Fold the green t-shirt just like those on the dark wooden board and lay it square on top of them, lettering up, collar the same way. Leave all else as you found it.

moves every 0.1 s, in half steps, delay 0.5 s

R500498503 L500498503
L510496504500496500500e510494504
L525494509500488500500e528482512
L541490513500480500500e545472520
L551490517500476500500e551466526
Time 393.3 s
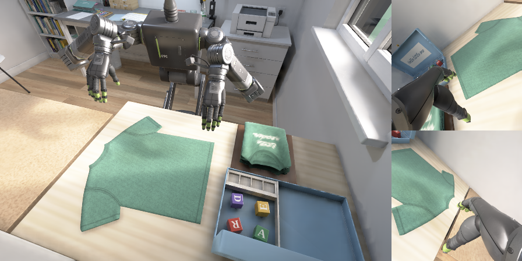C547 R421606405500600500482500402096t515488623i521606624m504606625r487607622l472604602e365599458 L517617381500600500518500598096t515512623i521394624m504394625r487393622l472396602e572621435

L559488518500474500500e556460532
R499498501 L563488519500472500500e559454537
L568488520500468500500e562450543
L572486522499466499500e559446549
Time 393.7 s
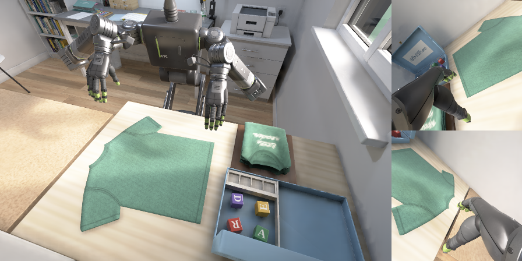C547 R421606405500600500482500402096t515488623i521606624m504606625r487607622l472604602e365599458 L520617382500600500513500599096t515512623i521394624m504394625r487393622l472396602e574620436

L576486523500464500500e550456549
L576486523500466500500e539470546
L576488523500464500500e534480543
L575486522500466500500
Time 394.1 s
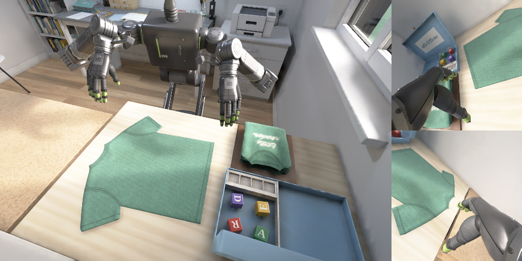C547 R421606405500600500482500402096t515488623i521606624m504606625r487607622l472604602e365599458 L532615385500600500494500600096t515512623i521394624m504394625r487393622l472396602e585612442

L573486521500466500500
L569486522500468500500
L565488520501468499500
L561488519500472497500
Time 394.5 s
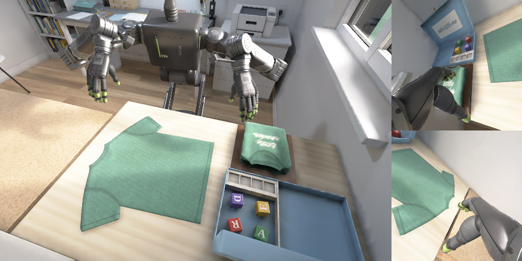C547 R421606405500600500482500402096t515488623i521606624m504606625r487607622l472604602e365599458 L548613389500600500470500595096t515512623i521394624m504394625r487393622l472396602e596603452

L552490516499476499500
L545490515500478500500
L531492512500484500500
L514494506
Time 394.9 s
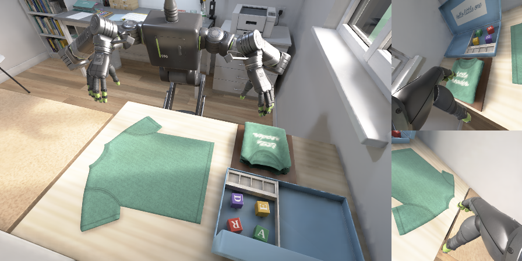C547 R421606405500600500482500402096t515488623i521606624m504606625r487607622l472604602e365599458 L563611393499600500448500586096t515512623i521394624m504394625r487393622l472396602e602599460

hold
hold
hold
hold
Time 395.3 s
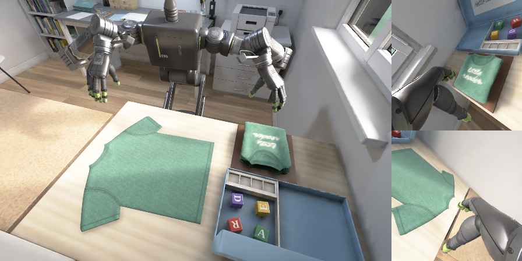C547 R421606405500600500482500402096t515488623i521606624m504606625r487607622l472604602e365599458 L573609396500600500434500576096t515512623i521394624m504394625r487393622l472396602e605596466

hold
L496496504
L496494504
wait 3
R499500504t500503501i500497501m500497500r500497500l500498501 L491500503500506500500t500497501i500503501m500503500r500503500l500502501
R499502507t500508501i500492501m500491500r500491500l500494503e491492506 L483502503499514499500t500492501i500508501m500509500r500509500l500506503
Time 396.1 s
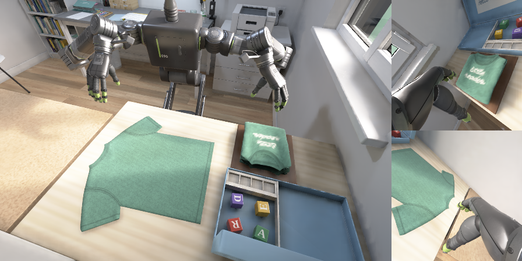C547 R421606405500600500482500402096t515488623i521606624m504606625r487607622l472604602e365599458 L574609396500600500433500575096t515512623i521394624m504394625r487393622l472396602e606596467

R498504510t500511501i500489501m500488500r500488500l500492504e489486508 L477502503500518497500t500488501i500511501m500512500r500512500l500508504
R498504510t500512500i500488500m500488500r500488500e487486510 L475502503500520497500t500488500i500512500m500512500r500512500
R500504511t500511500i500489500m500488500r500488500l501495502e490488510 L472502503499522499500t500489500i500511500m500512500r500512500l501504502
R500504511t500512500i500489500m500488500r500488500l501493503e490490510 L472504503499524499500t500488500i500511500m500512500r500512500l501507503
R500504511t500514500i500488500m500488500r500488500l500489503e487490510 L470504504497526497500t500486500i500512500m500512500r500512500l501512503
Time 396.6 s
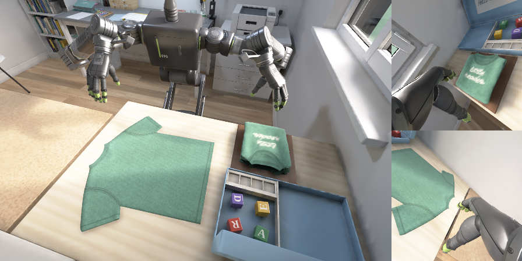C547 R421606405500600500482500402096t515488623i521605624m504606625r487606622l472604603e365599458 L574609396500600500434500576096t515512623i521395624m504394625r487394622l472396603e606596467

R500506511500498500500t500513500i500489500m500488500r500488500l500485502e489490508 L467504504497528497500t500487500i500511500m500512500r500512500l500509502
R500506511t500511500i500489500m500489500r500490500l500487500e487490510 L467504504497528497500t500489500i500511500m500511500r500511500l500510500
R498506513t500503500i500498500m500499500r500495500l500492500e489490511 L466504503499530499500t500492499i500505499m500503499r500506500l500509500
R500506514t501517497i500491499m500495499r500497500l500495500e490490510 L465504504500532497500t500502500i500502500m500501500r500501500l500501500
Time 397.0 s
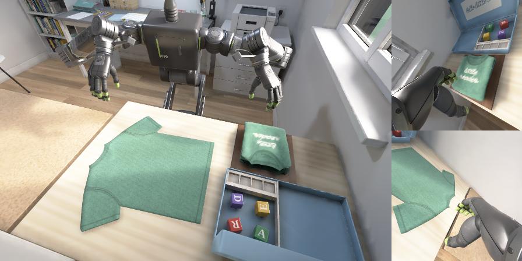C547 R421608406500600500482500402073t515503624i521590625m504591625r488591622l472596606e362596460 L569610396501600499446501584073t515497624i521410625m504409625r488409622l472404606e606595468

R500508514t500501500i500498500m500498500e490492510 L462506504499532496500t500499500i500501500m500502500r500501500l500503500
R500508514t500508498i500493499m500496499e490490510 L460506502497532497500t501488498i500508499m500505500l500504500
R500508514500498500500t499494501i500502500m500499500e487490513 L460506502497534497500t500499500i500502500m500501500l500501500
R500508514t500496501e487490513 L460506502497534497500t500493499i500504500m500502500l500503500
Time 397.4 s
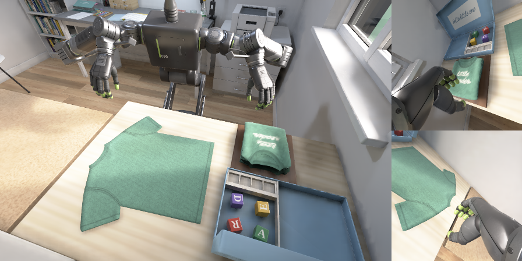C547 R422609408500600500483500401044t515518624i521576626m504576625r488576622l473580609e360594462 L563611396503600497462504593043t515482624i521424626m504424625r488424622l473416609e606595469

R498508516e491492511 L459506504497536497500t499506501i500497501m500499500
R500508517e490498510 L458506502499536499500
R501508516 L458506502499536499500
R500510514 L458508502497538497500t500502500
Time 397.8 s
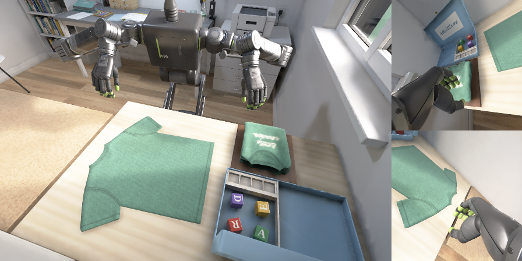C547 R422611411500600500483500401032t515525624i521571625m504572625r488573622l472575609e358592464 L556613397505600496484505599035t515478624i521428625m504427625r488426622l473422609e607595470

R500508514 L458506502497538497500
R500508517499498499500 L458506502497538497500
R500508517 L456506504499538496500
R498508516 L456508504499538496500
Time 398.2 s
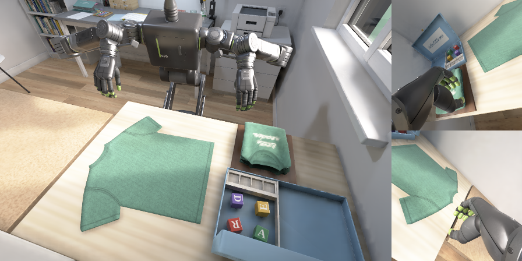C547 R422613413500600500484500401036t515521625i521572625m504572625r488573622l472575609e357590466 L548614397505600493508506599034t515477624i521429626m504428625r488427622l473425609e607595470

R501510516 L455508502497538497500
R501510516 L458508502497538497500
R500508517 L458506502497538497500
R498508516500498500500 L458506502497538497500
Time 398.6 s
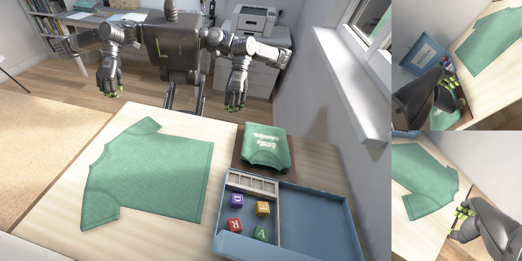C547 R423615416500600500484500401036t515521625i521572625m504572625r488573622l472575609e356591467 L539616397505599490535507594036t515479624i521428626m504427625r488427622l473425609e606598467

R498510516 L456506504497538497500e483514474
R501510516 L456508504499538496500e483514472
R501508516 L458508502499538496500
R501508516 L458508502499538496500
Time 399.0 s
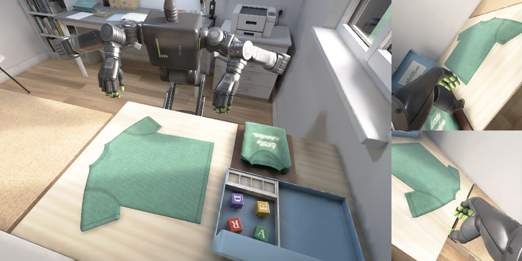C547 R423617419500600500485500401036t515521625i521572625m504572625r488573622l472575609e355592468 L531618397505599487558507581036t515479624i521428626m504427625r488427622l473425609e603601463

R500508514 L460506502497536497500
R500508514 L462506504497534497500
R500508514500498500500 L463506502497534497500
R501508516 L463506502499534499500
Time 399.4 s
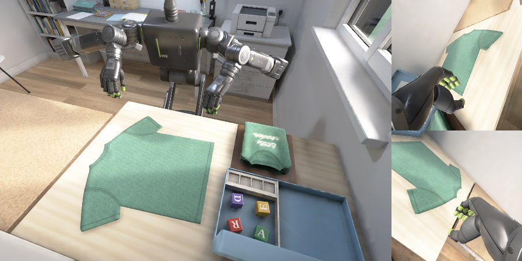C547 R423619421500600500486500401036t515521625i521572625m504572625r488573622l472575609e354593470 L522620397504599485578507562036t515479624i521428626m504427625r488427622l473425609e600604458

R501508516 L463506502499532499500
R500508514 L463506502499530496500
R501506513 L466504503499530496500
R500506511 L469504503497530497500
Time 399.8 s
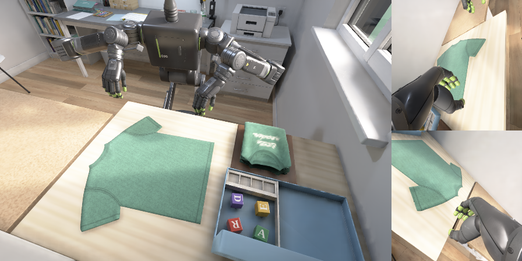C547 R423621424500600500486500401036t515521625i521572625m504572625r488573622l472575609e353594471 L514622397502598482591505540036t515479624i521428626m504427625r488427622l473425609e595608451

R500506511 L470504501499528499500
R500506511 L472504503499526499500
R501504510500498500500 L472504503499524499500
R501504510 L475504503499522499500
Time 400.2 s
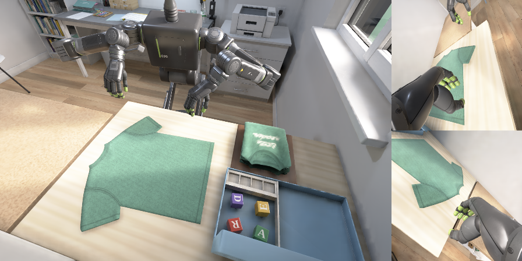C547 R424623427500600500486500401036t515521625i521572625m504572625r488573622l472575609e353595472 L507624398500598481598504519036t515479624i521428626m504427625r488427622l473425609e589611445

R501504510 L476504501500522497500
R501504510 L479504501497520497500
R500504508 L480502503499518499500
L489500503
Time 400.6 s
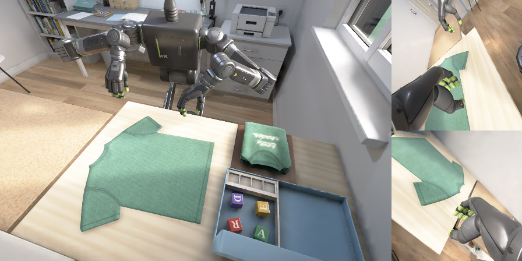C547 R424625429500600500486500401036t515521625i521572625m504572625r488573622l472575609e352596472 L500625398498598480600502499036t515479624i521428626m504427625r488427622l473425609e583613440

L496498501500504500500
hold
hold
L500498503
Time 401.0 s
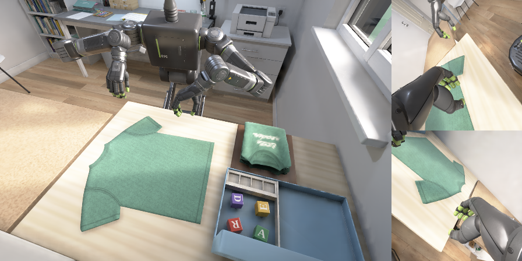C547 R424626430500600500487500401036t515521625i521572625m504572625r488573622l472575609e352597473 L495626398496598480599500483036t515479624i521428626m504427625r488427622l473425609e578614436

hold
hold
R500496503 L503498503
hold
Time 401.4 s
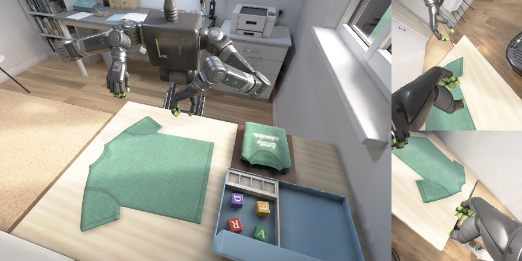C547 R424627431500600500487500401036t515521625i521572625m504572625r488573622l472575609e352597473 L494627398496598480598500478036t515479624i521428626m504427625r488427622l473425609e576615435

R501496504 L501498501
hold
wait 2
B502503500
B508513500
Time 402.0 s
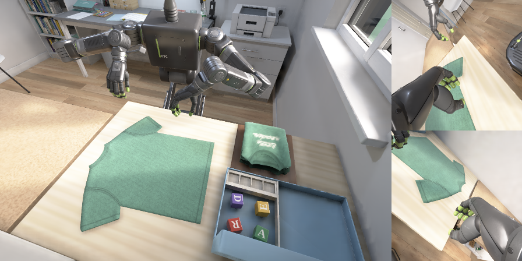C547 R424626431500600500487500401036t515521625i521572625m504572625r488573622l472575609e352597473 L494627398496598480598500479036t515479624i521428626m504427625r488427622l473425609e577615435

B517527500
B525540500
B530547501
B530547501
B527542501
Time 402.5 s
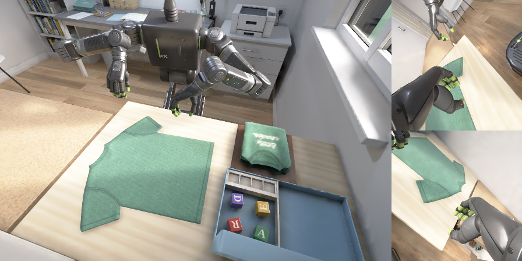C547 R424626431500600500487500401036t515521625i521572625m504572625r488573622l472575609e352597473 L494627398496598480598500479036t515479624i521428626m504427625r488427622l473425609e577615435

B519530500
B510516500
hold
hold
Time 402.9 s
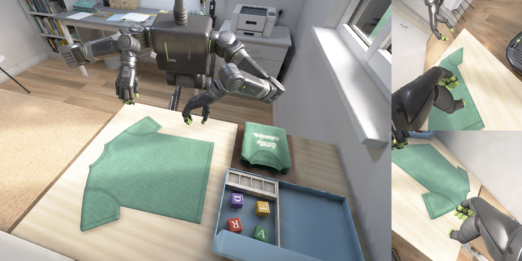C547 R439626417500600500487500401036t515521625i521572625m504572625r488573622l472575609e365597461 L510627384496598480598500479036t515479624i521428626m504427625r488427622l473425609e589615424

hold
R503500497
hold
hold
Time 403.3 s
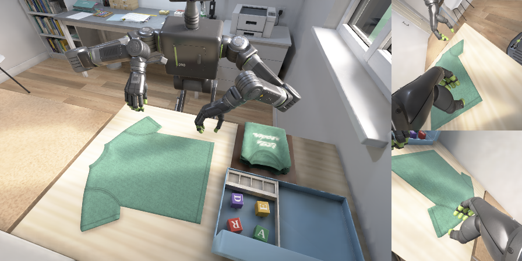C547 R449626408500600500487500401036t515521625i521572625m504572625r488573622l472575609e376597451 L519627375495598480598500479036t515479624i521428626m504427625r488427622l473425609e601615413

hold
hold
hold
hold
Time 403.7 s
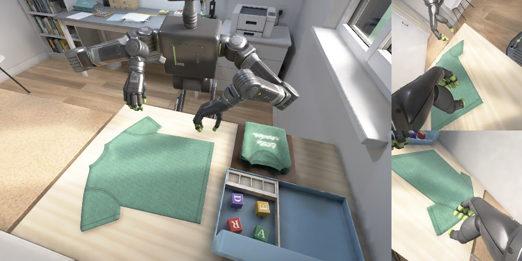C547 R448626409500600500488500401036t515521625i521572625m504572625r488573622l472575609e376597451 L518627376496598480598500479036t515479624i521428626m504427625r488427622l473425609e600615413

R501510501 L501510501
R501522501 L499520501501500501500
R500534503499500501500 L499532501504500501500
R499536501 L499536501
R500542500497500500500 L499542501503500503500
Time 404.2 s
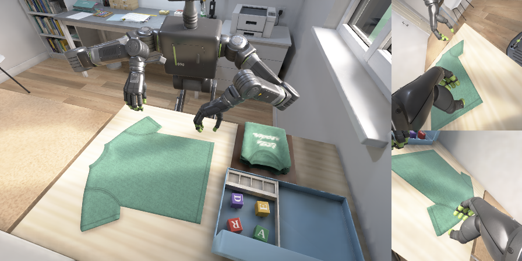C547 R448626409500600500487500401036t515521625i521572625m504572625r488573622l472575609e376597451 L518627376496598480598500479036t515479624i521428626m504427625r488427622l473425609e601615413

R501544501 L499542501503500503500
R501544501497500500500 L499542501504500501500
R501540501 L499540501504500501500
R500534500 L499534501503500503500
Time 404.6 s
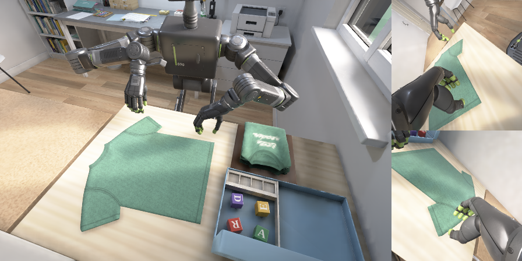C547 R448630409500600500487500401036t515521625i521572625m504572625r488573622l472575609e376599451 L518630376495598481598501479036t515479624i521428626m504427625r488427622l473425609e601617414

R500528500 L500528503
R500516503 L500514503501500501500
hold
hold
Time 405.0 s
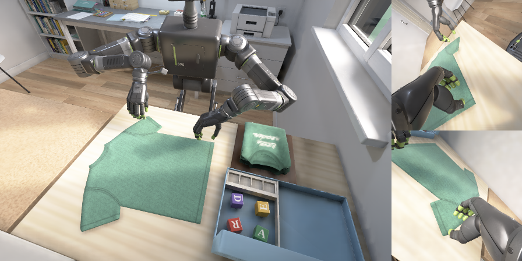C547 R448639409500600498487498401036t515521625i521572625m504572625r488573622l472575609e375604453 L518639376494598484598503479036t515479624i521428626m504427625r488427622l473425609e602621417

R500498500499500501500
hold
hold
hold
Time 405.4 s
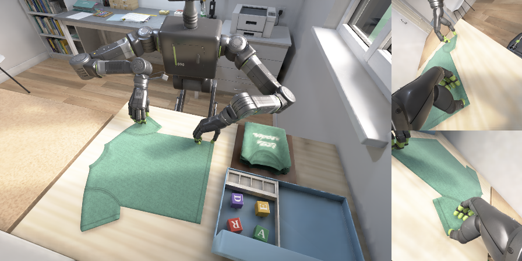C547 R448645408500600498487498401036t515521625i521572625m504572625r488573622l472575609e375607455 L518646376493599486598504479036t515479624i521428626m504427625r488427622l473425609e602623419

hold
R500498503
R500500503 L500502500
R500504503 L500504500
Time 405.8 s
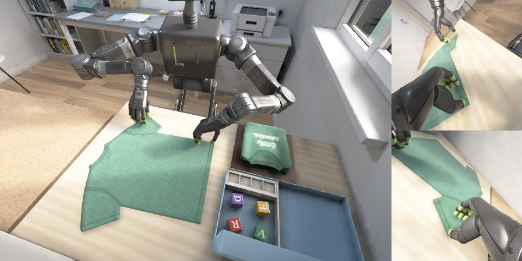C547 R448645408499600497487497401036t515521625i521572625m504572625r488573622l472575609e375607454 L517645376492599486598505479036t515479624i521428626m504427625r488427622l473425609e602623419

R501506501 L500506500
R500506500 L500506500
R500504500 L499506501
R499504501 L499506501
R500506503
hold
L500506500t501499501
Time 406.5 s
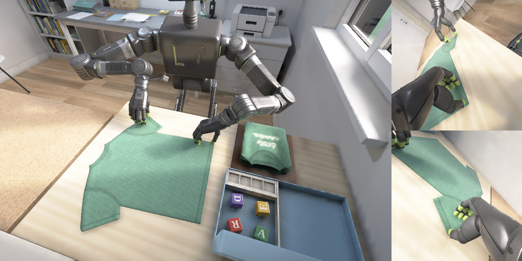C547 R448647408499600497487497401036t515521625i521572625m504572625r488573622l472575609e375608455 L517647376492599486598505479036t515479624i521428626m504427625r488427622l473425609e602624419

hold
hold
Lt501499500
R499504501
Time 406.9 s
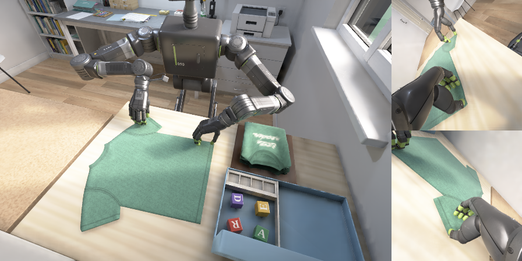C547 R448647408499600497487497401036t515522624i521573625m504572625r488573622l472575609e375608455 L517647376492599485598504479037t514479624i521428626m504427625r488427622l473425609e602624419

Lt502499500
hold
Rt499499500
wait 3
R499504501501500499500 L500506503500500500500
R499504501504500499500 L500506503500500497500
R500506500506500500500 L499506501500500494500
R500506500506500500500 L499506501500500494500t502500500
hold
Rm500501501
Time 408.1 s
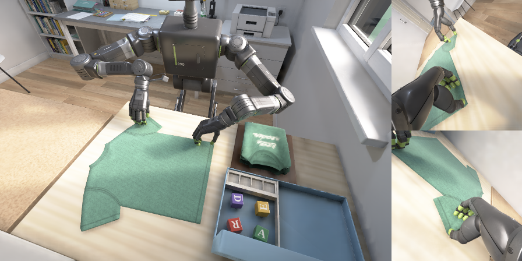C547 R448647408499600498487498401036t515522624i521573625m504572625r488573622l472575609e375608455 L517647376493599485598504479036t515479624i521428626m504427625r488427622l473425609e601624418

R500504503i500500501 L501508501i500499500
Rm500502501
Rm500502501 L501506501
Li500499500
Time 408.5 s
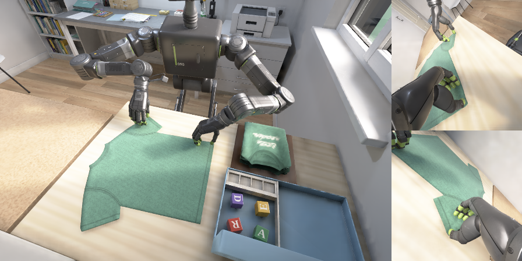C547 R448647408500600501487501401036t515521624i521572625m504571625r488573622l472575609e375608454 L517647376496599485598501479036t515479624i521428626m504427625r488427622l473425609e601623418

Rm500502501
Ri500501500 Li500499500
hold
hold
Rt501500500i501501500 Li500499500
Rm500503501
hold
Ri500501500
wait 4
Li500499501
Rt500500501 Lt501499501
Rt500505500i500496500m500496500r500495500l500496500 Lt500495500i500504500m500504500r500505500l500504500
R500506503500500500500 Li500506500
R499506501t500506499i500496500m500495500r500495500l500495500 L500508503t500494500m500505501r500505500l500505500
R500506500t500505500i500496500m500496500r500495500l500495500 L497508503t500495500i500506500m500504500r500505500l500505500
R499506496i500496500m500496500r500495500l500495500 L496508504t501495500i500506500m500505500r500505500l500505500
R499504496t500504500i500496500m500496500r500495500l500495500 L494508503t501494500i500506500m500506500r500505500l500505500
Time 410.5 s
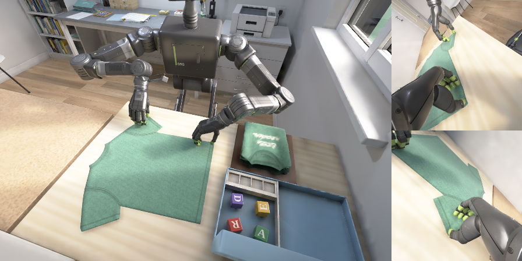C547 R448647408500600501487501401036t515521625i521572625m504572625r488573622l472575609e375608454 L517647376496599485598501479036t515479625i521428626m504427625r488427622l473425609e601623418

R499506496t500505500i500496500m500496500r500495500l500494500 L494508503500500497500t501494500i500506500m500505500r500505500l500505500
R499506493t500506500i500495500m500496500r500495500l500494500 L496508501t501494500i500507500m500505500r500505500l500505500
Rm500496500r500495500l500494500 L497508503t501494500i500507500m500506500r500505500l500505500
R499506496t500506499i500496500m500496500r500494500l500494500 L497508503t501494500i500507500m500505500r500505500l500506500
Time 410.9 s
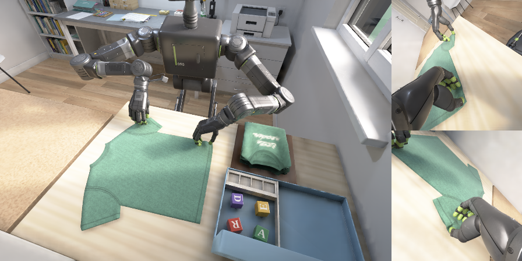C547 R448647408500600500487500401026t515526624i521568625m504567625r488566622l472568609e375608454 L517647376496599485598501479026t514474625i521434626m504433625r488434622l472432609e600624418

R499506496t500507499i500495500m500496500r500494500l500494500 Lt500494499i500501499m500506499r500505500l500506500
R499504496m500496500r500494500l501494500 L499508501t500494500m500506500r500505500l500506500
Ri500495500m500496500r500494500l501494500 Lt500494500m500505500r500505500l500506500
Rt500504500i500495500m500496500r500494500l501494500 Lt501495500m500505500r500506500l500506500
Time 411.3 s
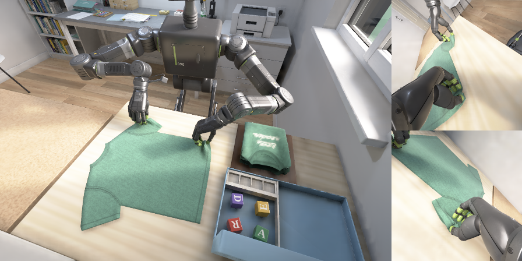C547 R448647406500600501487501401018t515530625i521563625m504562625r488560622l472561609e375608454 L515647376496599484598500479013t515468625i521440626m504440625r488440622l472438609e599624417

R500506503i500495500m500496500r500495500 Lt501492499m500506499r500506500l501505500
Rt500504500i500495500m500496500 L500506503t501495499i500501500m500503499r500502500l501501500
Rt500505500i500494499m500496500 Lt501490497i500504499m500504498r500501500
Rt500506500i500494499m500495500 Lt502486495i500506498m501505497l500500499
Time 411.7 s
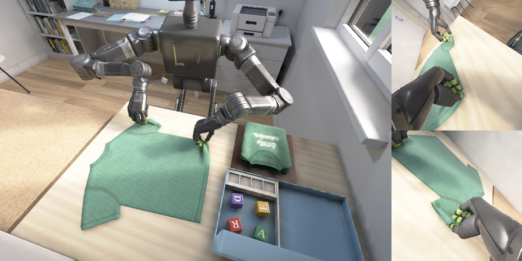C547 R448647405500600501487501401007t515536624i521558625m504557625r488553622l472554610e376608454 L514647376496599484598500479003t514462625i521443625m504446626r488446622l472445609e599624417

Rt500504500m500495500
Rt500502499i499498499m500494499
Rt501509497i499495498m500498498
Rt501514496i499493498m500497498 Ll500500501
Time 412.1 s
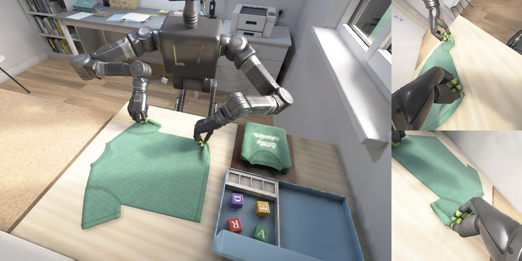C547 R448647405500600500487500401000t515538625i521553626m504553625r487547622l473549610e376608454 L515647376497599484598500479000t514460626i521443625m504448627r487452622l473450610e599624416

Rt502517495i499493497
hold
Ri499491497
Rt502517494i499489496m501496498 Lt502485494i500506498m500507497
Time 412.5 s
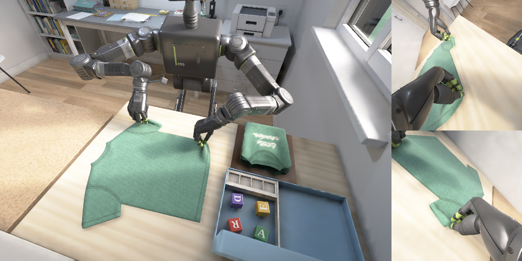C547 R448647405500600500487500401000t514537626i521551626m504550626r487547622l473549610e376608454 L515647376497599484598500479000t515459625i521444625m504447627r487452622l473450609e599624416

R500502503500500500500t503526490i499484494m501494497 L501504501503500500500t503476490i499510497m500509496
R500496503t504532485i498482492m501492496 L501500501t504470486i499513495m500511495
R500488500i497482492 L501494501504500499500
R499478499t504532485m500491495 L500488500504500499500t504470486
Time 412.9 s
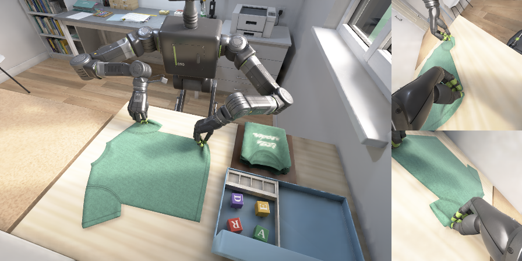C547 R448647405500600501487501401000t514539625i521553626m504550626r487547622l473549610e376608454 L515647376497599484598500479000t515459625i521444625m504447627r487452622l472450610e599624416

R499470496 L500484497504500499500i499514495m502510495
R499466493500502500500 L499480496504500499500i499514494
R499466487i495482492 L499480493507500499500r500501500
R496464482501502501500 L497478491507500499500
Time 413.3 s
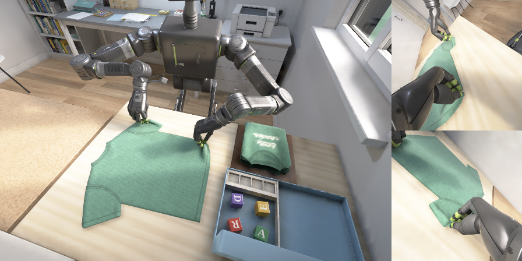C547 R448647405500600501487501401000t515541625i524551626m504551626r487547622l473549610e376608454 L515647376497599485598500479000t514458625i521445625m503448626r487452622l472450610e599624416

R493466479501502501500m502491496 L497480486507500499500
R493464473501502499500 L496478484
R493468470501502499500 L496480484504500499500
R493470467503502500500 L496482482504500499500
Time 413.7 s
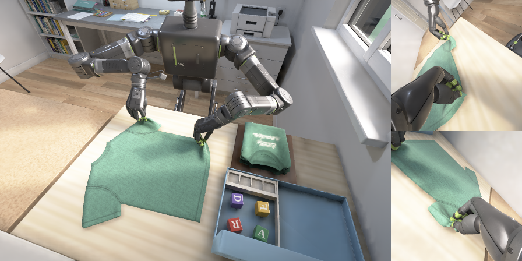C547 R447641404500600501486501401000t515542625i524551626m503550625r487547622l473549610e376605453 L514644375498599489598500479000t514458625i520445625m503448626r487452622l472450610e597623415

R490472465503502500500 L496484479507500499500
R490476462503502500500 L495486477507500499500
R490478459504502499500 L495486477506500497500
R492480457 L495488477504500499500
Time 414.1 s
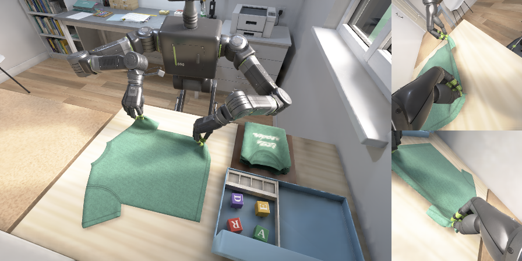C547 R446634399500600502485502401000t514542625i522552626m503551626r487547622l473549610e377602450 L514640372498600493598500479000t514458625i520444625m503448626r487453622l472450610e594620411

R490484459503502500500 L496490476504500499500
R490488462503502500500 L495492477504500499500
R492492466504502499500 L495494480504500499500
R492494469 L496496484504500499500
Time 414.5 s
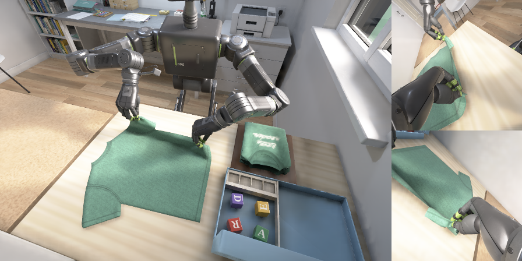C547 R444629391500600504484504401000t514542625i522552626m503551626r487547622l473549610e378599448 L513637368499600498598500479000t514458625i520444625m503448626r487453622l472450610e590618408

R496496482 L499498490
hold
hold
hold
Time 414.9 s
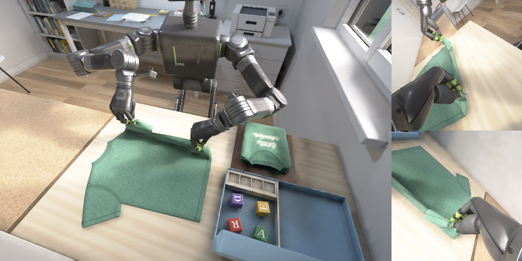C547 R442626383501600507483508402000t514542625i522552626m503551626r487547622l473549610e380597444 L512635363500600501598500479000t514458625i520444625m503448626r487453622l472450610e585616405

hold
hold
R501498501501500501500
hold
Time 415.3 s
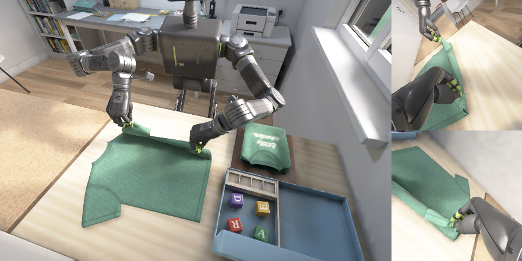C547 R441626379502600508483508402000t514542625i522552626m503551626r487547622l473549610e382597443 L511635361501600503598500479000t514458625i520444625m503448626r487453622l472450610e582615403

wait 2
R496494487501502499500 L497492494501500501500
R493492473504502499500 L496488487503500500500
R492494463506502500500 L495490480504500501500
R490500462506500500500 L496498479504500499500
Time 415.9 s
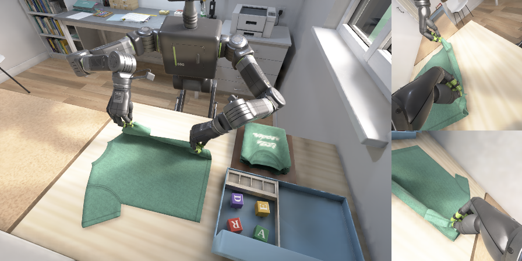C547 R441626379501600509482509402000t514542625i522552626m503551626r487547622l473549610e382596443 L511635361501600503598500479000t514458625i520444625m503448626r487453622l472450610e582615403

R490504459506502500500 L496502476504500499500
R490508459506502497500 L495502474504500499500
R490512459507502499500 L493506476507500499500
R489516460507502499500 L495506477
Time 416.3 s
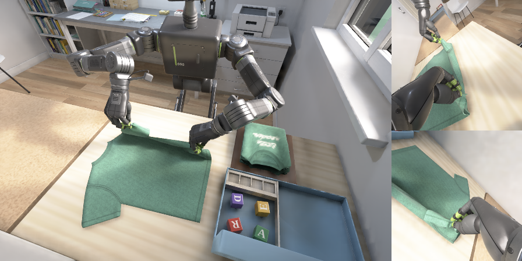C547 R441625376502599511482511402000t514542625i522552626m503551626r487547622l473549610e383596442 L510634359501600504598500479000t514458625i520444625m503448626r487453622l472450610e581614403

R490518462507502499500 L495508480504500499500
R492522466507502499500 L497510480504500499500
R493524467507502499500 L496512482507500499500
R495526472507502499500 L496514484506500497500
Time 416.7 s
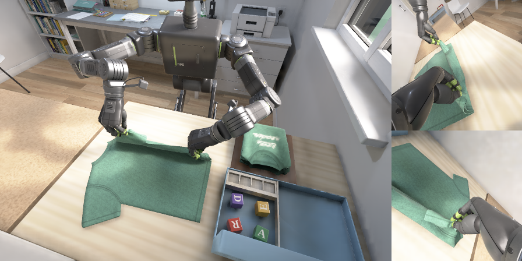C547 R438627367503599515481516403000t514542625i522552626m503551626r487547622l473549610e386596438 L509635354501600508598501479000t514458625i520444625m503448626r487453622l472450610e576612400

R495526477507502499500 L497514489504500499500
R496526482507502499500 L497512491504500499500
R496524487507502499500 L500510494
R499520490507502499500 L499510496503500500500
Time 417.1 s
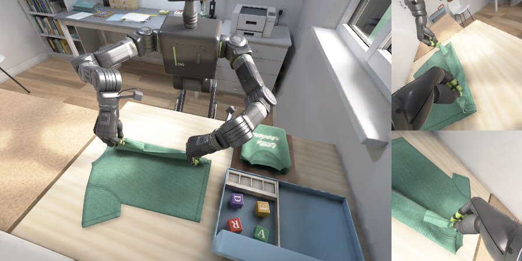C547 R437631360504598521480522404000t514542625i522552626m503551626r487547622l473549610e390596434 L508637350502599512598501479000t514458625i520444625m503448626r487453622l472450610e570610398

R499512496
R500502500500500500500 L499500501501500499500
R500498503
hold
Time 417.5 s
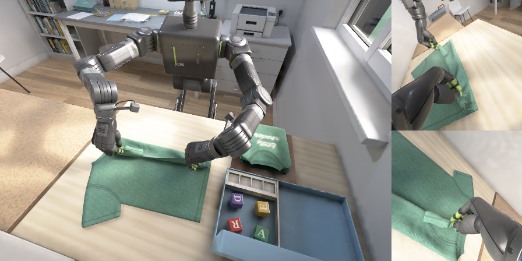C547 R435637355506596527479527406000t514542625i522552626m503551626r487547622l473549610e394598431 L508640347503599516598500479000t514458625i520444625m503448626r487453622l472450610e565609397

hold
hold
hold
L503494506
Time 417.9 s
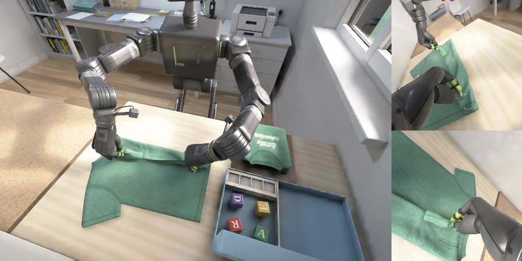C547 R435639354506595529479530407000t514542625i522552626m503551626r487547622l473549610e396599430 L507642346504598518598500479000t514458625i520444625m503448626r487453622l472450610e563608397

R501498501 L504486510499500501500
R501500501503500500500 L504482513
L503480514
R500500503 L504480516
R499500501501500499500 L505478520
R499502501 L507478521
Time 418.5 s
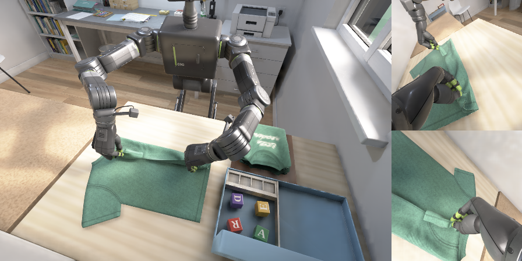C547 R435639354506596529479530407000t514542625i522552626m503551626r487547622l473549610e396599430 L508641347504598517598500479000t514458625i520444625m503448626r487453622l472450610e563608397

L507478524
R501502501503500500500 L508482528
L510486533e527504507
R501502501503500500500 L511494534e530506510
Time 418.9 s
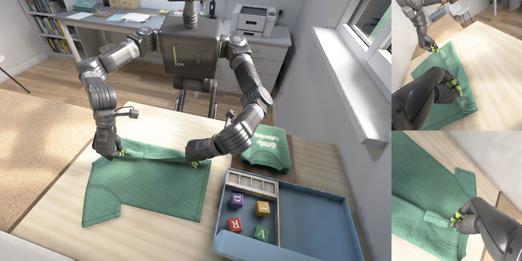C547 R435640354506595530479531407000t514542625i522552626m503551626r487547622l473549610e397599429 L508638349503599517598500479000t514458625i520444625m503448626r487453622l472450610e566609397

L510498535e530510510
R500502503501500499500 L510504535
R500502503501500499500 L510510533
R499500501503502500500 L508516526
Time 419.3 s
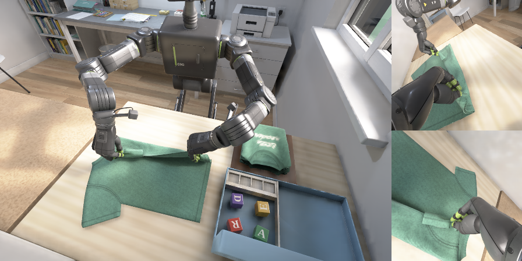C547 R435640354507595531479532408000t514542625i522552626m503551626r487547622l473549610e397599429 L510634353503599517598500479000t514458625i520444625m503448626r487453622l472450610e571610398

R499502501 L507524518504500499500
R500502500503500500500 L506528509507500499500
L503528500510500499500
R501500501501500499500 L499522490510500499500
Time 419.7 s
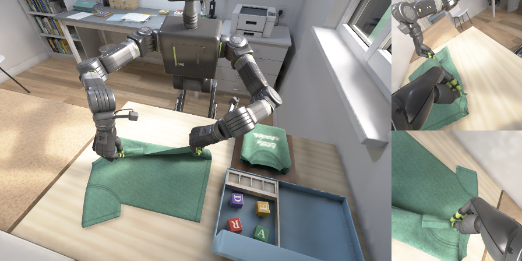C547 R435641354507594533479534408000t514542625i522552626m503551626r487547622l473549610e398599429 L512634360503599517598500479000t514458625i520444625m503448626r487453622l472450610e577612401

R500500503501500499500 L496516482509500497500
L495510477507500499500
R499502501 L495506480504502499500
R500500503501500501500 L496504484504500499500
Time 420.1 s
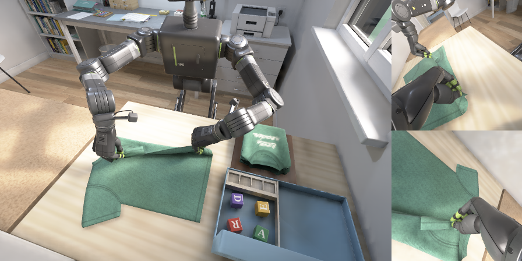C547 R435642354508594535478535409000t514542625i522552626m503551626r487547622l473549610e398599428 L513639364504598519598500479000t514458625i520444625m503448626r487453622l472450610e580615403

R500500503 L496500487501500499500
L499500493
hold
hold
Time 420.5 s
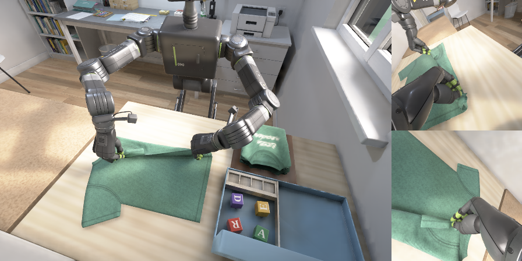C547 R435642354509593536479537409000t514542625i522552626m503551626r487547622l473549610e399599428 L513643360505597525598501479000t514458625i520444625m503448626r487453622l472450610e575615401

L501498501
hold
Rt504526488i497484493m501493496r500502500l499502500 Lt504475488i500512495m501507495r500498500l499498500
Rt502508495i499501499m501504498r500508500l496512501 Lt502493495i501501498m501496498r500492500l498491501
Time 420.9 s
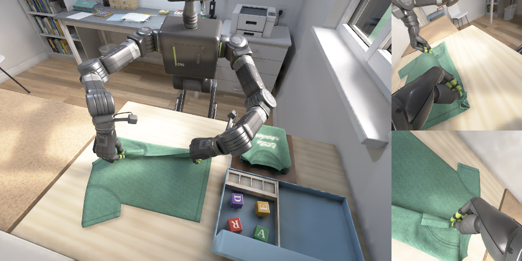C547 R435643354508593536479537410000t514542625i522552626m503551626r487547622l473549610e399599428 L512643357505596527598501479000t514458625i520444625m503448626r487453622l472450610e572614400

Rt502487500i500514500m501515500r499518500l498519501 Lt501513499i501488500m501487499r499482500l499480501
Rt502479500i503518500m501520500r500520500l500520500 Lt500521501i500484501m501484500r500480500l500479500
Rt502476501i501520499m500516500r501514500 Lt500524501i500483501m500483500r501487500l501486499
Rt500486500i501510499m500509500r501510500l501507499 Lt500513501i500492500m500490500r501490500l502493499
Rt500496500i500503499l501505499 Li500498500l501497499
Ri500499500 Li500501500m500499500
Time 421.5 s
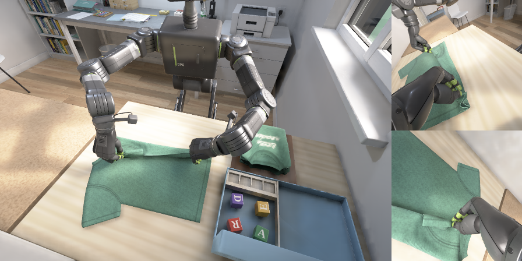C547 R435643354508593536479537410000t513542624i518554626m503552626r488549622l472552610e399599428 L512644357506596527598500479000t515457624i521444625m503447626r487450622l471448610e572614400

R500498497499500499500 L499498499
R497496491i500499500 L497496489497500500500l500499500
R496496484496500499500 L497496480494500500500
R495496480493500501500 L497494477493500501500
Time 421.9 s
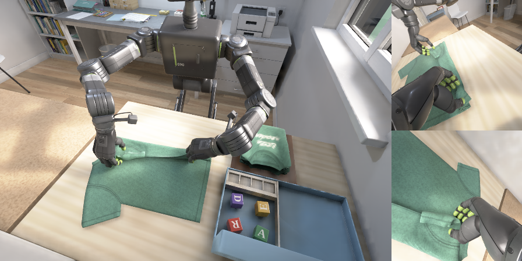C547 R435643354508593536479537410037t515521624i521574625m504572625r488569622l471571610e399599428 L512644357506596527598500479037t515479624i521426625m504428625r488431622l472427610e572614400

R495496477491500503500 L496494476493500501500
R495494474489500503500 L495492472490500501500
R496492473487500501500 L493490470486500503500
R495492472486500503500 L493488470484500504500
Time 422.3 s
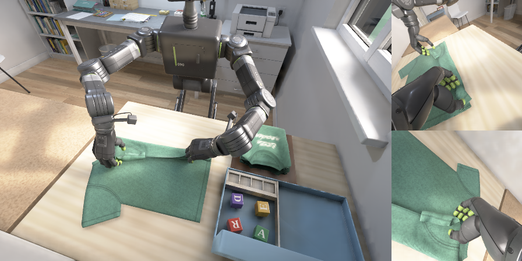C547 R435643353509593536479537410037t515521624i521573625m504573626r488572622l472575609e399599428 L512644356506596527598500479037t515479625i521427625m504428625r488427622l472426609e571613399

R495486472484500504500 L492482472482500504500
R493480473482500504500 L490478473482500504500
R493474476482502504500 L490472476480500503500
R495472480484502504500 L492470480482500504500
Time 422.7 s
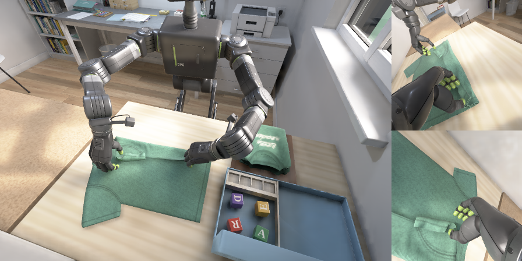C547 R434642348508595531479532408037t515521624i521572625m504573626r488572622l472575609e401599427 L511643350505597522598500479037t515479625i521427625m504427625r488427622l472425609e567610398

R497468483486500503500 L492466480482500504500
R499466487486500503500 L492466483482500504500
R496464490486500503500 L492466486482500504500
R497464494489500503500 L494468489483500503500
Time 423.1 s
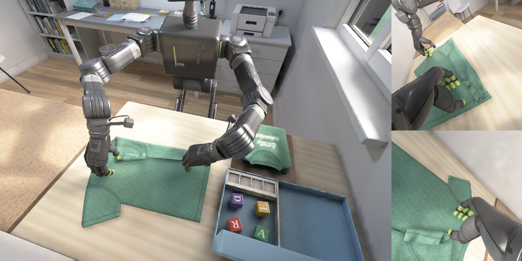C547 R432640341505598521478521405037t515521624i521572625m504573626r488572622l472575609e401598426 L509640344502599510598500479037t515479625i521427625m504427625r488427622l472425609e565608397

R499468496490500501500 L494468489486500503500
R500470497491500503500 L493470490489500503500
R499474499493500501500 L494474491491500503500
R499474499493500501500 L496478493491500503500
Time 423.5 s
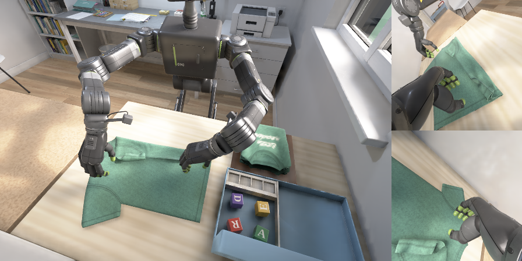C547 R431635337503599511477511403037t515521624i521572625m504573626r488572622l472575609e401596426 L507634339499600498598500479037t515479625i521427625m504427625r488427622l472425609e565605396

R500482500 L499484496493500501500
L500490500
R500496503
hold
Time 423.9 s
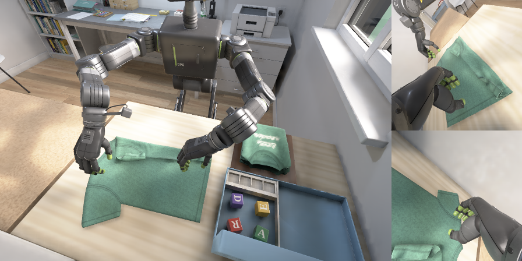C547 R431629335501600503477504403037t515521624i521572625m504573626r488572622l472575609e400594427 L505628335497599488598500479037t515479625i521427625m504427625r488427622l472425609e566603396

hold
R507502510496498501500 L501502513497500503500e516506504
R514506520491494503500 L504506524496500504500
R520510528490490504500 L508512534493500507500
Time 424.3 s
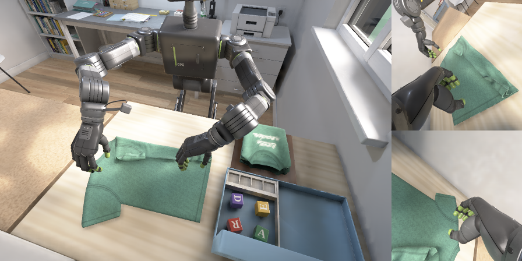C547 R431625335501600500477500403037t515521624i521572625m504573626r488572622l472575609e399593427 L505625334496599483598500479037t515479625i521427625m504427625r488427622l472425609e566602396

R521510533489490503500 L508512537491500508500
R524512538487488501500 L510514541493498510500
R525514540487488501500 L509514547493498510500
R526514544487486501500 L511516551491500511500
R529516547484486501500 L509518552490500513500
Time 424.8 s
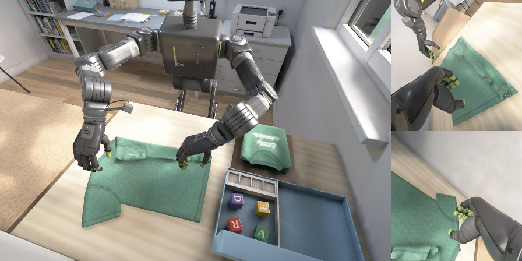C547 R432626336500600498479498402037t515521624i521572625m504573626r488572622l472575609e397594429 L505626336495598482598501479037t515479625i521427625m504427625r488427622l472425609e570604397

R529516550484486501500 L509518555491500511500
R526520550486486500500 L509518555491500511500
R522520545487486498500 L508518551491500508500
R519524540489486500500 L507524544493498507500
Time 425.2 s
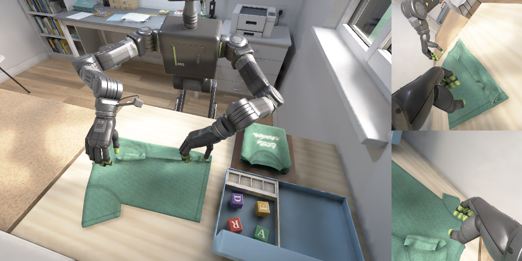C547 R436629343498599489486489402037t515521624i521572625m504573626r488572622l472575609e391597434 L507629343489597476598506479037t515479625i521427625m504427625r488427622l472425609e580612402

R514528528489488500500 L505528534497498506500
R508532520492492500500 L505530523499500504500
R503532511494494500500 L503530514e514510514
R501528507496494499500 L501528510
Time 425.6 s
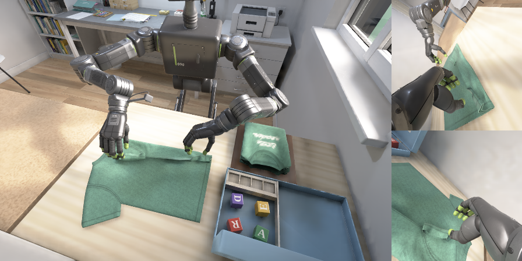C547 R442632351499598478496478402037t515521624i521572625m504573626r488572622l472575609e385601440 L508633354482593470597512479037t515479625i521427625m504427625r488427622l472425609e591620409

R500518497 L500520503
R499508490 L499510493
R500502483 L499506487
R502502482 L496504484
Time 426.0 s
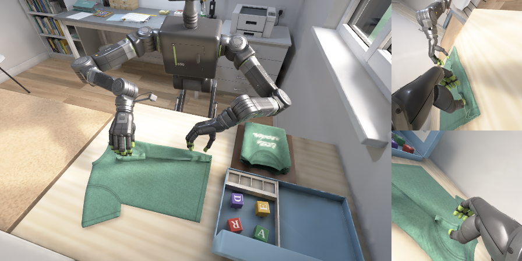C547 R445638357501596471504471404037t515521624i521572625m504573626r488572622l472575609e382606445 L509638361478592466597516479037t515479625i521427625m504427625r488427622l472425609e597625416

R502500479 L496502482
R500498477 L496500479
R499496476 L496498476
R502496476 L495496474
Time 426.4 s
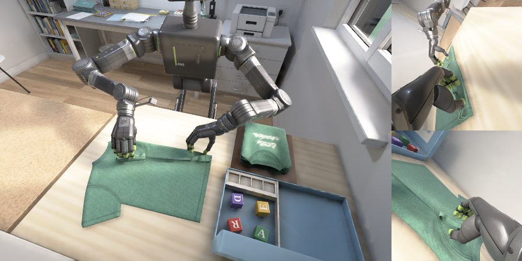C547 R445642357502595469506469405037t515521624i521572625m504573626r488572622l472575609e382609446 L510643361478591466596516479037t515479625i521427625m504427625r488427622l472425609e598626417

R500496472 L495496474
R502496473 L496496476
R500496483499502501500 L496496484
R500496494
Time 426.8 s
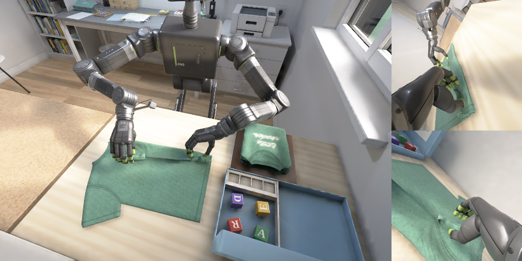C547 R445643352502595469506469405037t515521624i521572625m504573626r488572622l472575609e384609443 L509644357478592467596516479037t515479625i521427625m504427625r488427622l472425609e595626415

hold
hold
hold
hold
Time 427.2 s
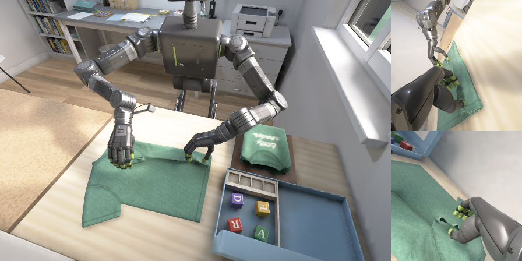C547 R446643346502595469506469405037t515521624i521572625m504573626r488572622l472575609e386608440 L508644351478592467596516479037t515479625i521427625m504427625r488427622l472425609e592625412

hold
hold
hold
hold
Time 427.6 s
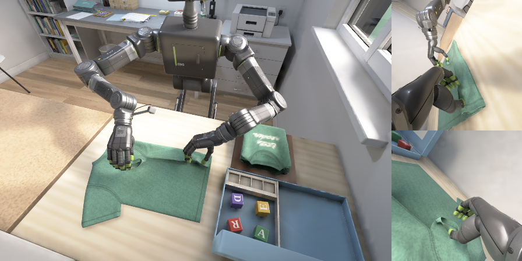C547 R446643345501595469506469405037t515521624i521572625m504573626r488572622l472575609e387608440 L507644350478591466596516479037t515479625i521427625m504427625r488427622l472425609e591625412

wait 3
R500498489 L500498489
R500498477500500497500 L496498476
R502498470500502497500 L495498469501500499500
R500498469500504500500 L493498470
R502498467 L493496470
R500498466500504500500 L493494470
R499496467501504499500 L493494470
R499494467503504500500 L495492472
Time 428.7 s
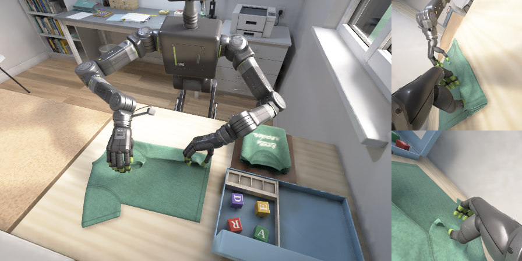C547 R446643342502595469505469405037t515521624i521572625m504573626r488572622l472575609e388608439 L507644347478592467596516479037t515479625i521427625m504427625r488427622l472425609e589625411

R497490469503504500500 L495488474
R496488470504504501500 L496486476
R493484476506506500500 L493484479499500499500
R495482480506506500500 L493482482497500497500
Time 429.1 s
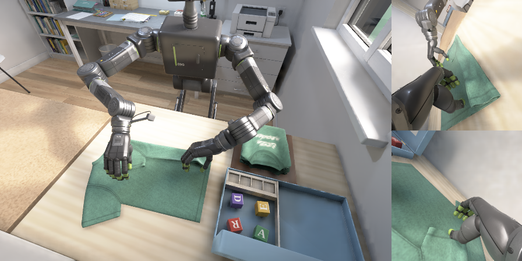C547 R446643335501595470503470405037t515521624i521572625m504573626r488572622l472575609e392608435 L506644341478592467597515479037t515479625i521427625m504427625r488427622l472425609e584623407

R492480483506508500500 L494480486
R493480487508508500500 L496480487499498496500
R492478489508508500500 L497480489499498496500
R493478490508506500500 L496478490499500496500
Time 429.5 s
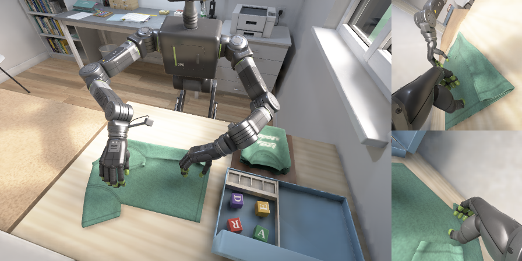C547 R445642329500596473500473404037t515521624i521572625m504573626r488572622l472575609e397606430 L505642335478592467597515479037t515479625i521427625m504427625r488427622l472425609e580621405

R493480493506506500500 L496482493499500496500
R494480494506504500500 L496484493
L497490497500500497500
hold
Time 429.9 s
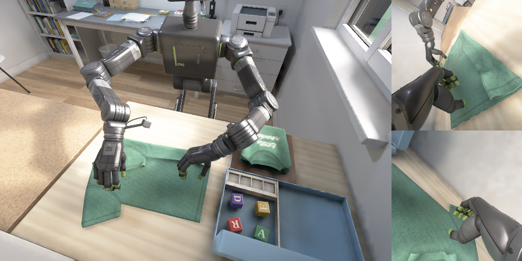C547 R443638325500598478495478403037t515521624i521572625m504573626r488572622l472575609e401603427 L504638331481592466597513480037t515479625i521427625m504427625r488427622l472425609e576618402

L500496503
hold
hold
Le504490499
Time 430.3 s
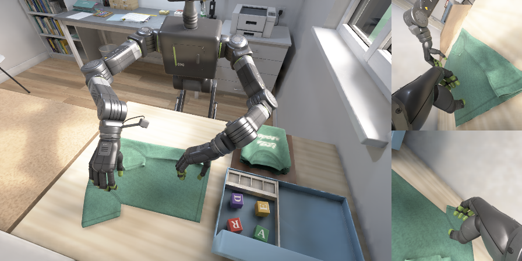C547 R442635324499598483492483402037t515521624i521572625m504573626r488572622l472575609e404599425 L503636329483592466597510479037t515479625i521427625m504427625r488427622l472425609e574615400

Le514476497
Le520464497
Le518460496
Le516460496
Le513462496
Le511462497
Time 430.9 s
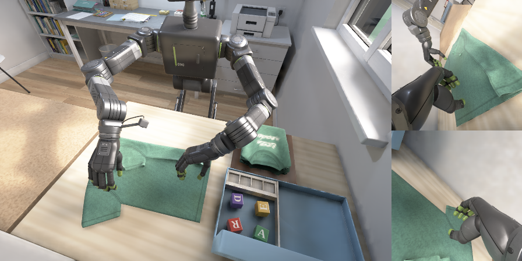C547 R442635324499598483492483402037t515521624i521572625m504573626r488572622l472575609e404599425 L503635329483592466597510479037t515479625i521427625m504427625r488427622l472425609e574613400

Le509460497
Le504464499
hold
hold
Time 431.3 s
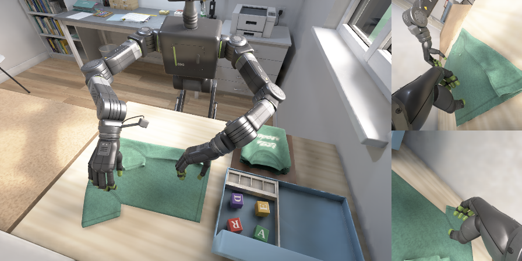C547 R442635324499598483492483402037t515521624i521572625m504573626r488572622l472575609e404599425 L503635330483592466597510479037t515479625i521427625m504427625r488427622l472425609e578606399

hold
hold
hold
hold
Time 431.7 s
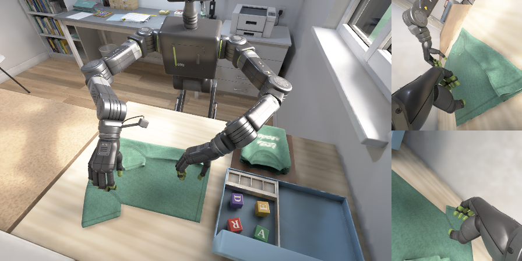C547 R442635324499598483492483402037t515521624i521572625m504573626r488572622l472575609e404599425 L503635329483592466597510479037t515479625i521427625m504427625r488427622l472425609e581598399

B505500500
B516500500
B530500500
B538500499
B537500499
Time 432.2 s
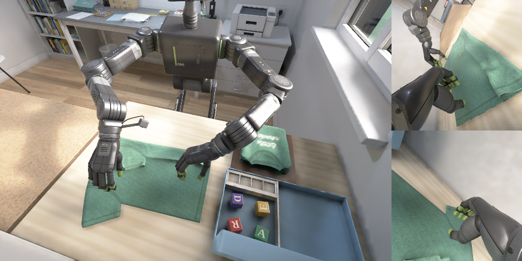C547 R442635324499598483492483402037t515521624i521572625m504573626r488572622l472575609e404599425 L503635329483592466597510479037t515479625i521427625m504427625r488427622l472425609e581597399

B528500499
B515500500
hold
hold
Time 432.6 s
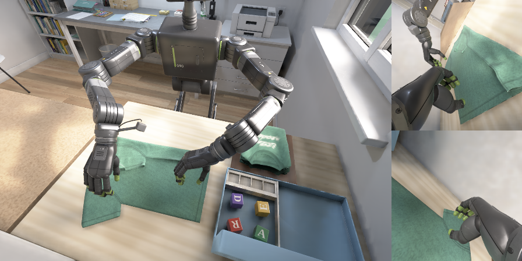C547 R441634317499598482492482402037t515521624i521572625m504573626r488572622l472575609e404599419 L502635322483592465597510479037t515479625i521427625m504427625r488427622l472425609e579597393

hold
hold
hold
hold
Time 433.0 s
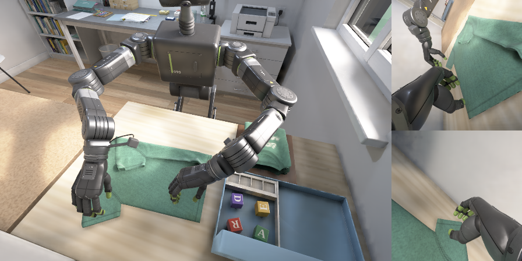C547 R439635306499599483492483402037t515521624i521572625m504573626r488572622l472575609e401599408 L499636311483593466597510479037t515479625i521427625m504427625r488427622l472425609e578597382

hold
hold
hold
hold
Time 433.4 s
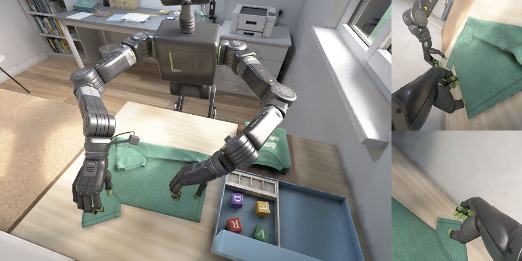C547 R439635307499599483492483402037t515521624i521572625m504573626r488572622l472575609e401599408 L500635312483592466597510479037t515479625i521427625m504427625r488427622l472425609e577597382

R493500499503500500500 L501500496
R486502497504502499500 L502502490499498499500
R479504496504504499500 L502504484497498497500
R477506494506504500500 L502506482497498497500
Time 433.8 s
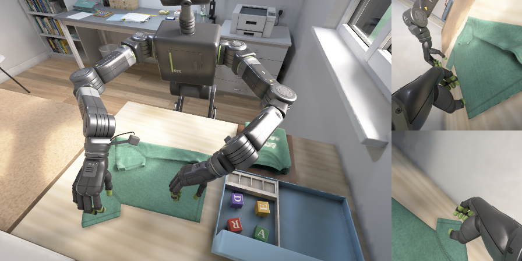C547 R439635307499598483492483402037t515521624i521572625m504573626r488572622l472575609e401599408 L500635312483592466597510479037t515479625i521427625m504427625r488427622l472425609e577597382

R476508493508504500500 L504508479497498497500
R475508491508504500500 L506510480497498497500
R473512493507504499500 L506512480494498497500
R475514494507506499500 L504514482494496497500
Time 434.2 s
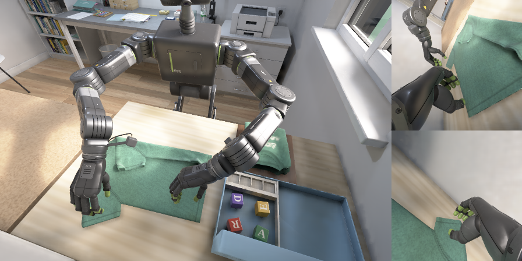C547 R437635306499599485491485402037t515521624i521572625m504573626r488572622l472575609e402599407 L500636311484592465597509480037t515479625i521427625m504427625r488427622l472425609e577597382

R479518496510504499500 L502516484496496496500
R482520496508504500500 L502518487
R484520496508504500500 L502520490497498497500
R490522498507504499500 L501520493497498497500
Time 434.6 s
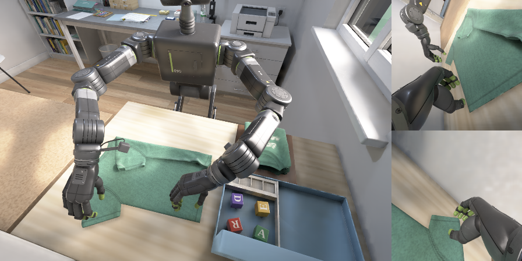C547 R432638304499600490488490401037t515521624i521572625m504573626r488572622l472575609e403598406 L501638306486592463598507481037t515479625i521427625m504427625r488427622l472425609e573598381

R493518501506504500500 L500516497497498497500
R493514501503504500500 L501512499496498499500
R496506501503502500500 L500506500
hold
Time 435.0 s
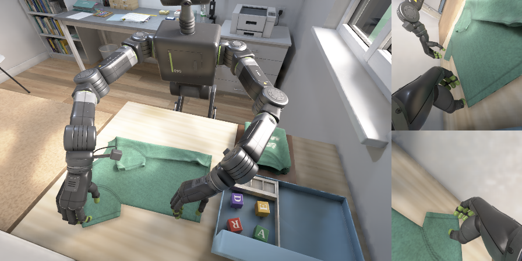C547 R428642303500600496485496401037t515521624i521572625m504573626r488572622l472575609e406598405 L502642302489591461598505483037t515479625i521427625m504427625r488427622l472425609e570599380

L500498503
hold
hold
hold
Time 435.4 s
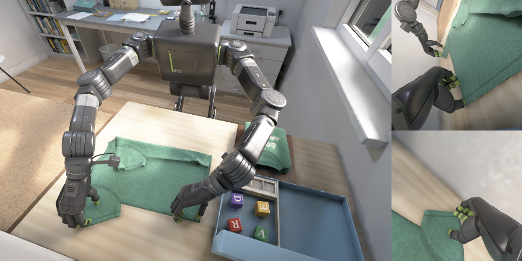C547 R426646303500600500482500402037t515521624i521572625m504573626r488572622l472575609e410599404 L502646301491591459599503484037t515479625i521427625m504427625r488427622l472425609e569601380

R500498503
R500502503 L499500501
R500504503 L500502500
R500506503 L499506499
R500506503 L499506499
R500508503 L497506500
R500510503 L500508500
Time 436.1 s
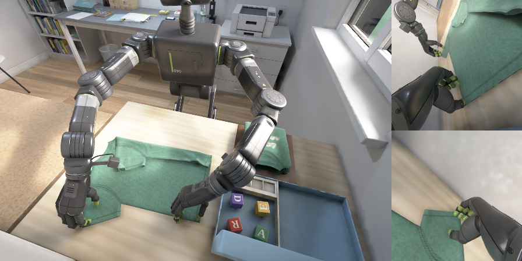C547 R426646302500600501482501402037t515521624i521572625m504573626r488572622l472575609e410599403 L502646301491591459599503484037t515479625i521427625m504427625r488427622l472425609e570601380

hold
hold
Rt500501500 Lt500499499
L500508500t500499500
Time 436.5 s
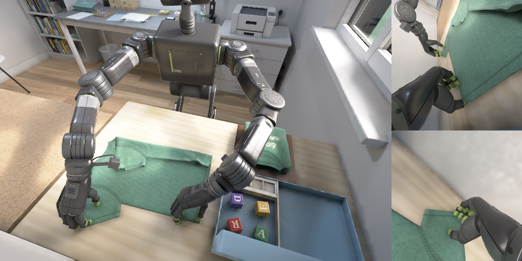C547 R426647302500600500482500402037t515521624i521572625m504572625r488572622l472575609e411600403 L501647300490590458599503484037t515479625i521428625m504427625r488427622l472425609e569602380

Lt500499500
hold
hold
Rt500503500i500498500m500497500r500496500l500497500 Lt500497500i500501501m500502500r500504500l500503500
R500508503t500505500i500496500m500495500r500494500l500495500 L500508500501500499500t500495500i500503500m500505500r500506500l500505500
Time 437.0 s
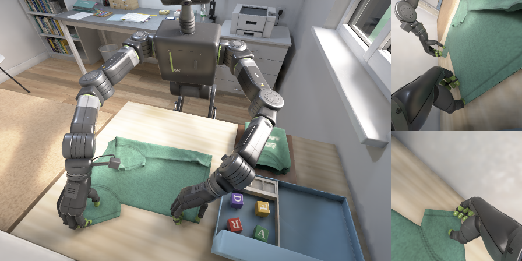C547 R426647302500600500482500402037t515521624i521572625m504572625r488572622l472575609e411600403 L501647300490590458599503484036t515479624i521428625m504427625r488427622l472425609e568602380

Rl500495500 Li500504500l500505500
R500508508t500505500i500496500m500495500r500494500l500495500 L499508501t501495500i500505500m500505500r500506500l500505500
R500508511t500505500i500496500m500495500r500494500l500495500 L497508503500500500500t501496500m500505500r500506500l500505500
R501508513t500505500i500496500m500495500r500494500l500495500 L496508504t501496500i501504500r500506500l500505500
R501508513t500505500i500496500m500495500r500494500l501495500 L496508504t500496500i501504500m500505500r500506499l500505500
R500508514t500505500i500496500m500495500r500494500l501495500 L493508504t500496500i501504500m500505500r500506499l500505500
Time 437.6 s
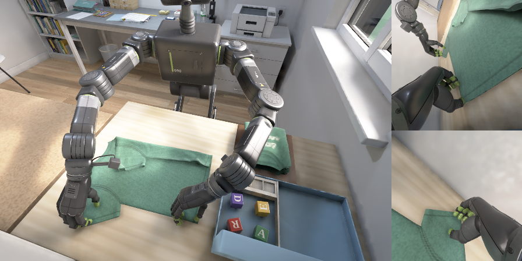C547 R426647302500600500482500402032t515522625i521570625m504569625r488568622l472571609e411600403 L501647300490590459599504484031t514475624i520430625m504431625r488432622l472429609e567602380

R501508516t500504500i500496500m500495500r500494499l500495500 L491510506t500496500i500504500m500505500r500506500l500505500
R501508513t500504500i500496500m500495500r500494499l500495500 L493510504t501495500i500504500m500505500l501505500
R501508513t500503500i500496500m500495500r500494500l500495500 L494510506t501495500i500503501m500505500r500505500l501505500
Rt500503500i500496500m500495500l500495500 Lt501495500i501502501m500505500r500505500l500505500
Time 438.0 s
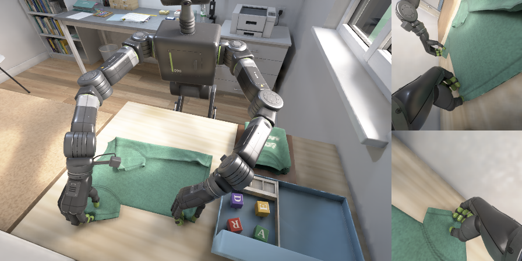C547 R426647304500600500482500402022t515528624i521565625m504563625r488561622l472565609e409600404 L500647300489590459599505484022t515471624i520434625m504436625r488438622l472435609e567602380

R501508510t500503500i500496500m500495500r500495500l500495500 L499510504t501495500i501503501m500505500r500505500l500505500
Rt500503500i500496500m500495500r500495500l500495500 L499510504t500495500i501504500m500505500r500505500l500505500
R500510506t500503500i500496500m500495500l500495500 Lt500495500i501504500m500505500r500504500l500505500
Rt500504500i500496500m500495500l500495500 Lt500494500i501505500m500505500l500505500
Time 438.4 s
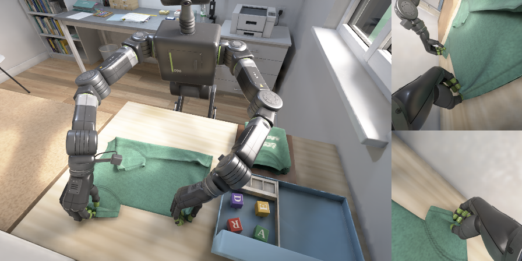C547 R427647305500600500482500402010t515535624i521561625m504558625r488554621l472559609e407600405 L498647301489590459599505484011t514467625i520440625m504442625r488445622l472441609e567602380

Ri500495500m500495500 Lt500494500m500505500
R500510506t500506500i500494500m500500499 Lt501493500i500499500
Rt500501499i500494499 Lt501495498i500502499m500502499
Rt500504499i500494498m500498499 Lt501489496i500507498m500504498
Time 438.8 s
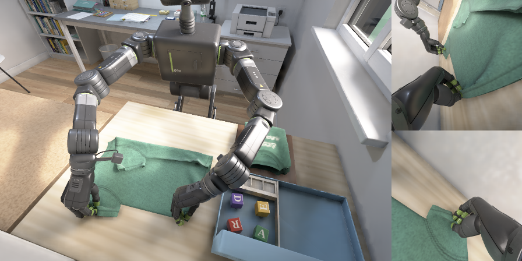C547 R427647306500600500482500402002t515538624i521556625m504552625r488548622l472553609e405601406 L498647301489590458599505484000t515461625i521445625m504448625r488451622l472447609e566602379

Rt501508498m500495499 L504512501t501485495i500509498m500505497
Rt501513496i499494497m500494498 Lt501487496
Rt501514496i499493498
Rm501494498 Lm501504498
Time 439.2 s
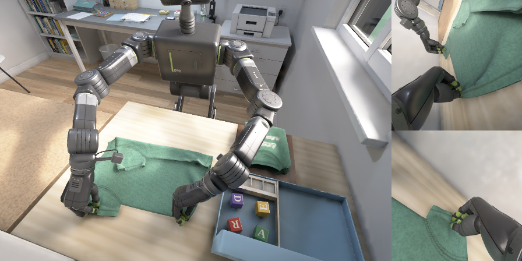C547 R427647306500600500482500402000t515538625i521554626m504551626r488547622l472549609e406601406 L497647301489590458599505484000t514459626i521446625m504452626r488453622l472451609e566602379

R499508504t502520492i499489496m501493497 L504512501501500496500t503481493i499511496m502506497
R499502504t504530487i498484493m501490496 L504508501t504471487i498516493m502508495
R499496504500500500500t504532485i498483492m501489495 L506504503500500494500t504469486i498518492m501509495
R500486506499502501500 L506498506499500496500
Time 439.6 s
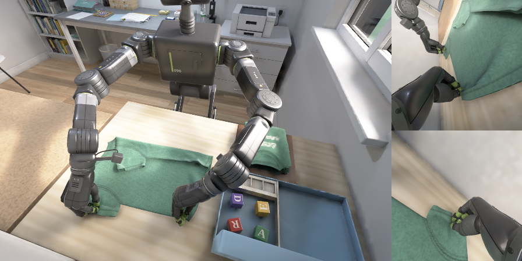C547 R427647307500600500482500402000t515538625i521553626m503551626r488547622l472549609e405601406 L497647301489590458599505484000t514456625i521448626m503452626r488453622l472451609e566602379

R500474508t505532485 L506492506497500497500
R503466511497500500500 L504484507496500499500
R504462516i494486494 L503478511494502500500
R505462520497500500500 L503476514494502500500
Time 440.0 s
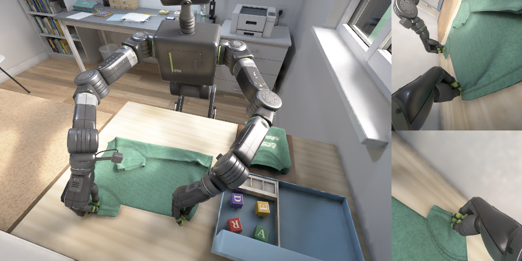C547 R427647307500600500482500402000t513538625i517553626m503550626r488547622l472549609e405601406 L497647301490591459599504483000t514454625i521448626m505452626r488453622l472451609e566602379

R507462524497500500500i493487494 L504476516496500501500
R505464528496500501500t503531486i492487494m501489494 L503478517496500501500
R504472524 L503484514
L500492508497500500500t502505500i501503499m502497500r500496500l500496500
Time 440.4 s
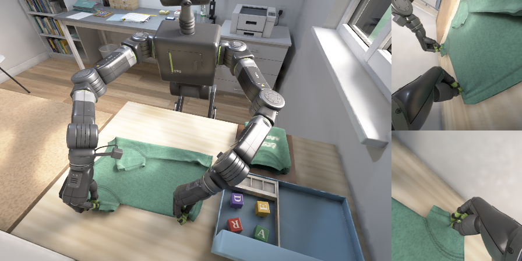C547 R427642308500600499482499402000t515540625i526549625m504550626r488547622l472549609e403599407 L498645302491590457599502483000t513452624i520447626m502453626r488453622l472451609e568601380

Rt504531486
Ri492486494 L501500501
Lt502490496i499508497m501501498
R500498503 Lt503477491i498513495m501505497
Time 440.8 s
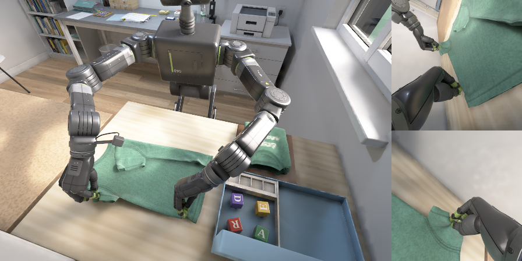C547 R428635312499600496482496402000t515541625i527549625m503549626r488547622l472549609e398596409 L499641304490588454598502483000t513452624i520447626m502453626r488453622l472451609e573600381

Ri494484493 Lt504474489i498515494m500506497
Lt504477490i499514494m500506497
Lt503487495i501511496m500504498
Lt503491497i502509497m501503499
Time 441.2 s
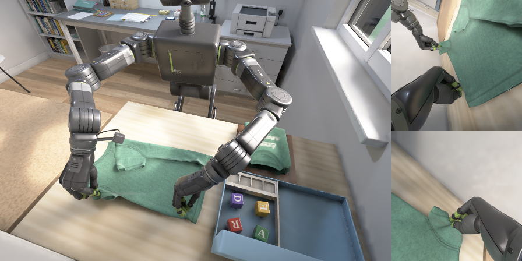C547 R428634313499600497482496402000t514542625i526549625m502550626r488547622l472549609e397596410 L499640304490588453598502483000t514458624i521448626m504450625r488449622l472447609e574599381

R500498503i497483492 Lt503490496i500509497
hold
Lt502491496i499508497m500503498
Lt502491497
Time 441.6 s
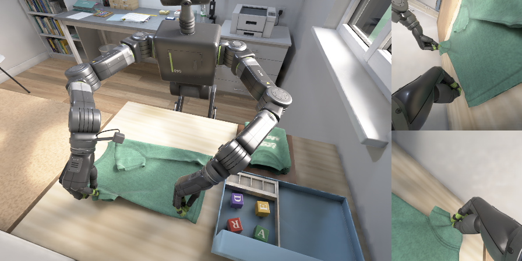C547 R428634313499600497482496402000t512542625i522550626m502551627r488547622l472549609e397596410 L499640304490588453598502483000t513454624i519447626m503450625r488449622l472447609e574599381

Lt502489496i499509497m500503498
Lt503483493i499511495m501505498
Lt503485494i499511496m501504498
Lt503487495i499510496
Lt503484493i499511495
Lt503486494i499511496m500504498
Lt503483493i499512495m500505497
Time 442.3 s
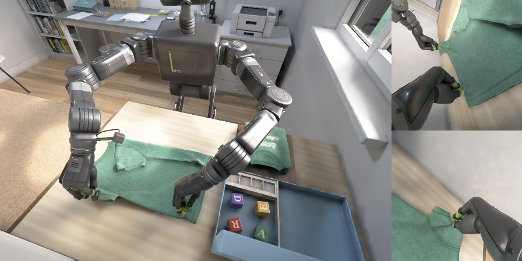C547 R428634313499600497482496402000t512543624i522551626m502551627r488547622l472549609e397596410 L499640304490588453598502483000t514455624i521448626m504450625r488449622l472447609e574599381

Lt503482492i498513495
Lt503486494i498511496m500505498
Lt503485494i498511496
Lt503487495i499511496m500504498
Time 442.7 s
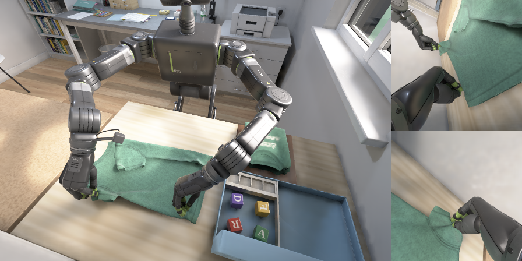C547 R428634313499600497482496402000t512543624i522551626m502551627r488547622l472549609e397596410 L499640304490588453598502483000t514454624i521448626m504450625r488449622l472447609e574599381

Lt502493497i499507497m501502498
Lt502494498i499505498m501502499
Li499505498
Lt503487495i499507497m500503499
Lt503489497i499506498
Lt502491497i499504498m500502499
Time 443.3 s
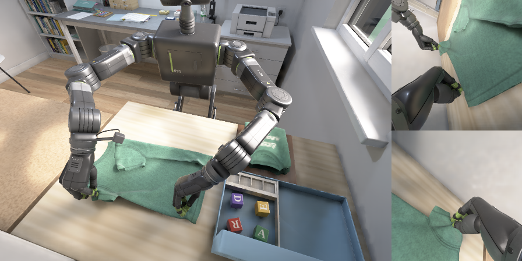C547 R428634313499600497482496402000t512543624i522551626m502551627r488547622l472549609e397596410 L499640304490588453598502483000t514454624i522449626m503450625r488449622l472447609e574600381

hold
Lt502493497i500504498
L500498503501500499500m500501499
L501498501509502497500t502500499i500498500m500496500r499495500l499495500
L503496500517502497500t502513501i500487502m500485501r499485501l499487501
L503500497517502497500t502521501i501480501m499481501r500482500l500483500
L501504499514502497500t502520501i501480501m500487500r501487499l501484500
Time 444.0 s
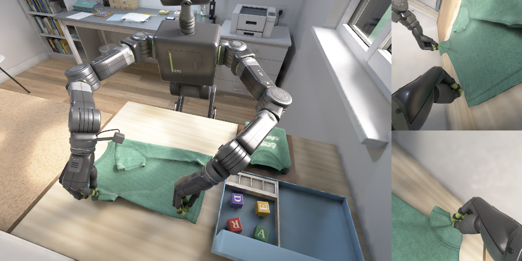C547 R428634313499600497482496402000t512543624i522551626m502551627r488547622l472549609e397596410 L499640304490588453598502483000t513456624i521450625m504450625r488449622l472447609e574600381

L501508499516502496500t500512500i500485499m500490500r501491499
L504510499518500496500i499493498m501495499r500495500l501494499
L503512497517502495500
L503514500517502495500
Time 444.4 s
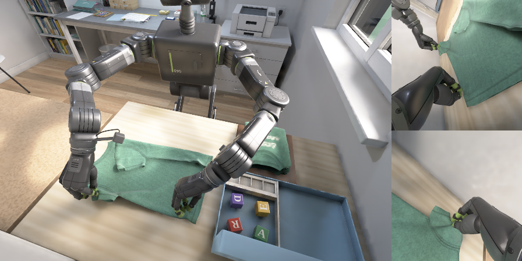C547 R428634313499600497482496402000t512543624i522551626m502551627r488547622l472549609e397596410 L499640304491591460598501482004t514462624i521446627m504441626r487440622l471439610e571599380

L500510500516502496500
L501510501513500496500
L501504504509500497500
hold
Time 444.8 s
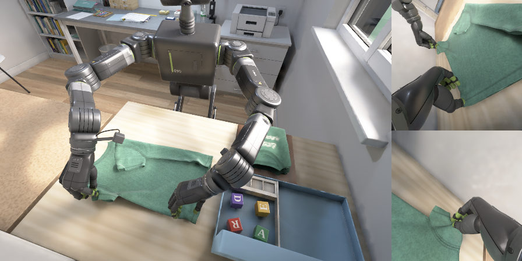C547 R428634313499600497482496402000t512543624i522551626m502551627r488547622l472549609e397596410 L500643304493596471598501481035t515478625i521428626m504429625r488428622l472426609e564598378

hold
hold
hold
hold
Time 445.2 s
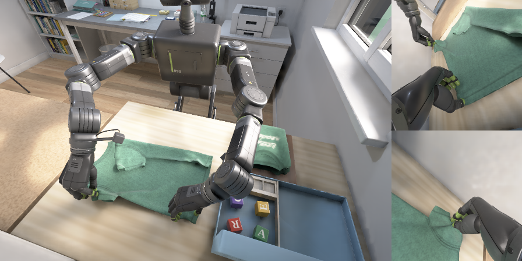C547 R428634313499600497482496402000t512543624i522551626m502551627r488547622l472549609e397596410 L500646304496598481598500480036t515478625i521428625m504428625r488428622l473425609e551597377

hold
L503496506
hold
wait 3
L500500506
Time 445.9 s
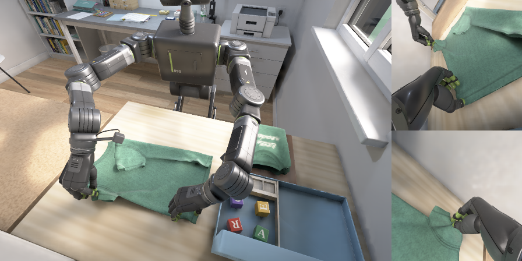C547 R428634313499600497482496402000t512543624i522551626m502551627r488547622l472549609e397596410 L500646304496598482598500480036t515478625i521428625m504428625r488428622l473425609e549596377

L500504506
L500506503
L500506503
L500506503
L501508504
hold
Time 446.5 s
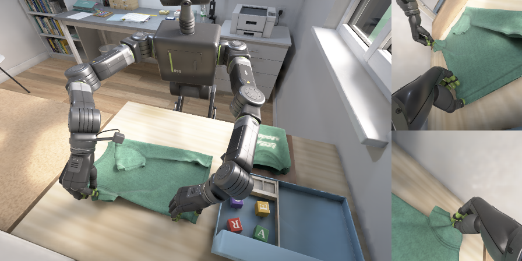C547 R428634313499600497482496402000t512543624i522551626m502551627r488547622l472549609e397596410 L501646304496598482598500480036t515478625i521428625m504428625r488428622l473425609e549596377

Li500499501
Lt500500499
Li500498501
hold
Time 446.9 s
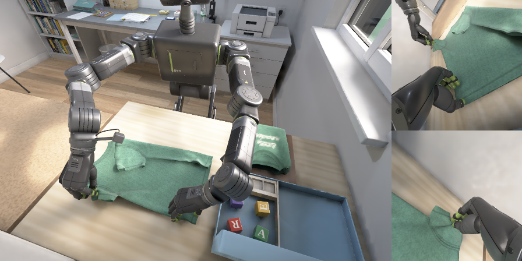C547 R428634313499600496482496402000t512543624i522551626m502551627r488547622l472549609e397596410 L500647303496598482598500480036t515478625i521429625m504428625r488428622l473425609e547596377

hold
Li501497501
Lt500500501
hold
L503506503500500500500t500496500i500505500m500504500r500505500l500506500
L504506504500500503500t500494500
L501508504500500503500i500506500m500504501r500505500
L501506504t500495500i500506500m500504500r500506500l500505500
L497506506t500495500i500506500m500505500r500505500l500505500
L497508506t501495500i500506500m500505500r500506500l500505500
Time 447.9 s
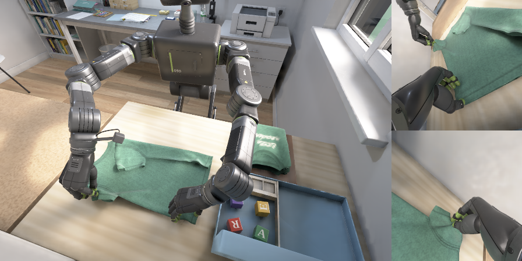C547 R428634313499600497482496402000t512543624i522551626m502551627r488547622l472549609e397596410 L500647303495598482598501480036t515479624i521429625m504428625r488428622l473425609e546596377

L497508506t501495500i500507500m500505500r500506500l500505500
L497508506t500495500i500507500m500505500r500506500l500504500
L497508506t500495500i500507500m500505500r500506500l500504500
L497508506t500495500i500508499m500505500r500506500l500504500
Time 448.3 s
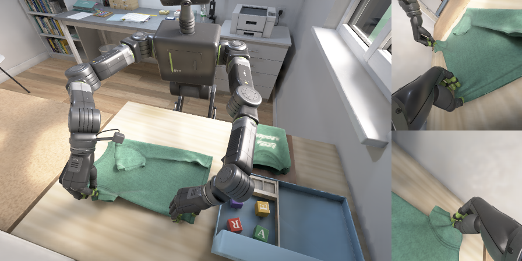C547 R428634313499600497482496402000t512543624i522551626m502551627r488547622l472549609e397596410 L500647304493598482598503480026t514474624i521433626m504433625r488434622l472431609e546597377

L499508504t500495500i500508499m500505500r500506500l500504500
Lt500494500i500503499m500505500r500506500l500504500
L504508504t500494500m500505500r500506500l500505500
Lt500492499m500506499
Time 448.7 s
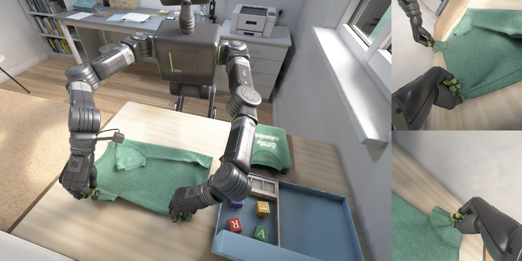C547 R428634313499600496482496402000t512543624i522551626m502551627r488547622l472549609e397596410 L498647304493598482598503480014t515468625i521440626m504439625r488441622l472438609e546597377

Lt500491499m500506499l501505500
Lt501495499m500507499l501505500
Lt501495498i500502499m500503498
Lt501490497i500505499m500504498l500503500
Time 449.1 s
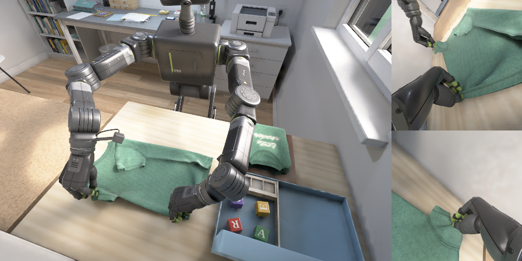C547 R428634313499600497482496402000t512543624i522551626m502551627r488547622l472549609e397596410 L497647304493598482598503480004t515464625i521446626m504445626r487448622l472443609e545597377

Lt502485495i500507498m501505497
hold
hold
R501492501 L504504504499500499500t502483494i499508497m500506497
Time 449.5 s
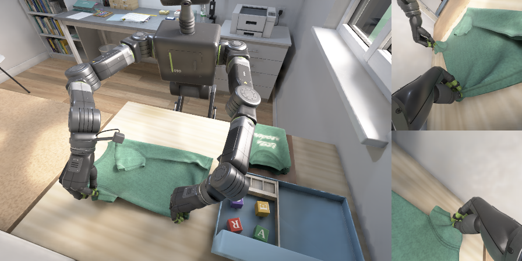C547 R428634313499600497482496402000t512543624i522551626m502551627r488547622l472549609e397596410 L497647304493598482598503480000t514461626i521445626m504447627r487453622l472448609e546597377

R501486501499498499500 L504500507496500499500t503474489i499512495m500508496
R504482504 L504492507494498500500t504468485i498516493m500510495
R504484510 L504484510493498501500m501510495
R504482518499500501500 L504478513490500501500
R504480524 L505474517487500501500
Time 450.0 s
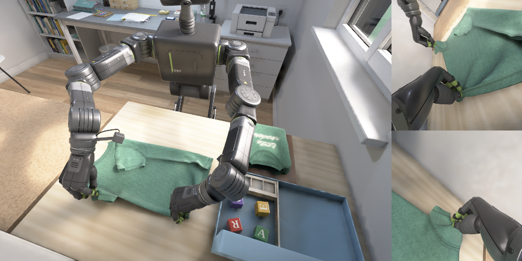C547 R428634313499600497482496402000t512543624i522551626m502551627r488547622l472549609e397596410 L497647304493598482598503480000t515460625i521446626m504447626r487453622l472451609e546597377

R505478531497500500500 L507472521486500503500
R508478534497500500500 L508472526486500503500
R508478540497500500500 L510474527487500501500
R511480543497500500500 L510476530489500503500
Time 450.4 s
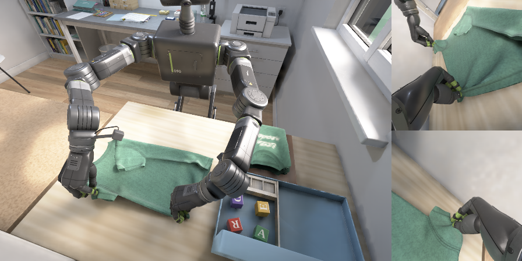C547 R429632314500600496483496402000t512543624i522551626m502551627r488547622l472549609e397595410 L497645304493597479598502480000t513459625i518446626m503448626r487453622l472451609e553598377

R509482547497500500500 L508480531489500503500
R509484550 L510486533489500503500
R509488547499500501500 L510490530489500503500
R508492543499500501500 L511492528490500501500e539496515
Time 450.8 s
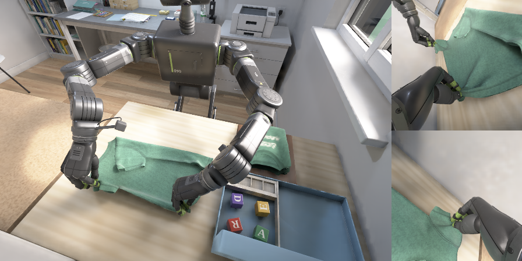C547 R430628319499600494482494402000t512543624i522551626m502551627r488547622l472549609e392594413 L499640308492595470598501480000t513459625i517446626m504448626r487453622l472451609e567599379

R510496538 L508494526490500501500
R507496533499500499500 L507496521493500501500
R504496521 L504498513496500501500
R501498510500500500500 L501498507
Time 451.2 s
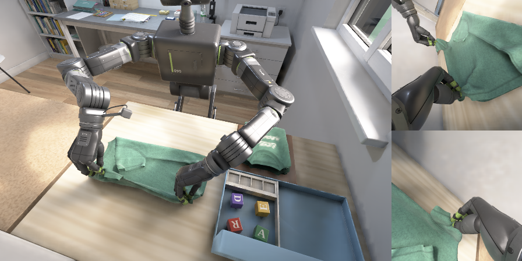C547 R432624328499600492482492402000t512543624i522551626m502551627r488547622l472549609e387593417 L500637313491592462598501480000t513459625i517446626m504448626r487453622l472451609e577599382

hold
R501500501
hold
hold
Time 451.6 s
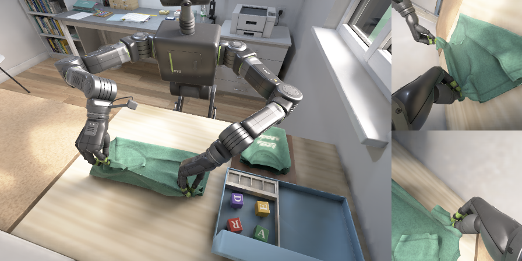C547 R434623335499600491482490402000t512543624i522551626m502551627r488547622l472549609e384593420 L502636317490589456598501480000t513459625i517446626m504448626r487453622l472451609e585598385

hold
L500498500
hold
hold
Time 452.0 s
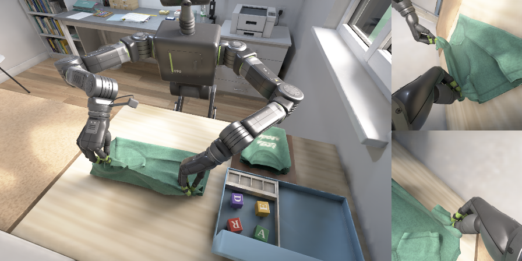C547 R434624336499600491482490402000t512543624i522551626m502551627r488547622l472549609e383593420 L502636318490589455598501480000t513459625i517446626m504448626r487453622l472451609e586599385

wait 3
R501498513499500501500 L501498504497502500500
R503500523 L503500506496502499500
R507502533497500500500 L506502506493502499500
R508504537497500500500 L507502507490500501500
R508508540 L507504507489500503500
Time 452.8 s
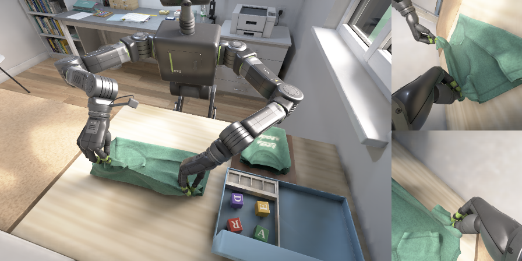C547 R434624336499600491482491402000t512543624i522551626m502551627r488547622l472549609e383593420 L502636318490589455598501480000t513459625i517446626m504448626r487453622l472451609e585599385

R508512540499500501500 L507502510490500501500
R508516540497500500500 L506504509490500501500
R508520540497500500500 L506506509490500501500
R507522535497500500500 L506508509491500503500
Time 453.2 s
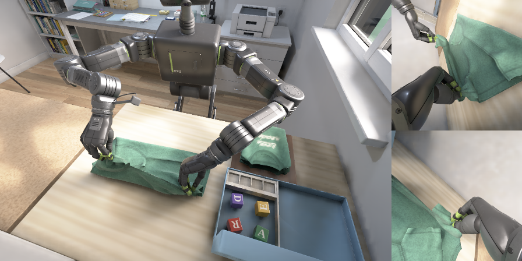C547 R435624341498599489482489402000t512543624i522551626m502551627r488547622l472549609e382593422 L503636318490587452598500479000t513459625i517446626m504448626r487453622l472451609e587599386

R507524533499500501500 L506506509493500501500
R505526528499500501500 L506508509493500501500
R504528524499500501500 L506508506490500501500
R504528518497500500500 L506508506491500503500
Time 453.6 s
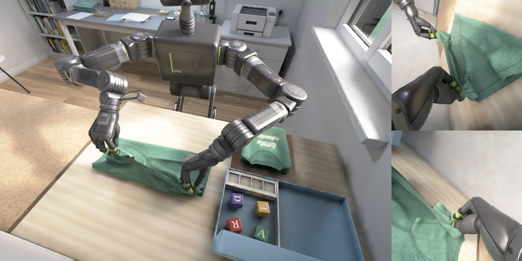C547 R437627348498599487482487402000t512543624i522551626m502551627r488547622l472549609e379595425 L504637320488583446598500479000t513459625i517446626m504448626r487453622l472451609e590600388

R504528516497500500500 L504508504493500501500
R503526511 L504506504493500501500
R501524510499500501500 L504506504492500500500
R500522506 L503506503493500501500
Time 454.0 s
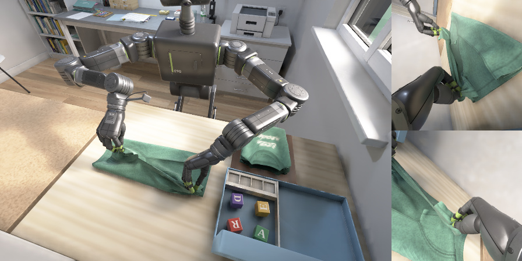C547 R438633354497599486482485403000t512543624i522551626m502551627r488547622l472549609e377598428 L505639321487580442598500479000t513459625i517446626m504448626r487453622l472451609e593602390

R499516504497500500500 L501506504493500501500
R499510501
hold
hold
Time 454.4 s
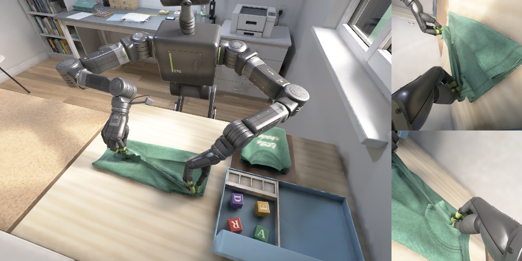C547 R439638356497599484482484403000t512543624i522551626m502551627r488547622l472549609e376601429 L506641321486577437598500479000t513459625i517446626m504448626r487453622l472451609e596603391

hold
R499490499 L499494499
R499482496500498503500 L497490497
R499476493 L494488497
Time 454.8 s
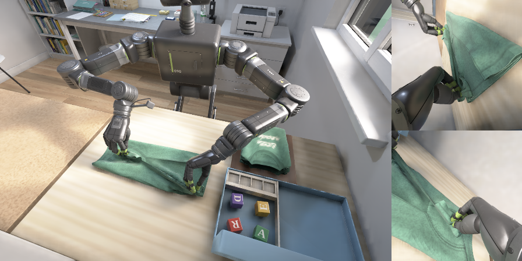C547 R439642357497598483482483403000t512543624i522551626m502551627r488547622l472549609e376603430 L506642321486574435598500479000t513459625i517446626m504448626r487453622l472451609e597604393

R499474493 L494488497
R497472489 L494486497
R496470487 L493486496
R496468484 L493486493
R493466482 L492486491
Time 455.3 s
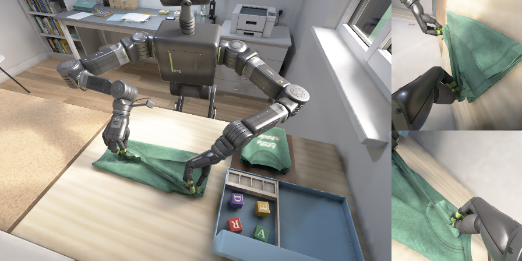C547 R438640356496598483483483403000t512543624i522551626m502551627r488547622l472549609e376602430 L505641321486574435598500479000t513459625i517446626m504448626r487453622l472451609e597604392

R493466476 L492484489
R492470472 L492486486
R490474467 L495488483501500501500
R489482466 L495490483
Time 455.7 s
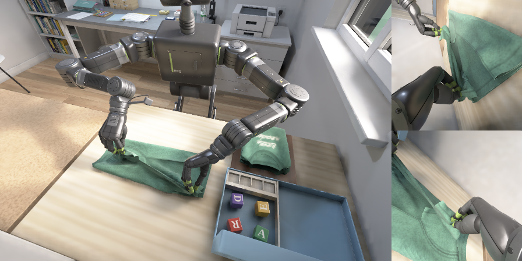C547 R438635353496598483483483403000t512543624i522551626m502551627r488547622l472549609e377600428 L504639320486574435598500479000t513459625i517446626m504448626r487453622l472451609e595603391

R488494465 L496494482
R490506465 L495500483499500499500e483496491
R490518467 L497508483497498500500e486500494
R495528477 L499512487494500500500e490506496
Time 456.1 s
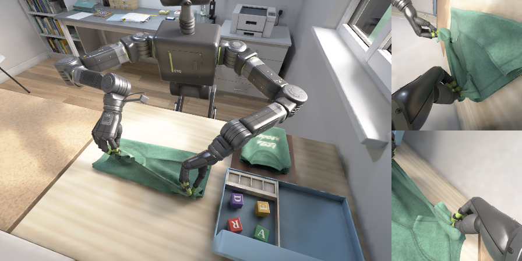C547 R436629348496598483483483403000t512543624i522551626m502551627r488547622l472549609e378597427 L502637317486574435598500479000t513459625i517446626m504448626r487453622l472451609e593603390

R496534493 L501518493493500501500
R500532506 L501516499493500501500
R501526518 L503512506493500501500
R503526528 L503508514494500500500
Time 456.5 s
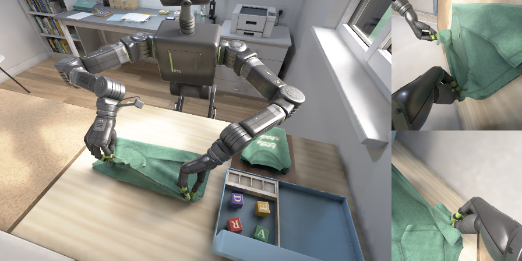C547 R434628340496599483483483403000t512543624i522551626m502551627r488547622l472549609e380596424 L501636313486575435598500479000t513459625i517446626m504448626r487453622l472451609e590602388

R504522533 L504506518496500501500
R505518531 L505506517496500501500
R505514528 L507506516
R505510526 L506502514
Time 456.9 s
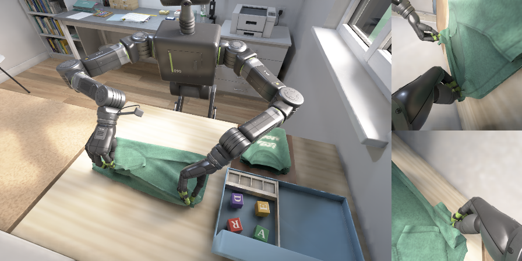C547 R434635339496598483483483403000t512543624i522551626m502551627r488547622l472549609e380599424 L501640311485572432598500479000t513459625i517446626m504448626r487453622l472451609e589604388

R504508524 L504500513
R503506520 L503502511
R501504513
hold
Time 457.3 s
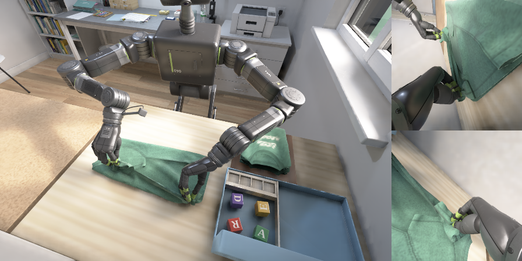C547 R434640345496598483483482403000t512543624i522551626m502551627r488547622l472549609e379602427 L502641314484569430598500479000t513459625i517446626m504448626r487453622l472451609e592605390

hold
hold
R500498503 L500496508
R501498504499500499500 L500496514
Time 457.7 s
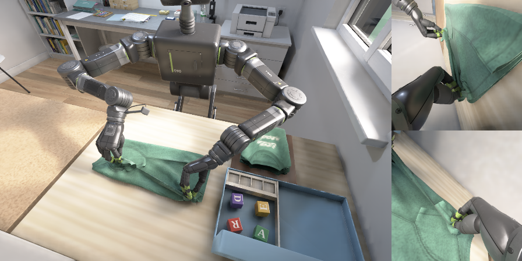C547 R435642349496598483483482403000t512543624i522551626m502551627r488547622l472549609e377603428 L503642316484569430598500479000t513459625i517446626m504448626r487453622l472451609e594606391

R501498507 L500498520
R503498509 L498500521
R501500507501502499500 L498500521
R501500507 L500498517
L500498511
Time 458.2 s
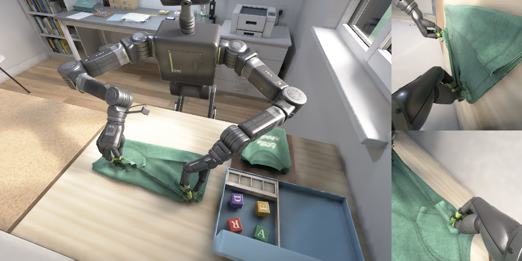C547 R435642349496598483483483403000t512543624i522551626m502551627r488547622l472549609e377603429 L503642317484569430598500478000t513459625i517446626m504448626r487453622l472451609e594606391

hold
hold
hold
hold
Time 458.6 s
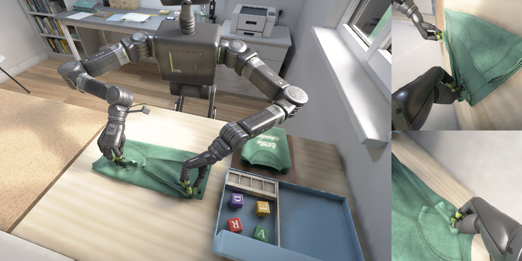C547 R436642350497599483482483403000t512543624i522551626m502551627r488547622l472549609e377603429 L503642321485569430598500479000t513459625i517446626m504448626r487453622l472451609e596606392

Rt506526489i497485494m503490495r499503500l500502500 Lt505473488i502514494m500507496r500498500l499498501
Rt504507496i499500499m501503498r499508500l498511501 Lt503491495i503502498m500496498r499489501l498490501
Rt504486500i500515500m502514499r499524502l499522501 Lt502512499i503487500m500489498r499479500l499479501
Rt505479500i502519500m501516499r500520501l501523500 Lt501520500i503483500m501484499r500478500l500477500
Rt504477500i501521499m502515498r501518500l502515499 Lt501524501i502482500m500484500l501485499
Rt501486500i500512499m501510499r501507498l502507499 Lt500513501i501491500r501493499l501493499
Rt500496500i500504499 Lt500504500i500498500l501497499
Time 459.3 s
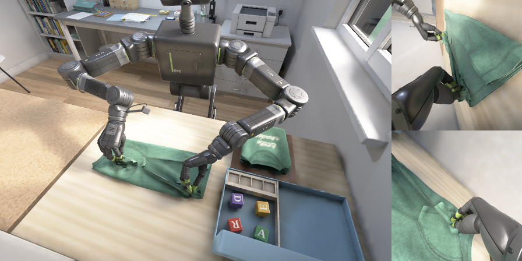C547 R436642350497599483482483403000t511543624i521552626m502552627r488547622l472549609e377603429 L503643321485569430598500479000t513459625i517446626m504448626r487452622l472451609e597606393

hold
Ri500499500 Lt500499500
hold
hold
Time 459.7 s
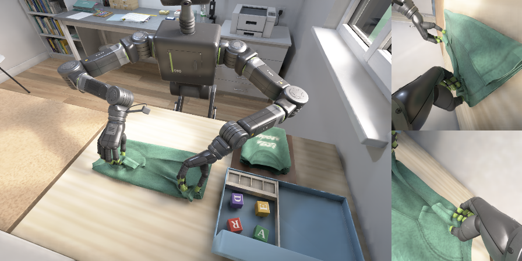C547 R436642350497599483482483403028t515525624i521569626m503568626r487569623l472573610e377603429 L503643321485569430598500479030t515475624i521430625m504432625r487430622l471428610e597606393

hold
R501496501 L501496504501500499500
R503492503503498500500 L504496507504500499500
R503486503506498500500 L506494511507500499500
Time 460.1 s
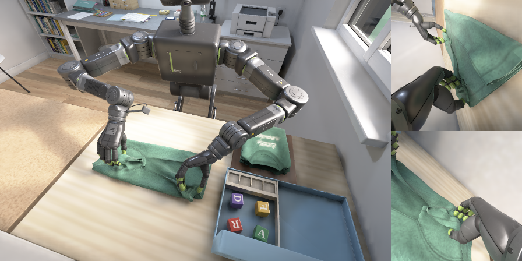C547 R436642350497599483482483403037t515521624i521573625m504573625r488573621l473575609e377603429 L503642321485569430598500479037t515479624i521427625m504428625r488427621l472425609e597606393

R500482503510500499500 L507492516509500497500
R500482500511500497500 L507486516511500497500
R499482496511500497500 L507482513514500497500
R500478492511500497500 L506476509517500497500e494478491
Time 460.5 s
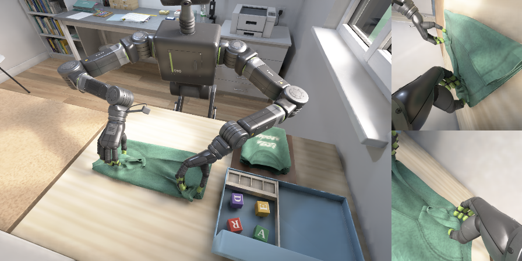C547 R436642350497599483482483403037t515521624i521572625m504573625r488573621l473575609e377603429 L503642322485570430598500479037t515479625i521428625m504428625r488427621l472425609e597606393

R502478490513500499500 L504474504521500496500
R502478487513500499500 L503472500521500496500
R502480484511500497500 L501472496521500496500
R503482486510500499500 L500474492518500496500
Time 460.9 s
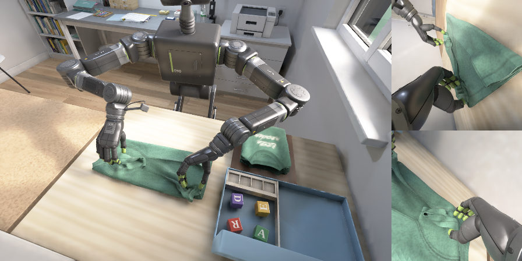C547 R436639350499599490482490402037t515521624i521572625m504573625r488573621l473575609e378601428 L504641324486575435598500479037t515479625i521428625m504428625r488427621l472425609e597604393

R503482486510500499500 L500478486518500496500
R502484487510500499500 L497480483518500496500
R502486487509500497500 L497480483516500496500
R503488489507500499500 L496482484513498496500
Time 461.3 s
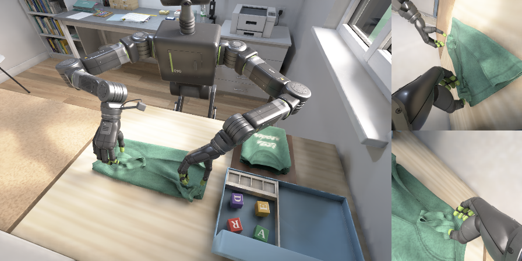C547 R436636348500600499482499402037t515521624i521572625m504573625r488573621l473575609e380598425 L505637325488583446598500479037t515479625i521428625m504428625r488427621l472425609e595600391

R503488492506500500500 L497484486511498497500
R503492494 L497490491
R500496497501500499500 L500494497503500500500
R501498501
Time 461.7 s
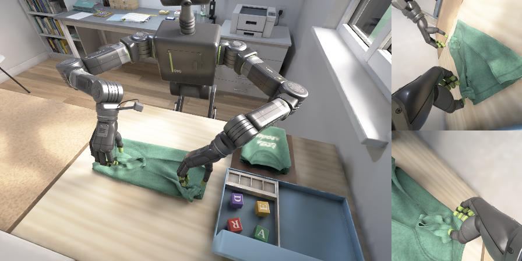C547 R437633345501600506482506402037t515521624i521572625m504573625r488573621l473575609e383596421 L505633322490590458598500478037t515479625i521428625m504428625r488427621l472425609e590597387

R500498503500500500500
R500498503
R500498503501500501500 L500498500
R503500500508500500500 L497498491501500499500
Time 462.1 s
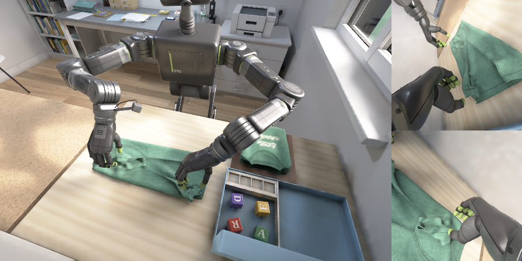C547 R437631343502600510482510402037t515521624i521572625m504573625r488573621l473575609e385594419 L505631320492593463598500479037t515479625i521428625m504428625r488427621l472425609e585596384

R507504499516502499500 L492500483506502497500
R509506497520502497500 L486500474509502497500
R507508499521500496500 L485504470510500499500
R508508500523500495500 L483508466511500497500
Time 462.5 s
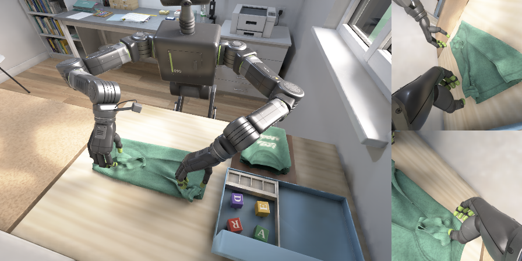C547 R437631343502599510483510402037t515521624i521572625m504573625r488573621l473575609e385594419 L505631320492593464598500479037t515479625i521428625m504428625r488427621l472425609e584595384

R508510503521500496500 L482512467511500497500
R510512504520500497500 L480518472511500497500
R507514504516500499500 L480524477511498497500
R507516507513500499500 L483530486511500497500
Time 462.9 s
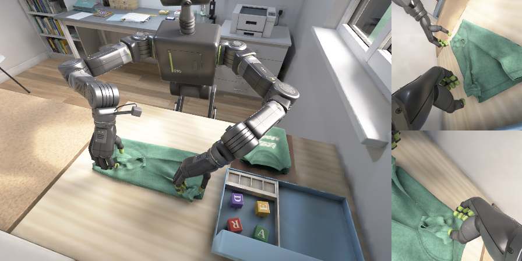C547 R439633343503598521482521404037t515521624i521572625m504573625r488573621l473575609e389594416 L503631316493594468598500478037t515479625i521428625m504428625r488427621l472425609e579595382

R504514507510500499500 L487530493509500497500
R503512506507500499500 L492528500506500497500
R503508506504500499500 L496522504504500499500
R504506510 L500514508
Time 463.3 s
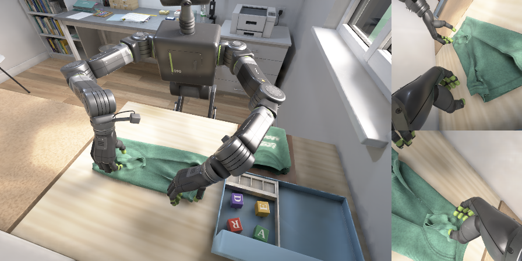C547 R440635344506593535483535408037t515521624i521572625m504573625r488573621l473575609e393594412 L499635310495597476598500478037t515479625i521428625m504428625r488427621l472425609e566595379

R503504514 L500504514
R503502517 L503498520
R503500517 L504498521e525500503
R503500520 L505500523
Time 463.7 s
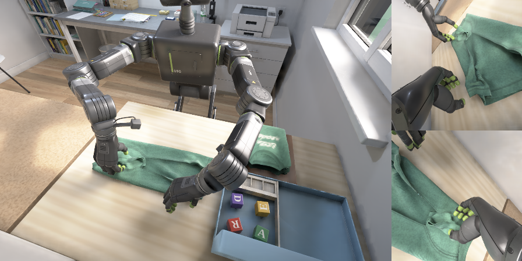C547 R441638345507591541483542411037t515521624i521572625m504573625r488573621l473575609e395595411 L497641308496598482598500478037t515479625i521428625m504428625r488427621l472425609e555596377

R504500521 L504498524
R504502524 L504500527
R505500526 L504498527
R504500527 L507498527
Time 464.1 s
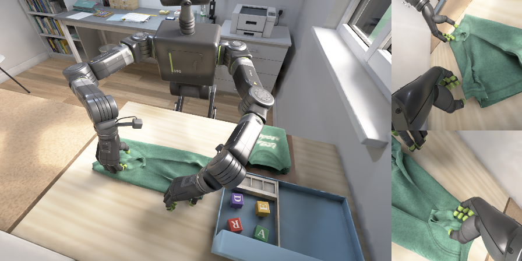C547 R442639347507591541483542411037t515521624i521572625m504573625r488573621l473575609e394596412 L497643310496598483598500478037t515479625i521428625m504428625r488427621l472425609e557598378

R504498527 L507496530
R503498528 L508498531
R503500528 L508500531
R504500530 L508502531
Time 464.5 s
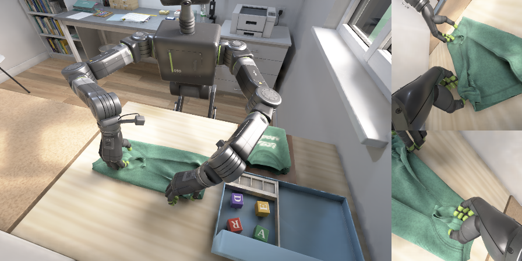C547 R443640351507591541483542411037t515521624i521572625m504573625r488573621l473575609e392596413 L498643315496598483598500478037t515479625i521428625m504428625r488427621l472425609e564598379

R504500530 L508500531
R503500531 L508500531
R501500530503500500500 L508500528e524496507
L505500520
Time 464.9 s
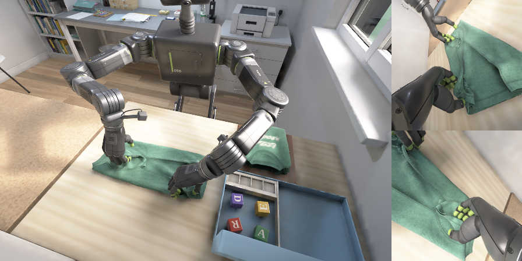C547 R443640357507591541483542411037t515521624i521572625m504573625r488573621l473575609e390597415 L499643320496598483598500478037t515479625i521428625m504428625r488427621l472425609e571599380

R501498507
L500498503
hold
hold
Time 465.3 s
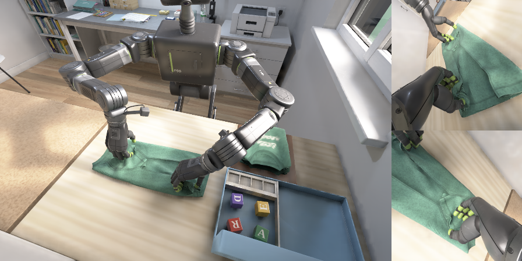C547 R444641362507591541483542411037t515521624i521572625m504573625r488573621l473575609e387598418 L501644326496598483598500478037t515479625i521428625m504428625r488427621l472425609e577600382

R499496507499500499500 L506498503507500499500
R500496511 L511498503514498497500
R498498516 L517496503518498496500
R500498517 L518496504518500496500
R500496520 L521496507514500497500
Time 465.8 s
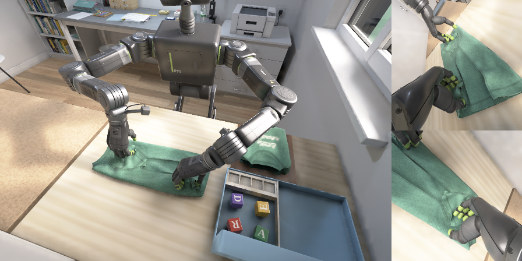C547 R444641364507590542483543411037t515521624i521572625m504573625r488573621l473575609e386598418 L501644328496598483598500478037t515479625i521428625m504428625r488427621l472425609e580599383

R501496521 L521496510511500497500
R500496523497500500500 L525496512509500497500
R498498524496500501500 L525498514
R498496527494500500500 L527500516
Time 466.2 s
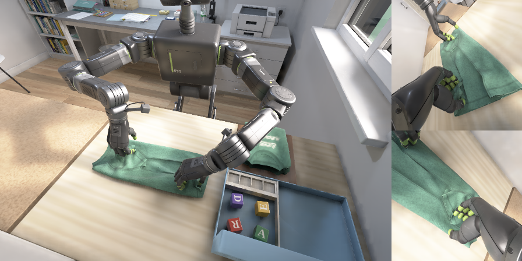C547 R444641366508591542484542411037t515521624i521572625m504573625r488573621l473575609e385598419 L504644328498600492598500479037t515479625i521427625m504428625r488427621l472425609e578599382

R498496527494500500500 L530500516
R497492525493500501500 L530500516
R497490525491500503500 L528498517
R498484524490500501500 L525496520
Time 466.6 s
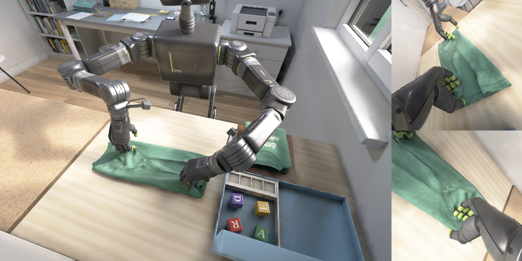C547 R444640370508591541484541410037t515521624i521572625m504573625r488573621l473575609e383598421 L508644330500600500598500479037t515479625i521427625m504427625r488427621l472425609e578599382

R498482521490500501500 L522492523
R498480518489500503500 L520488526
R498478516489500503500 L515484524
R497478511490500501500 L510480521
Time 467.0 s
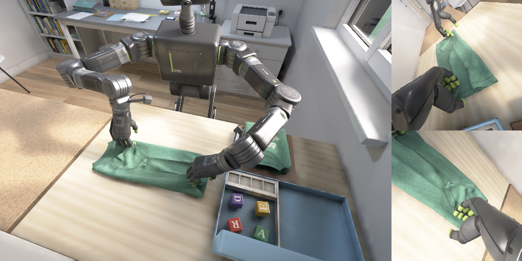C547 R444640374507593536483537409037t515521624i521572625m504573625r488573621l473575609e380598424 L514644333500600500598500479037t515479625i521427625m504427625r488427621l472425609e584600385

R496478510490500501500 L505478517e511486506
R496480507490500501500 L501476516
R497480506490498501500 L500474511
R499482504493500501500 L499474507
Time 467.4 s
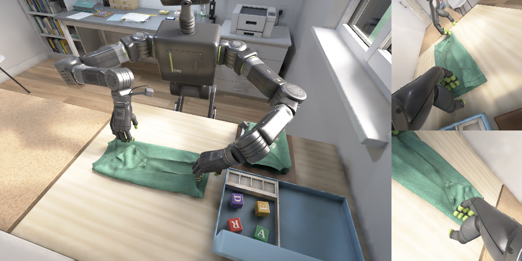C547 R443637378505595529483530406037t515521624i521572625m504573625r488573621l473575609e378597427 L518643337500600500598500479037t515479625i521427625m504427625r488427621l472425609e590600387

R497482503493500501500 L496474504
R497484503493500501500 L494476503
R497486503 L496480504
R500490503497500500500 L497488503
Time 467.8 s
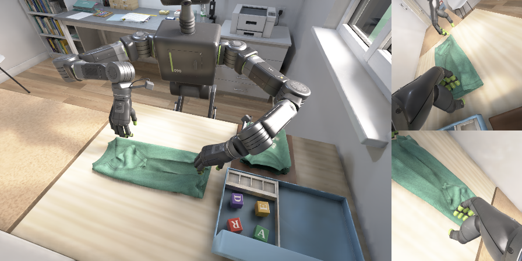C547 R443633379504597522482523404037t515521624i521572625m504573625r488573621l473575609e376595429 L520639340500600500598500479037t515479625i521427625m504427625r488427621l472425609e593597389

L500494503
hold
hold
hold
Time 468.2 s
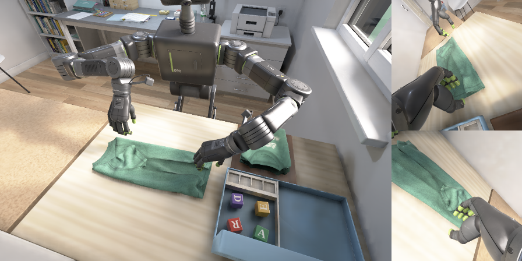C547 R442630379503598517482518403037t515521624i521572625m504573625r488573621l473575609e375594430 L519634341500600500598500479037t515479625i521427625m504427625r488427621l472425609e593596389

R501500504501502499500
R504504507503502494500
R508506509507504490500
R513510513510508485500e496502504
R517510517514512480500e494498506
R520512520519514476500e494500508
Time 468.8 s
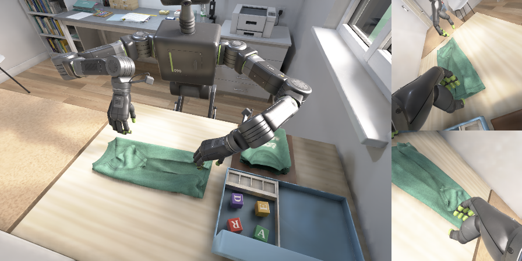C547 R442629379503599517482517403037t515521624i521572625m504573625r488573621l473575609e375594430 L519633341500600500598500479037t515479625i521427625m504427625r488427621l472425609e593595389

R522510523521518471500e496502510
R528512529526522466500e491504514
R532508530529524464500e490504513
R539502531533528459500e493504513
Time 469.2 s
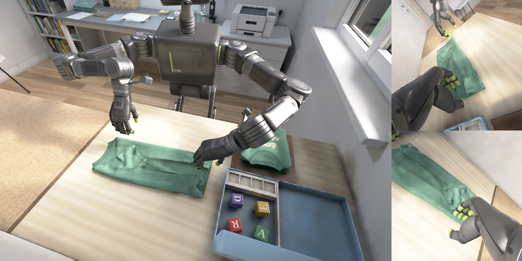C547 R444631381512597522480524405037t515521624i521572625m504573625r488573621l473575609e375594430 L519633341500600500598500479037t515479625i521427625m504427625r488427621l472425609e593595389

R541498533539532457500e490506515
R545490534543536452500e488506520
R548484534547536451500e487508518
R551472532551538450500e490510518
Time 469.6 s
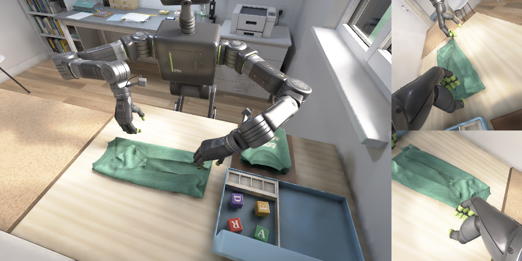C547 R451633386535587533475543413037t515521624i521572625m504573625r488573621l473575609e373595433 L519633341500600500598500479037t515479625i521427625m504427625r488427621l472425609e593595389

R552462530556540448500e490512518
R552452527559540445500e490512521
R549448525564540445500e488516520
R546440519568538444500e491516520
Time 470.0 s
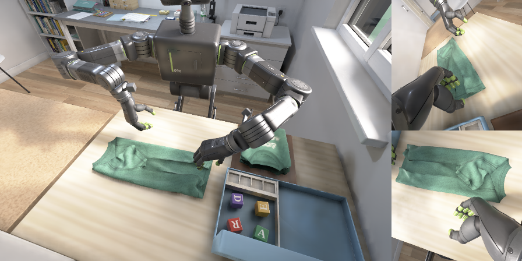C547 R461632393568560542476572435037t515521624i521572625m504573625r488573621l473575609e371595436 L519633341500600500598500479037t515479625i521427625m504427625r488427621l472425609e593595389

R539440512571538444500e491520520
R534436503576538443500e493520521
R524442493578538448500e493520518
R514446478583540450500e496522518
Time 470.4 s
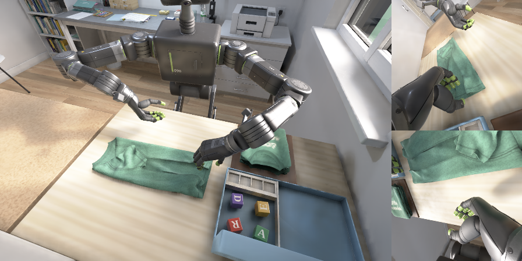C547 R472622398593515534495596473037t515521624i521572625m504573625r488573621l473575609e369597440 L519633341500600500598500479037t515479625i521427625m504427625r488427621l472425609e593595389

R505460465585540453500e496524518
R493470448587542454500e496518516
R482484433585544461500e497516511
R471498416584546465500e500516506
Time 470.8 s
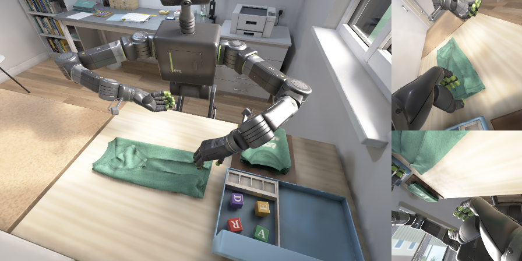C547 R480608398594467502532593520037t515521624i521572625m504573625r488573621l473575609e367601444 L519633341500600500598500479037t515479625i521427625m504427625r488427621l472425609e593596389

R463508402581548468500e503512500
R453514392579552472500e507506490
R443516385575552477500e509504483
R436514383572552479500e512500475
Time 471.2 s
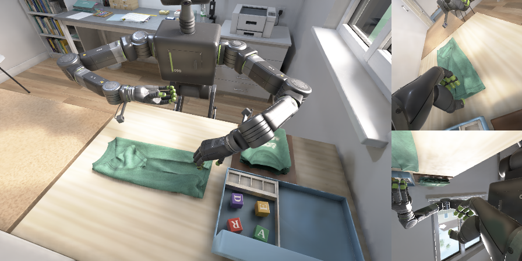C547 R479600387574453452567554550037t515521624i521572625m504573625r488573621l473575609e367604447 L519633341500600500598500479037t515479625i521427625m504427625r488427621l472425609e593595389

R430506383567552482500e514490466
R429504390569552482500
R432496402568548484500e522480454
R447490426562540484500e523478452
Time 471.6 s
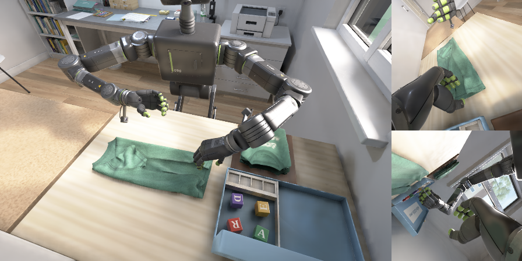C547 R470603365542481411591510541037t515521624i521572625m504573625r488573621l473575609e367606447 L519633341500600500598500479037t515479625i521427625m504427625r488427621l472425609e593595389

R461486446561532485500e527478451
R479488464558524485500e532480449
R495490480557516486500e534480449
R511498494555510491500e539482451
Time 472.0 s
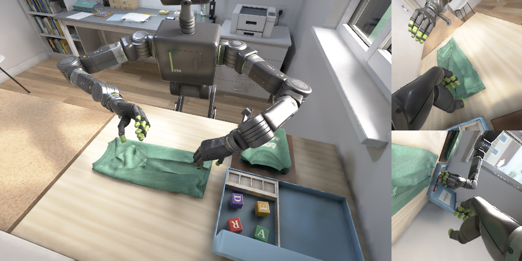C547 R455607342509523403599485505037t515521624i521572625m504573625r488573621l473575609e369604441 L519633341500600500598500479037t515479625i521427625m504427625r488427621l472425609e593595389

R525504503552504493500e543486449
R537510512550500496500e546490450
R541520516545496498500e547496451
R545520517541494502500e551500455
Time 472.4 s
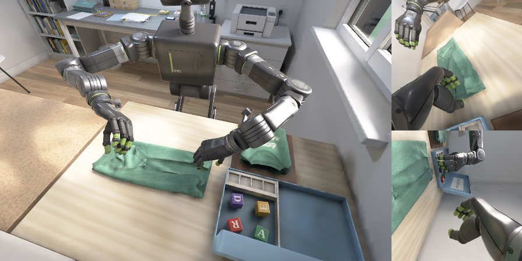C547 R447607333495561421595478477037t515521624i521572625m504573625r488573621l473575609e374600432 L519633341500600500598500479037t515479625i521427625m504427625r488427621l472425609e593595389

R546524519537492503500e553504457
R546526522532490505500e550508462
R539526520527492504500e544508468
R534520517521492504500e537506475
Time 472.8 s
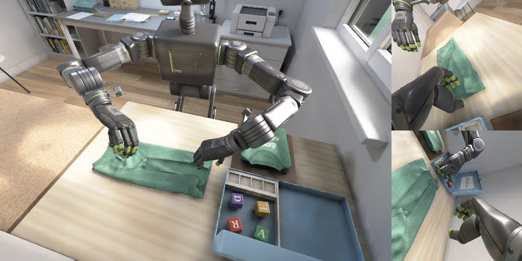C547 R452610334497585448593484468037t515521624i521572625m504573625r488573621l473575609e382597422 L519633341500600500598500479037t515479625i521427625m504427625r488427621l472425609e593596389

R527516516517494506500e533506479
R521512513513494504500
R514506511510496502500
R507504507
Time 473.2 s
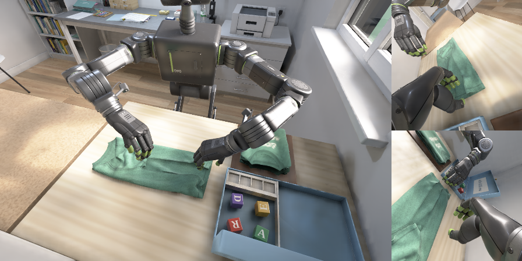C547 R462616338498596471596493471037t515521624i521572625m504573625r488573621l473575609e392598414 L519633341500600500598500479037t515479625i521427625m504427625r488427621l472425609e593596389

hold
hold
hold
R511502497500500500500t500498500i500502500m500502500r500502500l500502500 L496500507t500502500i500498500m500498501r500498500l500498500
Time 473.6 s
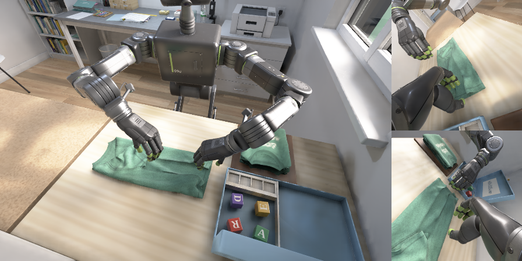C547 R467620341496598481597499475037t515521624i521572625m504573625r488573621l473575609e398599409 L519633341500600500598500479037t515479625i521427625m504427625r488427621l472425609e593596389

R524506490 L494500514
R534512483501500501500 L493502518
R537512481 L491502520497502500500
R544514479501502499500 L490504521
R547516476501502499500 L490504524
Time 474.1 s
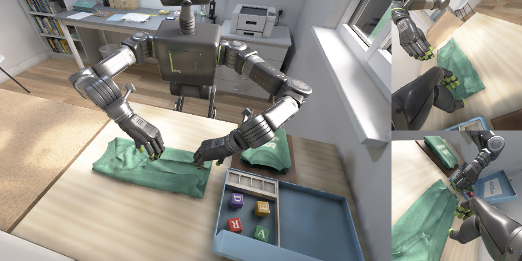C547 R468620342496598483597500475037t515521624i521572625m504573625r488573621l473575609e399599409 L519633341500600500598500479037t515479625i521427625m504427625r488427621l472425609e593595389

R548520475 L490506524
R548522475500500500500 L490508524497502500500e507498504
R550524476501500499500 L490510524
R548528475 L488510523497502500500
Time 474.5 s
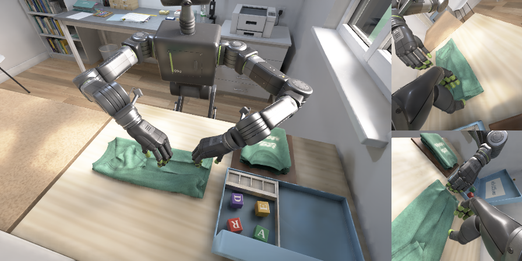C547 R475623338495599484597500475040t515519624i521574625m504575625r488575621l473577609e405599406 L517634344500600499598500478040t515481625i521426625m504426626r488425621l472423609e594596390

R547530476 L490512521
R543534478500502500500 L491514520497502500500
R538534482501502499500 L493516515
R537536483 L493518513
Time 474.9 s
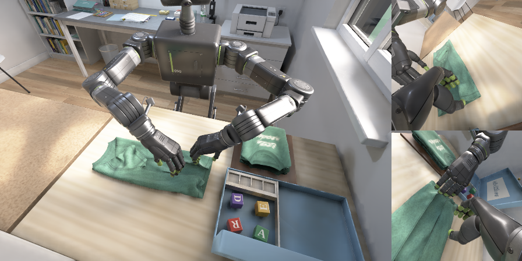C547 R485628332496599486597500475040t515519624i521574625m504575625r488575621l473577609e415599402 L516636348500600498597499477040t515481625i521426625m504426626r488425621l472423609e596597391

R531536486500500500500e548496495 L494518511499502501500
R528534486500500500500e544488496 L496516510
R520526489500500500500e538486496 L497512508
R517524492e534494497 L496512507499500499500
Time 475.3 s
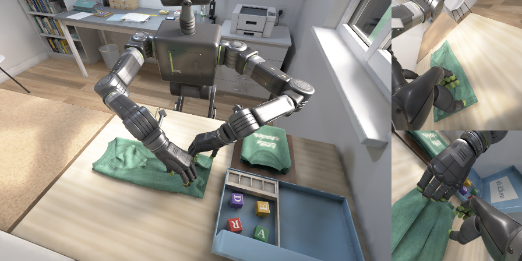C547 R494634327496599487597500474040t515519624i521574625m504575625r488575621l473577609e426601399 L514639352500600496597499476040t515481625i521426625m504426626r488425621l472423609e597597392

R510512496e523496497 L496506504
R503504500
hold
hold
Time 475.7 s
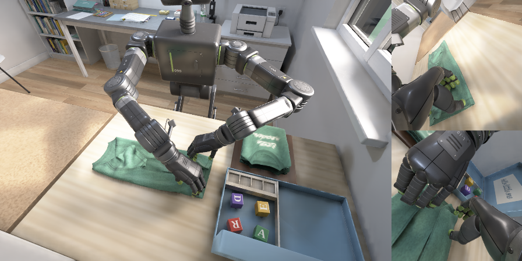C547 R501642324496599488597500474040t515519624i521574625m504575625r488575621l473577609e436600398 L513643354499600496597500475040t515481625i521426625m504426626r488425621l472423609e598599393

hold
hold
hold
R499496504
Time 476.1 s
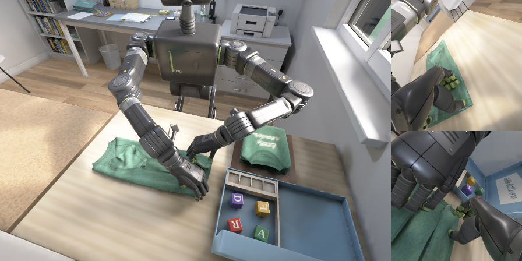C547 R503645322496599488597501474040t515519624i521574625m504575625r488575621l473577609e440600397 L513645354500600495597499475040t515481625i521426625m504426626r488425621l472423609e598600393

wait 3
R497498503 L499500501
R497502503 L499502501
R497506503 L497506503
R497506503 L497506503
R499506501 L499506501
R499506501 L499506501
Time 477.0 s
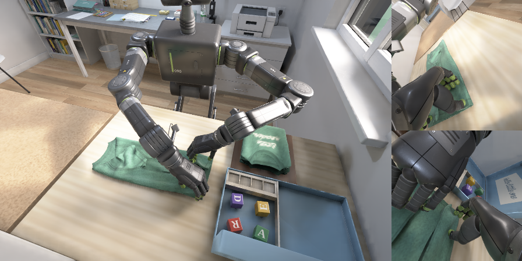C547 R503645323496599488597500474040t515519624i521574625m504575625r488575621l473577609e439600397 L513644354500600495597499475040t515481625i521426625m504426626r488425621l472423609e598600393

R499508501 L499506501
L499508501
R497506503
Lm500499500
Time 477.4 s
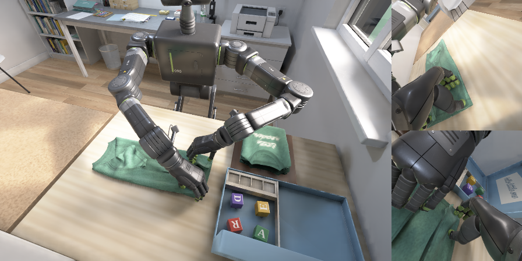C547 R502646322496599488597500474040t515519624i521574625m504575625r488575621l473577609e439600397 L513646354500600495597499475040t515481625i521426625m504426626r488425621l472423609e598600393

Rt500501500
R496508501i501501500
Lt500499499
Lm501499500
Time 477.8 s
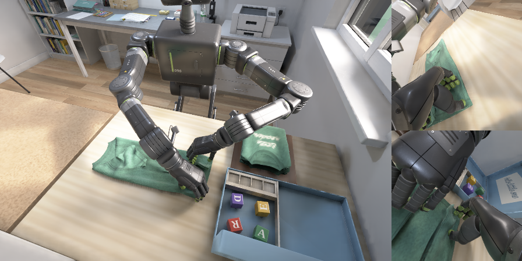C547 R503646322497599488597500474041t515519624i521574625m504575625r488575621l473577609e440601398 L513647354499600495597499476041t515481625i521426625m504426625r488425621l472423609e598601393

R497506503i500501501
Lt500499500
Ri500502501
Lm500499500
Lt500498500
Rt500503500i500498500m500497500r500497500l500498500 Lt500497500i500502500m499501500r500502500l500504500
R497508503500500500500t500505500i500495500m500495500r500495500l500496500 Lt500496500i500504500m499504500r500505500l500506500
Rt500505500 Lt500496500
R491506503t500505500i500495500m500495500r500495500l500496500 L497506503t500496500i500504500m500504500r500505500l501506500
R489506503t501505500i500494500m500495500r500495500l500496500 L493506504i500504500m500504500r500504500l501505500
R486508506t501505500i500494500m500495500r500495500l500496500 L490506504t500496500i500504500r500504500l500505500
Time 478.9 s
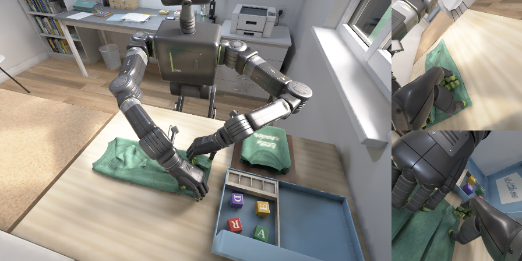C547 R502646322497599488596500474040t515519624i521574625m504575625r488575621l473577609e440601398 L513647354499600495597500475040t515481624i521426625m505426625r488425621l472423609e598601393

R486508506t500505500i500494500m500495500r500495500l500495500 L490506504i500504500m500504500r500504500l500505500
R484508504t500505500i500493500m500495500r500495500l500495500 L490506504t500496500i500504500m500504500r500504500l500505500
R484508504t500505500i501493500m500495500r500495500l500495500 L490506504t500496500m500503501r500504500l500505500
R484508504t500505500i501493499m500495500r500495500l500495500 L490506504t500496500i500503501m500503501r500504500l500505500
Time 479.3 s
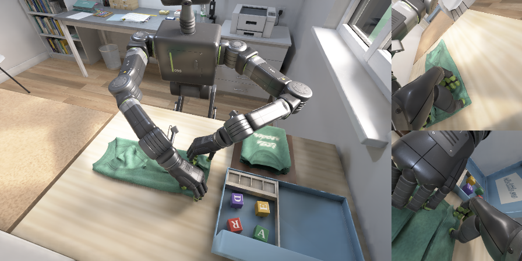C547 R502646322498599488596499474031t515524625i521570626m504569625r488569621l473572609e439601398 L512647354499600495597500475033t515477624i521430625m504430625r488431621l472431609e597601393

R484508504501500501500t500505500i500492499m500495500r500495500l500494500 L489506506t501495500i500502501m500503501r500504500l500505500
R486508506t500505500i500493499m500495500r500495500l500494500 L489506506t501495500i500503501m500504501r500504500l500505500
R487508504t500504500i500494500m500495500r500495500l500494500 Lt501494500i500504500m500504500r500504500l500505500
Rt500505500i500494500m500495500r500495500l500494500 L494506503t501494500i500504500m500505500r500504500l500505500
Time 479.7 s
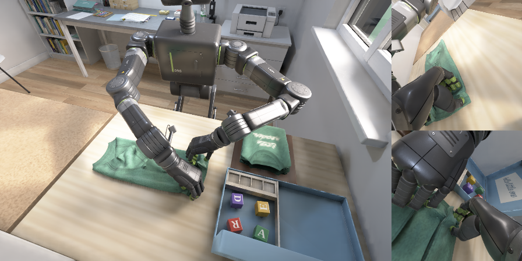C547 R501646323498599487597499474020t515530624i520565626m504562625r488562622l472566609e437602398 L511647355500600495597499476025t515475624i521436625m504436624r488436621l472437609e596601392

Rt500505500i500499500m500494500r500495500l500494500 Lt501493499i500504500m500505500r500505500l500505500
R494508503t500506500m500494500r500495500l500494500 Lt501498499i500504500m500505500r500505500l500505500
Rt500507499i500500499m500493499r500495500l500494500 Li500504500m500505500r500505500l501504500
Rt500507499i500497499m500495498 Li500505500m500505500r500505500
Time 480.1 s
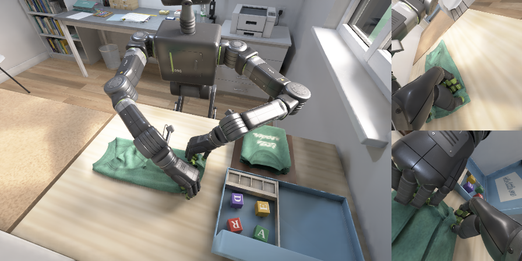C547 R499646323498599488597499474008t515535625i521558626m504557626r488556622l472559609e435602398 L509647355500600495597499476016t514472625i521442625m504441625r488441621l472443609e595601391

Rt501508497i500493498 Li500505500m500505500r500505500
Rt501513496i500491498m501495497 Li500506499m500505500r500504500
Rt501514495i499491498m501494497 L501506501500500500500t500494499i500503499m500501499
Lt501489498i500505498m501502498
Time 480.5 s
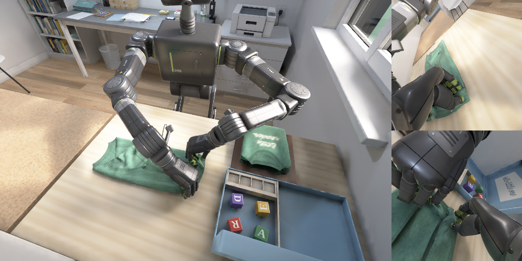C547 R498646324498599488596499474003t515538626i521558626m504553627r488550622l472552610e434602398 L508646355500600495597499475011t515471625i521445625m504446625r488447622l472449609e595601391

Lt501485497i499506498m501503498
Lt501485497
hold
Lm500503499
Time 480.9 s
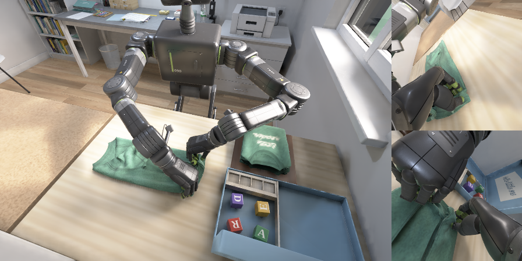C547 R498646323498599488596499474001t515539625i521556626m504553627r488547622l472549610e434602398 L508646355499600495597499475008t515473625i521449626m504451626r487452622l473451609e595601391

R494506503t503522491i500488495m501491495 L497504503t502478493i499510496m500506498
R493506501500502500500t504532485i499483492m501488494 L497500503t504468487i499516493m500509496
R491500503t504534484i499482492 L496496504t504466486i498517492
R489492506500500497500 L493488504500500497500m501509496
R486482506499500496500 L487480504499500496500t505466486i499518492
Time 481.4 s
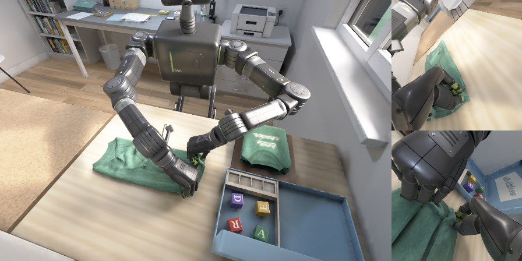C547 R498646324498599488597499474000t515539625i521556626m504553627r488547622l472548610e434602398 L508647355500600495597499475003t514470625i521451625m504451625r487453622l473451609e595601391

R483474505497500494500t504532484m501487493 L484472507497500494500t504465485i497518491
R483466508497500494500 L483466508497500494500t504465485
R480462508497500494500 L480462508497502494500
R479460507499500493500 L476460507499502493500m503509495
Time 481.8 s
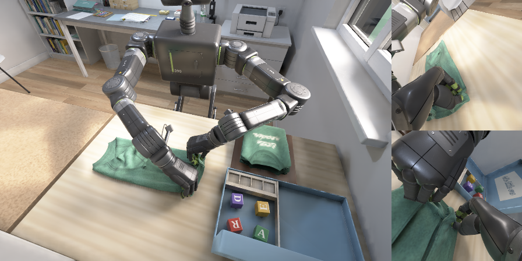C547 R498646324498599488596498473000t515541625i523555626m504553627r488547622l472548610e433602398 L508646355500600495597499475001t514468625i521452625m502453625r487453622l473451609e595601391

R474458508499500493500 L474460508497500491500
R473458510499500493500m498486493 L472458508497500491500
R470458510499500493500 L470458510497500491500
R467458510499500493500 L467458510499500493500e466468483
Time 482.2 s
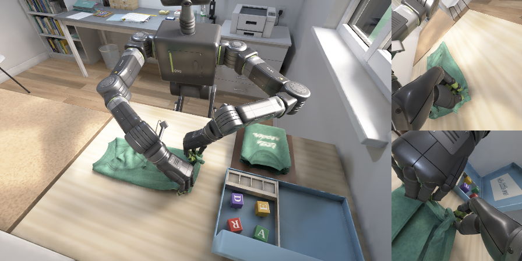C547 R495641324502599487596494473000t516542625i525554626m506554628r488547622l472548610e428602399 L505641356503600493597495475000t515467625i522451625m502453626r487453622l473451609e593598389

R467460510499500493500 L466458511497500494500
R466460511497500491500 L463460511496500493500
R466462511497500491500e466490511 L462464512497500491500
R463466511499500493500 L463466511497500491500
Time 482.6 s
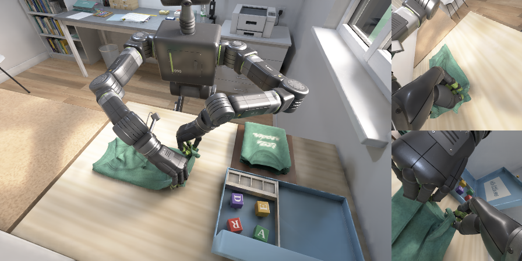C547 R490633326507599485596490473000t515542624i525554626m504553627r488547622l472548610e422600400 L501633357509599492596489475000t515467625i522451625m503453626r487453622l473451609e588594386

R463468511499500493500 L463468511499500493500
R466474511499500493500 L465474510497500494500
R467476510500500494500 L466476511497500494500
R470480510500500494500 L470480510497500494500
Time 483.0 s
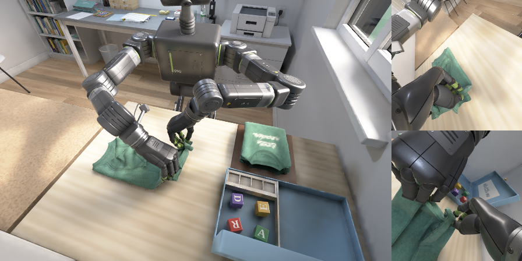C547 R484625327512598484595484474000t515543624i525554626m502550626r488547622l472548610e415599402 L494625359514599490596484475000t515467625i522451625m503453626r487453622l473451609e581588383

R474482508499500496500 L473482510499500496500
R483488508 L482488507
L493492504499500499500
hold
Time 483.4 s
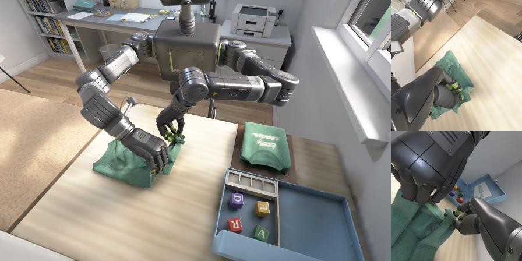C547 R477619329517597482594479474000t515543624i525554626m502550626r488547622l472548610e408598404 L487619361518598488595479475000t515467625i522451625m503453626r487453622l473451609e573583381

hold
hold
hold
hold
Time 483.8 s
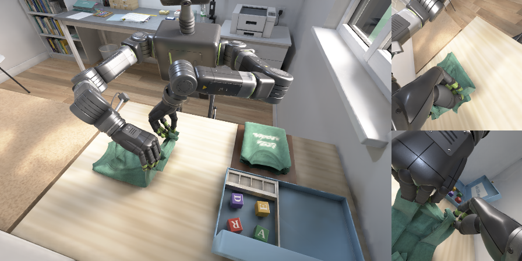C547 R473616330519596482594477474000t515543624i525554626m502550626r488547622l472548610e404598406 L482616362521597488594477476000t515467625i522451625m503453626r487453622l473451609e567580379

R501498501
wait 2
R499496501 L497498503
R493490504499498496500 L490492504500500497500
R484482507499498493500 L480484505
R474480508499498493500 L472480508499500496500
R467484510500500494500 L466484511497500494500
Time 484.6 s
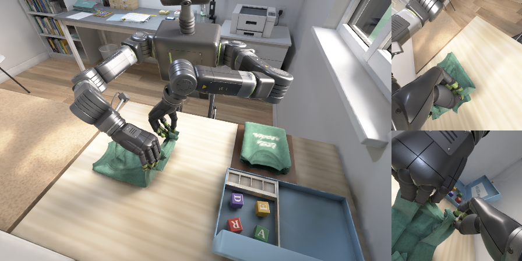C547 R473617330519597482594477474000t515543624i525554626m502550626r488547622l472548610e404598406 L482616362521597487594476476000t515467625i522451625m503453626r487453622l473451609e567579379

R463488511497500494500 L462488512496500493500
R463490511497500494500 L462490512497500494500e453482498
R462492512499500493500 L459492512497500494500e449480500
R459494512499500493500 L457494514499500493500e449480502
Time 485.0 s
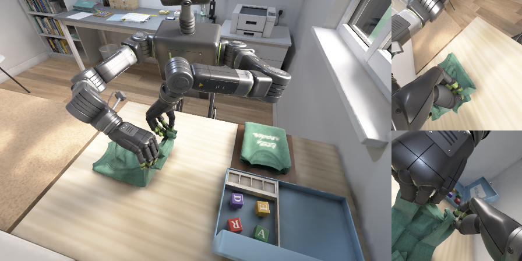C547 R471614331522596482593474475000t515543624i525554626m502550626r488547622l472548610e403599407 L480615362522597487594475476000t515467625i522451625m503453626r487453622l473451609e564578379

R457498514499500493500 L457498514497500491500e443488502
R456500512499500493500 L456500512496500493500e445492504
R459504512499500493500 L456504512496500493500
R460508511499500493500 L459508512496500493500
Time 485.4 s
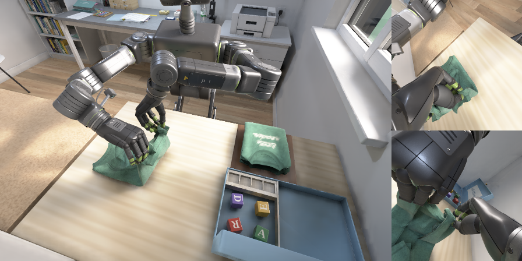C547 R464612332526595480592470475000t515543624i525554626m502550626r488547622l472548610e398600410 L472612365527595485593471476000t515467625i522451625m503453626r487453622l473451609e556575379

R460512511499500493500 L460512514499500493500
R462514512499500493500 L462512512499500493500
R465516512499500493500e479516521 L462516512497500494500
R465518512499500493500e479516521 L463520511496500493500
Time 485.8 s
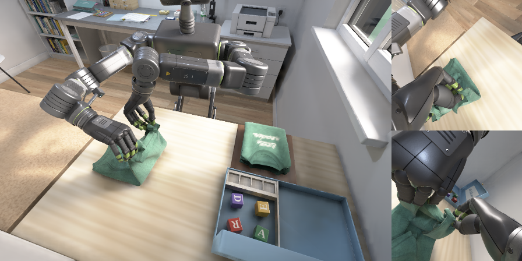C547 R455612335531593479590465475000t515543624i525554626m502550626r488547622l472548610e392602414 L463612367532593484591465477000t515467625i522451625m503453626r487453622l473451609e545572379

R466522511499500493500e483518520 L463522511496500493500
R467524510497500494500 L466524511496502493500
R470526510497500494500 L469524511497502494500
R472526508499500493500 L473526510497500494500
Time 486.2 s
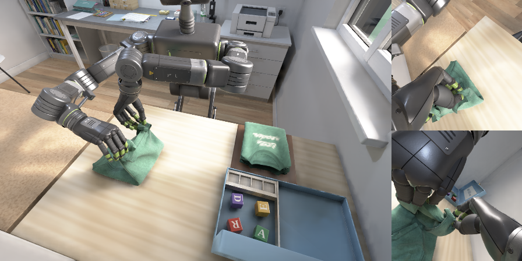C547 R447615337535591478588460476000t515543624i525554626m502550626r488547622l472548610e388606419 L455615369537591483589460477000t515467625i522451625m503453626r487453622l473451609e535572381

R476526507499500493500 L474526508497500494500
R479524507497500494500 L477526508497500494500
R482520507499500496500 L482520507499500496500
R484518507499500496500 L486518506499500496500e473504512
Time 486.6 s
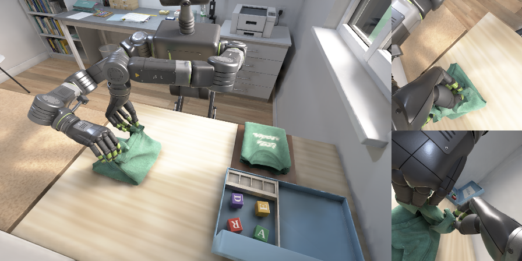C547 R440620339540589477586455476000t515544624i525554626m502550626r488547622l472548610e383610424 L447620371541589480586455478000t515467625i522451625m503453626r487453622l473451609e525573383

R489516506 L489516506
R491514506500500497500 L491514506497500497500
L496506504499500499500
hold
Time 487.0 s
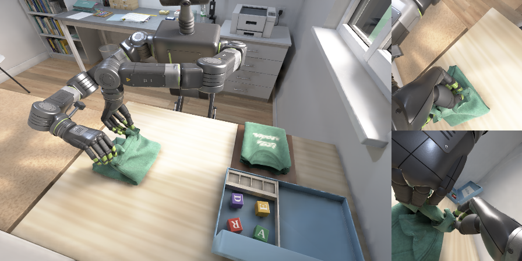C547 R435626340544586475584451477000t515544624i525554626m502550626r488547622l472548610e382614427 L442626372545587479584451479000t515467625i522451625m503453626r487453622l473451609e517575386

hold
R503498500 L503498503
R501498501
hold
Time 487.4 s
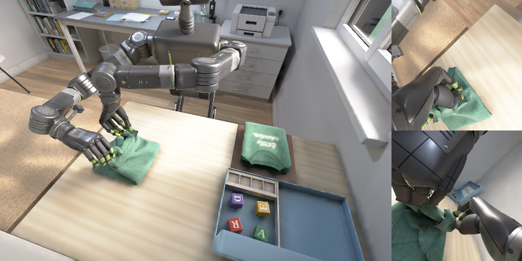C547 R432629341546585475583449477000t515544624i525554626m502550626r488547622l472548610e381617429 L440629373547585478583449479000t515467625i522451625m503453626r487453622l473451609e513576388

hold
L504498501
hold
L504498501
hold
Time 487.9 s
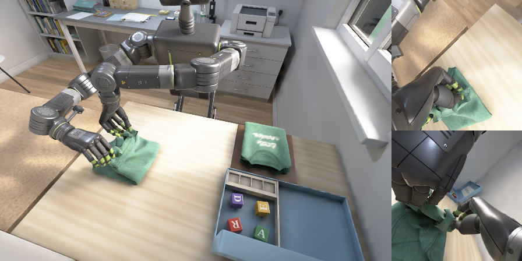C547 R432629341546585475583449477000t515544624i525554626m502550626r488547622l472548610e381617429 L439629373547585478583449479000t515467625i522451625m503453626r487453622l473451609e513576388

hold
R508496500497500500500 L506498503500500497500
R514494500 L507500501497502494500
R518492499499500499500 L507502501497502494500
R520492497500500497500 L507504501497500494500
R521492496499500496500 L506506500497500494500
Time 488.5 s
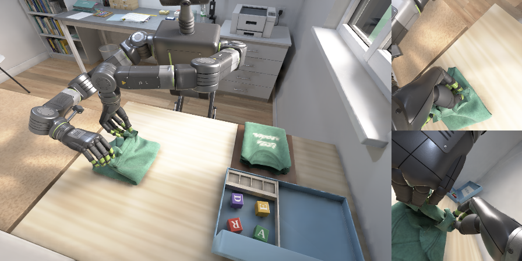C547 R432629341546585475583449477000t515544624i525554626m502550626r488547622l472548610e381617429 L440629373547585478583449479000t515467625i522451625m503453626r487453622l473451609e513576388

R520494497 L504508501499500496500
R516500499497500497500 L500508503500500497500
R513506499499500496500 L497508503500500497500
R507512499 L494510503
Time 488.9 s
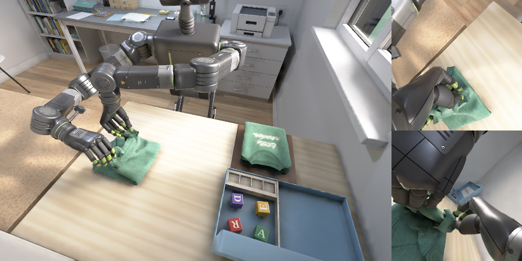C547 R434629340546585474583448478000t515544624i525554626m502550626r488547622l472548610e382617429 L440630373549584477582446479000t515467625i522451625m503453626r487453622l473451609e512576388

R501516499500500497500 L494512506
R497520503499500496500 L494512506
R496522504 L494510503499500499500
R490522504497500497500 L494510503
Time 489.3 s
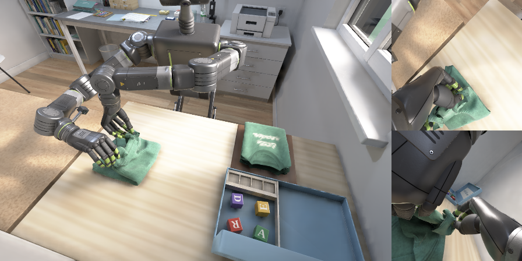C547 R437628339548583474581446478000t515544624i525554626m502550626r488547622l472548610e383618428 L441631373552582476580444479000t515467625i522451625m503453626r487453622l473451609e511577389

R489518503e499504504 L496510504499500499500
R487514504500500497500 L496508504499500499500e486518506
R489512506500500497500 L497506503e484522504
R489510506500500497500 L497506503500500497500
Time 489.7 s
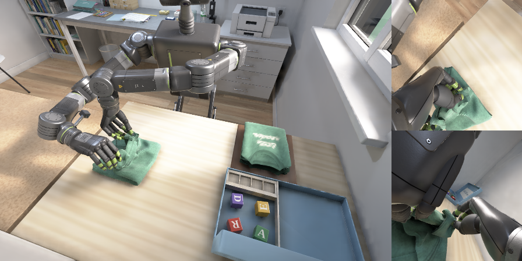C547 R438631339551582473580444478000t515544624i525554626m502550626r488547622l472548610e384621428 L439634373553582476579443479000t515467625i522451625m503453626r487453622l473451609e509579390

R489506506 L497504503
R490504504499500499500 L499504504
R491504506 L500504503499500499500
hold
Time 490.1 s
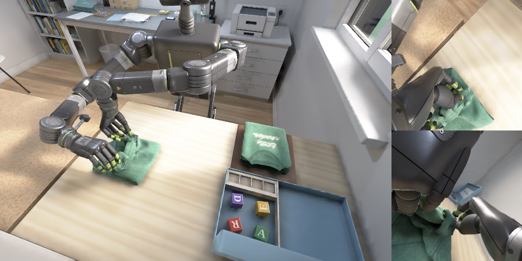C547 R435636339552581472579442479000t515544624i525554626m502550626r488547622l472548610e383622430 L438636374554581475579442480000t515467625i522451625m503453626r487453622l473451609e506580391

R499498501500500500500
hold
hold
hold
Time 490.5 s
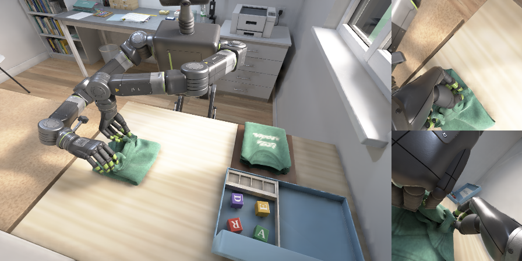C547 R433638340554580472578440479000t515544624i525554626m502550626r488547622l472548610e383624431 L437638374555580475578440480000t515467625i522451625m503453626r487453622l473451609e505583392

R503498503
Rl500501500 Lm502508495
Rt502518491i495490495m502498497r499506501l499506500 Lt502476490i498509495m501501497r499494501l498494501
Rt501496498i496505499m501512499r499515501l498519501 Lt501496497i499491500m500484501r499485501l498486501
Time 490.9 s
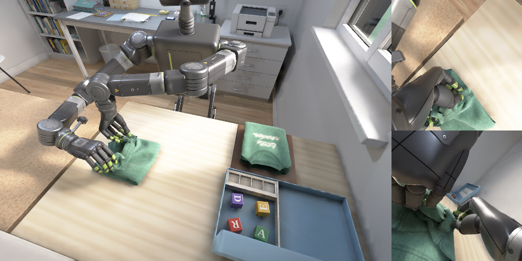C547 R432638340554579472577440479000t515544624i525554626m502550626r488547622l472548610e383624431 L437638374555579475577440480000t515467625i522451625m503453626r487453622l473451609e504583392

Rt500479500i497516500m501518500r499523500l500524500 Lt500510500i500481501m500480501r499477500l499479501
Rt501476501i498517500m501515499r500517500l501518500 Lt500515501i500480500m500479500r500483500l501482500
Rt500479502i499514500m501514500r501509499l502509499 Lt500516501i500482499r501491499l501491499
Rt500492501i499505500m500507500r501505499l501504499 Lt500507500i500492499m500494499r501495499l501494499
Lt500502500i500498500
Rt500501500i500499500 Lr500497500
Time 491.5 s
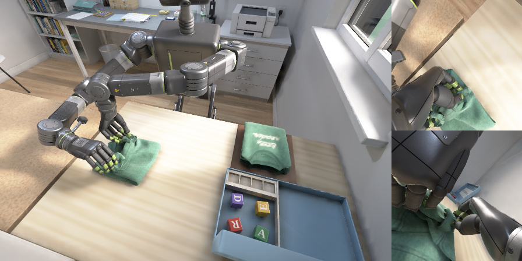C547 R432638340554579472577440479000t514544623i523556625m503554626r487553622l471555610e383624431 L437638374555580475577440480002t515464624i521447626m504448626r487447622l471445610e504583392

Lt500499500i500502500
Li500501500
hold
hold
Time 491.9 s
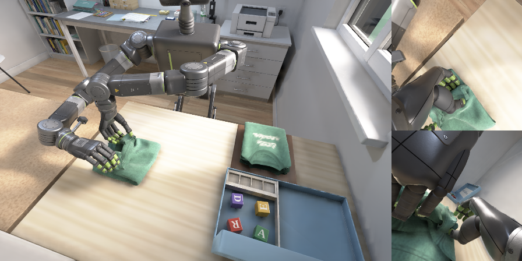C547 R432638340554579472577440479038t515520625i521573625m504572625r487570622l472574609e383624431 L437638374555579475577440480038t515479624i521426625m504427626r487430622l472428610e504583392

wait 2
R499494501506496503500 L497494503504498504500
R494492503511494506500 L494490503508496509500
R491488503511496509500 L491486503508496514500
R490486504507498513500 L494482503507498518500
R493480504505500520500 L499478504505500523500
R497476503505500523500 L506474503507500527500
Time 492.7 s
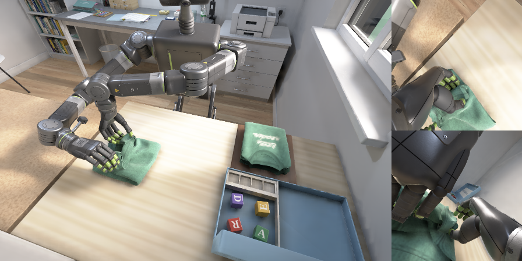C547 R432638340554579472577440479037t515521625i521572625m504573626r487573621l472575609e383624431 L437638374555580475577440480037t515479624i521428625m504427625r487427621l472426609e504583392

R504472501507500527500 L511472500507500530500
R510470499507500530500 L516472496507500533500e567506468
R517470500508500534500 L518474496508500534500e570502471
R520474500510500535500 L521476493508500534500e574500475
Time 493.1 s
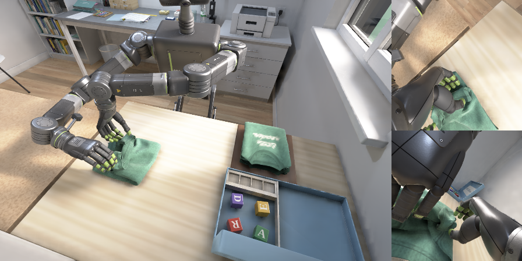C547 R430637341549585479582447478037t515521625i521572625m504573626r487573621l472575609e383620429 L434636374547586481584449478037t515479624i521428625m504427625r487427621l472426609e506583390

R521478502510500535500 L524480493510500533500e571510478
R524482502508500534500 L526486492508500531500e571524481
R524486502507500533500 L526490489508500528500e564534485
R523486500507500530500 L523490489507500527500e558534491
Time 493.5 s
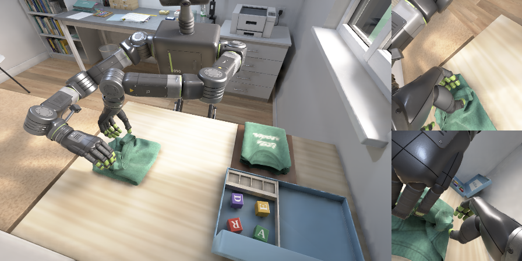C547 R430632341532593484590465475037t515521625i521572625m504573626r487573621l472575609e382613426 L435631374528595485592469476037t515479624i521428625m504427625r487427621l472426609e518584384

R521488502507500527500 L520494492507500524500
R518490502505500523500 L517494495505500520500
R511494503503500514500
L504496499501500504500
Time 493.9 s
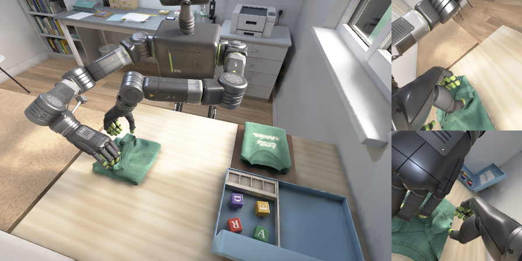C547 R433629341508599490596489474037t515521625i521572625m504573626r487573621l472575609e385604421 L439628372506599491596492475037t515479624i521428625m504427625r487427621l472426609e533586379

L500498503
R501496501500500500500
hold
hold
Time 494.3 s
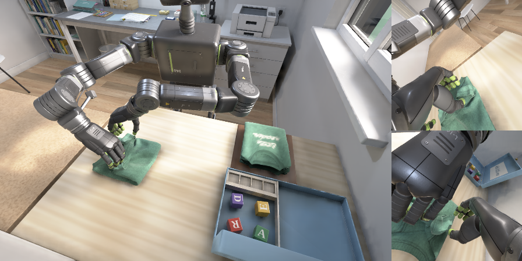C547 R436627341491599495596508474037t515521625i521572625m504573626r487573621l472575609e389598416 L442627371491599495597508475037t515479624i521428625m504427625r487427621l472426609e544592377

R501498501
R501498501501500501500t500498500i500503500m500502500r500503500l500502500 Lt500503500i500497500m500497500r500497500l500497500
R504500501506500506500t500492500i500508500m500508500r500508500l500508500 L503500500504500507500t500509500i500492500m500492500r500491500l500492500
R510502502511500511500t500487500i500513500m500513500r500513500l500513500 L506504497508500511500t500514500i500486500m500487500r500486500l500486500
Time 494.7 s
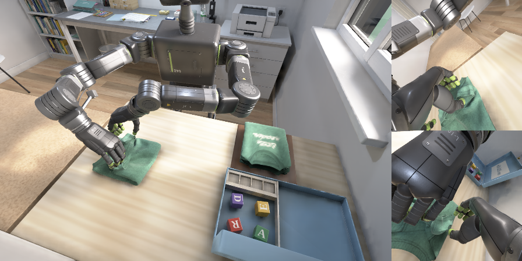C547 R436627341490599495596508474037t515521625i521572625m504573626r487573621l472575609e389597415 L442627371490599496596509475037t515479624i521428625m504427625r487427621l472426609e545593377

R514506503511500517500t500483500i500516500m500516500r500516500l500516499 L510508496510500518500t500517500i500483500m500484500r500484500l501487499
R517508503507500521500t500482500i500517500m500517500r500518500l500515496 L509508497508500523500t500518500i500482500m500482500r500484500l501487497
R514510503504500524500t500485500i500514500m500514500r500514500l500511496 L507510499507500524500t500514500i500487500m500486500r500487500l500489496
R513512504505500526500 L507512499505500526500l500492497
R511516503507500524500e528484483 L506516500504500524500l499495498
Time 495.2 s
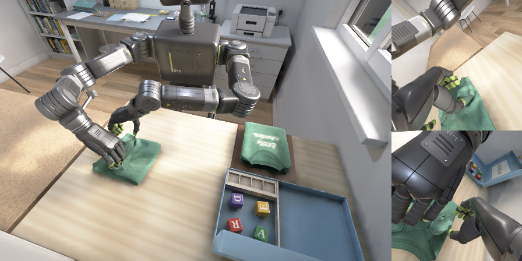C547 R436627341489599497596510474042t515519625i521575625m504575626r487576621l472578609e390597415 L442627371489599497596510475043t515482624i521425625m504424626r487424622l472422610e545593377

R510518502507500521500r500501500 L504518501504500521500
R504516501504500516500 L499516501504500516500
R499518504503500514500 L496516504503500511500
R493516504 L489514506501500507500
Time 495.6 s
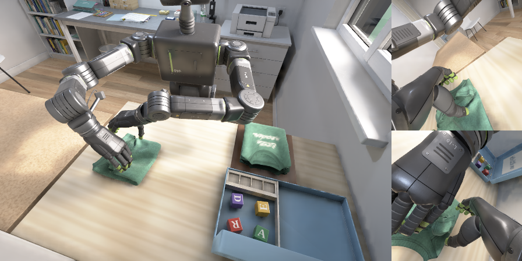C547 R438629341475597503594524475083t515498625i521596626m504596626r487597622l472597606e395594411 L442629370475597503594525476085t515503624i521403626m504404626r487404622l473406607e551602378

R489514506 L487512507
R486510506 L486508506
R486506506 L486508506e487498498
R486504506 L486504506
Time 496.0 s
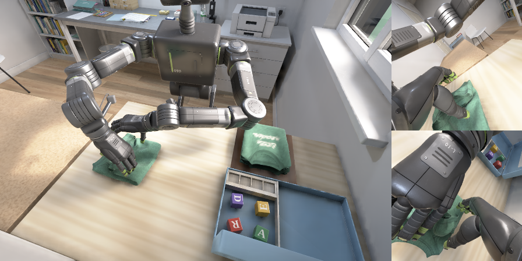C547 R439633342461592507589539476090t515494625i521599626m504599626r487600622l472600605e400592408 L442633370461592506589539477090t515506624i521401626m504401626r487401622l472401605e555611380

R483500505 L486500506
R479498507 L483498505
R477498508 L480500505
R474498508 L476500507
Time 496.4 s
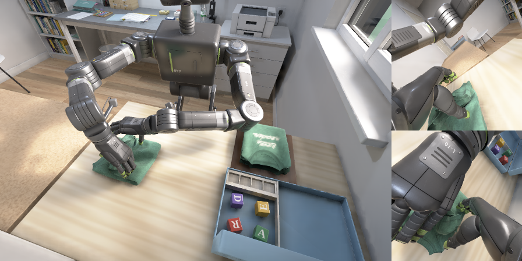C547 R436636342458590508587542476090t515494625i521599626m504599626r487600622l472600605e399593408 L440635370458591507588542478090t515506624i521401626m504401626r487401622l472401605e554615381

R472498508 L474498508
R472494508 L473496510
R470492510 L474494508
R472486508 L474490508
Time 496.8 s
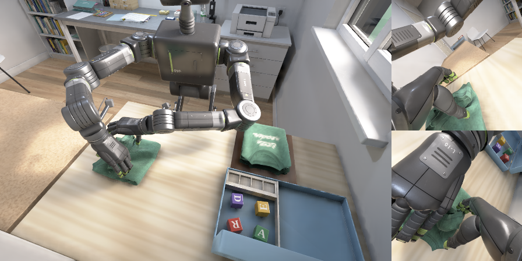C547 R433637343458591508587542476090t515494625i521599626m504599626r487600622l472600605e397594410 L436636371458591507588542478090t515506624i521401626m504401626r487401622l472401605e551614380

R474484508 L477486508
R477484508 L480486508
R480484508 L482486507
R483486505 L484488507
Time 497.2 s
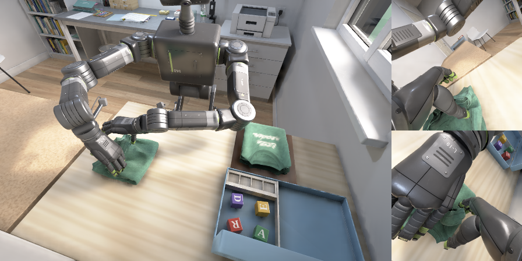C547 R427637344458591508587542476090t515494625i521599626m504599626r487600622l472600605e393594412 L431637372458591507588542478090t515506624i521401626m504401626r487401622l472401605e546614381

R486488506 L489488506
R493492504 L493492504
hold
hold
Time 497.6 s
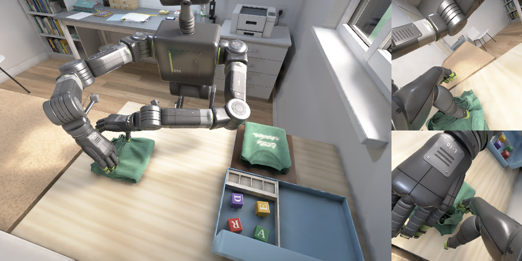C547 R421635346458591508588542476090t515494625i521599626m504599626r487600622l472600605e390594414 L426635374458591507588542478090t515506624i521401626m504401626r487401622l472401605e541612381

hold
hold
hold
hold
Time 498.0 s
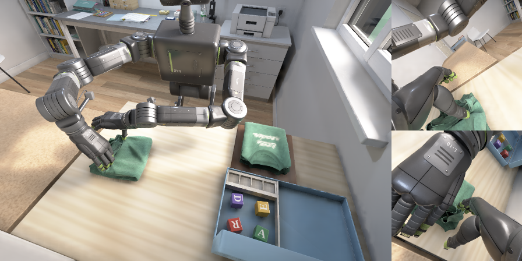C547 R418633347458591508587542476090t515494625i521599626m504599626r487600622l472600605e389593416 L423633375458591507588542478090t515506624i521401626m504401626r487401622l472401605e538611381

R504498501
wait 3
L511492500500496497500t500497500i500502500m500502500r500502500l500502501
L520488497500494494500t500491500i500507500m500508500r500508500l501507503e516478493
L527486493499494493500t500488500i500511500m500511500r500512500l501510504
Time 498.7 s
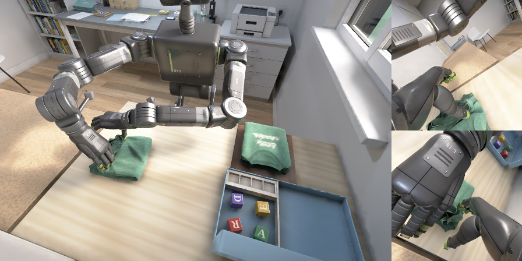C547 R418633347458591508587542476090t515494625i521599626m504599626r487600622l472600605e389593416 L423633375458591507588542478090t515506624i521401626m504401626r487401622l472401605e538611381

L531486492499498490500t500488500i500510500m500511500r500512500l500510503
L534492489497500486500t500489500i500510500m500512500r500512500l500510501
L537494489497500486500t500489500i500511500m500512500r500512500l500512500
R501496501 L540500489496500484500t500490500i500511500m500512500r500512500l500511500
L543502486496500484500t500490500i500511500m500513500r500512500l500512500
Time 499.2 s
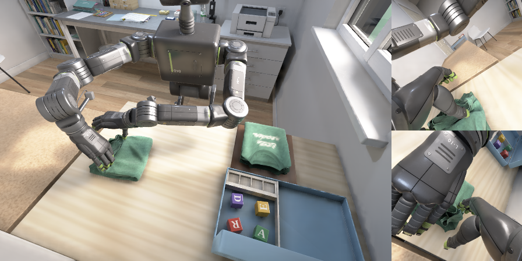C547 R418633347458591508587542476090t515494625i521599626m504599626r487600622l472600605e389593415 L425632374460591506589540480084t515503624i521404626m504403626r487403622l472403606e540609380

L543504486496500482500t500491500i500512500m500511500r500505500l500505500
L545510486496500482500t500491500i500507500m500506500r500506500l500505500
L547512485496500482500t500497500i500506500m500503500l500503500e516480496
Re501494499 L544514485497500483500t500496500e514482497
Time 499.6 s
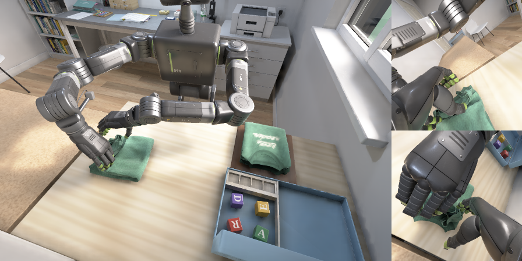C547 R418633347458591508587542476090t515494625i521599626m504599626r487600622l472600605e389593415 L431631372468595504592532480055t515488625i521418626m504419626r487419622l473418609e544605379

L538514485497500486500t500495499i500505499m500503499l500502500
L533518488497500486500t500498500i500500499m500501500
L524524490497500489500i500499500
L516526493497500491500m500499500
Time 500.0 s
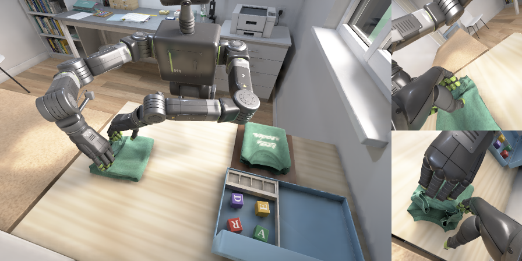C547 R418633347458591508587542476090t515494625i521599626m504599626r487600622l472600605e389593415 L440633368479598501596521479030t515477625i521431626m504432626r487430622l472428609e547601378

L510526496499500493500
L507522499499500493500
L503512500
L501504501
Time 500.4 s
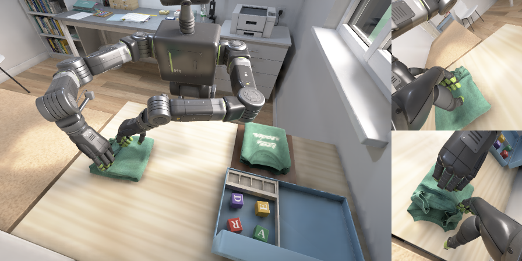C547 R418633347458591508587542476090t515494625i521599626m504599626r487600622l472600605e389592416 L448636365490599499597510479022t515472624i521436625m504434625r487433622l472431609e550598377

hold
hold
hold
hold
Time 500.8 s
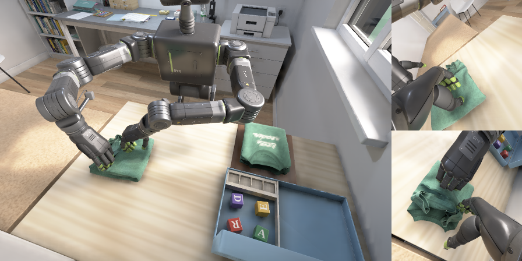C547 R418633347458591508587542476090t515494625i521599626m504599626r487600622l472600605e389592416 L450642364495600498598504479025t515473625i521433626m504434625r487433622l472431609e550599378

L501500501
hold
L501502501
hold
L503502503
hold
L501502501
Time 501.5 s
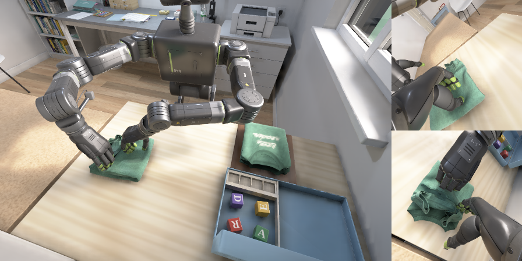C547 R418633347458591508587542476090t515494625i521599626m504599626r487600622l472600605e389592416 L450643363496600497598503479025t515473625i521433626m504434625r487433622l472431609e550600378

hold
L501502501
hold
hold
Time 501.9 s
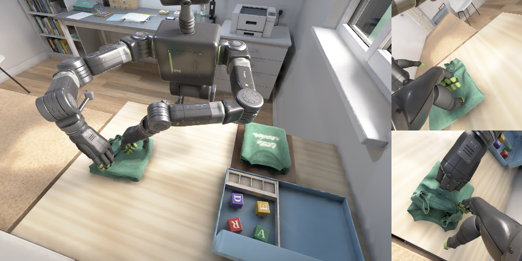C547 R418633347458591508587542476090t515494625i521599626m504599626r487600622l472600605e389592416 L450643363496600497598503479025t515473625i521433626m504434625r487433622l472431609e550600378

L501500501
hold
Lt500499500
hold
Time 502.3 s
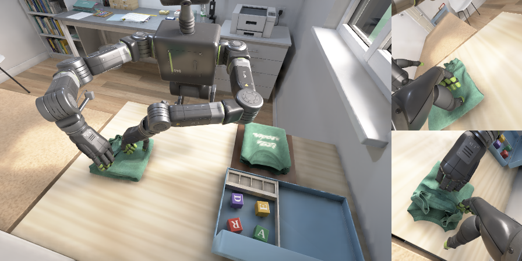C547 R418633347458591508587542476090t515494625i521599626m504599626r487600622l472600605e389592416 L450644363496600497598503479025t515473625i521433626m504434625r487433622l472431609e550601378

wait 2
R496496504
R491496506 L503500503t499501500
R486496508 Lt499501499
R484496510
R482496510
R479496510 L503500500
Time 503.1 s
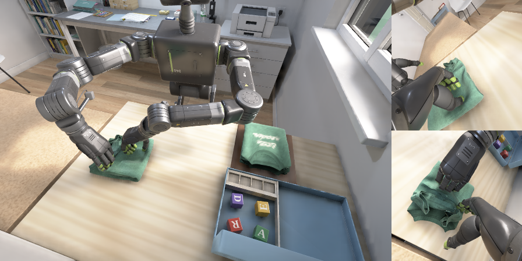C547 R418633347458591508587542476090t515494625i521599626m504599626r487600622l472600605e389592416 L450644363496600497598503479024t515472625i521433626m504434625r487433622l472431609e550601378

R476500510500502500500 Lt500500501
R474502511500502497500
R474504511499500496500
R474504514497500494500 L501500501
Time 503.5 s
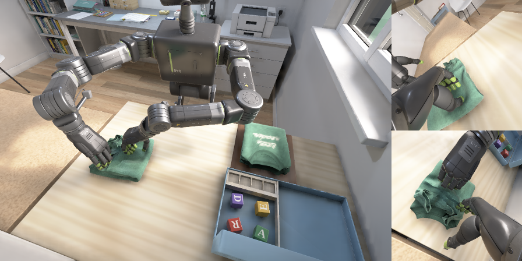C547 R416632348458591508587542476090t515494625i521599626m504599626r487600622l472600605e387592417 L450645364496600497598503479024t515473624i521433626m504434625r487433622l472431609e550601378

R476504515499500493500
R476504518499500493500
R479506521499500493500 Lt500501500
R483506525497500494500 Li500501499
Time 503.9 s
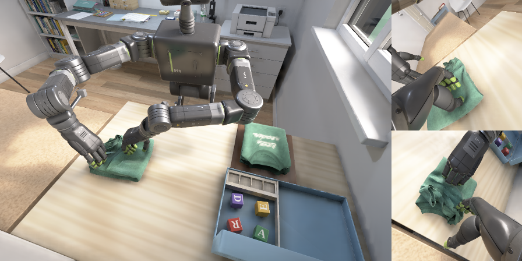C547 R411633350459591508588542476090t515494625i521599626m504599626r487600622l472600605e384593420 L450645363496600497598503479024t515473624i521433626m504434625r487433622l472431609e550601378

R494502525499500496500 L501500501
R501500524
R507498521
R510496521 Lt501500500
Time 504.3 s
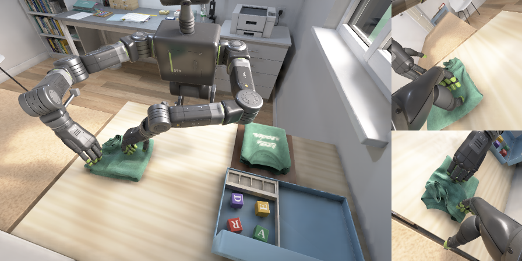C547 R406634352463593507589537475090t515494625i521599626m504599626r487600622l472600605e380594424 L450645363496600497598503479024t515472625i521433626m504434625r487433622l472431609e550601378

R513496519 Li500499500
R513496516 Li500499501
R508496509 L501500501
Lm501500500
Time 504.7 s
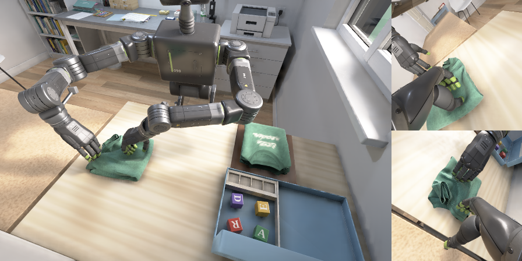C547 R403635357466594506591534475090t515494625i521599626m504599626r487600622l472600605e376596429 L450645363496600497598503479024t515473624i521434625m504434625r487433622l472431609e550601378

Lt500501500
hold
L503500503
R506496503 Lt499500500
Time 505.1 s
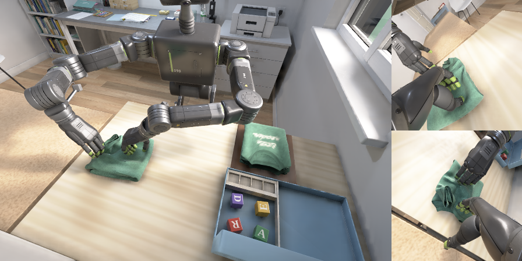C547 R405635360466594506591534475090t515494625i521599626m504599626r487600622l472600605e374596431 L450645363496600497598503479024t515473624i521434625m504434625r487433622l472431609e550601378

R511496506 Lm499500500
R517494509e500494500
R518494510e499494501 Lm499500501
R521494513
R522494514
R522494517
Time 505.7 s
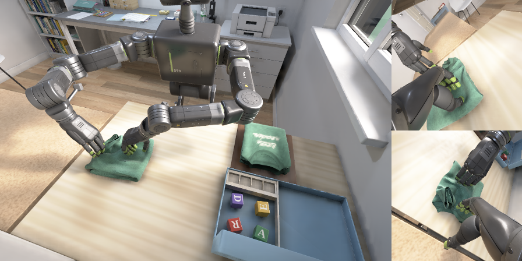C547 R406635361466594506591534475090t515494625i521599626m504599626r487600622l472600605e374596431 L450645363496600497598503479024t515473624i521434626m505434625r487433622l472431609e550601378

R522494520
R522494523500498500500
R520494526 Li500499500m500499500
R512496530
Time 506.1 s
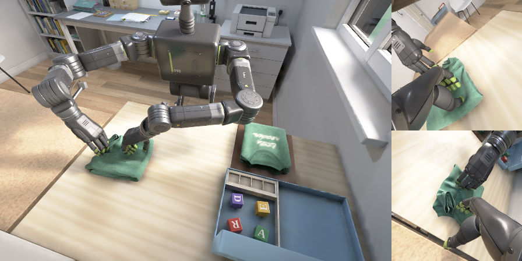C547 R409635363466594506590534475090t515494625i521599626m504599626r487600622l472600605e374596432 L450645364496600497598503479024t515473624i521434626m504434626r487433622l472431609e550601378

R503498534 Lm501499499
R493498532
R487498532 Lt500501501
R481500530
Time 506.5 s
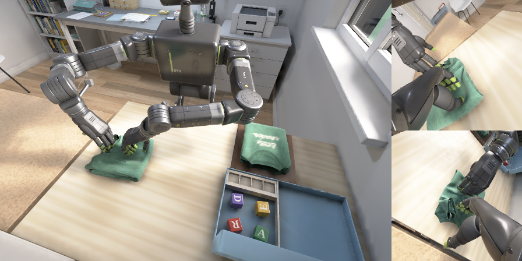C547 R414634367466594506591534476090t515494625i521599626m504599626r487600622l472600605e373596433 L450645364496600497598503479024t515473624i521434626m504434626r487433622l472431609e550601378

R477502528
R474502525 Lt501501500
R474502522 Lm499500501
R472504520
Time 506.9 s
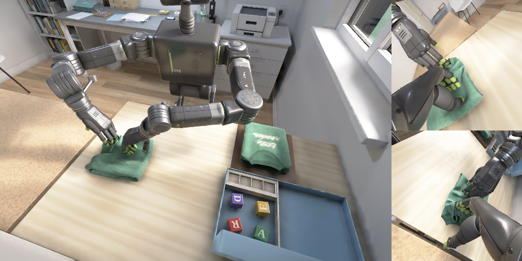C547 R413634373466594505591534476090t515494625i521599626m504599626r487600622l472600605e371596437 L450645364496600497598503479025t515473624i521434625m504433625r487433622l472431609e550601378

R472508517
R470508515
R470506512
R470500512
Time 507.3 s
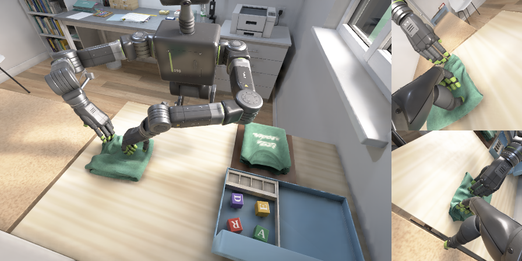C547 R408634378466594506591534476090t515494625i521599626m504599626r487600622l472600605e367596443 L450645364496600497598503479025t515473625i521434625m505433625r487433622l472431609e550601378

R472496511
R473488510499500499500e493490518 Lt500500499
R477482505499500496500
R482478504497500491500
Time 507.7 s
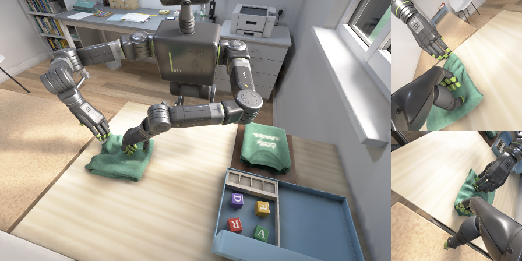C547 R402636381466594506591534476090t515494625i521599626m504599626r487600622l472600605e365597449 L450645364496600497598503479025t515473625i521434625m504434625r487433622l472431609e550601378

R490478501497500491500
R496478499497500491500
R501478496499500490500 Lt500501501m501500500
R504480496497500489500 Lt500498500i500502499m500501499r500505500l500504500
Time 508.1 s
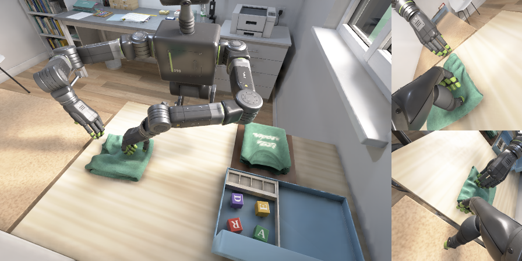C547 R396635383467594505591533476090t515494625i521599626m504599626r487600622l472600605e363596453 L450645364496600497598503479024t515473624i521434625m504434625r487433622l472431609e550601378

R506484497497500491500 Lt501493499i500505499m500503499r500507500l500506500
R504488499497502494500 Lt501489497i500507498m500504499l500506500
Lt501491498i500505499
Lt500497499i500502500r500502500l500502500
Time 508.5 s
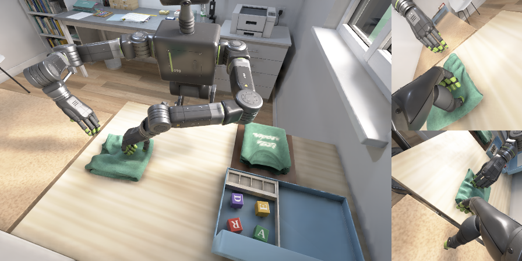C547 R394632383473596503593527475090t515494625i521599626m504599626r487600622l472600605e362595455 L450645364496600497598503479024t515473624i521434625m504434625r487433622l472431609e550601378

Lt500502501i500499501
L503500500t499503502m500500501r500502500l500502500
Lt500503502
Lt500503501m500501501r500502500
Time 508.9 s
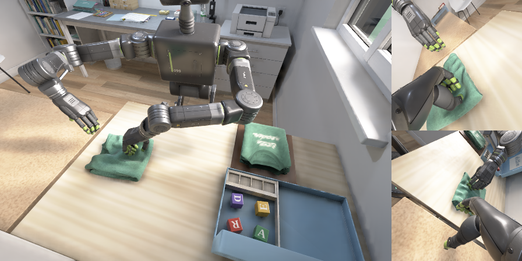C547 R395629382478598502594521474090t515494625i521599626m504599626r487600622l472600605e362595456 L450645364496600497598503479013t516466622i521439624m504437624r487439622l472437609e550601378

Lt500502500m500502500r500502500l500502500
Lr500502500
R506496494t500503500i500496500m500496500r500495500l500499501 L501498501m500501500r500501500
R513494479500498500500t500509500i500490500m500491500r500490500l501495503 L503494503t499504501i500497501m500498500r500496500l500496500
R519490462t500510500i500489500m500489500r500488500l501492504 L503490503500500503500t499507501i500494501m500494500r500491500l500492500
R526488449499498499500t500509500i500489500m500489500r500488500l501490504 L504486501t500508501i500492501m500493500r501491499l499488500
R530488442499498499500t500509500i500489500m500488500r500488500l500491502 L503484503501500504500t500507500i500494500m500494500r500491500l500491500
R535488438t500509500i500489500m500488500r500488500l500489501 L504480504t500504500m500497500r500494500l501494500
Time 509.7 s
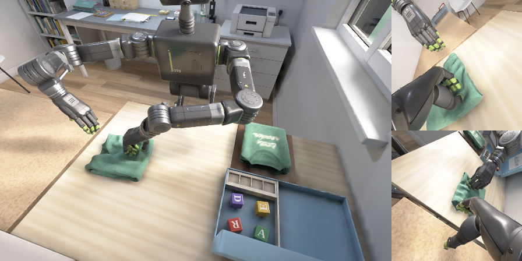C547 R395629382479598502594521474090t515494625i521599626m504599626r487600622l472600605e362595456 L450645363496600497598503479014t516467623i521439625m504438625r487443622l472441609e550602378

R539488437500498500500t500509500i500489500m500488500r500488500l500490500 L506480506501498504500l501498500
R546490435500496500500t500508500i500489500m500489500r500495500l500490500e540490432 L508478503500498506500
R553490434t500509500i500494500m500494500r500495500l500491500 L510478504
R561492437497498500500t500510500i500496500m500496500r500497500l500497500 L513478504501500504500
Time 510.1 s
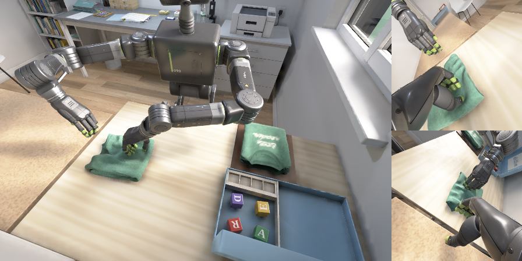C547 R398628375479598502595521475069t515504625i521587626m504588626r487587622l473592608e365595448 L450644364495600498598504479024t515472624i521434626m504433625r487436622l472434609e550601378

R570496443497498500500t501506499i500495499m500497499l500497500 L514478506501500504500t500499500
R577500447499496499500t500501500i500499500m500499500l500500499 L517482506500498506500
R581502454499496499500t500502500r500499500l500498500 L518484507
R585506461l500499500 L523488506501498504500
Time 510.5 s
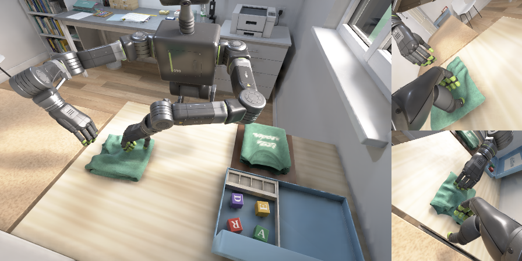C547 R405626362480598502595520477044t515515625i521573626m504573626r487573622l473578610e372594435 L451641364492600498598507480031t515476624i521431625m504431625r487430622l472428609e552601378

R587510468497498500500e551498458 L521488507501500504500
R587514474497496500500e550500462 L523492506501500504500
R584516477e548502467 L520494506501500504500
R578520482499498499500 L520500506501498504500
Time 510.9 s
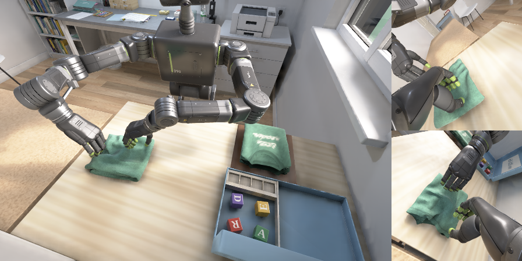C547 R418626349480598501596519479031t515523624i521568625m504569625r487570622l473573609e382593422 L453637365489599498597510480031t515476624i521431625m504431625r487430622l472428609e556600378

R574520487499498499500 L518500504501498504500
R567520491499498499500 L518502504
R558518493499498499500 L516502504500500503500
R552518496499498499500 L513502504500500503500e516502504
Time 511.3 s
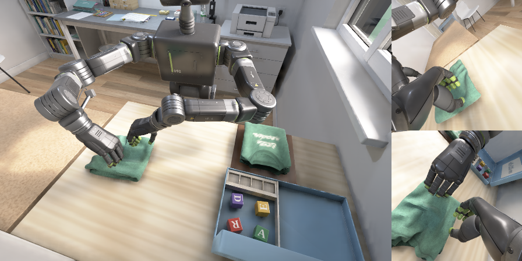C547 R435628342481598500596519480030t515524625i521569626m504569626r487570622l473572609e392593413 L457635366486599499597513481030t515475624i521431625m504431625r487430622l472428609e561600378

R542514498 L511502503
R523506500
hold
hold
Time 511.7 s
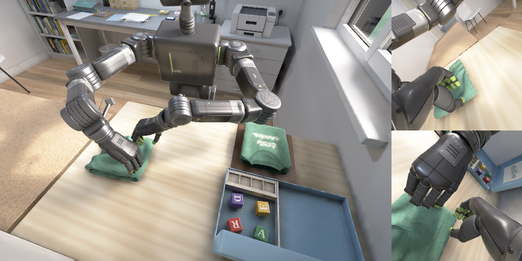C547 R450633338481598499597518482030t515524625i521569626m504569626r487570622l473572609e401595407 L461635366484599500597516482030t515475624i521431625m504431625r487430622l472428609e566602379

hold
hold
hold
R499498501 L499496501
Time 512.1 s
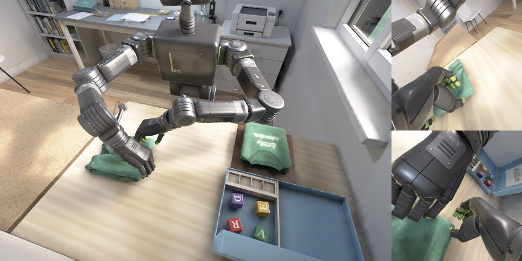C547 R458636337482598498597518483030t515524625i521569626m504569626r487570622l473572609e406596405 L463636367482598500597517482030t515475624i521431625m504431625r487430622l472428609e568602380

hold
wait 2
R500504503 L501506501
R500512503 L501514501
R500518503 L501520501
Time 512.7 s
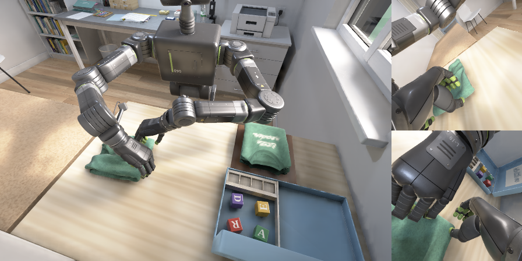C547 R458636337482598498597517483030t515524625i521569626m504569626r487570622l473572609e406596405 L463636366483598500597517482030t515475624i521431625m504431625r487430622l472428609e568602380

R500522503 L501520501
R500524503 L501522501
R501524501 L500522503
R501518501 L500520503
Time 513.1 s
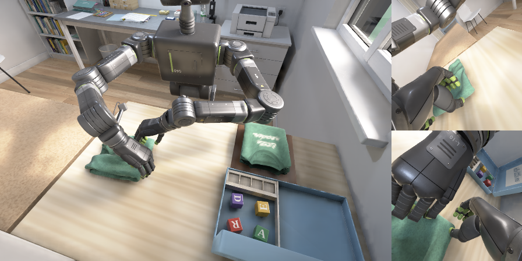C547 R458636337482598498597517483030t515524625i521569626m504569626r487570622l473572609e406597405 L463637366483598500597517482030t515475624i521431625m504431625r487430622l472428609e568602380

R501516501 L501516501500500503500
R500508503
L501502501
hold
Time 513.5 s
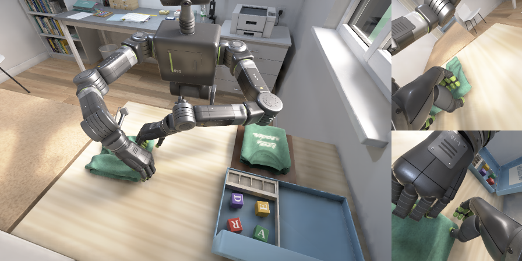C547 R458641337482598498597517483030t515524625i521569626m504569626r487570622l473572609e405599406 L463642366483598500597517482030t515475624i521431625m504431625r487430622l472428609e568605380

hold
R500500503 L500500503
R500502503 L499502501
R499504501 L499504501
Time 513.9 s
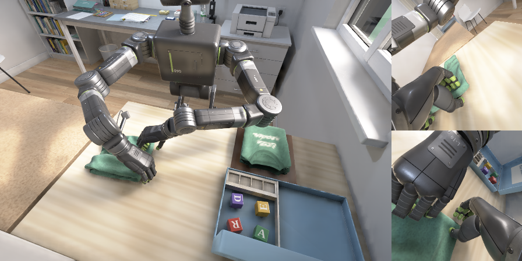C547 R458644337482598498597517483030t515524625i521569626m504569626r487570622l473572609e405601406 L463645366481598500597518482030t515475624i521431625m504431625r487430622l472428609e569608381

R499504501 L499504501
R499506501 L500506503
R500506503 L500506503
R499506501 L499506501
R499506501t500499500 L499504501
Rt500499499 L499506501
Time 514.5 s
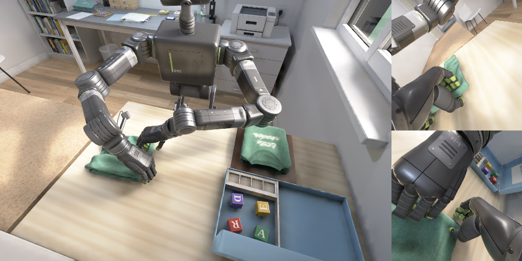C547 R458645337482598498597517483030t515524625i521569626m504569626r487570622l473572609e405602406 L463645366481598500597518482030t515475624i521431625m504431625r487430622l472428609e569608381

hold
hold
R499506501
Lt500501501m500500501
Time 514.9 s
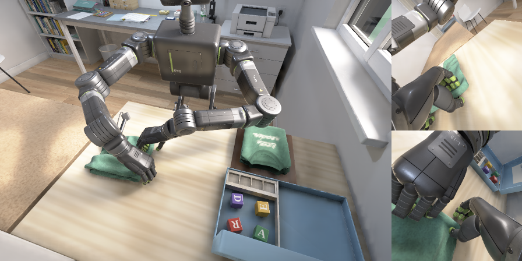C547 R458646337482598498597517482030t515525625i521569626m504569626r487570622l473572609e405602406 L462646366481598500597518482030t515475624i521431625m504431625r487430622l472428609e568609381

R496506501
Ri501502500
hold
Rt500501501
R497506503 L500506503t499501500i500501501
Lm500499500
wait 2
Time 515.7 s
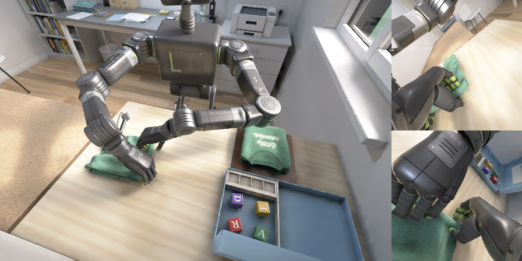C547 R458646337483598498597517483031t515524624i521569625m504569626r487570622l473572609e405602406 L462646366481598500597518482030t515475625i521431625m504431626r487430622l472428609e568609381

Ri500502501
Li500500499m500499500
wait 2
Rt500499500
hold
R497508503500500500500 L499506501500500497500
R497508503500500497500t499499500 L499506501500500494500t500502500i500499500
R496508501500500494500i500502501 L497506503499500493500m500500499
R494508503501500493500 L496508501499500490500
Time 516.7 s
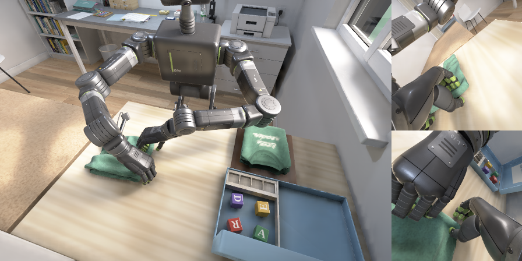C547 R458646337482598498597517482030t515525625i521569625m504569626r487570622l473572609e405602406 L462646366481598500597518482030t515475625i521431625m504430625r487430622l472428609e568609381

R494508503503500492500 L497508503497500489500
R496510501503500492500 L497506503499498490500
R496508501501500493500i500502500 L499506501499500493500m500499501
L499508501500500494500t500499500
Rt500498500i500500499
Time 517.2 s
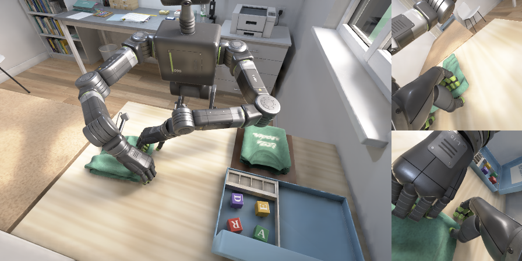C547 R458646337485599498597515482030t515524624i521569625m504569626r487570622l473572609e405603406 L462646366484599499597516482030t515476624i521431625m504431625r487430622l472428609e567608381

Ri500499499 Lm500499501
Ri500498500
Ri500499500 Lm499498502
L501508501i500498501
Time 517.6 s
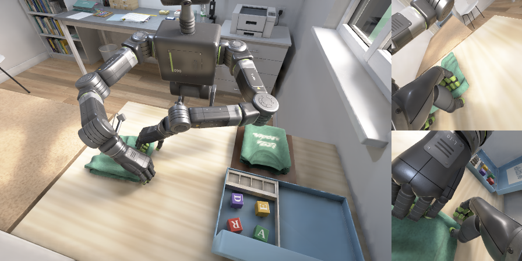C547 R457646337490600499598510482030t515525624i521570626m504569626r487570622l473572609e404604407 L462646367490599498598510482031t515477624i521431625m504431624r487430622l472428609e565606380

Rt500497501
Lm500497501
Rt500499501i500498500m500497500r500498500l500498500 Lt500498500i500500501m500501501r500502500l500502500
Rt500503501i500495500m500494500r500495500l500495500 Lt500495500i500504500m500505500r500505500l500505500
Rr500495500 L501506501t500495500i500504500r500505500
Rt500504500i500495500m500494499r500495500l500495500 Lt500495500i500505500m500506500r500505500l500505500
R500508503t500505500i500495500m500494500r500495500l500495500 Lt500495500i500505500m500506500r500505500l500506500
R500506503t500505500i500495500m500494500r500495500l500495500 L503508500t500496500i500505500m501506500r500505500l500506500
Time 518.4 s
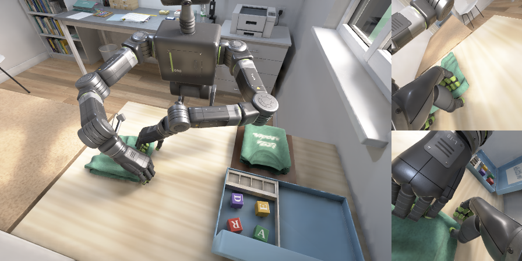C547 R457646337490600499598509482030t515525624i521569625m504569626r487570622l473572609e404605407 L462646367490599498598509482030t515476624i521432625m503432625r487430622l472428609e564605380

R501506501t500505500i500495500m500495500r500495500l500494500 Lt500496500i500506500m500506500r500505500l500506500
Rt500500499i500495500m500494500r500495500l500494500 Lt500495500i500506500m500506500r500505500l500506500
Ri500495500m500494500r500495500l500494500 L504508501i500506500m500506500r500505500l501506500
Ri500494500m500494500r500495500l500494500 Lt500494500i500507499m500507499r500505500l501506500
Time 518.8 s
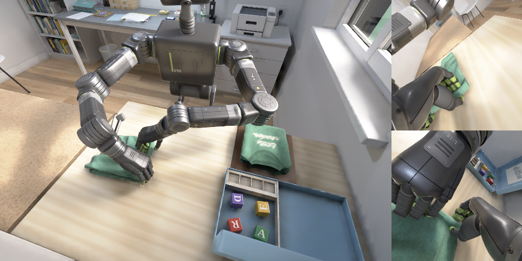C547 R457646337490600499598509482022t515527625i521564625m504563626r487564622l472567609e404604407 L461646367490599498598509482021t515471624i521434625m503436626r487435622l472433609e564605380

Rt500501500i500494500m500493499r500495500l500494500 L506508500t500493499i500502499m500508499r500505500l500506500
Ri500494499m500493499r500495500l500494500 Lt500492499m500502499r500505500l500506500
Ri500493499r500495500l501495500 Lt500494498i500504499m501503498r500505500l500503500
Rt500506500i500497499m501497499r500495500 L504508501t500491497i500507499m501504498r500504500
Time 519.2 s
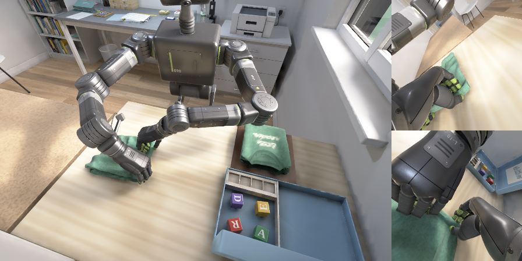C547 R457646337490600499598509482014t515529625i521558626m504557626r487558622l472560609e404604407 L461646367490599498598509482012t515467625i521439626m504441626r487441622l472441610e564605379

Rt500511498i499496499m501497498 Lt500487496i499510498m501506498
Rt501516497i499494498m501495498 Lt500486495i499509497
Rt501515496i499493497
Rt501514497 L504506501t500487496m500506498
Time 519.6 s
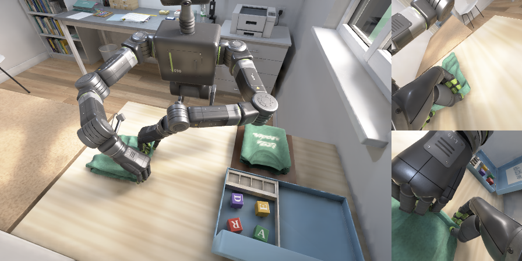C547 R457646337490600499598509482010t515526624i521552626m503551626r487552622l472552610e404604407 L461646366490600498598509482007t516465625i521441626m503445627r487447622l472448610e564605379

Rt501514496i500493497m500494497
hold
L503508503
R500506503 Lr500502499
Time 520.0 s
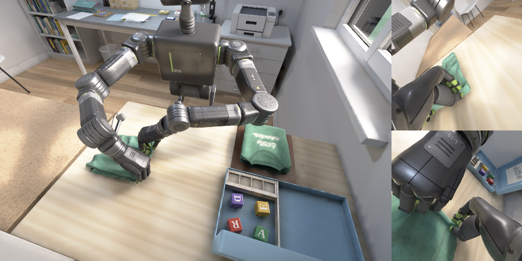C547 R457646337490600499598509482006t515529625i521550625m504549626r487547622l473549610e404604407 L461646366490600498598509482004t516463625i521444626m504445626r487450622l472450610e564605379

hold
hold
hold
L504506501
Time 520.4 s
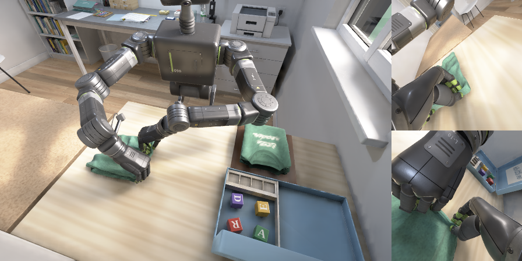C547 R457646337490600499598509483004t515530624i522549625m503549626r487547622l473549610e404604407 L462646366491600498598509482003t516462625i521444626m504445627r487450622l472450610e564605379

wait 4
Rt502522493i498489495m502493496 Lt501479492i499512496m501508496
Rt503532487i497483492m502490494 Lt503469485i499517493m501511494
Rt504535485i497482491m502489494 Lt503466483i499519492m501512494l500501500
Rt504535485i497481491 Lt503467483
Li498520491
R499502501t504535484i497480490 L500502503
R499494501t504536484 L500496503500500500500
R497488503500500503500 L501488504i495518492
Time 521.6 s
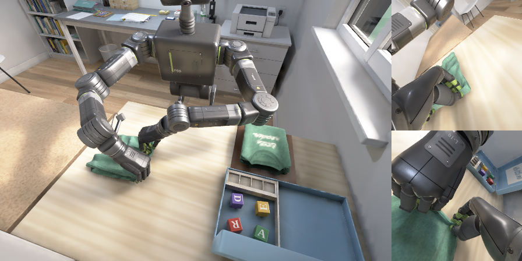C547 R457646337490600499598509483003t515531624i522549625m502548626r487547622l473549610e404604407 L462646366491600498598509482000t516460624i521444626m504446626r487451622l472450610e564605379

R497480503 L501482504500500503500
R497474503500502503500 L499476504
R497472503 L497474503500500503500
R499472501500500503500 L497472503
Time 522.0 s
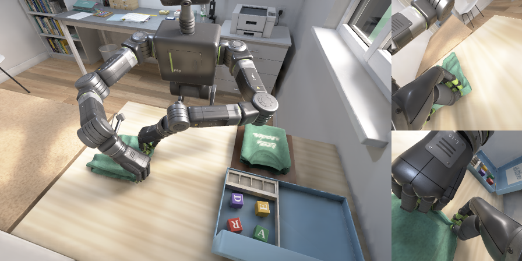C547 R457646337491600499598509483002t515532624i521549625m503549626r487547622l473549610e404604407 L462645366491600498598509483000t517458624i525445626m504447626r487452622l472451610e564605379

R499474501501500504500 L497474503501500501500
R500474503 L497474503501500504500
R500476503 L497476503
R499478501501500501500 L500480503
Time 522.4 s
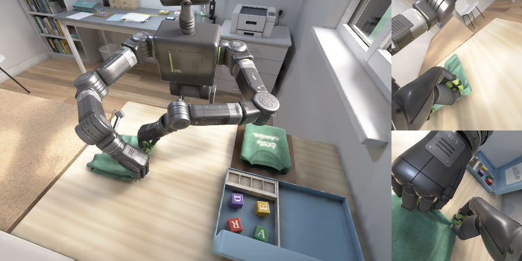C547 R456642337489599499598511482002t515532624i521549625m503549627r487547622l473549610e403603407 L461642366489599498598510483000t517456623i527446625m504448625r487452621l472451610e565604379

R499482501 L500484503
R500488503 L500490503
L500494503
R501498501499500501500
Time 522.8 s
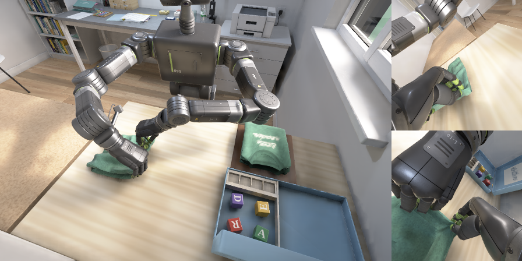C547 R456637337487599500597513482002t515533624i521549625m503549627r487547622l473549610e404600406 L461637367487599499598512483000t517456623i527446625m504448625r487452621l472451610e564602379

hold
hold
hold
L501498501501500501500
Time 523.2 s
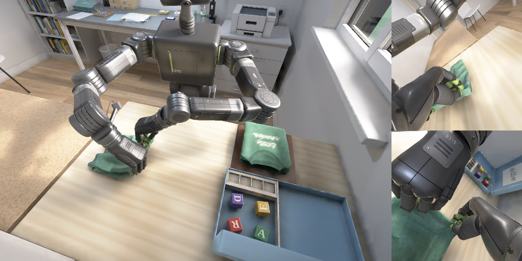C547 R456634337486599500597514482002t515533624i521549625m503549627r487547622l473549610e404598406 L460634367487599499598513483000t517456623i527446625m504448625r487452621l472451610e564601379

hold
R500498503
hold
hold
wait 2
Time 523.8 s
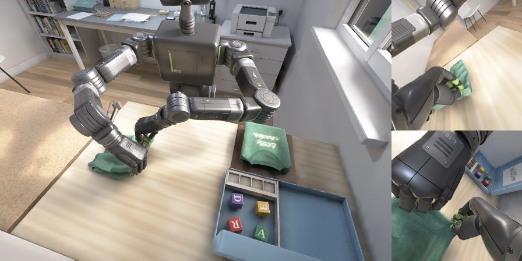C547 R456634337486599500597514482002t515533624i521549625m503549627r487547622l473549610e404598406 L460634367487599499598513483000t517456623i527446625m504448625r487452621l472451610e564601379

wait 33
R501494501 L500494503
R500484503e511496500 L500486503497500500500e494500506
R500470503e520490503 L500472503e491498511
R501458504e525478506 L501460504e489490517
R501452504499500501500e530468507 L501452504e487484518
R501442501e532458507 L501444504e486476520
R501444501e530456507 L501446501e486470520
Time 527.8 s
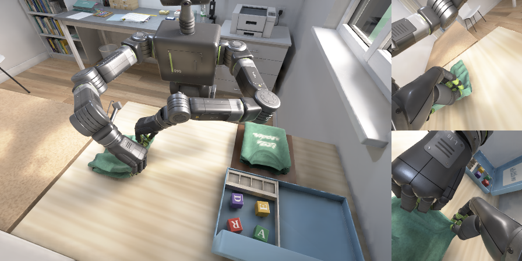C547 R456634337486599500597514482002t515533624i521549625m503549627r487547622l473549610e404598406 L460634367486599500598513483000t517456623i527446625m504448625r487452621l472451610e564601379

R500452503e527456507 L501452501e487468518
R499458501e525456509 L501456501e489468517
R501456501e527454507 L500456503e489466517
R501454501e527452507 L500454503e489464517
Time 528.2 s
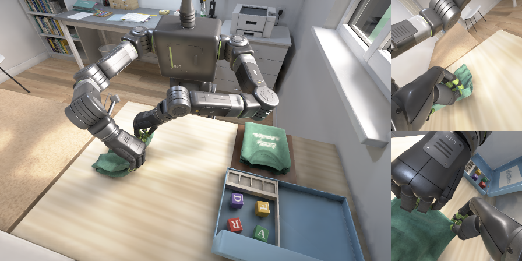C547 R456627338486599499597514482002t515533624i521549625m503549627r487547622l473549610e408594407 L460627367486599498598513482000t517456623i527446625m504448625r487452621l472451610e563599382

R501454501e525452506 L500456503e490462515
R500460503e523454506 L501458501e490464515
R500458503e523452506 L501458501e490466515
R501454501e525450506 L499454501e489464514
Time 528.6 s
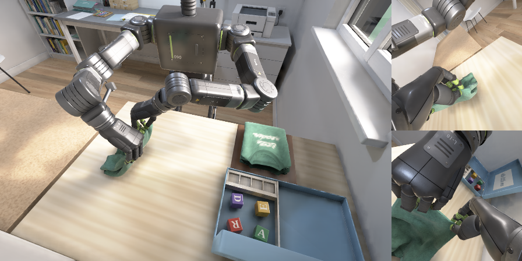C547 R455617338486599499597514482002t515533624i521549625m503549627r487547622l473549610e413585409 L461617367486599498598513482000t517456623i527446625m504448625r487452621l472451610e560593385

R501456501e524450504 L501458501e490462513
R500458503e524450504 L501458501e490464513
R500456503e524448504 L501456501e490464513
R500452503e524444504 L499452501e489460511
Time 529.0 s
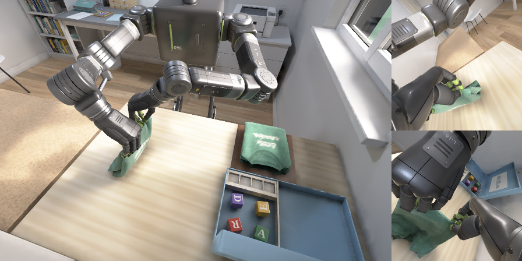C547 R456608338485599499597514482002t515533624i521549625m503549627r487547622l473549610e417575410 L461608367486599498598513482000t517456623i527446625m504448625r487452621l472451610e559585389

R501452501500500500500e525442503 L500452503e489460511
R500454503e524444502 L501452501e489462511
R501454501e524446502 L500454503e487466510
R500458503e521450502 L500458503e487468510
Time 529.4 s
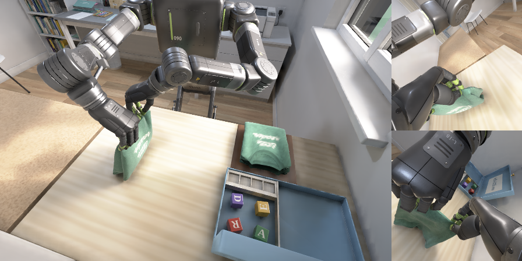C547 R456600337485599499597514482002t515533624i521549625m503549627r487547622l473549610e422566411 L461600367486599498598513482000t517456623i527446625m504448625r487452621l472451610e557578391

R500468503500500500500e520456503 L500470503501500499500e489474511
R500480503e517472500 L501480501e489488508
Le491502506
hold
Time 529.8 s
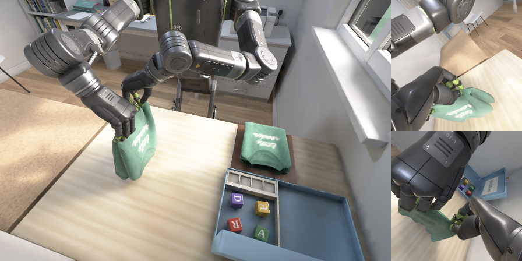C547 R456591337486599500597514482002t515533624i521549625m503549627r487547622l473549610e426555412 L461591367486599498598513482000t517455623i527446625m504448625r487452621l472451610e555570394

hold
R501494504
hold
hold
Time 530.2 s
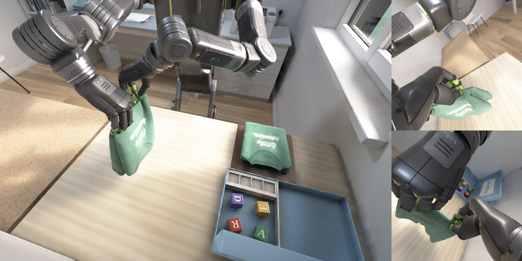C547 R456584337486599500597514482002t515533624i521549625m503549627r487547622l473549610e429547413 L460584367487599499598513483000t516455623i527446625m504448625r487452621l472451610e553565396

hold
hold
hold
hold
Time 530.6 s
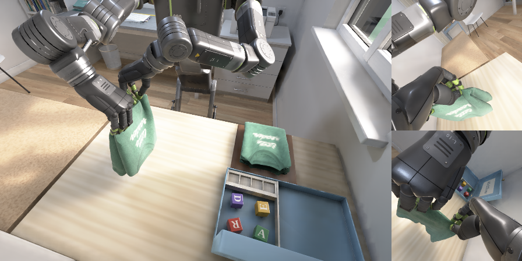C547 R456585337486599500597514482002t515533624i521549625m503549627r487547622l473549610e429547413 L460585367487599499598513482000t516455623i527446625m504448625r487452621l472451610e553566396

hold
hold
hold
hold
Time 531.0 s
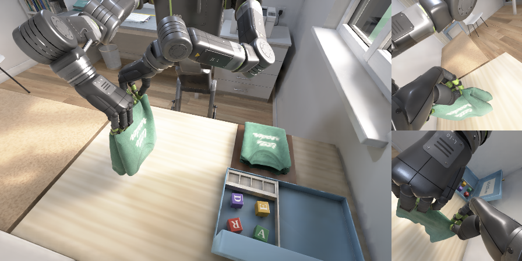C547 R456585337486599500597514482002t515533624i521549625m503549627r487547622l473549610e429548413 L460584367487599499598513482000t516455623i527446625m504448625r487452621l472451610e553566396

R499492504500506494500 L507494501499508496500
R497490506500514489500 L516490502497514491500
R494488508497518486500 L518486502497520489500
R497488508496520484500 L518486502497520486500
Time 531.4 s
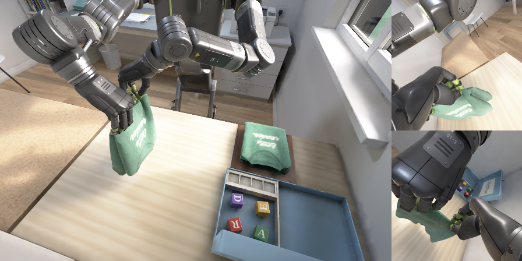C547 R456585337486599500597514482002t515533624i521549625m503549627r487547622l473549610e429548413 L460584367487599499598513482000t516455623i527446625m504448625r487452621l472451610e553566396

R498486510496522484500 L518486502496522484500
R500486508496522484500m502488493 L521486502496522484500
R501486510494522486500 L525486500494524486500
R501486510494524486500 L527486499494524486500
R504488510494524486500 L527488499493524484500
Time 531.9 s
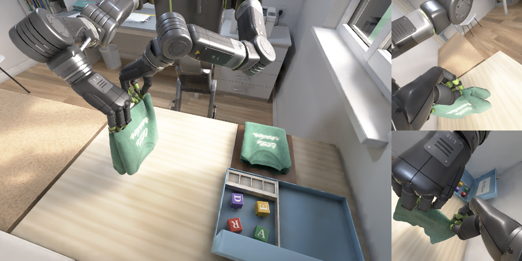C547 R455583338492600500596508475002t515533624i521549625m503549627r487547622l473549610e425551414 L463583366491600499596508474000t516455623i527446625m504448625r487452621l472451610e552563395

R506490509493526484500 L528488497493524484500
R508490509492526486500 L530490496493524487500
R510490510492526489500 L531490495492524489500e500472494
R513492510493524490500 L533492496492526489500e509464494
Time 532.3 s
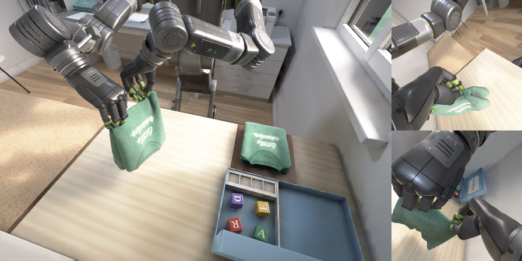C547 R455581339502600497592497460002t515533624i521549625m504549627r487548622l473549610e419559418 L467581366501600496591497460000t516455623i527447625m504448625r487452621l472451610e549557394

R514494509493524490500 L535492493493524490500e509466494
R515494507494522491500 L534496492494524491500e510468496
R515496507493524493500 L535496490494524491500e511472497
R518498507494524494500 L537496489493522493500e510476496
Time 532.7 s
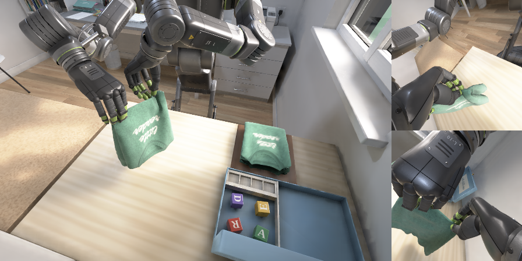C547 R457579340511599491582486445001t514533624i521549625m504549627r487548622l473549610e414568423 L473579365510599490583486445000t516455623i527447625m504448625r487452621l472451610e547552393

R518498507494522494500 L535496488494522494500e513478499
R521496504494522494500 L535498488496522496500e517476500
R521498504494522497500 L535500488496522496500e513480499
R524498504494522497500 L536498485496522496500
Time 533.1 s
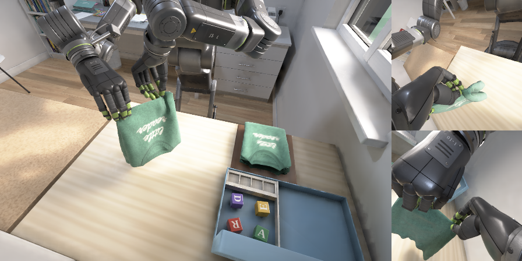C547 R459578341516597484571478433001t514533624i521549625m504550627r487548622l473549610e412574427 L480578363514598483571478433000t516455623i527447625m504448625r487452621l472451610e549546392

R523498506494522497500 L536498485496522496500
R523498503494520497500 L536496485494520497500
R523496503496520499500e511508500 L533496485494520497500
R523498503496520499500e504500499 L531498483494520497500
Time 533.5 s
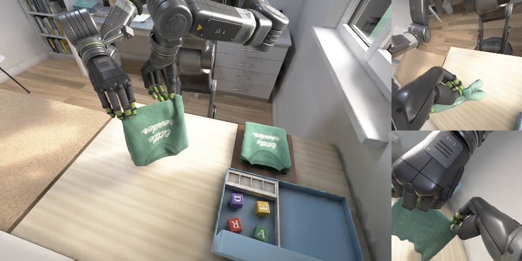C547 R463578342517596478558472423001t514533624i521549625m504550627r487548622l473549610e413580430 L487578359515596477558472423000t516455623i527447625m504448625r487452621l472451610e552541391

R523496503496520499500e506500497 L531498483496520496500
R521498502496520499500e511500497 L531496483496518496500
R524498502497520497500e514500494 L531498483497520497500
R524498502496520499500e514496492 L530496482496520499500
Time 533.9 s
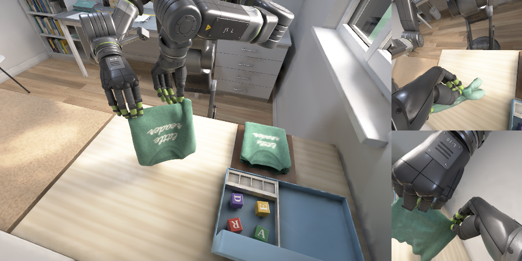C547 R467578342515595472545468417001t513534624i521549625m504550627r487548622l473549610e416583431 L494578356514595471545468416000t516454622i527447625m504448625r487452621l472451610e555539391

R523496500496520499500e514494492 L530498482496518499500e510486499
R523496500497518500500e517492489 L528496480496518499500e508478500
R523496500497518500500e519492487 L528496480497518497500e506480500
R523498500497518500500e519492487 L527498482499518499500
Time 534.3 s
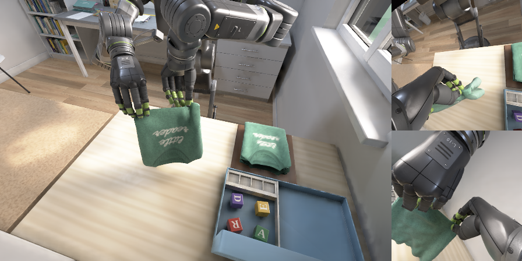C547 R472578342512594467533465412001t513534624i521549625m504550627r487548622l473549610e418584431 L500578352511594467533465412000t516454622i527447625m504448625r487452621l472451610e557538391

R523496500497518500500e520490486 L526496480497518500500
R524496499497518500500e526492489 L526496480497518500500
R524498499497518500500 L524498482496516499500
R521496499497516500500 L524496485499516499500
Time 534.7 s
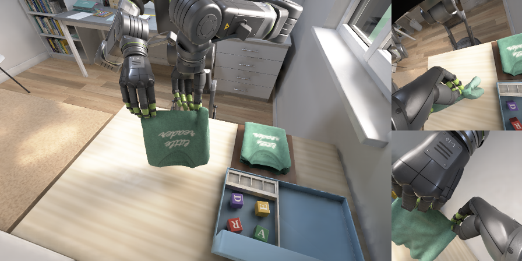C547 R476578341508593464520463409001t512534624i521549625m504550627r487548622l473549610e420583429 L505578347507593463520462410000t516454622i527447625m504448625r487452621l472451610e559536391

R521498502497516500500 L524498485499516499500
R521498502497516500500 L523496483497516500500
R523498500500518500500 L521498482497516500500
R521496499500516500500e531488486 L520498483497516500500
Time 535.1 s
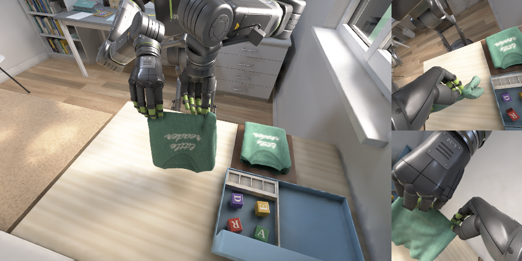C547 R481578340503592461509461408001t512534624i521549625m504550627r487548622l473549610e425581427 L511578343503592461508461408000t516454622i527447625m504448625r487452621l472451610e560534391

R521496499499516501500e524482485 L520498483499516499500
R518498499499514501500e520482486 L519498485499514499500
R520496500497514500500e521480487 L517496486499514499500
R518498502499514499500e520480489 L516496487497512500500
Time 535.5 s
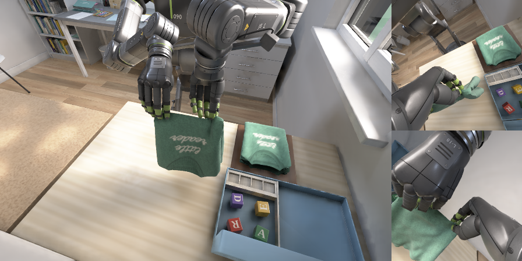C547 R485578340499592460498460409001t512534624i521549625m504550627r487548622l473549610e431581425 L515578339499592460498460408000t516454622i527447625m504448625r487452621l472451610e561533391

R517498500499514499500e520478489 L516496487497512500500
R516498502500512500500e520480489 L516498487499512501500
R516498502499512501500e520480489 L514498489500512500500
R513496502499510501500e518480490 L513496490499510499500
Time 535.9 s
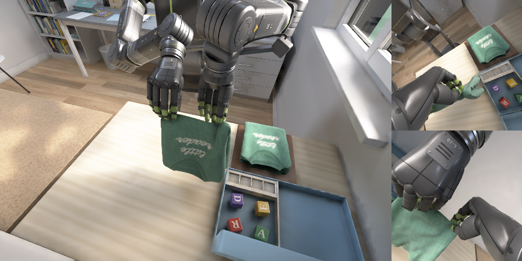C547 R490578339494591460488459409001t512534624i521549625m504551627r487548622l473549610e437578422 L519578334494591459488459410000t516454622i527447625m504448625r487452621l472451610e561533391

R513496502500510500500e518480490 L510496490499510499500
R513496502500510500500e518478490 L509498492499510499500
R511498500500508500500e514482492 L509498494500508500500
Re509488494 L506496497
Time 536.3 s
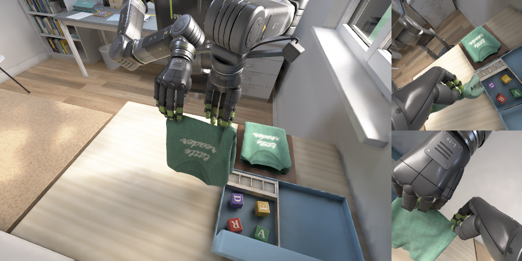C547 R494578338491591460480459411001t511534624i521549625m504551627r487548622l473549610e441574420 L523578331490591459480458412000t516454622i527447625m504448625r487452621l472451610e561532392

R500498503500502500500 L501498501500502500500
hold
hold
hold
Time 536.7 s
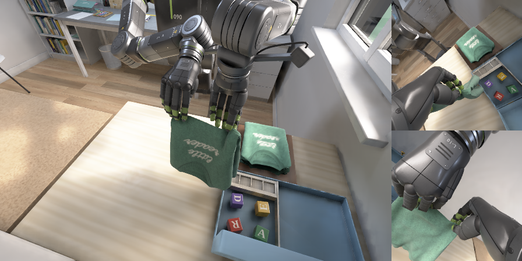C547 R497578338487591460473458413001t511534624i521549625m504551627r487548622l473549610e445570418 L525578329487591460473458413000t516454622i527447625m504448625r487452621l472451610e560532391

hold
hold
R497498503
L497496503
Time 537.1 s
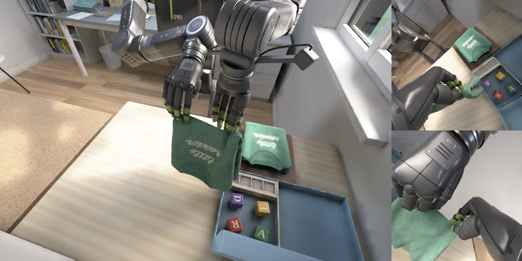C547 R498578338486591460472458414001t511534624i521549625m504551627r487548622l473549610e446569417 L526578328486591460471458414000t515454622i527447625m504448625r487452621l472451610e560532391

hold
R497498503
hold
R497498503
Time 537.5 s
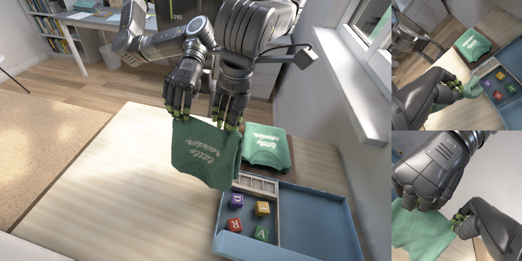C547 R497578338486591460472458414001t511534624i521549625m504551627r487548622l473549610e446569417 L526578328487591460471458414000t515454622i527447625m504448625r487452621l472451610e560532391

hold
hold
hold
B497505506
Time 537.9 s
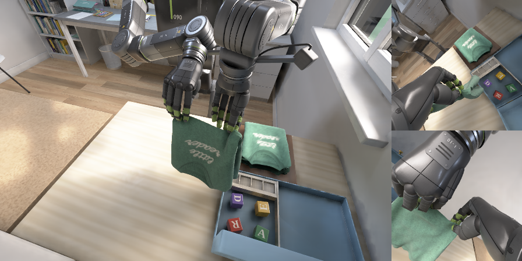C547 R497578338486591460472458414001t511534624i521549625m504551627r487548622l473549610e446569417 L526578328487591460471458414000t515454622i527447625m504448625r487452621l472451610e560532391

B492517520
B484531537
B479541549
B476545552
L508498509499500501500 B479541547
B485530535
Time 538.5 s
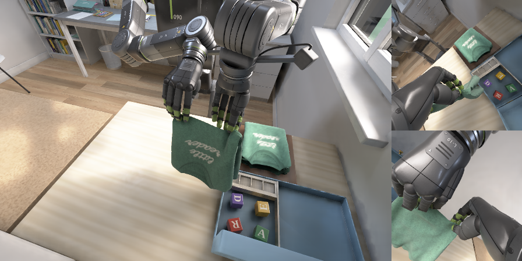C547 R498578338487591460472458414001t511534624i521549625m504551627r487548622l473549610e447569417 L526578328487591460472458414000t515454622i527447625m504448625r487452621l472451610e561532392

B493515518
hold
hold
hold
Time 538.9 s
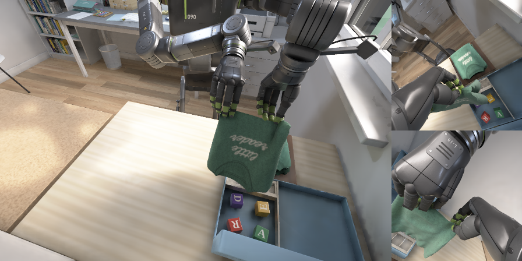C547 R533578344492591459483458411001t511534624i521549625m504551627r487548622l473549610e472569417 L563578338492591459483458411000t515454622i527447625m504448626r487452621l472451610e589532406

hold
L517496509
hold
hold
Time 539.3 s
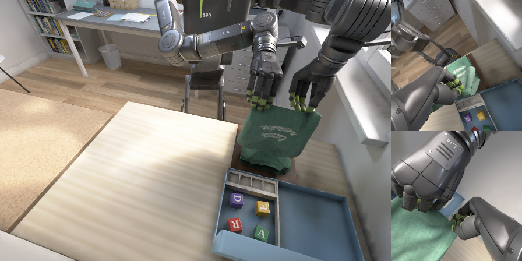C547 R551577350494591458489458410001t511534624i521549625m504551627r487548622l473549610e483569418 L580578346494590458488457410000t515454622i527447625m504448626r487452621l472451610e600532414

hold
R494498500
L500498503
hold
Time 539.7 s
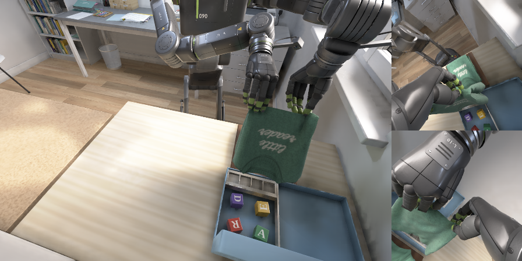C547 R550578349494591458489458410001t511534624i521549625m504551627r487548622l473549610e484569417 L579578345494591458488458410000t515454622i527447625m504448626r487452621l472451610e601532414

hold
hold
hold
hold
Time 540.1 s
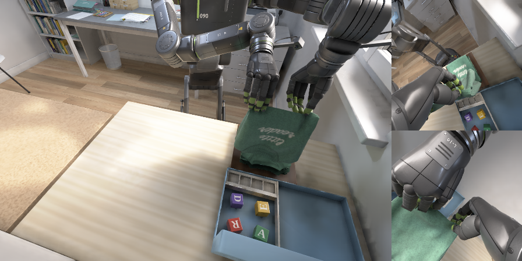C547 R549578349494591458488458410001t511534624i521549625m504551627r487548622l473549610e484569418 L579578345494591458488458410000t515454622i527447625m504448626r487452621l472451610e601532414

L497496503
hold
hold
hold
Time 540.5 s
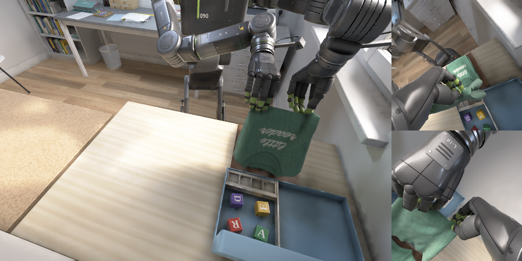C547 R550578349494591458489458410001t511534624i521549625m504551627r487548622l473549610e484569418 L580578345494591458488458410000t515454622i527447625m504448626r487452621l472451610e601532414

hold
hold
hold
hold
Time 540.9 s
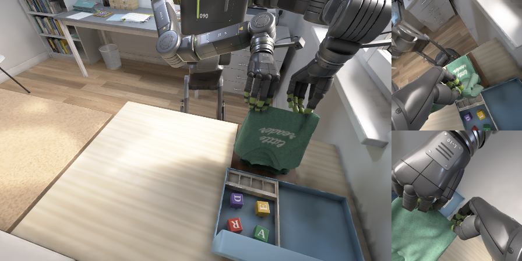C547 R550578349494591458488458410001t511534624i521549625m504551627r487548622l473549610e484569418 L580578345494591458488458410000t515454622i527447625m504448626r487452621l472451610e601532414

hold
hold
hold
hold
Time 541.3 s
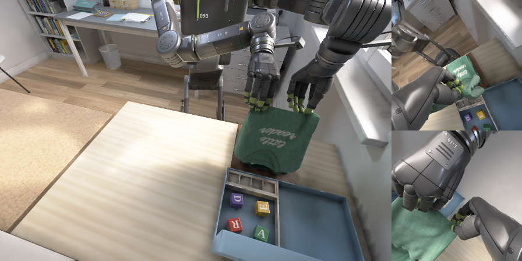C547 R550578349494591458488458410001t511534624i521549625m504551627r487548622l473549610e484569418 L580578345494591458488458410000t515454622i527447625m504448626r487452621l472451610e601532414

hold
hold
hold
hold
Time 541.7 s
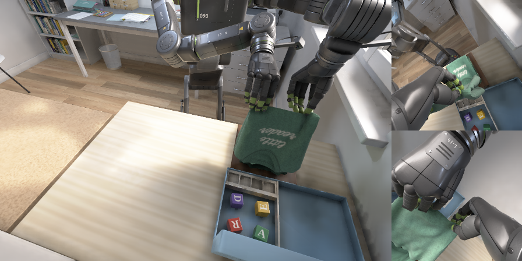C547 R550578349494591458488458410001t511534624i521549625m504551627r487548622l473549610e484569418 L580578345494591458488458410000t515454622i527447625m504448626r487452621l472451610e601532414

hold
hold
hold
hold
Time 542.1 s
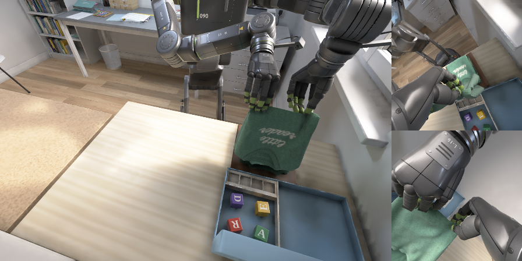C547 R550578349494591458488458410001t511534624i521549625m504551627r487548622l473549610e484569418 L580578345494591458488458410000t515454622i527447625m504448626r487452621l472451610e601532414

hold
hold
hold
hold
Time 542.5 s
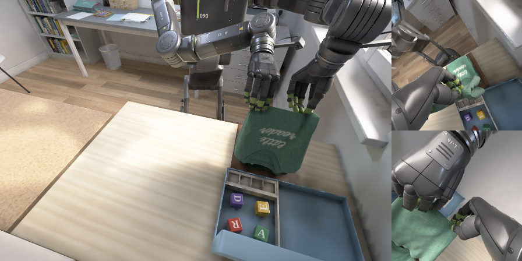C547 R550578349494591458488458410001t511534624i521549625m504551627r487548622l473549610e484569418 L580578345494591458488458410000t515454622i527447625m504448626r487452621l472451610e601532414

hold
hold
hold
R497498497499500499500 L499498499497500500500
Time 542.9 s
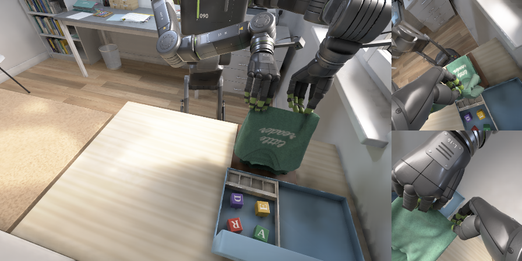C547 R550578349494591458488458410001t511534624i521549625m504551627r487548622l473549610e484569418 L580578345494591458488458410000t515454622i527447625m504448626r487452621l472451610e601532414

R499500493496502499500e497490494 L500500494492498500500
R499502490e496484493 L500500492489498500500
R500500489496502501500e499482493 L500502489487498501500
R499500487496502501500e500484494 L500500486489500503500
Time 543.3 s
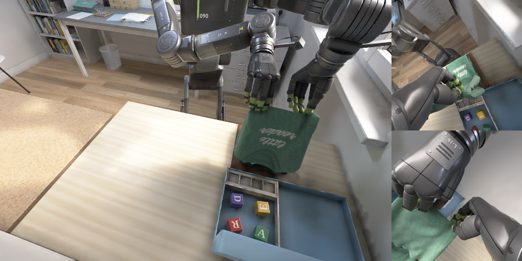C547 R550578349494591458488458410001t511534624i521549625m504551627r487548622l473549610e484569418 L580578345494591458488458410000t515454622i527447625m504448626r487452621l472451610e601532414

R499502487494502500500e500486494 L500504486487500501500
R499502484494502500500e503484494 L500502483486498503500
R500504486494502500500e504486496 L500504483486498503500
R500506486e504486496 L502506482486500503500
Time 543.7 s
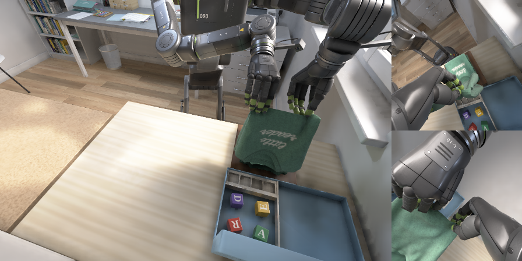C547 R550578348494590457488456411001t511534624i521549625m504551627r487548622l473549610e484568417 L580578343495589454489454412000t515454622i527447625m504448626r487452621l472451610e603532414

R502508484496502501500e509486497 L500508480487500501500
R500510483494504500500e510486499 L500510480487500501500
R500510483494504500500e511488500 L499512479487500501500
R499512482494504500500e511490500 L500514480489502503500
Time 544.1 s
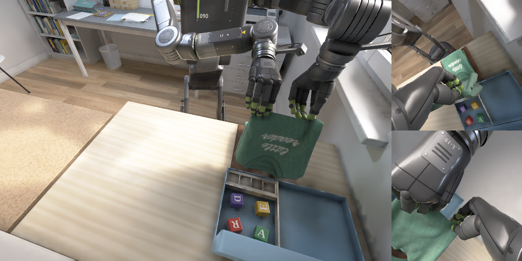C547 R550579344493588454487453413001t511534624i521549625m504551627r487548622l473549610e484565416 L580579340493584446490446416000t515454622i527447625m504448626r487452621l472451610e605533415

R499516484496504501500e514492500 L500516480489502503500
R500520489496504501500e516494502 L502518484491502503500
R501520493497504500500e514494503 L502522490493500501500
R501522499497504500500e513498504 L500524497496500501500
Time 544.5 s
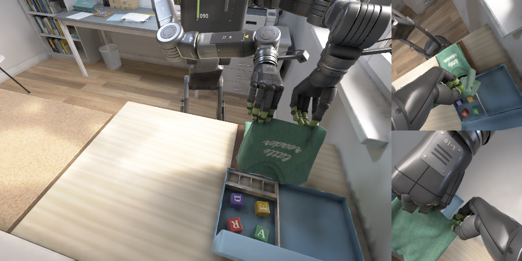C547 R551581340491587451485451414001t511534624i521549625m504551627r487548622l473549610e485562415 L580581335492579439491439421000t515453622i527447625m504448626r487452621l472451610e606534415

R500522506e508500503 L500524506
R500524514500502500500e506498500 L501522513
R501522518e504502501 L503522520
R504516524500502500500e504508504 L504516524
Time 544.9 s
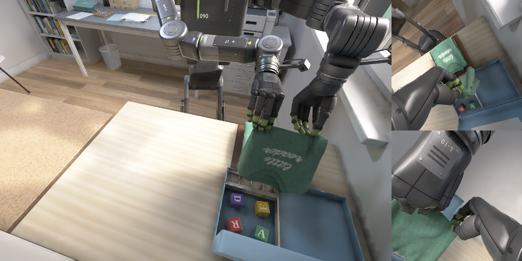C547 R551585337489585449483448416001t511534624i521549625m504551627r487548622l473549610e488560415 L581585330490574434492433426000t515453622i527447625m504448626r487452621l472451610e606537415

R504512530e501510504 L504510527
R503508531 L504508530503502500500
R501506530 L505506531
R504504530 L505502531503502500500
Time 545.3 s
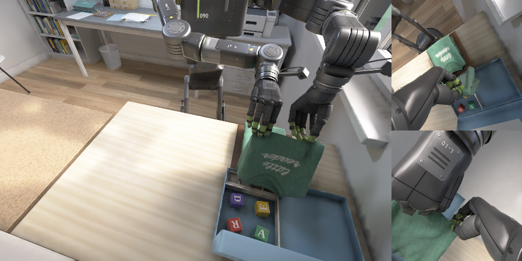C547 R552590337488585448481447417001t511534624i521549625m504551627r487548622l473549610e489560415 L581590330489573433492432427000t515453622i527447625m504448626r487452621l472451610e608539416

R505504531 L505502531501502499500
R505502531 L505502531501502499500
R505502531 L505502531501502499500
R504504530501500499500 L507502530
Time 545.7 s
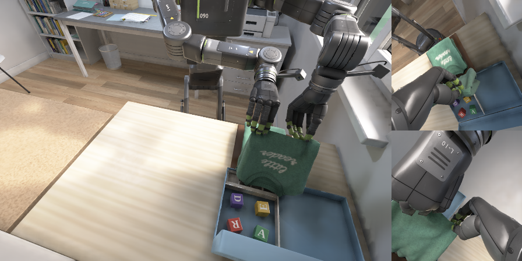C547 R553593342488585448481447418001t511534624i521549625m504551627r487548622l473549610e489561416 L582593335489573433492432427000t515453622i527447625m504448626r487452621l472451610e614542418

R503506528 L503504528501502499500
R503506528 L504506527
R503506528 L504506527
R503506525 L505506526
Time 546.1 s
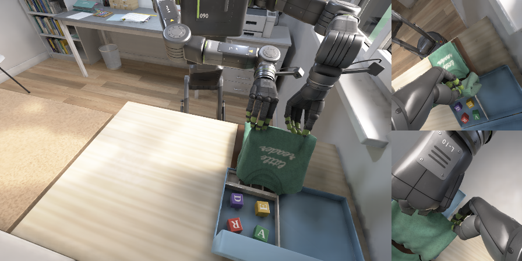C547 R555594347488585448481447417001t511534624i521549625m504551627r487548622l473549610e489563416 L584594341489574434490433426000t515453622i527447625m504448626r487452621l472451610e619543421

R503506525503500500500 L503506525501502499500
R503506523e504500501 L504506524
R503506523 L503506523
R503506523 L504506521
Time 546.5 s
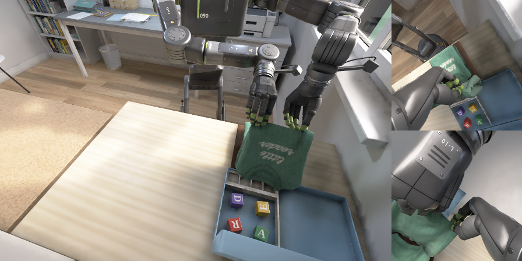C547 R556596353488585449481448417001t511534624i521549625m504551627r487548622l473549610e489565417 L585596346488575435489434426000t515453622i527447625m504448626r487452621l472451610e624543424

R503508523501500499500 L501508521501502499500
R503506520501498499500 L503506520
R501506518 L501506518
R500506517 L503504517
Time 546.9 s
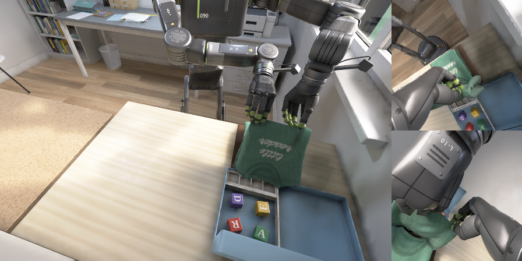C547 R557598358488586450481449416001t511534624i521549625m504551627r487548622l473549610e489567418 L586598351488575435488434426000t515453622i527447625m504448626r487452621l472451610e627544427

R500506517501500501500 L501504516501500499500
R501504516 L503504514
R500504514501498499500 L501504513
L500502508
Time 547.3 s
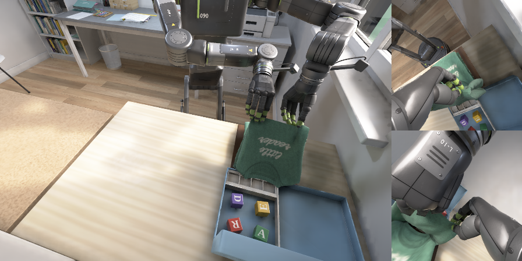C547 R558599362489586450481449416001t511534624i521549625m504551627r487548622l473549610e489568418 L587600355488576436487435425000t515453622i527447625m504448626r487452621l472451610e630545429

hold
L497498503
hold
hold
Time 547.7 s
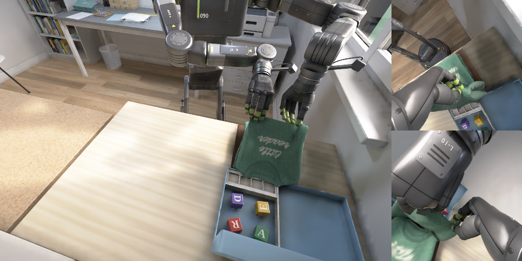C547 R559601365489586451481450416001t511534624i521549625m504551627r487548622l473549610e490569419 L588601358489576437486435425000t515453622i527447625m504448626r487452621l472451610e632546430

hold
R499496504
hold
R500496503
hold
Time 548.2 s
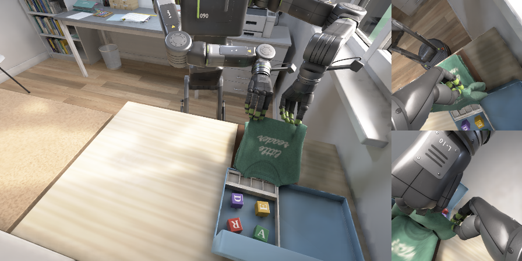C547 R559602365490587451482450415001t511534624i521549625m504551627r487548622l473549610e489570419 L588602359488576437486436425000t515453622i527447625m504448626r487452621l472451610e633546431

hold
hold
R497498508 L500496508501502501500
R498500516 L503498514
R500500520501500501500 L504500518
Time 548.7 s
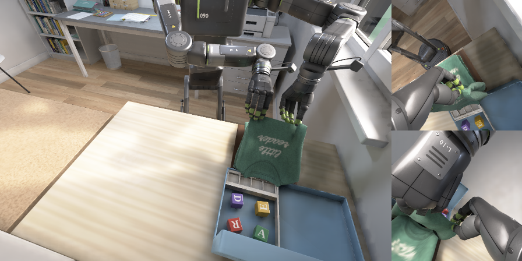C547 R559601365490587451482450415001t511534624i521549625m504551627r487548622l473549610e489570419 L588602359489576437486436425000t515453622i527447625m504448626r487452621l472451610e633546431

R503500520 L504500521e513492510
R504500521 L504500521e514492511
R503502523 L504500521e515500516
R503502525 L504502524e514502514
R503504525 L504502524e514500514
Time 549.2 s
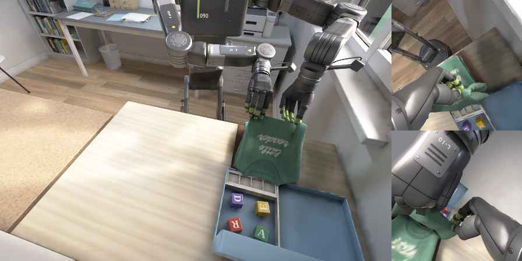C547 R559602367490587451482450415001t511534624i521549625m504551627r487548622l473549610e489570419 L589602360487577437486436424000t515453622i527447625m504448626r487452621l472451610e633546432

R504508527 L504506527e514502514
R504506527e510502504 L505506526499502499500
R504508527503500500500e510502507 L504508527
R503510525e510504507 L505510526
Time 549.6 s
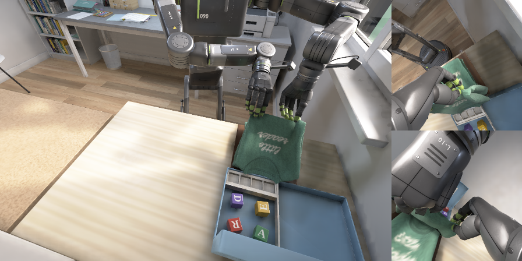C547 R560602371489587452482450415001t511534624i521549625m504551627r487548622l473549610e490571420 L590602364487577437486436424000t515453622i527447625m504448626r487452621l472451610e636546434

R503514525 L504514524
R504516524501500499500 L504516524503500500500
R504518524504500499500 L504516524
R503520523 L504520524501502499500
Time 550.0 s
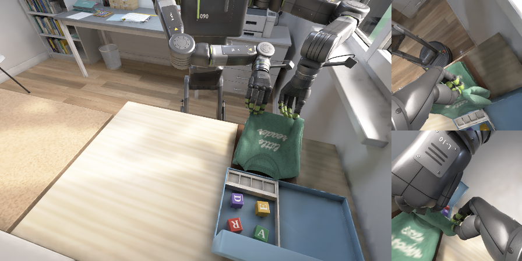C547 R562604376489587452482451415001t511534624i521549625m504551627r487548622l473549610e491573421 L591604369487577437485436425000t515453622i527447625m504448626r487452621l472451610e639546437

R503522523e507524516 L504522524501502499500
R503522523501500499500e507532521 L503522523
R503522523e507530521 L503522520
R503524520503500500500 L503524520501502501500
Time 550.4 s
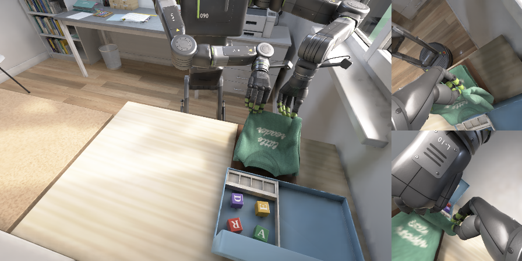C547 R563607380490588453482452414001t511534624i521549625m504551627r487548622l473549610e493574423 L592607374487577438485436424000t515453622i527447625m504448626r487452621l472451610e642547441

R501526518e507524521 L504524518503502500500
R500524517e505530526 L503524517
R501524518501500499500 L503524517501502499500
R500526517 L501524518
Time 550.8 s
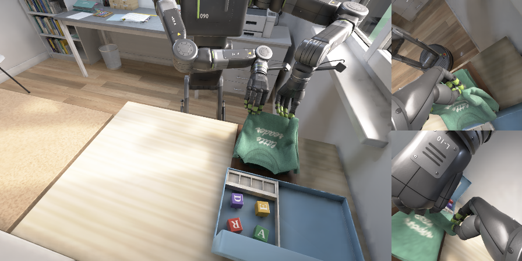C547 R564612385490589455481454413001t511534624i521549625m504551627r487548622l473549610e494579425 L593612378487578438484437424000t515453622i527447625m504448626r487452621l472451610e644548443

R501524516 L501524516
R500524514e505520520 L500524514
R500522514e505524523 L501522513
R500524514503500500500e504524524 L501522513500502500500
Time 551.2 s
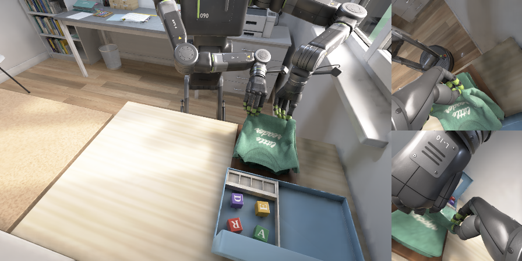C547 R565618388490589456482455413001t511534624i521549625m504551627r487548622l473549610e495584430 L594618381486578439483438423000t515453622i527447625m504448626r487452621l472451610e645550445

R501522513 L501522513
R500520511 L501520513
R500518511 L500518511
R500518511501500499500e506498500 L500518511
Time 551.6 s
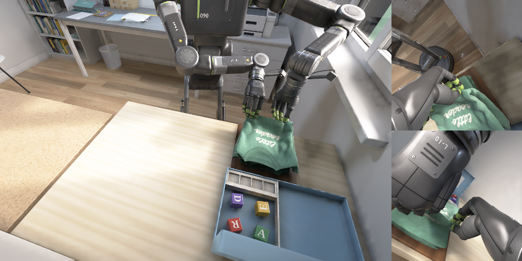C547 R566623391490590457481455412001t511534624i521549625m504551627r487548622l473549610e495588433 L595623384486579440483438423000t515453622i527447625m504448626r487452621l472451610e645552447

R498518510e504494496 L500518508
R499516507e506492494 L500516508
R499514507e506494497 L500514506
R499512507e506494497 L499512507
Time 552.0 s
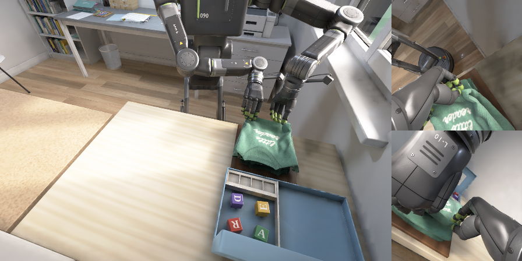C547 R566628393490590457481456412001t511534624i521549625m504551627r487548622l473549610e496591437 L596628386485579440482438423000t515453622i527447625m504448626r487452621l472451610e646553448

R497508506503500500500
hold
hold
hold
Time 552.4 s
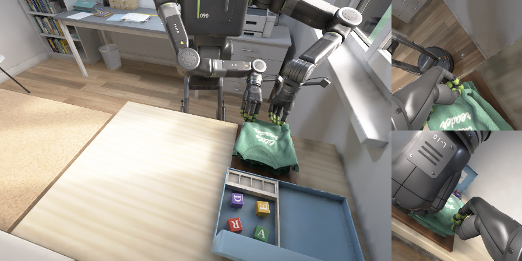C547 R566632395491590458481457412001t511534624i521549625m504551627r487548622l473549610e496591436 L596632388485579440482438424000t515453622i527447625m504448626r487452621l472451610e646555449

hold
L500498500
hold
hold
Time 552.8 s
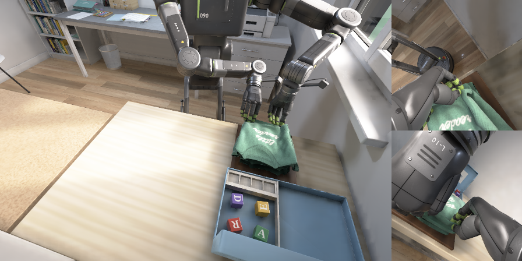C547 R567633395491590458481457412000t512534624i521549625m504551627r487547622l473549610e497590436 L596633389485579440482438423000t515453622i527447625m504448626r487452621l472451610e646555449

L499498499
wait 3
R497502503500498500500 L500498503500498500500
Re496510507 L500500506500496500500
R499502501500496500500 L500500508501494499500
R499502501503494500500e491514511 L500498508501494499500
R499500501503494500500e490514510 L500498508500494500500
R496500501501494499500e490514510 L500500508500494500500
R496500501500494500500e490512507 L500500508500494500500
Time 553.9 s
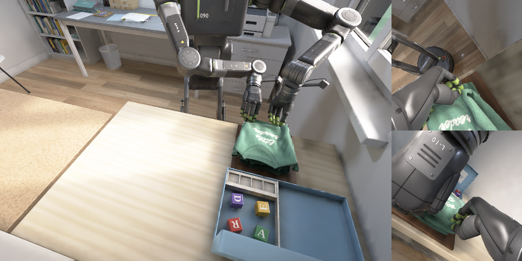C547 R567632395491590458482457412000t512534624i521549625m504551627r487547622l473549610e497590436 L596633389486579440483438423000t515453622i527447625m504448626r487452621l472451610e646555449

R499500501500494500500e490510507 L500498508500494500500
R499500501500494500500e493508504 L500498508
L501498507500496500500
hold
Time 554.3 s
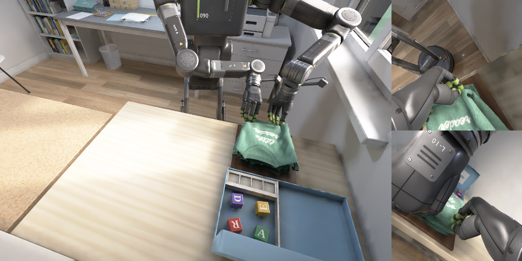C547 R567632395492591459484458411000t512534624i521549625m504551627r487547622l473549610e495592437 L596633390488579440486439422000t515453622i527447625m504448626r487452621l472451610e646555449

R499500501500498500500
L499498501
hold
hold
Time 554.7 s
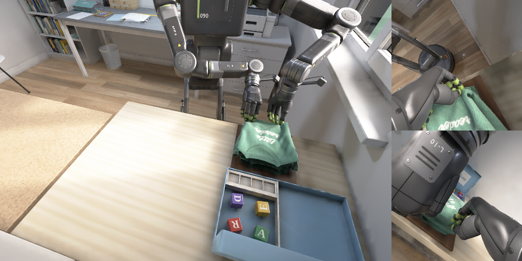C547 R567632395494590458488457410000t512534624i521549625m504551627r487547622l473549610e493594438 L597633392490579439488439422000t515453622i527447625m504448626r487452621l472451610e647556450

hold
hold
hold
Rt507533485 Lt504475486
Rt506526490i498487494m501492495r500504500l498503500 Lt503482491i494511495m500505497r500496501l499496500
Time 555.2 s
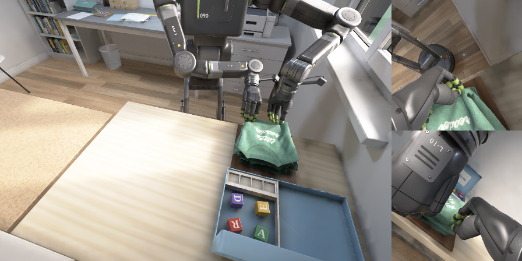C547 R567632395494590458489457410000t512534624i521549625m504551627r487547622l473549610e493594438 L597633392491579439489439422000t515453622i527447625m504448626r487452621l472451610e647555451

Rt504508497i500504499m500507499r500511501l498513501 Lt501502499i494497499m500493499r500492500l498486501
Rt503492500i500517501m500516498r499520501l498521500 Lt500520502i496487500m500487499r499481501l499479500
Rt503488501i501519501m500515499r500516500l500516500 Lt502524503i498484500m500486499r500481500l500484500
Rt502484501i501519499m500516498r501509499l501508499 Lt502524502i498485500m500487500r501486500l501492499
R497498500t501492501i500509499m500508500r501507499l502506499 Lt500510501i499493500m500493501r501493499l502495499
Rt500498500i500502499m500503500
Lt500499500i500501500r500499500l501497500
Rl500501500
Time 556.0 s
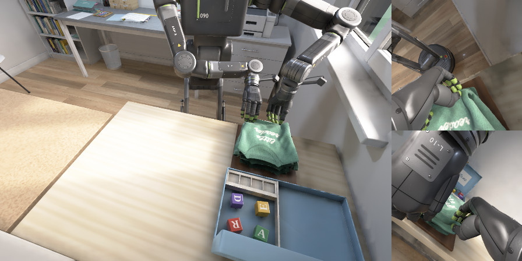C547 R567632395494590458489457410012t514533623i521559626m504561626r487561623l471565610e493594438 L597633392491579439489439422009t515463623i522439625m504439625r487440622l471435610e647555451

Lt500499500
hold
hold
R497494503 L499494501
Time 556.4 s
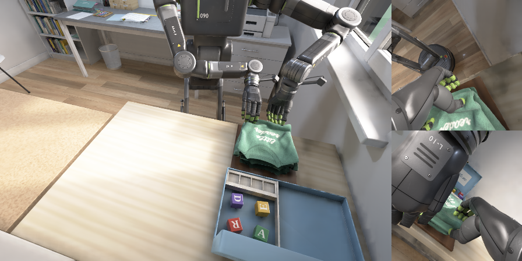C547 R567632395494591458489457410034t515522624i521571625m504571625r488571622l473573609e493595438 L597633392491579439489439422034t515478624i521429625m504429626r488429621l473428609e647555451

R497488503 L497488503
R496484501 L499482504
R496482501 L499480504
R494480503 L500478503
R496478504 L500476503
R496478504 L500474506
R496476504 L500474506
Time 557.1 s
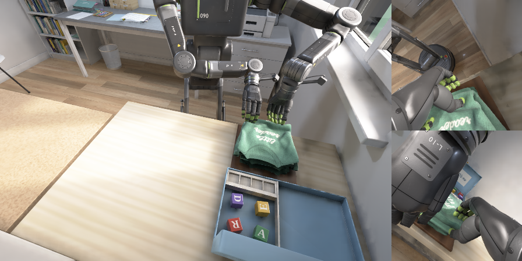C547 R567631395494591458489457410033t515523624i521570625m504571625r488571622l472573609e492594438 L597632392491579439489439422033t515477624i521430625m504429626r488429622l473427609e647555451

R494476503 L500476506
R496478501 L499478504
R497482503 L499480504
R497484503 L500484503
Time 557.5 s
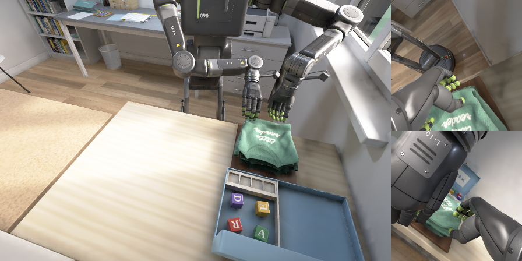C547 R566628396494591458489458410033t515523624i521570625m504571625r488571622l472573609e492594437 L597628393491579439489439422033t515477624i521430625m504429626r488429622l473427609e648554452

L500488503
R497494503
hold
hold
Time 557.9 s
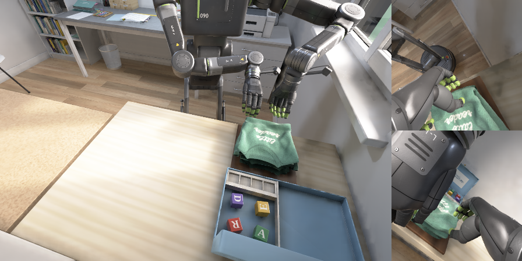C547 R565623396494591458489457410033t515523624i521570625m504571625r488571622l472573609e491593436 L597624393491579439489439422033t515477624i521430625m504429626r488429622l473427609e649552453

hold
hold
hold
R500500500
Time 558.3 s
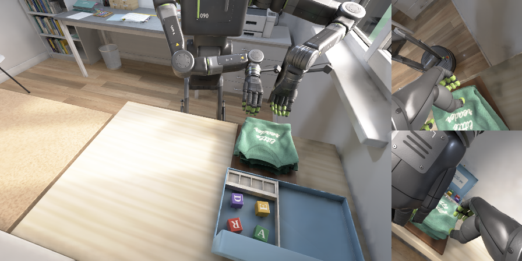C547 R565622396494591458489458410033t515523624i521570625m504571625r488571622l472573609e491593436 L598622394491579439489439422033t515477624i521430625m504429626r488429622l473427609e650551453

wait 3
R493496501501500499500t500495500i500505500m500505500r500505500l500505500 L497496500
R487494501t500489500i500511500m500511500r500511500l501508500 L497492497500500497500
R483494500503498497500t500484500i500516500m500515500r500514500l500515500 L499490496
R480492500t500482500i500517500m500517500r500516500l500516498 L499488496
R480492500503498500500t500482500i500517500m500517500r500517500l500516496 L499488496
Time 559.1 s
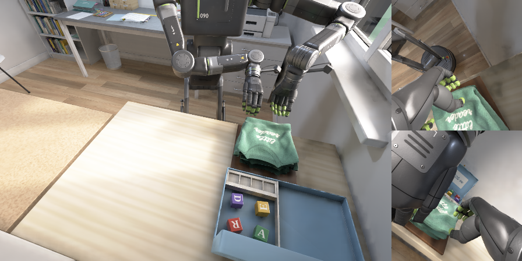C547 R566622396494591458489457410033t515523624i521570625m504571625r488571622l472573609e491593436 L598622394491579439489439422033t515477624i521430625m504429626r488429622l473427609e650551453

R480492500503498500500t500486500i500512500m500513500r500514500l500511496e485494490 L500488494
R480494500506498500500t500492500i500508500 L500488494
R477492500i500503500 L499488496
R477492500506500500500 L499488496
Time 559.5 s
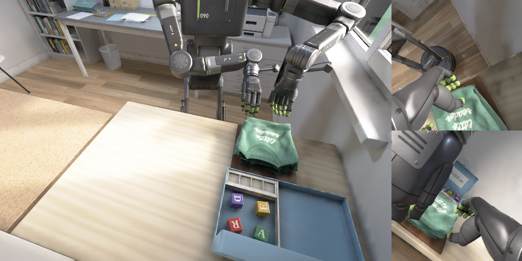C547 R564622396496591459489459409058t515511624i521583625m504583626r488583622l473586609e489593435 L598621393492579439488439422033t515477624i521430625m504429626r488429622l473427609e649551453

R476490498506502500500m500501500 L499486496
R476490498507502499500 L500486494503500500500
R475490497507504499500 L499486493
R473492496510506499500e485494490 L499484493
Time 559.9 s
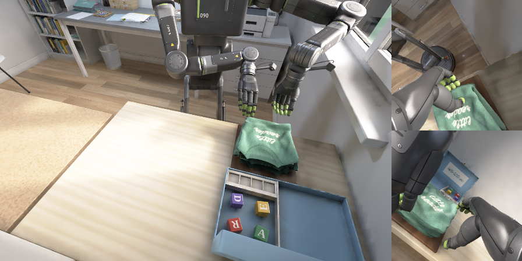C547 R560620396496592462490461408090t515494624i521599625m504598626r488599622l472599605e485593434 L598619392492579439488439422033t515477624i521430625m504429626r488429622l473427609e649550452

R473490493510508499500e487486484 L499484493
R472488491510510499500e489484483 L500484492
R473488490513512499500e492484483 L500484492
R473490487516514496500e493480482 L499486493
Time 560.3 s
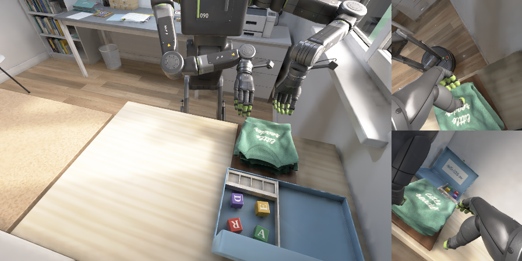C547 R555619396496594465489465407090t515494624i521599625m504599626r488600622l472599605e481593433 L598617391492580440488440421033t515477624i521430625m504429626r488429622l473427609e649550452

R472488486517518497500e495476480 L499486493501500499500
R472488483518522496500e496472479 L499484490
R472488483520524495500e497472477 L499484490
R473488481518526493500e497470477 L499484490501500501500
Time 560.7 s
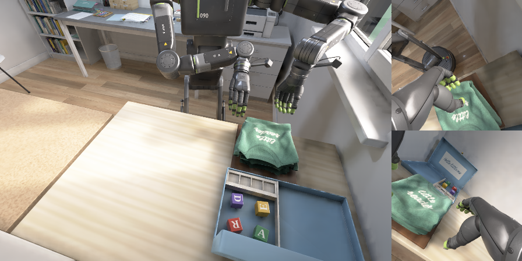C547 R550617395496596472483472405091t515494624i521599625m504599626r488600622l472599605e478591430 L598614389492580440488440421033t515477624i521430625m504429626r488429622l473427609e649549451

R475488480520526492500e495464474 L499484490
R478488477521528490500e495460474 L499484490
R476488476521530490500e496462476 L499486490501500499500
R478490474520532489500e497470483 L497486489
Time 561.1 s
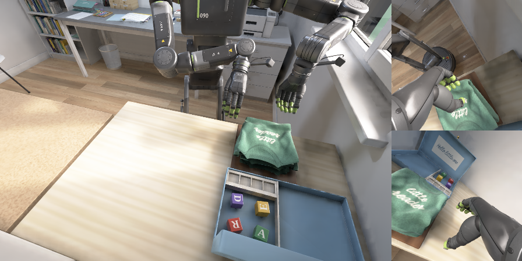C547 R545616392496599485470484406091t515494624i521599625m504599626r488600622l472599605e476587427 L599611387492580441488441421033t515477624i521430625m504429626r488429622l473427609e648548449

R480492474519532487500e497476486 L499486487501498499500
R483492474517532486500e497476486 L500486489
R486494474517532486500e497476486 L499486490
R489494474516532485500e497476489 L497486489501498499500
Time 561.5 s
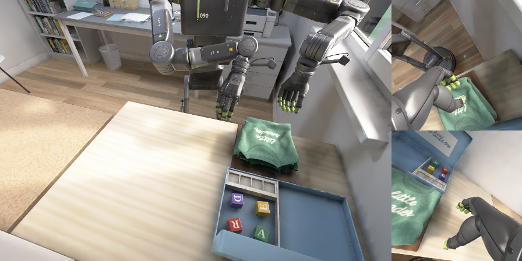C547 R541614388501600500452500412091t515494624i521599625m504599626r488600622l472599605e475580422 L599609384491581442489441420033t515477624i521430625m504429626r488429622l473427609e647547448

R492496474516530485500e499476490 L497486489503498500500
R495496474513530485500e499476490 L497488489
R496498476511530483500e499478490 L499488487
R499496476511530483500e499478490 L497488489501498499500
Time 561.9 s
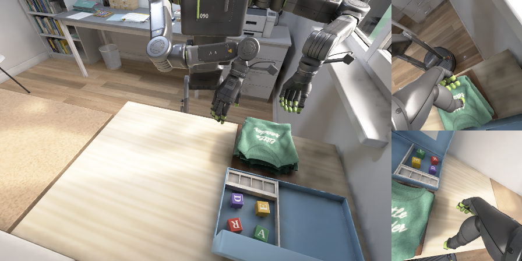C547 R537613383511599512434516426091t515494624i521599625m504599626r488600622l472599605e474574418 L599607382492582443489442419033t515477624i521430625m504429626r488429622l473427609e646547446

R499496476510530485500e500478492 L497488489
R500498477507530485500e500478492 L497490489
R503500477506530483500e499478493 L499488487501500499500
R503500477506528483500e499480493 L497490489503498500500
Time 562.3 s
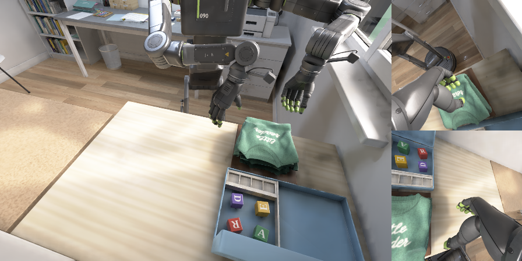C547 R537612378524595518423530444091t515494624i521599625m504599626r488600622l472599605e473570416 L599605379493582444490443418033t515477624i521430625m504429626r488429622l473427609e645546444

R504500476506526483500e500484494 L497490489
R504500479504526484500e503492497 L497490489
R506500480503526486500 L499490490
R507500482503524486500 L497490491501498499500
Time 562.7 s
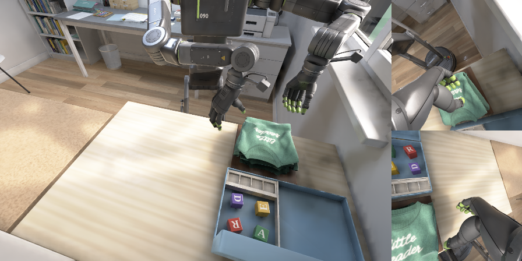C547 R538612372539591517417542464091t515494624i521599625m504599626r488600622l472599605e473565414 L599603376494583444490444418033t515477624i521430625m504429626r488429622l473427609e643545442

R506502483502522487500 L497492491
R506500483502522487500 L497492491
R506502483502522487500 L497492491501500501500
R506500486500520489500 L497490491
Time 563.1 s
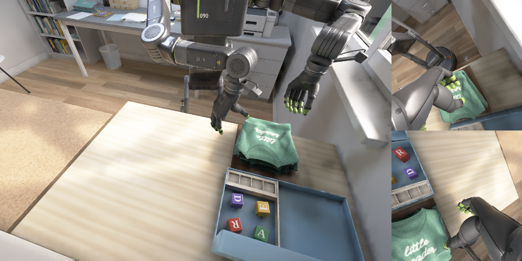C547 R539613367551585512417553481091t515494624i521599625m504599626r488600622l472599605e472562413 L599601373494584445491445417033t515477624i521430625m504429626r488429622l473427609e641545440

R506500489499518490500 L497492491501498499500
R506500489499516490500 L497492494
R504500490499514490500 L499494496
hold
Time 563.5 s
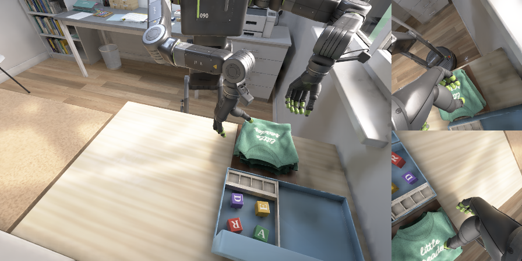C547 R541613363560580504420560495091t515494624i521599625m504599626r488600622l472599605e473563414 L599600371495584446491446416033t515477624i521430625m504429626r488429622l473427609e640544438

R499498499500504497500
R499498501
hold
hold
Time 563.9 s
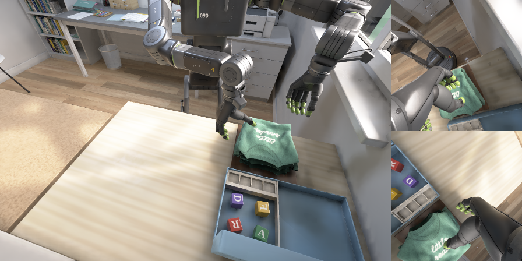C547 R543613360566575496425566505091t515494624i521599625m504599626r488600622l472599605e474565414 L598599370496585447492447416033t515477624i521430625m504429626r488429622l473427609e638544436

hold
hold
L497496503
hold
hold
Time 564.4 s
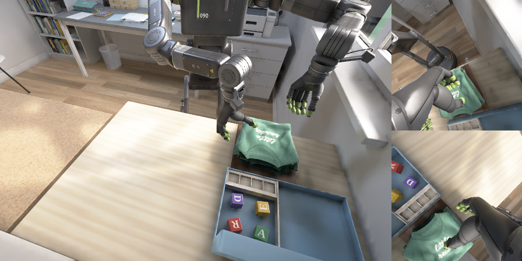C547 R544613359567574494426567507091t515494624i521599625m504599626r488600622l472599605e474565415 L598599369496585447492447416033t515477624i521430625m504429626r488429622l473427609e638544436

L497498503
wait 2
L499498501501488501500t500506500i500494500m500495500r500494500l500494500
L497498500501476501500t500511500i500489500m500489500r500489500l500491500
R497498503 L496498499501472501500t500516500i500484500m500484500r500486500l500484499
R497500503499500501500 L494498497500472500500t500518500i500483500m500482500r500484500l500487499
L496498499500470500500t500519500i500483501m500482500r500482500l500487497
L496498499501470499500i500487500r500486500l500491497
R499498504499502499500 L497498497501470499500l500493497
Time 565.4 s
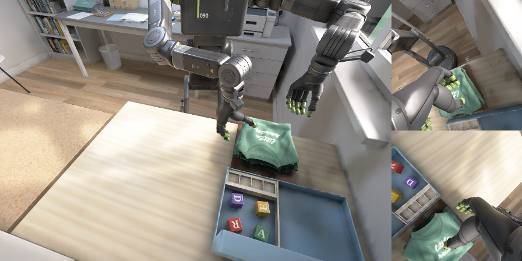C547 R544613359567574494426567507091t515494624i521599625m504599626r488600622l472599605e474565415 L599599369498585447497447415038t515479624i521427625m504427626r488426622l473424610e638544436

L496498496500470500500e493498493
R497500503 L494498497500468500500
L496498499501468499500
L497500497501468499500
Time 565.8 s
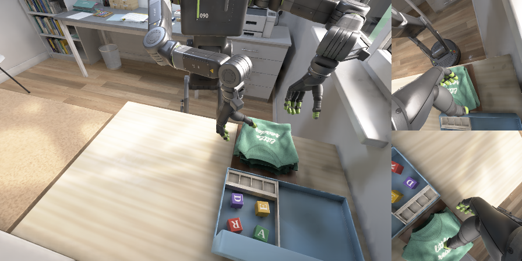C547 R543614359567574494426567506091t515494624i521599625m504599626r488600622l472599605e474566415 L598599369509585448514448416082t515501625i521405626m504405626r487405622l472406608e637545435

L496500496500468500500
R499500501499502501500 L496498496500466500500
R497500503 L496498496500466500500
L497498494500466500500
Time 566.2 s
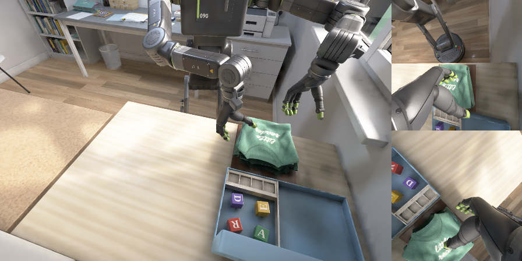C547 R543614359567574493426567507091t515494624i521599625m504599626r488600622l472599605e473566415 L598600368520586452532448420090t515505625i521401625m504401626r487401622l472401605e635545433

R497500503499500499500 L497498494501466501500
L496498496503466500500
R497500503499502499500 L496500496503466500500e492496494
L497500494500466500500
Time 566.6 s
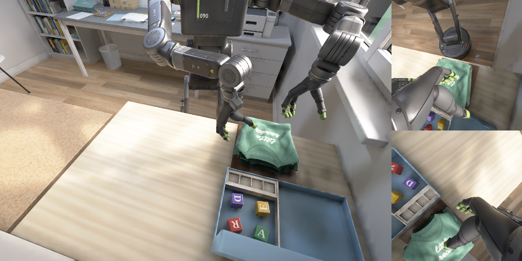C547 R543614359566574492426567507091t515494624i521599625m504599626r488600622l472599605e473566415 L598600367530586459549449429090t515505625i521401625m504401626r487401622l472401605e633545431

R497500503 L499498493500466500500
R499500504499500501500 L497500494501466501500
L497500494501464501500
L499500493501464501500
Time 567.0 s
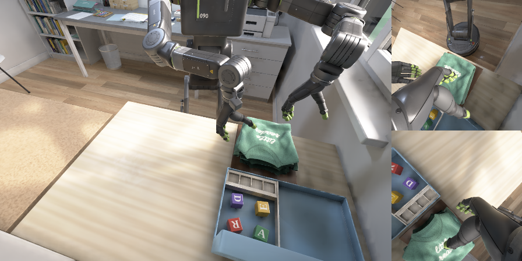C547 R543615359567574492426567507091t515494624i521599625m504599626r488600622l472599605e473567415 L598600366539587469565450442090t515505625i521401625m504401626r487401622l472401605e631546430

R497500503500502500500 L499500493501464501500
L499500493503464503500
R497500503499502499500 L499500493501464504500
R497500503 L499500493500464503500
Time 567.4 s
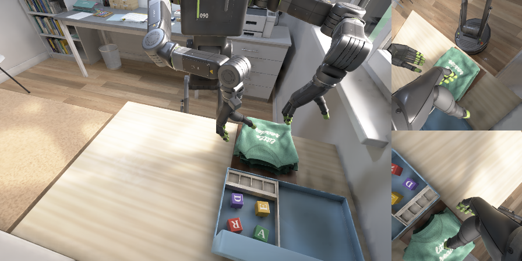C547 R543615359566574491426567507091t515494624i521599625m504599626r488600622l472599605e473567415 L599601365545587480577451459090t515505625i521401625m504401626r487401622l472401605e630546429

R499500504497502500500 L499500493500464503500
R499500504 L499500493500462503500
R497500503 L501500493501462504500e499498499
R496502501 L501500493501462504500
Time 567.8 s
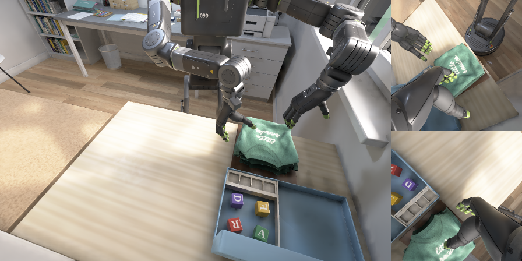C547 R543615359566574490426567508091t515494624i521599625m504599626r488600622l472599605e473567415 L599601363547588493586453480090t515505625i521401625m504401626r487401622l472401605e628546428

L502500490500464503500
R497500503499502501500 L500502492500462503500
L500502492499462504500
R499500504 L501502493499462504500
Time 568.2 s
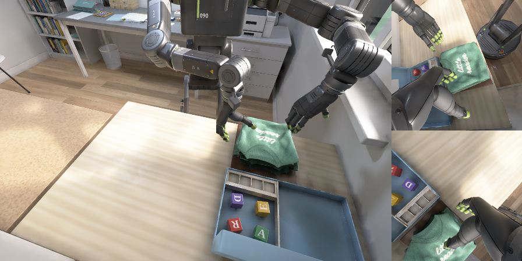C547 R543616360566574488426567507091t515494624i521599625m504599626r488600622l472599605e472568415 L599602362545589506589455503090t515505625i521401625m504401626r487401622l472401605e628547427

R500500503499502499500 L501500493499464504500
L501502493499462504500
R497500503 L501502493499464504500
L499500496499476501500
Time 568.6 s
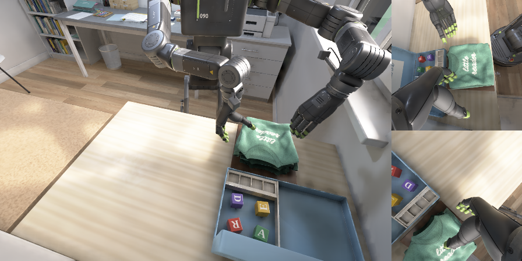C547 R543616360566574487426567508091t515494624i521599625m504599626r488600622l472599605e472568416 L599603360539590518587457526090t515505625i521401625m504401626r487401622l472401605e628547427

hold
hold
hold
L501500499499488501500
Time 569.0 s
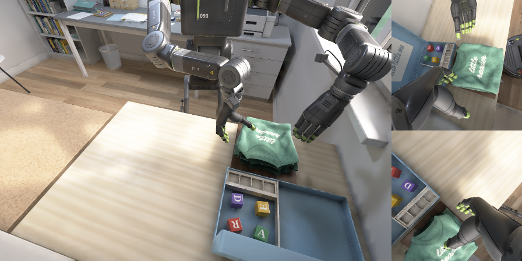C547 R543617360566574486426567508091t515494624i521599625m504599626r488600622l472599605e472569416 L600604358530592526578460548090t515505625i521401625m504401626r487401622l472401605e629548428

R499498501497502500500 L503502494499472501500e504498504
L503504494500464503500
R499500504 L501502493500462503500
R497500503 L501502493499462501500
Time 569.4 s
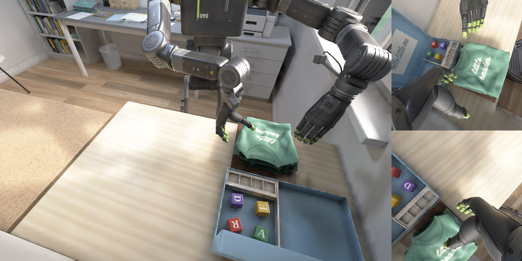C547 R543617360566574486426567508091t515494624i521599625m504599626r488600622l472599605e472569416 L599604358528592528575461554090t515505625i521401625m504401626r487401622l472401605e629549428

R497502503 L500502492499462501500
R497500503499502499500 L500502492499464501500
R497500503 L501504493499462501500
R497500503499502501500 L501504493500462500500
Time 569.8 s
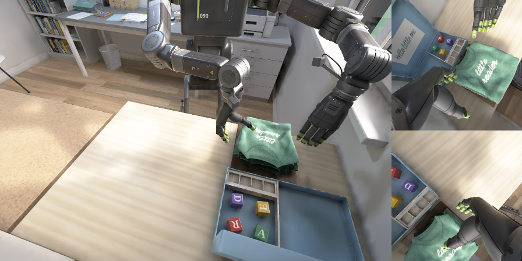C547 R543617360565574485426567508091t515494624i521599625m504599626r488600622l472599605e471569416 L600605357521592532564462567090t515505625i521401625m504401626r487401622l472401605e630548429

L500504494500462500500e501496501
L501504493501464501500
R497498503499500499500 L503504494501464501500
R499500504499502499500 L501506493503464500500
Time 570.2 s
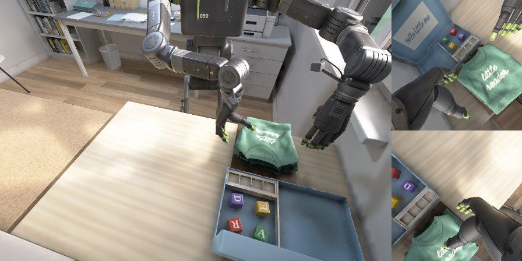C547 R543618360566574484426567508091t515494624i521599625m504599626r488600622l472599605e471570416 L600606355511593536545463581090t515505625i521401625m504401626r487401622l472401605e631549430

L500504494503464500500
R500500503 L500504494503464500500
R497500503 L501506496504464501500
R497500503497500500500 L500506494504464501500
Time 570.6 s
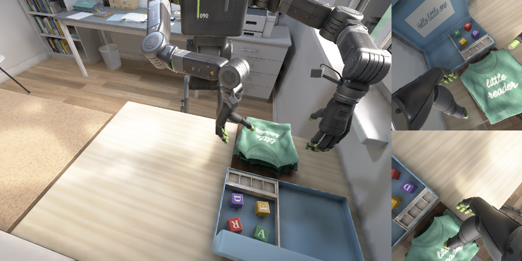C547 R543618360565574483426567508091t515494624i521599625m504599626r488600622l472599605e471570416 L601607353500592538522462590090t515505625i521401625m504401626r487401622l472401605e631549430

R497500503497502500500 L500506494506464500500
L500506494507464501500
R497500503 L501506496506464503500
L501506496506464503500e489496489
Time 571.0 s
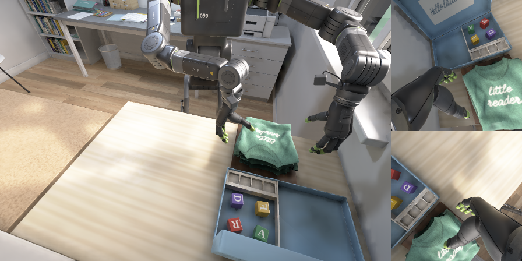C547 R543619360565574482426567509091t515494624i521599625m504599626r488600622l472599605e471570416 L601609351490591539499461592090t515505625i521401625m504401626r487401622l472401605e630549430

R497500503e500494497 L501506496506466503500
R499498504499502501500 L501504496506466503500
R497498503 L501504496507466504500
R500500503 L501506496507466504500
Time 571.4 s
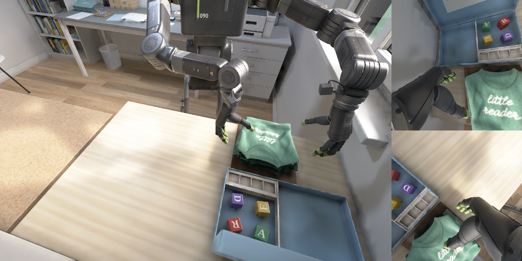C547 R543619360565574481426567508091t515494624i521599625m504599626r488600622l472599605e470571417 L601611350479589539477456587090t515505625i521401625m504401626r487401622l472401605e628550428

R499500501499500499500 L500506497506466506500
R497500503 L500506497506468506500
R497500503 L501506499506468506500
R497500503500502500500 L500506497506468506500
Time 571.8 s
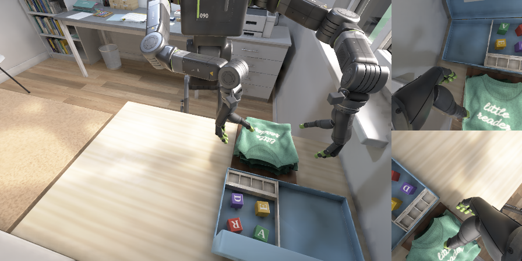C547 R543619360564574480426567509091t515494624i521599625m504599626r488600622l472599605e470570416 L601612349467587536458452577090t515505625i521401625m504401626r487401622l472401605e627550427

L501506499504468507500
L500506497504468507500
R500498503497500500500 L503506497504468507500
L500506497504468507500
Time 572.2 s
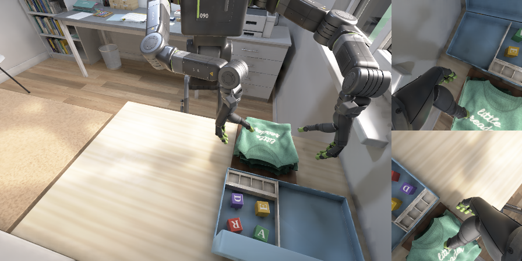C547 R543620360565574480426567508091t515494624i521599625m504599626r488600622l472599605e470571417 L601614347456584531443447563090t515505625i521401625m504401626r487401622l472401605e625551426

R497500503 L500506500503470509500
R496498501500502500500 L500506500503470509500
R497498503 L501506499503472509500
L501504499503472509500
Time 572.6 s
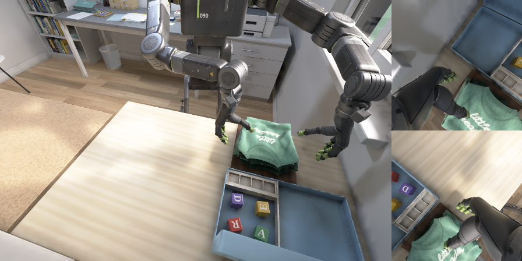C547 R543620360564574479426567509091t515494624i521599625m504599626r488600622l472599605e470571417 L601616346446581523433442547090t515505625i521401625m504401626r487401622l472401605e623552425

L500504500501472507500
R499500501 L499502501501482504500
L497500503500492503500
R497498503
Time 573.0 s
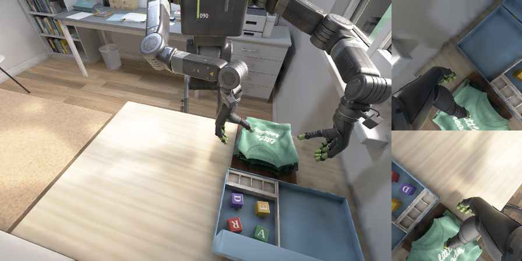C547 R543620361564574478426567509091t515494624i521599625m504599626r488600622l472599605e470571417 L601618345437577512429437530090t515505625i521401625m504401626r487401622l472401605e623554425

hold
hold
Rt514486495
Rt514484495
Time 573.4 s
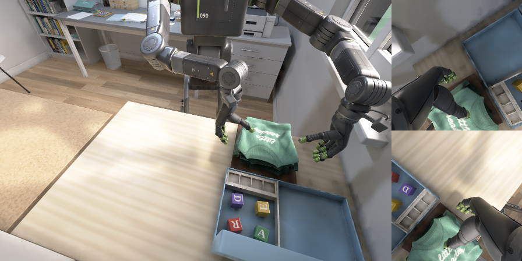C547 R543621361564574478426567509091t515494624i521599625m504599626r488600622l472599605e470571417 L602619344433574503428433518090t515505625i521401625m504401626r487401622l472401605e624555426

Rt512487495
Rt511494497
Rt513498497
Rt511499498
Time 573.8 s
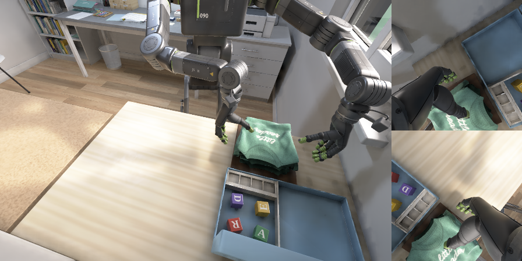C547 R543620361564574478426567509091t515494624i521599625m504599626r488600622l472599605e470572417 L601619344432573503428433518090t515505625i521401625m504401626r487401622l472401605e624556426

Rt512500497
Rt509500498
Rt510500498
Rt508500498
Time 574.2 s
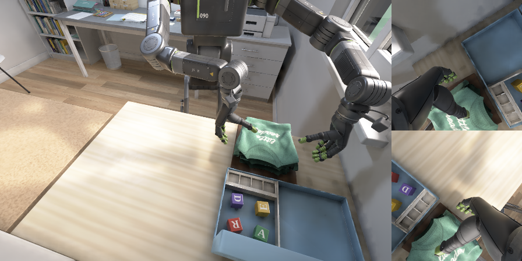C547 R543621361564574478426567509096t533479619i521599625m504599626r488600622l472599605e470572417 L601619344432573503428433518090t515505625i521401625m504401626r487401622l472401605e624556426

R499498501t512501496
Rt515502495
Rt514502494
Rt513502494 Lt514515495
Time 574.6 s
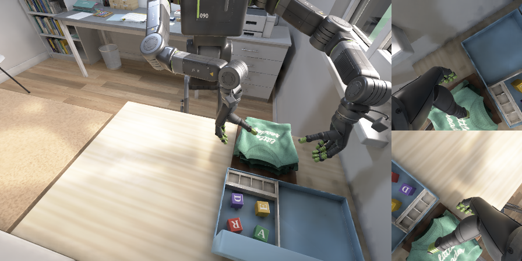C547 R543620361564574478426567509096t547478616i521599625m504599626r488600622l472599605e470571417 L601619344432573503428433518090t515505625i521401625m504401626r487401622l472401605e624556426

Rt512501494 Lt513516495
Lt513514495
Rt510502494 Lt512506497
Rt512503492 Lt514502497
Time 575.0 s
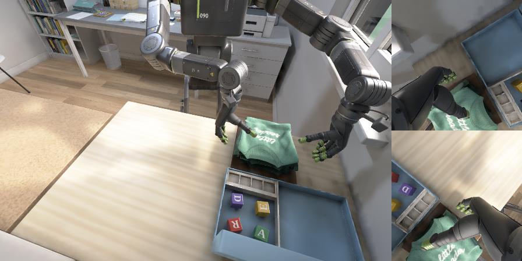C547 R543621361564574478426567509096t563479611i521599625m504599626r488600622l472599605e470571417 L601619344432573503428433518090t515505625i521401625m504401626r487401622l472401605e624556426

Rt511503492 Lt515501497
Rt512504491 Lt514501496
Rt510504491 Lt512500497
Rt508503493 Lt512499496
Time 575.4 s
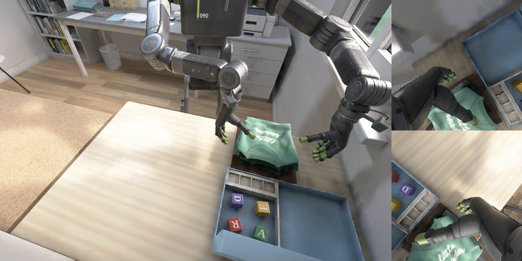C547 R543621361564574478426567509096t576481604i521599625m504599626r488600622l472599605e470571417 L601619344432573503428433518096t529521620i521401625m504401626r487401622l472401605e624556426

Rt508503492 Lt510499497
Rt506502494 Lt512499496
Rt507503492 Lt510499496
Rt508504490 Lt513499494
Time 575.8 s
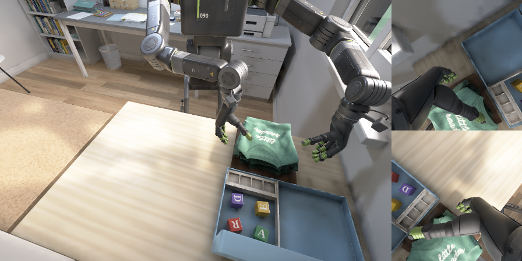C547 R543621361564574478426567509096t591485593i521599625m504599626r488600622l472599605e470571417 L601619344432573503428433518096t547522616i521401625m504401626r487401622l472401605e624556426

Rt508505489 Lt513498493
R497500503t507504491 L499500501t512498493
R497504503t505504492 L499504501t511498493
R497508503t505503493 L497508503t508498495
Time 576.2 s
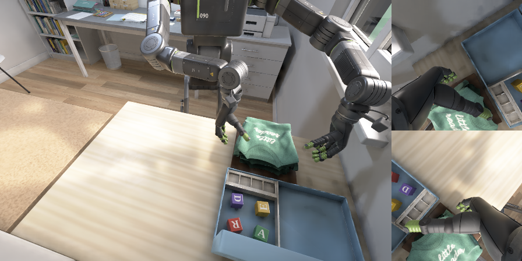C547 R543621361564574478426567509096t600489584i521599625m504599626r488600622l472599605e470571417 L601619344432573503428433518096t562521611i521401625m504401626r487401622l472401605e624556426

R497510500t504502492 L497508503t507498496
R499510501 L497510503t507498495
R499510501l499501500 L499510501t509497493
R499510504 L497510503t510497491
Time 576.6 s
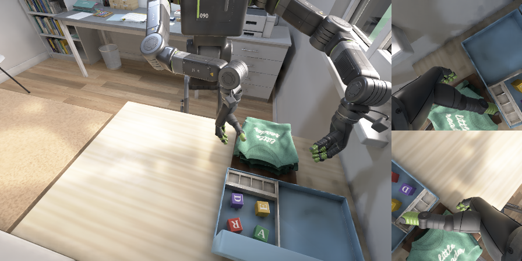C547 R543621361564574478426567509090t610495572i521599625m504599626r488600622l472599605e470572417 L602619344432573503428433518096t577519603i521401625m504401626r487401622l472401605e624556426

R499510501 L497508503t509497492
R499508501 L496508504t507497493
R500508503l501500500 L497510503t507497493
R500510503 L496510501t507496492
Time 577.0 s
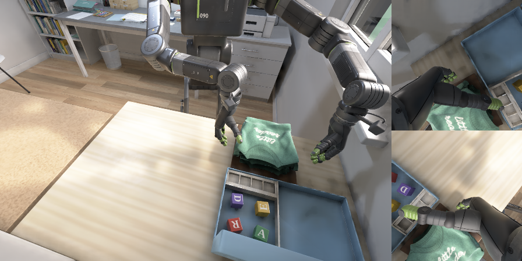C547 R543623360564574478426567509087t614498564i521599625m504599626r488600622l472598605e470572417 L601622344432573503428433518096t587516597i521401625m504401626r487401622l472401605e623557426

R501510501 L496508501t506497493
R503508500 L494508503t506497492
R504506501 L494508503t505498494
R504506501 L493508504t505498494e497498497
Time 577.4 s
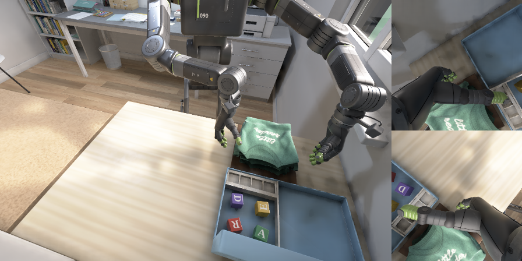C547 R543625360564574478426567509087t615498563i521599625m504599626r488600622l471600605e470573418 L601624344432573503428433518096t598512587i521401625m504401626r487401622l472401605e622558426

R504508501 L493508504t505497493
R504508501 L494508503t507495489
R504506501 L493508504
R506504500 L493508504
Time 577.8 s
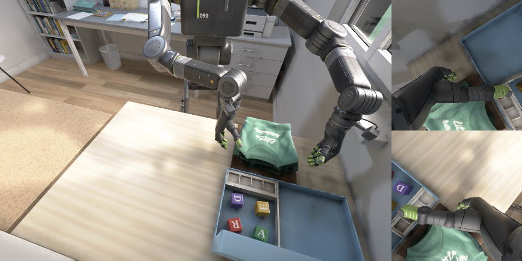C547 R544628360564574478426567509087t615498563i521599625m504599626r488600622l471599605e471574418 L601626344432573503428433518092t606508577i521401625m504401626r487401622l472401605e621559426

R507504501e511492497 L491506506
R507504501e510488496 L490506504l499499500
R507502499e510488496 L490506504
R507500499e514492497 L490506504
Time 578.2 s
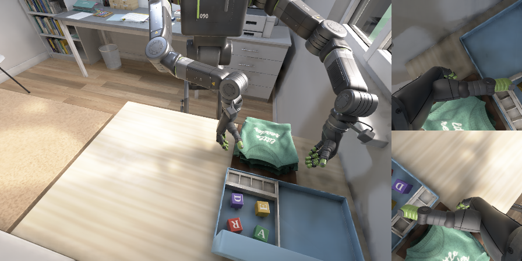C547 R545630360564574478426567509087t615498563i521599625m504599626r488600622l471599605e473575419 L600629344432573503428433518088t613503567i521401625m504401626r487401622l472401605e621559425

R508498500e514492497 L489506506
R510498502e514490497 L489504506
R511498500e514490500 L486502506
R510496499e516490499 L486498506
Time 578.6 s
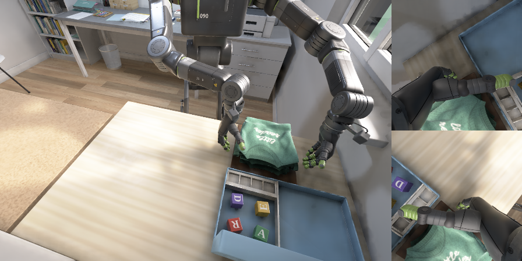C547 R547631360564574478426567509087t615498563i521599625m504599626r488600622l471599605e475574418 L598631344432573503428433518087t615502564i521401625m504401626r487401622l472401605e621560426

R508494500e514488497 L486496506
R508494500e514488497 L487496504
R508492500e514490497 L487494504
R508492500e516490499 L486492506
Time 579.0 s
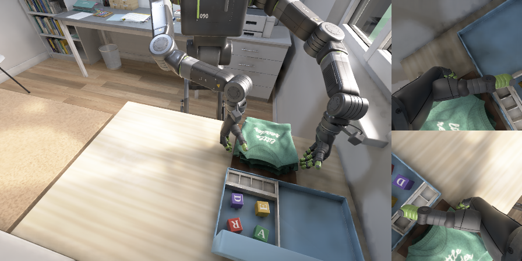C547 R549632359564574478426567509087t615498563i521599625m504599626r488600622l471599605e477572418 L596632345432573503428433518086t615502564i521401625m504401626r487401622l471401605e620561426

R508492500e516490499 L487490504
R508492500e516488499 L487490504
R508492500e513488499 L487492504
R507490499e513488499 L489490506
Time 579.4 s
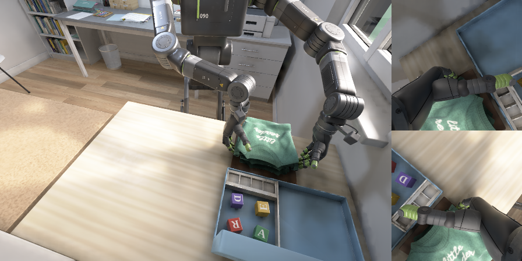C547 R551631359564574478426567509087t615498563i521599625m504599626r488600622l471599605e479570417 L594632346432574503428433518086t615502564i521401625m504401626r487401622l471401605e621561426

R506492500e513490499 L490488504
R506492500e513490499 L489488506
R507492501e513488499 L489490506
R508490500 L489490506
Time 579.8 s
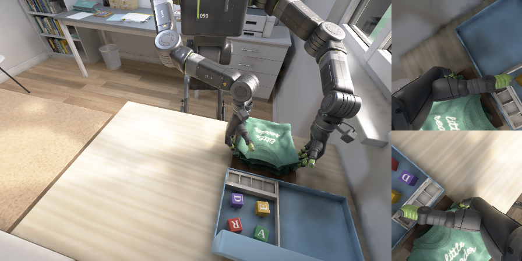C547 R553630358564574478426567509087t615498563i521599625m504599626r488600622l471599605e482568417 L592631346432574503428433518086t615502564i521401625m504401626r487401622l471401605e621561426

R508490500 L489488506
R508492500 L489490506
R508494500 L489490506
R511494500 L486490506
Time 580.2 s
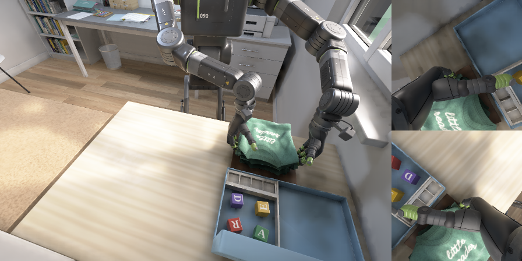C547 R555629358564574478426567509087t615498563i521599625m504599626r488600622l471599605e484566416 L590630347432574503428433518086t615502564i521401625m504401626r487401622l471401605e622560426

R511494500m500498500 L484492504m500502500
R514494500 L483494505
R497498503 L499498501500500500500
R494498506
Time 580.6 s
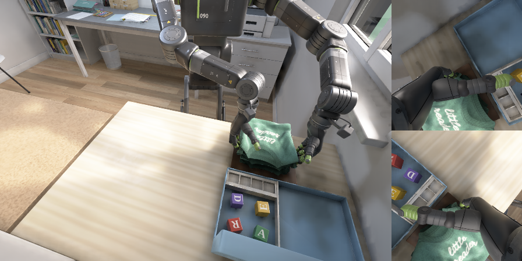C547 R557628357564574478426567509088t615498563i521600625m504601625r488600622l471599605e486564416 L588628347432574503428433518087t615502564i521400625m504400626r487400622l471401605e622560427

hold
hold
hold
hold
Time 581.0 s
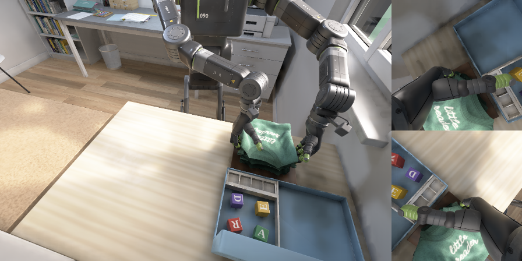C547 R558627357563575478425566510091t615498563i521603624m504605624r488601622l471599605e489564417 L587627348433574503427434518090t615502564i521399625m504395625r487399621l471401605e623559427

hold
R499496501 L497496503
R499494501500500497500 L499494501500500503500
R499492501 L499492501
R499490501 L499490501500500503500
R499490501 L497490503
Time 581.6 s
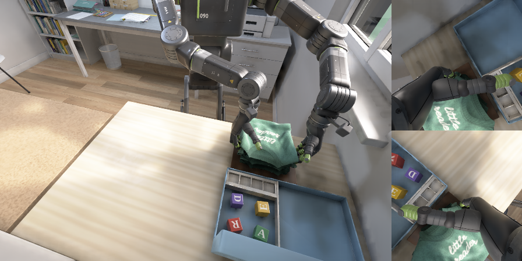C547 R558627357564574478426567509088t615498563i521600625m504601625r488600622l471599605e487564416 L588627347433574503427434518088t615502564i521400625m504399625r487400622l471401605e622559427

R501492501 L496490501
R503494500 L491492503
R507494499 L489492503
R510494499 L486494506
R511496500 L486496506
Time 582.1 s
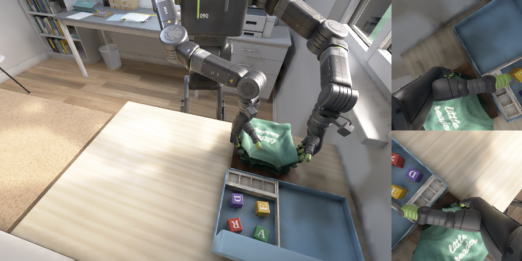C547 R558626357564573478427567509088t615498563i521600625m504601625r488600622l471599605e487564416 L588627347432573503428433518088t615502564i521400625m504399625r487400622l471401605e623559427

R510496502 L486498506
R508496500 L486498506
R507496499 L484496504
R508496500 L484498504
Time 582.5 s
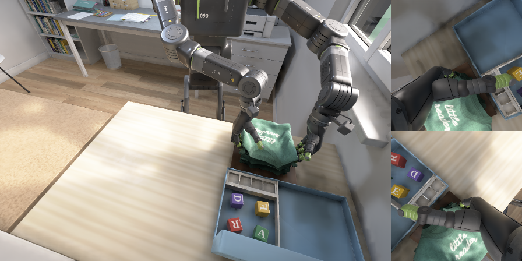C547 R559625357564573478427567509087t615498563i521599625m504600625r488600622l471599605e488563416 L587625347432573503428433518088t615502564i521400625m504399625r487400622l471401605e623559427

R507498499 L487498504
R508498500 L489498506
R507498501 L490498504
R504496501 L490500504
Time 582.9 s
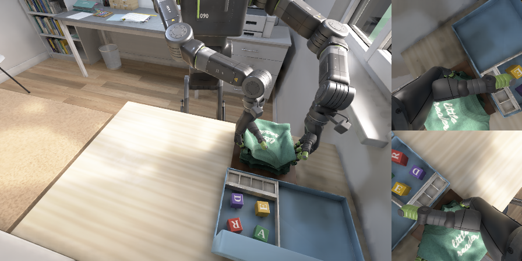C547 R561625356564573478427567509087t615498563i521599625m504600625r488600622l471599605e491563417 L585625348432573503428433518087t615502564i521400625m504400625r488400622l471401605e623559427

R504496501 L490500504
R504496501 L490498504
hold
R499498501
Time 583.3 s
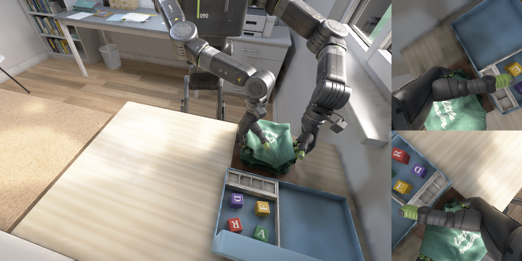C547 R563625356564573478427567509087t615498563i521599625m504600625r488600622l471599605e495562418 L582625349432573503428433518087t615502564i521400625m504401625r488400622l471401605e622559426

L496500501
hold
hold
hold
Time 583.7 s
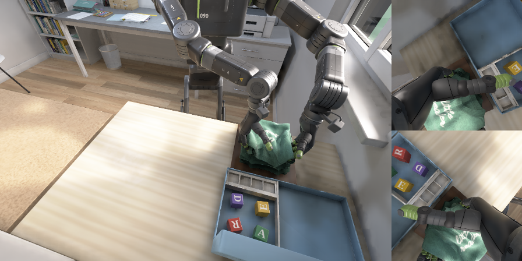C547 R565625356565573478427567509087t615498563i521599625m504600625r488600622l471599605e497561419 L581625349432573503428433518087t615502564i521400625m504401625r488400622l471401605e622559426

hold
hold
hold
R496496504
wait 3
R496494501 L499494501
R493490501 L501490501
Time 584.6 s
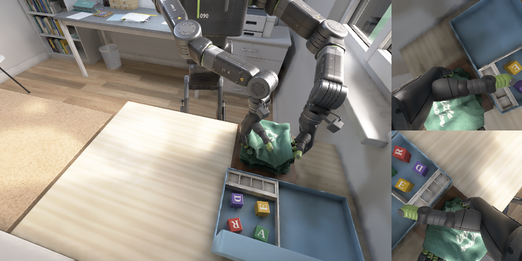C547 R565625355564573478427567509087t615498563i521599625m504599625r488600622l471599605e498561419 L581625349432573503428433518087t615502564i521400625m504401625r488400622l471401605e622559426

R490486501 L504486501
R487486504 L507486501
R486486506 L511486500
R482488507499500501500 L516488499
R479492507 L518490499
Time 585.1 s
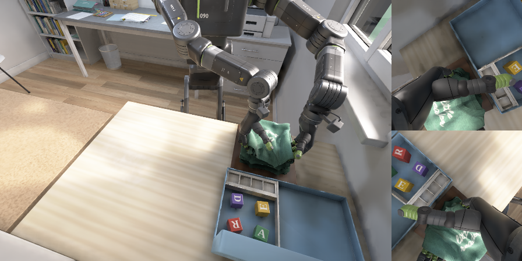C547 R565625356564573478427567509087t615498563i521599625m504599625r488600622l471599605e497561419 L581625349432573503428433518087t615502564i521400625m504401625r488400622l471401605e622559426

R477494508 L520492497
R474496508 L521494496
R474494508 L521494496
R473494507e469496491 L523496497
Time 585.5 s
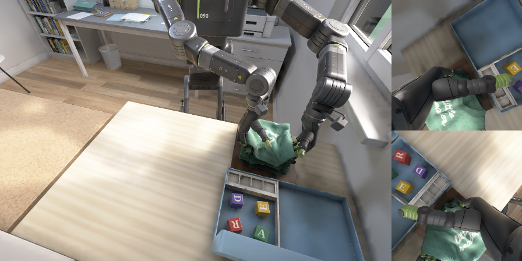C547 R563623356564573478427567509087t615498563i521599625m504599625r488600622l471599605e493561417 L582623349432573503429432518087t615502564i521400625m504401625r488400622l471401605e623558427

R474494508e470490490 L523494497
R474492505 L523492497
R476492507 L520490497
R476490507 L520490497
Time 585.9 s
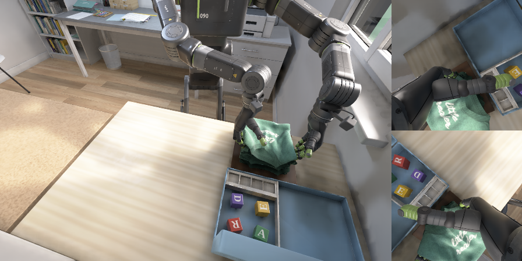C547 R559621357564574477426567509087t615498563i521599625m504599625r488600622l471599605e487562416 L587622348432573503429432518087t615502564i521400625m504401625r488400622l471401605e624558427

R476490507 L518490499
R477490505 L517488497
R479488504 L517488497
R482488504 L514486497
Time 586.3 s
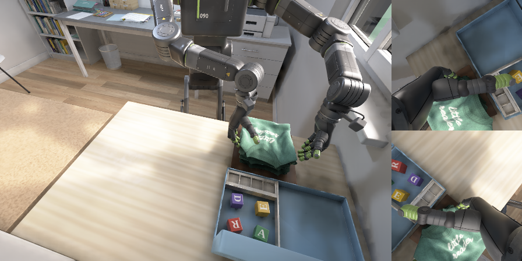C547 R554621358564574477426567509087t615498563i521599625m504599625r488600622l471599605e480561414 L591621346432573503429432518087t615502564i521400625m504401625r488400622l471401605e624557427

R483486505 L514486500
R484488507 L511486500
R484488504 L511488500
R487488504 L508488500
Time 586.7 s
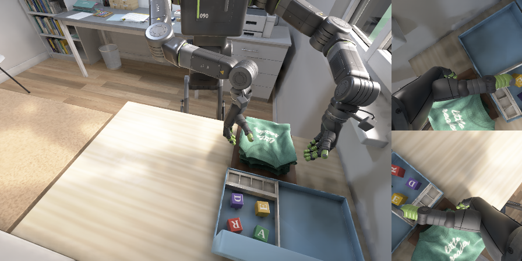C547 R550619359564573477426567509087t615498563i521599625m504599625r488600622l471599605e475561413 L596620346432573503429432518087t615502564i521400625m504401625r488400622l471401605e625556427

R487490504 L508490500
hold
R497496503
hold
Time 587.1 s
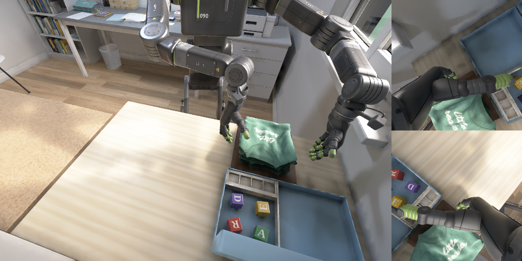C547 R546617359564573477426567509087t615498563i521599625m504599625r488600622l471599605e471561413 L599617345432573503429432518087t615502564i521400625m504401625r488400622l471401605e625555427

hold
hold
R497496503t480492528l501502499 L499494501t480509528l501498500
R496494501t451488549 L499492501t451512549
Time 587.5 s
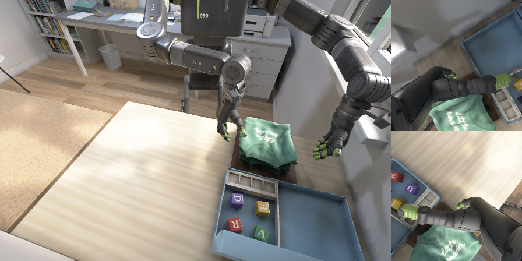C547 R544616360564574477426567509087t615498563i521599625m504599625r488600622l471599605e468561413 L601616344432573503429432518087t615502564i521400625m504401625r488400622l471401605e625555427

R496492501t421493554 L500490503499500499500t421507554l501499500
R496490501501500499500t419503534l501500500 L500490503t419497534l501501501
R496490504t446507514 L500490503
R494490503l500503499 L500488503
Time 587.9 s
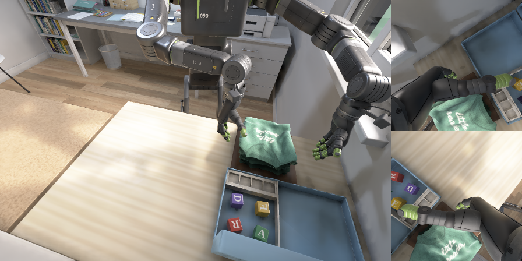C547 R545616360564574478426567509087t614498564i521599625m504599625r488600622l471599605e469561413 L601616344432573503429432518087t614502564i521400625m504401625r488400622l471400604e625555427

R494490503t493503500l501498501 L499488501t493497501i500502500
R496490501l501498501 L500488500t499492502i500505501m500502500
R496490501 L499490501500498497500t500499501i500501500m500501500
R496490501l500499501 L500490503t500494501i500503501m500502500
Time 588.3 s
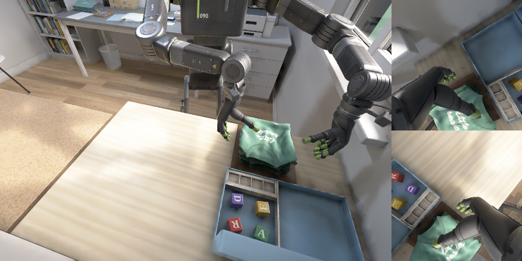C547 R544615360564573478426567509095t529489623i521599625m504599625r488600622l471601604e468560413 L601615344432573503428433519096t529512623i521400625m504401625r488400622l471400604e625554427

L500490503t500503499i500497500m500499500
R497494503l499500500
Rl500501500 L497494503
R497496503 L497496503m500499500
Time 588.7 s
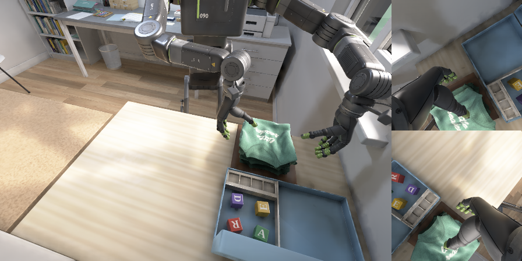C547 R544613360564573478427567509091t515494624i521599625m504599625r488600622l472600605e467560412 L601613344432573502428433518086t515504625i521404626m504402625r488400622l472400605e626554427

hold
hold
hold
hold
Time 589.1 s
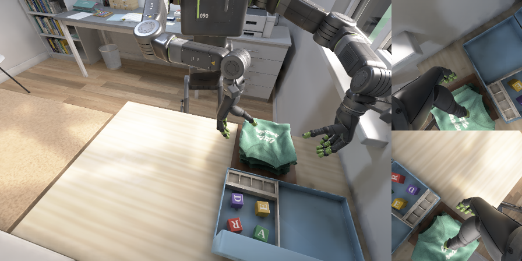C547 R543612360564573478427567509090t515494624i521599625m504599625r488600622l472599605e467559412 L602612344433574502427434518089t515505625i521401626m504401625r488400622l472400605e626553427

hold
R494498503 L491496506e500494497
R491496503 L483496508500500497500
R487496504 L477496511
R487496504 L473496512499502496500
R484496504 L472496514499502496500
R484496504 L470496515499500496500
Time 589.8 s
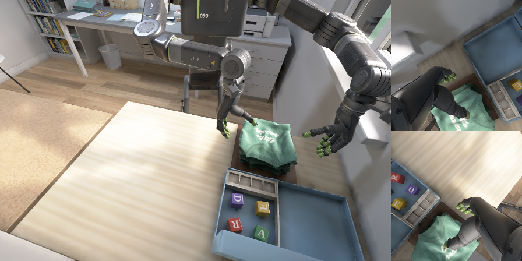C547 R543612360564573478427567509090t515494624i521599625m504599625r488600622l472598605e467559412 L602612344433574502427434518091t515506625i521401626m504401625r488400622l472400605e626553427

R482496504 L470496515500500494500
R483498505 L466496517500500494500
R483496505 L463494517500502494500
R482496504e487492498 L462496518500502494500
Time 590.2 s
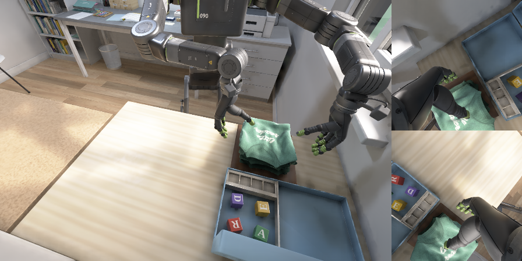C547 R541612360564573478427567509090t515494624i521599625m504599625r488600622l472598605e465559412 L597612346435576502426435519091t515506625i521401626m504401625r488400622l472400605e627552428

R482496504 L460496519499500493500
R482496504 L460496519499500493500
R482496507 L462496521500500494500
R483496505 L459498521500502494500
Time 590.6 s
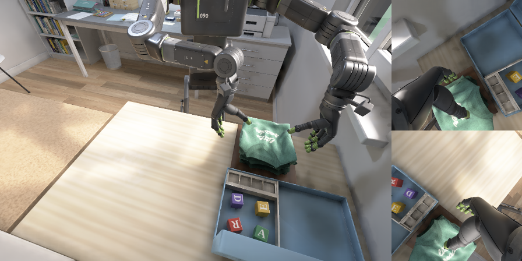C547 R538611361564573478427567509090t515494624i521599625m504599625r488600622l472598605e462560413 L591612349437578502424438519091t515506625i521401626m504401625r488400622l472400605e628552428

R483496505 L460500522499502493500
R483496503 L459502524e493496493
R484496504 L460502522500500494500
R487498504 L460504519500500494500
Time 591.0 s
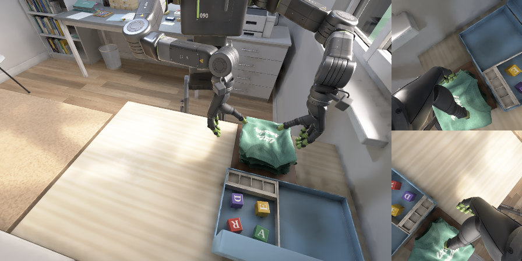C547 R535611361564573478426567509090t515494624i521599625m504599625r488600622l472598605e459559413 L584612352441581502421442519091t515506625i521401626m504401625r488400622l472400605e627552428

R487498504 L463510519499500493500
R489498503 L466514519499500493500
L469518517500502494500
R497496503 L472518514500502494500
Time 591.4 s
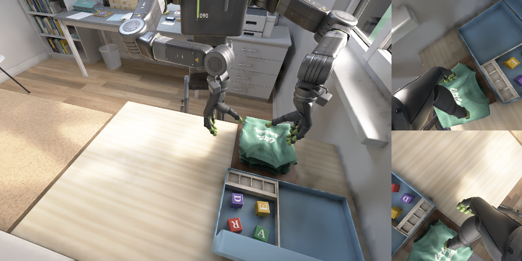C547 R532611362564573478427567509090t515494624i521599625m504599625r488600622l472598605e455559413 L576612357444583502419445520091t515506625i521401626m504401625r488400622l472400605e627552427

L476522512
L479522510499500496500
L484524507499500496500
L489524506499500496500
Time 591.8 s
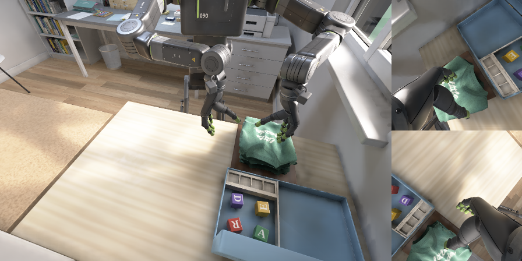C547 R530611362564573478427567509090t515494624i521599625m504599625r488600622l472598605e453559414 L570615360448586501416449521091t515506625i521401626m504401625r488400622l472400605e624552426

L493520504499500496500
L494518503
L499510501500500497500
L504502501
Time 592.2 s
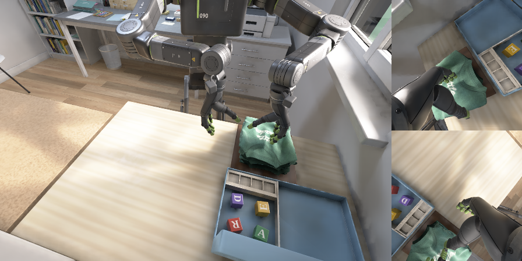C547 R530610362564573478427567509090t515494624i521599625m504599625r488600622l472598605e453559414 L565620362451587501415452522091t515506625i521401626m504401625r488400622l472400605e621555424

L506496500
L508496500
L508498500
L508498500
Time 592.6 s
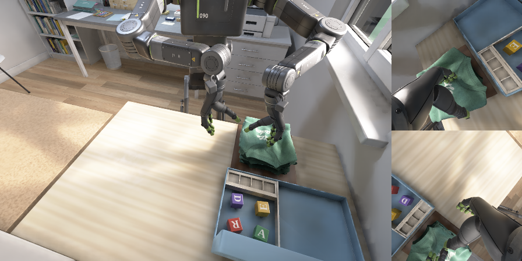C547 R530610362564573478427567509090t515494624i521599625m504599625r488600622l472598605e453559414 L564624362453588501414454522091t515506625i521401626m504401625r488400622l472400605e619557424

L508498500
L507498499
L506498500
L504498501
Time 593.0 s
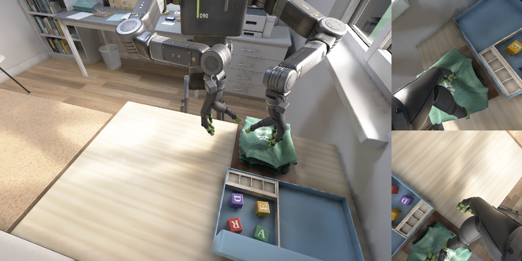C547 R530610362564573478427567509090t515494624i521599625m504599625r488600622l472598605e453559414 L566625362454589501414455522091t515506625i521401626m504401625r488400622l472400605e619557424

hold
hold
L499496501
hold
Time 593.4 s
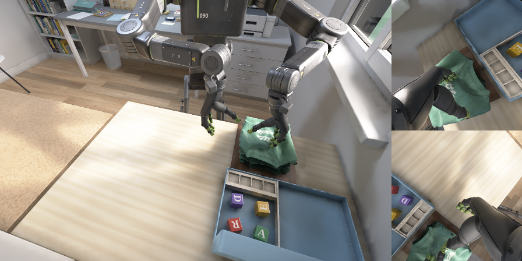C547 R530610362564573478427567509090t515494624i521599625m504599625r488600622l472598605e453559414 L567625361454589501414454522091t515506625i521401626m504401625r488400622l472400605e620557424

hold
hold
L499498501
L499500501
L499502501
L499504501
L499504501
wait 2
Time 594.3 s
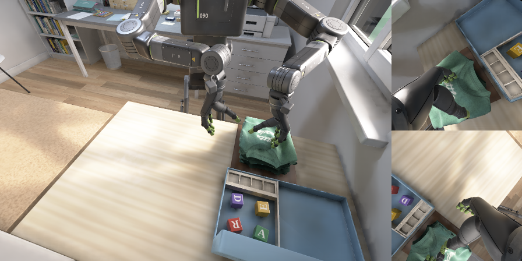C547 R530610362564573478427567509090t515494624i521599625m504599625r488600622l472598605e453559414 L568625361454589501414454522091t515506625i521401626m504401625r488400622l472400605e621557425

hold
L499498501
hold
L500500503
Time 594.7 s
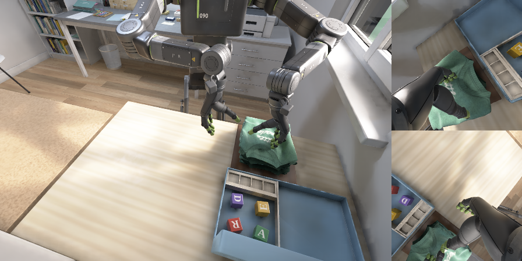C547 R530610362564573478427567509090t515494624i521599625m504599625r488600622l472598605e453559414 L568626361454589501414454522091t515506625i521401626m504401625r488400622l472400605e620558425

hold
L501498501
L504498501
L506498500
L506498500
L507498499
L507498501
L507498501
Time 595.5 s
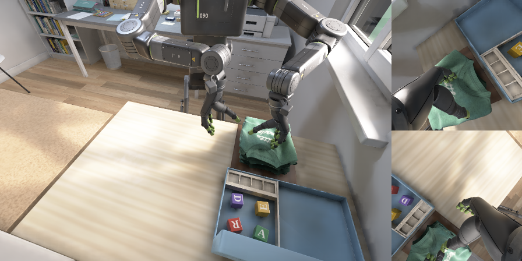C547 R530610362564573478427567509090t515494624i521599625m504599625r488600622l472598605e453559414 L568626361454589501414455522091t515506625i521401626m504401625r488400622l472400605e620558425

L504498501
L503498500m500499500
hold
hold
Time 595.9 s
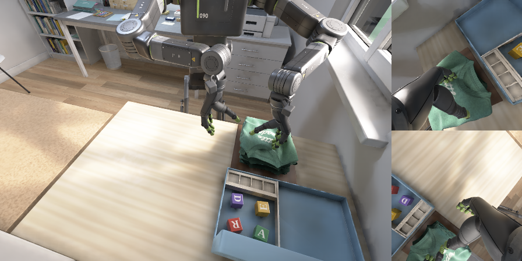C547 R530610362564573478427567509090t515494624i521599625m504599625r488600622l472598605e453559414 L570626361454589501414455522090t515506625i521401626m504401625r488401622l472400605e621558425

hold
hold
hold
Lm500498500
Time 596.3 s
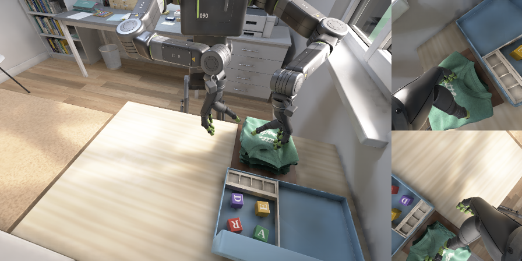C547 R530610362564573478427567509090t515494624i521599625m504599625r488600622l472598605e453559414 L571626361454589501414454522090t515506625i521401626m504401625r488401622l472400605e622558425

hold
L500498503
L501498501m500499499
L504498501
L506498500
L506498500
L504498501m500499500
L503498500
L503498500m500500501
L501498501
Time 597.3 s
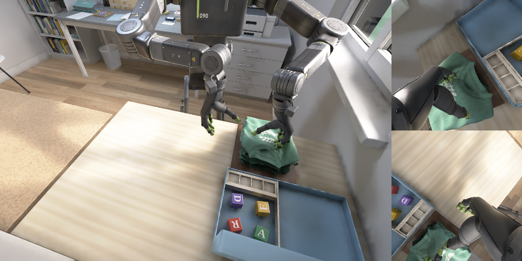C547 R530610362564573478427567509090t515494624i521599625m504599625r488600622l472598605e453559414 L572626361454589501414455522091t515506625i521401626m504401625r488401622l472400605e622558426

hold
Lr500499499
hold
hold
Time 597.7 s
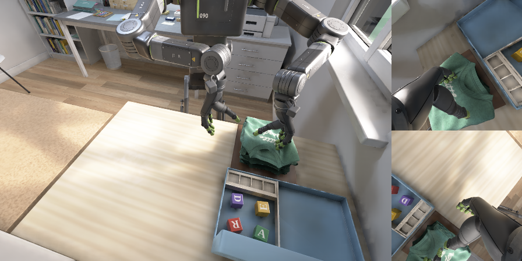C547 R530610362564573478427567509090t515494624i521599625m504599625r488600622l472598605e453559414 L573626360454589501414455522091t515506625i521401626m504400625r488401622l472400605e622558426

L499490501
L499482501500500503500r500499500
L499474501
L500470503501500504500
L503468503501500504500
L506468500500500506500
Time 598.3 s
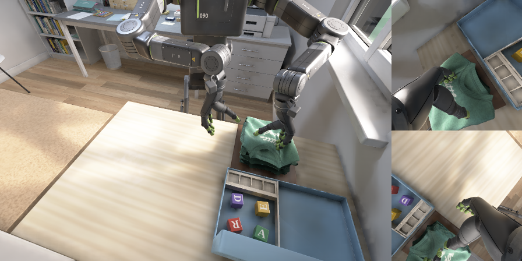C547 R530610362564573478427567509090t515494624i521599625m504599625r488600622l472598605e453559414 L573626360454589501414455522091t515506625i521401626m504401626r488400621l472400605e622558426

L510468499r500501501
L514466497500500506500
L520466497500500506500
L524468496500500506500
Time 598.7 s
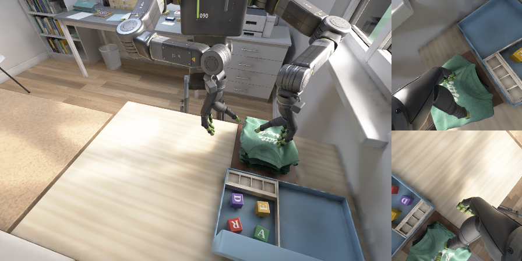C547 R530610362564573478427567509090t515494624i521599625m504599625r488600622l472598605e453559414 L573622360452587501415452521091t515506625i521401626m504400626r488400621l472400605e624556426

L530470496500500506500
L533474493500498506500
L534476495500498506500
L534478495501500504500
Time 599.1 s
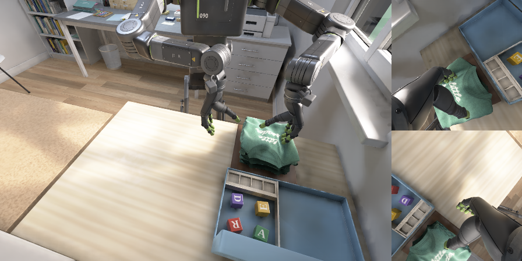C547 R530610362564573478427567509090t515494624i521599625m504599625r488600622l472598605e453559414 L576615360448586501416449521091t515506625i521401626m504400626r488400622l472400605e626554427

L535480493501500504500
L534482492500500506500
L535486493500498506500
L533488493500500506500e510490507
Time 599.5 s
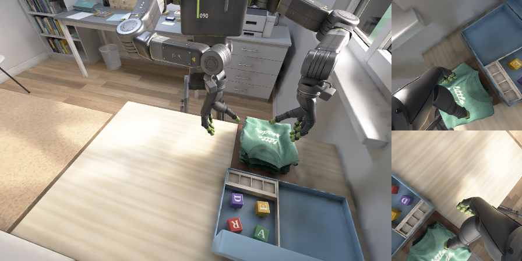C547 R530610362564573478427567509090t515494624i521599625m504599625r488600622l472598605e453559414 L582610358445583501418446521091t515506625i521401626m504400626r488401622l472400605e630552430

L531490495
R497498503 L530490493500500503500
L527492496501498504500
L524492496
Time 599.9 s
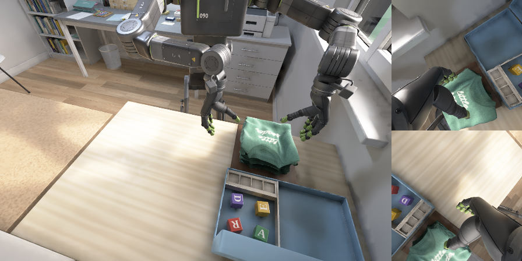C547 R530610362564573478427567509090t515494624i521599625m504599625r488600622l472598605e453559414 L589607356442581501420443520091t515506625i521401626m504400626r488401622l472400605e632551432

L521494499500500503500
L517494497500500503500
L510494499
L503496500
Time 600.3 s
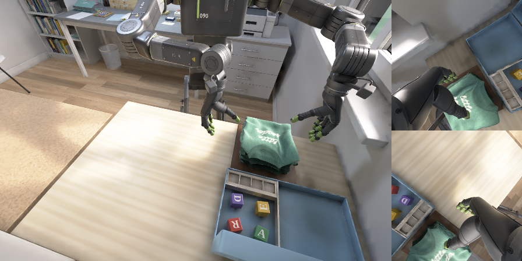C547 R530610362564573478427567509090t515494624i521599625m504599625r488600622l472598605e453559414 L596605355439580502422440520091t515506625i521401626m504400626r488401622l472400605e634549433

hold
hold
R504498501501500501500t500504500i500497500m500497500r500498500l500497501 L499500501
R511500503t500510500i500491500m500492500r500492500l500492503 L499504499
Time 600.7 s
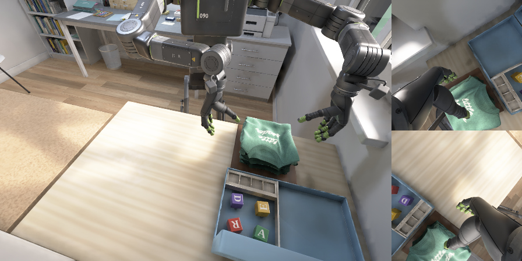C547 R530610362564573478427567509090t515494624i521599625m504599625r488600622l472598605e453559414 L600604354437578502424438519091t515506625i521401626m504400626r488401622l472400605e635549434

R518500502t500513500i500488500m500488500r500489500l500488503 L499508496
R518502502499500501500t500513500i500488500m500488500r500489500l500488501 L499510496497500500500
R521502502t500513500i500488500m500488500r500489500l499491500 L499510496
R523502503500500503500t500512500i500488500m500488500r500488500 L500510494
R525502503t500511500i500488500m500488500r500488500l499493499 L500510494
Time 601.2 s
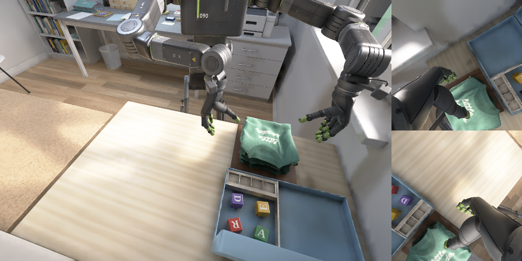C547 R530611362564574479426567510086t515496624i521597625m504598625r488599622l473595607e453559414 L600604353437578502424438519091t515506625i521401626m504400626r488401622l472400605e635549434

R528502503500500503500t500509500i500488500m500488500r500488500l500490500 L500512494500498500500
R530504502t500509500i500488500m500488500r500488500l500489500 L499514493
R531504503500500503500t500509500i500495500m500495500r500495500l500495500 L499514493
R531506503500500503500t500503500i500496500m500495500r500494500l500497500 L497514494
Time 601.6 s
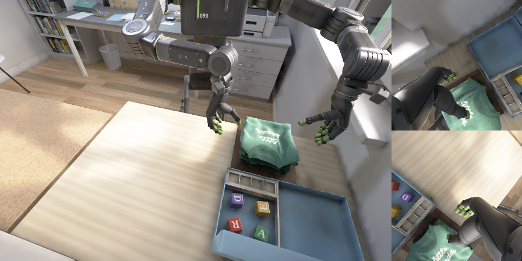C547 R535611362563574478426566509055t515512624i521582625m504583625r488584622l473579610e458559413 L601607352437578501424438520091t515506625i521401626m504400626r488401622l472400605e634550433

R532506505500500503500t500503500 L497516494497500500500
R532508505500500503500t500502499i500497499 L496516496
R534510506t501513497i500492498m500496499e541494502 L496516496
R534512506500500503500t500502500i500499500m500499500 L496514496500498500500
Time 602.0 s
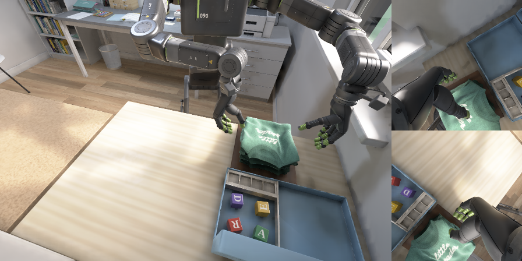C547 R541613362562576479424565510028t515524624i521567625m504568626r488569622l472568610e464559412 L601610350437578501424438519091t515506625i521401626m504400626r488401622l472400605e633551432

R531512503t501509498i500496499m500497499 L496516496
R528514503500500503500t500495501i500504501m500502500 L494516497
R524516504500500503500t500496501 L493516499499500499500
R521518504 L493514499
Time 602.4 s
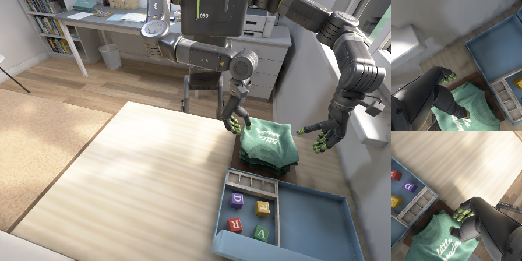C547 R548615363560577479423563510021t515529624i521564625m504565625r488565622l472567610e472560412 L601614349437578500424438520091t515506625i521401626m504400626r488401622l472400605e631553431

R517520503500500503500 L493514499497498500500
R513520502 L493514499
R508520500 L492512500
R506520500499502501500 L492510500
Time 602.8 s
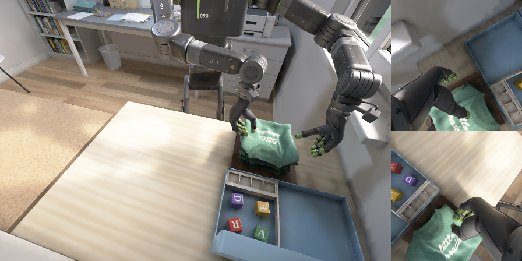C547 R554618363559578479422561510014t516534623i521562625m504563625r488565622l472567610e481559413 L600618347437578500424438519091t515506625i521401626m504400626r488401622l472400605e629555430

R503520500 L493510501
R503518500500500503500 L494508500
R500516500 L496506501
L496502501
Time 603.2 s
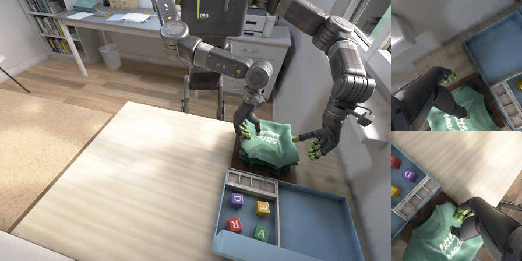C547 R558622363557579480421560510020t515530624i521564625m504565625r488565622l472567610e487560415 L599621347437578498424438519091t515506625i521401626m504400626r488401622l472400605e628557430

hold
hold
hold
hold
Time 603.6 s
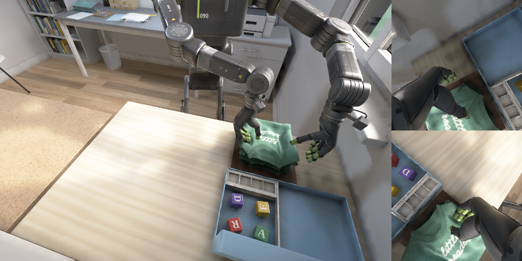C547 R559627362556580479420559511020t515530624i521564625m504565625r488565622l472567610e491562417 L598624346437578498424438519091t515506625i521401626m504400626r488401622l472400605e627558429

R499498501
R499500501
hold
R497500503
R497500503
R497502503
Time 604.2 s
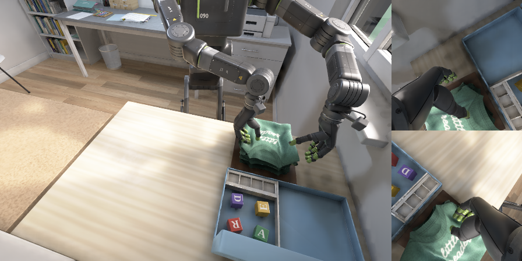C547 R559628363556580479420558511020t515530624i521564625m504565625r488565622l472567610e492562417 L598624346437578498424438519091t515506625i521401626m504400626r488401622l472400605e627558429

hold
R499500501 L499498501
R499500501
hold
R497500503
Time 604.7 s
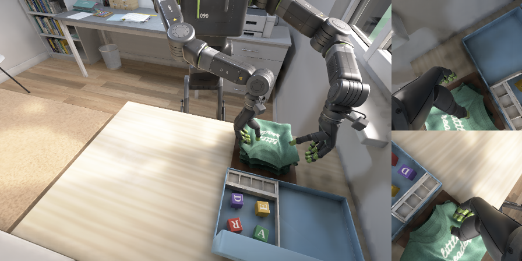C547 R559628363556580479420558511020t515530624i521564625m504565625r488565622l472567610e492563417 L598624346437578498424438519091t515506625i521401626m504400626r488401622l472400605e627558429

R497500503
Rm500499500
R499500501
Rm500500501
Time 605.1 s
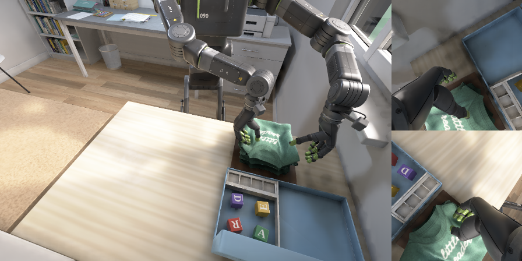C547 R559629362556580479420558511020t515530624i521564625m504565625r488565622l472567610e492563417 L598624346437578498424438519091t515506625i521401626m504400626r488401622l472400605e627558429

hold
R497500503
hold
hold
Rm499500500
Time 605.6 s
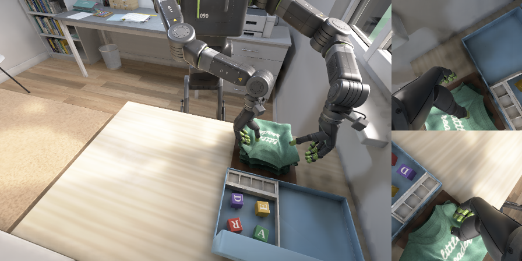C547 R559629362556580479420558511019t515530624i521564625m504564625r488565622l472567610e492563417 L598624346437578498424438519091t515506625i521401626m504400626r488401622l472400605e627558429

Rr499500499
Ri500501501
Rm500501500 L496498501
L491498503
Rr500501501 L489500506
R499500501 L486502506
Ri501501500 L486504506
Ri501501499 L483502505e497496497
R497500503m501501500r501500500 L483502505
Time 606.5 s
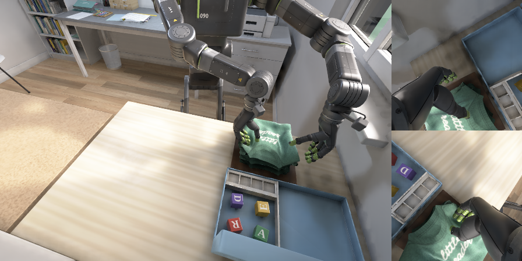C547 R559630362556580479420558511019t515530624i521564626m503564625r487564621l472567610e492563418 L598624346437578498424438519091t515506625i521401626m504400626r488401622l472400605e627558429

L482500504
Ri500501500 L480500505
Rm500502500 L479498507
L479496507
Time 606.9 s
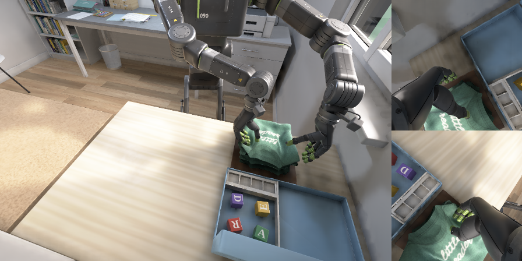C547 R559630362556580479420558511019t515530624i521564626m504564625r487565622l472567610e493563418 L595625347437578498424438519091t515506625i521401626m504400626r488401622l472400605e626559429

R499500501i499501500 L477496505
Ri499501501 L477494505
L477496505
Rm500502501r499501501 L479496507
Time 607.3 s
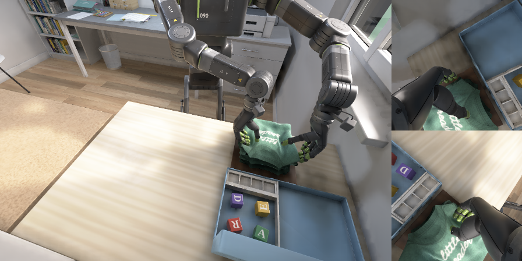C547 R559630363556580480420558511019t515530624i522564625m504564625r488565621l472567610e493563418 L592626348437578498424438519091t515506625i521401626m504400626r488401622l472400605e626559429

L477496508
Rm499502501 L479496507
Rm499502501 L479498507m500501500
L477498505
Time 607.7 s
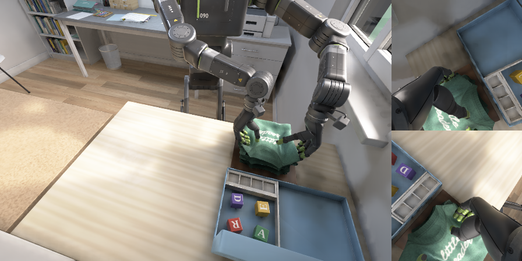C547 R559630362556580480420558511020t515530624i521565625m504564625r488565621l472567610e493563418 L588626349437578498424439519091t515506625i521401626m504400626r488401622l472400605e625559428

L480498505
L482498504r500500499
Rr500500499 L483498505
Ri501500500 L483498505r500499499
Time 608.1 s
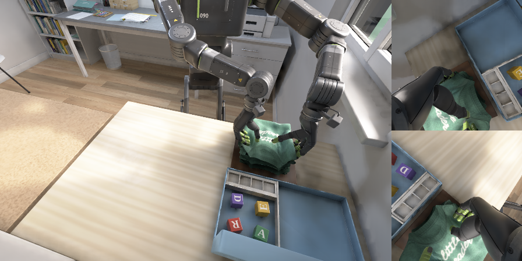C547 R559630362556580479420558511020t515530624i521565626m504564625r487565622l472567610e493563418 L584625350437578498423439519091t515506625i521401626m504400626r488400622l472400605e625559428

Rm500501501 L486498506
Rr501501500 L489498503r500500501
hold
Rm501502501
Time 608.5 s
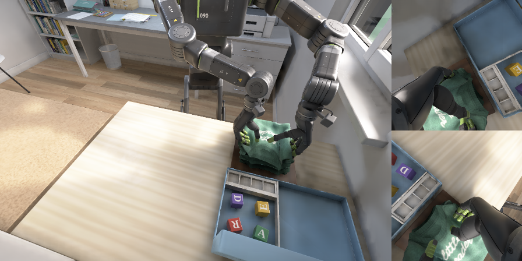C547 R559630362556580479420558511020t515530624i521565626m504564625r487565622l472567610e493563418 L580625350437578498423439519091t515506625i521401626m504401625r488401622l472400605e624559428

hold
Rr500500501 L499496501
Rm500502501 L500490503
L504484501
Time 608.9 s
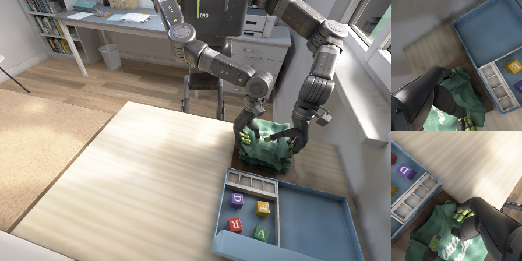C547 R559630362556580479419558511020t515530624i521564626m504564625r488565621l472567610e493563418 L578625351437578498423439519091t515506625i521401626m504401625r488399621l472400605e623560427

Ri499500500 L508482500
Rr499501500 L511484500
L516486502
Ri500501500m499502500 L521490502
L527494502
L531498503
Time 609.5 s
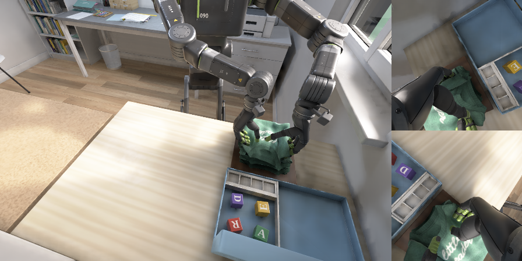C547 R559630362556581480420558511020t515530624i521564626m504564626r488565622l472567610e493563418 L578624351437578498424439519091t515506625i521401626m504401625r488400622l472400605e624559427

L530498505e514492509
L531498506
L530498507
L525500509
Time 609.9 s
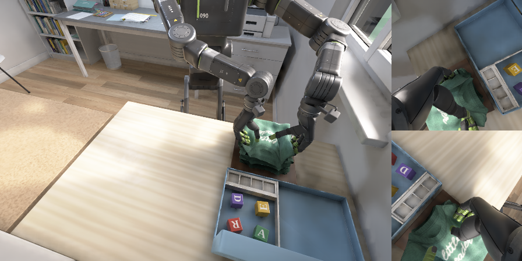C547 R559630362556581480420558511019t515530624i521564625m504564626r487565622l472567610e493563418 L582622351437578498424438519091t515506625i521401626m504401625r488400622l472400605e626558428

Rm500502501 L523498509
L520496509
Ri501501500 L517496509
L515498510
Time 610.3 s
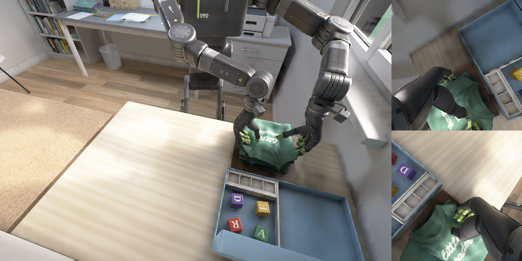C547 R559630362556581479419558511020t515530624i521564625m504564625r487565622l472567610e493563418 L588622351437578498424438519091t515506625i521401626m504401625r488400622l472400605e629557430

L514498509
L508498506
Rr501500500
Rm501502500
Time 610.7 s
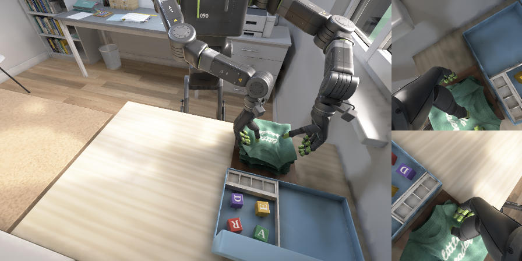C547 R559630362556580479419558510020t515530624i521564625m504564625r487565622l472567610e493563418 L593622352437578498424438519091t515506625i521401626m504401625r488400622l472400605e631557432

hold
hold
R499490501i499500500m500502501 L500492503
R499480501499498499500r499500500 L500484503
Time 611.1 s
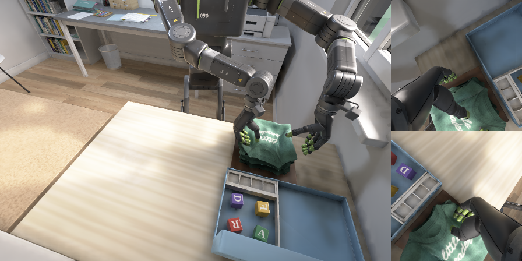C547 R559630362556580479419558510020t515530624i521565625m504564625r487565622l472567610e493563418 L597622354437578498424438519091t515506625i521401626m504401625r488400622l472400605e633557434

R497470500499496499500 L501478501
R497466500m499500500 L501476501
R497462503500496500500m499499499 L501474501
R499462504 L500474503
R497474503499498499500m500499500 L500482503
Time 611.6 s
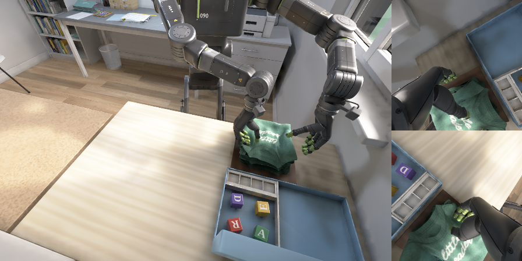C547 R559629363556581480419558511020t515530624i521565625m505565625r488565622l472567610e493563418 L597622354437578498424438519091t515506625i521401626m504401625r488400622l472400605e633557434

hold
hold
hold
hold
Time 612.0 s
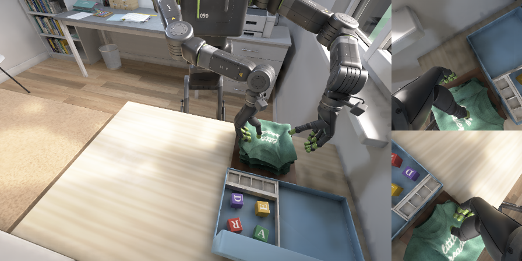C547 R559624362556580481419559508021t515530624i521565625m504566626r487565622l472567610e490561416 L597618353437578498424439519091t515506625i521401626m504401625r488400622l472400605e634555434

L497496503
R496488504500498500500t500494500i500506500m500506500r500506500l500506500 L497490503
R490472504503496500500t500488500i500511500m500511500r500511500l500511500 L499480504
R483460505501494499500t500483500i500516500m500516500r500515500l500516500 L500470503501502499500
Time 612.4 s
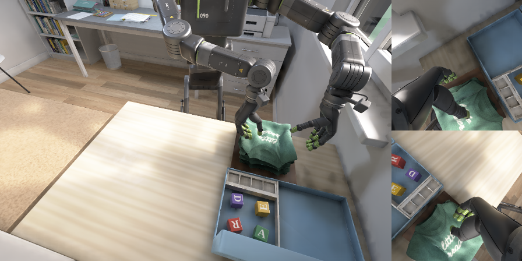C547 R559621362557580481420559507020t515530624i521565625m504565626r487565622l472567610e489560415 L598616353437578498424438519091t515506625i521401626m504401625r488400622l472400605e635554435

R480458508t500482500i500517500m500517500r500517500l500517499 L501466504
R474460511500496500500t500482500i500518500m500518500r500518500l500516498 L501466504
R472460514500494500500t500482500i500518500m500518500r500518500l500515496e462478487 L501468507
R467462515500494497500t500486500i500513500m500513500r500514500l500510496e456474484 L501466507
R463462517500494497500l500506497 L500464508
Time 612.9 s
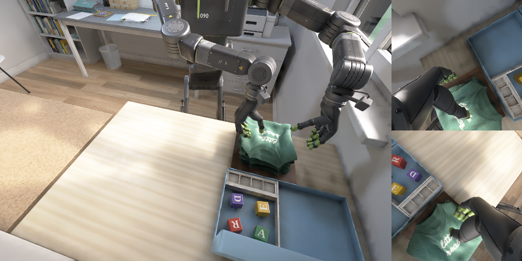C547 R558617363557580482420559507035t515522624i521572625m504572626r487572622l472575610e488559415 L598614354437578498424438519091t515506625i521401626m504401625r488400622l472400605e635554435

R462464518501494499500 L498464510
R460466519500494500500 L498464510e506480500
R460468519500496500500 L498466510503502500500
R460468519500496500500 L500466511
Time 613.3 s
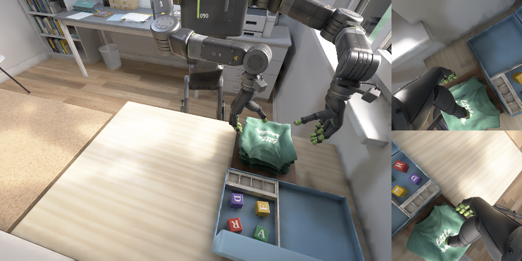C547 R553610365558580484420559503081t515500625i521595626m504595626r487595622l472596607e481556413 L598608354437578499423439519091t515506625i521401626m504401625r488400622l472400605e636551435

R462470518501494499500e456484498 L498468513
R462472518500494497500e456478498 L498468513
R462474518500494497500 L498468513
R463476519 L497468511
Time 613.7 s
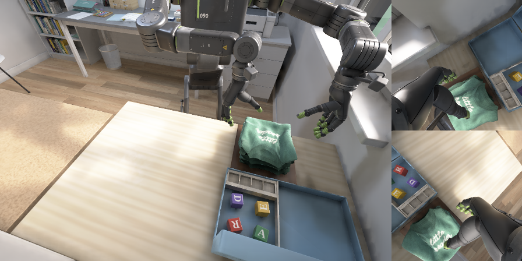C547 R546603368559579486420560500090t515494624i521599625m504599626r487600622l473597606e470553411 L599601356437578499423439519091t515506625i521401626m504401625r488400622l472400605e637548436

R464478518500496500500 L498470513
R469480517500496500500 L497472511
R472480517500494500500 L498474510
R473482515 L498476510
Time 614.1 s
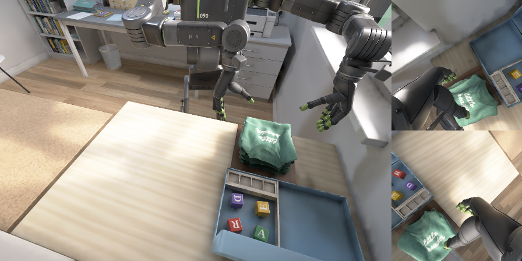C547 R539597372561579488421561498090t515494624i521599625m504599626r487600622l473597606e461550410 L599595358437578501424438519091t515506625i521401626m504401625r488400622l472400605e639546437

R474484514500496500500 L498478510
R477486511 L497480508
R482488510 L497484508501500499500
hold
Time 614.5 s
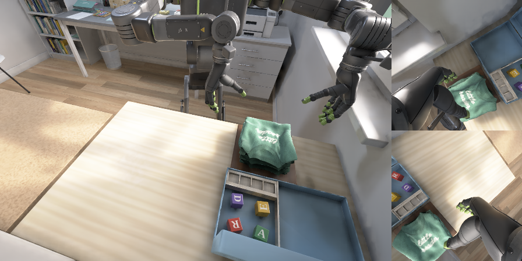C547 R532593375561578490421561495090t515494624i521599625m504599626r487600622l473597606e453548411 L599589360437578500423439519091t515506625i521401626m504401625r488400622l472400605e640543438

hold
R499498501
hold
hold
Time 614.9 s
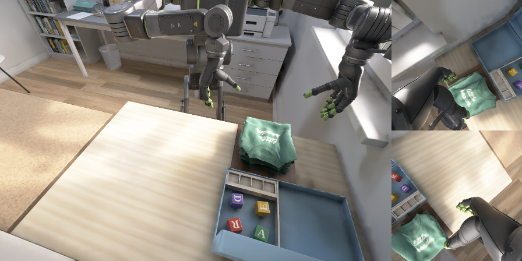C547 R528591378562578491421561493090t515494624i521599625m504599626r487600622l473597606e448547412 L599586361437578501423439519091t515506625i521401626m504401625r488400622l472400605e641542439

Lt517490502i501494498m500497500r500499499
Lt545465496i502480492m500482498r499491498l499498499
Lt557437479i504468483m500462490r498479494l495491495
Lt539419460i505465476m500454479r496469487l492484489
Lt501423454m500466479r496467480l490481483
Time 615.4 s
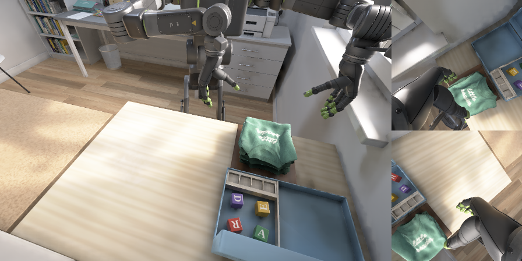C547 R527590378561578491421561494090t515494624i521599625m504599626r487600622l473597606e447547413 L599585362438578501423439519091t515506625i521401626m504401625r488400622l472400605e641542438

Lt484450468m500486489r497477483l493487488
Lt483475484i501495495m501494494r498487488
Lt490490493i500497496l498497496
L497498503500502500500t494496498l499498497
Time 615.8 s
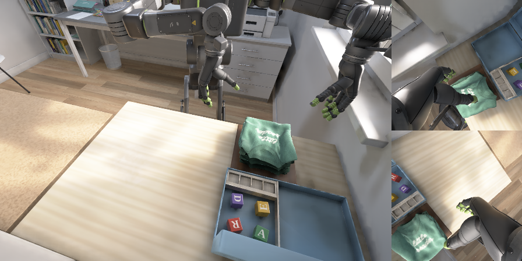C547 R527590378562578491421561493090t515494624i521599625m504599626r487600622l473597606e447547413 L599585362438578501423439519079t558476621i523382618m504382624r487391620l471398604e641542438

L496502501499510496500i500498497m500499499l499498497
L494506503499516493500i500498497
L491510503499522487500
L493510504496524484500
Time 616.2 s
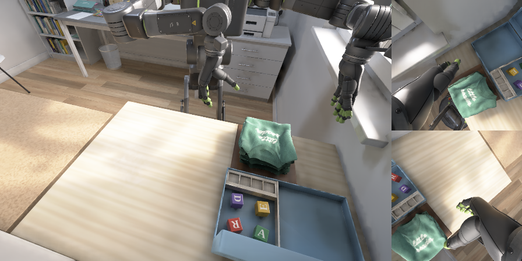C547 R527590378562578491421561494090t515494624i521599625m504599626r487600622l473597606e447547413 L599585362438578501423439519032t562400576i527358599m504349604r483357600l461380589e641542438

L490512504495526483500
L491512506495526483500
L491516506493528482500
L491516506492528483500
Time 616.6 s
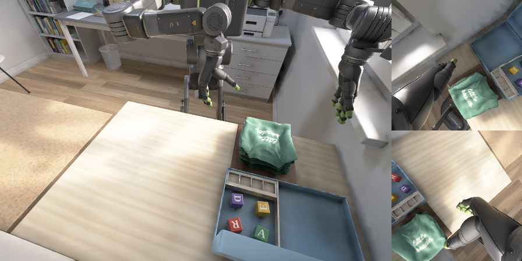C547 R527590378561578491421561493090t515494624i521599625m504599626r487600622l473597606e447547413 L599586362440580504423441524029t556396574i526358599m505347602r482355597l461380589e640542438

L490518507490530482500
L490518507490532482500
L490518507489532480500e504498504
L490520507487532481500
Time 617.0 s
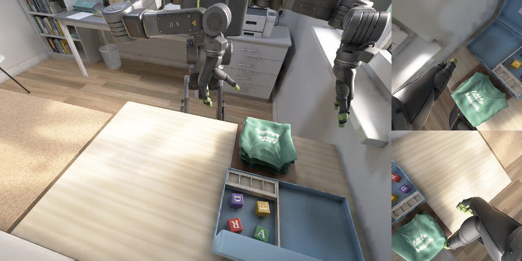C547 R527590378562578491421561494090t515494624i521599625m504599626r487600622l473597606e447547413 L598589363450586512422450539029t555396574i526359600m505347602r482355597l461380589e639542437

L489520508486534483500
L489522508485532484500
L491522508485532484500
L491524508486532486500
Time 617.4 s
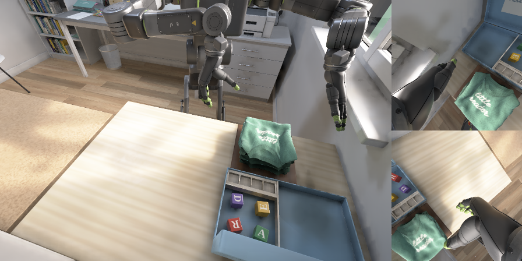C547 R527590378562578491421561494090t515494624i521599625m504599626r487600622l473597606e447547413 L597593363465592515427463558029t555396574i526359600m505347602r482355597l461380589e640543437

L491522508485530487500
L491524508483530489500
L493526510485528490500
L493526510485528490500
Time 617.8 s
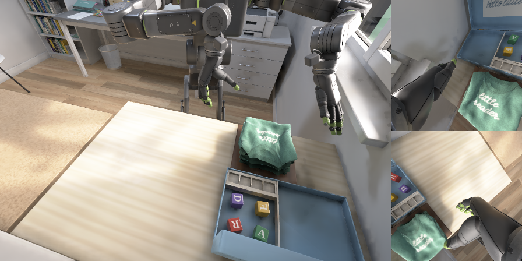C547 R527590378562578491421561493090t515494624i521599625m504599626r487600622l473597606e447547413 L596598364479597512439478576029t556396574i526359600m505347602r482355597l461380589e641544439

L494526508485526493500
L493524507485526493500
L496526507486524494500
L494526508486522494500
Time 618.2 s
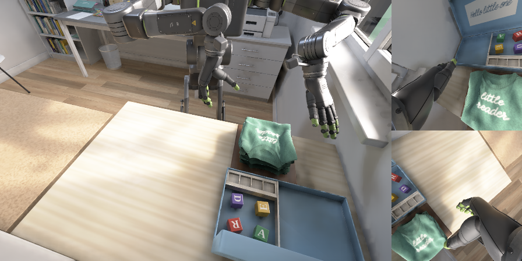C547 R527590378562578491421561493090t515494624i521599625m504599626r487600622l473597606e447547413 L595604365491599505456492589029t556396574i526359600m505347602r482355597l461380589e644546443

L496526507487520496500e511508520
L496524507486520497500e510506518
L497524506487520498500
L497524506489518497500
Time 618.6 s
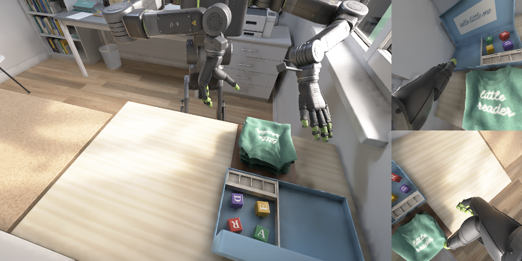C547 R527590378562578492421561493090t515494624i521599625m504599626r487600622l473597606e447547413 L594609366496600495473503596029t556396574i526359600m505347602r482355597l461380589e646549447

L497522506490518498500
L497522506490516498500
L497524506490516498500
L497522506490514498500
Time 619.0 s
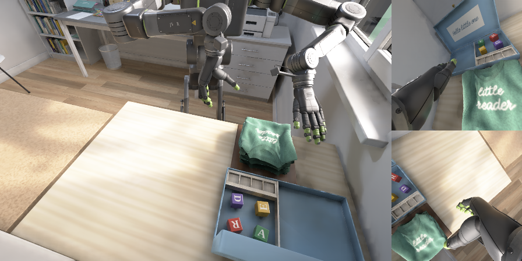C547 R527590378562578491421561493090t515494624i521599625m504599626r487600622l473597606e447547413 L594615367498599486489513598029t556396574i526359600m505347602r482355597l461380589e648551451

L499520504492514500500
L499518504492514500500
L497518503492512500500
L496518504494510500500
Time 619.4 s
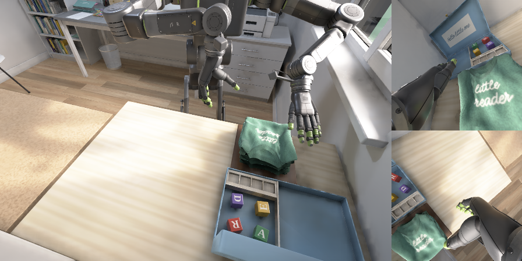C547 R527590378562578492421561494090t515494624i521599625m504599626r487600622l473597606e447547413 L593620368497598480501520598029t556396574i526359600m505347602r482355597l461380589e650553454

L497516503494510500500
L499512504494510500500
L499512504494510500500
L499510504496508501500
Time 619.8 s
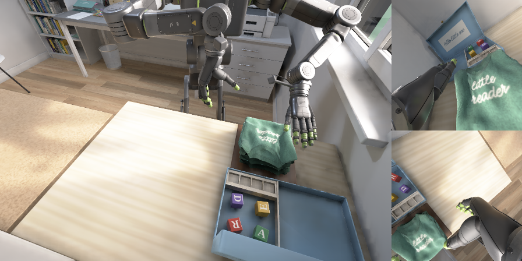C547 R527590378562578491421561493090t515494624i521599625m504599626r487600622l473597606e447547413 L593625368496596474512527596029t556396574i526359600m505347602r482355597l461380589e650555456

L497506503
hold
hold
hold
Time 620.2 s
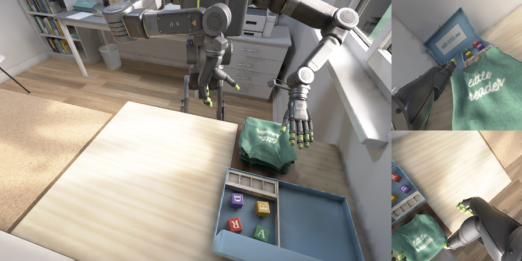C547 R527590378562578491421561494090t515494624i521599625m504599626r487600622l473597606e447547413 L593629368494595470518530593029t556396574i526359600m505347602r482355597l461380589e650557458

hold
hold
L497496500
hold
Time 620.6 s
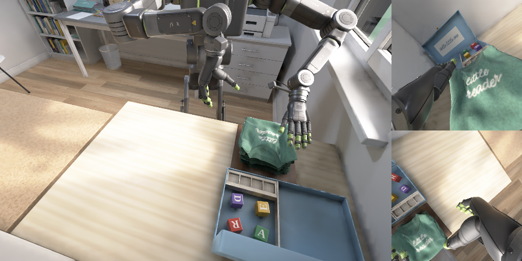C547 R527590378562578491421561493090t515494624i521599625m504599626r487600622l473597606e447547413 L593630368492595469522532592029t556396574i526359600m505347602r482355597l461380589e650559458

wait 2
L499502501
L499508501
L499514501
L499516501
L499518501
L499520501499500499500
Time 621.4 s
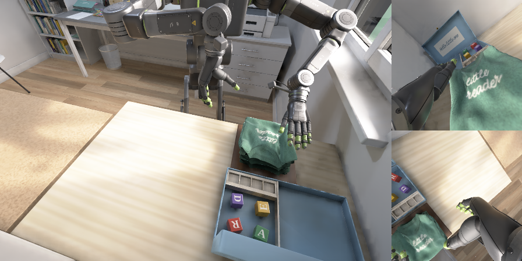C547 R527590378562578491421561494090t515494624i521599625m504599626r487600622l473597606e447547413 L593630368492595469521532592029t556396574i526359600m505347602r482355597l461380589e650559458

L499522504
L497522503e494510494
L499520501
L497518500
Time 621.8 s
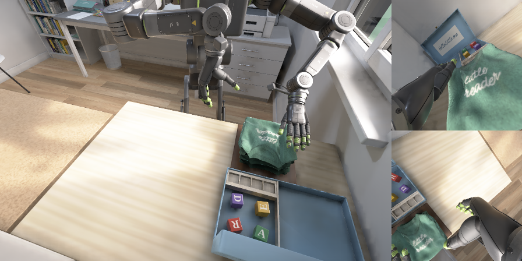C547 R527590378562578491421561494090t515494624i521599625m504599626r487600622l473597606e447547413 L593633368492595469522532592029t556396574i526359600m505347602r482355597l461380589e650560458

L499518501
L499518501
L499514501
L499512501
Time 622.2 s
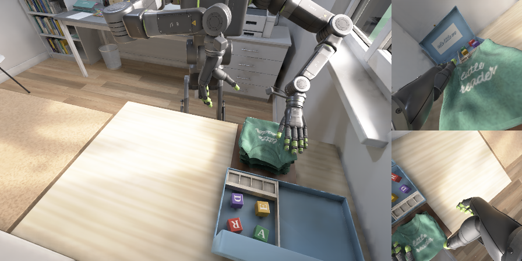C547 R527590378561578491421561493090t515494624i521599625m504599626r487600622l473597606e447547413 L593638368492595469522532592029t556396574i526359600m505347602r482355597l461380589e649563458

hold
hold
hold
hold
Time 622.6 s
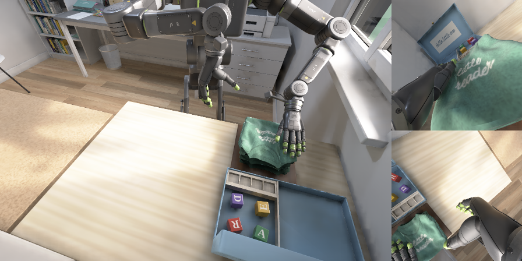C547 R527590378562578491421561493090t515494624i521599625m504599626r487600622l473597606e447547413 L593642368492595469522532592029t556396574i526359600m505347602r482355597l461380589e647566457

L499500504
L497502503
L499504501
L499504501
L499504501i501497496
L499504501i501497495
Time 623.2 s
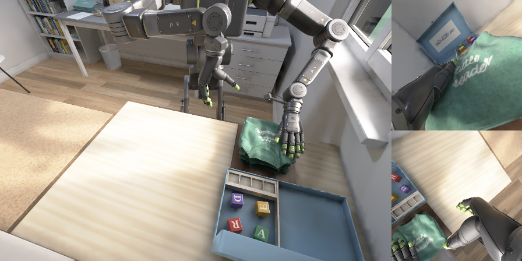C547 R527590378562578491421561493090t515494624i521599625m504599626r487600622l473597606e447547413 L593644368492595468522533592029t556396574i526359600m505347602r482355597l461380589e647567457

L499504501i501497495
L499504501i501497494
L499504501i500497495
Li500497494
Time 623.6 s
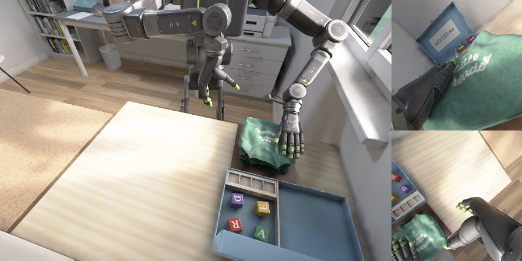C547 R527590378562578491421561494090t515494624i521599625m504599626r487600622l473597606e447547413 L593645368492595468522533592029t556396574i526358600m505347602r482355597l461380589e647568457

L497502503i500497493
Li500496492
Li500497493
L499500501i500501502
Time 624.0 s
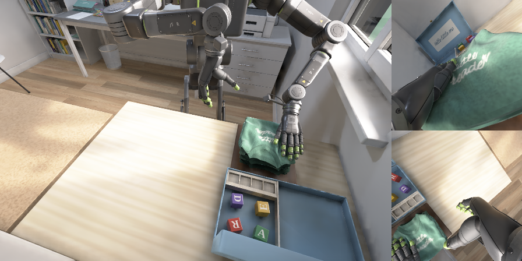C547 R527590378562578491421561494090t515494624i521599625m504599626r487600622l473597606e447547413 L593646368492594468522533592030t556396574i527357598m505346602r482355597l461380589e646569457

L499502501
Lm500501502
L499500501i500503505m500502502
L499502501i500504505
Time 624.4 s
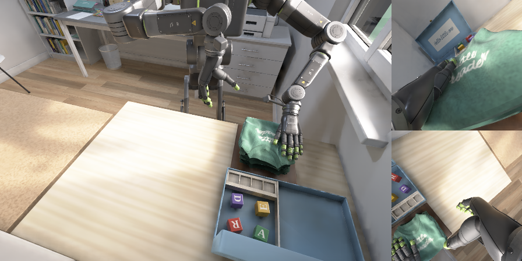C547 R527590378562578491421561493090t515494624i521599625m504599626r487600622l473597606e447547412 L593647368492594468522533592031t556396574i527354592m504346601r482355597l461380589e646569457

Li499504505m500502502
L499504501i499503504m500502502
Li499503504m500502503
hold
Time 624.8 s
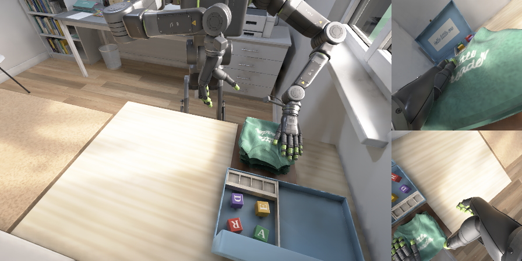C547 R527590378562578491421561493090t515494624i521599625m504599626r487600622l473597606e447547412 L593647368492594468522533592032t556396574i527354593m504345600r482355597l461380588e646570457

Lm500503503
hold
hold
L500502503i499503503
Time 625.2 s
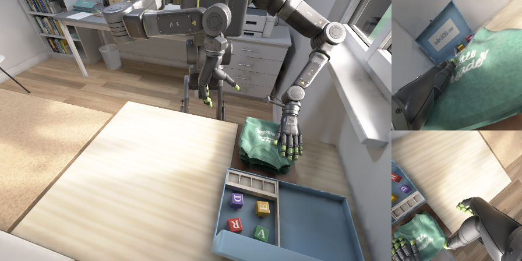C547 R527590378562578491421561493090t515494624i521599625m504599626r487600622l473597606e447547413 L593647368492594468522533592030t556396574i527356596m504346601r482355597l461380588e646570457

L500494503
L500486503
L500478503
L499472501
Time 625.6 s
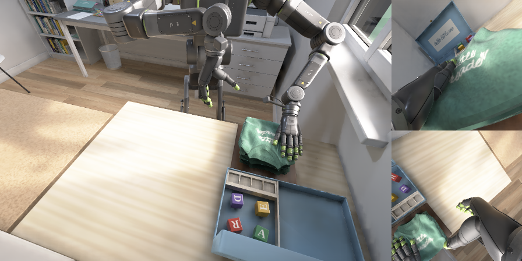C547 R527590378561578491421561494090t515494624i521599625m504599626r487600622l473597606e447547412 L593647368492594467522534592030t556396574i527356597m504347602r482355597l461379588e646570458

L499466501i500501501m500499500
L499460501i501499498m500498499
L499460501i501498498
L497458500m500499499
L499458501i500499499m500498497
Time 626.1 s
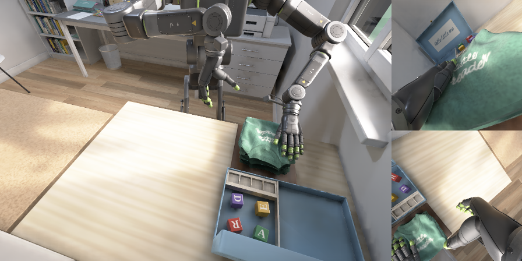C547 R527590378561578492421561494090t515494624i521599625m504599626r487600622l473597606e447547412 L593645368492594468522533592028t556396574i526358599m504348603r482355597l461379588e646568457

L499458504
L499456504
L500456506m500499498
L497458506
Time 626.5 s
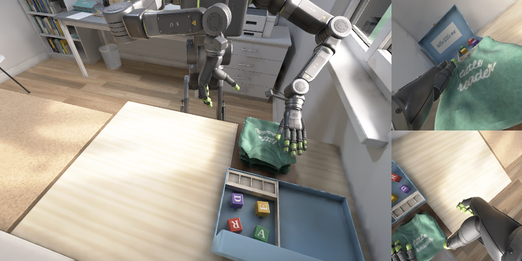C547 R527590378562578491421561493090t515494624i521599625m504599626r487600622l473597606e447547413 L593639368492595468522533592029t556396574i527358598m504346602r482355597l461379588e648564458

L499458507m500499498e508472503
L500462506
L499462507
L499466507
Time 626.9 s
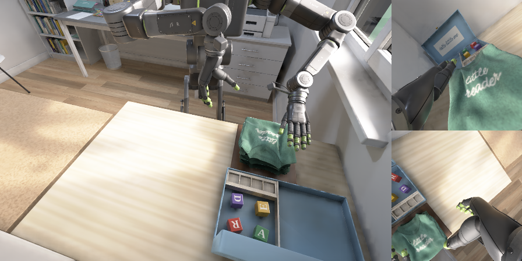C547 R527590378562578491421561494090t515494624i521599625m504599626r487600622l473597606e447547413 L593631368492595468522532592029t556396574i527357597m504347603r482355597l460379588e650559458

L499468507
L499472504
L499476504
L499484504
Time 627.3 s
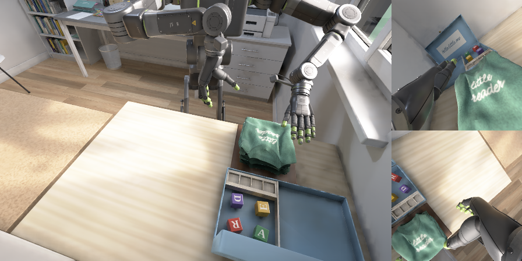C547 R527590378562578491421561493090t515494624i521599625m504599626r487600622l473597606e447547413 L593623369492595468522533592028t556396574i527357597m504349605r482355597l460379588e652554459

hold
hold
hold
L496488501
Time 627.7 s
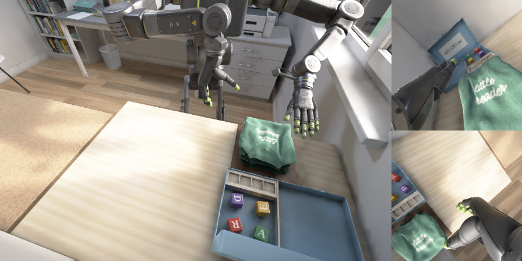C547 R527590378562578491421561493090t515494624i521599625m504599626r487600622l473597606e447547413 L593617370492595468522532592028t556396574i527357597m504349606r482355597l460379588e653551461

L496476501
L496464501
L496460501
L494456503
L494452503
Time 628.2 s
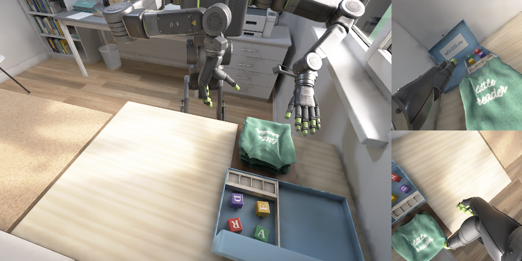C547 R527590378562578491421561494090t515494624i521599625m504599626r487600622l473597606e447547413 L593615370492595468522532592028t556396574i527357597m504349606r482355597l460379588e654550461

L494450503
L493448504
L494450503e504478504
L494452503e504478504
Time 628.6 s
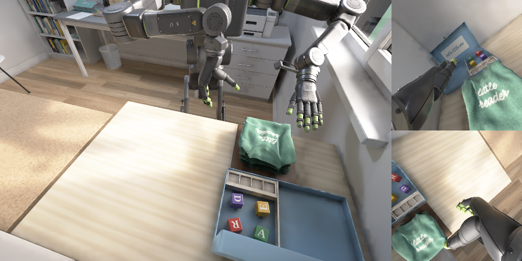C547 R527590378562578491421561493090t515494624i521599625m504599626r487600622l473597606e447547413 L593610370492595468522532592028t556396574i527357597m504349606r482355597l460379588e654548462

L494454503e501482501
L494456503e501484501
L494464503
L494470503
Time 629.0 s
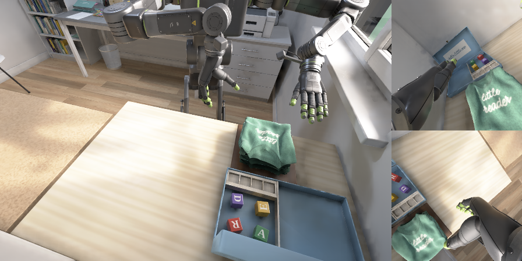C547 R527590378562578491421561493090t515494624i521599625m504599626r487600622l473597606e447547413 L592600370492595468522533592028t556396574i527357597m504349606r482355597l460379588e655545463

L496480501
hold
hold
hold
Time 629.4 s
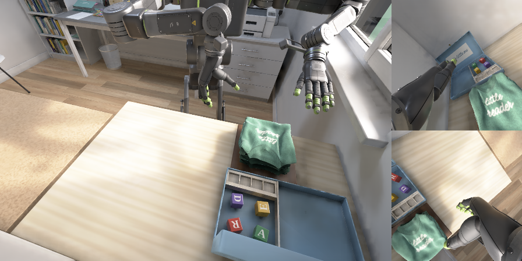C547 R527590378562578492421561494090t515494624i521599625m504599626r487600622l473597606e447547413 L591591371492595468522533592028t556396574i527357597m504349606r482355597l460379588e656541463

hold
hold
L497500503
hold
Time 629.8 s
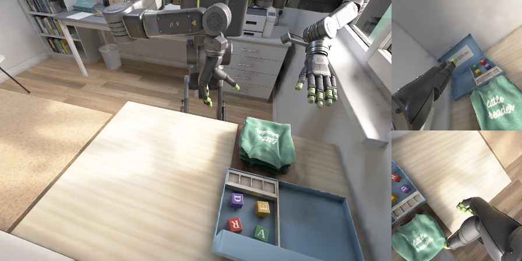C547 R527590378562578491421561493090t515494624i521599625m504599626r487600622l473597606e447547412 L591587371492595468522533592028t556396574i527357597m504349606r482355597l460379588e656540463

hold
hold
hold
hold
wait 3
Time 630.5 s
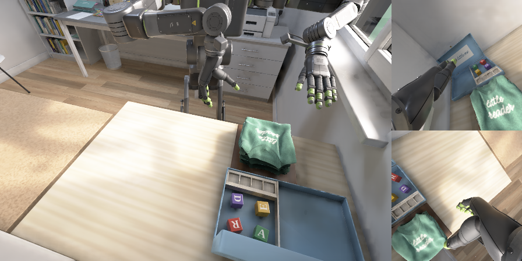C547 R527590378562578491421561493090t515494624i521599625m504599626r487600622l473597606e447547413 L591588371492595468522532592028t556396574i527357597m504349606r482355597l460379588e656540463

hold
hold
hold
hold
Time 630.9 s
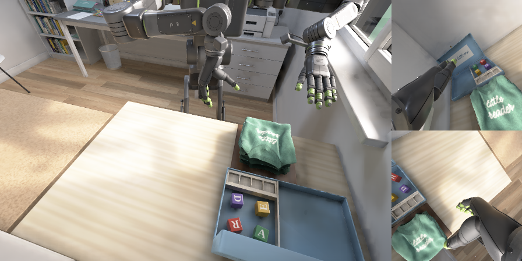C547 R527590378562578491421561493090t515494624i521599625m504599626r487600622l473597606e447547413 L591588371492595468522532592028t556396574i527357597m504349606r482355597l460379588e656540463

hold
hold
hold
hold
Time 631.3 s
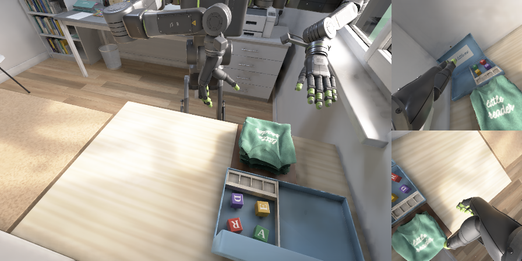C547 R527590378562578491421561493090t515494624i521599625m504599626r487600622l473597606e447547413 L591588371492595468522532592028t556396574i527357597m504349606r482355597l460379588e656540463

done
